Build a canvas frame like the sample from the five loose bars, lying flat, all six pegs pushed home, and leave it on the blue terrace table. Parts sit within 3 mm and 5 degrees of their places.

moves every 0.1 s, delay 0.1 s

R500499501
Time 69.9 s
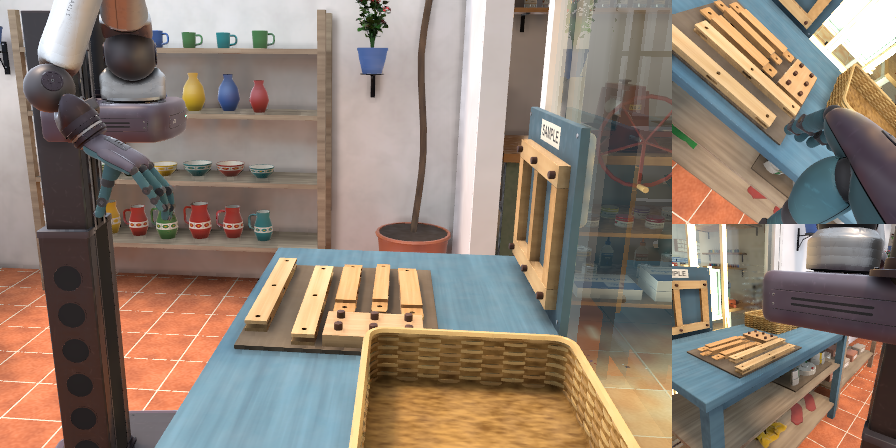C515 R412565511500600500600500502096t515488623i521606624m504606625r487607622l472604602e399439551

B500496499
B498486495
B497472489
B495459484
B494449480
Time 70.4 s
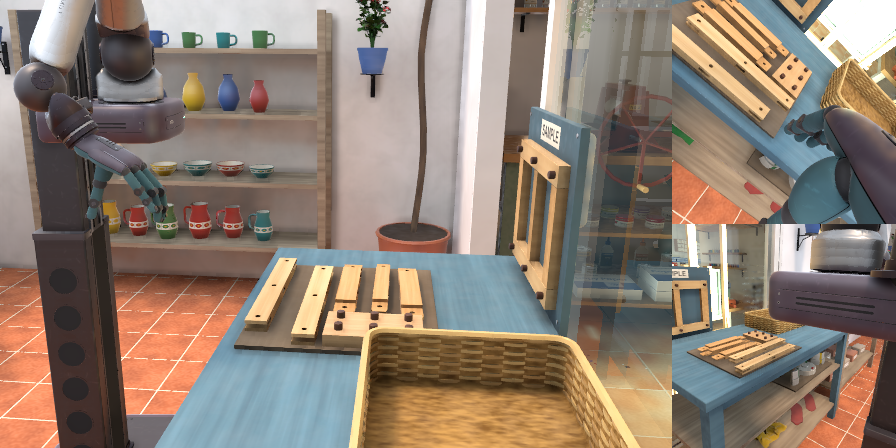C515 R409565504500600499600500500096t515488623i521606624m504606625r487607622l472604602e397439545

R499501498 B492442478
B492439477
B492441477
B493447479
B494455482
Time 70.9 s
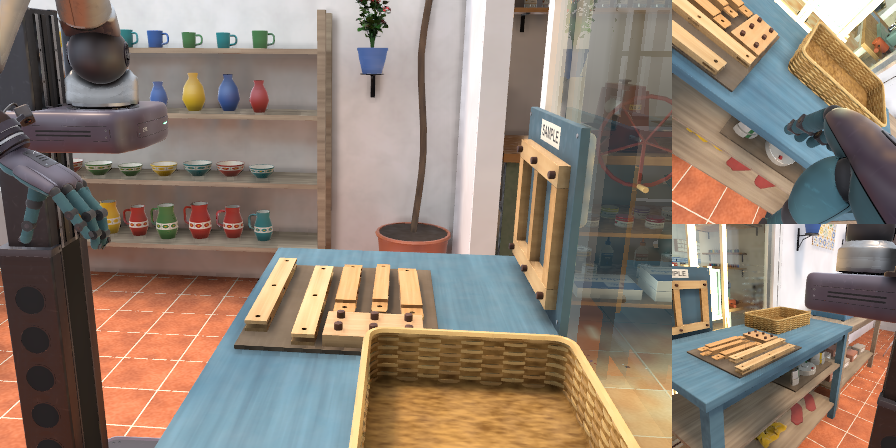C515 R396565469500600500600500492096t515488623i521606624m504606625r487607622l472604602e388439514

B496466487
B498479492
hold
hold
hold
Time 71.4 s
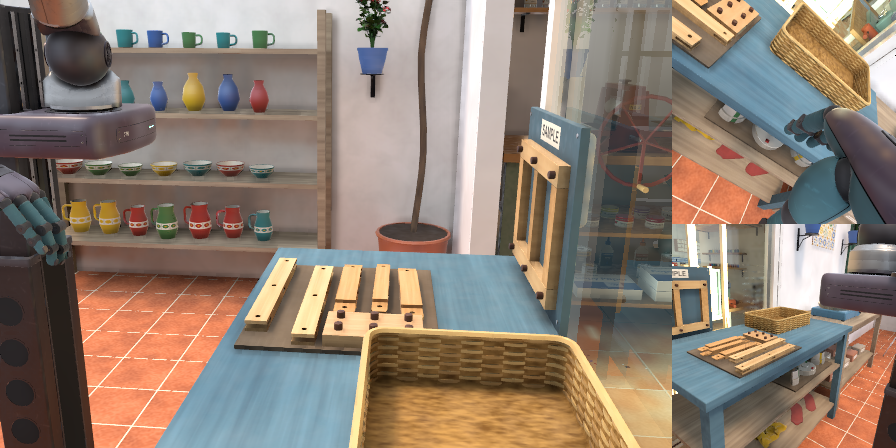C515 R390565456500600500599500489096t515488623i521606624m504606625r487607622l472604602e382439497

hold
hold
hold
hold
hold
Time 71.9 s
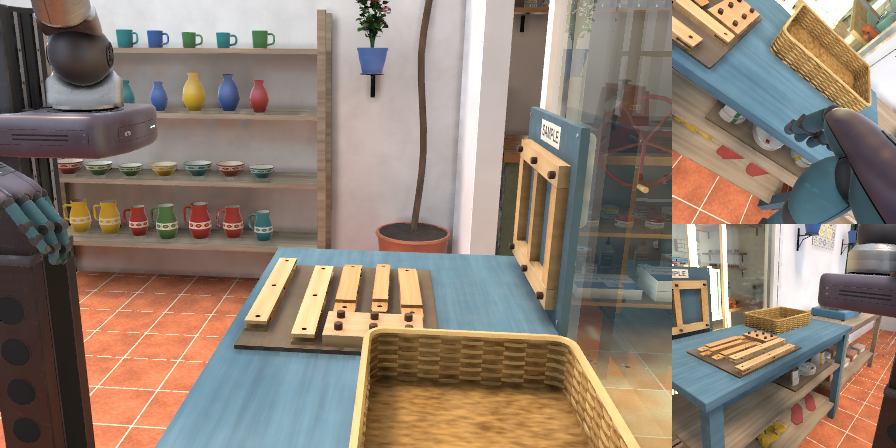C515 R390565456500600500599500489096t515488623i521606624m504606625r487607622l472604602e383439498

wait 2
Ri501500500r500487501l500497502
Ri502500500m501500500r500460494l502476507
Ri502500500m502500500r502439468l506444494
Rm502500500r503450451l507439465
Rr502476457l504463454
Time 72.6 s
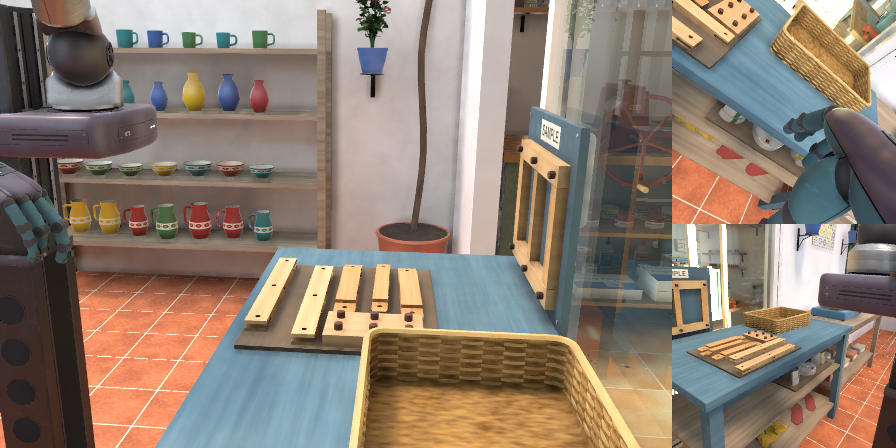C515 R390565456500600500599500489096t515488623i523605624m505606625r487564613l474575609e383439498

Rr501495478l501491465
Rl500500488
Rt500502501i501497501m500498500r500501495l501501495
R504501507t500512501i500485501m500488500r500501496
R511503515t500511501
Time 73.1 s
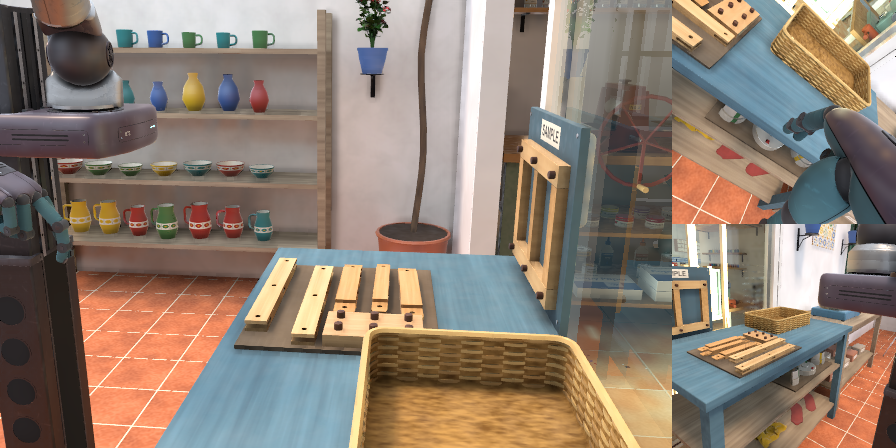C515 R390565456500600500599500489096t515488623i523605624m506606625r490540569l479538562e383439498

R522506528t500513501i500489500m500488500
R533508541t500512500i500490500m500488500
R541511551t500512500i500489500m500488500
R545512557t500511500i500490500m500488500
R546513559t500505500i500499500m500497500r500500499e511493510
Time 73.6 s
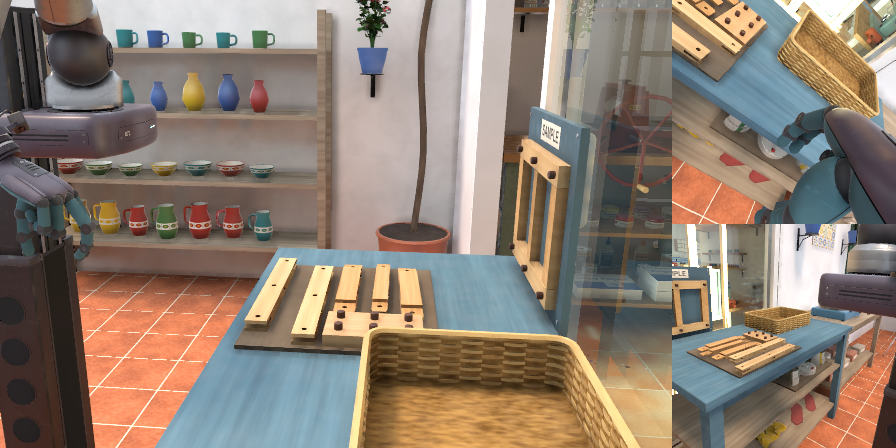C515 R399568467500600500599500489062t515508625i523583626m506586625r490540567l479539560e386437500

R546513559t500499500i500499500m500499500
R545513559t500501500i500498500m500498500
R545513559t501514498i500491499m500491498r500500498l500500498
R545513559t500501500i500499500m500499500r500499500l500500499
R546513559t499500500m500501500r500500501l500500501
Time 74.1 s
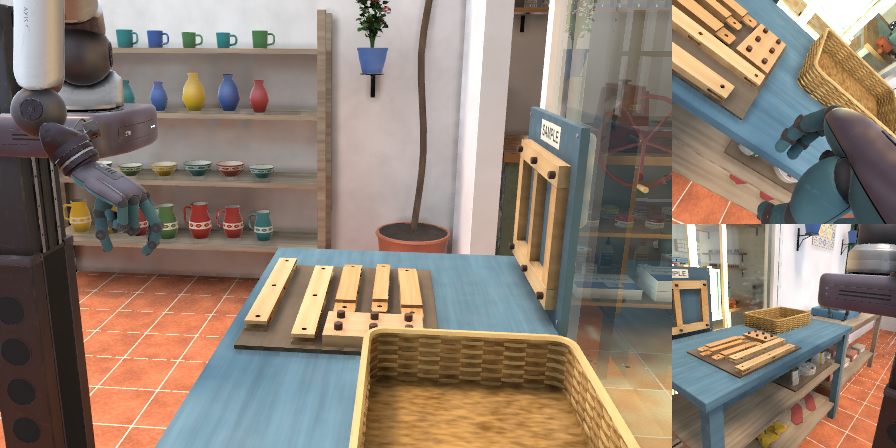C515 R418573489500600500599500489047t515516624i523577625m506578625r490540566l479539559e391435503

R546513559m500503501r500500501l500500501
R545513559t500499500
R544513558500500500500
R544513558
R544513558
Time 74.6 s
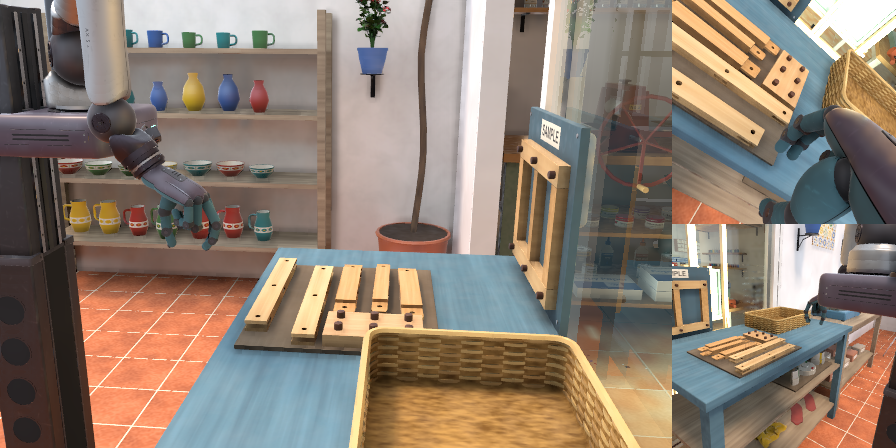C515 R437578512500600500599500489048t515516624i523578626m506579625r490540566l479539560e409439506

R545513558
R545513558
R545513558
R543518556500500500500
R539525552
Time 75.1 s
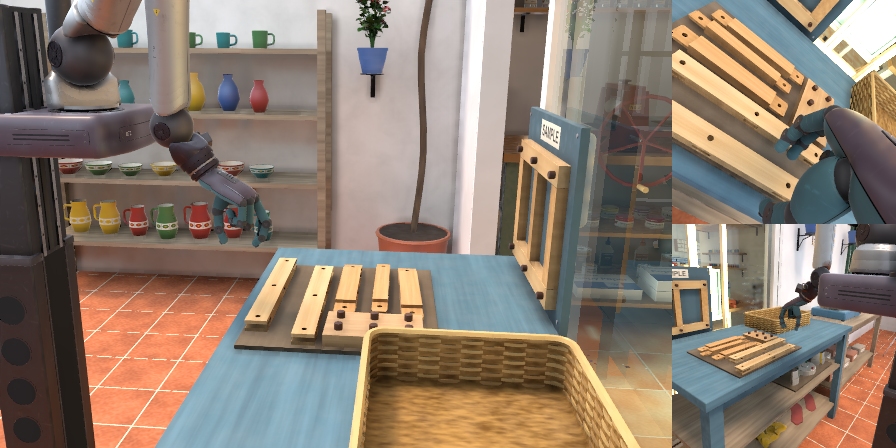C515 R456584534500600500599500490048t515516624i523578626m506579625r490540566l479539560e432446520

R530536540
R519547526
R509549513
R503545505
R500531501
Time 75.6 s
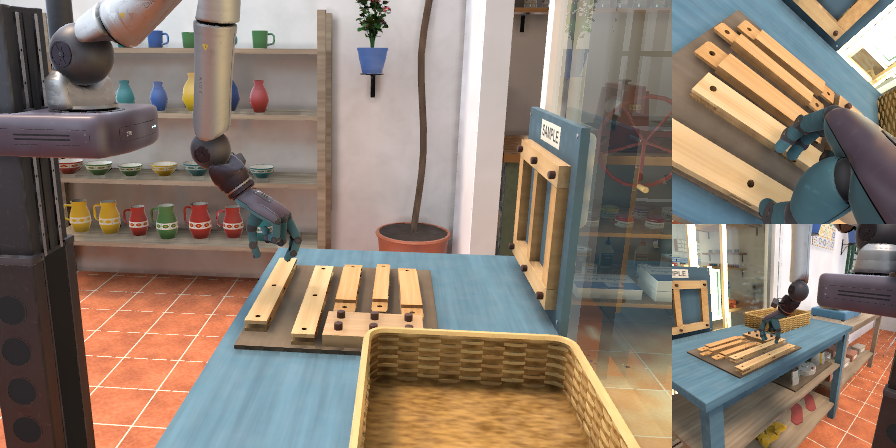C515 R468598549499600500599501490048t515516624i523578626m506579625r490540566l479539560e450461531

R499517500
hold
hold
hold
hold
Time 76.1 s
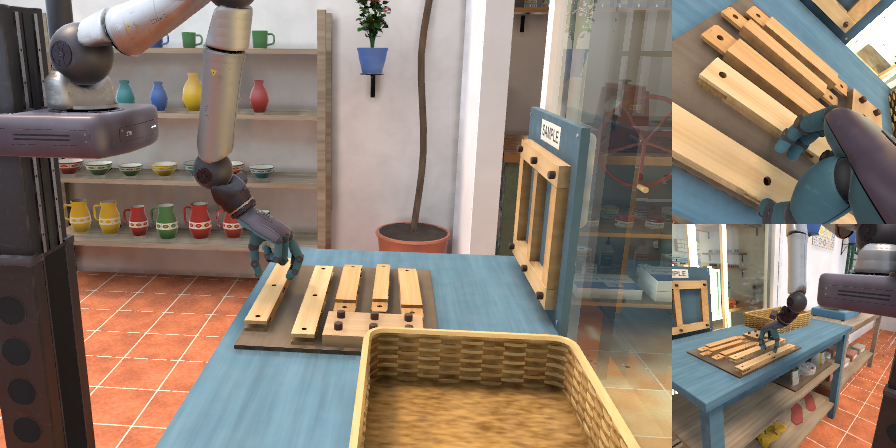C515 R468606549500600500599500490048t515516624i523578626m506579625r490540566l479539560e454470531

hold
hold
R498499499
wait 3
R499505500
R499510499
R499516499
R500518499
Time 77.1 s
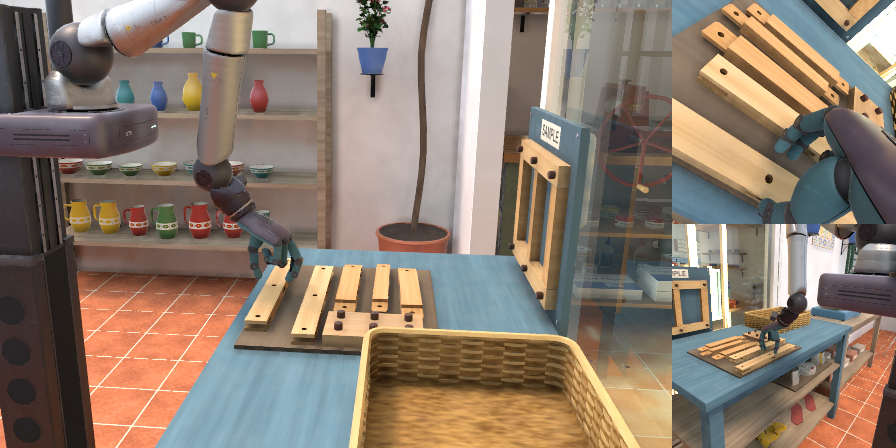C515 R468608549500600500599500490048t515516624i523578626m506579625r490540566l479539560e454471530

R499519500
R499517500
R499512500
hold
R499502500
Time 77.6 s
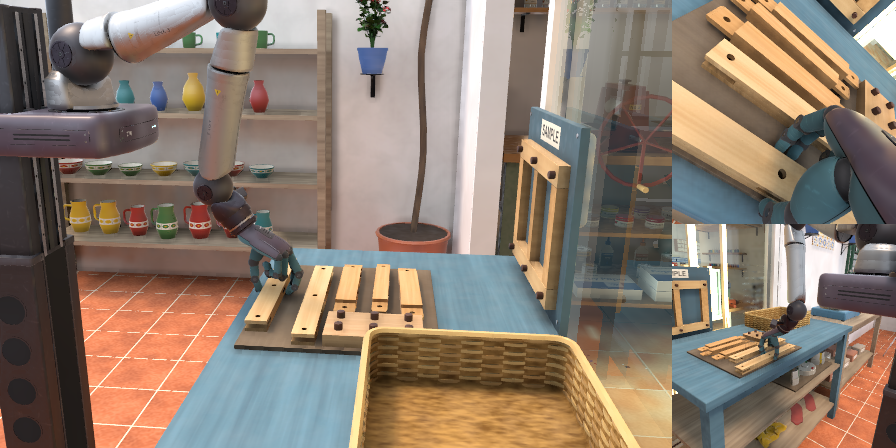C515 R468614549500600500599500490048t515516624i523578626m506579625r490540566l479539560e456478530

Rt500506500i500494500m500494500
Rt500512500i500488500m500488500
Rt500512500i500488500m500488500
Rt500507499i500496499m500497499r500500499
Rt502519495i499493498m500494497r500500497l500500498
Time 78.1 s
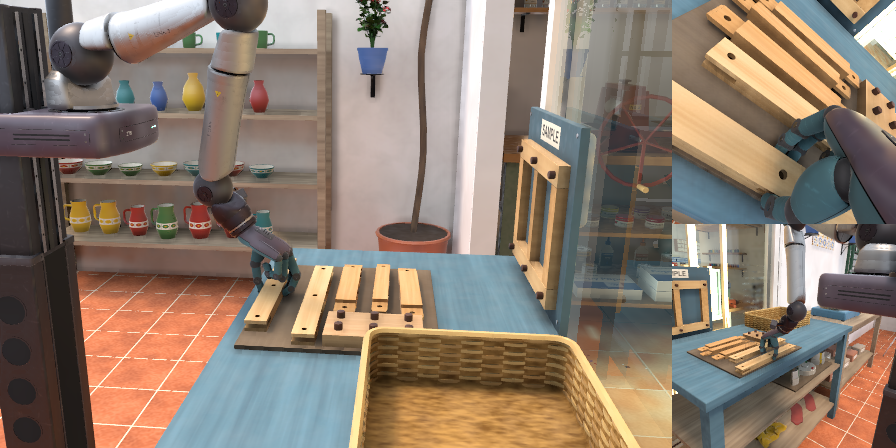C515 R468615549500600500599500490035t515521625i524570626m506570626r490540566l479539560e456479530

Rt503531489i498488495m500489494l501500497
R500498499t503531489i498485496m500486495r500500497
R500490499t503531489i498482495m499483494r500500497l501501497
R500480499r500500497
R505468499r500500497l500500498
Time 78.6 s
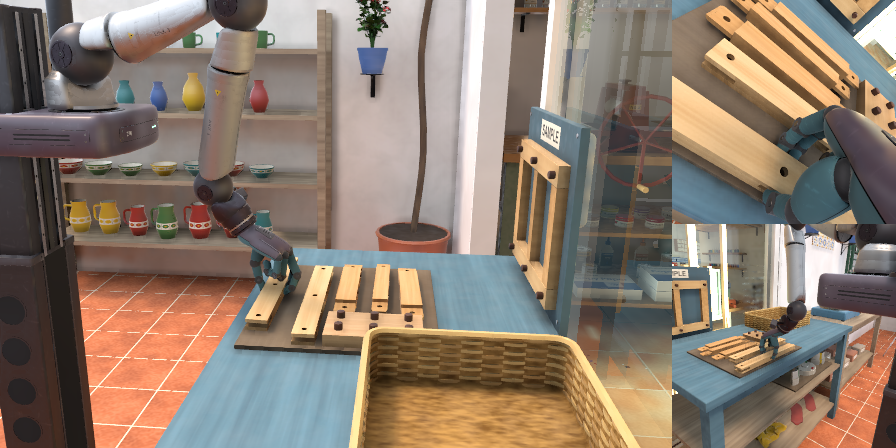C515 R468614549500600500599500490032t515525624i523571625m506571625r490540562l479540556e456479530

R513462499r500500497l500500498
R532468497e486462505
R549479495r500501498l500501498
R562489493
R568495493
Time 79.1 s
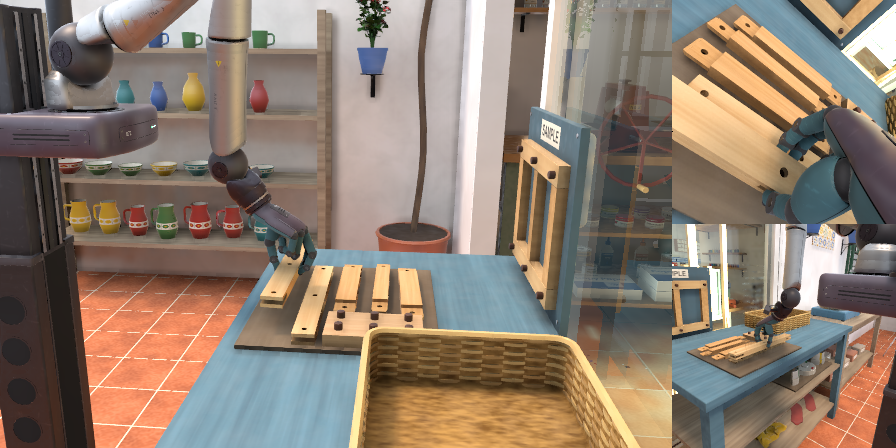C515 R478603547500600500599500489032t515524624i523571625m506571625r490540558l479540553e452465532

R570497493r500501498l500501499
R571498493
R571498493
R570498492t502531489r499502499l500501499
R570498492
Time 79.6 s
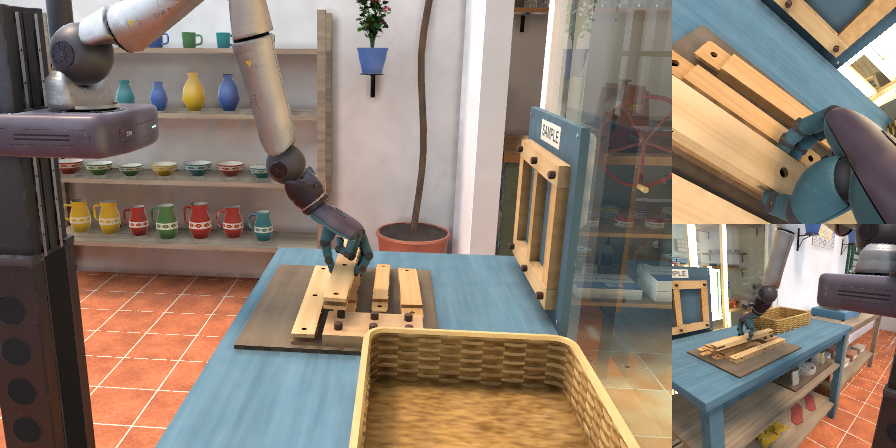C515 R506602544499600500599501490032t515524624i523571625m506571625r490541556l478541551e454466536

R570498492
R570498493
R570498492
R570498493
R570498492
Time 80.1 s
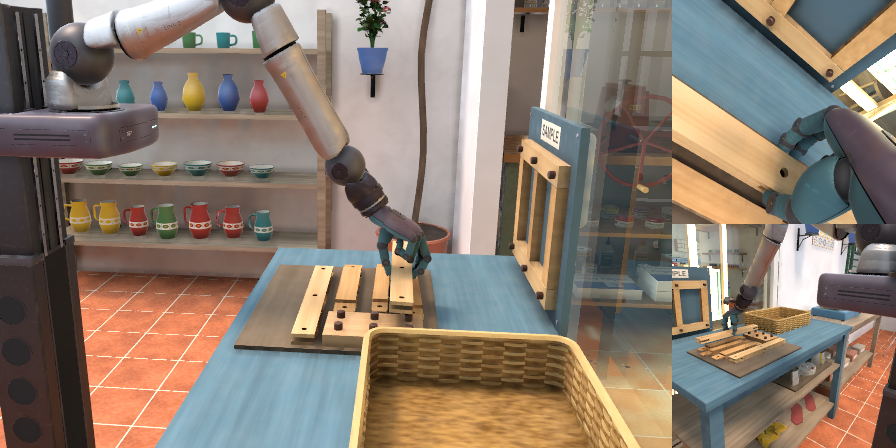C515 R534602540499600500599501490032t515524624i523571625m506571625r490543556l478542551e458474542

R569500493
R564503493
R549512495
R532521497
R516528498
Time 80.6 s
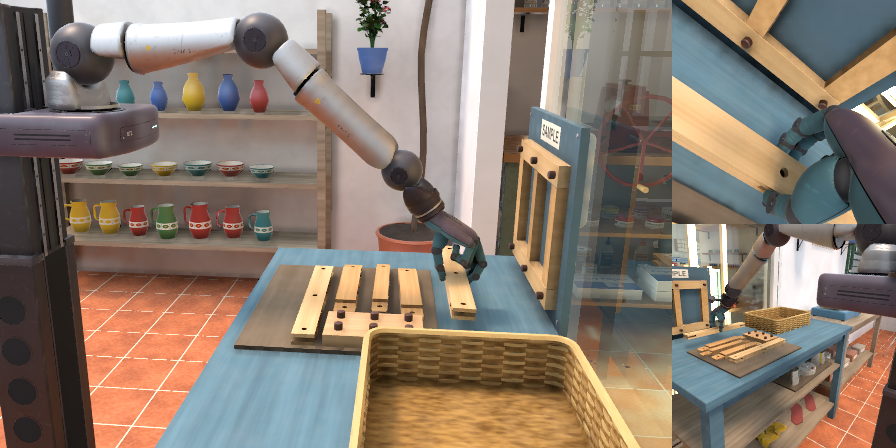C515 R559604537499600500599501490032t515524624i523571625m506571625r490543556l478542551e463494547

R506528499
R501520499
hold
hold
hold
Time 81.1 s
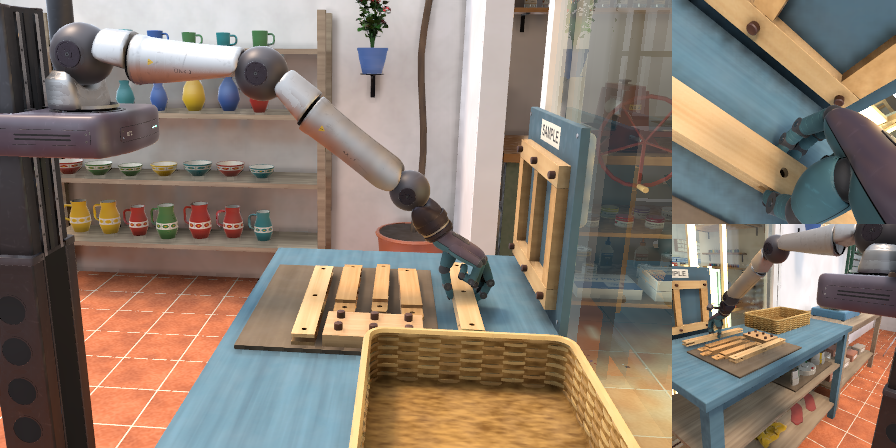C515 R562613537499600500599501490032t515524624i523571625m506571625r490543556l478542551e463509548

hold
R499502499
R499506499
R499509499
R498510500t501524493i499487497m500488496
Rt500508498i500495499m500496499
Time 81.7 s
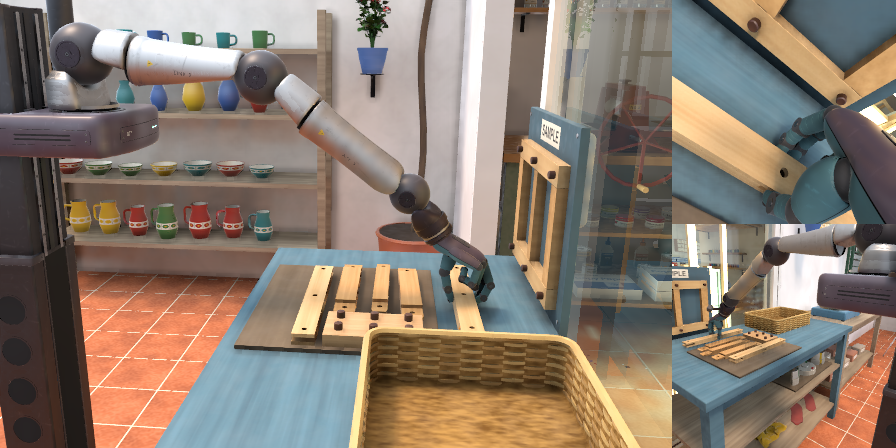C515 R562615537500600500599500490032t515524624i523571625m506571625r490543556l478542551e463511548

Rt500499500i500501500m500501500
R499500500t500497500i500503500m500503500
Rt500496500i500505500m500505500
Rt500493500i500507500m500507500r500498504l501498503
Ri500504500m500504500r500499504l501497505
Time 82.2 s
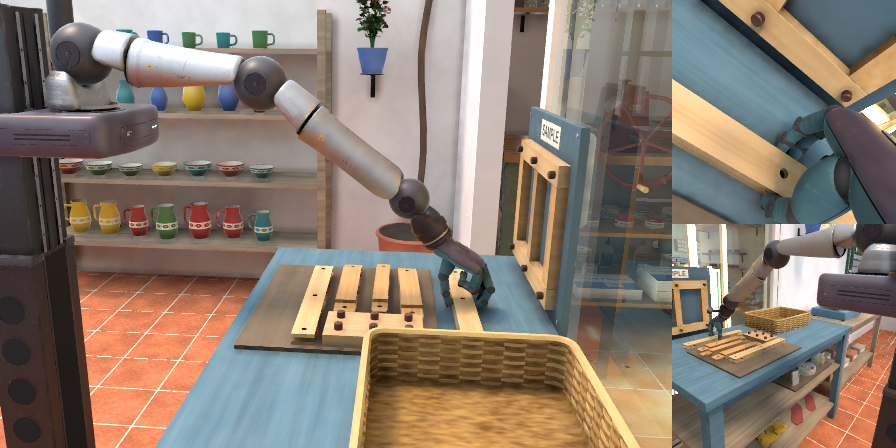C515 R562617537500600500599500490039t515520624i523574625m506574625r490543556l478542551e463513548

Rt500497500i500501500m500501500r500498507l501497505
Rl500499504
Rr500500503l500500504
Rt500501500r500500502
Rr500500502
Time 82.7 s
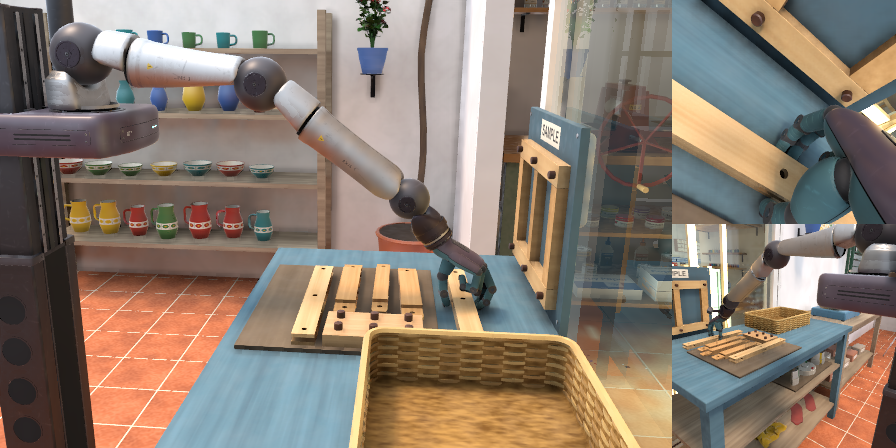C515 R562617537500600500599500490047t515516624i523578625m506578625r490541563l478539557e463514548

Rr500500502
Rr500500502l501500501
hold
R499497499
R499490499
R498479500t500499500
R493465502
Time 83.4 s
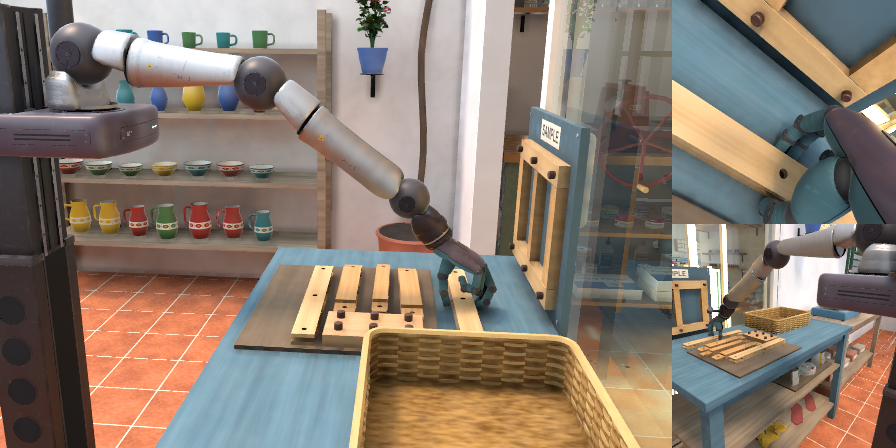C515 R562616537500600500599500490047t515516624i523578625m506578625r490541566l479539560e463513548

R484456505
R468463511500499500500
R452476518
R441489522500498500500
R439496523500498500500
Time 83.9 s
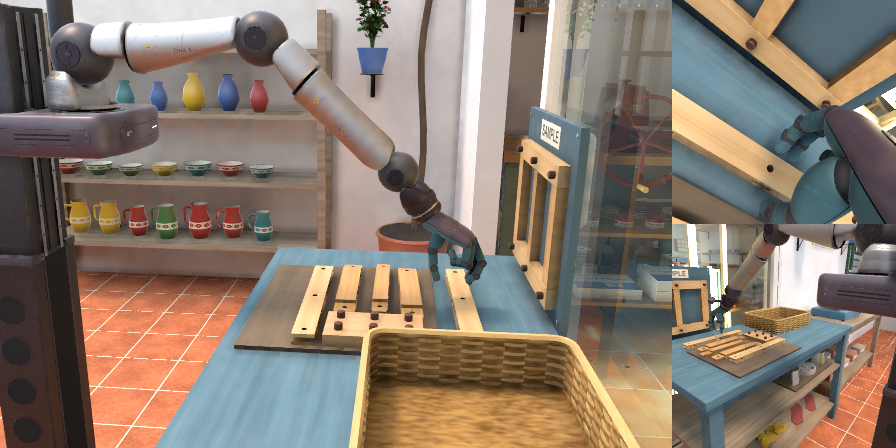C515 R555604540500600500599500490047t515516624i523578625m506578625r490541566l479539560e463491548

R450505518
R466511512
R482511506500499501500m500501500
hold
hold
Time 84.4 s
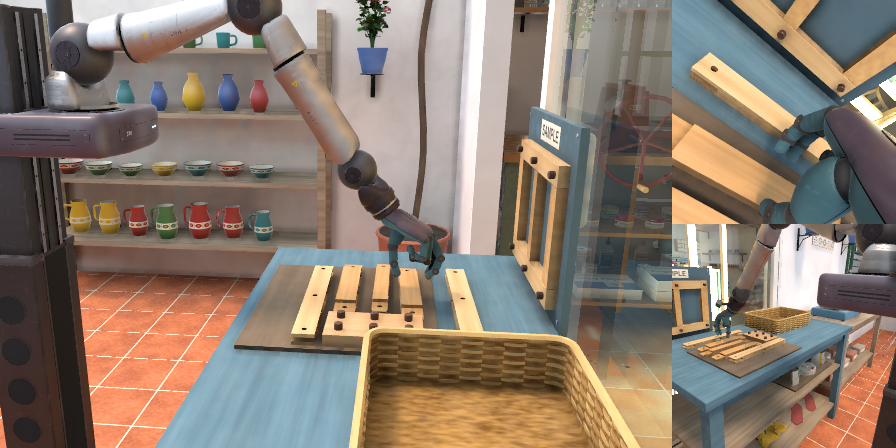C515 R537605547501600500600499492047t515516624i523578625m506578625r490541566l479539560e461480548

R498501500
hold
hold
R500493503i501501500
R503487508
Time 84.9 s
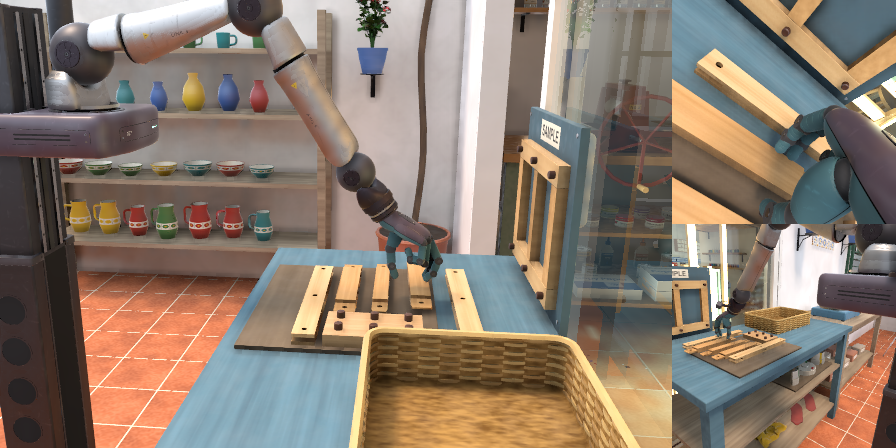C515 R537606547500600500600500492048t515515624i523578625m506578625r490541566l479539560e461480548

R510487523i500501500
R515492535
R515503536
R511510526
R506511513
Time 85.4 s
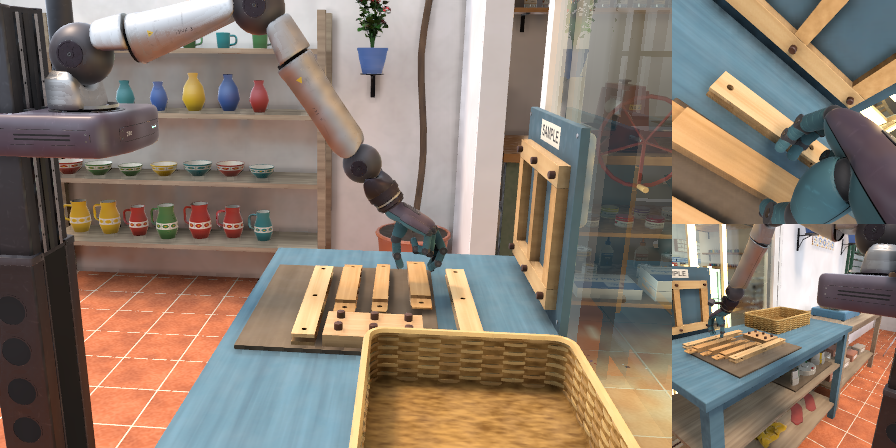C515 R541603556500600500600500492048t515515624i523578625m506579625r490541566l479539560e462480558

hold
hold
hold
hold
R499504499501501499500
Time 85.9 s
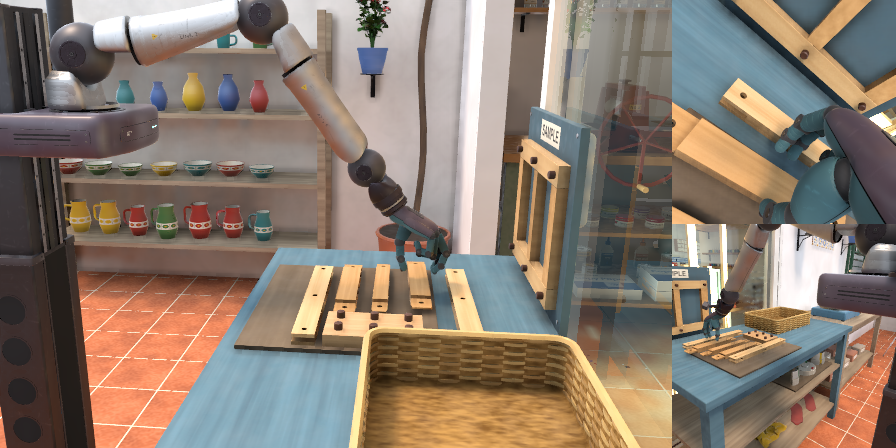C515 R543606559500600500600500492048t515515624i523578625m506579625r490541566l479539560e463483561

R499509499
R499515499
R499517500500501500500
R498518500
R498516500
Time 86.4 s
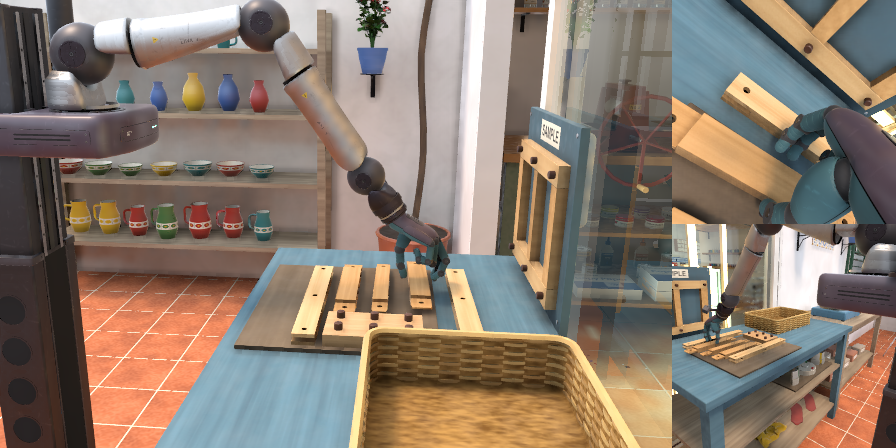C515 R543611559500600500600500491048t515515624i523578625m506579625r490541566l479539560e463487561

R499510499
hold
hold
R499500499t500506500i500494500m500494500
Rt500512500i500488500m500488500
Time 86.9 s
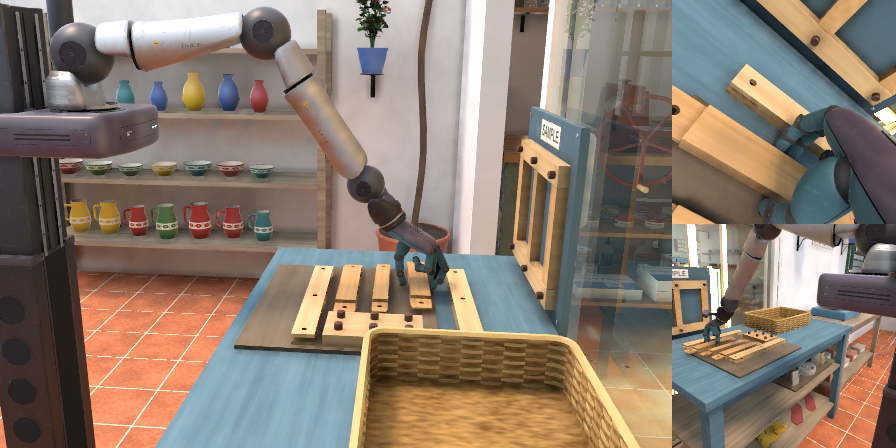C515 R543614559500600500600500491048t515516624i523578625m506578625r490541566l479539560e464491562

Rt500512500i500488500m500488500
Rt501503499i500500499m500500499r500500499l500500499
Rt501511497i499499499m500499498r500500497l500500498
Rt502519495i499495498m500495497l500500497
R499498499i499492498m500492497r500500497l501500497
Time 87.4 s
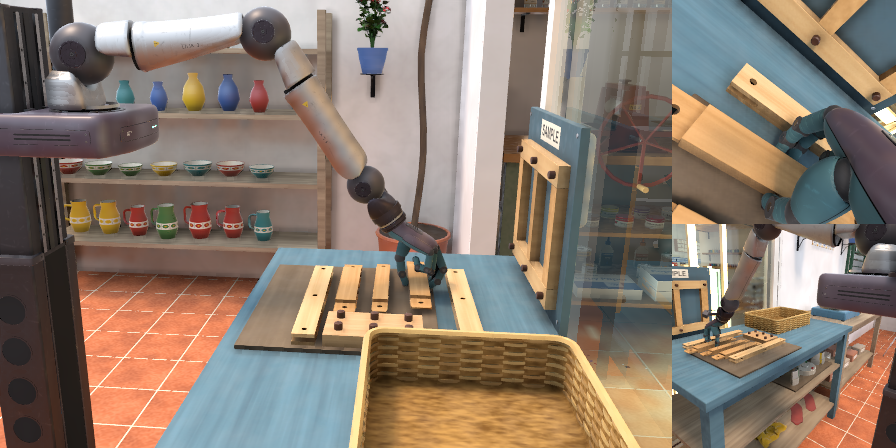C515 R543615559500600500600500491036t515522624i523573625m506573625r490541564l479539558e464491562

R500495498t501518496i499489498m500489497r500500497
R502491496r500500497l501501498
R506492493500501500500r500500497l500500498
R508495491500502500500t502519495l500500498
Rr500501497l500500498
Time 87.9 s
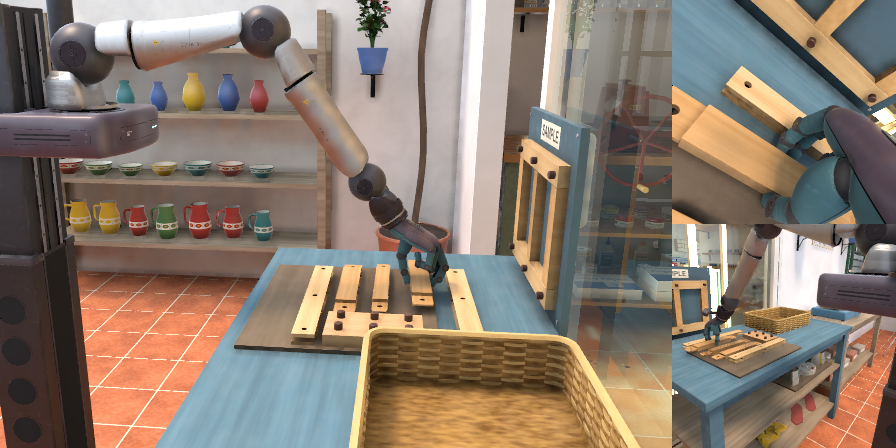C515 R544613558500600500600500490035t515522624i523572625m506572625r490540560l479540555e464490561

R503499496
Rr500501498l500501498
hold
Rr500501498
hold
R499499499l500501499
R499502498
R499506498t501515497i500493499m500493498r500501500
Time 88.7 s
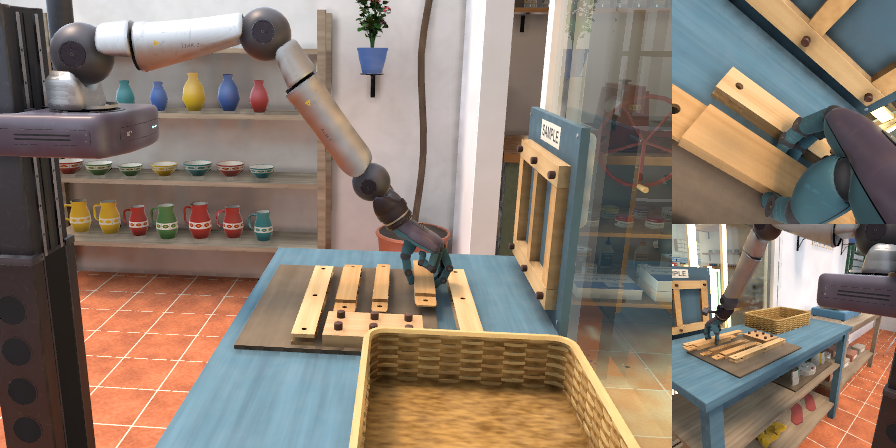C515 R545613557500600500599500489035t515522624i523572625m506572625r490542556l478541551e464491562

R499506498t500505499i500498499m500498499
R499504499t500499500i500501500m500501500r500499500l500499501
Rt500497500i499503500m500503500r500499500
Rt500496500i500504500m500504500
Ri500503500
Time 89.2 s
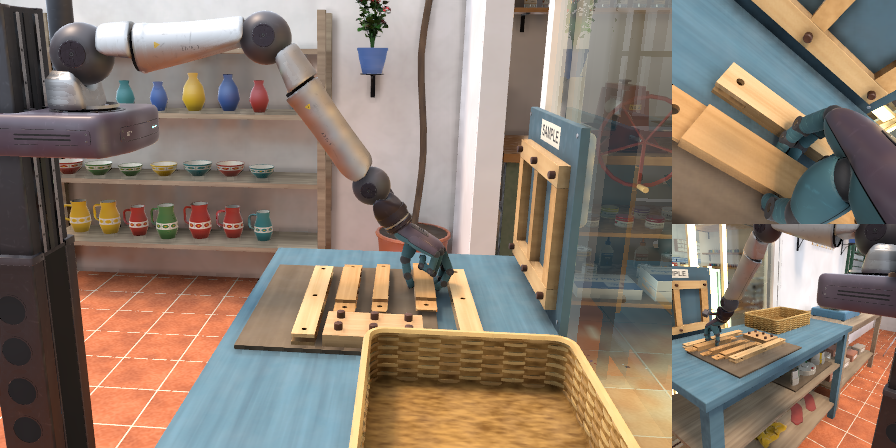C515 R545615556500600500599500489039t515520624i523574625m507574625r490542556l478541552e464493561

Rr500499502l501500502
Rr500497503
Rt500499500r500499506l501499505
hold
Rr500500503l500500503
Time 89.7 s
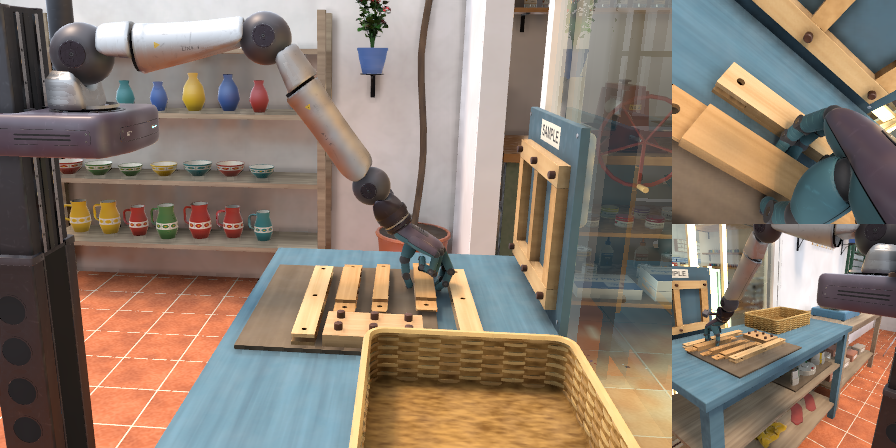C515 R545615556500600500599500489045t515517624i523577625m507577625r491539560l479540554e464493561

Rr500500502l500500502
Rr500500502l500500502
hold
Rr500500502
R499498499l500499501
R499490499
R497480499t500499500i500501500m500501500
R489468499
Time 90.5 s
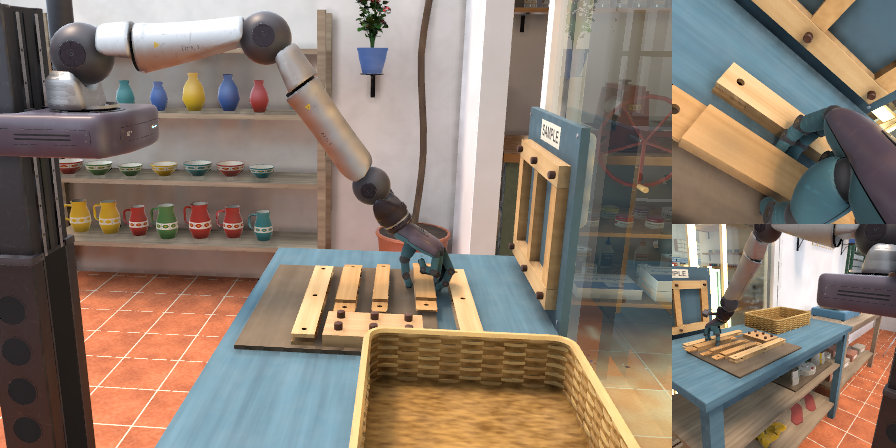C515 R545614556500600500599500489045t515517624i523577625m507577625r491540566l478539560e464492561

R477463498
R461469496
R446481494
R436492493
R432497492e489471470
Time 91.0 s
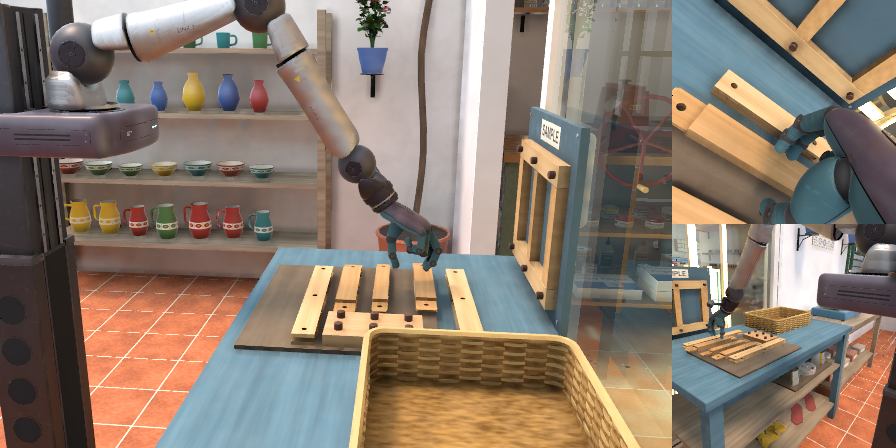C515 R536603556501600500599499489047t515516624i523577625m507578625r491540566l478539560e461477559

R431499493e490477469
R434500493500499501500e491482472
R449506495e495493480
R466511497e500504487
R482511498e502508493
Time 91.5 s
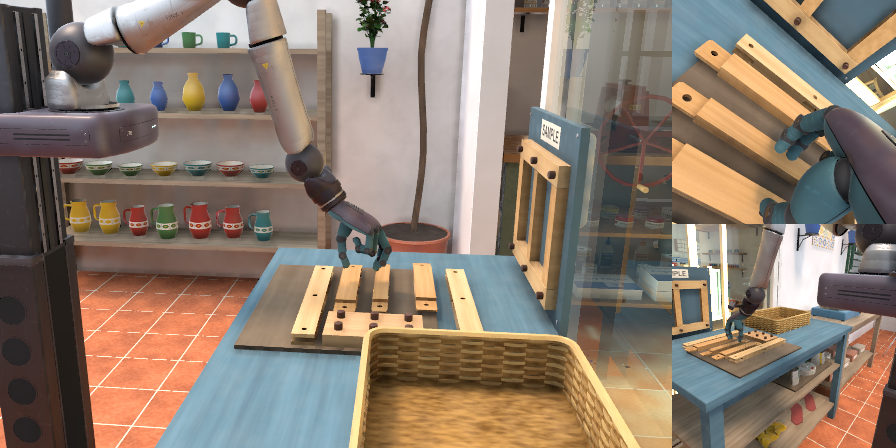C515 R510603554500600500599500489047t515516624i523577625m507578625r491540566l478539560e457467548

R492507500e502506497
Re501503499
hold
hold
hold
R499505499501500499500
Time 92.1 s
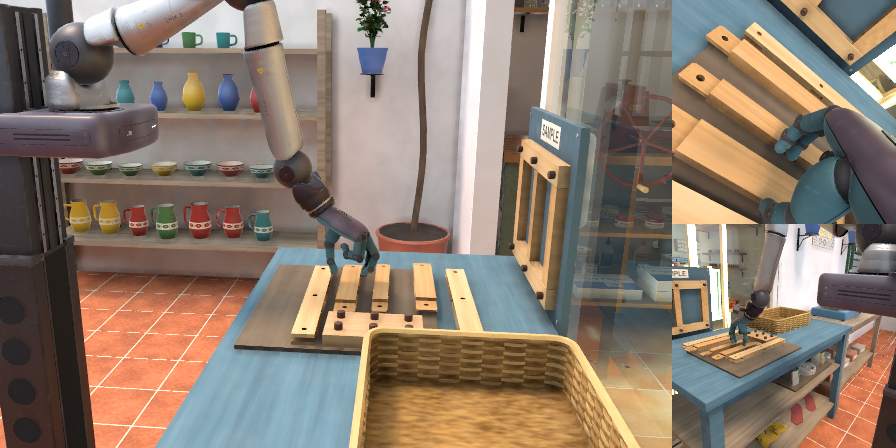C515 R506606553500600500599500490047t515516624i523577625m507578625r491540566l478539560e458469547

R499510499
R499516499
R499518499
R499518500
R499517500
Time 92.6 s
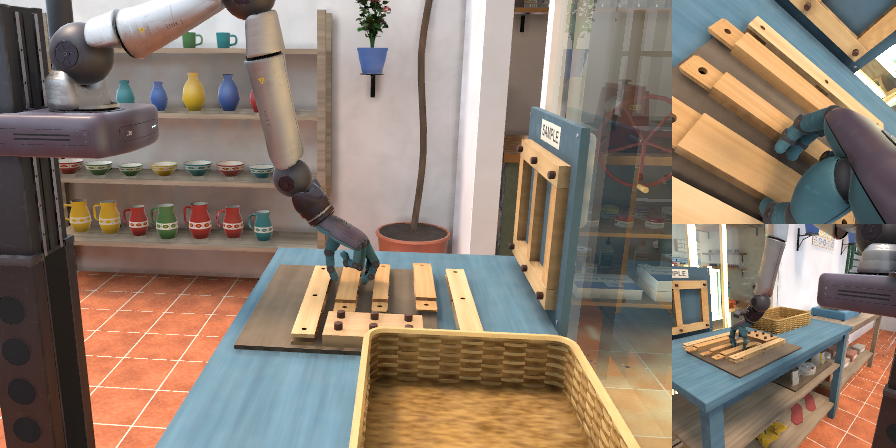C515 R506611553500600501599500490047t515516624i523577625m507578625r491540566l478539560e459473545

R499511500
hold
hold
Rt500506500i500494500m500494500
R499500499t500512500i500488500m500488500
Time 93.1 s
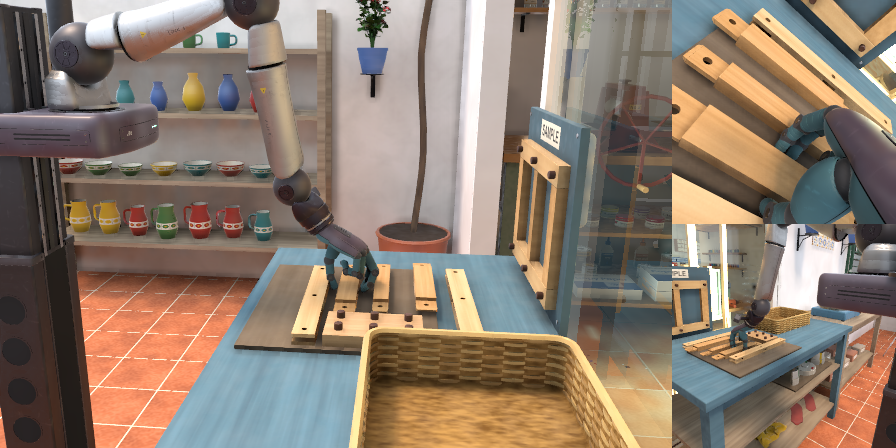C515 R506615553501600501599500490047t515516624i523577625m507578625r491540566l478539560e460477545

Rm500489500
Rt501504500i500500499m500500499
Rt501512497i499498498m499499498r500501498l501501498
Rt502520495i499494498m499495497r500500497
R499498500i499492499m499492498l501501497
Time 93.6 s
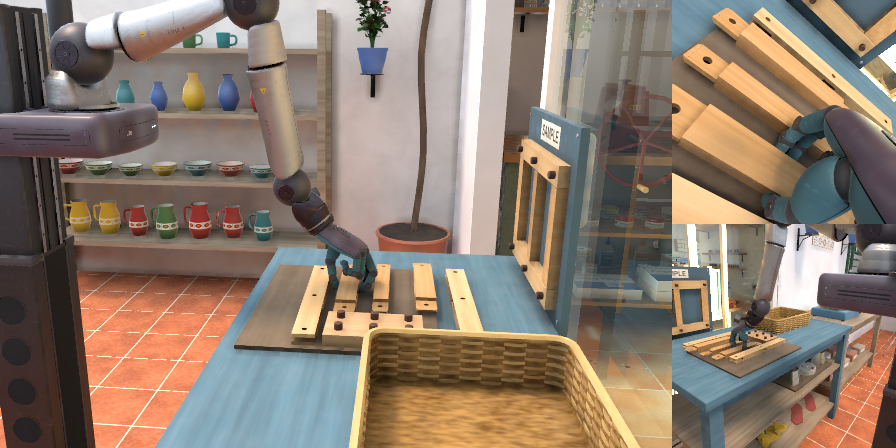C515 R506615553500600501599500490036t515522624i524573625m506573625r491540565l479539559e460477545

R499491500i499488498m500489497r499500497
R498482500t501518496r499500497l500500498
R492472501r500500497l500500498
R484467504m499491497r500500497l500500498
R467473509
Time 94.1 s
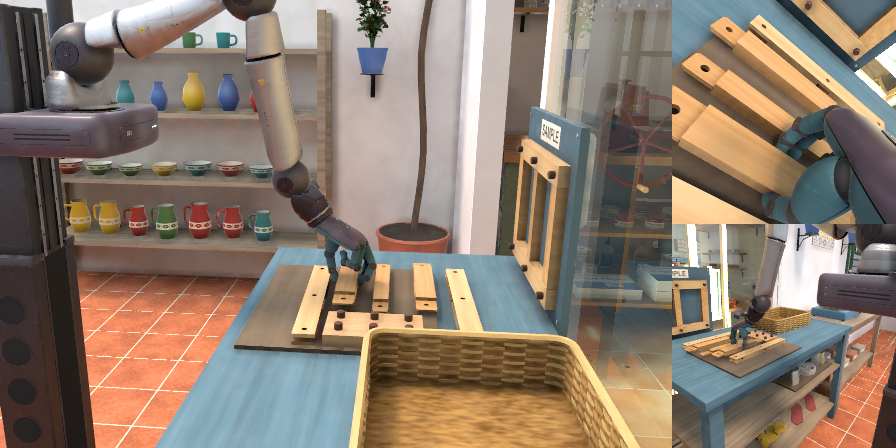C515 R505609554501600501599500490035t515522624i524572625m507572625r490540560l479540555e459474545

R452483513i499490498r500501497l500501498
R441492516
R437497517
R435498518m500491498r500501499l500501498
R437501517
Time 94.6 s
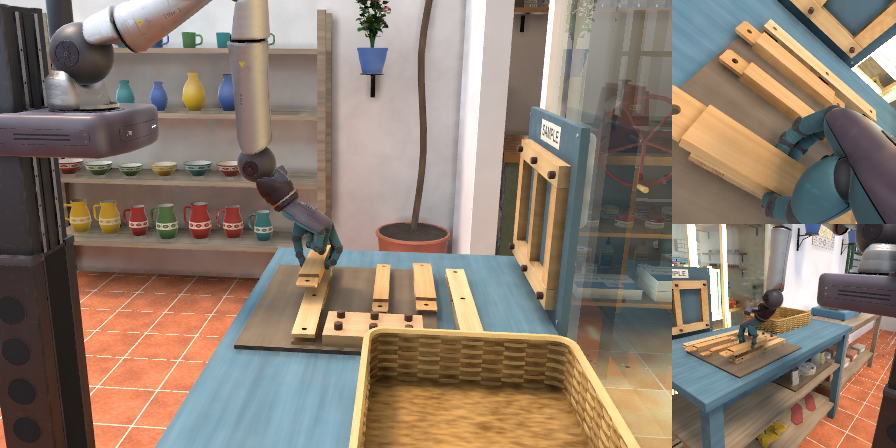C515 R486604559501600501599499490035t515522624i524572625m506572625r490541557l478541553e456466547

R446508515
R459517511t501519495r499501499
R475524506
R487525502
R495519500
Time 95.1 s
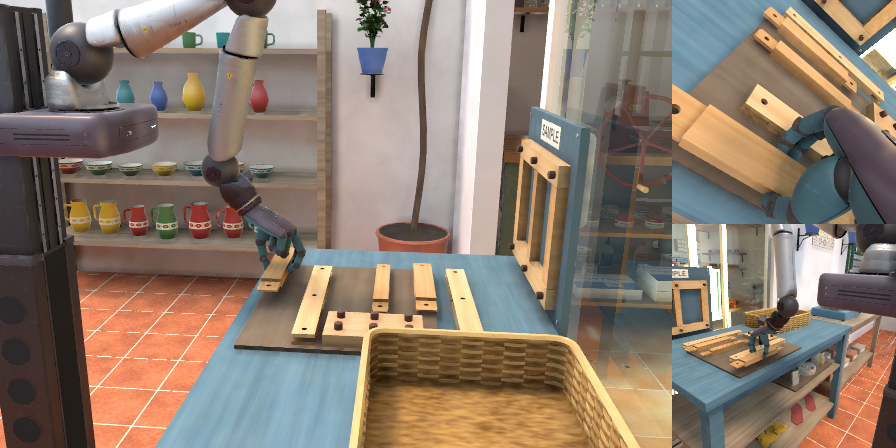C515 R469609565501600501599499490035t514522624i524572625m506572625r490542556l478542551e459472550

hold
hold
hold
hold
R499502500499501501500
R499505500t501515497i499492499m500493498r500501500
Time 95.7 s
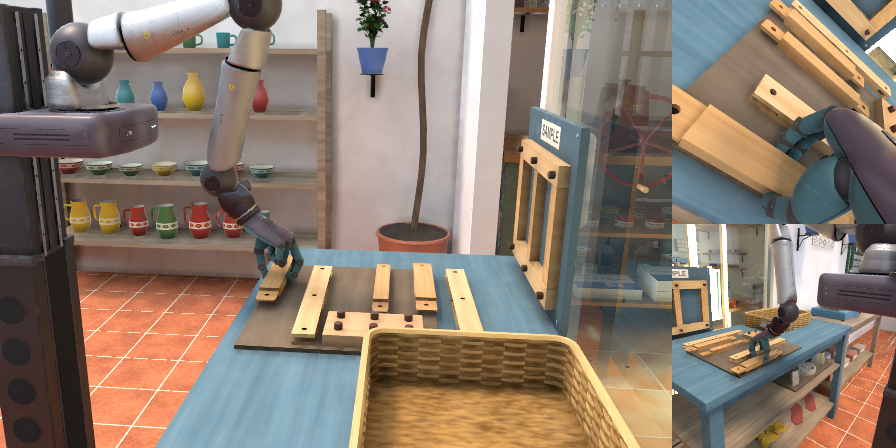C515 R468613565501600501599500490035t514522624i524572625m506572625r490542556l478542551e461478550

R499506500t500505499i500497499m500498499
R499504500t500499500i500501500m500501500r500499500
Rt500497500i500503500m500503500r500499500
Rt500496500i500505500m500505500
hold
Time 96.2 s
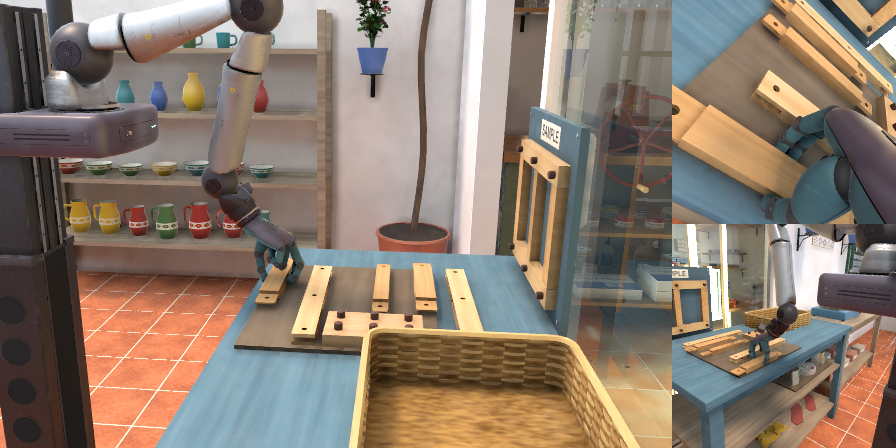C515 R468615565500600500599500489040t514520624i524574625m506575625r490542556l478542551e461479551

Rt500497500i500502500m500502500r500499502l500499501
Rr500499506l500500503
Rt501499500l500499503
Rl501498506
Rr500500502
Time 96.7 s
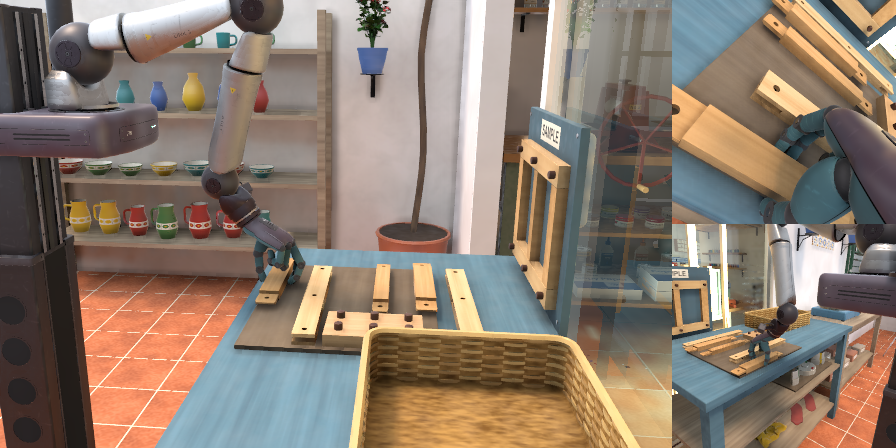C515 R468615565500600500599500489046t515516624i524577625m506578625r490541561l478541554e461479551

Rr500500502l500500503
Rr500500502l500500502
Rr500500502
Rr500500502
R499497499r500500502
R499489499
R501479499t500504500i500496500m500496500
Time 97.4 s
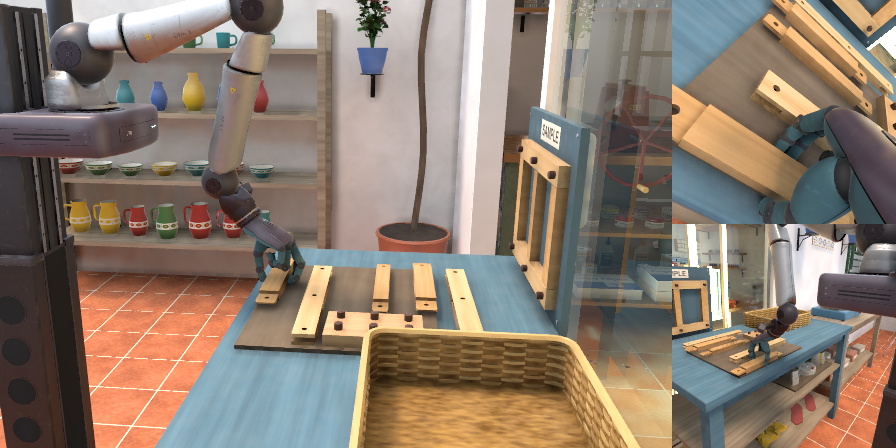C515 R468615565500600500599500489046t515516624i524577625m506578625r490540565l478539559e461479551

R512468497t500505500i500498500m500498500l501500500
R526464495t500503500i500497500m500497500
R545471492t500506499i500497499m500497499r500500499
R559483489t500499500i500499500m500499500r500499500
R568493488t500506499i500497500m500497499r500500499
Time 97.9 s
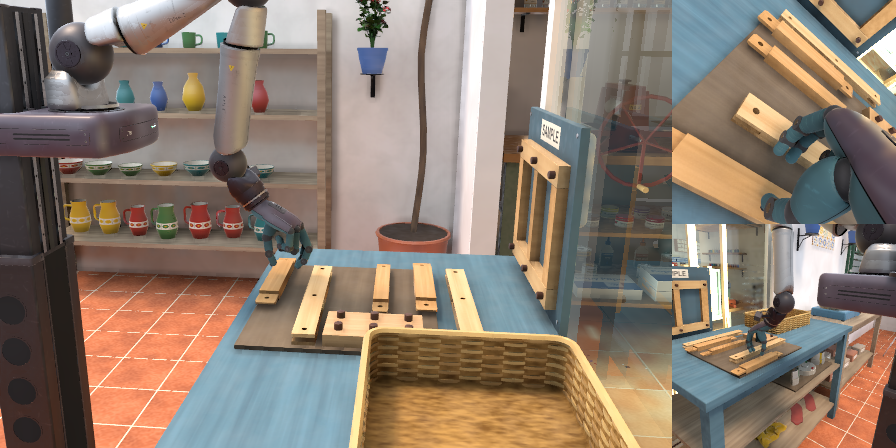C515 R475604564500600500599500489038t515521624i524573625m506574625r490541566l479539559e457467551

R571497487t500498501i500501501m500500501r500500501
R572498487
R572498487
R572498488t500499500
R568499488500499499500
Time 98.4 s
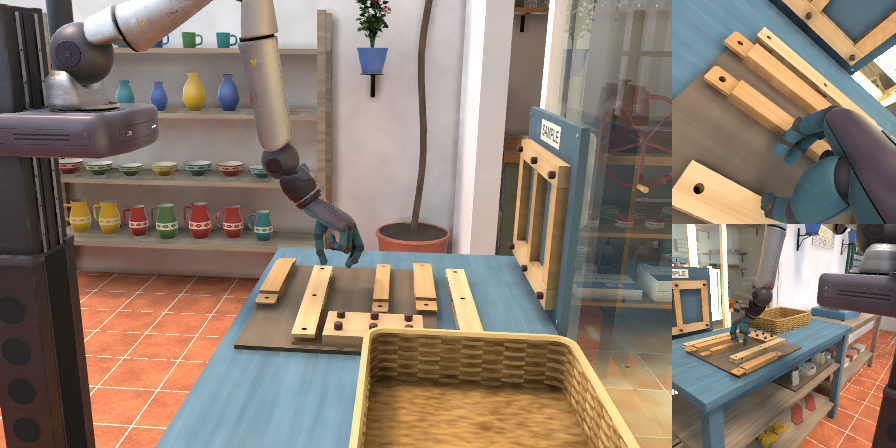C515 R502603558499600500599501489038t515521625i524573626m506573626r490540566l479539559e457465551

R554505490
R535511493
R518510496
R507506498
R502502499
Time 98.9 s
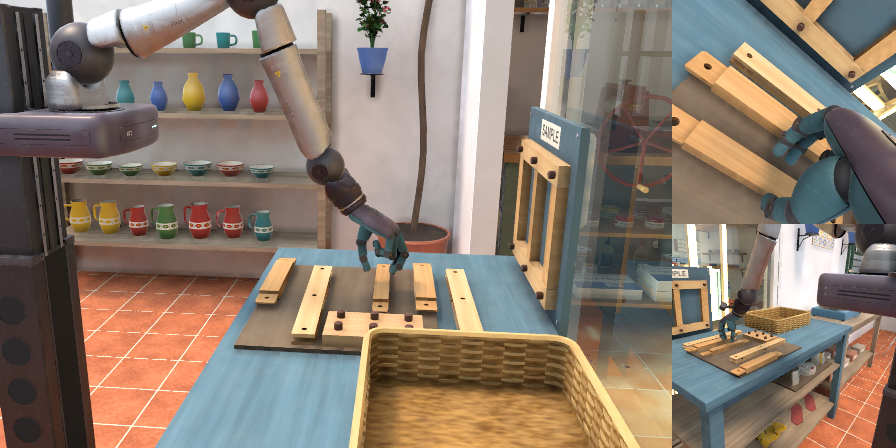C515 R523605555499600500599500490038t515521625i524573626m506573626r490540566l479539559e460473552

hold
hold
hold
R499505499501501500500
R499510499
R499516499
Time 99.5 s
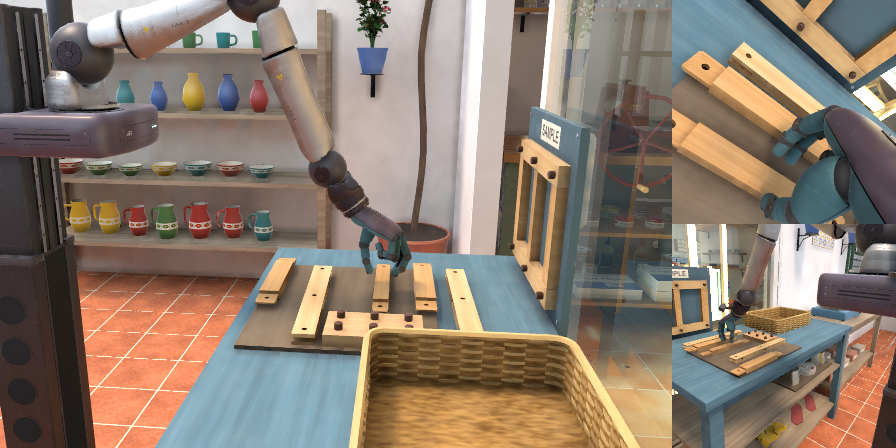C515 R523606555500600500599500490038t515521625i524573626m506573626r490540566l479539559e460474552

R499518499500501499500
R499518499
R499516500
R499511500
R499506500
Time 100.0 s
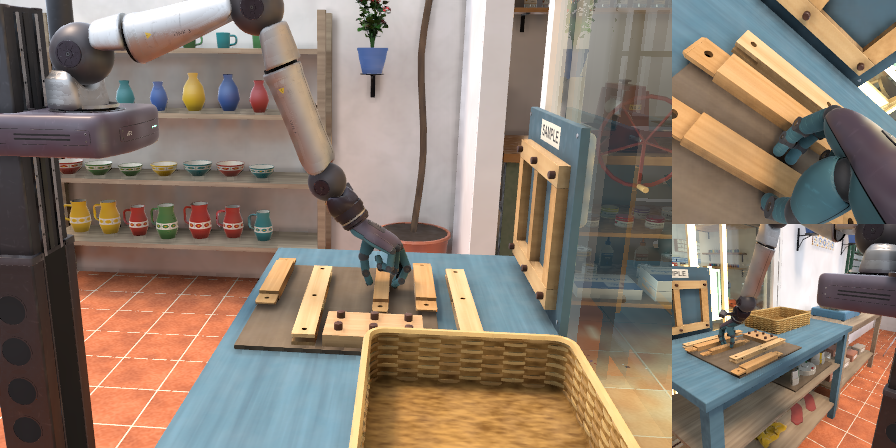C515 R523613554500600500599500488038t515521625i524573626m506573626r490540566l479539559e462480551

hold
Rt500507500i500493500m500493500
Rt500503500i500496500m500498500
Rt501509498i500495498m500495498r500500498l500500499
Rt500505500i500493500m500494500r500500499l500500501
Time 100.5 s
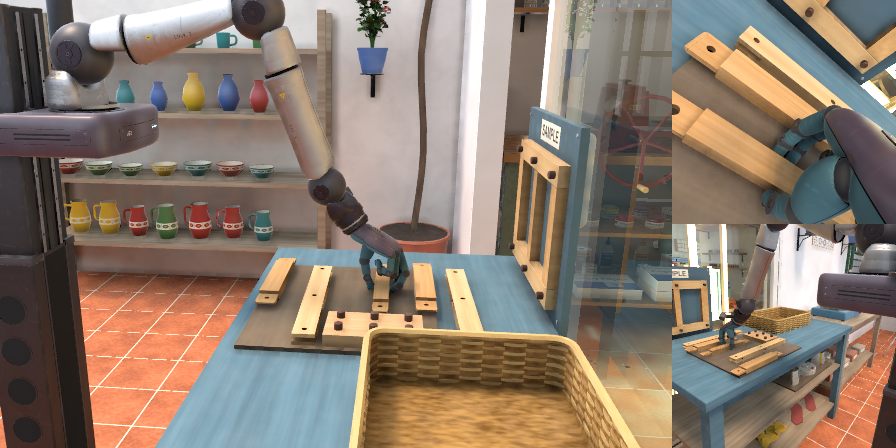C515 R523615555501600500599499488030t515524625i524569626m506569626r490540566l479539559e462482551

Rt500499500i500497500m500495500
Rt500504499i499499499m500499499l500500501
Rt501514496i499497498m500497497r500500498l500500497
Rt502522494i499494498m500494497r500500497l501500497
R499498499t502519494i499492498
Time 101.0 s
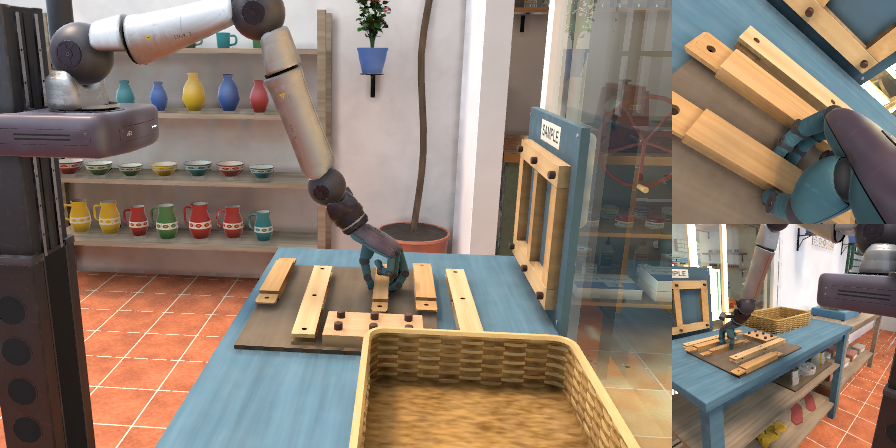C515 R523615555501600500599500488027t515526624i523568625m506568625r490540565l479539559e462482551

R497494500t501518495i499490498m499491497r500500497l501501498
R492491502m499490497r500500497l500500498
R483492506l500500498
R473495509r500500497l500500498
R466498512
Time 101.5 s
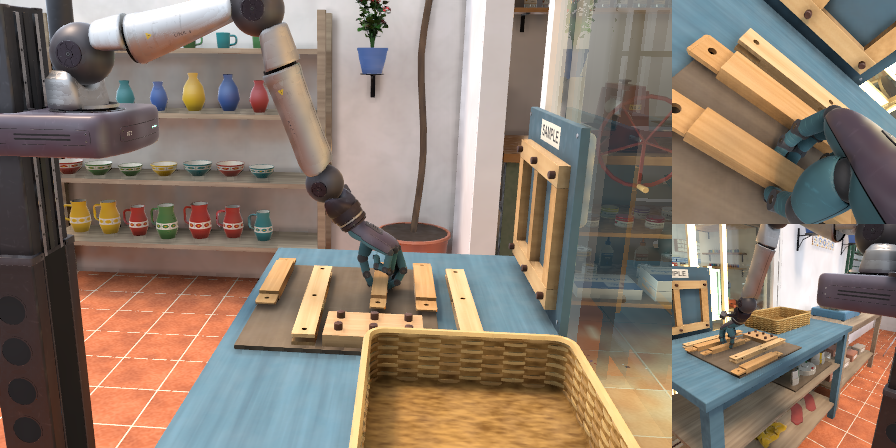C515 R522613555501600500599499488025t515528624i523568625m506568625r490540561l479540555e462479552

R464499512r500501497l500501498
R466500512
R472500509500499500500
R481499506r500501499l500501498
hold
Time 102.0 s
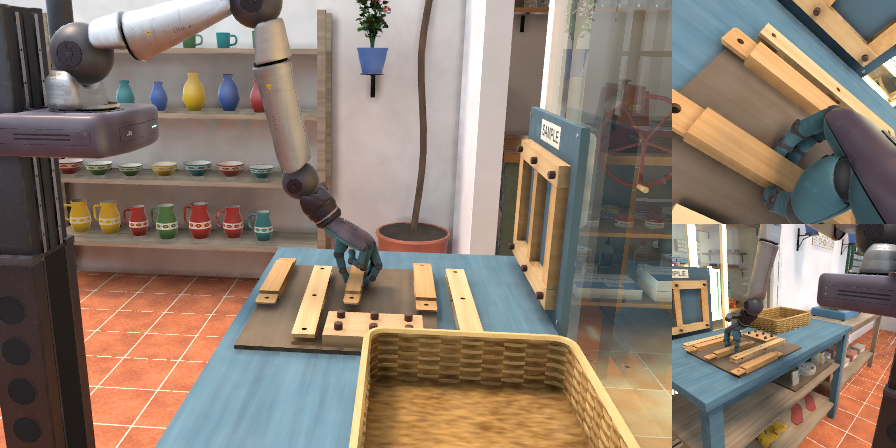C515 R509613560501600500599499488025t515528624i523567625m506567625r490541557l478541553e461476553

hold
Rr499501499
hold
hold
R499502499500500501500
R499504499
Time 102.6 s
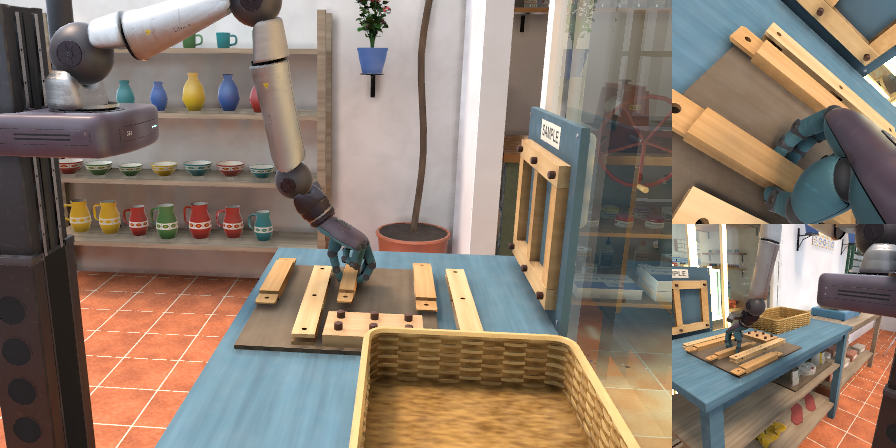C515 R507613561501600500599499489025t515528624i523567625m506567625r490542556l478542551e461476553

R499506499
R499506500t501514496i499493498m500493497r500501500
Rt500505499i500498499m500498499r500501500
Rt500499500i500501500m500501500r500499500
Rt500497500i500503500m500503500r500499500
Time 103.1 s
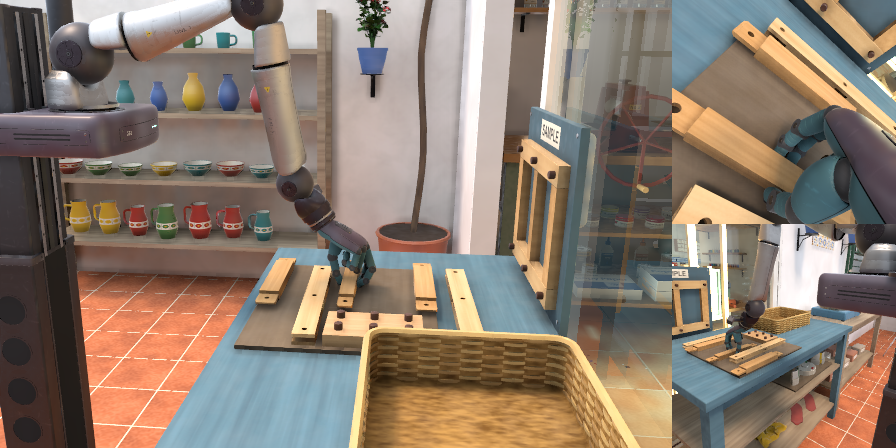C515 R507615561500600500599500489026t515527624i523568625m506568625r490543556l478542551e461477553

Rt500496500i500504500m500504500
R499500499
Rr500499502l500499502
Rr500499504l500499503
Rt500499500l501497504
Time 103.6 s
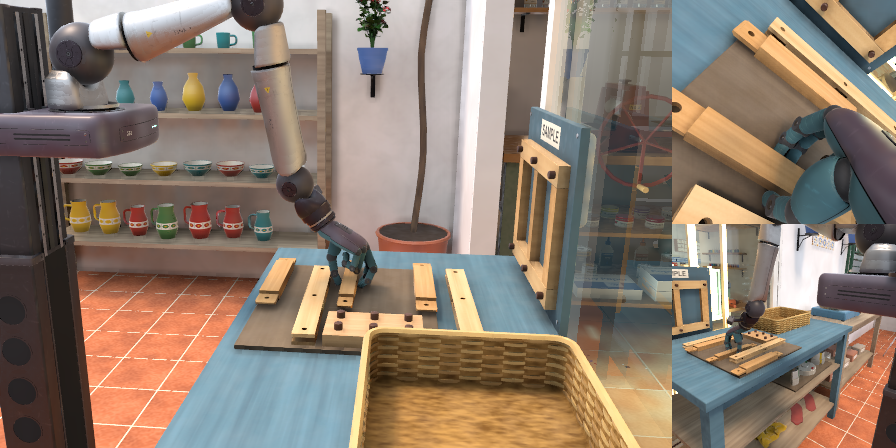C515 R507615561500600500599500489035t515523624i524572625m506572625r490541557l478541552e461478553

Rr500499506l501499505
hold
Rr500500504l500500503
Rr500500502
Rr500500502l500500502
hold
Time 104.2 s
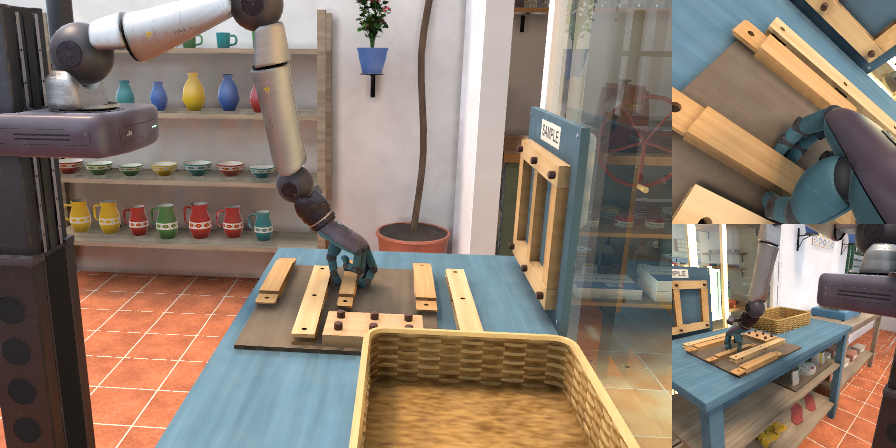C515 R507615561500600500599500489035t515522624i524572625m506572625r490540565l478539558e461478553

R499498499l501500501
R499490500
R498480498t500493500i500506500m500506500
R494468489
R488462477
R481469461500499500500
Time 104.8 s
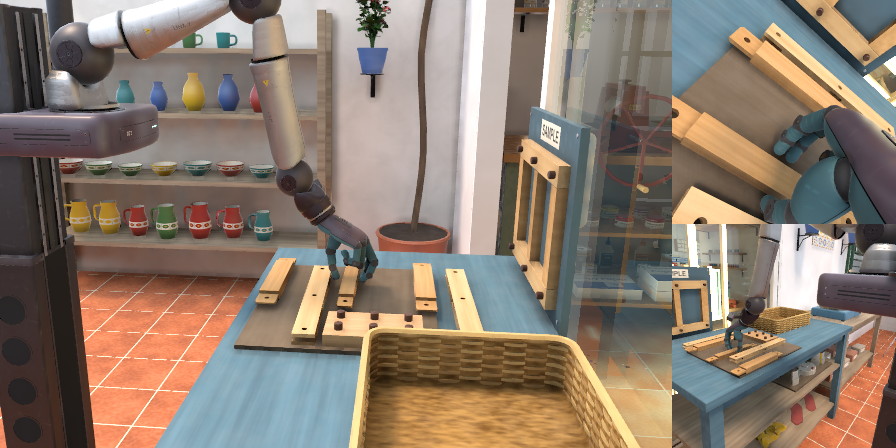C515 R506611560500600500599500489045t515517624i524577625m506577625r490540566l479539559e460473553

R474481448
R470492440
R468497437501499500500
R468499436e473500429
R469500439501499500500
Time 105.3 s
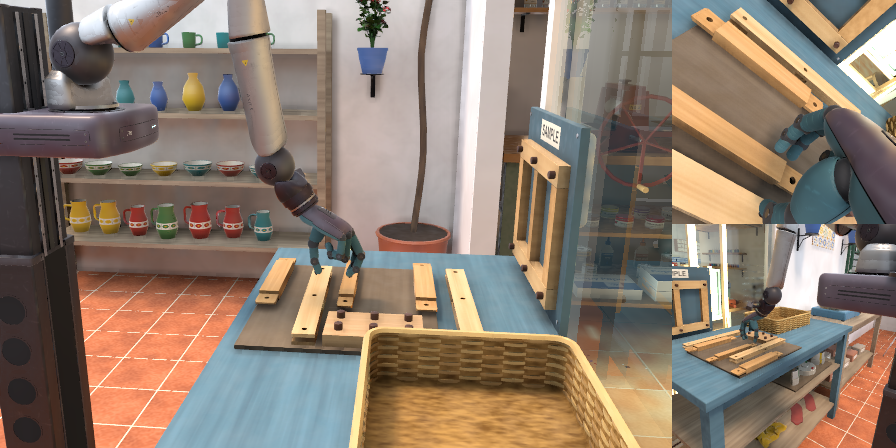C515 R497603542500600500600500490048t515515624i524578625m506578625r490540566l479539559e453465534

R475506452
R483511468
R491511484
R496507493
hold
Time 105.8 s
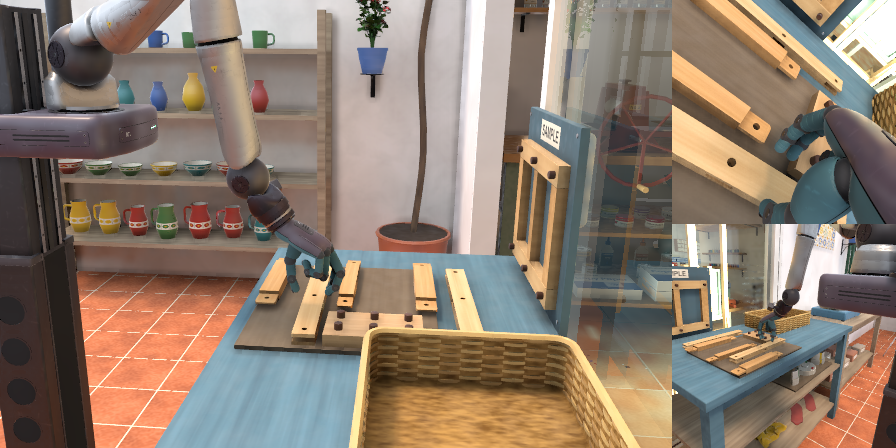C515 R488605524500600501600500491048t515515624i524578625m506578625r490540566l479539559e444468515

hold
hold
R499504501499499499500
R499510501
R499515501
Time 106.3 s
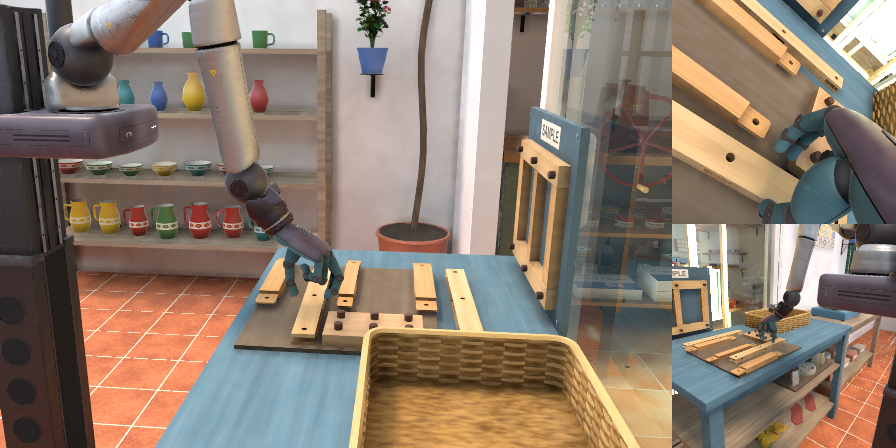C515 R488607523500600500600500491048t515515624i524578625m506578625r490540566l479539559e444469514

R499518501
R499518500
R500517500
R499512500
hold
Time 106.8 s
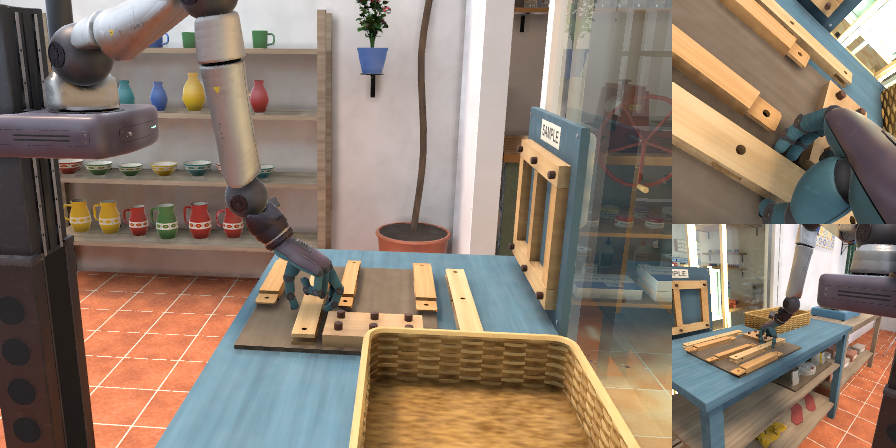C515 R488614524500600500600500492048t515515624i524578625m506578625r490540566l479539559e447475514

hold
Rt500506500i500494500m500494500
Rt500512500i500488500m500488500
Rt500512500i500489500m500489500
Rt501506499i500499499m500499499r500500499
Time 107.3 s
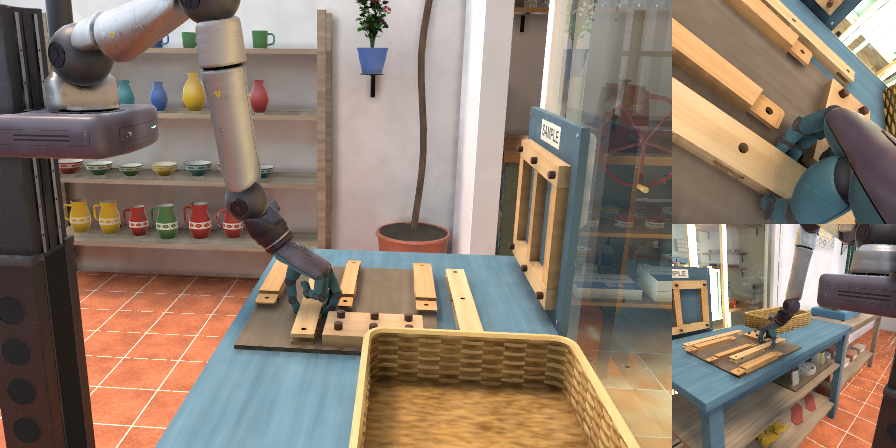C515 R488615524500600500600500492037t515520625i524572626m506571626r490540566l479539559e447477513

Rt502519495i499495498m500496497r500500497l500500498
Rt503530490i498489497m499490495
R499497500t503530490i498486496m499486495r500500497l501500497
R499489500t503530490i498482495m499483494r500500497
R499478500l501501498
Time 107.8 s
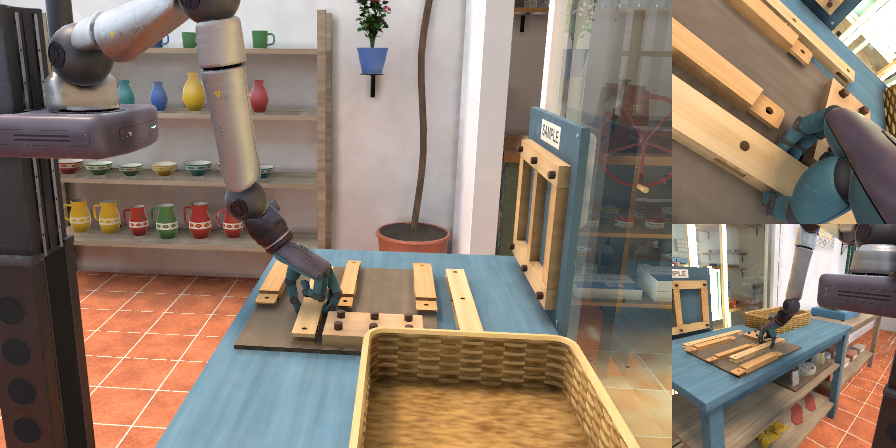C515 R487615524500600500600500492034t515524624i523573625m506573625r490540563l479539557e447477513

R500464500i499483496r500500497l500500498
R500456501500501500500m500484495l500500498
R500458501500506500500r500501497l500500498
R500468501500511500500
R500480500500517500500r500501498l500501498
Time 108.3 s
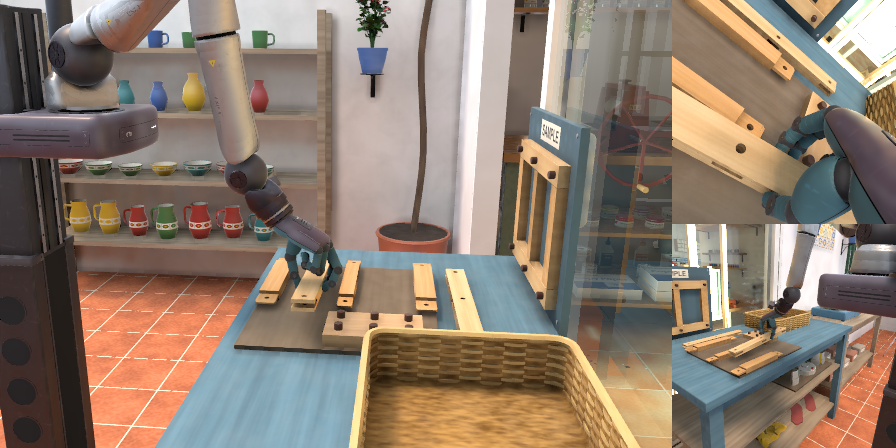C515 R488601524500600500599499489034t515523624i524572625m507572625r490540559l479540553e444465516

R501489499500521500500
R500494499500524500500
R500497499500525500500r500501499l500501499
R500497499500525500500
R501498499500525500500
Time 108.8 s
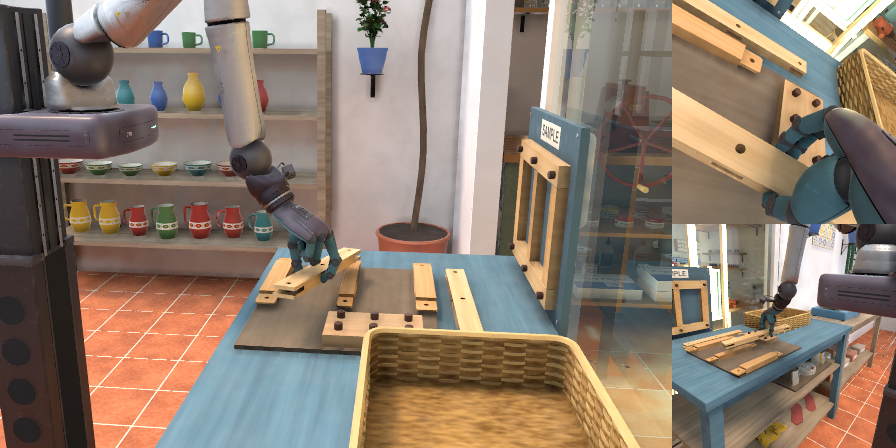C515 R488597523500600500592500461034t515523624i524572625m507572625r490541557l478541552e447459528

R501498500500524500500r499501499
R501499499500524500500
R501499499500524500500e510502537
R501499499500525500500
R500499499500525500500
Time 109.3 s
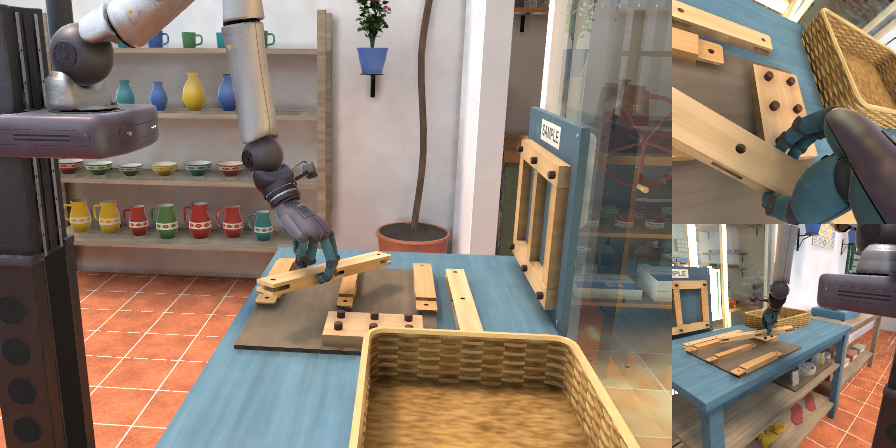C515 R489597523500600500574500433034t515523624i524572625m507572625r490542556l478541551e452459543

R500499499499525500500
R501499499499525500500e505506538
R501499500500525499500
R501499500500525499500
R500499499500525499500
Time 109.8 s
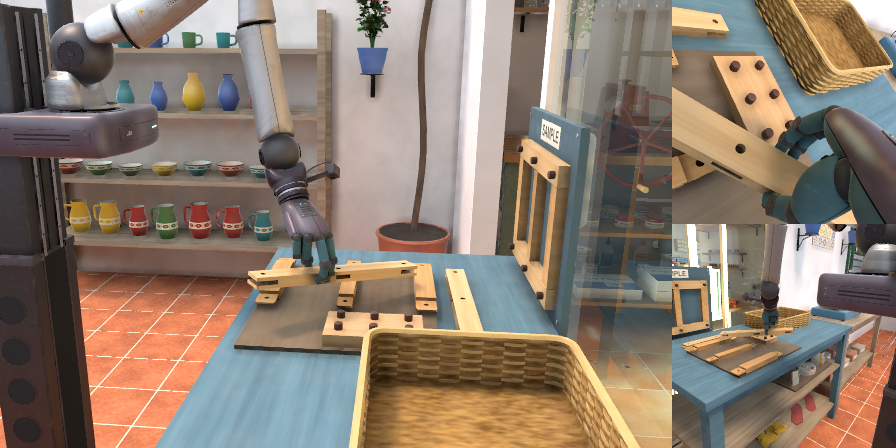C515 R490597523500600499547499412034t515523624i524572625m507572625r490542556l478541551e455461558

R500500499500525500500
R500500499501525500500
R500501499501525500500
R500501499501525500500
R500502499500524500500e504509488
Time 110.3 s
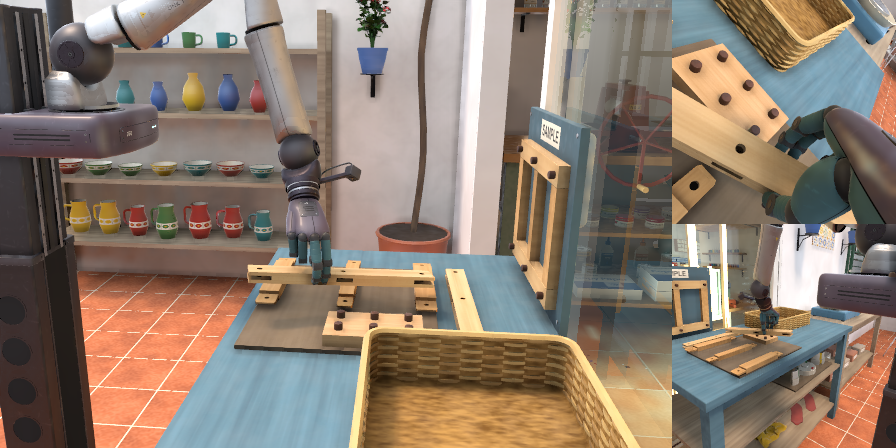C515 R490597522501600499515499401034t515523624i524572625m507572625r490542556l478541551e456462558

R500504499500522500500
R500509500500517500500
R499514500
R498513500500505500500
hold
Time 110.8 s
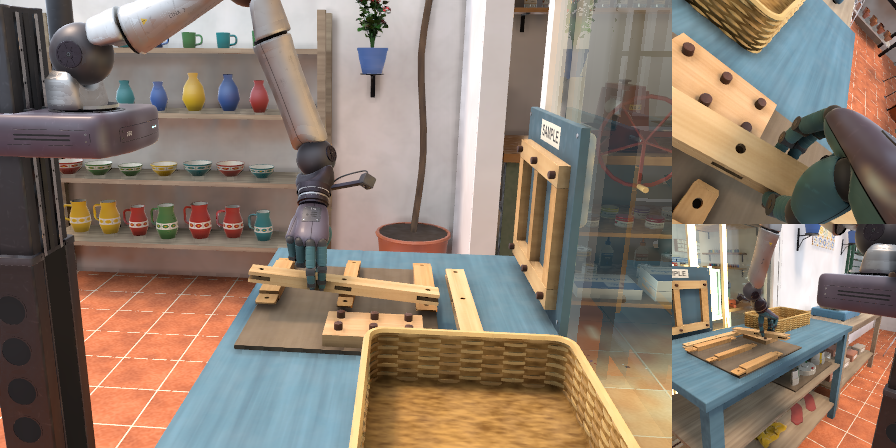C515 R491601522500600499491499400034t515523624i524572625m507572625r490542556l478541551e457467554

hold
hold
hold
R500504499501500499500
R500510499501501500500
R500517498
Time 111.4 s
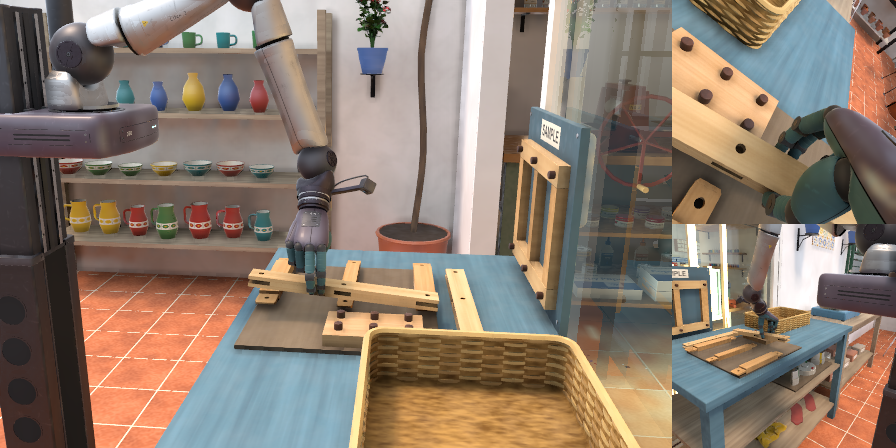C515 R491603522500600500490500401034t515523624i524572625m507572625r490542556l478541551e458469554

R499522499
R499524499
R499523500
R499520500
R499516500e504515505
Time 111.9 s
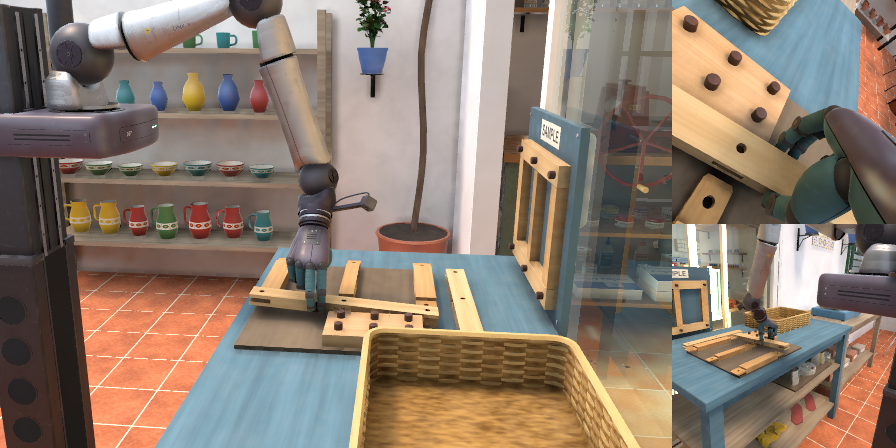C515 R491612522500600500489500401034t515523624i524572625m507572625r490542556l478541551e461476553

hold
R499504499500500499500
hold
hold
R499500500
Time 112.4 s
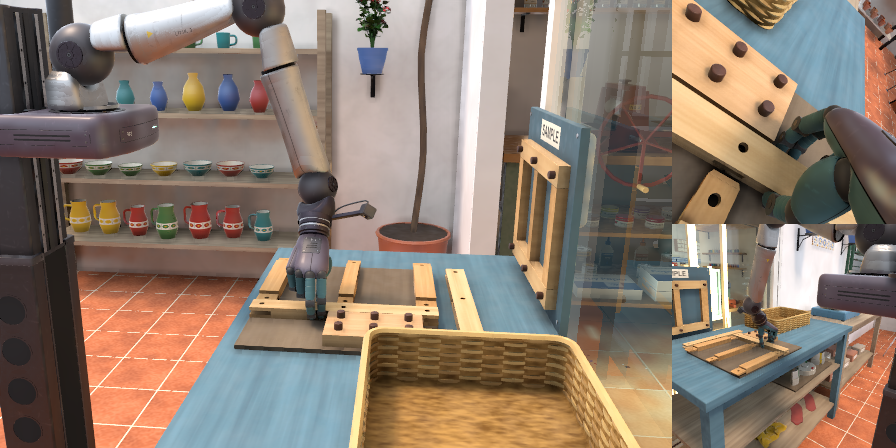C515 R491615522500600500489500401034t515523624i524572625m507572625r490542556l478541551e462480555

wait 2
R499500502
R499499504500499501500
R499499506
R499499508
R500500508
R500500509
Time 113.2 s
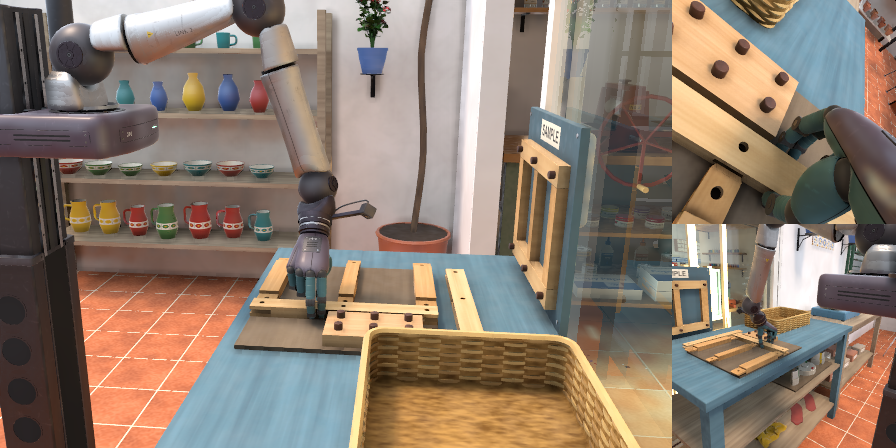C515 R491615524500600500490500401034t515523624i524572625m507572625r490542556l478541551e462480555

R500500511
R500499513
R501499515
R501499515
R501500515
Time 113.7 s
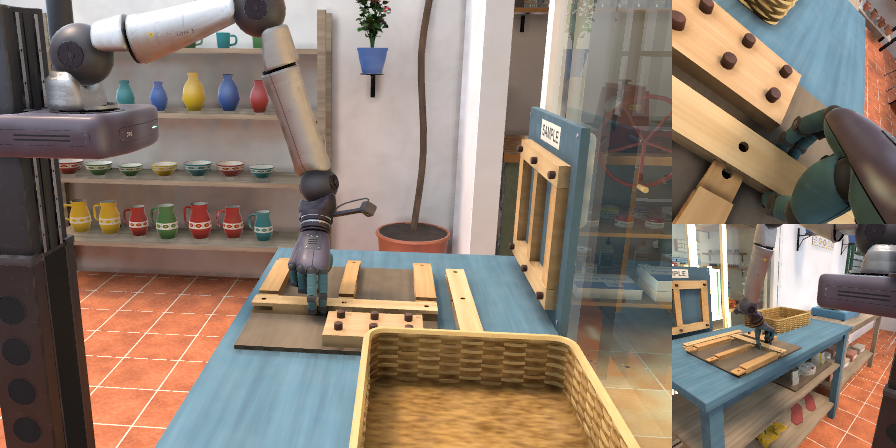C515 R491615528500600500490500401034t515523624i524572625m507572625r490542556l478541551e462480557

R500500514501499500500
R500500514
R500500512t503524493i498487497m499488497r500501500
R500500509500499500500t501508498i499496499m500496499r500501500
Rt500499500i500501500m500501500r500499500
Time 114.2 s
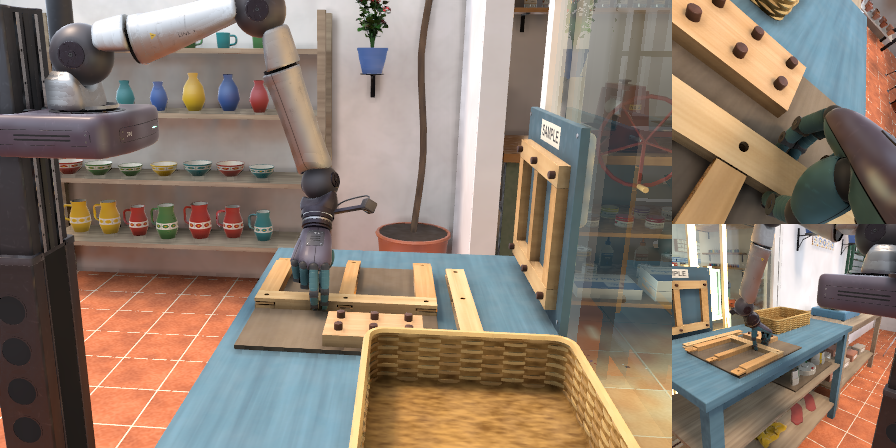C515 R492615534500600500491500400034t516523624i524572625m507572625r490542556l478541551e462480560

Rt499497500i501503500m500503500r500499500
Rt499495500i500504500m500505500
Rt499493500i500505500m500505500r500500503l500499501
Rt500496500m500503500r500499504l501498505
Ri499500500m499500500r500499507l500499504
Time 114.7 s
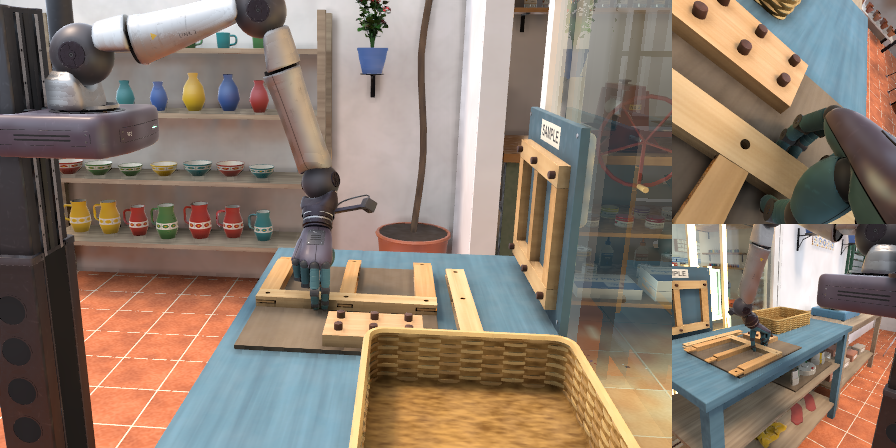C515 R492615535500600500491500400045t515517624i524577625m507577625r490542557l478541551e462480561

Ri500499500
Rm500499500r500499504l500500502
R499499499t500501500r500500502
Rr500500502
Rl501500502
hold
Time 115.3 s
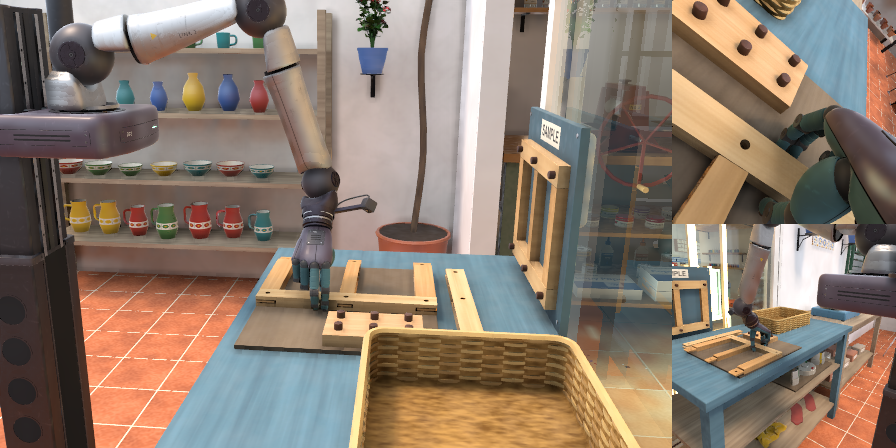C515 R492615535500600500491500400047t515516624i524578625m507577625r490540565l478540557e462480561

hold
R499490499l500500501
R500479499t500499500m500501500
R506468499500495500500
R512465499500489500500e491470501
R519472498500483500500
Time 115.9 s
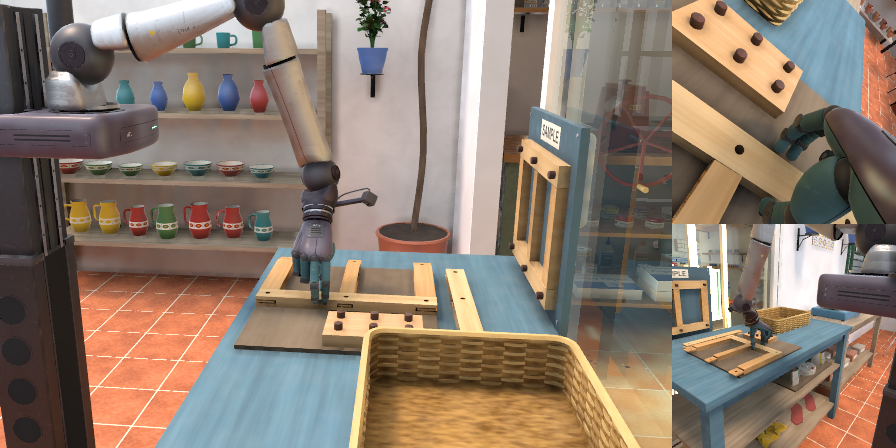C515 R493610535500600500492500400047t515516624i524578625m507578625r490540566l478540559e461476560

R523482498500479500500
R526492498500477500500
R527497497500476499500
R527499497500475499500
R526499498500475499500
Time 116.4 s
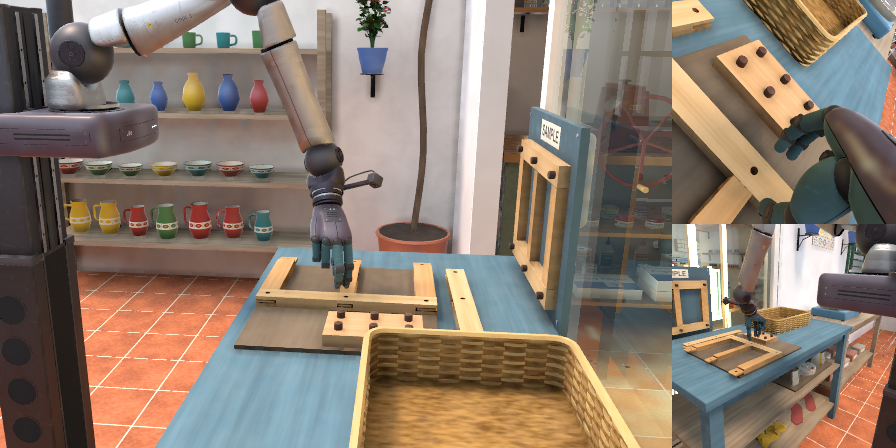C515 R502603534499600500519500402048t515516624i524578625m507578625r490540566l478540559e459470560

R527499498500475500500
R527499498500476500500
R527499497500476500500
R527499497500476499500e502506500
R527499497501476499500e502506500
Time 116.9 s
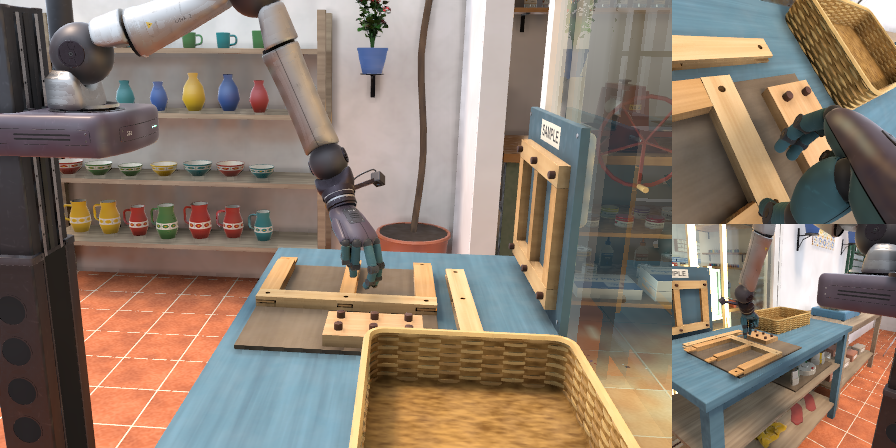C515 R513603534499600500550500414048t515516624i524578625m507578625r490540566l478540559e459471560

R527499497501476499500
R527499497500476499500
R527499497500475499500
R526500497500475500500
R526499498500476500500
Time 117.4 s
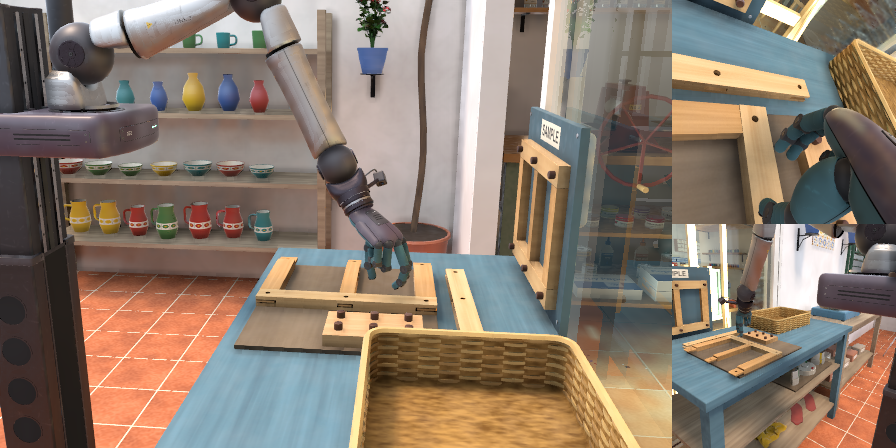C515 R524603532500600500576500435048t515516624i524578625m507578625r490540566l478540559e460474559

R527499498500476500500
R527499498500476499500
R528499497501476499500
R531499496501476499500
R539499495500477499500
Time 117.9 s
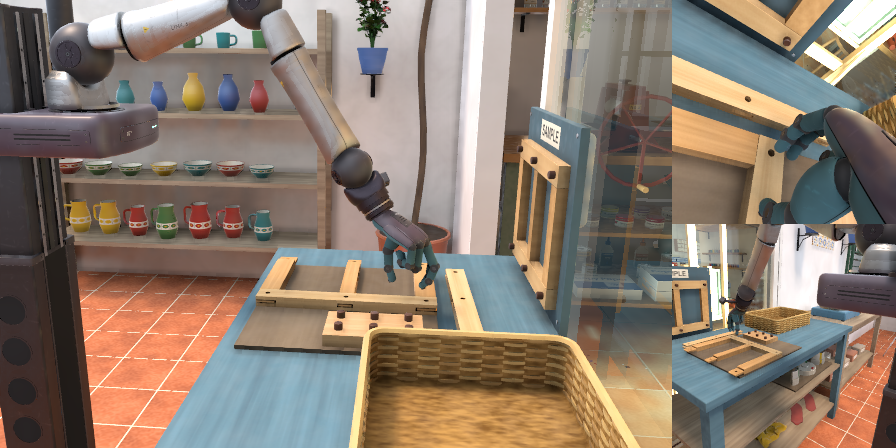C515 R535603532500600500593500463048t515516624i524578625m507578625r490540566l478540559e461477549

R548499494500478499500
R557500494500484499500
R560503495
R546511499500495500500
R527517503
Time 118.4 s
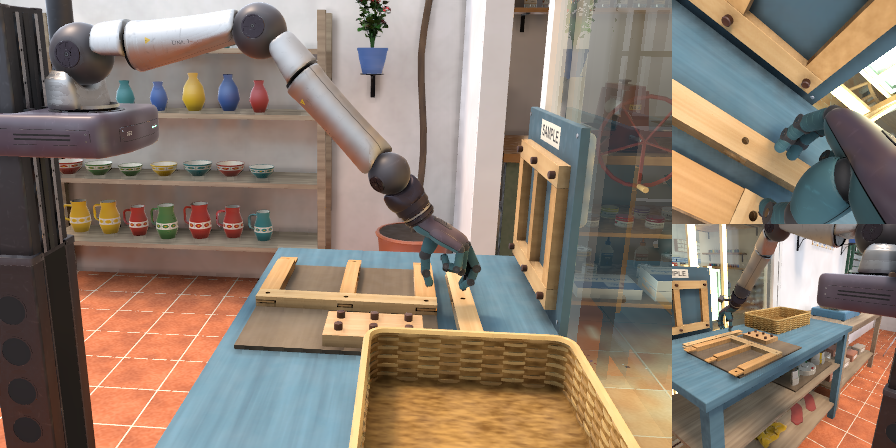C515 R554604528500600500599500488048t515516624i524578625m507578625r490540566l478540559e463493549

R511516504
hold
hold
hold
hold
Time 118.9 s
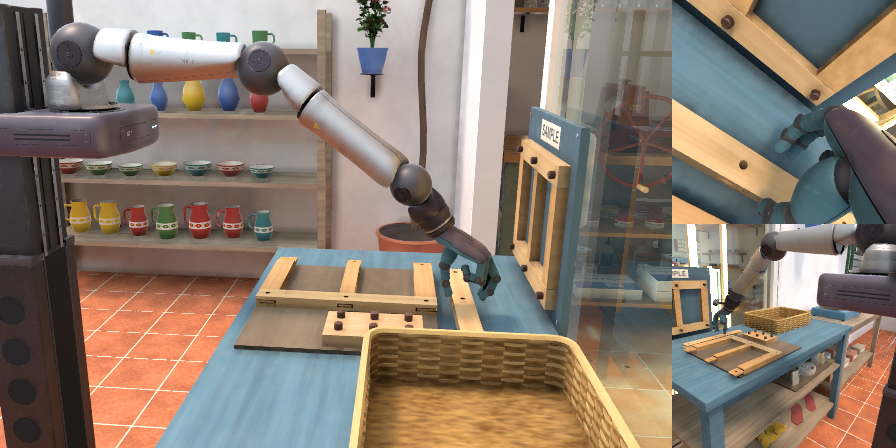C515 R561609529500600500600500491048t515516624i524578625m507578625r490540566l478540559e464507551

hold
R498507499
R498514498
R498521498
R498522499
R498516500
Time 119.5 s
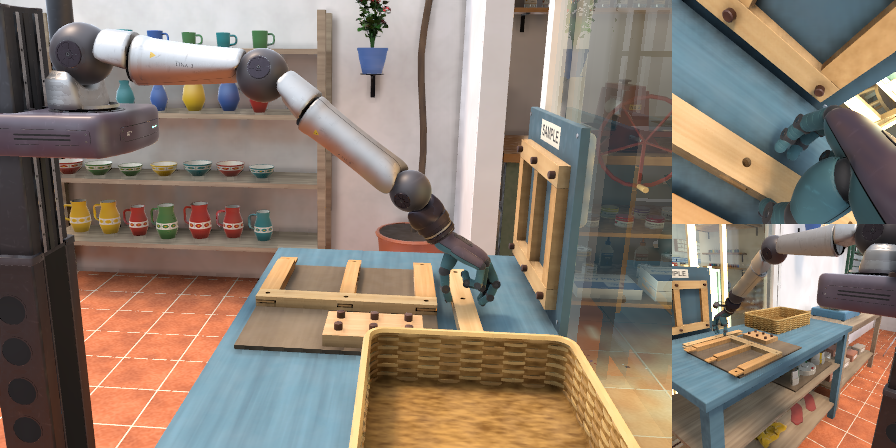C515 R561612529500600500600500490048t515516624i524578625m507578625r490540566l478540559e463511551

hold
R499502500
Rt500506500i500494500m500494500
Rt500512500i500488500m500488500
Ri500489500m500488500
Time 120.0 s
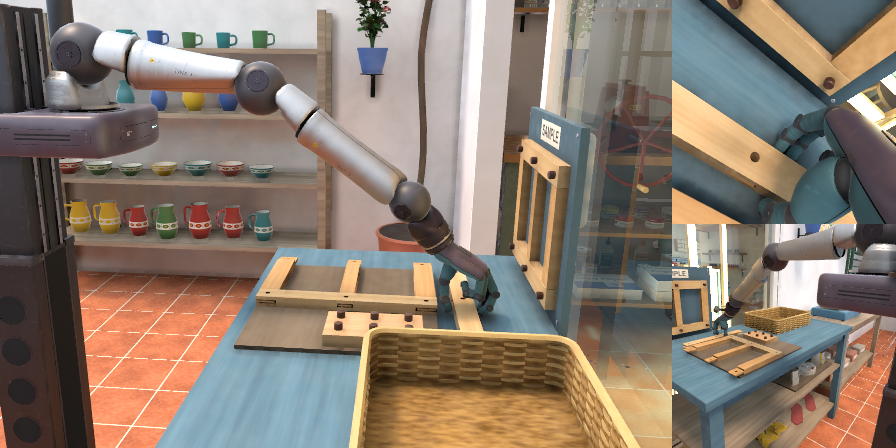C515 R561616529500600500600500490045t515517624i524577625m507577625r490540566l478540559e463516550

Rt500503500i499500500m500500499
Rt501516496i499496498m499497497r500500498l501500499
Rt502528492i498490497m499491496r500500497l501500497
R498498500t503531490i498485496m499486495
R499489499502500499500t503531490i498482496m500483495r500500497l500500498
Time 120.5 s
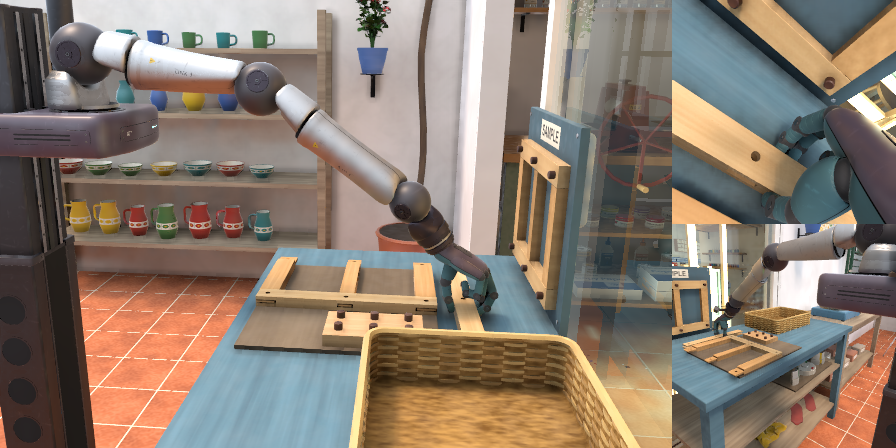C515 R561617529500600500600500490035t515523624i524573625m506573625r490540564l479540558e463516550

R498480499503500499500r500500497l500500498
R496470500505497499500l500500498
R491467502505493500500t503532489r500500497l501501498
R485473506504487500500
R480483510503482500500r500501497l500501498
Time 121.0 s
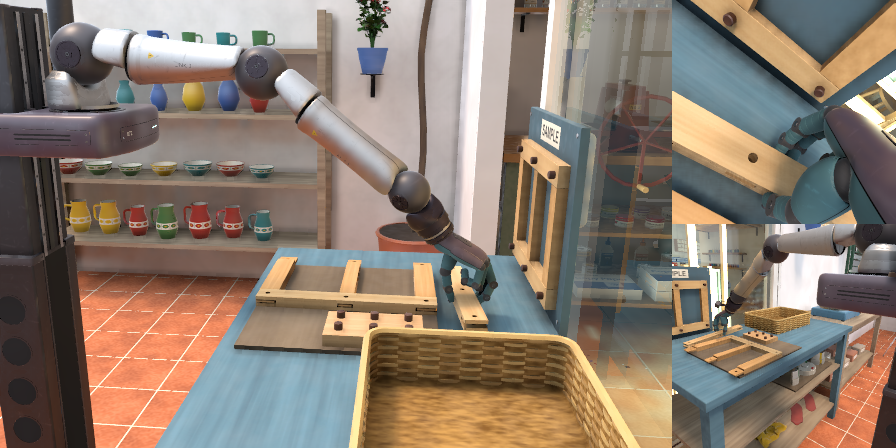C515 R560610529501600504600500493034t515522624i524571625m507572625r490540560l479540554e463507547

R476492513502478500500e495478474
R475496515501476500500e495485475
R474497515501475500500t504532489r500501499l500501498e495488480
R474497515500476500500e495490479
R474498515500476500500e496493483
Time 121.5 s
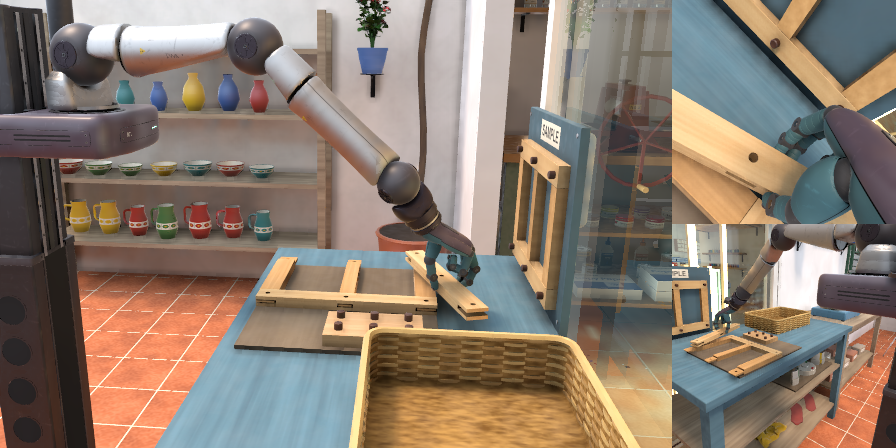C515 R552606534499600506598500520034t515523624i524571626m507572625r490541557l478541552e462496538

R475498515500476500500r499501499e495494485
R474499517501476500500e497496490
R474499519501476500500e497496492
R474499521501476500500
R475499523500476500500
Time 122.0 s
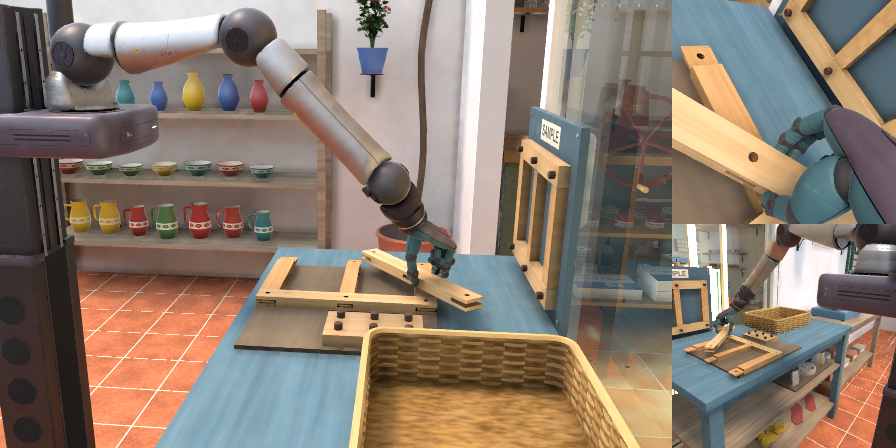C515 R542606541497600505586500551034t515523624i524571626m507572625r490542556l478542551e460493532

R475499527500476500500
R476499531500476500500
R476499538501476500500
R476500544501476500500
R476500551500476500500
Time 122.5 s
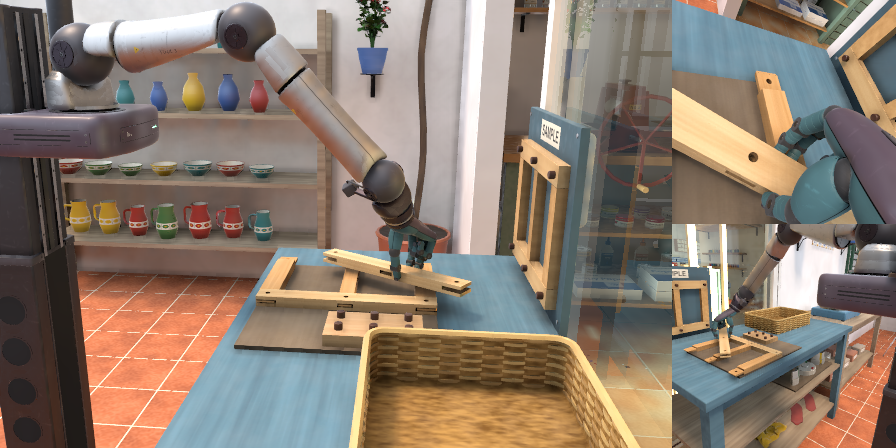C515 R533606551496600504565500576034t515523624i524571626m507572625r490542556l478542551e459491532

R477500555500476500500
R477500558500476500500
R477500559500476501500
R477500559500476501500e507503534
R478500557500477500500e507504535
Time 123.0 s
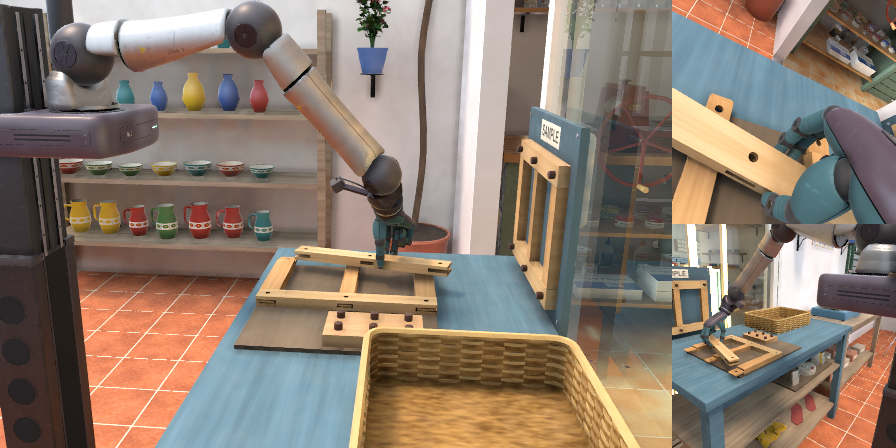C515 R525606573495600502537500593034t515523624i524571626m507572625r490542556l478542551e462490540

R481500548500481500500e505503532
R485500537501485500500
R491499522
R495499510
hold
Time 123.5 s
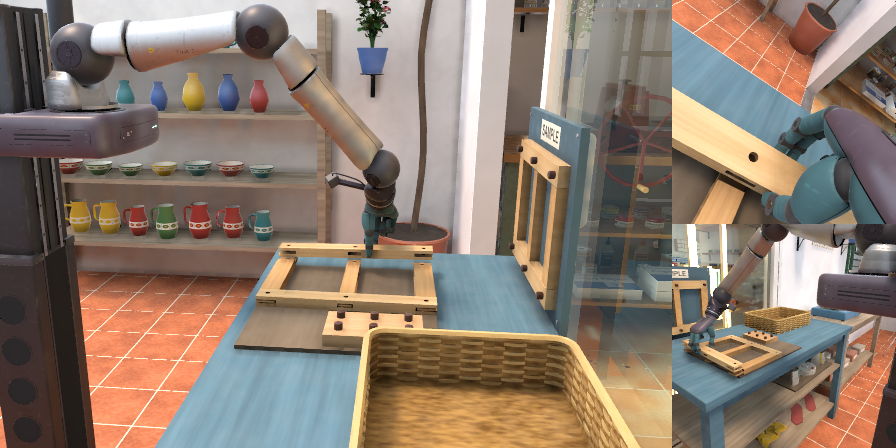C515 R519607591494600501513500599034t515523624i524571626m507572625r490542556l478542551e463490551

R498499500500499500500
hold
hold
R499502500500500501500
R500505500500501502500
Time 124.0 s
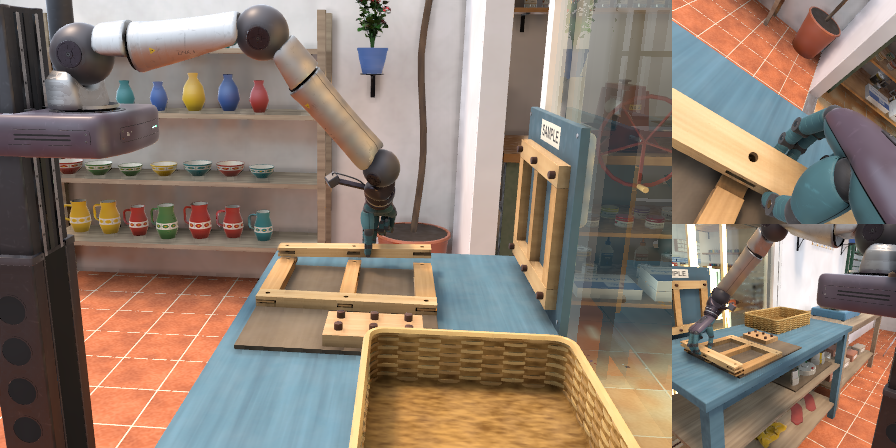C515 R518607592494600501511500599034t515523624i524571626m507572625r490542556l478542551e464491552

R500508500500501503500
R500509499
R500506494500500502500
R499503489
R498500484
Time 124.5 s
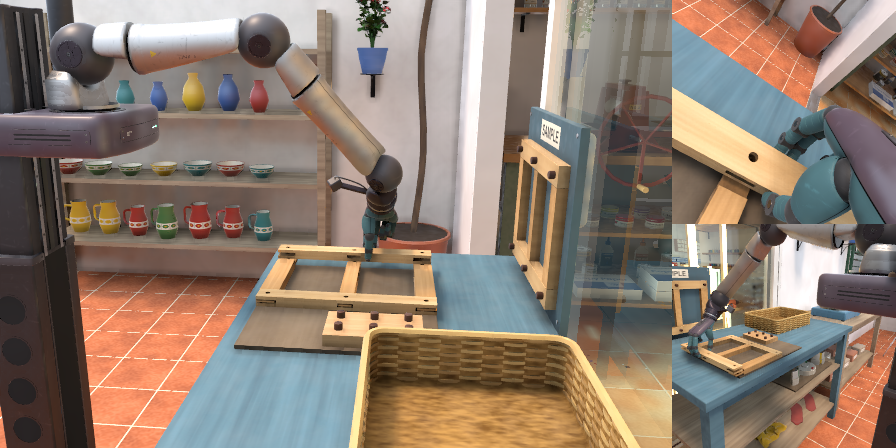C515 R519610592491600501512500599034t515523624i524571626m507572625r490542556l478542551e464494553

R497499481
R497498480
R497499479
R497499479500499500500
R497499480
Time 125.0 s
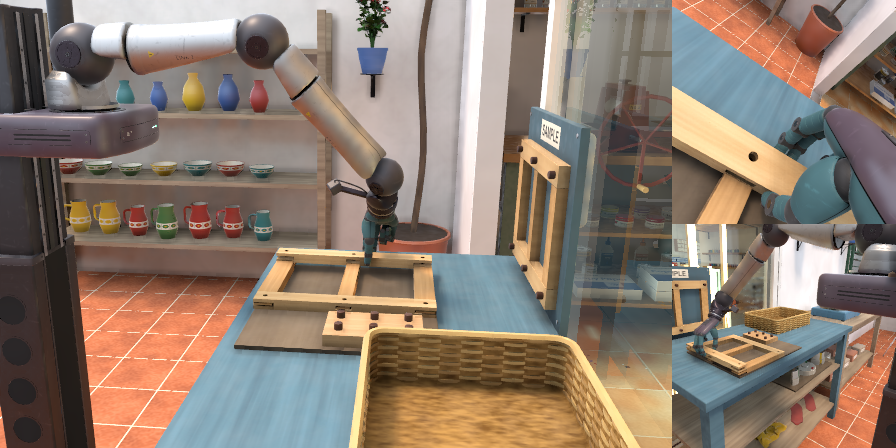C515 R518610585491600501512500599034t516523624i524572626m507572625r490542556l478542551e464494549

R497499480
R497498483
R499498495
R500498509
R501498524
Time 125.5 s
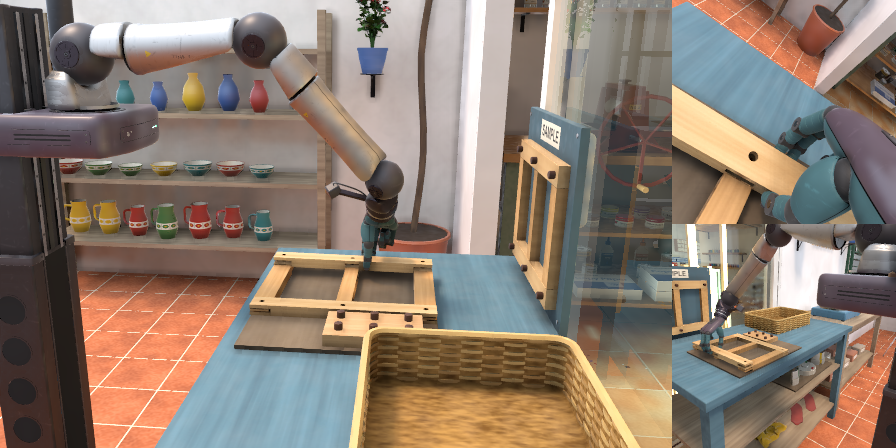C515 R517610579491600501511500599034t516523624i524572626m507572625r490542556l478542551e463494545

R502498532500501500500
R502498530
R501499523
R500503514
R499507508
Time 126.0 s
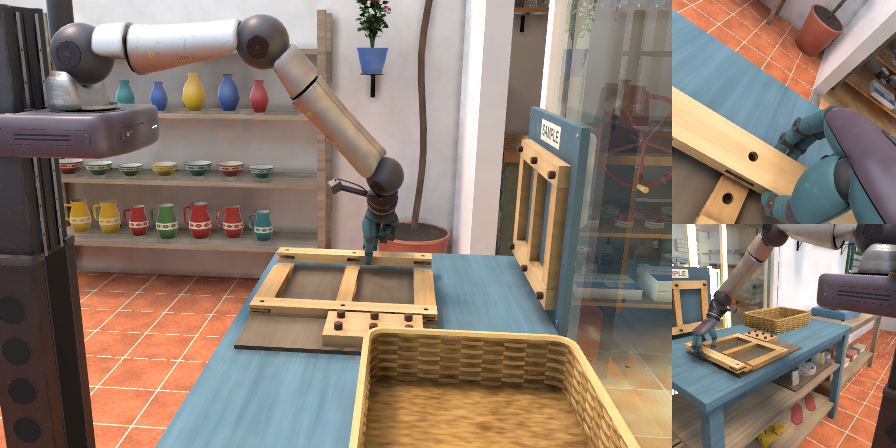C515 R518610589491600501512501599034t516523624i524572626m507572625r490542556l478542551e464495550

R499510503
R499511501
R499509500
hold
R499501499t502532489m498485495r500501500
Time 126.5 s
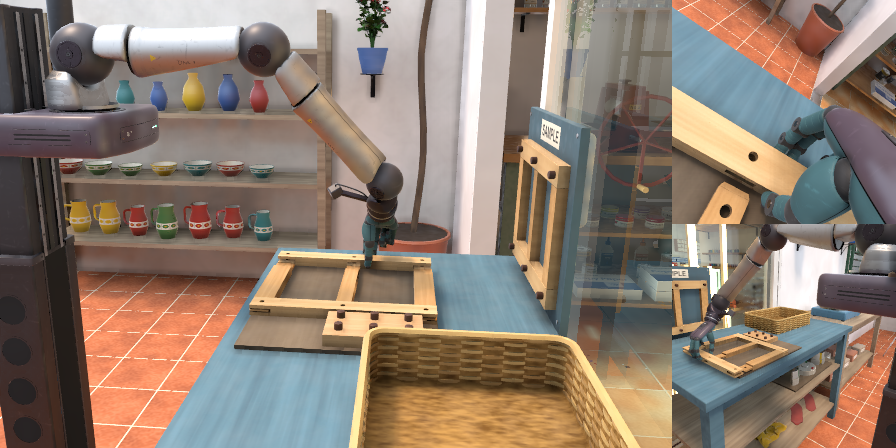C515 R519614591491600501512500599034t516523624i524572626m507572625r490542556l478542551e464498552

hold
hold
hold
R499499497
R500499495
R499499492
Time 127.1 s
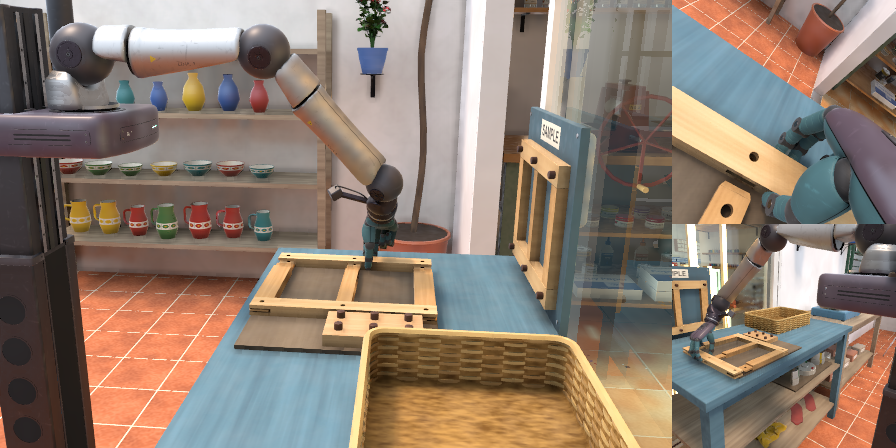C515 R519614591491600501512500599034t515523624i523572626m505572625r490543556l478542551e464499552

R499499491
R498499490
R498499490
R498499488
R497499486501499500500
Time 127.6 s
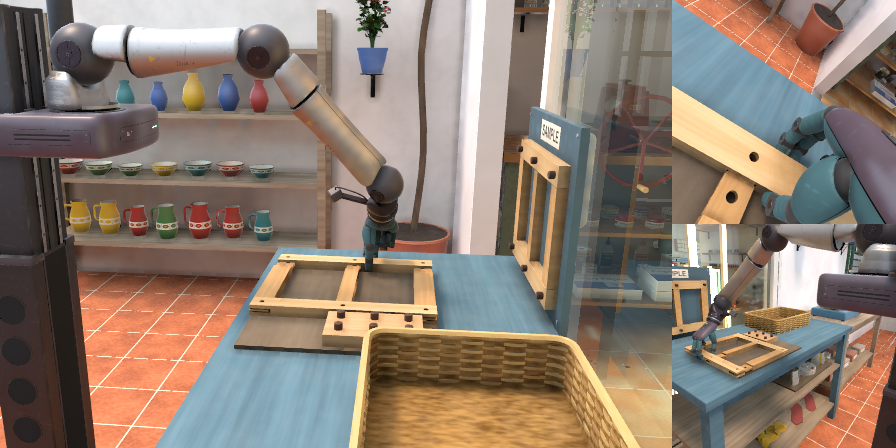C515 R519614588491600501512500599034t515523624i523572626m505572625r490543556l478542551e464499550

R497499483
R497499482e500499494
R497499482t502531489i499483495m500485496e500501495
R497499484e499499496
R497499485e499500495
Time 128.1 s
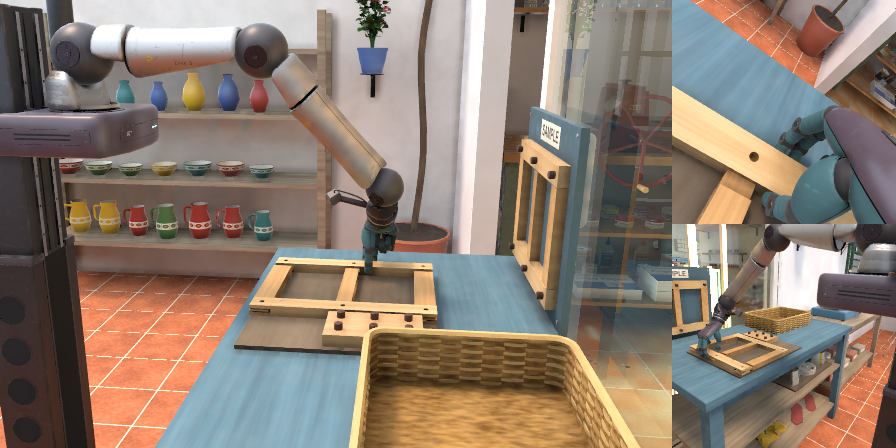C515 R518614582491600502511499599034t515523624i524572626m505572625r490543556l478542551e464498547

R497499485499499500500e499501492
R498499489e499501495
hold
R499499497500500500500
hold
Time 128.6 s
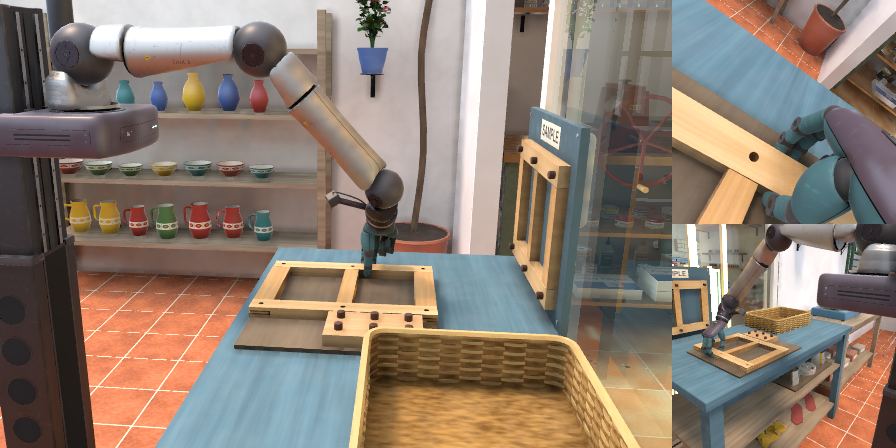C515 R517614577491600501510500599034t515523624i524572626m505572626r490543556l478542551e463498544

R499499499
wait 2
R497499499
R496499500
hold
R497499500
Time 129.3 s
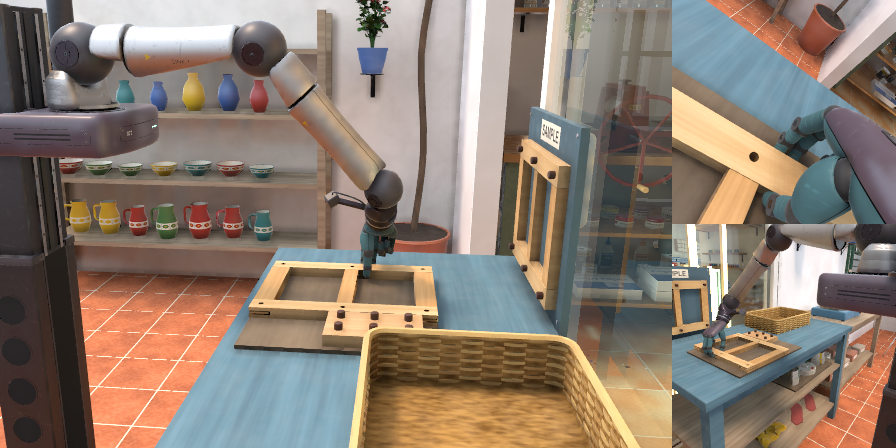C515 R517614577491600501511500599034t515523624i524572625m505572626r490543556l478542551e463498544

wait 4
Rt501516496i499491498m500492498
Rt501500500i500499500m500499500
Rt500498500i500502500m500502500
Rt500497500i500504500m500504500
Rt500494500i500507500m500507500r500499502l500499501
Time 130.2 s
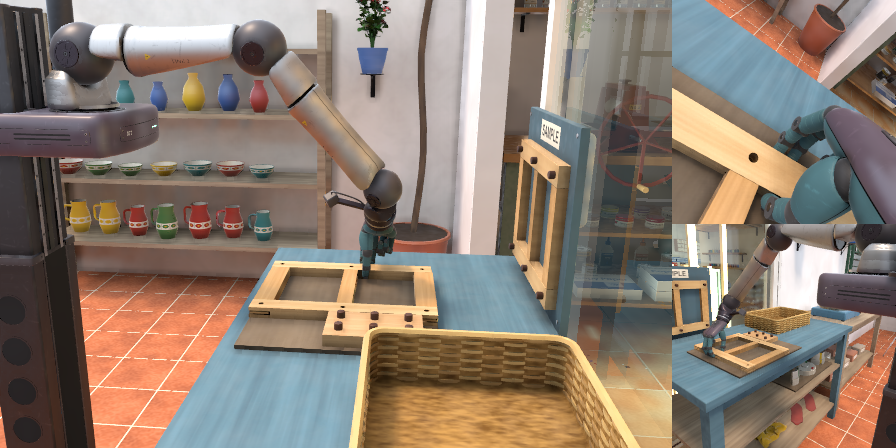C515 R516614577491600501510500599039t515520624i524573626m505574626r490543556l478542551e463497544

Rr500500504l501497503
Rt500497500i500501500m501501500r500499504l500499504
Rl500499503
R499494499t500501500r500497504l500499506
R499484499r500498504
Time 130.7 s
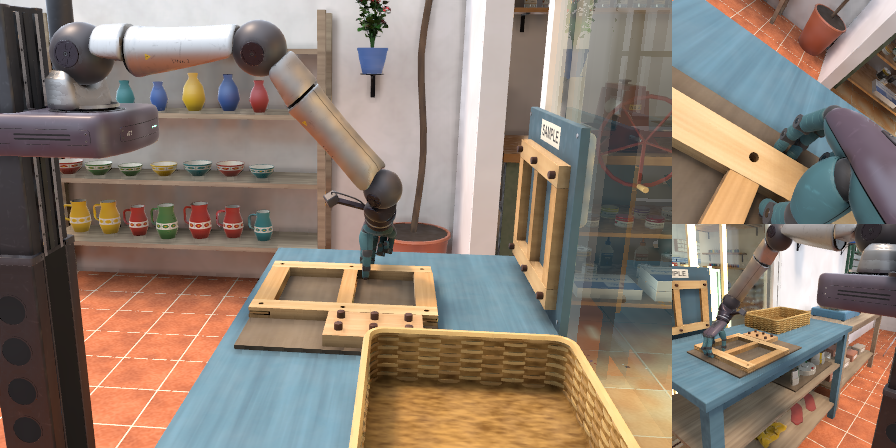C515 R516614577491600501510500599048t515515624i524578626m506578626r490542561l478540555e463497544

R498472494500502500500t500512500i500488500m500487500r500499505l501500504
R495463484500507500500t500512500i500487500
R493465470499513499500t500511500i499493500m500493499
R490476457499519499500t500504500i499496500m500496499
R488488450499522499500t500499500
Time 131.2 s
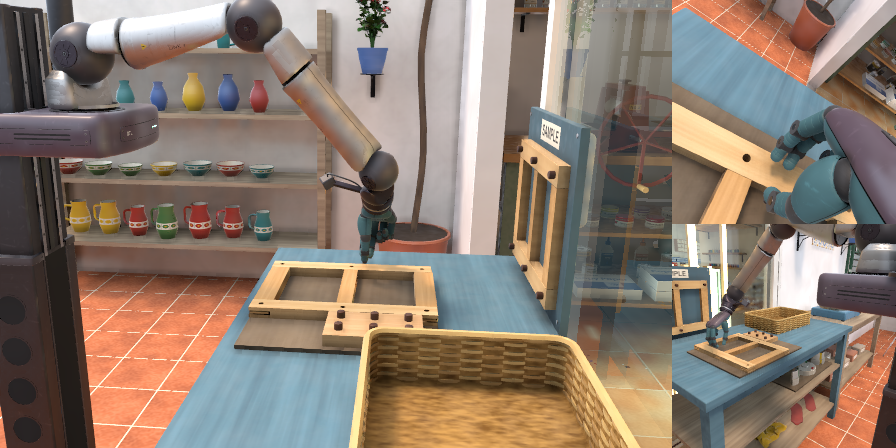C515 R515604572492600501519500598024t515528624i524567626m506566625r490540566l479539560e461487540

R487496446499524498500t501504499i500494499m500495499r500500499l500500499e484480463
R487498445499524498500t500501500i500499500m499500500r501500500l501500500
R487499444499524498500m500501500r501500500
R487499444499524499500i500502500r500500501
R487499444498525499500
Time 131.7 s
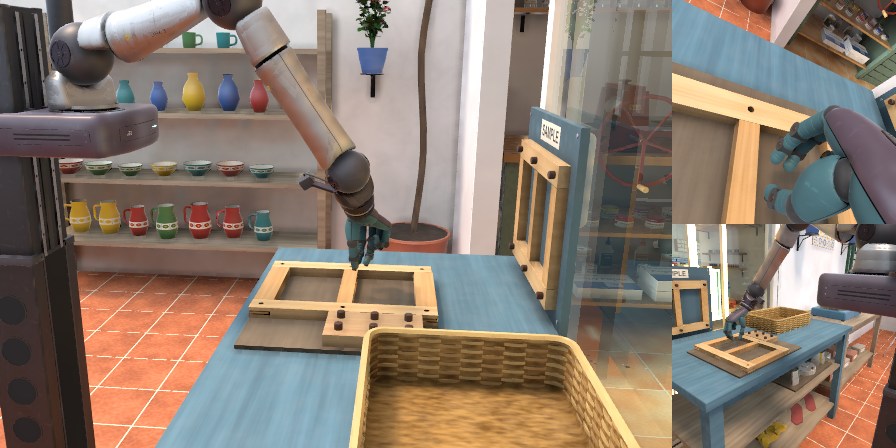C515 R511602551495600502549501587020t515529624i523564626m506564625r491540566l479539560e454478526

R487500444498525498500t500501500
R487499445498525498500
R487499445499524498500
R487499445499524498500e474498466
R487500446499524498500
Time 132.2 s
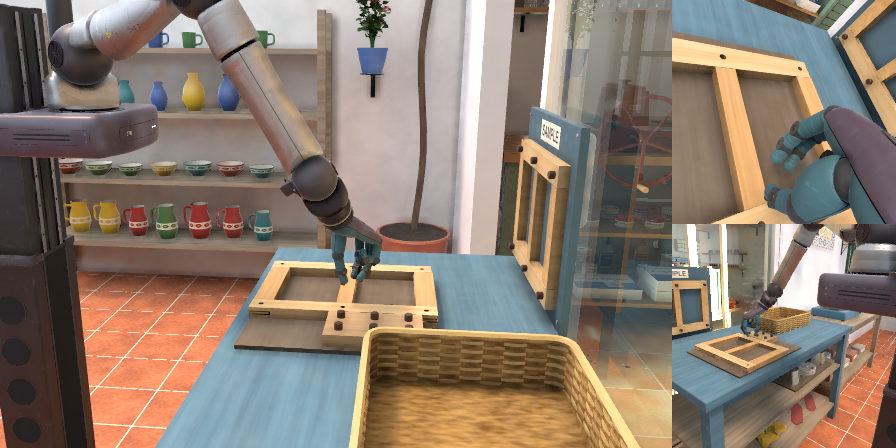C515 R506602529497600502575501566020t515530624i523564625m506565625r490540566l479539560e444475510

R487500446498524499500
R488502453499522499500
R491505463499517499500
R494507477499511499500
R497505488
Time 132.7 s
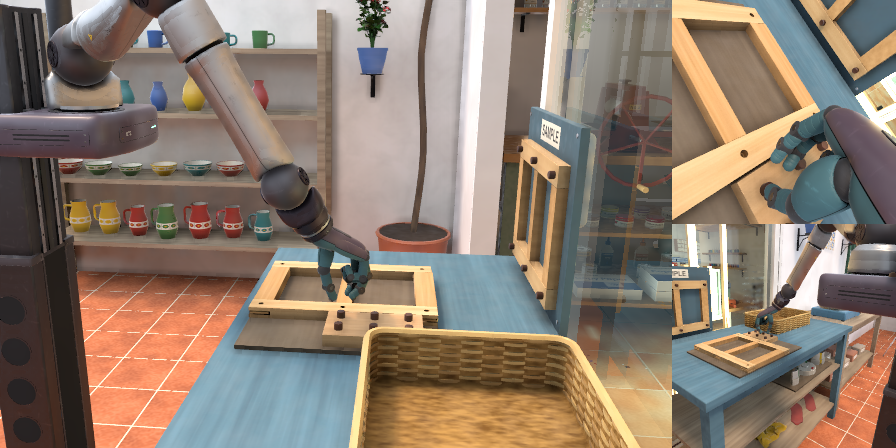C515 R501603510499600501591500542020t515530624i523564625m506565625r490540566l479539560e433475498

hold
R499500499
hold
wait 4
R499499502
hold
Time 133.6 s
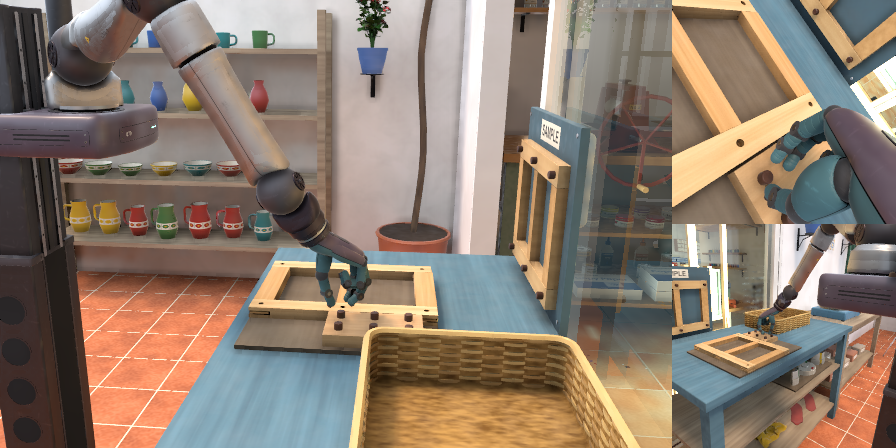C515 R501604508500600500592500539020t515530624i523564625m506565625r490540566l479539560e431477495

hold
hold
R499506501
R499512501
R499517501
R499517501
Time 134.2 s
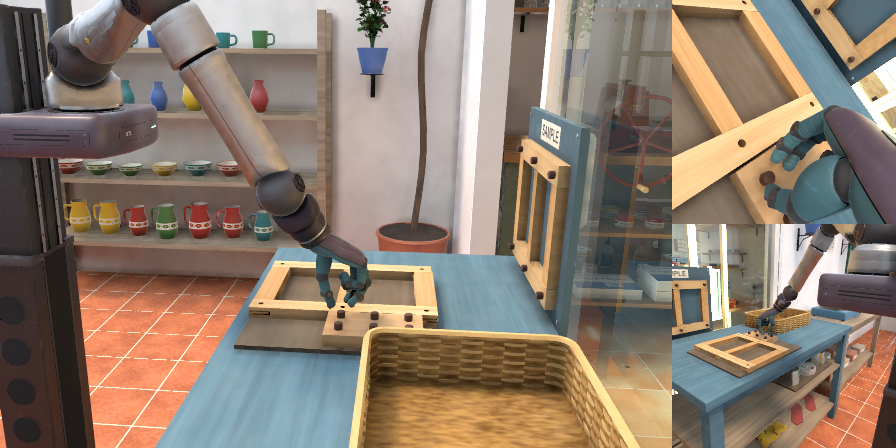C515 R501605509500600500592500539020t515530624i523564625m506565625r490540566l479539560e431478495

R499512501
hold
hold
Rt500505500i500495500m500496500
hold
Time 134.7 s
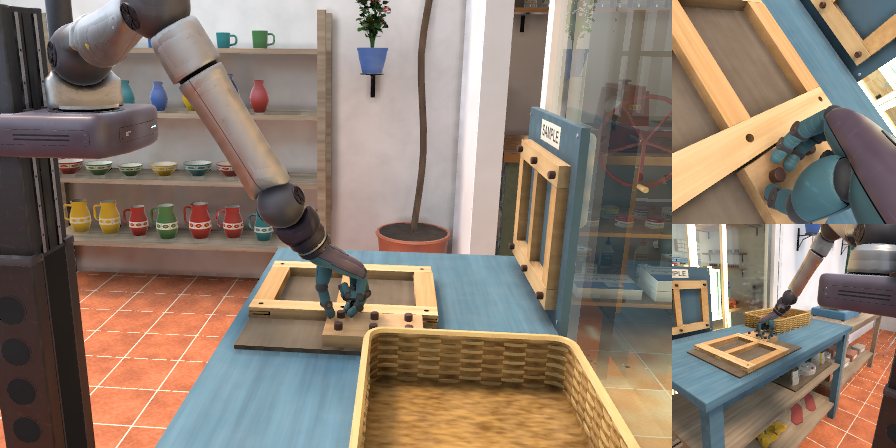C515 R501610509500600500592500539020t515530624i524564625m506565625r490540566l479539560e431483493

Rt500505500i500495500m500495500
Rt500507499i500495500m500495500
Rt500507499m500495500
Rt500508498i500498499m500498499r500500499l500500499
Rt501513496i499496498m500497498r500500497l500500498
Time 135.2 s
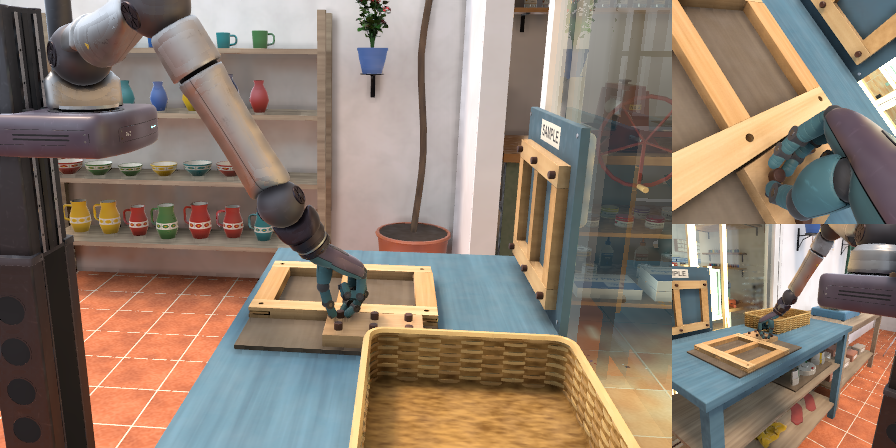C515 R501610509499600500592501539010t515533625i524557626m506558625r490540566l479539560e432482494

Rt502518493i498493497m499494496l500500497
R500500501t502517494r500500497
R500492501i499492497m499492496r500500497l501500497
R499483501m500492497r500500497
R499472503t501512496i499493498m500494498r500500497l500500498
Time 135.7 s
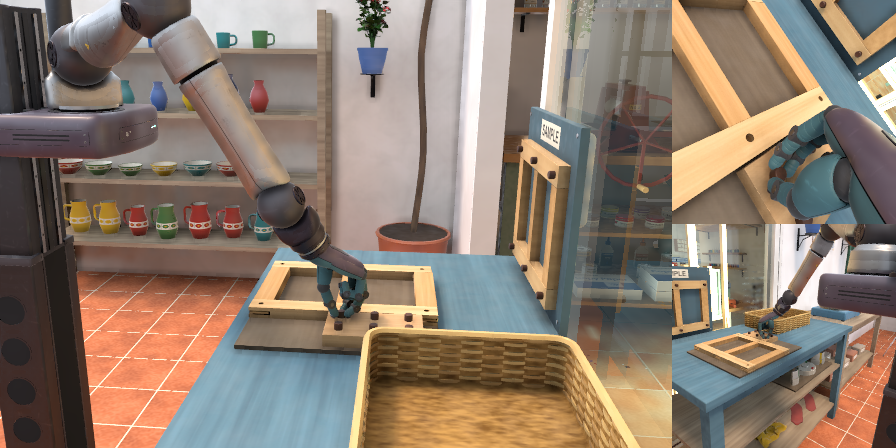C515 R501610509500600500592500539006t515536624i523557625m506558624r490540562l479539556e431482494

R499467509500499500500t501510497i498494498m500496498r500500497l500500498
R501473525501495499500l500500498e505476514
R503484543501491499500r500501497l500501498e510486515
R504493559501487499500l500501498e514496515
R505497566501485499500
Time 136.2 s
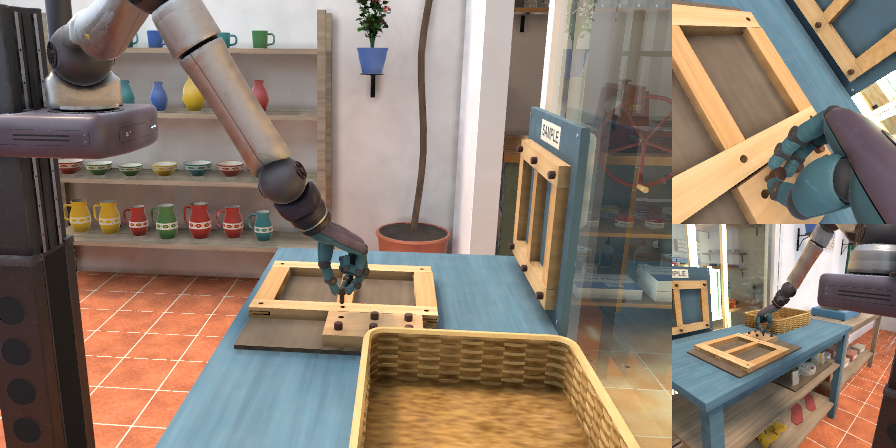C515 R501600515500600501591499542006t515536624i523557625m506558624r491540558l479540553e432473497

R504499570501484499500r499501499l500501499
R504499570501485499500
R504499571501485499500
R505499570501485499500m500496499r500502499
R505500570501484499500
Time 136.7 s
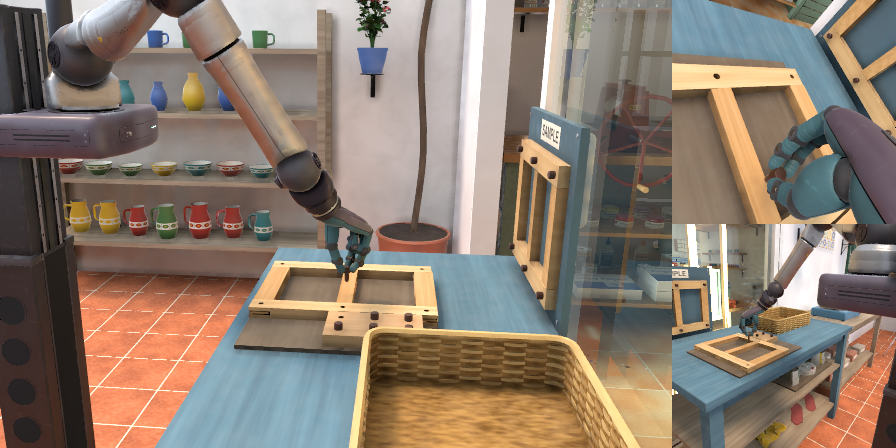C515 R504599541501600502580498560006t515536624i523557625m506558624r490541556l478541551e439474503

R505499571501484499500e527503536
R504499570501484499500e527502540
R504500566501486499500e525503540
R502504551501489499500e520507532
R501508535501492499500
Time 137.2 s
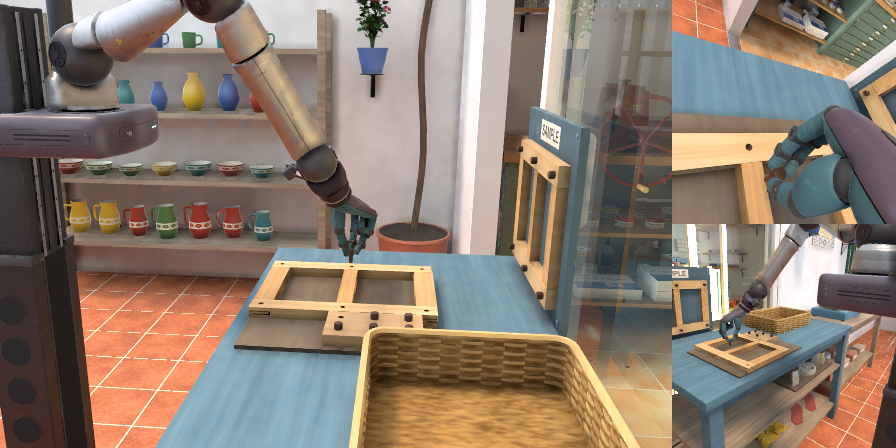C515 R507599568502600503566496575007t515536624i523557625m506558625r490543556l478541551e449476517

R500508518
hold
hold
hold
hold
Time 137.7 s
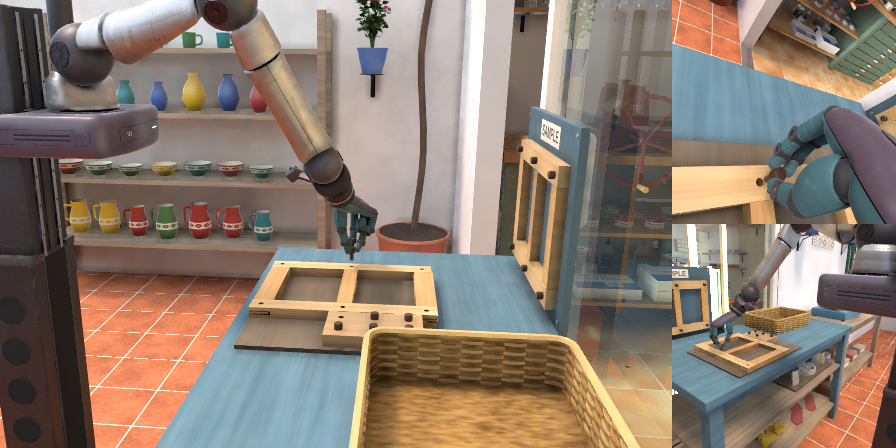C515 R508602577502600504560495580007t515536624i523557625m506558625r490543556l478541551e453479522

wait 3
R499499499
hold
hold
R499503499498500499500
R499507500
R499511500497500499500
R499512500t500510497m500495498
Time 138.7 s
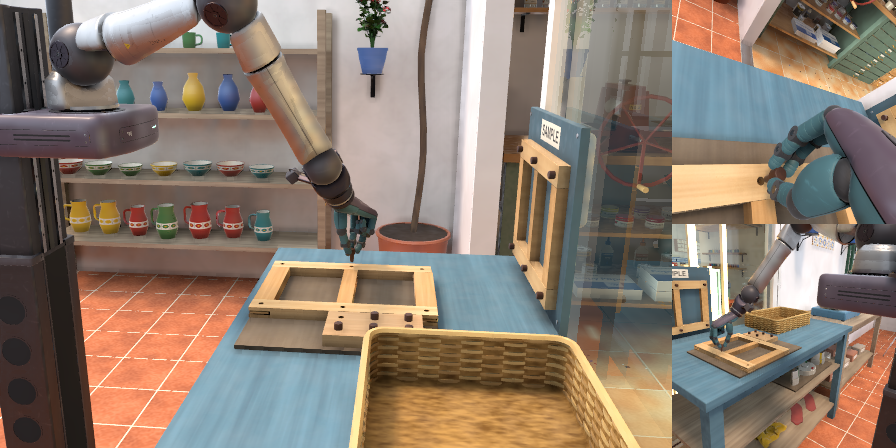C515 R508603577503600503560496580007t515536624i523557625m506558625r490543556l478541551e453479522

R499512500
R499511500
R499511499
R498512499t501511497
R498511499t501513496i499493497m500494497
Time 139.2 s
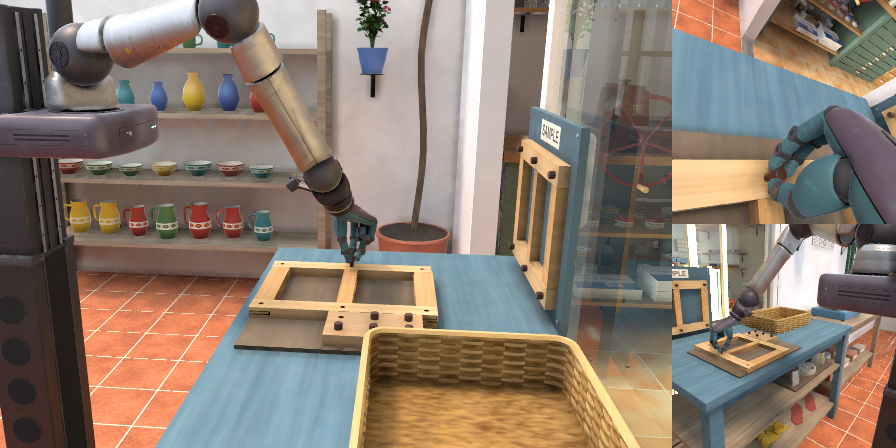C515 R508607577503600501560497580006t514536624i523556625m506558625r490543556l478541551e454484521

Rt501510497i499494498m500495498
R499500499t500503499i500498499m500498499
R499495499t500499500i500501500m500501500
R499489499500500501500t500497500i500504500m500503500
R499484500t500495500i500505500m500505500
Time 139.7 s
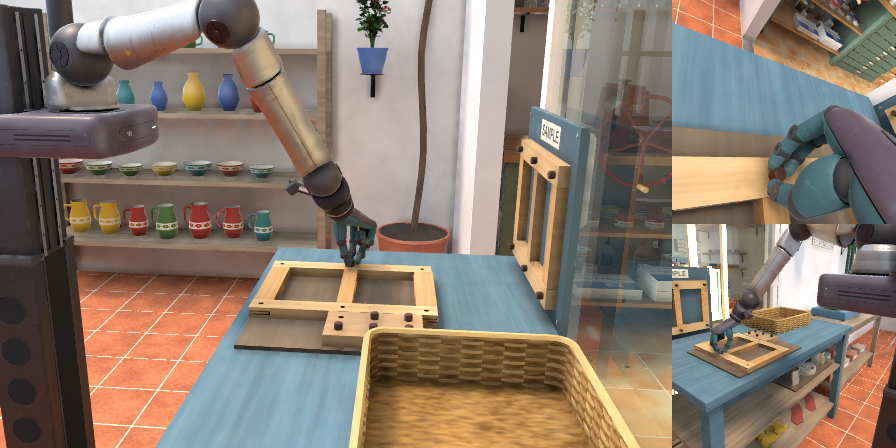C515 R508609577503600501560497580009t514534624i524558625m506559625r490543556l478541551e454486520

R500481501
R501484503501500501500i500503500r500499502l500499502
R502489502r500498504l500499503
Rt501499500i500502500m500501500r500499503
Rr500499506l501499505
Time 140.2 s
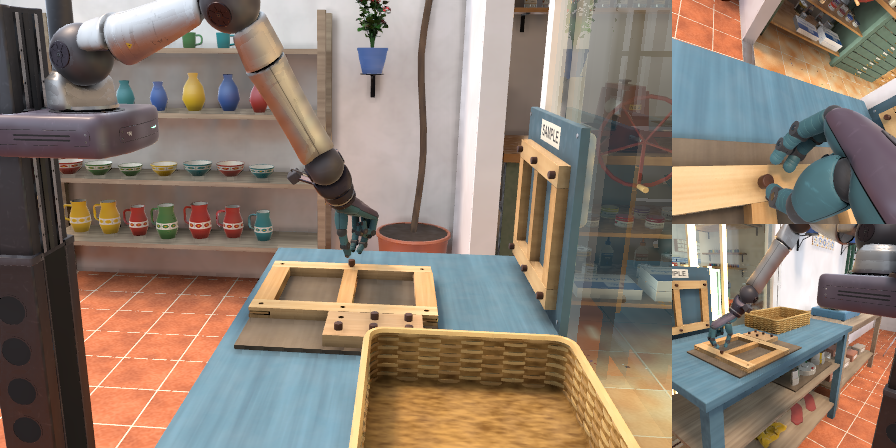C515 R508603578502600502560497580018t514530624i524563625m506563625r490541559l478540553e454479524

R499498500t501505500i500497500m500496500r500499507l501499506
Rt500504500
Rt500504500
Rt500504500i500496500m500496500
Rm500496500
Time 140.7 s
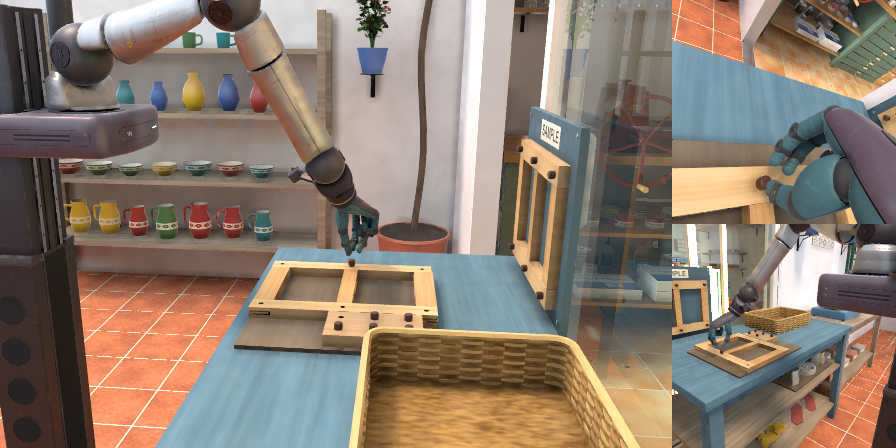C515 R508603578502600502560497580011t515534624i524560625m506560625r490540566l479539560e454479524

Rt500504500i500496500m500496500
Rt500504500i500496500m500496500
Rt500504500i500496500m500496500
Rt500504500i500496500m500496500
Rt500504500i500496500m500497500
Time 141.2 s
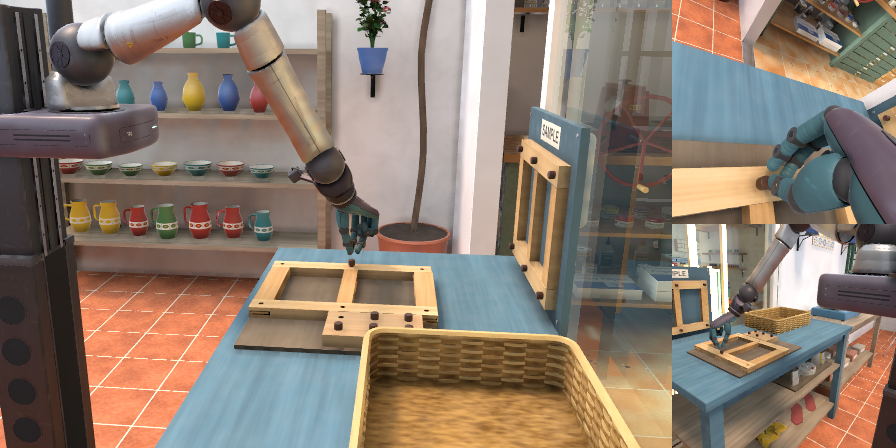C515 R508603578502600502560497580000t515540624i524554625m506553625r490540566l479539560e454479524

Rt500503499i499499500m500499500
Rt500509497i499496499m500496498r500500498l500500498
Rt501514494i498493497m500493496r500500497
Rt501513495m500494497r500500497l501500497
Rt500503499i499498499m500498499r500500497l501501497
Rt500501500i499499500m500499500r500500497
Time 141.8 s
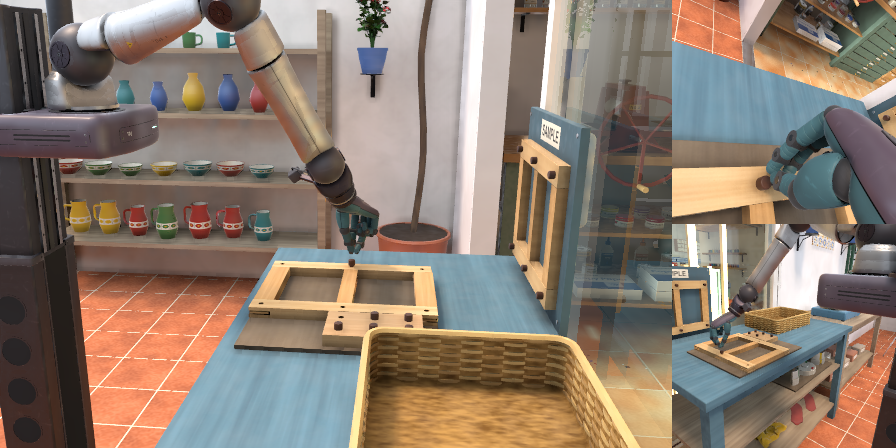C515 R508603578502600502560497580000t515544623i524551625m506551624r490540563l479539558e454479524

Rr500500497l500500498
R499500500t500503499r500501498l500500498
R499503500i500498499l500500499
R499506500r500501500
R499509500
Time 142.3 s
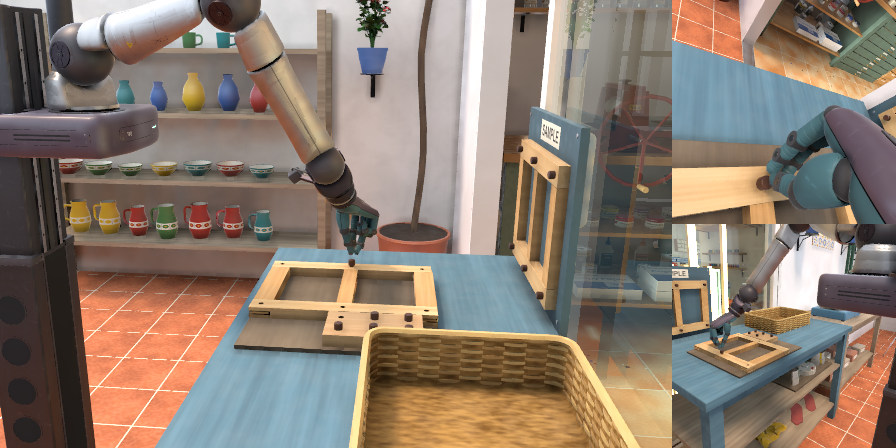C515 R508603578502600502560497580000t515543624i524552625m507551625r490541560l479540554e454479524

R499510500l500500501
R498511500
R497511499
R497512498
R496514498t500509497i499495498m499496498
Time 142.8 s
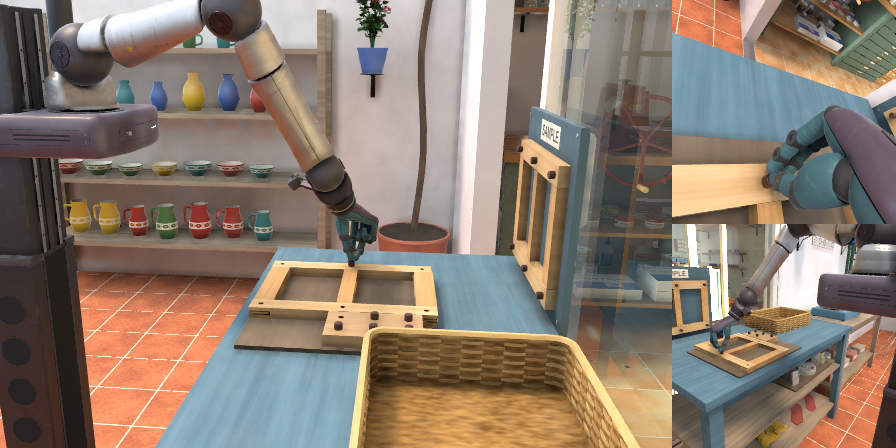C515 R508607578502600502560497580000t516543624i524552625m506551625r490541560l478540555e454483523

R495516497t501514494i498492497m499493496r499501499l500500499
R495519497t501515494m499492496r499501498l500501498
R495519498r500501497
Rt501512495l501501498
R496518499499500501500r500501498l500501498
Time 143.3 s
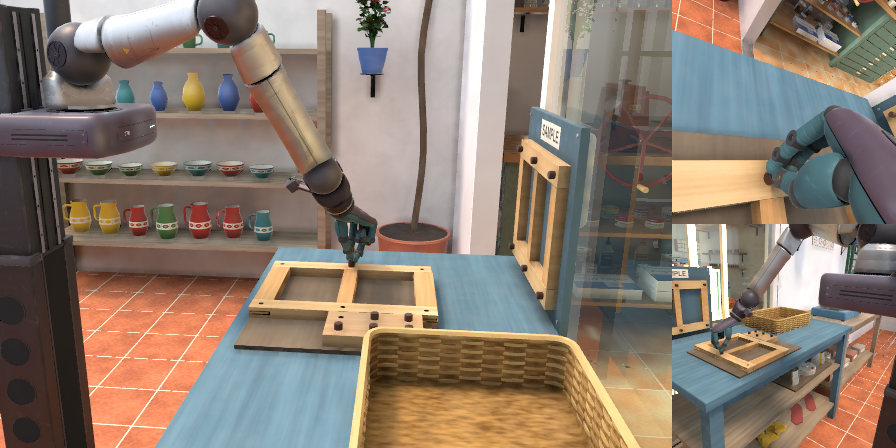C515 R508607578503600503560496580000t515547622i524552625m506551624r490542558l478541553e454485522

hold
hold
R498511499e503505504
R500504499
R501497499
R501490498m500493497
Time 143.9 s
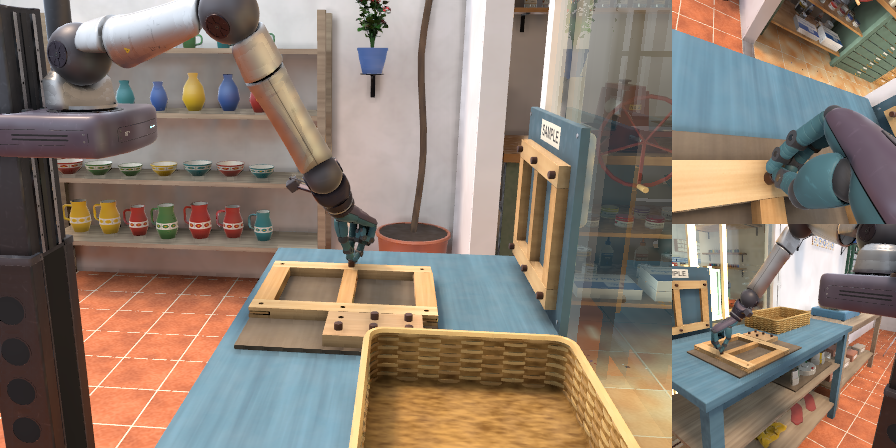C515 R508607578502600502560497580000t515547622i524552625m506551624r490543556l478542551e454484523

R500484494500501500500t501505498i498497498m500498499r500499501l501499501
R498480488500503500500t500493501i500506500m500507500r500500504l500499503
R496484471500507500500t499485501i501511500m500512500r500498505l500498504
R495491454500510500500t499484502i501510501m500512501r500498508l501498507
R494497439500513500500i500507500
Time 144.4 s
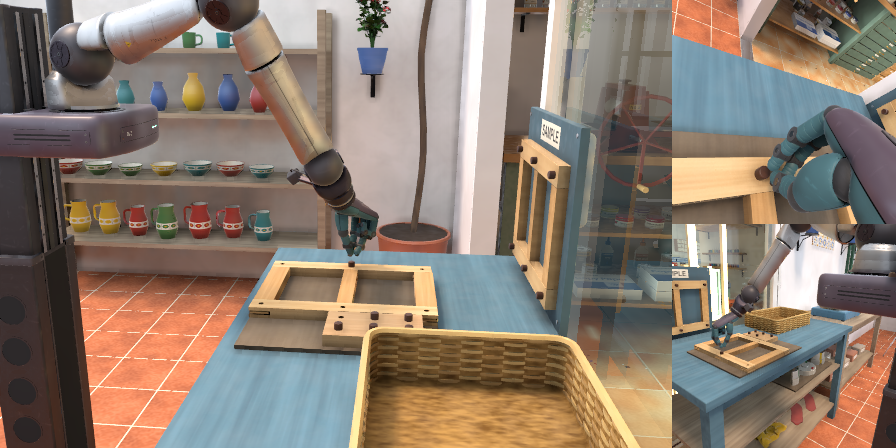C515 R508603574502600502562498578001t515540623i524557625m506556624r490542560l478541554e453478522

R493499433500514501500i499503500
R493499431500515501500e475497465
R493499431499515501500e476497469
R492500431499515500500e476496472
R492500430499515500500e477497474
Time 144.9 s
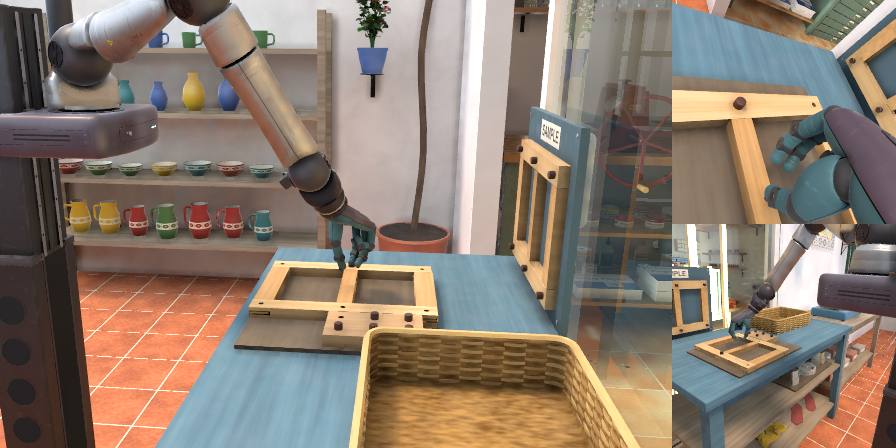C515 R505602549501600501576498565020t515529625i524564625m506564625r490540566l479539559e443477507

R492500430500515500500
R493499430500515500500
R493499430500516501500
R493500430499516501500
R493500431499515501500
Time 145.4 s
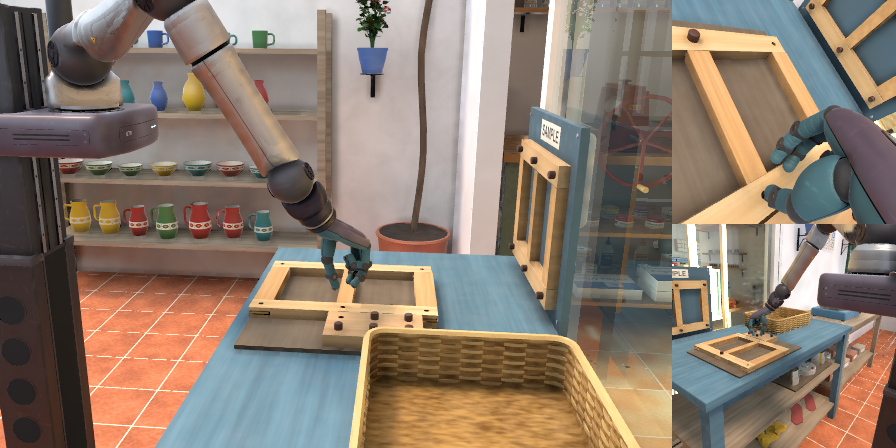C515 R502602522501600501588499548020t515529625i524564625m506564625r490540566l479539559e434476498

R493501435499514500500e490499492
R494504448499511500500e494503494
R496507464500508500500e497507495
R498507480
R499504491
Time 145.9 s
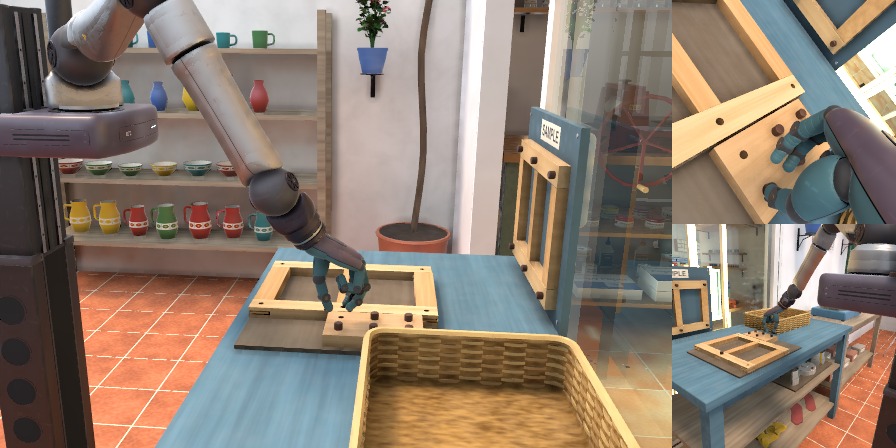C515 R500603498500600500595500532020t515529625i524564625m506564625r490540566l479539559e430476494

R499501497499501500500
hold
hold
hold
R499505502
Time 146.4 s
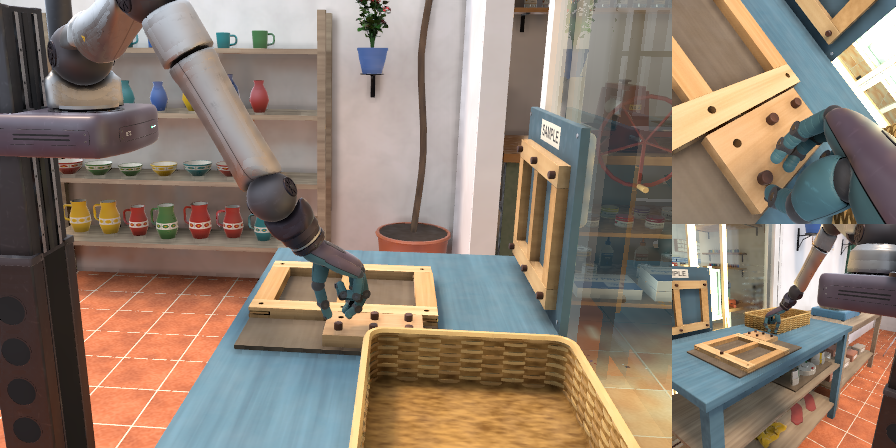C515 R500604496500600500595500530020t515529625i524564625m506564625r490540566l479539559e429477494

R499511502501500500500
R498516502
R499516501
R499512501
hold
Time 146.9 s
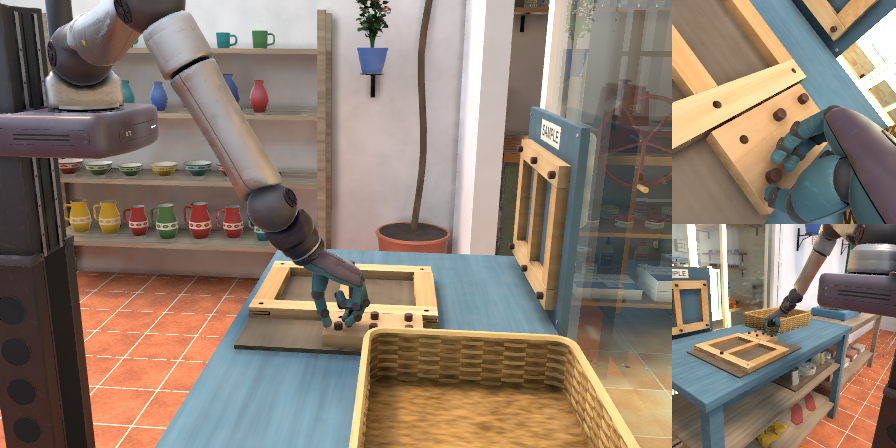C515 R499609496500600501595500530020t515529625i524564625m506564625r490540566l479539559e430481493

hold
Rt500507500i500495500m500495500
hold
Rt500508500i500495500m500495500
Rt500505499i500497500
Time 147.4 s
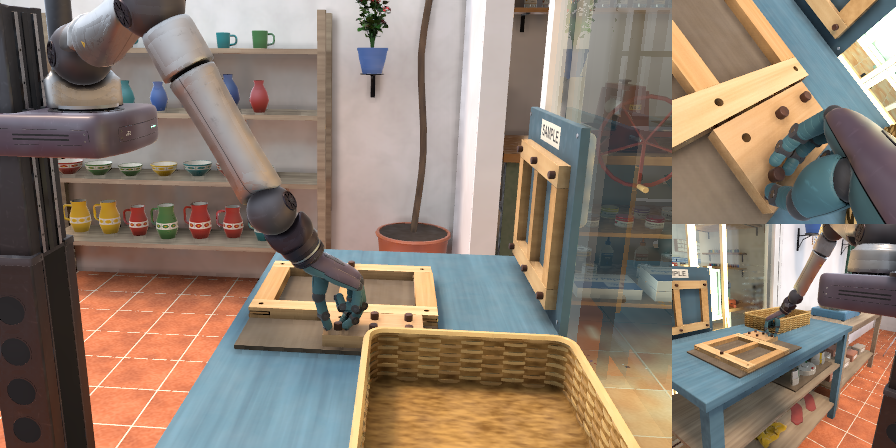C515 R499609496500600500595500530013t515531625i524560625m506560625r490540566l479539559e430482492

Rt501509497i500497499m500497499
Rt501515495i499495498m500494497r500500497l500500498
Rt502521493i498492497m500492496
Rr500500497l501500497
R499499501r500500497l501501497
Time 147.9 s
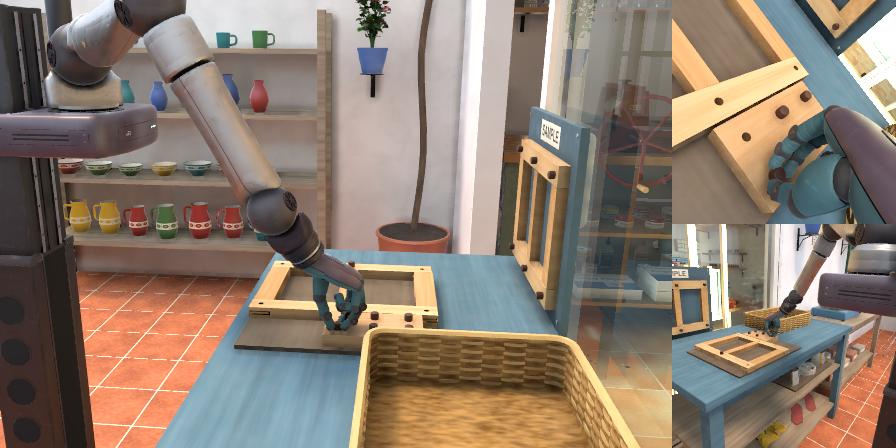C515 R499610496499600500595500530007t514535624i523557625m506557625r490540563l479539558e430482492

R500492501
R500483502t503518494r500500497l500500498
R499472503500499499500m499492496r500500497l500500498
R499468509500498499500
R501474525500495498500t502517494i499492497r500501497l500501498
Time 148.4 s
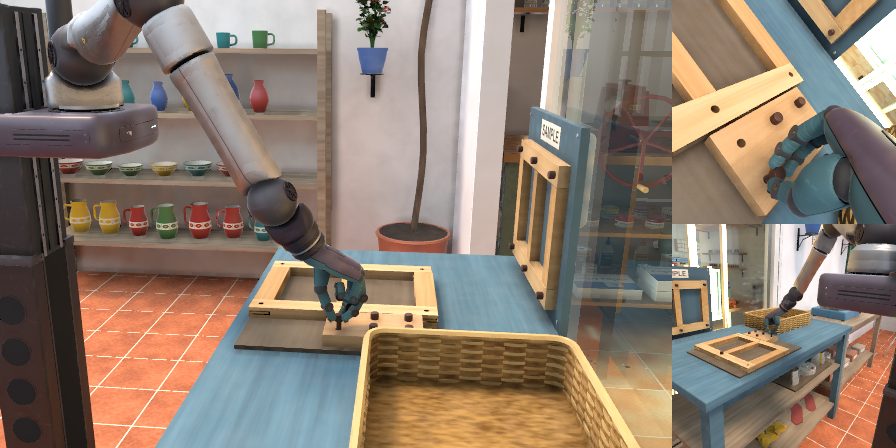C515 R500605496500600500595500530006t515537624i523558625m506558625r490540559l479540554e429479493

R502484543501491498500
R503492557501488498500e503497504
R504497560501488497500r500501499l500501499e505503503
R503503550501490498500e505509501
R502508536501493498500e504514498
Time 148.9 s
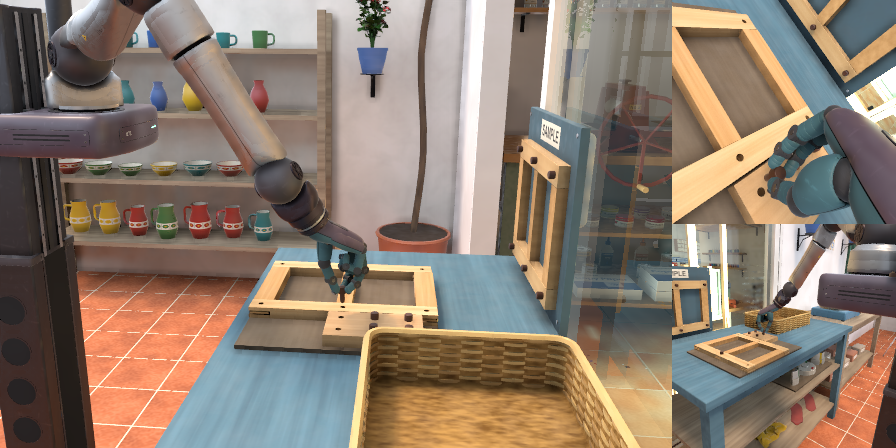C515 R501599514503600501591497542006t515537624i524557625m505557625r490541557l478541552e429474494

R500508520r499501499
hold
hold
hold
R499500501
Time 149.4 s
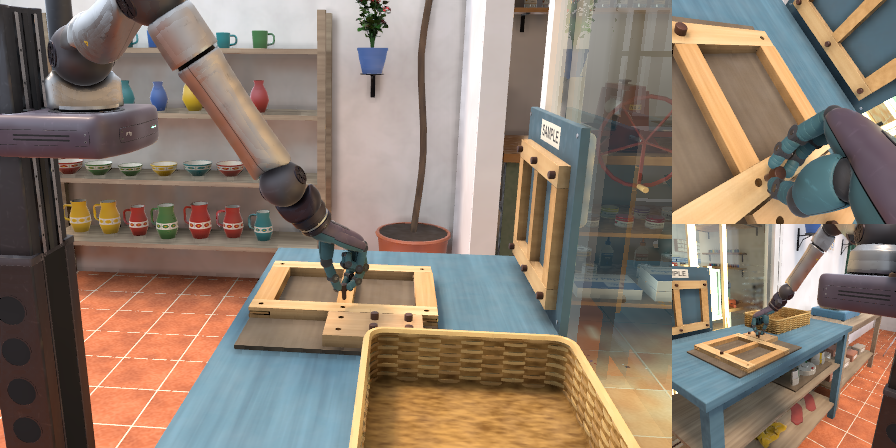C515 R502602520504600502589496546006t515537624i524557625m505557625r490542556l478542551e429478494

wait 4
R499500501
hold
hold
R499503501499500501500
R499507501498500502500
R499510501497500502500
R499512500
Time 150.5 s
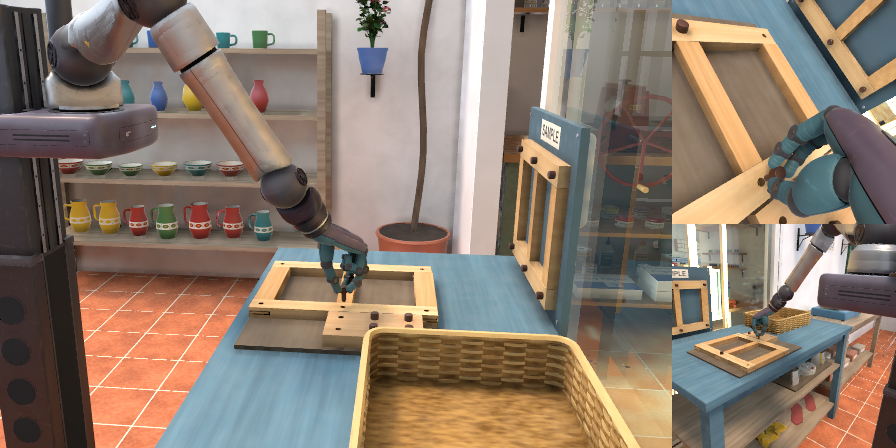C515 R502603521503600501589497546006t515537624i524557625m505557625r490542556l478542551e430478494

R499511500
R499511500
R499512500
R498512501
R499511501
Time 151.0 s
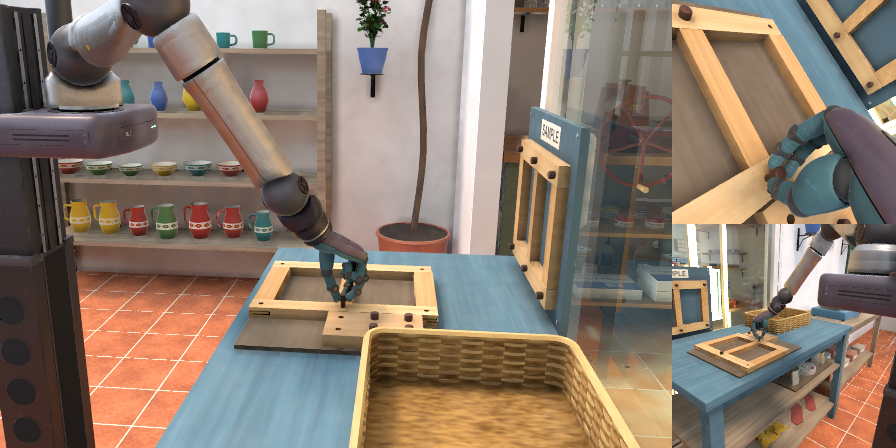C515 R502607521502600500589498546006t515537624i524557625m505557624r490542556l478542551e431482494

R499507501500500501500t501512496i499494498m500494498
R499502501t500504499i499498500m500498500
R499496501t500499500i500501500m500501500
R498490501t500497500i500503500m500503500
R499485501501499499500t500496500i500505500m500505500
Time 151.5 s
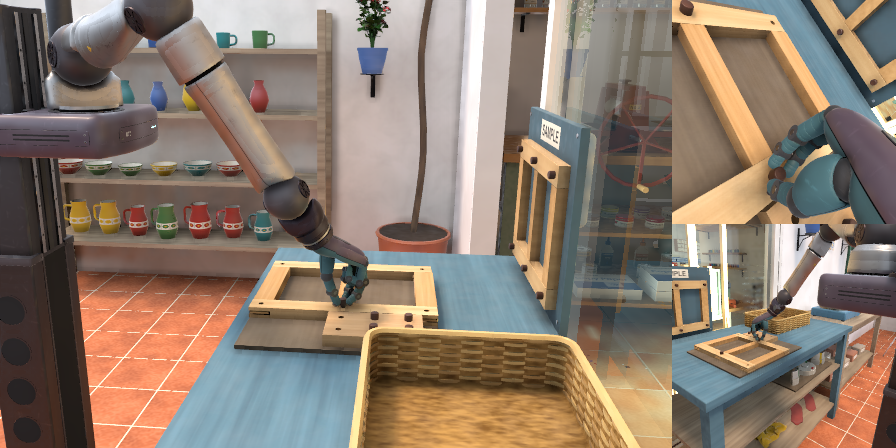C515 R502609521501600500589499546009t515535625i524558625m505558625r490542556l478542551e432483494

R501482502t500494500i500507500m500507500r500500503l500499502
R503483502i500504500m501504500r500499504l501498505
R502489502501500499500t500498499r500498507l500499504
Rr500500504
R500497501t501500500r500500504l500500502
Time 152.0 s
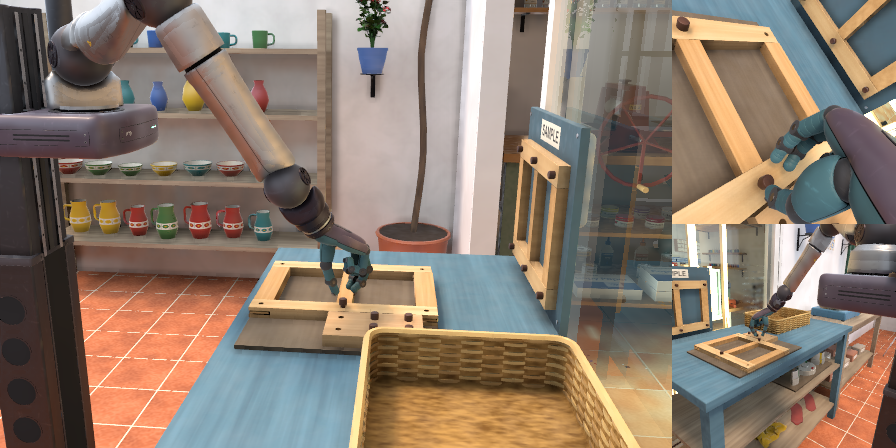C515 R503603521502600501588498547020t515529624i524564625m506564625r490541562l478540556e432478495

Rt500504500i500496500m500496500r500499504l501499504
hold
Rt500504500i500496500m500496500
Rt500504500i500496500m500496500
Ri500496500m500496500
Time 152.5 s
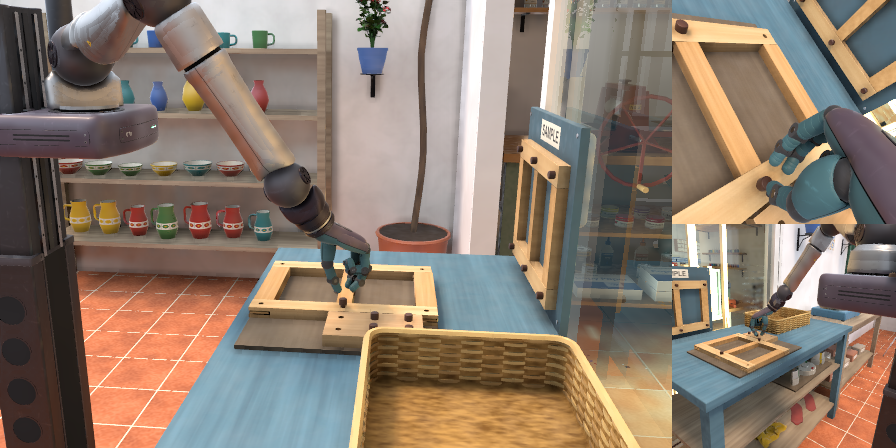C515 R503603521503600501588497547012t515533624i524560625m506560625r490540566l479539560e432478495

Rt500504500i500496500m500496500
Rt500504500i500496500m500496500
Rt500504500i500496500m500496500
Rt500504500i500495500m500495500
Rt500504500m500496500
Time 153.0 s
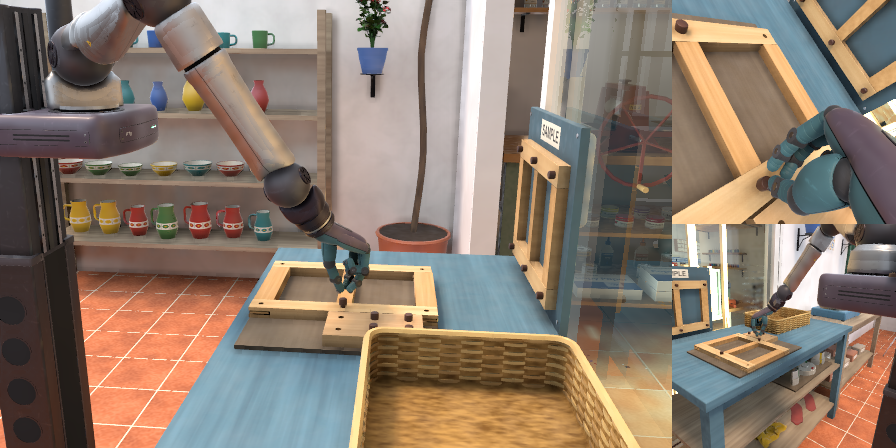C515 R503603521503600501588497547000t515539624i524554625m506554625r490540566l479539560e432478495

Rt500501500i499499500m500499500
Rt500506498i499497499m500497499r500501499l500500499
Rt501512496i498494498m499494497r500500497l501500497
Rt502517494i498491497m499492496
Rt501508497i499496498m500496498r500500497l501501497
Rt500502499i500498499m500499499r500500497l501501497
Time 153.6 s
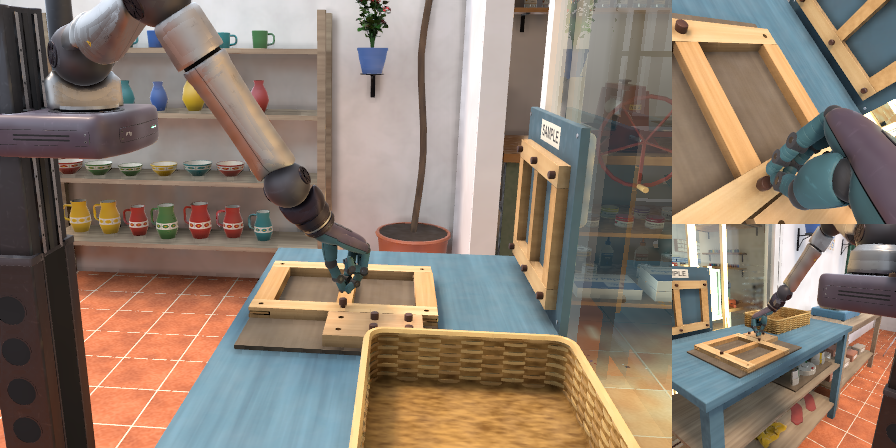C515 R503603521503600501588497547000t515544624i524550625m506550625r490540563l479539557e432478495

Rr500500497
R499500501r500501498l500501498
R499503500
R499506500m500498500l500500501
R499508500
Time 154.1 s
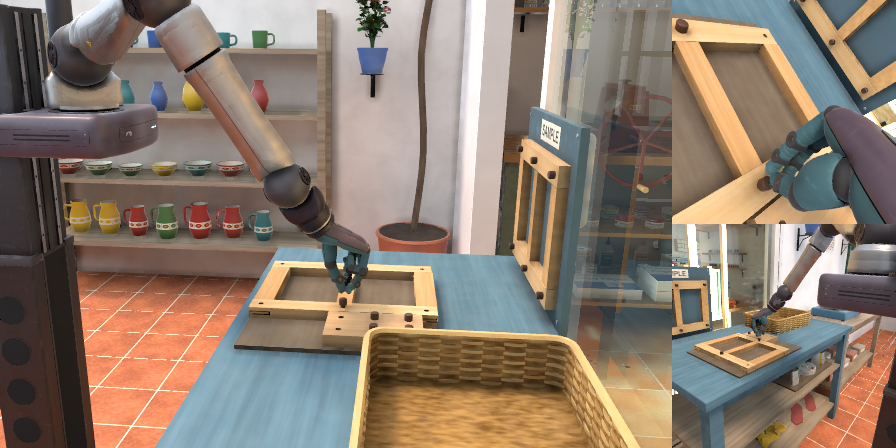C515 R503603521503600501588497547000t515542624i524551625m506551625r490541560l479541554e432478495

R499509500
R498510500m500498499
R497511500
R496512500t501506498i499497499m500497498
R496515500t501512496i498494498m500495497l500500499
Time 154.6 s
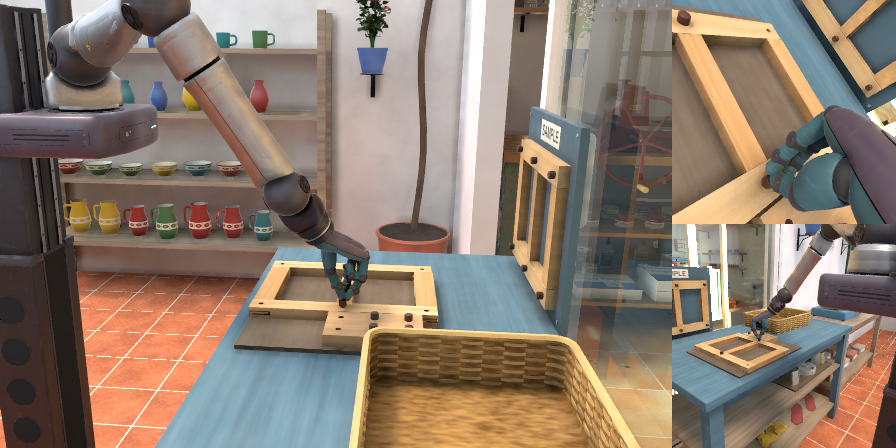C515 R503607521503600501588497547000t515543624i524551625m506550625r490541560l479540555e431482494

R495516500t502516494i497492497m499493497r500501498l500501498
R494518500
R495519500r500501497l500501498
Rl500501498
Rr500501498
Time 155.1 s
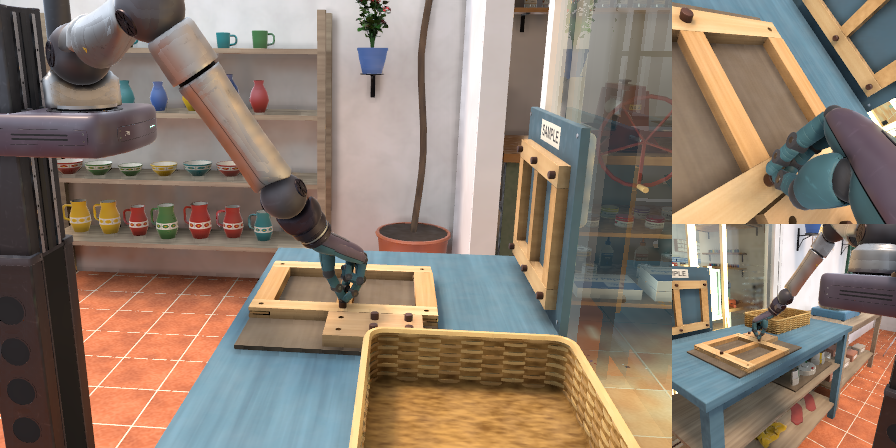C515 R502607521504600501588496547000t514546623i524551625m505550624r490542558l478541552e430484492

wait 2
R498511500
R499504499
R500497499e506490508
R501490498500500501500t502512495e506484510
R502484497t501506497i499497498m501498498r500500502l501499501
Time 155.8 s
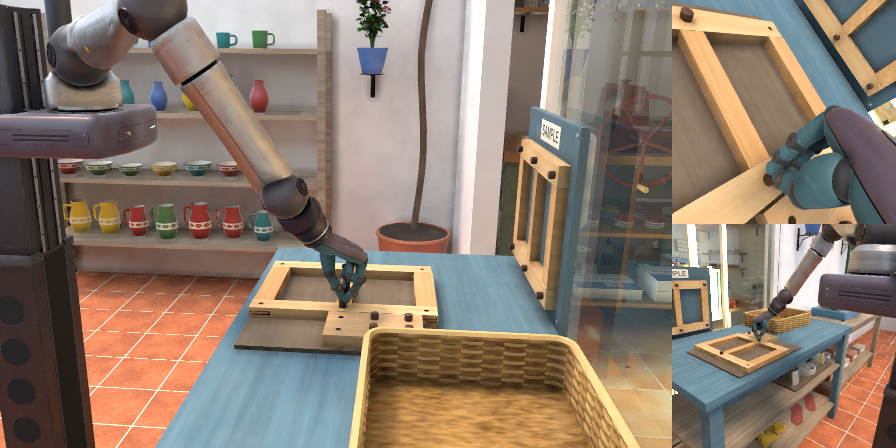C515 R502607521503600501588497547000t515546623i524551625m505550625r490543556l478542551e431483493

R504481495t501494500i500506500m501508500r500497503l501499503
R513485487500502501500t500486501i501513501m501512500r500497507l500498504
R523492477499503501500t500485502i501513501m500512501r500499507l501498506
R532496470499504502500i500508500m500508501
R535498468499504502500r500501503l500499504
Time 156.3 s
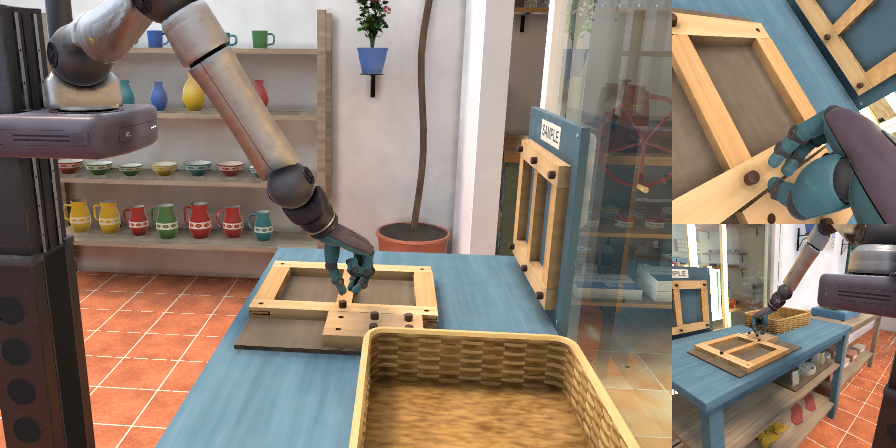C515 R505602517502600501589498545012t515534624i524562626m506561625r490540563l479540556e435477499

R528502474499504501500l500500502
R518506482r500500501
R508507491
hold
hold
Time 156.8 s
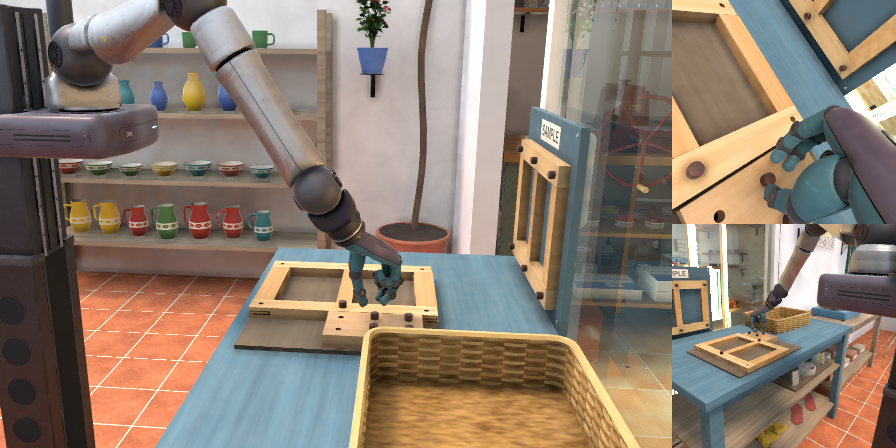C515 R515604507500600500591500541020t515529625i524564625m506564626r490541566l479539560e443480506

hold
hold
R500506500
R500512500
R500516500
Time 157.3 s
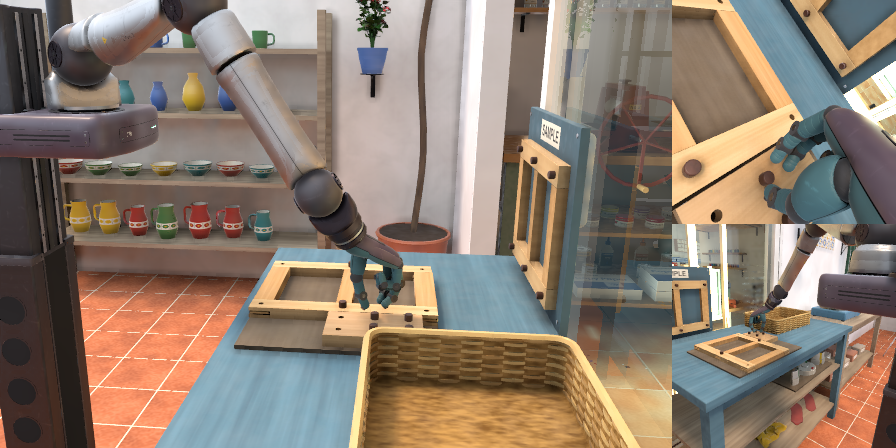C515 R516605507500600500591500541020t515529625i524564625m506564626r490541566l479539560e443481506

R499516501
R499512501500501500500
hold
R499502500
Rt499506500i500495500m500495500
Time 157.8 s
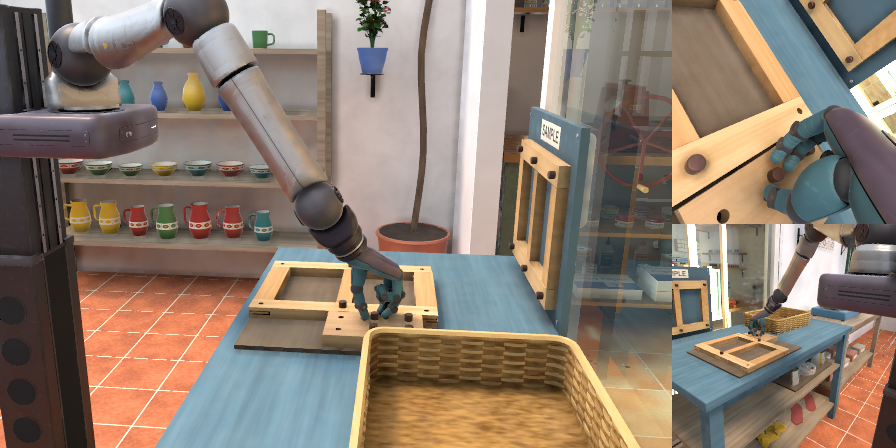C515 R516610507500600500591500541020t515529625i524564625m506564626r490541566l479539560e444485505

hold
Rt499507500i500495500m500494500
Rt500504499i500499500m500499500
Rt500509497i499497499m500497498r500500499l500500499
Rt501515495i499493498m500494497r500500497l500500497
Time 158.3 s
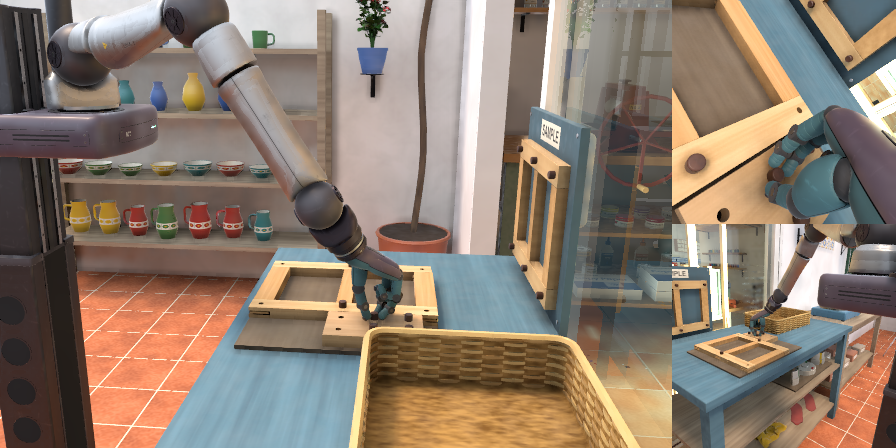C515 R516609507500600500591500540011t515533625i524559626m506559626r490541566l479539560e444485505

Rt502520493i498490497m500491496
Rt502517494r500500497l501500497
R498500501m499493497r500500497l501501498
R498492501l501501498
R498482501r500500497l500500498
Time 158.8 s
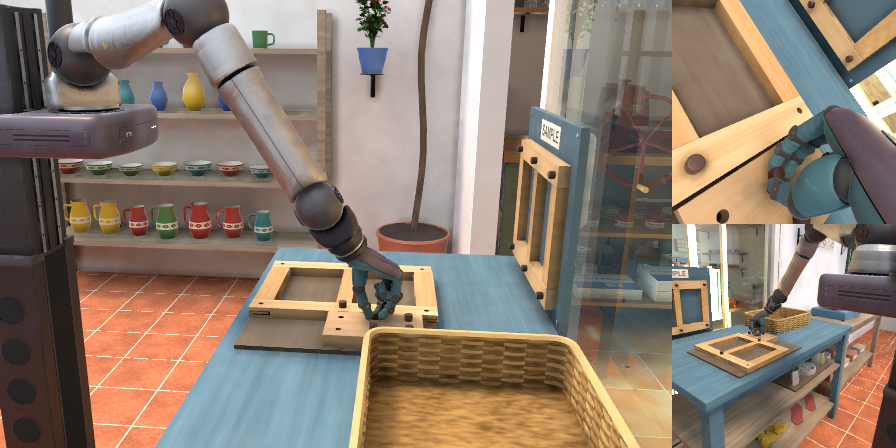C515 R516610507500600500591500540006t515536624i524558625m506557624r490541562l479540556e444486505

R497471504500499500500
R493467510500497500500r500500497l500500498e497469508
R482474526500493500500e493470504
R472485542501490500500e489477497
R463494555501487500500r499501498l500501498e485484490
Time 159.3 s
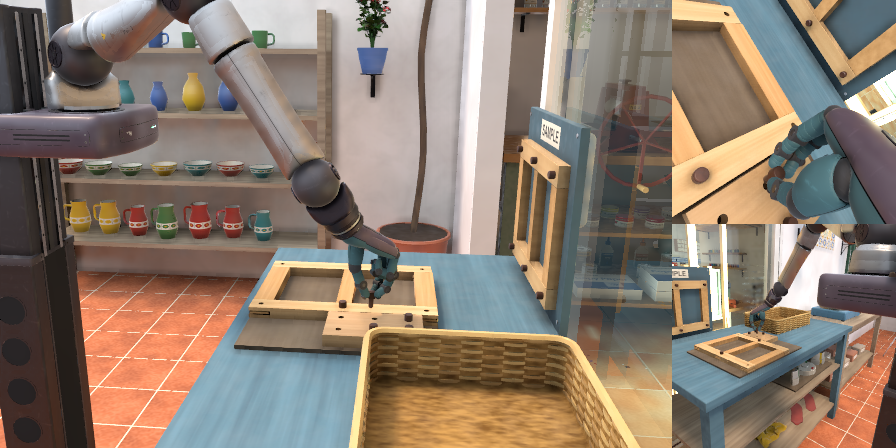C515 R513600511500600500590500544006t515536624i524558626m506556624r491540558l479540553e442477506

R460497561501486499500e484491486
R458498563501485499500
R458499564501485499500r500502499l500501499
R458499564501485499500
R458499564501485499500
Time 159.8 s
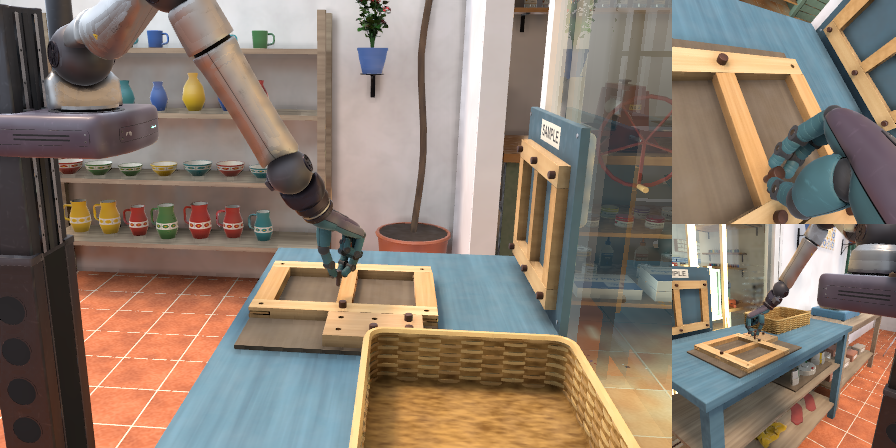C515 R498599535501600501580499560006t515537624i524558626m506556624r490542556l478541551e435473501

R458499563501485499500
R458499563501485499500
R458499563501485500500
R458499563501485500500t501516495i498490496
R458499563501485499500e501532493
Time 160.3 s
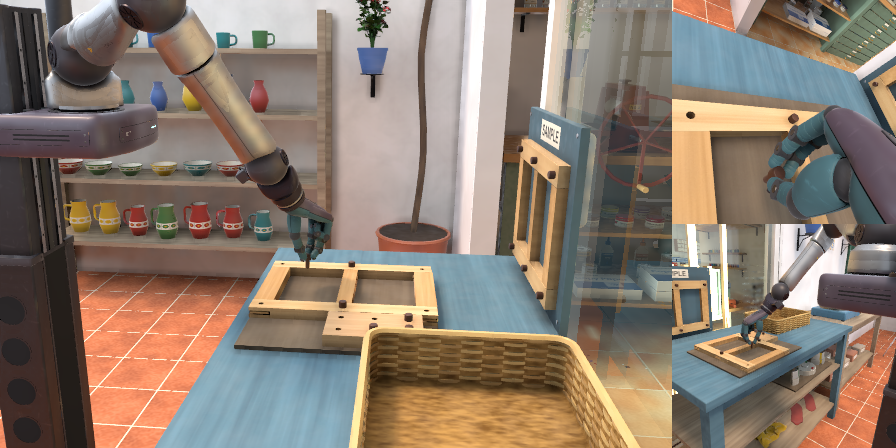C515 R483600560502600502566497575006t515536624i524558626m506556624r490543556l478542550e430480493

R460500560501486499500e502537494
R468503548501489499500
R477507533501492500500
R487508519
R494505509501498500500
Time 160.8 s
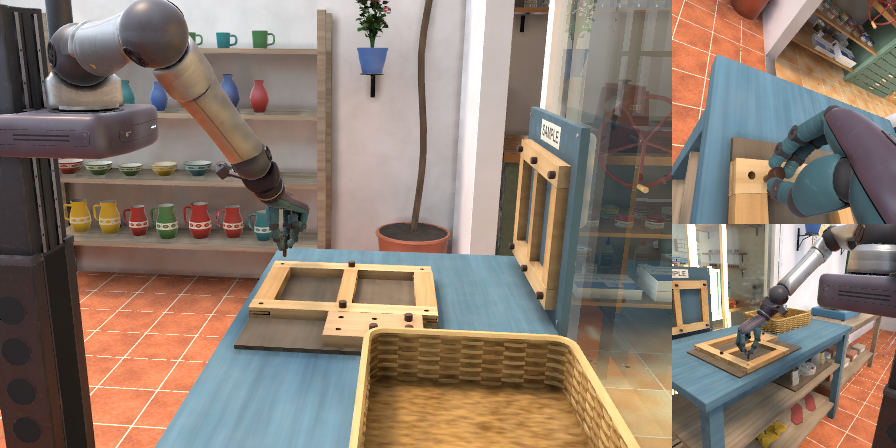C515 R470601580502600503553496585006t515536624i523558625m506556624r490543556l478542550e431493491

hold
hold
hold
R499504500499500500500
R499508501
R499511501498500500500
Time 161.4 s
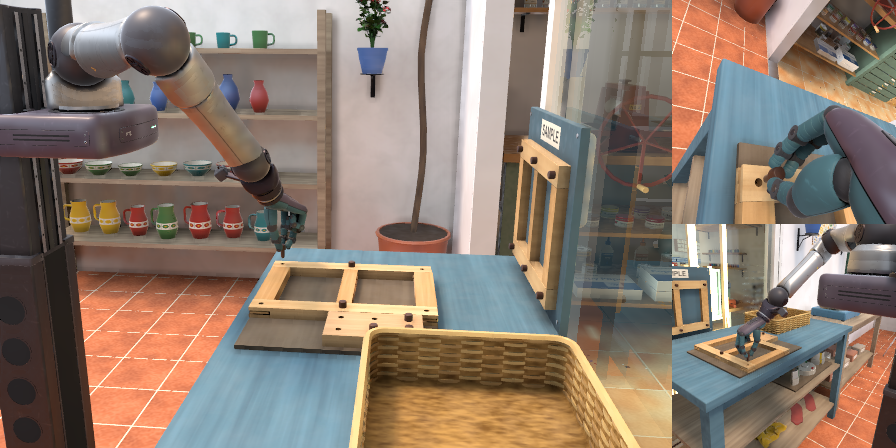C515 R470602581502600504552496585006t515536624i523558625m506556624r490543556l478542550e431496491

R499511501
R499511501
R499511500
R498511500
R498512500
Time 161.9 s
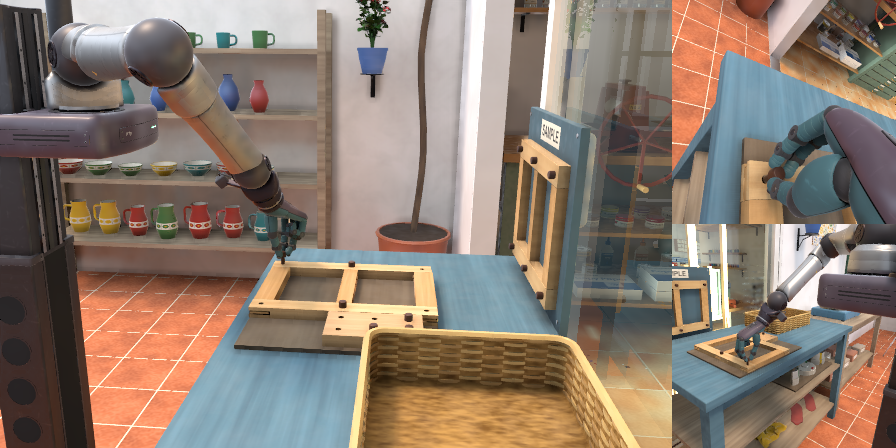C515 R470606582502600502552497585006t515536624i523558625m506556624r490543556l478542550e432500491

hold
Rt500512496i499493498m500496499
R499502500t500504499i500498500m500499500
R499497499t500499500i500501500m500501500
R499491499t500497500i500503500m500503500
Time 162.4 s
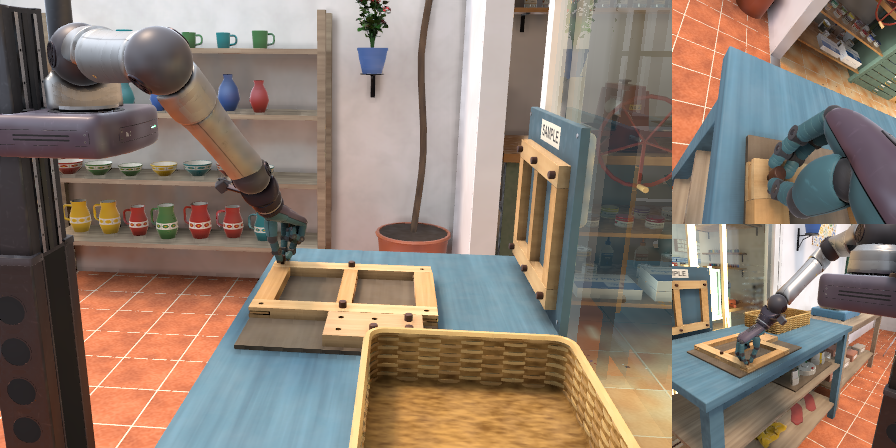C515 R469609582502600502552497585006t515536624i524558626m506556625r490543556l478542550e432502491

R499486500t500495500i500505500m500505500
R499483502t501494500i500505500m500507500r500498504l500498503e501484501
R500484503m500505501r500499504l500499503e502488503
R500489504t500498500i500501500r500498507l501498506e502491502
Rl501499503e502495502
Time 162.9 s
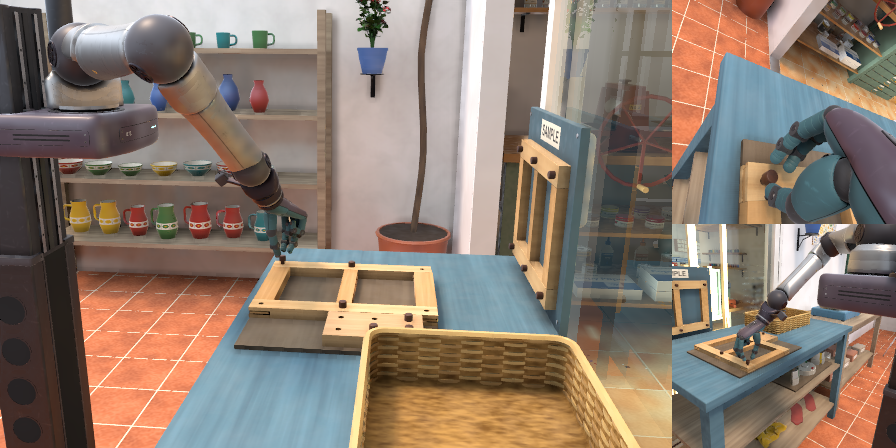C515 R469604582502600502552497585020t515530624i524564626m506564625r490541559l478540553e432498492

Rr500500504l500500502
R499499500t500506500i500494500m501495500r500500504l500500504
Rr500500503
Ri500494500m500494500
Rt500505500i500493500m500494500
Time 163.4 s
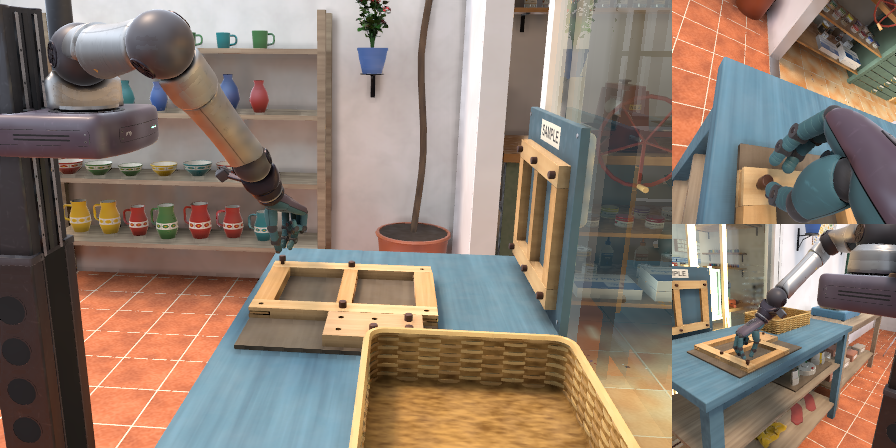C515 R470603583502600502552497585013t515533625i524560626m507561626r490540566l478539559e432497492

Rt500504500i500494500m500494500
Rt500505500i500493500m500494500
Rt500505500m500495500
Rt500505500
Rt500505499i499497499m500497499r500500499l500500499
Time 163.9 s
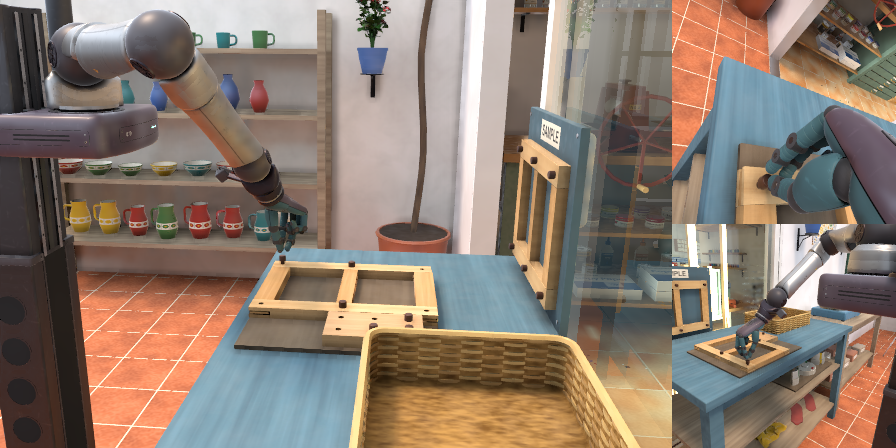C515 R470603582502600502552497585000t515540625i524551626m506552626r490540566l479539560e432497492

Rt501509497i498495498m499495497r500500498l500500498
Rt500507497i499496498r500500497l501500497
Rt500503499i499498499m500498499r500500497
Rt501503499m500498499r500500497l500500498
R499500500l500501498
R500504500r500501498
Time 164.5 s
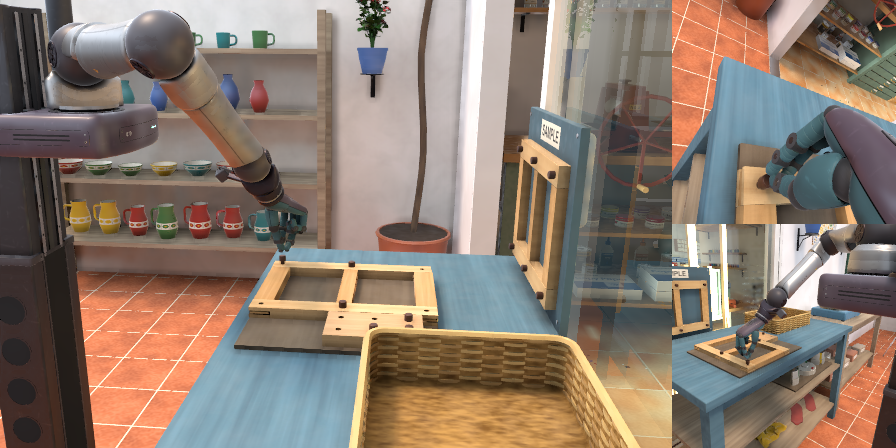C515 R470603582502600502552497585000t515542624i524550625m506551625r490540563l479539557e432497492

R500509501
R499510500
R498510500
R498509499
R498513498t501510497i499495498m500495498
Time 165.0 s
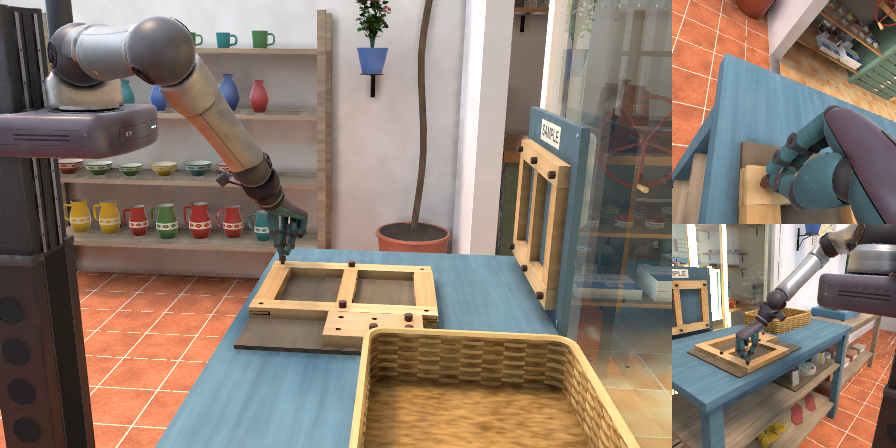C515 R470605583502600502552497585000t515542624i523551625m506550625r490541561l479540555e433499492

R498516498t501516494i498492497m499493497r499501498l500500499
R497517497t501517493i498491496m499493496r500500497l500500498e495518496
Rt501515494i498492497r500501497e496515497
R498514497t502514494r500501497l500501498
Rl500501498
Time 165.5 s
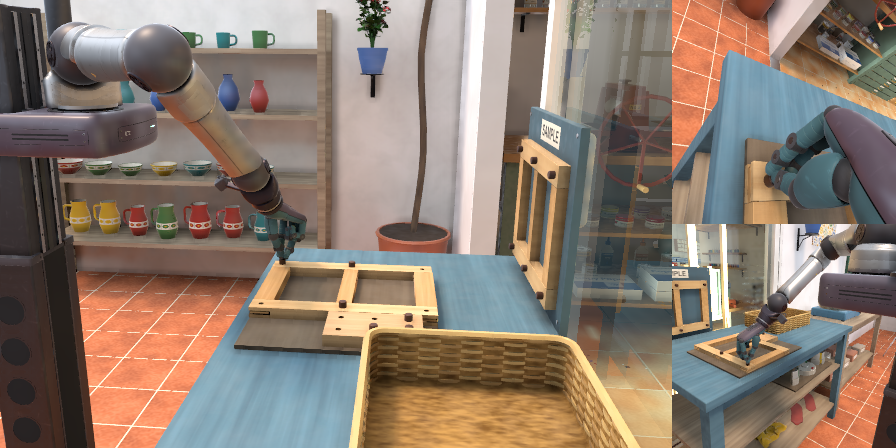C515 R469607582502600503552497585000t515546623i524550625m505550624r490542558l478540553e432502491

hold
hold
R500507498
R501501498r500501499
R502495499
R502489498t502511495e500487500
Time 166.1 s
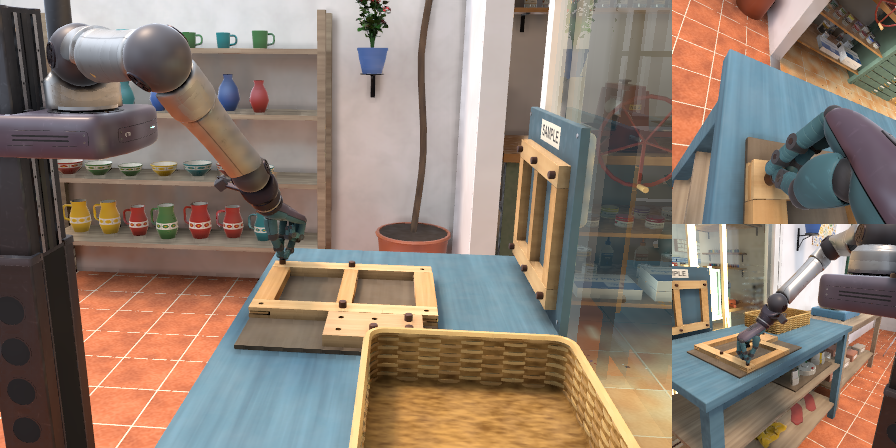C515 R469608582502600503552497585000t515547622i524551626m505550624r490543556l478541551e432501491

R503484494500501500500t501505497i498498498m501498498r500499502l500500501
R506481488500503500500t500493500i500507500m501508500r500499504l501498503
R514486472500506500500t500485502i500513501m501512501r500497507l501498507
R522492457500510500500t500485502m500513502r500498507
R529497444500512500500i500508500m500508501
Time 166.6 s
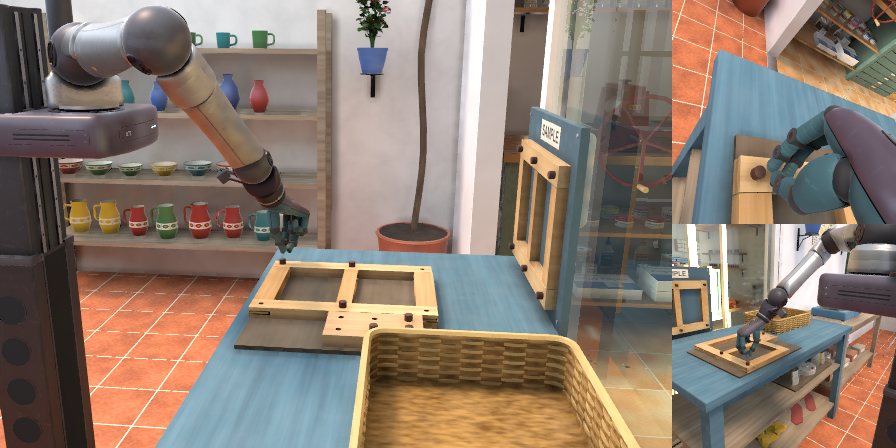C515 R471603578502600502554497584002t515540623i524557625m506556624r490541560l479540555e431494491

R532499438500514501500l500500502
R534499436499514501500r500500502
R534499436499515501500
R534499436499515500500e504475511
R534499435499515500500e506480512
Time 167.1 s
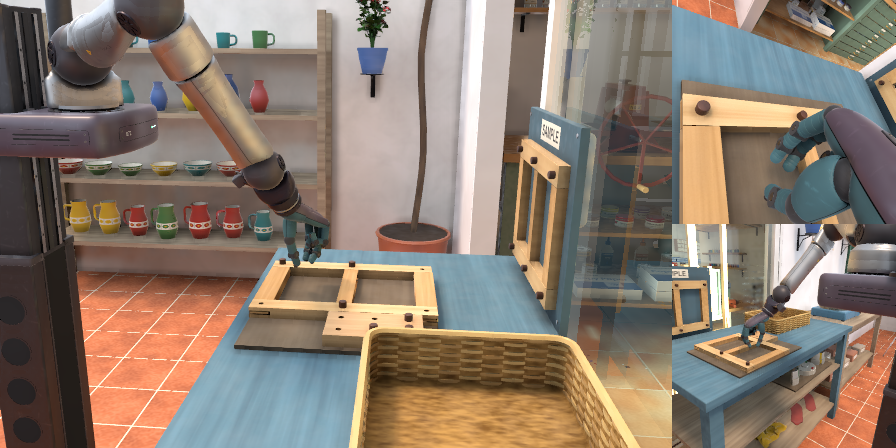C515 R484602555501600502568498573020t515529624i524564626m506564625r490540566l479539559e429481492

R534499435499515500500e510483515
R534499435499515500500e512487516
R534499436499514500500
R534499436499514500500
R534499436500514500500
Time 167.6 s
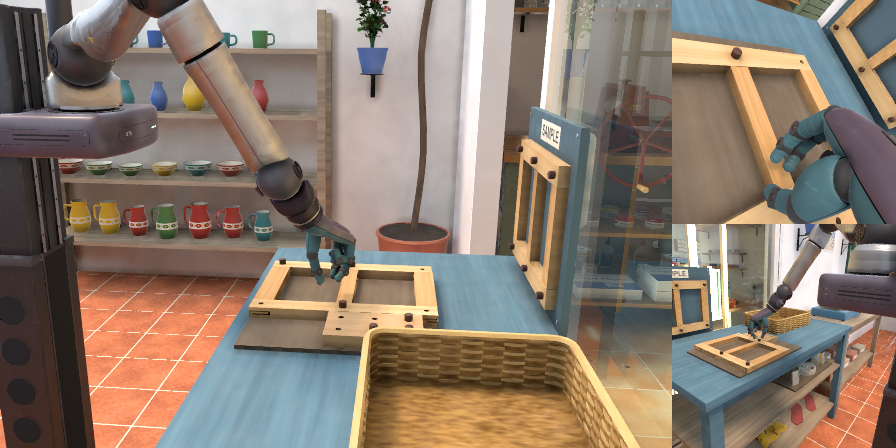C515 R497602529500600501582499558020t515529624i524564626m506564625r490540566l479539559e433475498

R534499435499515500500
R533499436499515500500
R532500439499514500500
R526503451499511500500
R518506466500508500500
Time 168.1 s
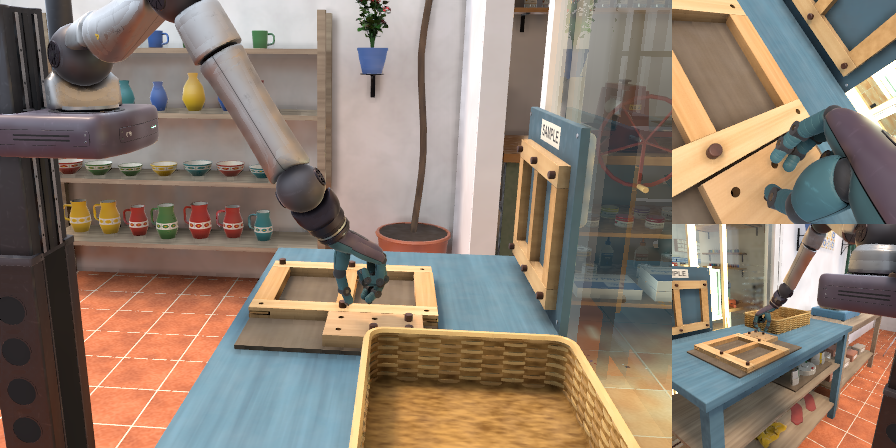C515 R510602503500600500591500540020t515529624i524565626m506564625r490540566l479539559e439477502

R510507482
R504504491
hold
hold
hold
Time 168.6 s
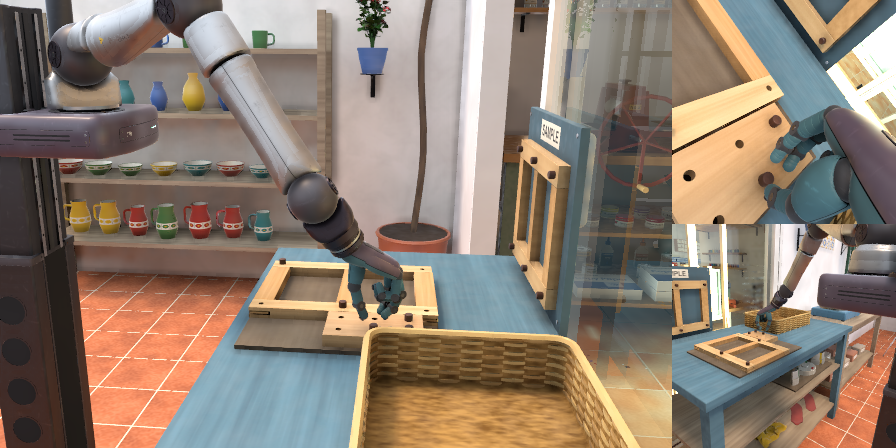C515 R515604494500600500594500534020t515529624i524565626m506564625r490540566l479539559e441482503

R499506500
R498512500499501500500
R498516500e503514499
R498516501e503514499
R499511501e503511500
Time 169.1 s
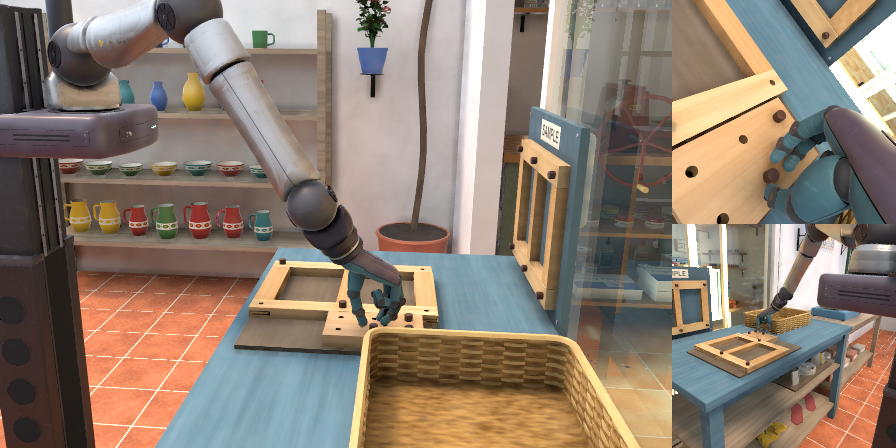C515 R514608494500600500594500533020t515529624i524565626m506564625r490540566l479539559e442485503

R499507501e502508500
R499503501500500499500e501503501
Rt500505500i500495500m500495500e501502501
hold
Rt500506500i500494500m500495500
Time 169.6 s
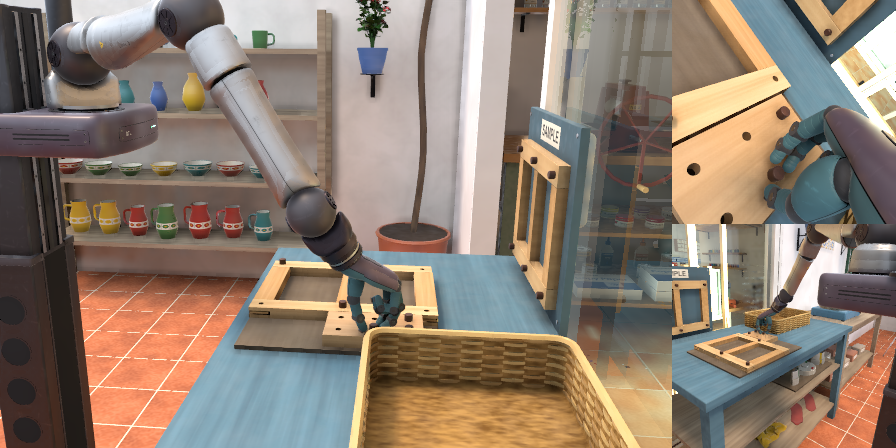C515 R514610494500600500594500533017t516530625i524562626m506562625r490540566l479539559e442487503

Rt499507500i500495500m500495500
R500502501t499507499i500498500
Rt500508498i499497499m500498499r500500499
R499501501t501512496i498495498m500497498r500500497l500500497
R499493501t501512496l501500497
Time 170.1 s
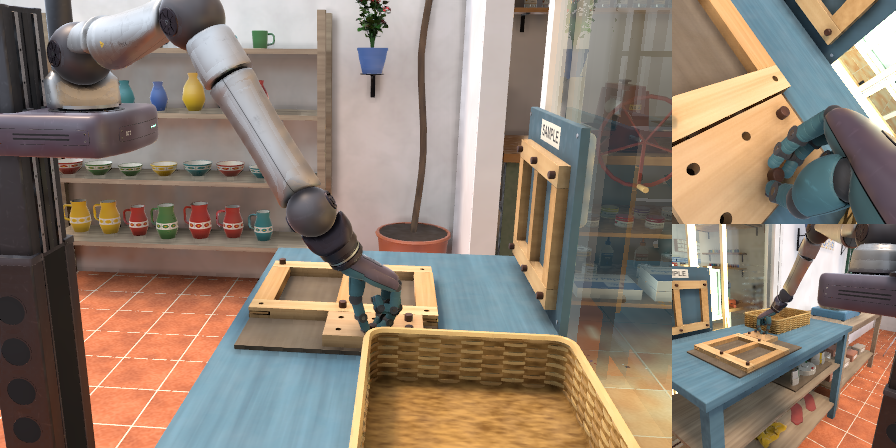C515 R514610494500600499594500533009t515534625i524558626m506557625r490540566l479539559e443487503

R499483501t501514495i499493497m500495497r500500497
R497472502t501515495i499492497m499494497r500500497l501501498
R491467505t501515494i498490496m499492496l500500498
R476473513500499499500t501515495r500500497l500500498
R460484522i498491497r500500497l500500498
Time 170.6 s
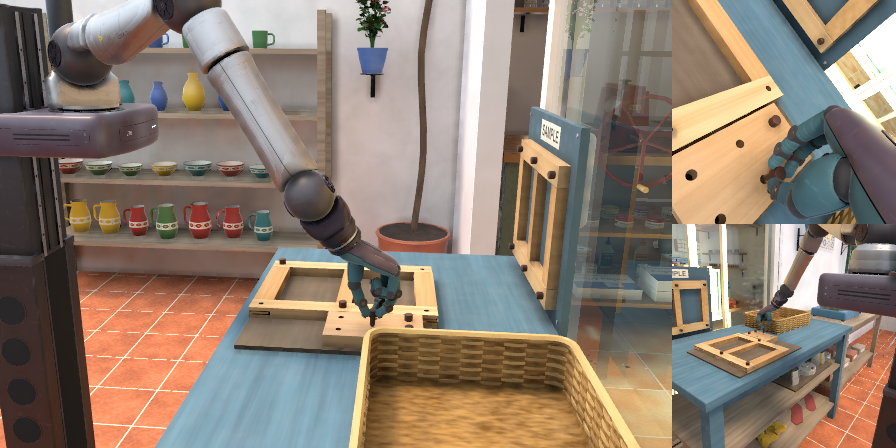C515 R513602495501600499594500533006t515536624i524557625m506557624r491540561l479540555e441481503

R447493530501498499500
R440497534501498499500t502515495m500492497r499501498l500501498
R437499536501497499500
R437499536
R437499537501497499500r500501499l500501499
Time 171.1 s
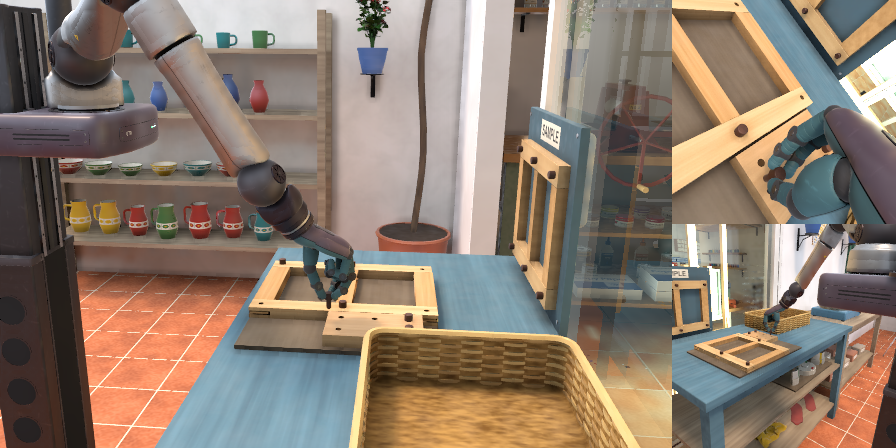C515 R493600507502600500594498535006t515536624i524557625m506556625r490541558l479541552e423474490

R437498537501497499500
R439497536501497498500
R442497533r500501499
R455502527
R469506519500499499500
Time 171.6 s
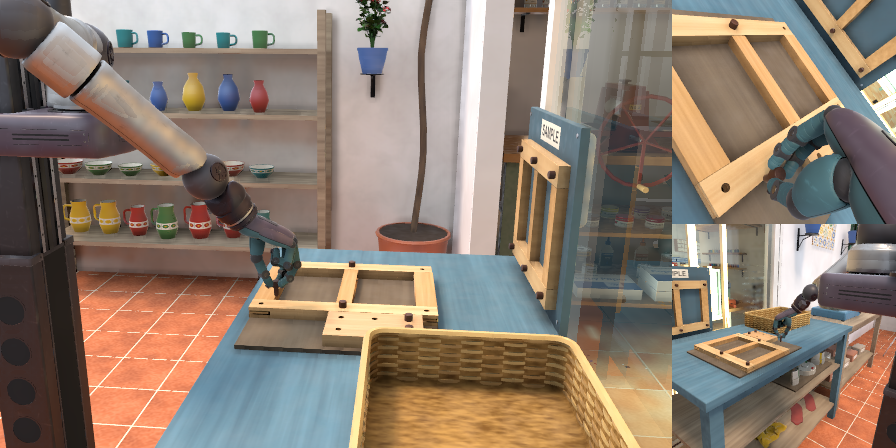C515 R469600521503600501592497538006t515536624i524557625m506556625r490542557l478542552e389489474

R484507511
hold
hold
hold
R499500501
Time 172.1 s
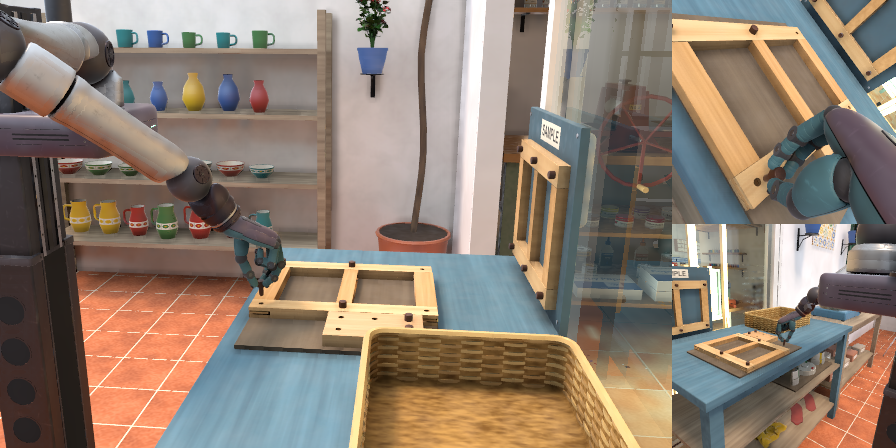C515 R463602524504600501592496539006t515536624i524557625m506556625r490542556l478542551e378497472

hold
R499501501
R499504501499500500500
R499508502498500500500
R499510502497500500500
R500511502
R500511501
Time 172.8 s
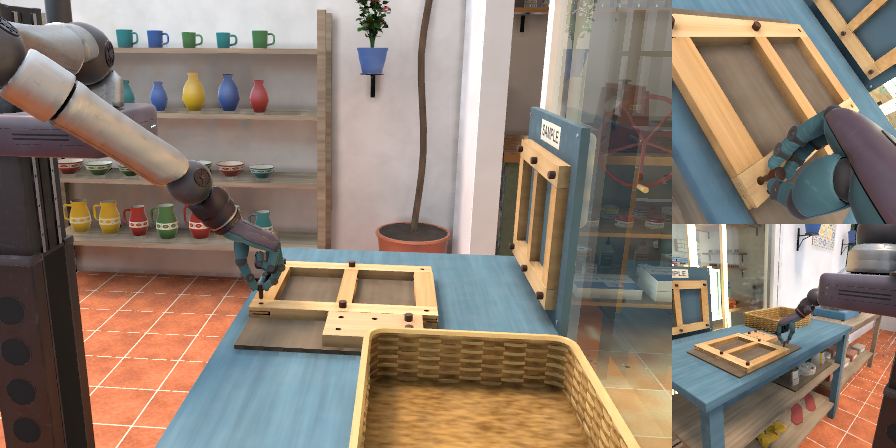C515 R463604525504600499592497539006t515536624i524557625m506556625r490542556l478542551e378500472

R499512501
R499512501
R499512501
R499511501
R499508501t501511497i499494498m500494498r500501499
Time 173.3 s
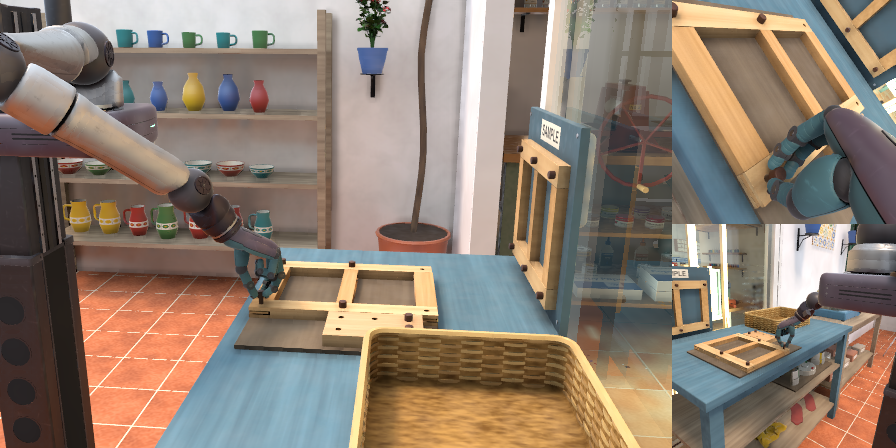C515 R463608525504600498592497539006t515536624i524556625m506556625r490542556l478542551e378505472

R499502500t500504499i499498499m500498499r500501500
R499496500t500499500i500501500m500501500r500499500
R499491500501500501500t500497500i500504500m500503500r500499500
R500486500502500501500t500495500i500505500m500505500
R502483501503500501500t500495500i500506500m500507500r500500503l500499501e508479499
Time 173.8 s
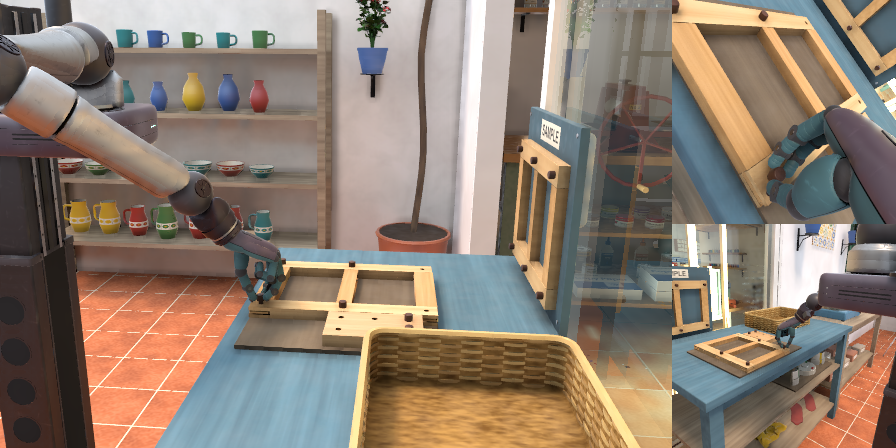C515 R463608525504600498592497539010t515533624i524558625m506558625r490542556l478542551e378505472

R503484502t500497500r500499504l501498505e508482499
R503489502m501503500r500499508l500499504
Rl500499503
Rl500500502
Rt500505500i500495500m500496500r500500502l501499504
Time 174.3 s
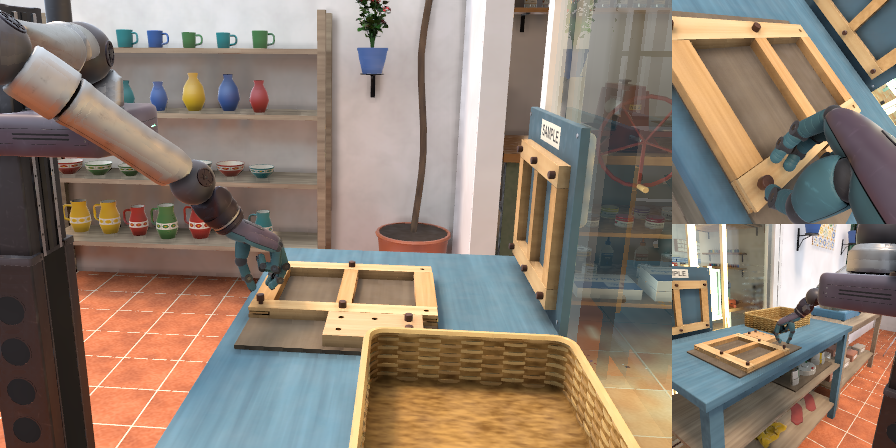C515 R464603525503600501592497539020t515529624i524564625m506565625r490540564l478540556e381498472

hold
Rt500505500i499495500m500496500r500500501
Rt500504500i499495500m500496500
Rt500504500i500495500m500496500
Rt500504500i500495500m500496500
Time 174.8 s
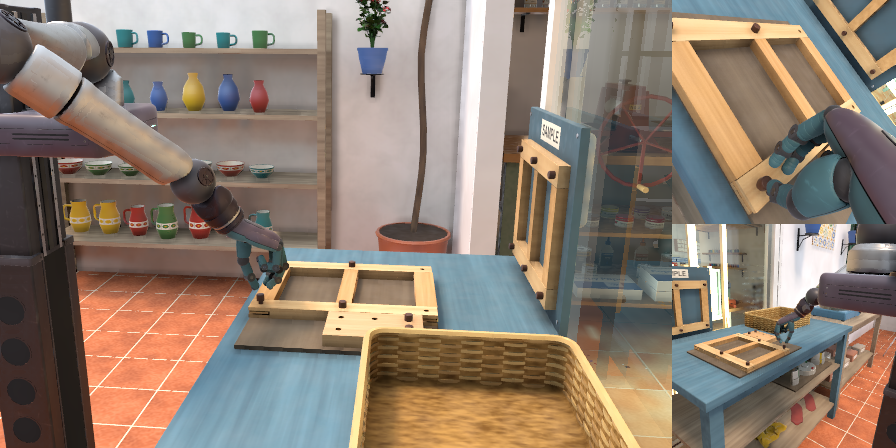C515 R464603525503600501592497539009t515535624i524558625m507560625r490540566l479539560e381498472

Rt500504500i500494500m500496500
Rt500504500m500496500
Rt500505500m500496500
Rt500502499m499500500
Rt501506498i499496499m500498499r500500499l500500499
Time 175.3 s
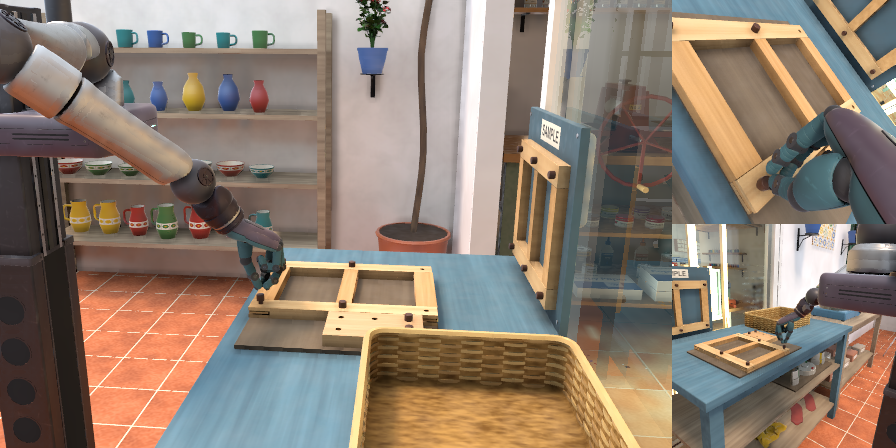C515 R464603525503600501592497539000t515541625i524551626m506553625r490540566l479539560e381498472

Rt501511496i498493498m500495498r500500497l500500498
Rt502517493i498491496m500492496l501500497
Rt501508498i499495498m500497499r500500497
Rt501502499i500498499m499500500r500500497l501501497
R499500501l500500498
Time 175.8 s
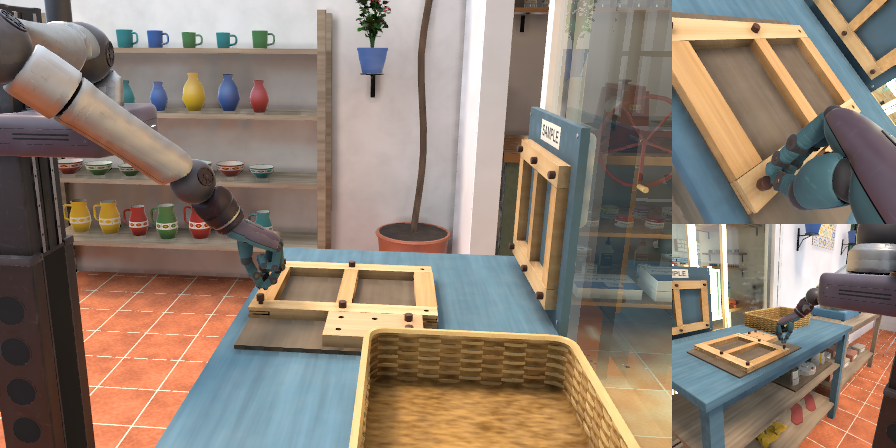C515 R464603525503600501592497539000t515544623i524550625m507551624r490540563l479539557e381498472

R499504501i499498499r500501498l500501498
R498509501r499501499l499501499
R499511501
R499510501
R499510501
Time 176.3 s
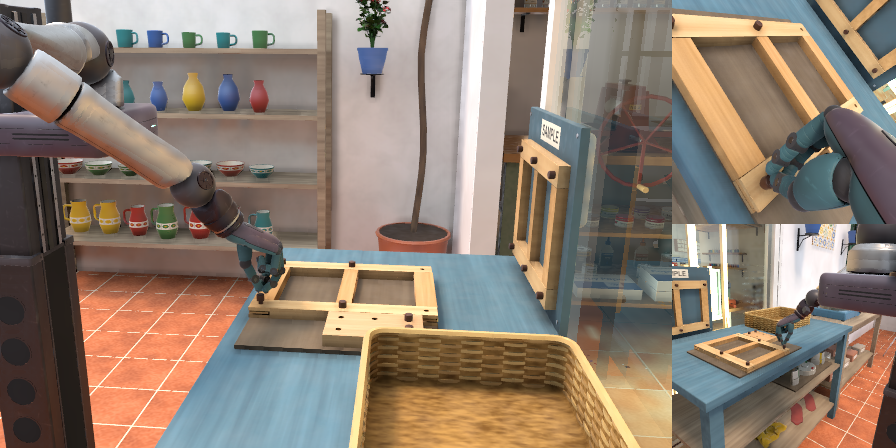C515 R464605525503600501592497539000t515543623i524551625m506552625r490541560l478540554e380500472

R498512500t501505499i499496499m500498499r500500501l501500501
R497515499t501511496i498493497m500495497r500501500l501500500
R497516499t502515494i497490496m500493496r500501498l501500499
R496514499l500501498
Rr500501497
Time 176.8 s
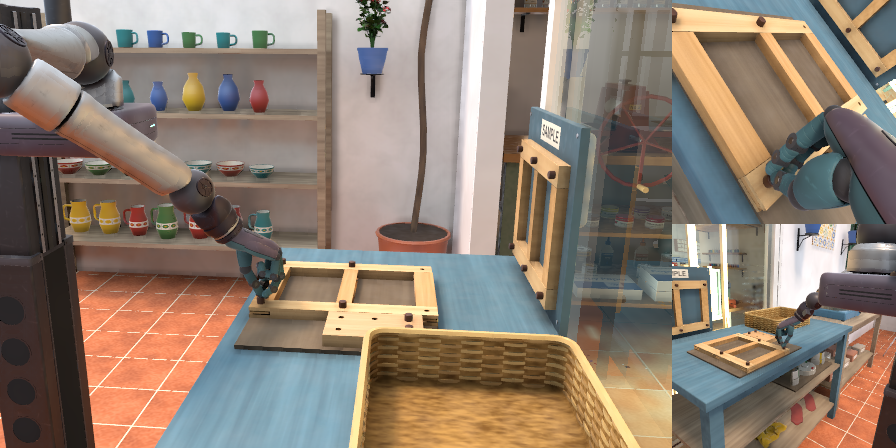C515 R464607525503600501592496539000t516545623i524551625m506554625r490542560l479541554e380503472

R497513500l500501498
Rr500501498
hold
hold
R499507500
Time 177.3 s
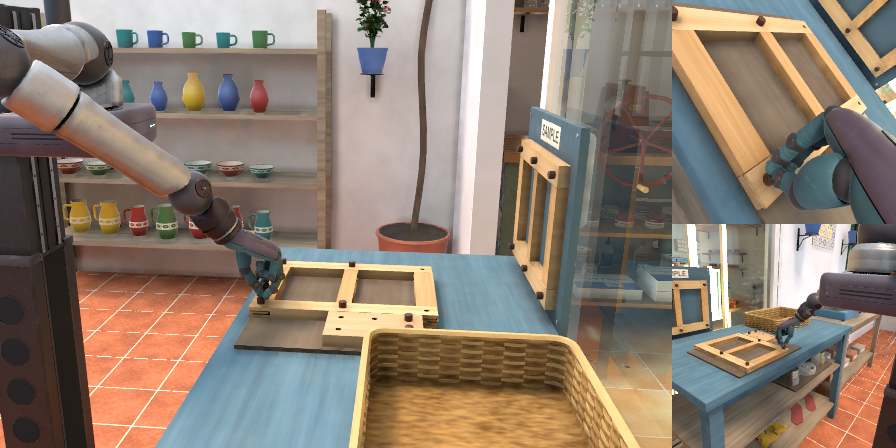C515 R463608525504600501592496539000t516547622i524551626m506555625r490543557l478542552e380503472

R500501499e501499500
R500495499e501492499
R501489499t501511496m499491496r500500499e501487500
R504483499t501505498i498495498m499497498r500499501l501499501e506482501
R511481498t500493501i500508501m500506500r500498504l501498505e516474502
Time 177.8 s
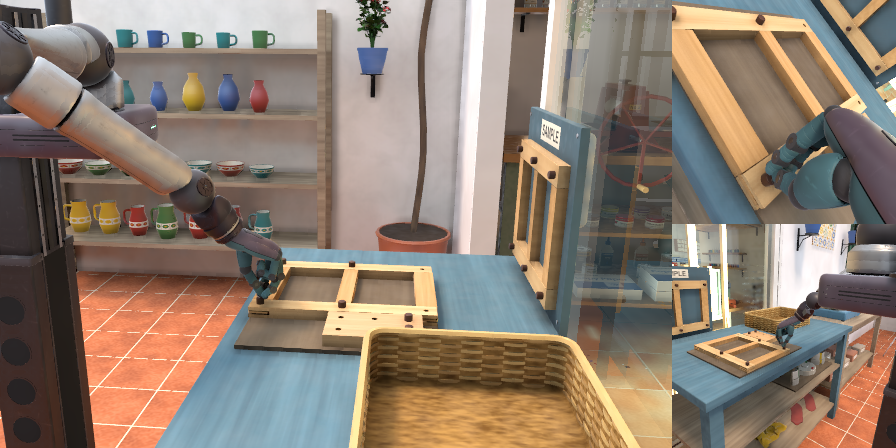C515 R464607525503600501592497539000t515546622i524551626m506552624r490543556l478542551e380501472

R526487493500500501500t500484502i501512500m501512501r500499506l501498507e537470506
R543493488500499501500t500484502i501512501r500499504e557467512
R557497485i500508499l500499504e577461522
R564499484500499501500r500500502l500500502
R567498484i499501499r500500502l500500501e595455548
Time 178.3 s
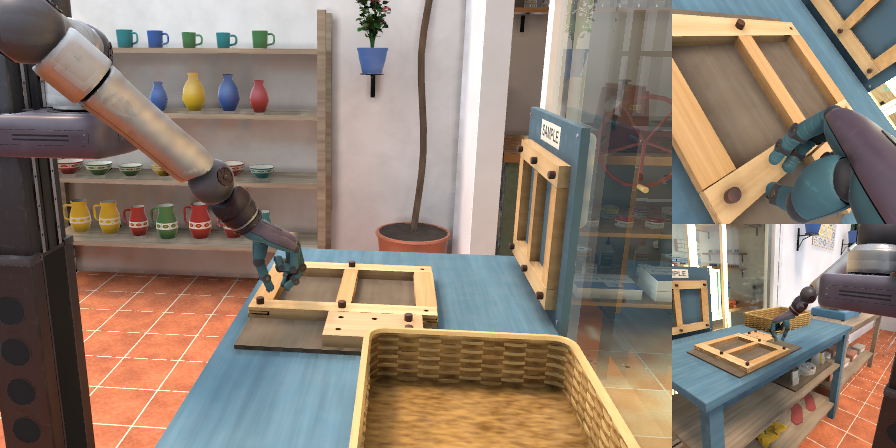C515 R474603521502600501592498540018t515531624i525563626m507564625r490541562l479539558e395490475

R567498483499499500500r500500502
R568497483r500500502
R568497483499498499500
R568497483r500499501
R567497483499498500500
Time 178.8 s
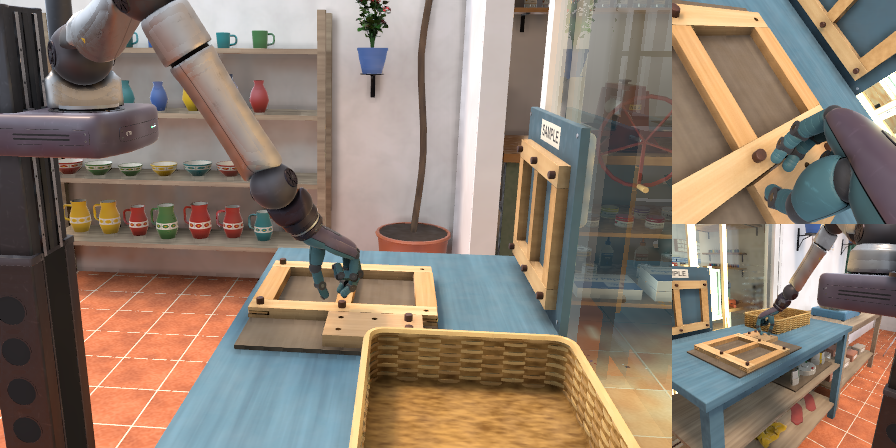C515 R501603514501600501591499541020t515529625i524564625m507564625r490541565l479539559e431476495

R566498483
R562499485499499501500
R550503488
R534506492
R518506496
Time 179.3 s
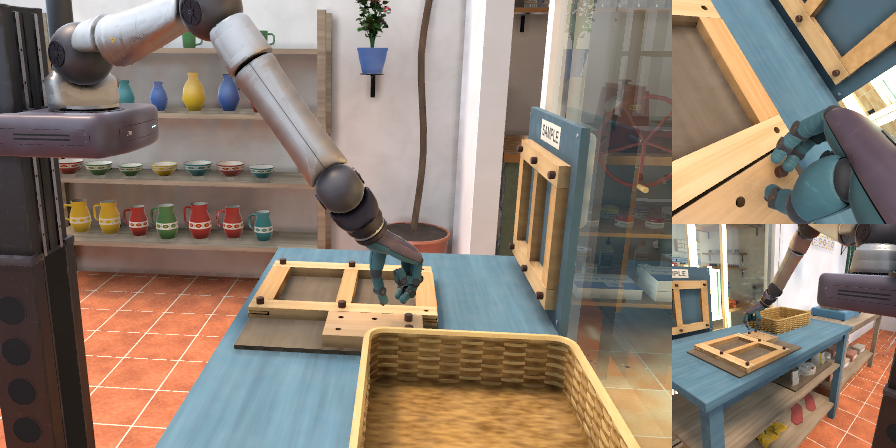C515 R526602507500600501590500543020t515529625i524564625m507564625r490540566l479539559e449484513

hold
hold
R500500500
hold
hold
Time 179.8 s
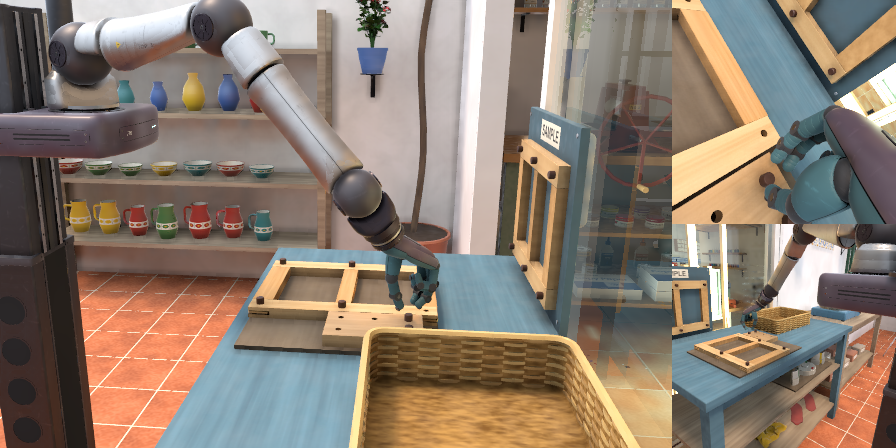C515 R531604505500600501591500543020t515529625i524564625m507564625r490540566l479539559e451489515

R499506499500499500500
R499512499
R499516499e503517503
R499516499
R499512500
R499506500499500499500
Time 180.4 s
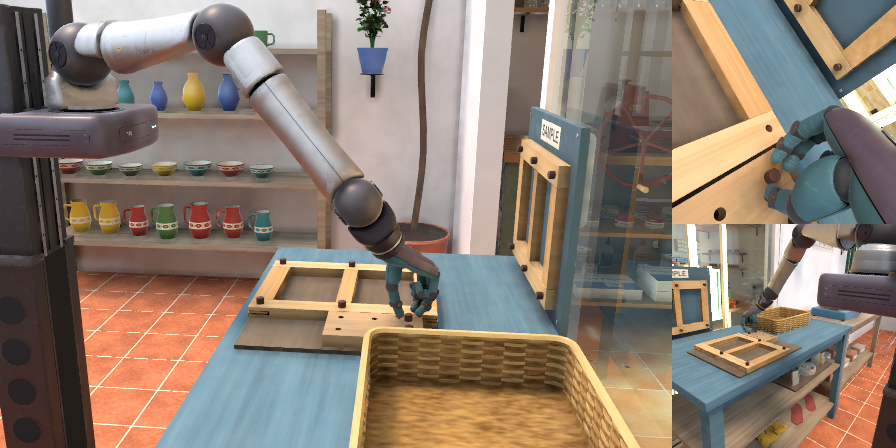C515 R531608505499600501590500543020t515529625i524564625m507564625r490540566l479539559e452493515

hold
Rt500506500i500496500m500495500
R499502501500500500500
Ri500496500m500494500
R499502501t500507499i500496500m500495500
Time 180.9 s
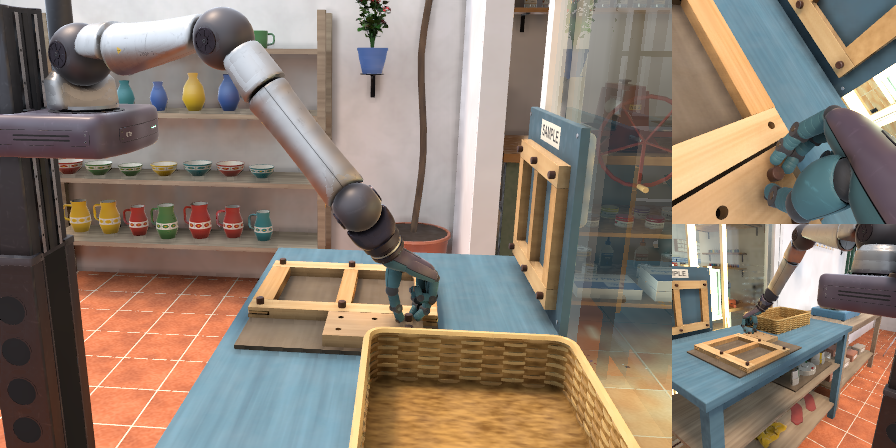C515 R531609505500600500590500543015t515531625i524561625m507560626r490540566l479539559e452494515

Ri500496500
Ri500499500m500498499
Rt501511496i499497498m499496497r500501498l500500498
Rt501517494i499494497m499493496r500500497
R499500501t501517494i499493497r500500497l501500497
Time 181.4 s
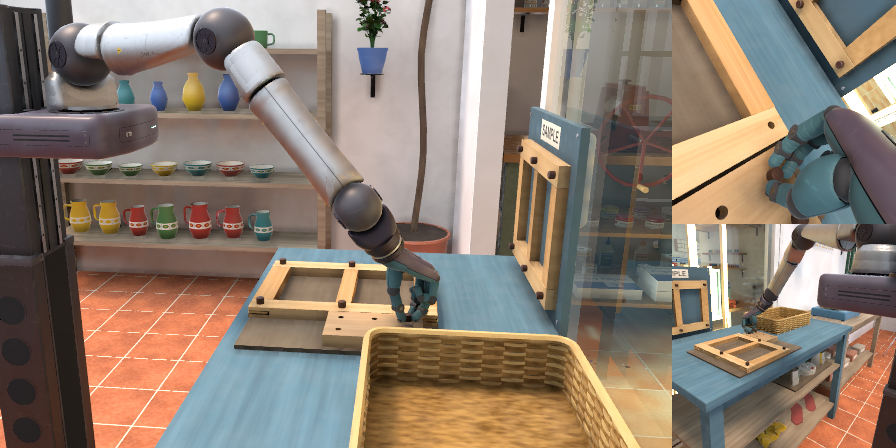C515 R531610505500600500590500543008t515534625i524559625m507556625r490540565l479539559e452494516

R499492501i498492498r500500497
R499483502i498491497r500500497l501501498
R501472504500499499500t500511496m500498499r500500497l501501498
R505467508500498499500t500508497i498491497m500499500r500500497l500500498
R515473520501496498500l500500498
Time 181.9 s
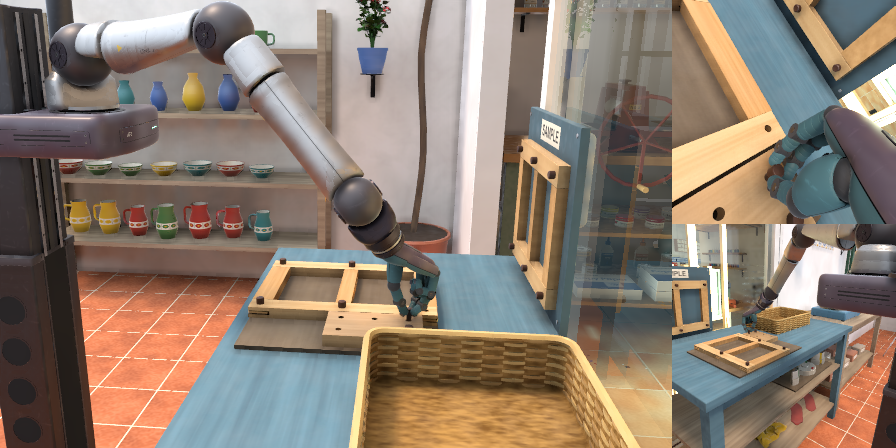C515 R531606505500600500590500543004t516538624i524560625m506553623r490540560l479540555e452491515

R524485531502494497500r500501497l500500498
R525498533502493497500l500501498
R520506526
R511507515501497499500
Rt499509497m500499500r499501499l500501499
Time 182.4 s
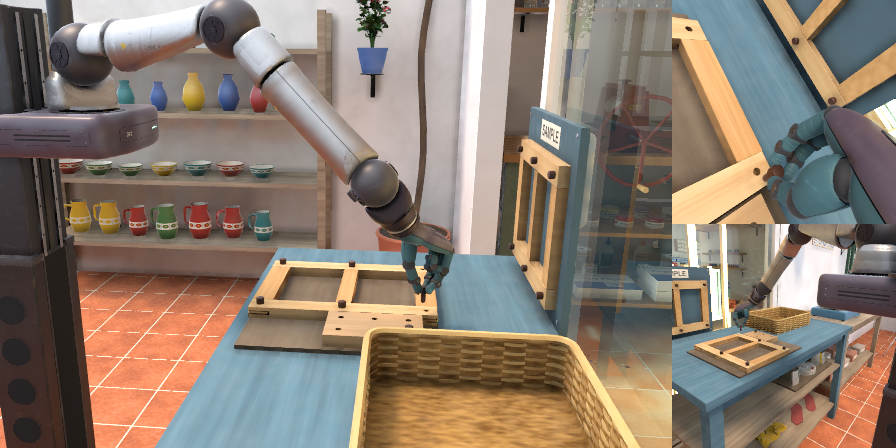C515 R539601515503600502587497550005t516537624i524560625m506554624r491541557l479541552e454490520

hold
hold
R499500501500500499500r500502499
hold
hold
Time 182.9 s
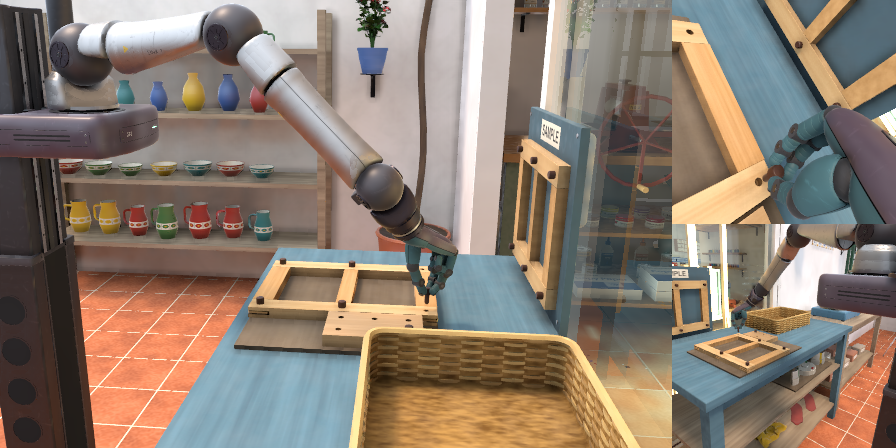C515 R540602516503600502586496551005t515537624i524560625m506554624r490542556l478542551e455492521

R499499500
R499499500
R499503499501500501500
R499507499
R499510499501500502500
R499511499501500501500
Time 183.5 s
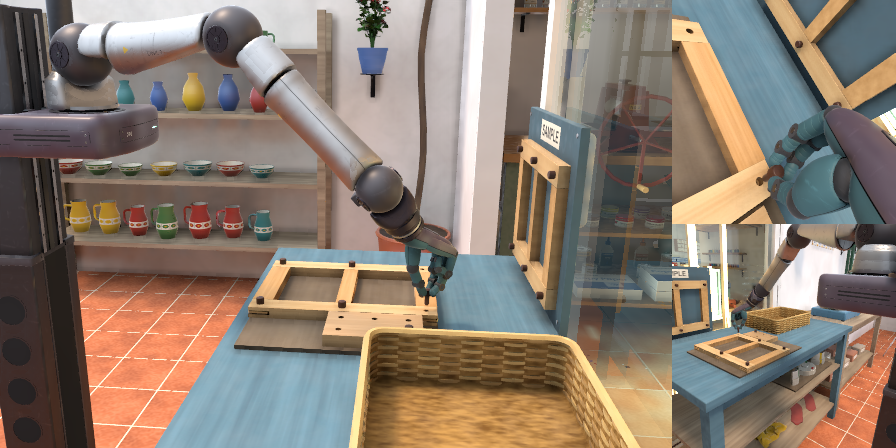C515 R540603516503600503586496550005t515537624i524560625m506554624r490543555l478542551e455494521

R499511500
R499511500t500508498i498490497m501500500
R498512500
R497513500t500509497i498490496
Rt500512496i498490496m500499500
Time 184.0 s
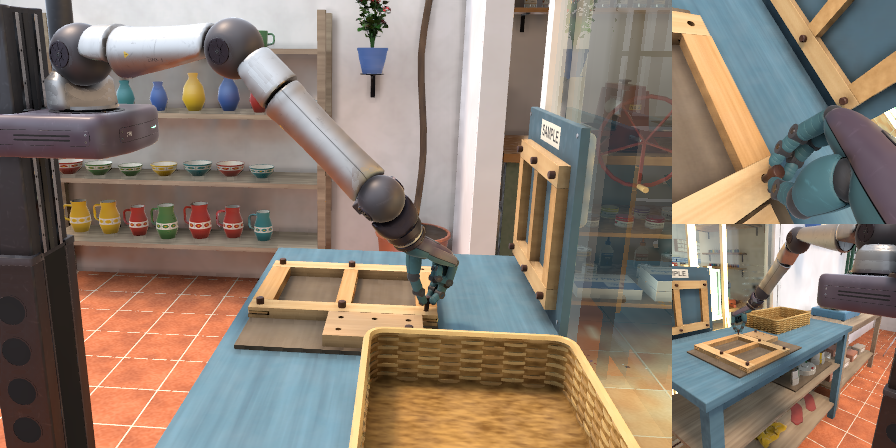C515 R541606516503600504586496550005t515537624i524559625m506553624r490543555l478542551e455498521

Rt501509497i498492497
R497502500t502503500i500497500m500499500
R497497500t502498501i500501501m500501500
R498490501499500500500t502496500i500503500m500504500
R499482501498500500500t501494500i500505500m500506500
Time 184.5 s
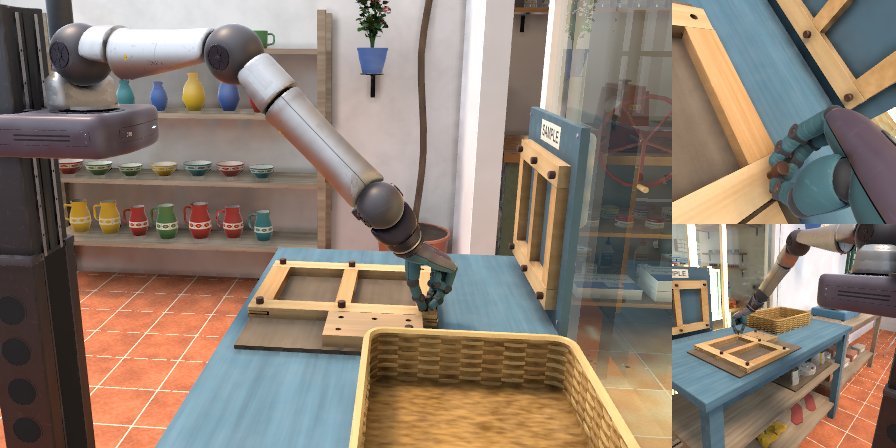C515 R540609516502600504586496550005t514537624i524560626m506553624r490543555l478542551e455500521

R501481503t501493499i500505499m500510500r500498504l501498502
R502483505498500500500t500495501i500502500m500507501l501497503
R502489505r500498507l500499504
Ri500499500r500500504l500499503
Rr500500503
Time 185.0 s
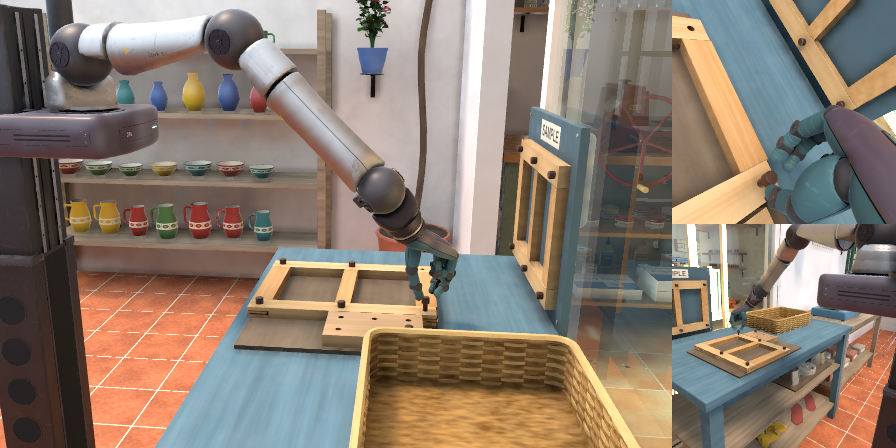C515 R541603517502600502586497550021t515529625i524565625m506564625r490541560l479539554e456494522

Rt501507500i500495500m500495500r500499504l501499504
hold
Rt500507499i500495500m500495500
Rt500506499i500494500m500495500
Rt500505500i500495500m500495500
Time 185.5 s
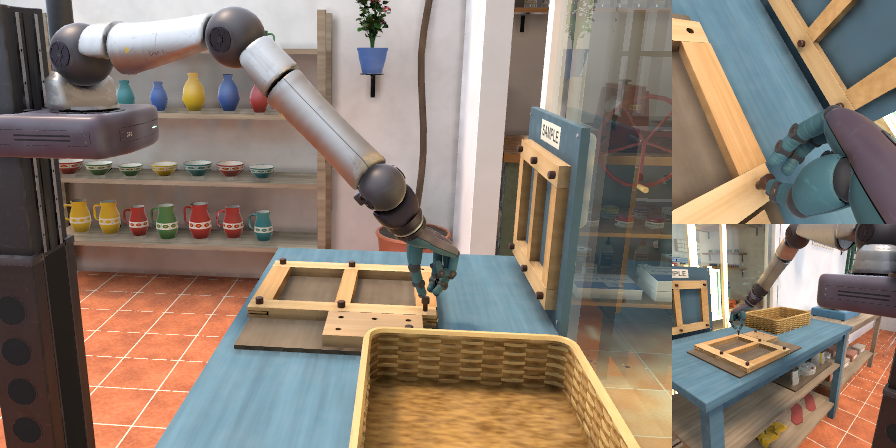C515 R541603517502600501586497550010t515535625i524560626m506559625r490540566l479538559e456493522

R499499500i500494500m500495500
Rt500504500i500494500m500495500
Ri499498499m500499499
Rt500509497i499495498m500496498r500500499l500501499
Rt501514495i498493497m499493497r500500497l500501498
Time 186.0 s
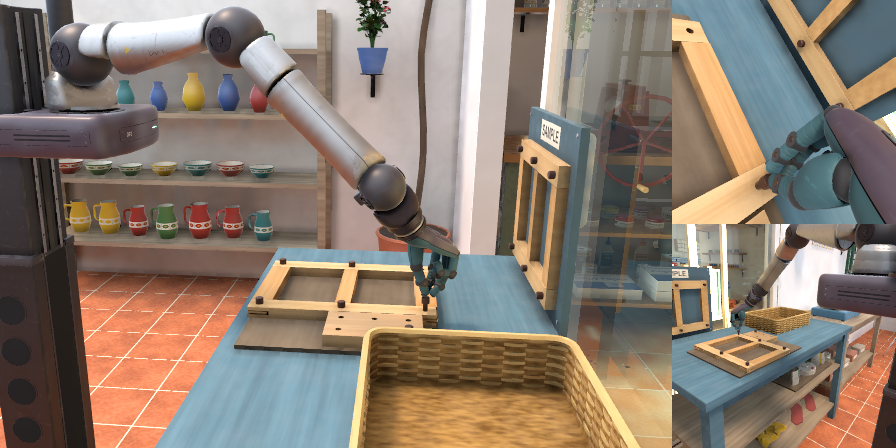C515 R541603517502600501586497550000t515541625i524552626m506552625r490540566l479538559e456493522

Rl501500497
Rt500503499i499498500m500498500r500500497l501501497
Rr500500497
Rr500500497l500501498
Rr500501498
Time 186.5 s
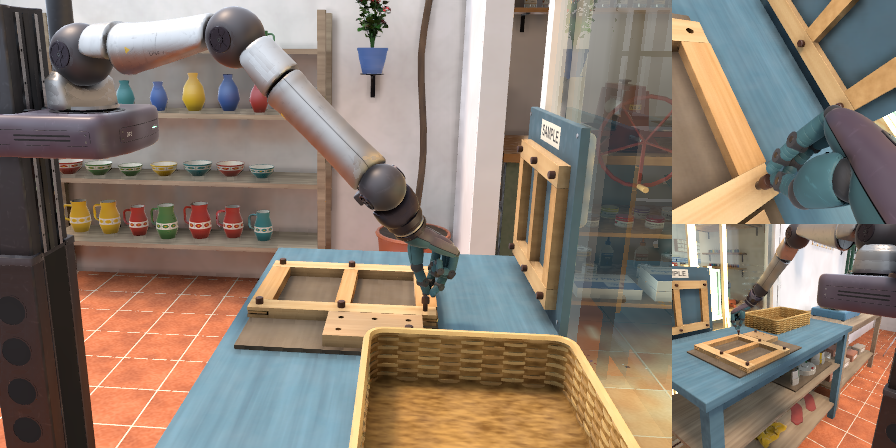C515 R541603517502600501586497550000t515543624i523552626m506551625r490540562l479540555e456493522

Ri500498499
R498501500
R497502501e502502504
R496505500
R496507500l500500501
R496510500
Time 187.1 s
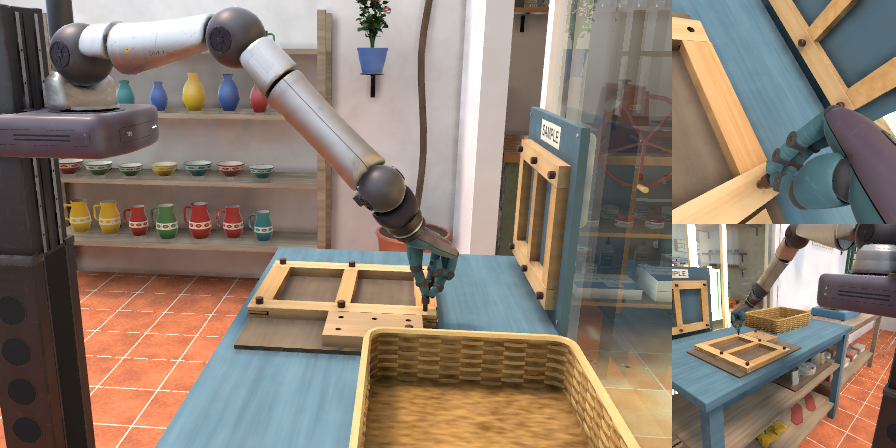C515 R541603517502600501586497550000t515543624i524551625m506551625r490541560l479540554e456493523

R497514500t501509497i499495498m500496498
R497518500t502516494i498492497m499493496r499501499l500500499
R497520501t502517493r499501498l500501498
R496521501
R495520501r500501498l500501498
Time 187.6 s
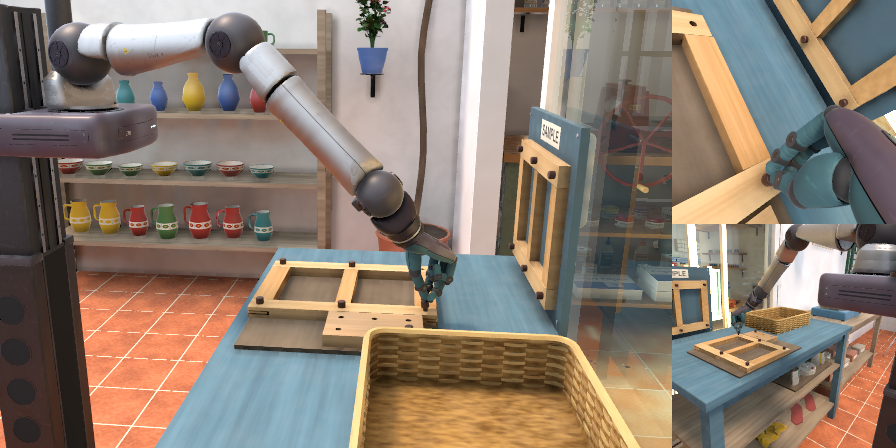C515 R540606517502600501586497550000t515545623i524551625m506550624r490541559l478541554e456496522

R493520501r500501498l500501498
R492523501
R493523501
Rt501512495r500501499
hold
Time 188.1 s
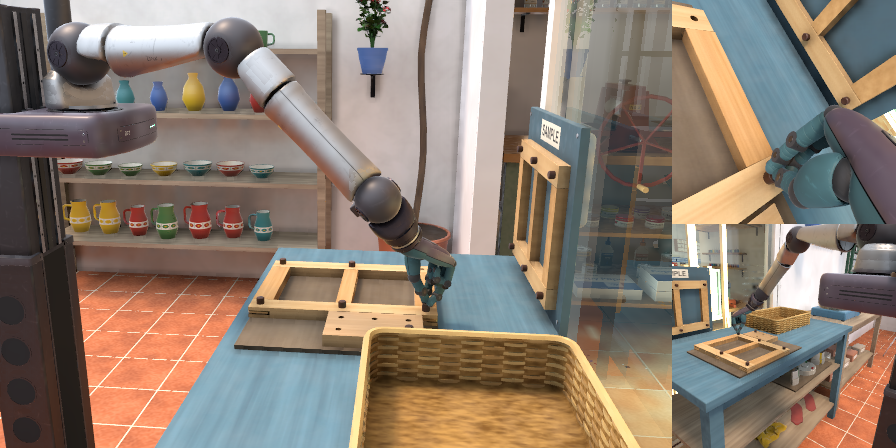C515 R540607516504600501586496550000t515548622i525552626m505550624r490542557l478542551e456498522

hold
hold
R495514501
R497506500
R498497500
R499489499t501510496
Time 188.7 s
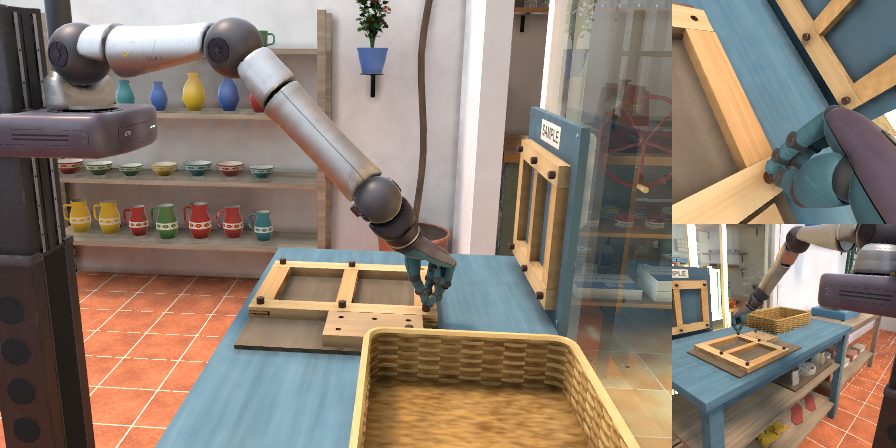C515 R540607516503600501586497550000t515548622i525552626m505550624r490543556l478542551e456498522

R497483495t501504498i498496498m500498499r500499502l501499501
R495480489500502500500t500492501i499506500m501507501r500499503l501497503
R488483474499505500500t500484502i501510500m501512501r500498508l501498506
R481491459499508501500t500484502i500512501m501513501r500498507l500499504
R477496447499510501500i500508500l500500502
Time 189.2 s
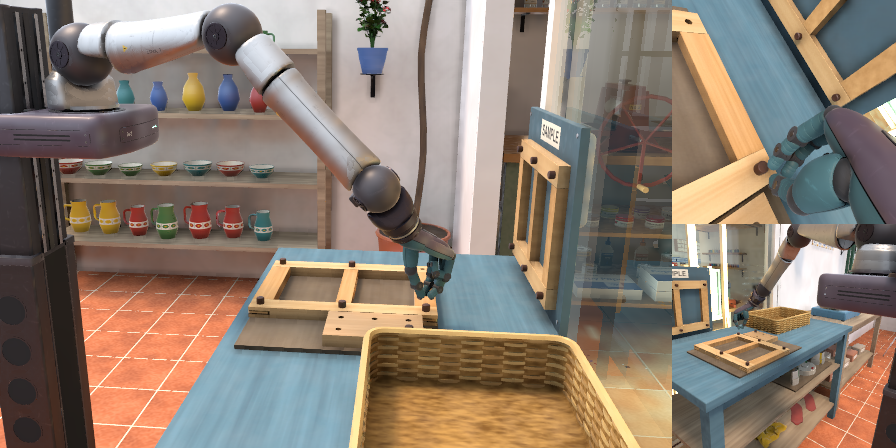C515 R538602512502600501588498548007t515537624i524558625m506559625r490541562l479540556e455492520

R475500444499511502500r500499503l500500502
R479503454499509501500r500500502
R485507467499506501500e495507490
R491507482l501500501
hold
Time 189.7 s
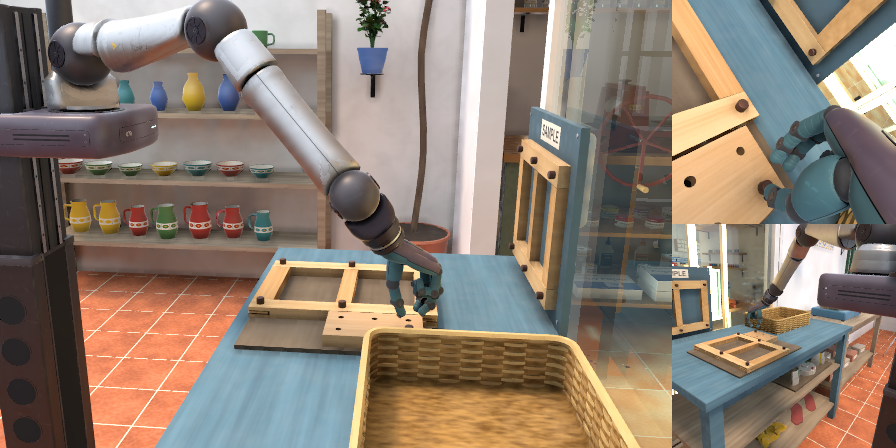C515 R530603494500600500593500537020t515529625i524564625m506565625r490540566l478540558e450491512

R498501498500501500500
Rl500499501
hold
hold
R499506501
R499512501
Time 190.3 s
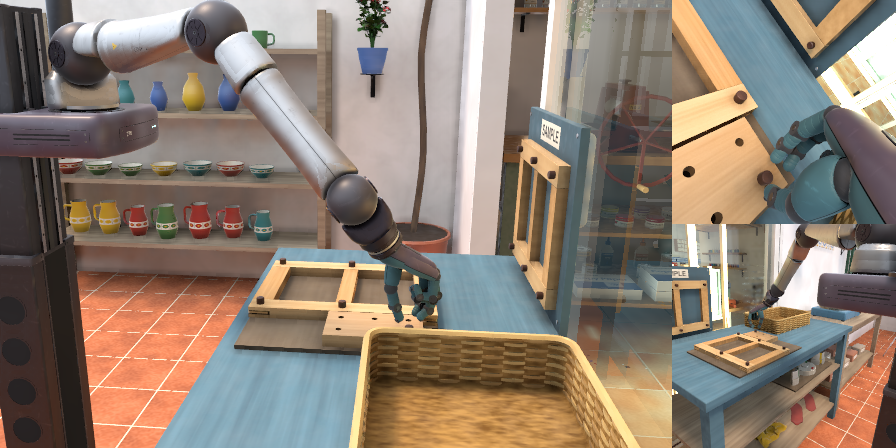C515 R529604492500600500593500536020t515529625i524564625m506565625r490540566l479539560e450492512

R499517501
R499517501
R499512501
R499506501
hold
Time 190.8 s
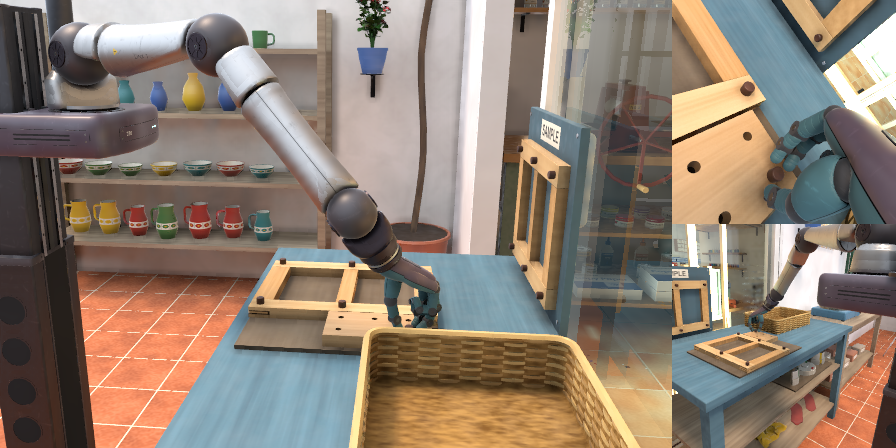C515 R530609493500600500593500536021t516529625i524564625m506565625r490540566l479539560e450497511

Rt499506500i500495500m500495500
hold
Rt500507500i500495500m500495500
Rt500507499i500495500m500495500
Rt500508498i499497499m500498499r500500499
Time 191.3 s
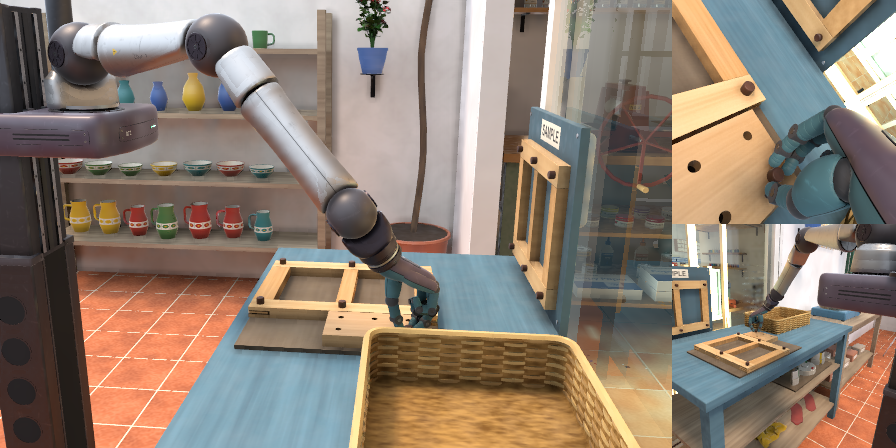C515 R529609493500600500593500536012t515532625i524559626m506559625r490540566l479539560e450497512

Rt501514496i499495498m500495498r500500497l501501498
R499501501t502519493i498492497m499494496
R499493501m499493497r500500497l501500497
R499483502t502517494i498491497r500500497l501500497
R500472504500499500500m500493497r500500497
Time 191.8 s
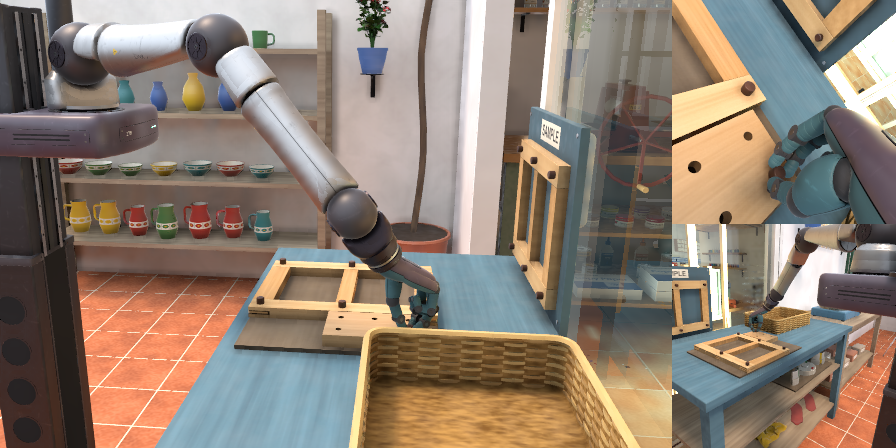C515 R529609493500600500593500536006t515537624i524558625m506557625r490540563l479539557e450497512

R501467510500498500500t501515495m500492497r500500497l500500498
R504474527501495500500r500500497l500500498
R507484544501492499500
R510493559501490499500i498490496r500501497l500501498
R511497567500488499500e513493526
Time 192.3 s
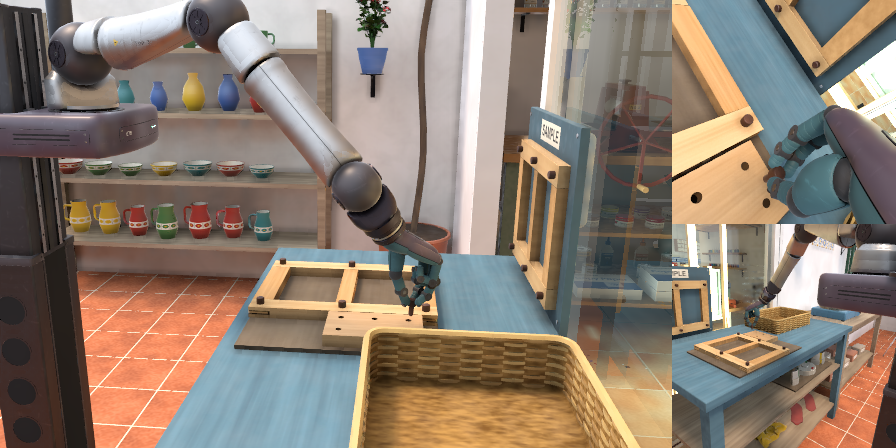C515 R531600501500600500591499541006t515537624i524558625m506557625r490540559l479539553e450487514

R512498571501488499500e514495530
R512499571501488499500i498491497m500494497r499501499l500501499
R512499571501488499500
R513499571501487499500
R513499571501487499500t501515495r500502499l500501499
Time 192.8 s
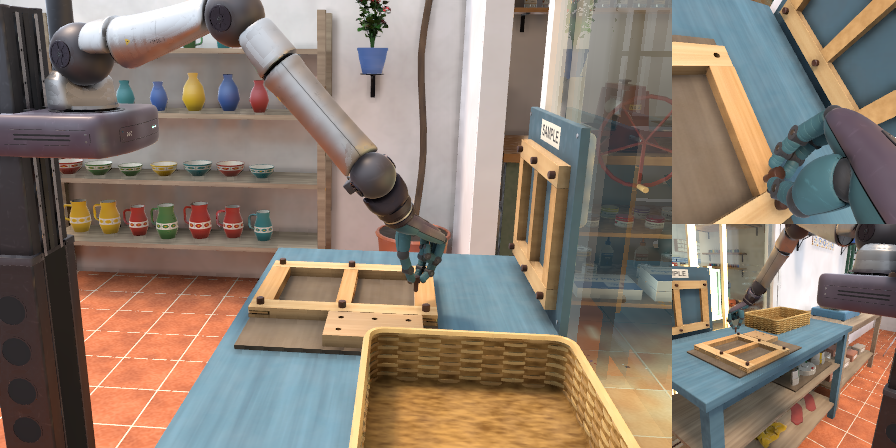C515 R537599528502600501583498556006t515537624i523558625m506557625r490542557l478541552e455485524

R512499571501487499500
R512499570501488499500
R512499570501488499500
R512499569501488499500t500514495i499491497e511513540
R511500566500488499500
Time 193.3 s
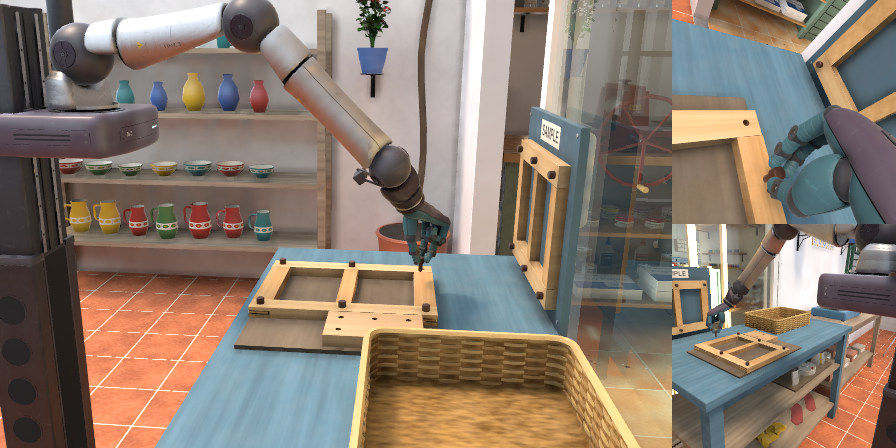C515 R543599556502600503572496569006t515537624i523558625m506557625r490543556l478542551e460487537

R508504553500491499500
R505508537500494499500
R503508519t500513495i498492497
Rm500494497
hold
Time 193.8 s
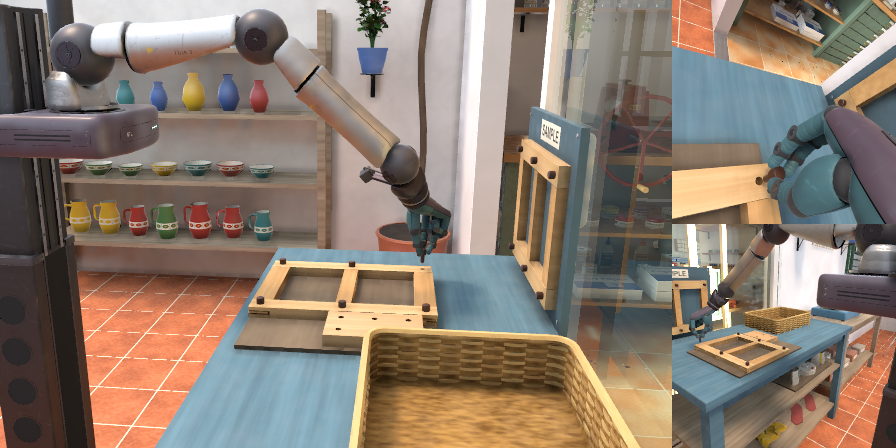C515 R546602574503600503565496576006t515536624i524557625m506557625r490543556l478542551e463492548

Rt501515495
Rt501516495i498492497m500493497
hold
Ri498491497
hold
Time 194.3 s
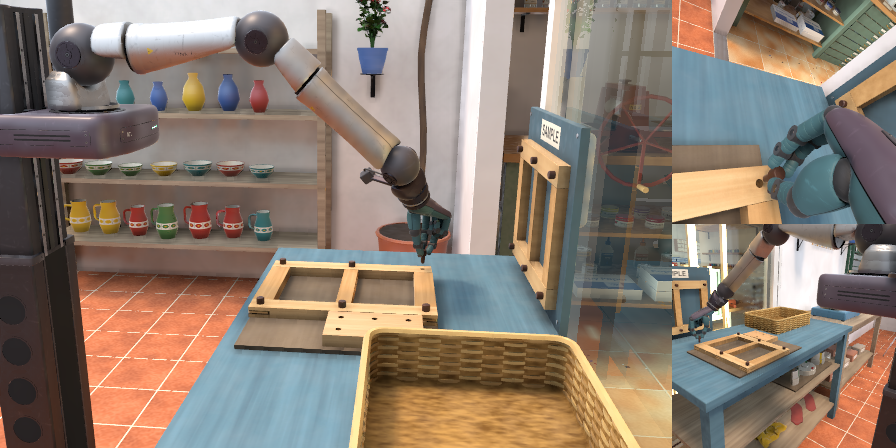C515 R547602574503600503565496576006t515536624i524557625m506557625r490543556l478542551e463493549

R498499498500499500500
Rt501514495i498492497m500494497
Rt501513496i498493497
Rt501512496
hold
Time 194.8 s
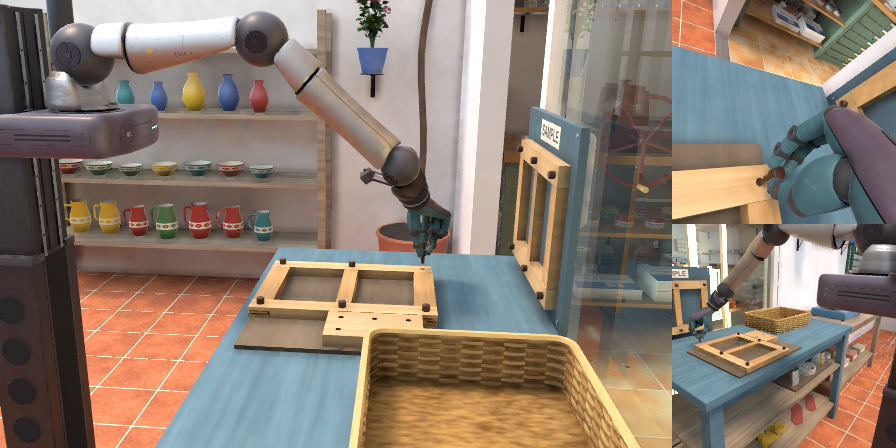C515 R547602574503600503564496577006t515536624i524557625m507557625r490543556l478542551e463493548

hold
R500503499500500501500t501514495
R500507499499500501500
R500510500499500502500
R500511500t502515495i498492497m499493497
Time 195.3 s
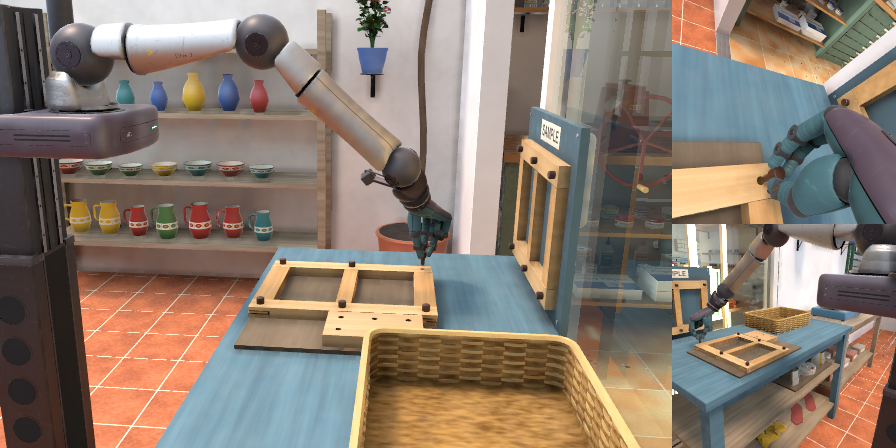C515 R547603573502600503564497577006t515536624i524557625m507557625r490543556l478542551e464495549

R499511500i498491497
R499511499
R498512499
R498513499
hold
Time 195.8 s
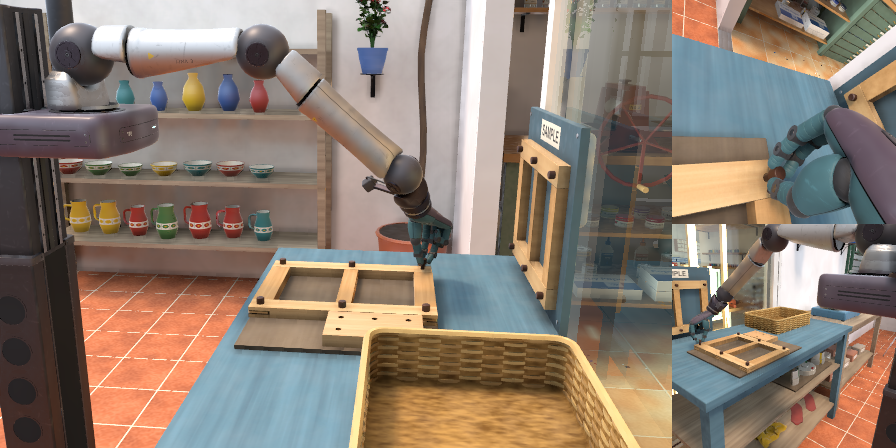C515 R547607573501600502564498577006t515536624i524557625m506557625r490543556l478542551e464499550

Rt501511497i498494498m500495498
R498500500t500504499i499498499m500498499
R498495499t500499500i500501500m500501500
R498489499t500497500i500503500m500503500
R499484500500500499500t500495500i500505500m500505500
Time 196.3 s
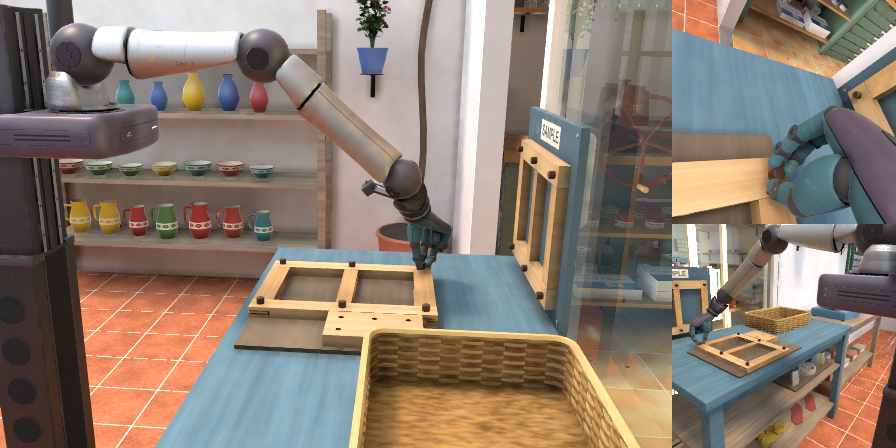C515 R547609573501600502564498577009t515535625i524559625m506558625r490543556l478542551e464501550

R500481501t500494500i500506500m500507500r500498503l500498504
R500483503t500496500i500504500m500505501l500499503
R500488503m500502500r500498506l501498506
R500493502l501500503
Rl500500503
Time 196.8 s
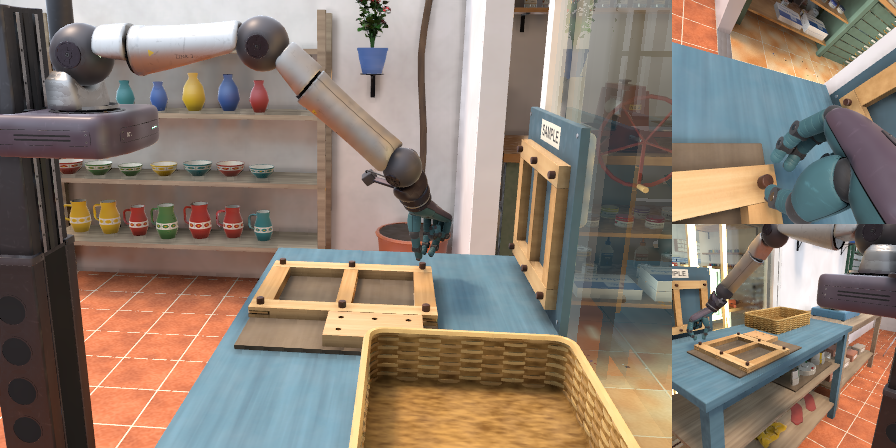C515 R547603574502600502564497577020t515529625i524564625m506564625r490541561l478540556e464495550

Rt500506500i500495500m501496500r500500504l501499503
hold
Rt500506500i500495500m500496500l501499502
Rt500506500i500495500m500495500r500500501
Rt500505500i500495500
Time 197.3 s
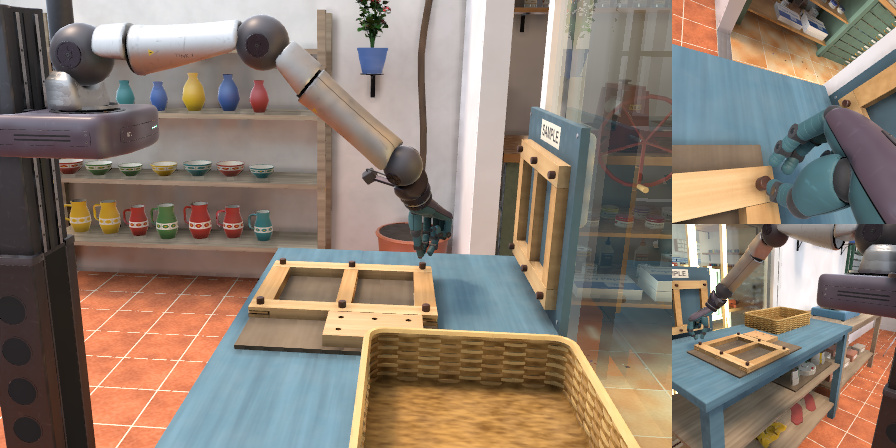C515 R547603574501600502564498577010t515535625i524559625m506560625r490541565l479539559e464495550

Rt500505500i500495500m500495500
Rt500505500i500494500m500495500
Rm500495500
Rt500502499i499499499m499500500
Rt501507498i499497499m500498499r500500499l500500499
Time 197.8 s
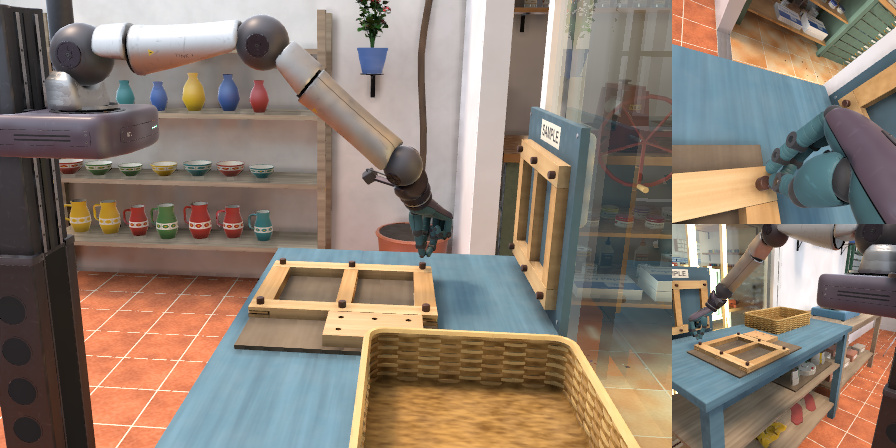C515 R547603574501600502564498577000t515542625i524552626m507553625r490540566l479539560e464495550

Rt501514495i498494498m499495497r500500497l500500498
Rt502518493i498491497m500492496l501500497
Rt501509497i499495498m500496498r500500497l501501497
Rt501503499i499498499m500499500r500500497
Rr500500497l500500498
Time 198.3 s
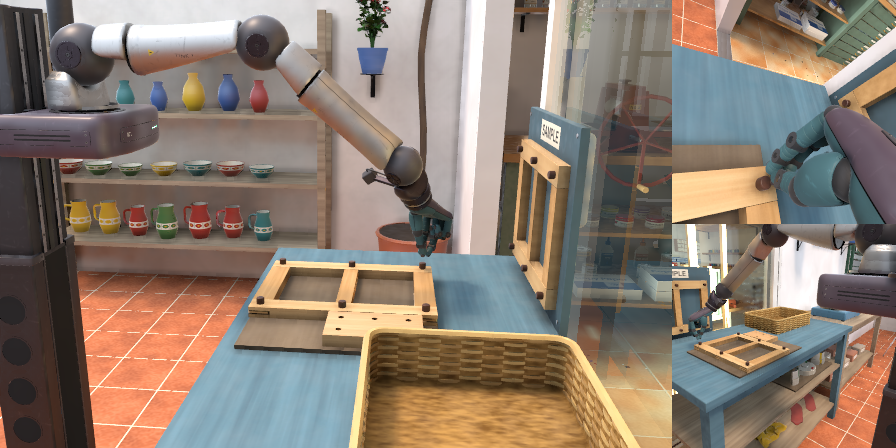C515 R547603574501600502564498577000t515545624i524551625m507552625r490540562l479539556e464495550

Ri499498499r500501498l500500498
R499503500l500501499
R499506500t500503498i500498499
R498510500
R498510500t500503499r500500501
R497512499i499498499
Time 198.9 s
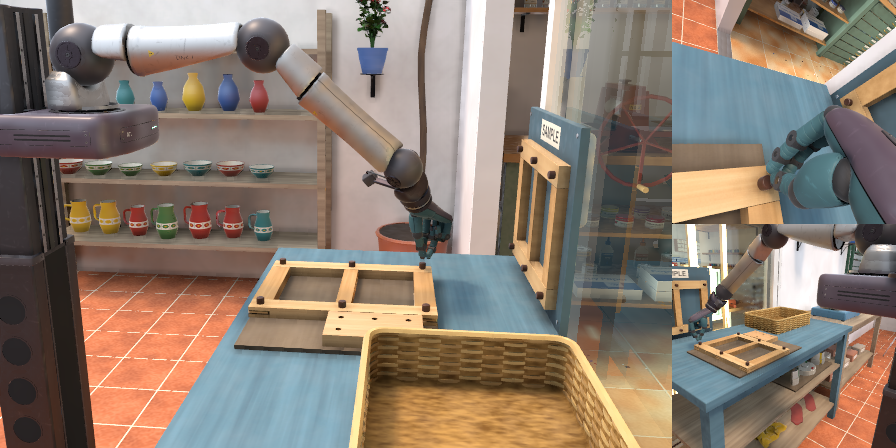C515 R547604574501600502564498577000t515544624i524552625m506553625r490541560l479540554e464497550

R497512498
R496513497
R495516497t501509497i499495498m500496498
R493519497t502515494i498491497m499493496r499501499l500500499
R492523497t502515494m499492496r499501497l500501498
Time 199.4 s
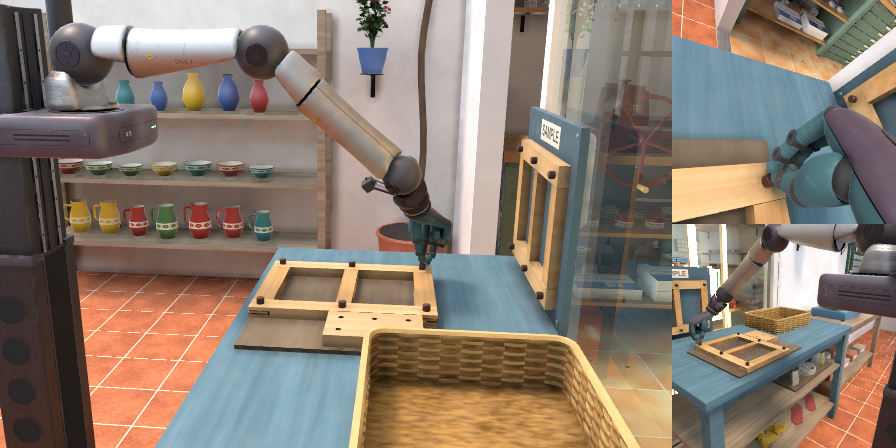C515 R547607574502600502564497576000t515546623i524553625m506553625r490541561l479541555e464500550

R492523498500500501500
Rt501512495r500501497l500501498
Rl500500498
hold
hold
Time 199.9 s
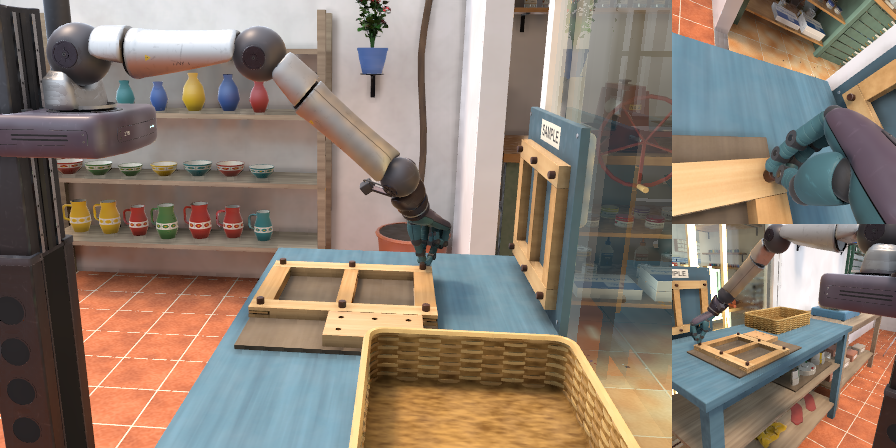C515 R547608573503600503565496576000t516551622i525554626m505554626r490543557l478542551e464500549

hold
R495514500
R497506500
R499497500
R499488500
R499478500e500480505
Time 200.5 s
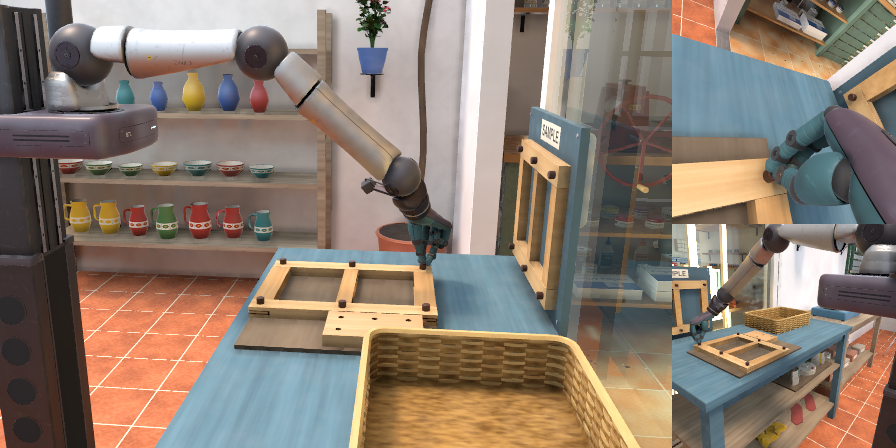C515 R547607574502600503565497576000t516550622i525553626m505553625r490543556l478541551e464500549

R499468500t501508497i497492497m500494497r500501499
R497456499t501510496i497491497m500494497
R493450499t501511495
R478450497t500498500i499501500m501505500r500499502l501500501
R464457496t500475503i502521502m501522502r500499503l501498506
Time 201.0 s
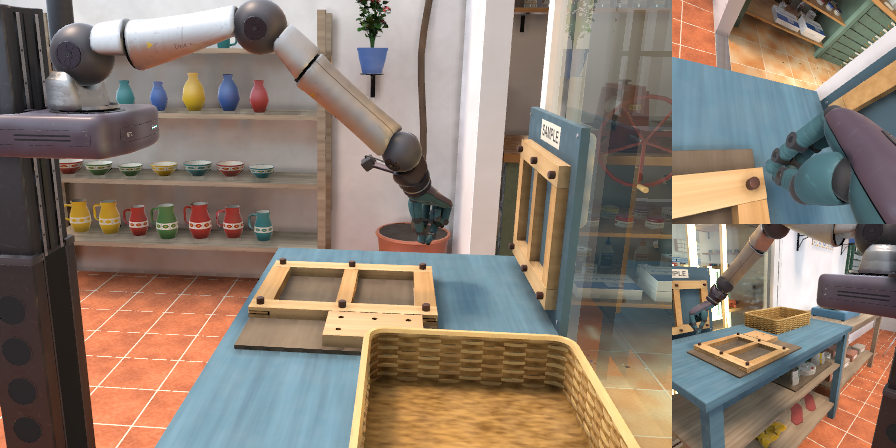C515 R546594574502600502564497576000t515549623i525552626m505552625r490543556l478541551e463488549

R457469496t500461503i499534500m501534502r500497508l501498505
R460480496i499528500m500527501r500499505l501498507
R472490498t500476499i498517498m500518499
Ri499507498m500508498r500500502l500500502
Ri500504499m500504499r500500502l500500501
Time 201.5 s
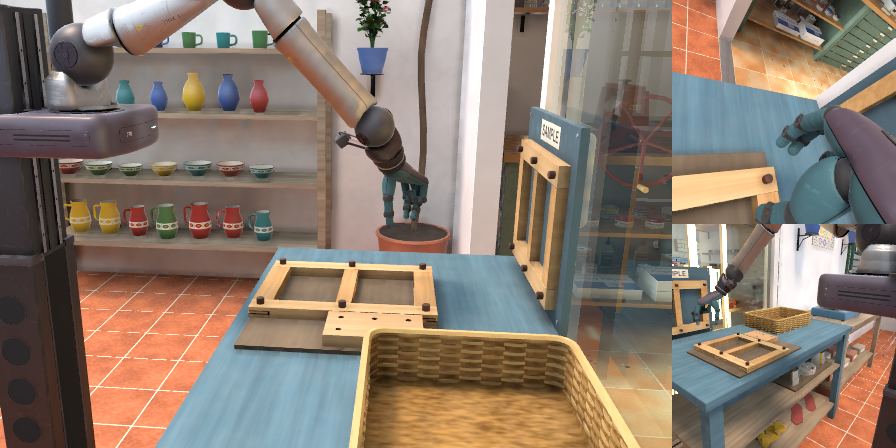C515 R533583573502600502565497576063t515508625i524586626m506587626r490541563l479539559e457469543

hold
R499499499r500500502
Rr500499501
R499499499r500499501
hold
R497500499500502500500t500511500i500489500m500488500
R495502499500505500500
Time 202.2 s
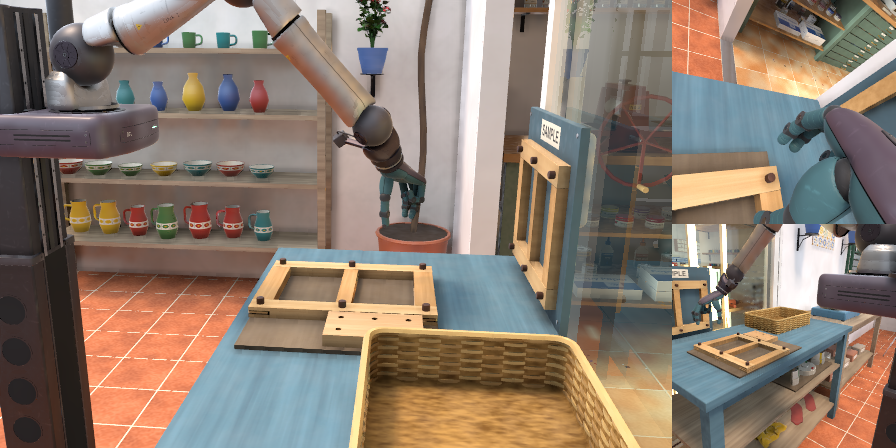C515 R532583572501600502564497576069t515505625i524589626m506589625r490540566l479539560e456468543

R491505498500510500500t500510500i500489500m500488500
R486508496500515500500t500508500
R482511495500520500500t500502500i500495500m500496500
R479513494500523500500t500503500
R477514494499524501500t500501499m500498499
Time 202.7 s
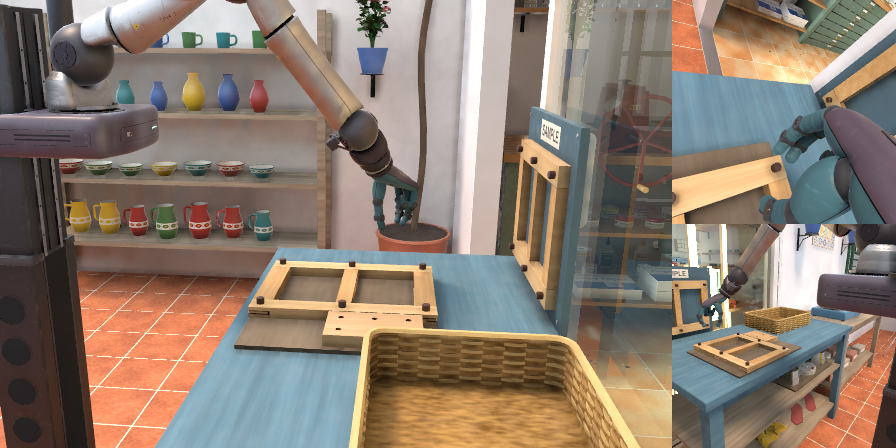C515 R528586572502600502577497564042t515518625i524575626m506574626r490540566l479539560e455466539

R476515494499524501500t500508499i499495499m500496499r500500499l500501499e486527435
R476514495499523502500t500501500i500499500m500499500r499500500l500501500e482544424
R477513494499523501500i500501500m500501500r500500501e479554425
R478510493500524500500r500500501l500500501
R479510494500524500500i500501500m500501500
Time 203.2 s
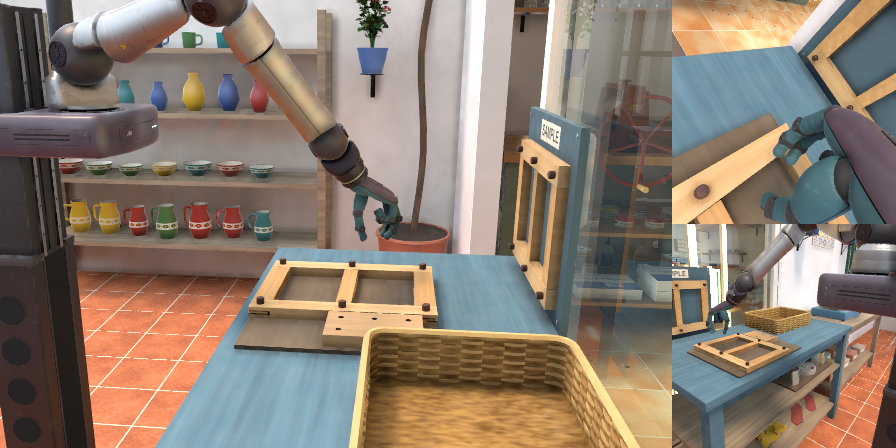C515 R519593570500600501593500537037t515521624i524573626m506573625r490540566l478540559e449477516

R480510495500525500500
R480512495499524500500
R479515495499524500500e496531489
R479518495499524500500
R482522496500520500500
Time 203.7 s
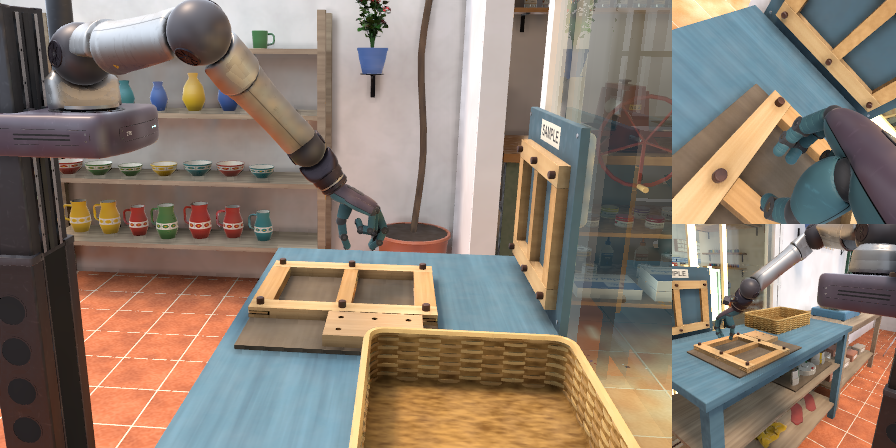C515 R511598568500600500600500504038t515520625i524573626m506573625r490540566l478539560e444492504

R488526497500513500500
R493524499500507500500
hold
R498507500
hold
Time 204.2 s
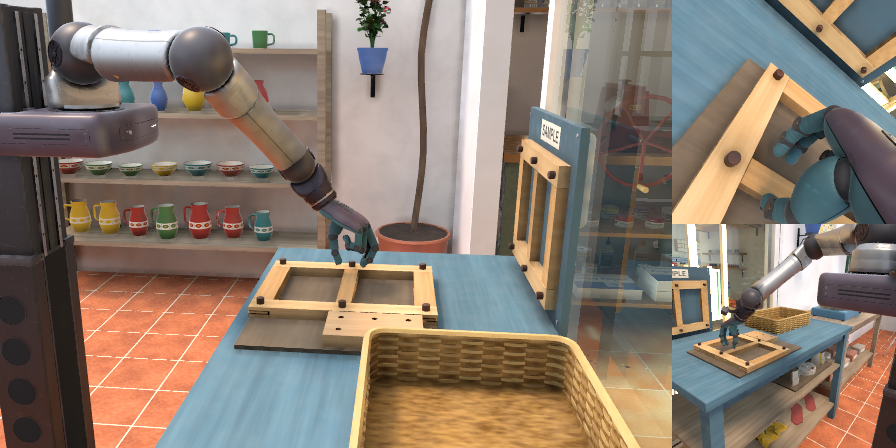C515 R507606567500600500599500489038t515520625i524573626m506573625r490540566l478539560e445502504

hold
R499500500
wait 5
R500507501
R500515501e502516504
R500523501e501521503
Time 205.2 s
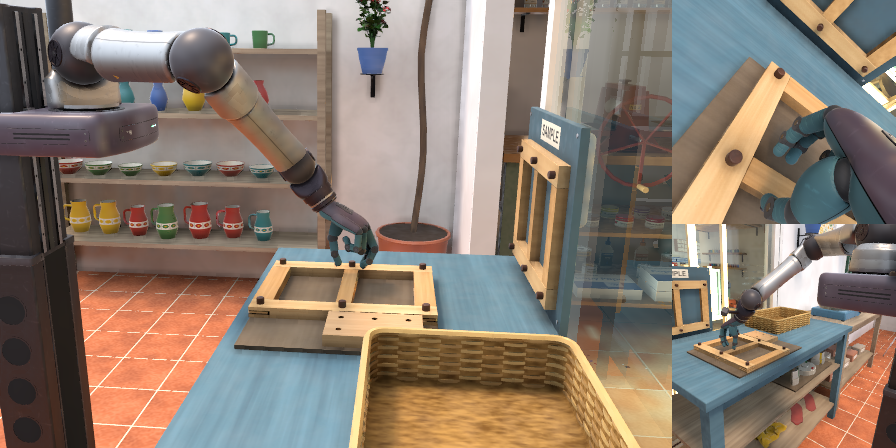C515 R507607567500600500599500489038t515520625i524573626m506573625r490540566l478539560e445503505

R499524500e502521505
R499518500e501515503
Re501510503
hold
Rt500507500i500494500m500495500
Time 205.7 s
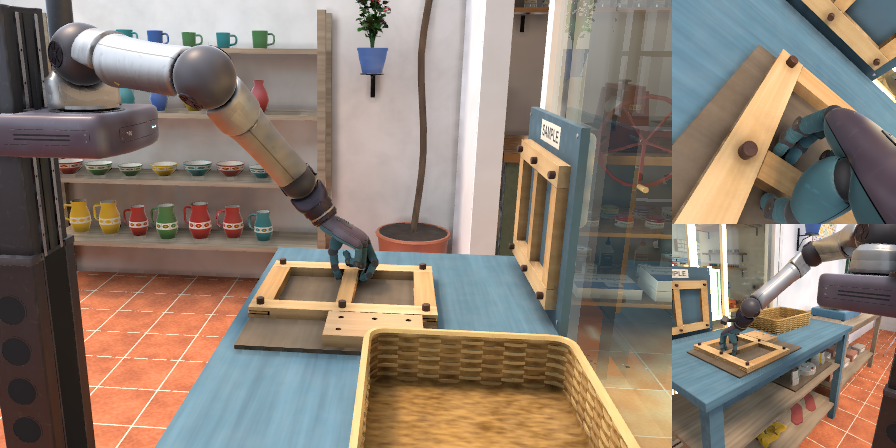C515 R508615567500600500599500489038t515520625i524573626m506573625r490540566l478539560e445509506

R499500499t500513500i500488500m500489500
Ri500488500m500488500
Rt500504499i500499499m500500499r500500499l501500499
Rt501516495i499495497m500497497r500500497l501500498
Rt502528489i498489495m499491495l501500497
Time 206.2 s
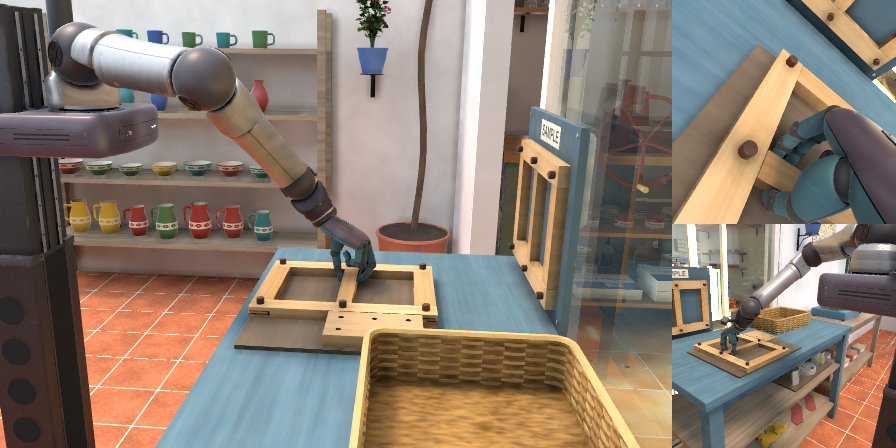C515 R508615567500600500599500489027t515525626i524566626m507567626r490540566l479539560e445510506

Rt503531488i498485495m499487495r500500497
Rt503531488i498482495m499485495r500500497l500500497
Rt503530488m499485494r500500497
R498499500r500500497l500500498
R497499500r500500497l501501498
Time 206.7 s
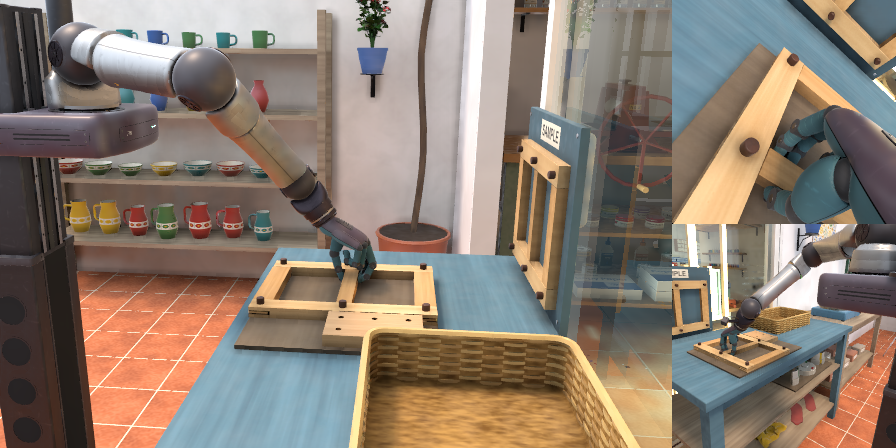C515 R508615567500600500599500489024t516528624i524567625m506567625r490540561l479539555e445510506

hold
R497499500m500485494r500501497l500501498
hold
hold
Ri497483494r500501499l500501498
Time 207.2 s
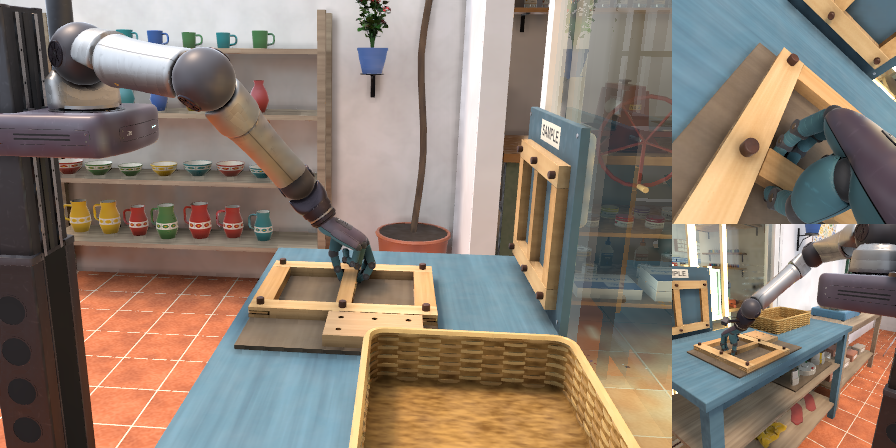C515 R507615567500600500599500489024t515528624i525567625m506567625r490541558l479541553e445510505

hold
hold
R498499500r499501499
hold
hold
R498499500
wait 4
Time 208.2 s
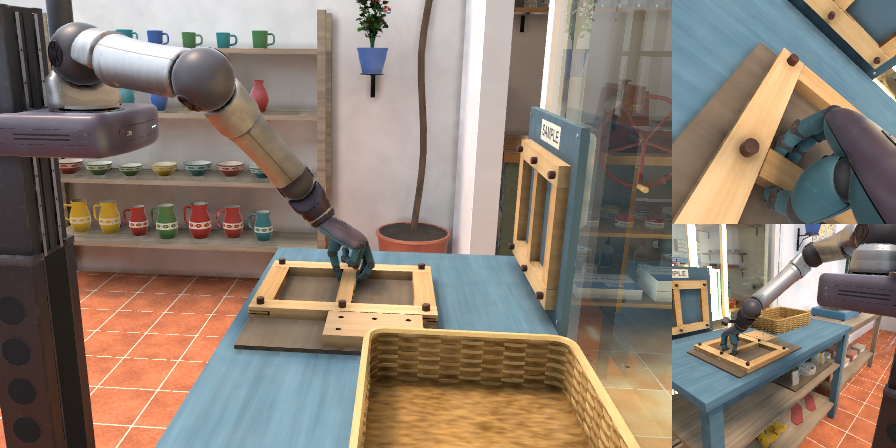C515 R507615567500600500599500489024t515528624i524567625m506567625r490542556l478542551e445510505

Rt503524492i498487496m499489496r500501500
Rt501508498i499496499m500496499
Rt500499500i500501500m500501500r500499500
Rt500497500i500503500m500503500r500499500
Rt500495500i500505500m500505500
Rt500494500i500505500m500505500r500500503l500499504
Rt500496500i500502500m500502500r500499503l500499503
Rr500499507l501498506
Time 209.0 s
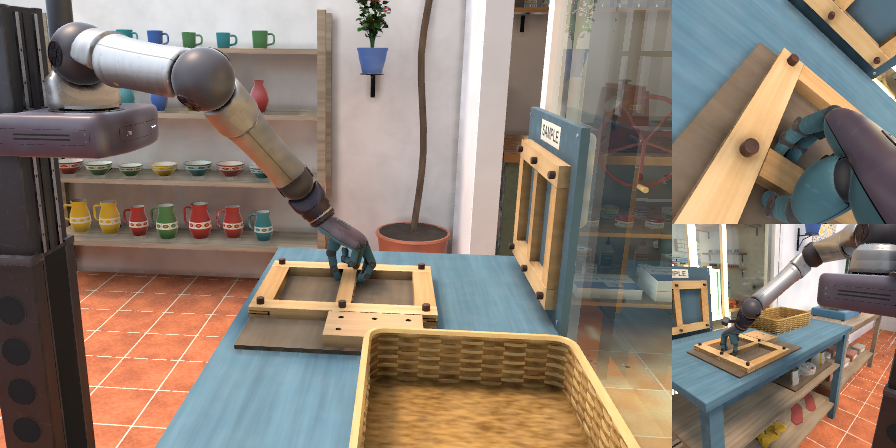C515 R506615567500600500599500489037t515522624i524573625m506573625r490541558l478541553e445510505

R499498500m500499500r500499505l500500503
R499489500r500500503l500500503
R499478500r500500502l500500502
R500462499r500500502e499470496
R499450500r500500502
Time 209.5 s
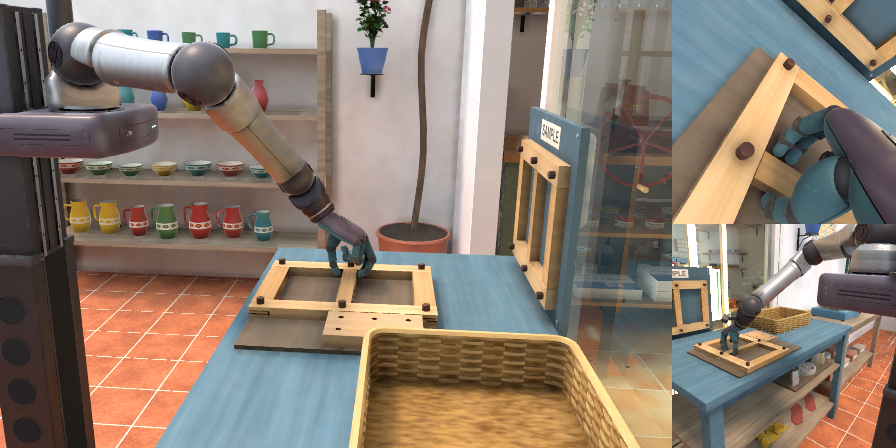C515 R506611567500600500599500489037t515521624i524573625m506573625r490540564l478540558e445508505

R498442499r500500502l501500501e493456492
R493440500t500494500i500506500m500506500e491454493
R478447498t500483500i500517500m500517500e485459488
R464456498l500499501e481465485
R457469497e481475485
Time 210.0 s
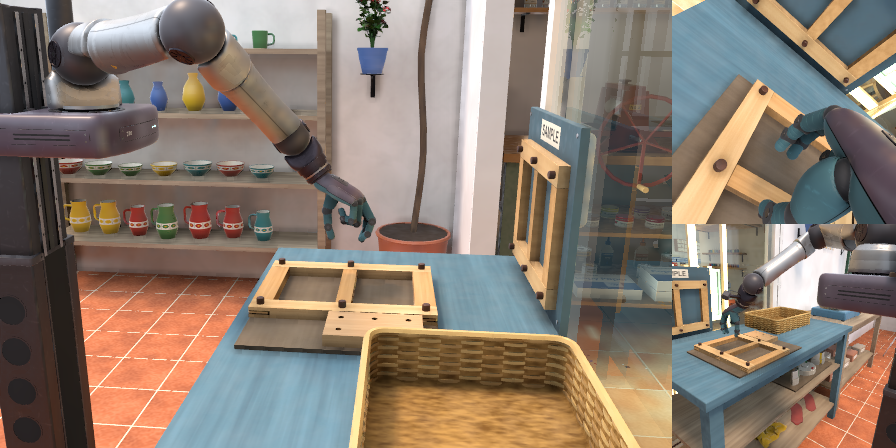C515 R503590567500600500599500489058t515511625i524584626m506584625r490540566l479540559e442491502

R460480497e484484488
R473489498t500499500e490491492
Re495496496
hold
hold
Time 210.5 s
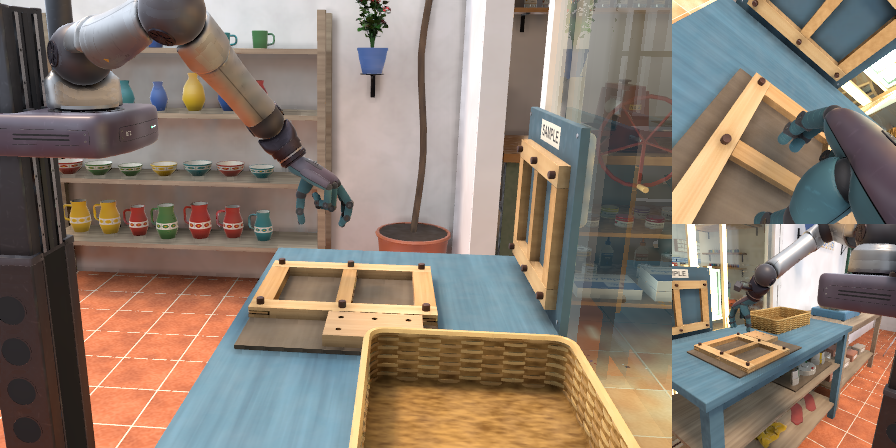C515 R492583567500600500599500489071t515504624i524589625m506589625r490540566l479539560e436484497

hold
hold
hold
hold
hold
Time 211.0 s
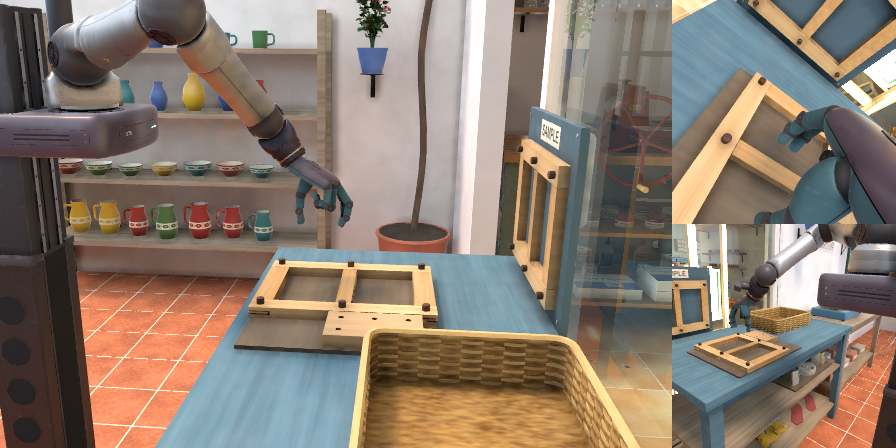C515 R492583567500600500599500489071t515504624i524589625m506589625r490540566l479539560e436484497

hold
hold
hold
hold
hold
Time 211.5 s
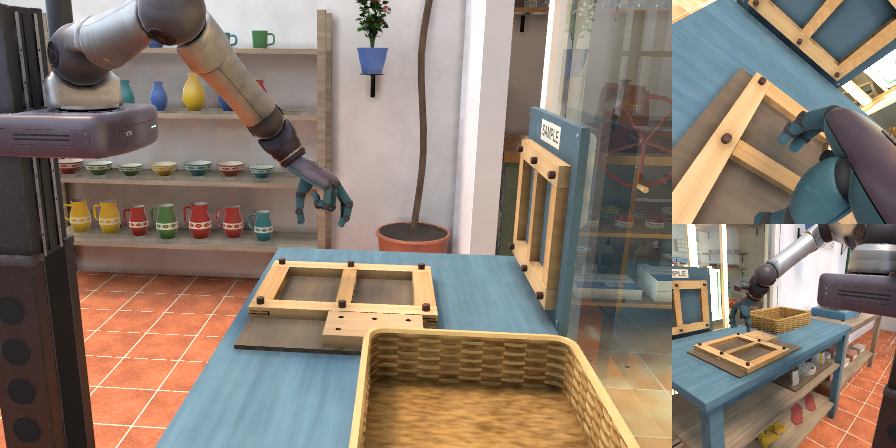C515 R492583567500600500599500489071t515504624i524589625m506589625r490540566l479539560e436484497

done
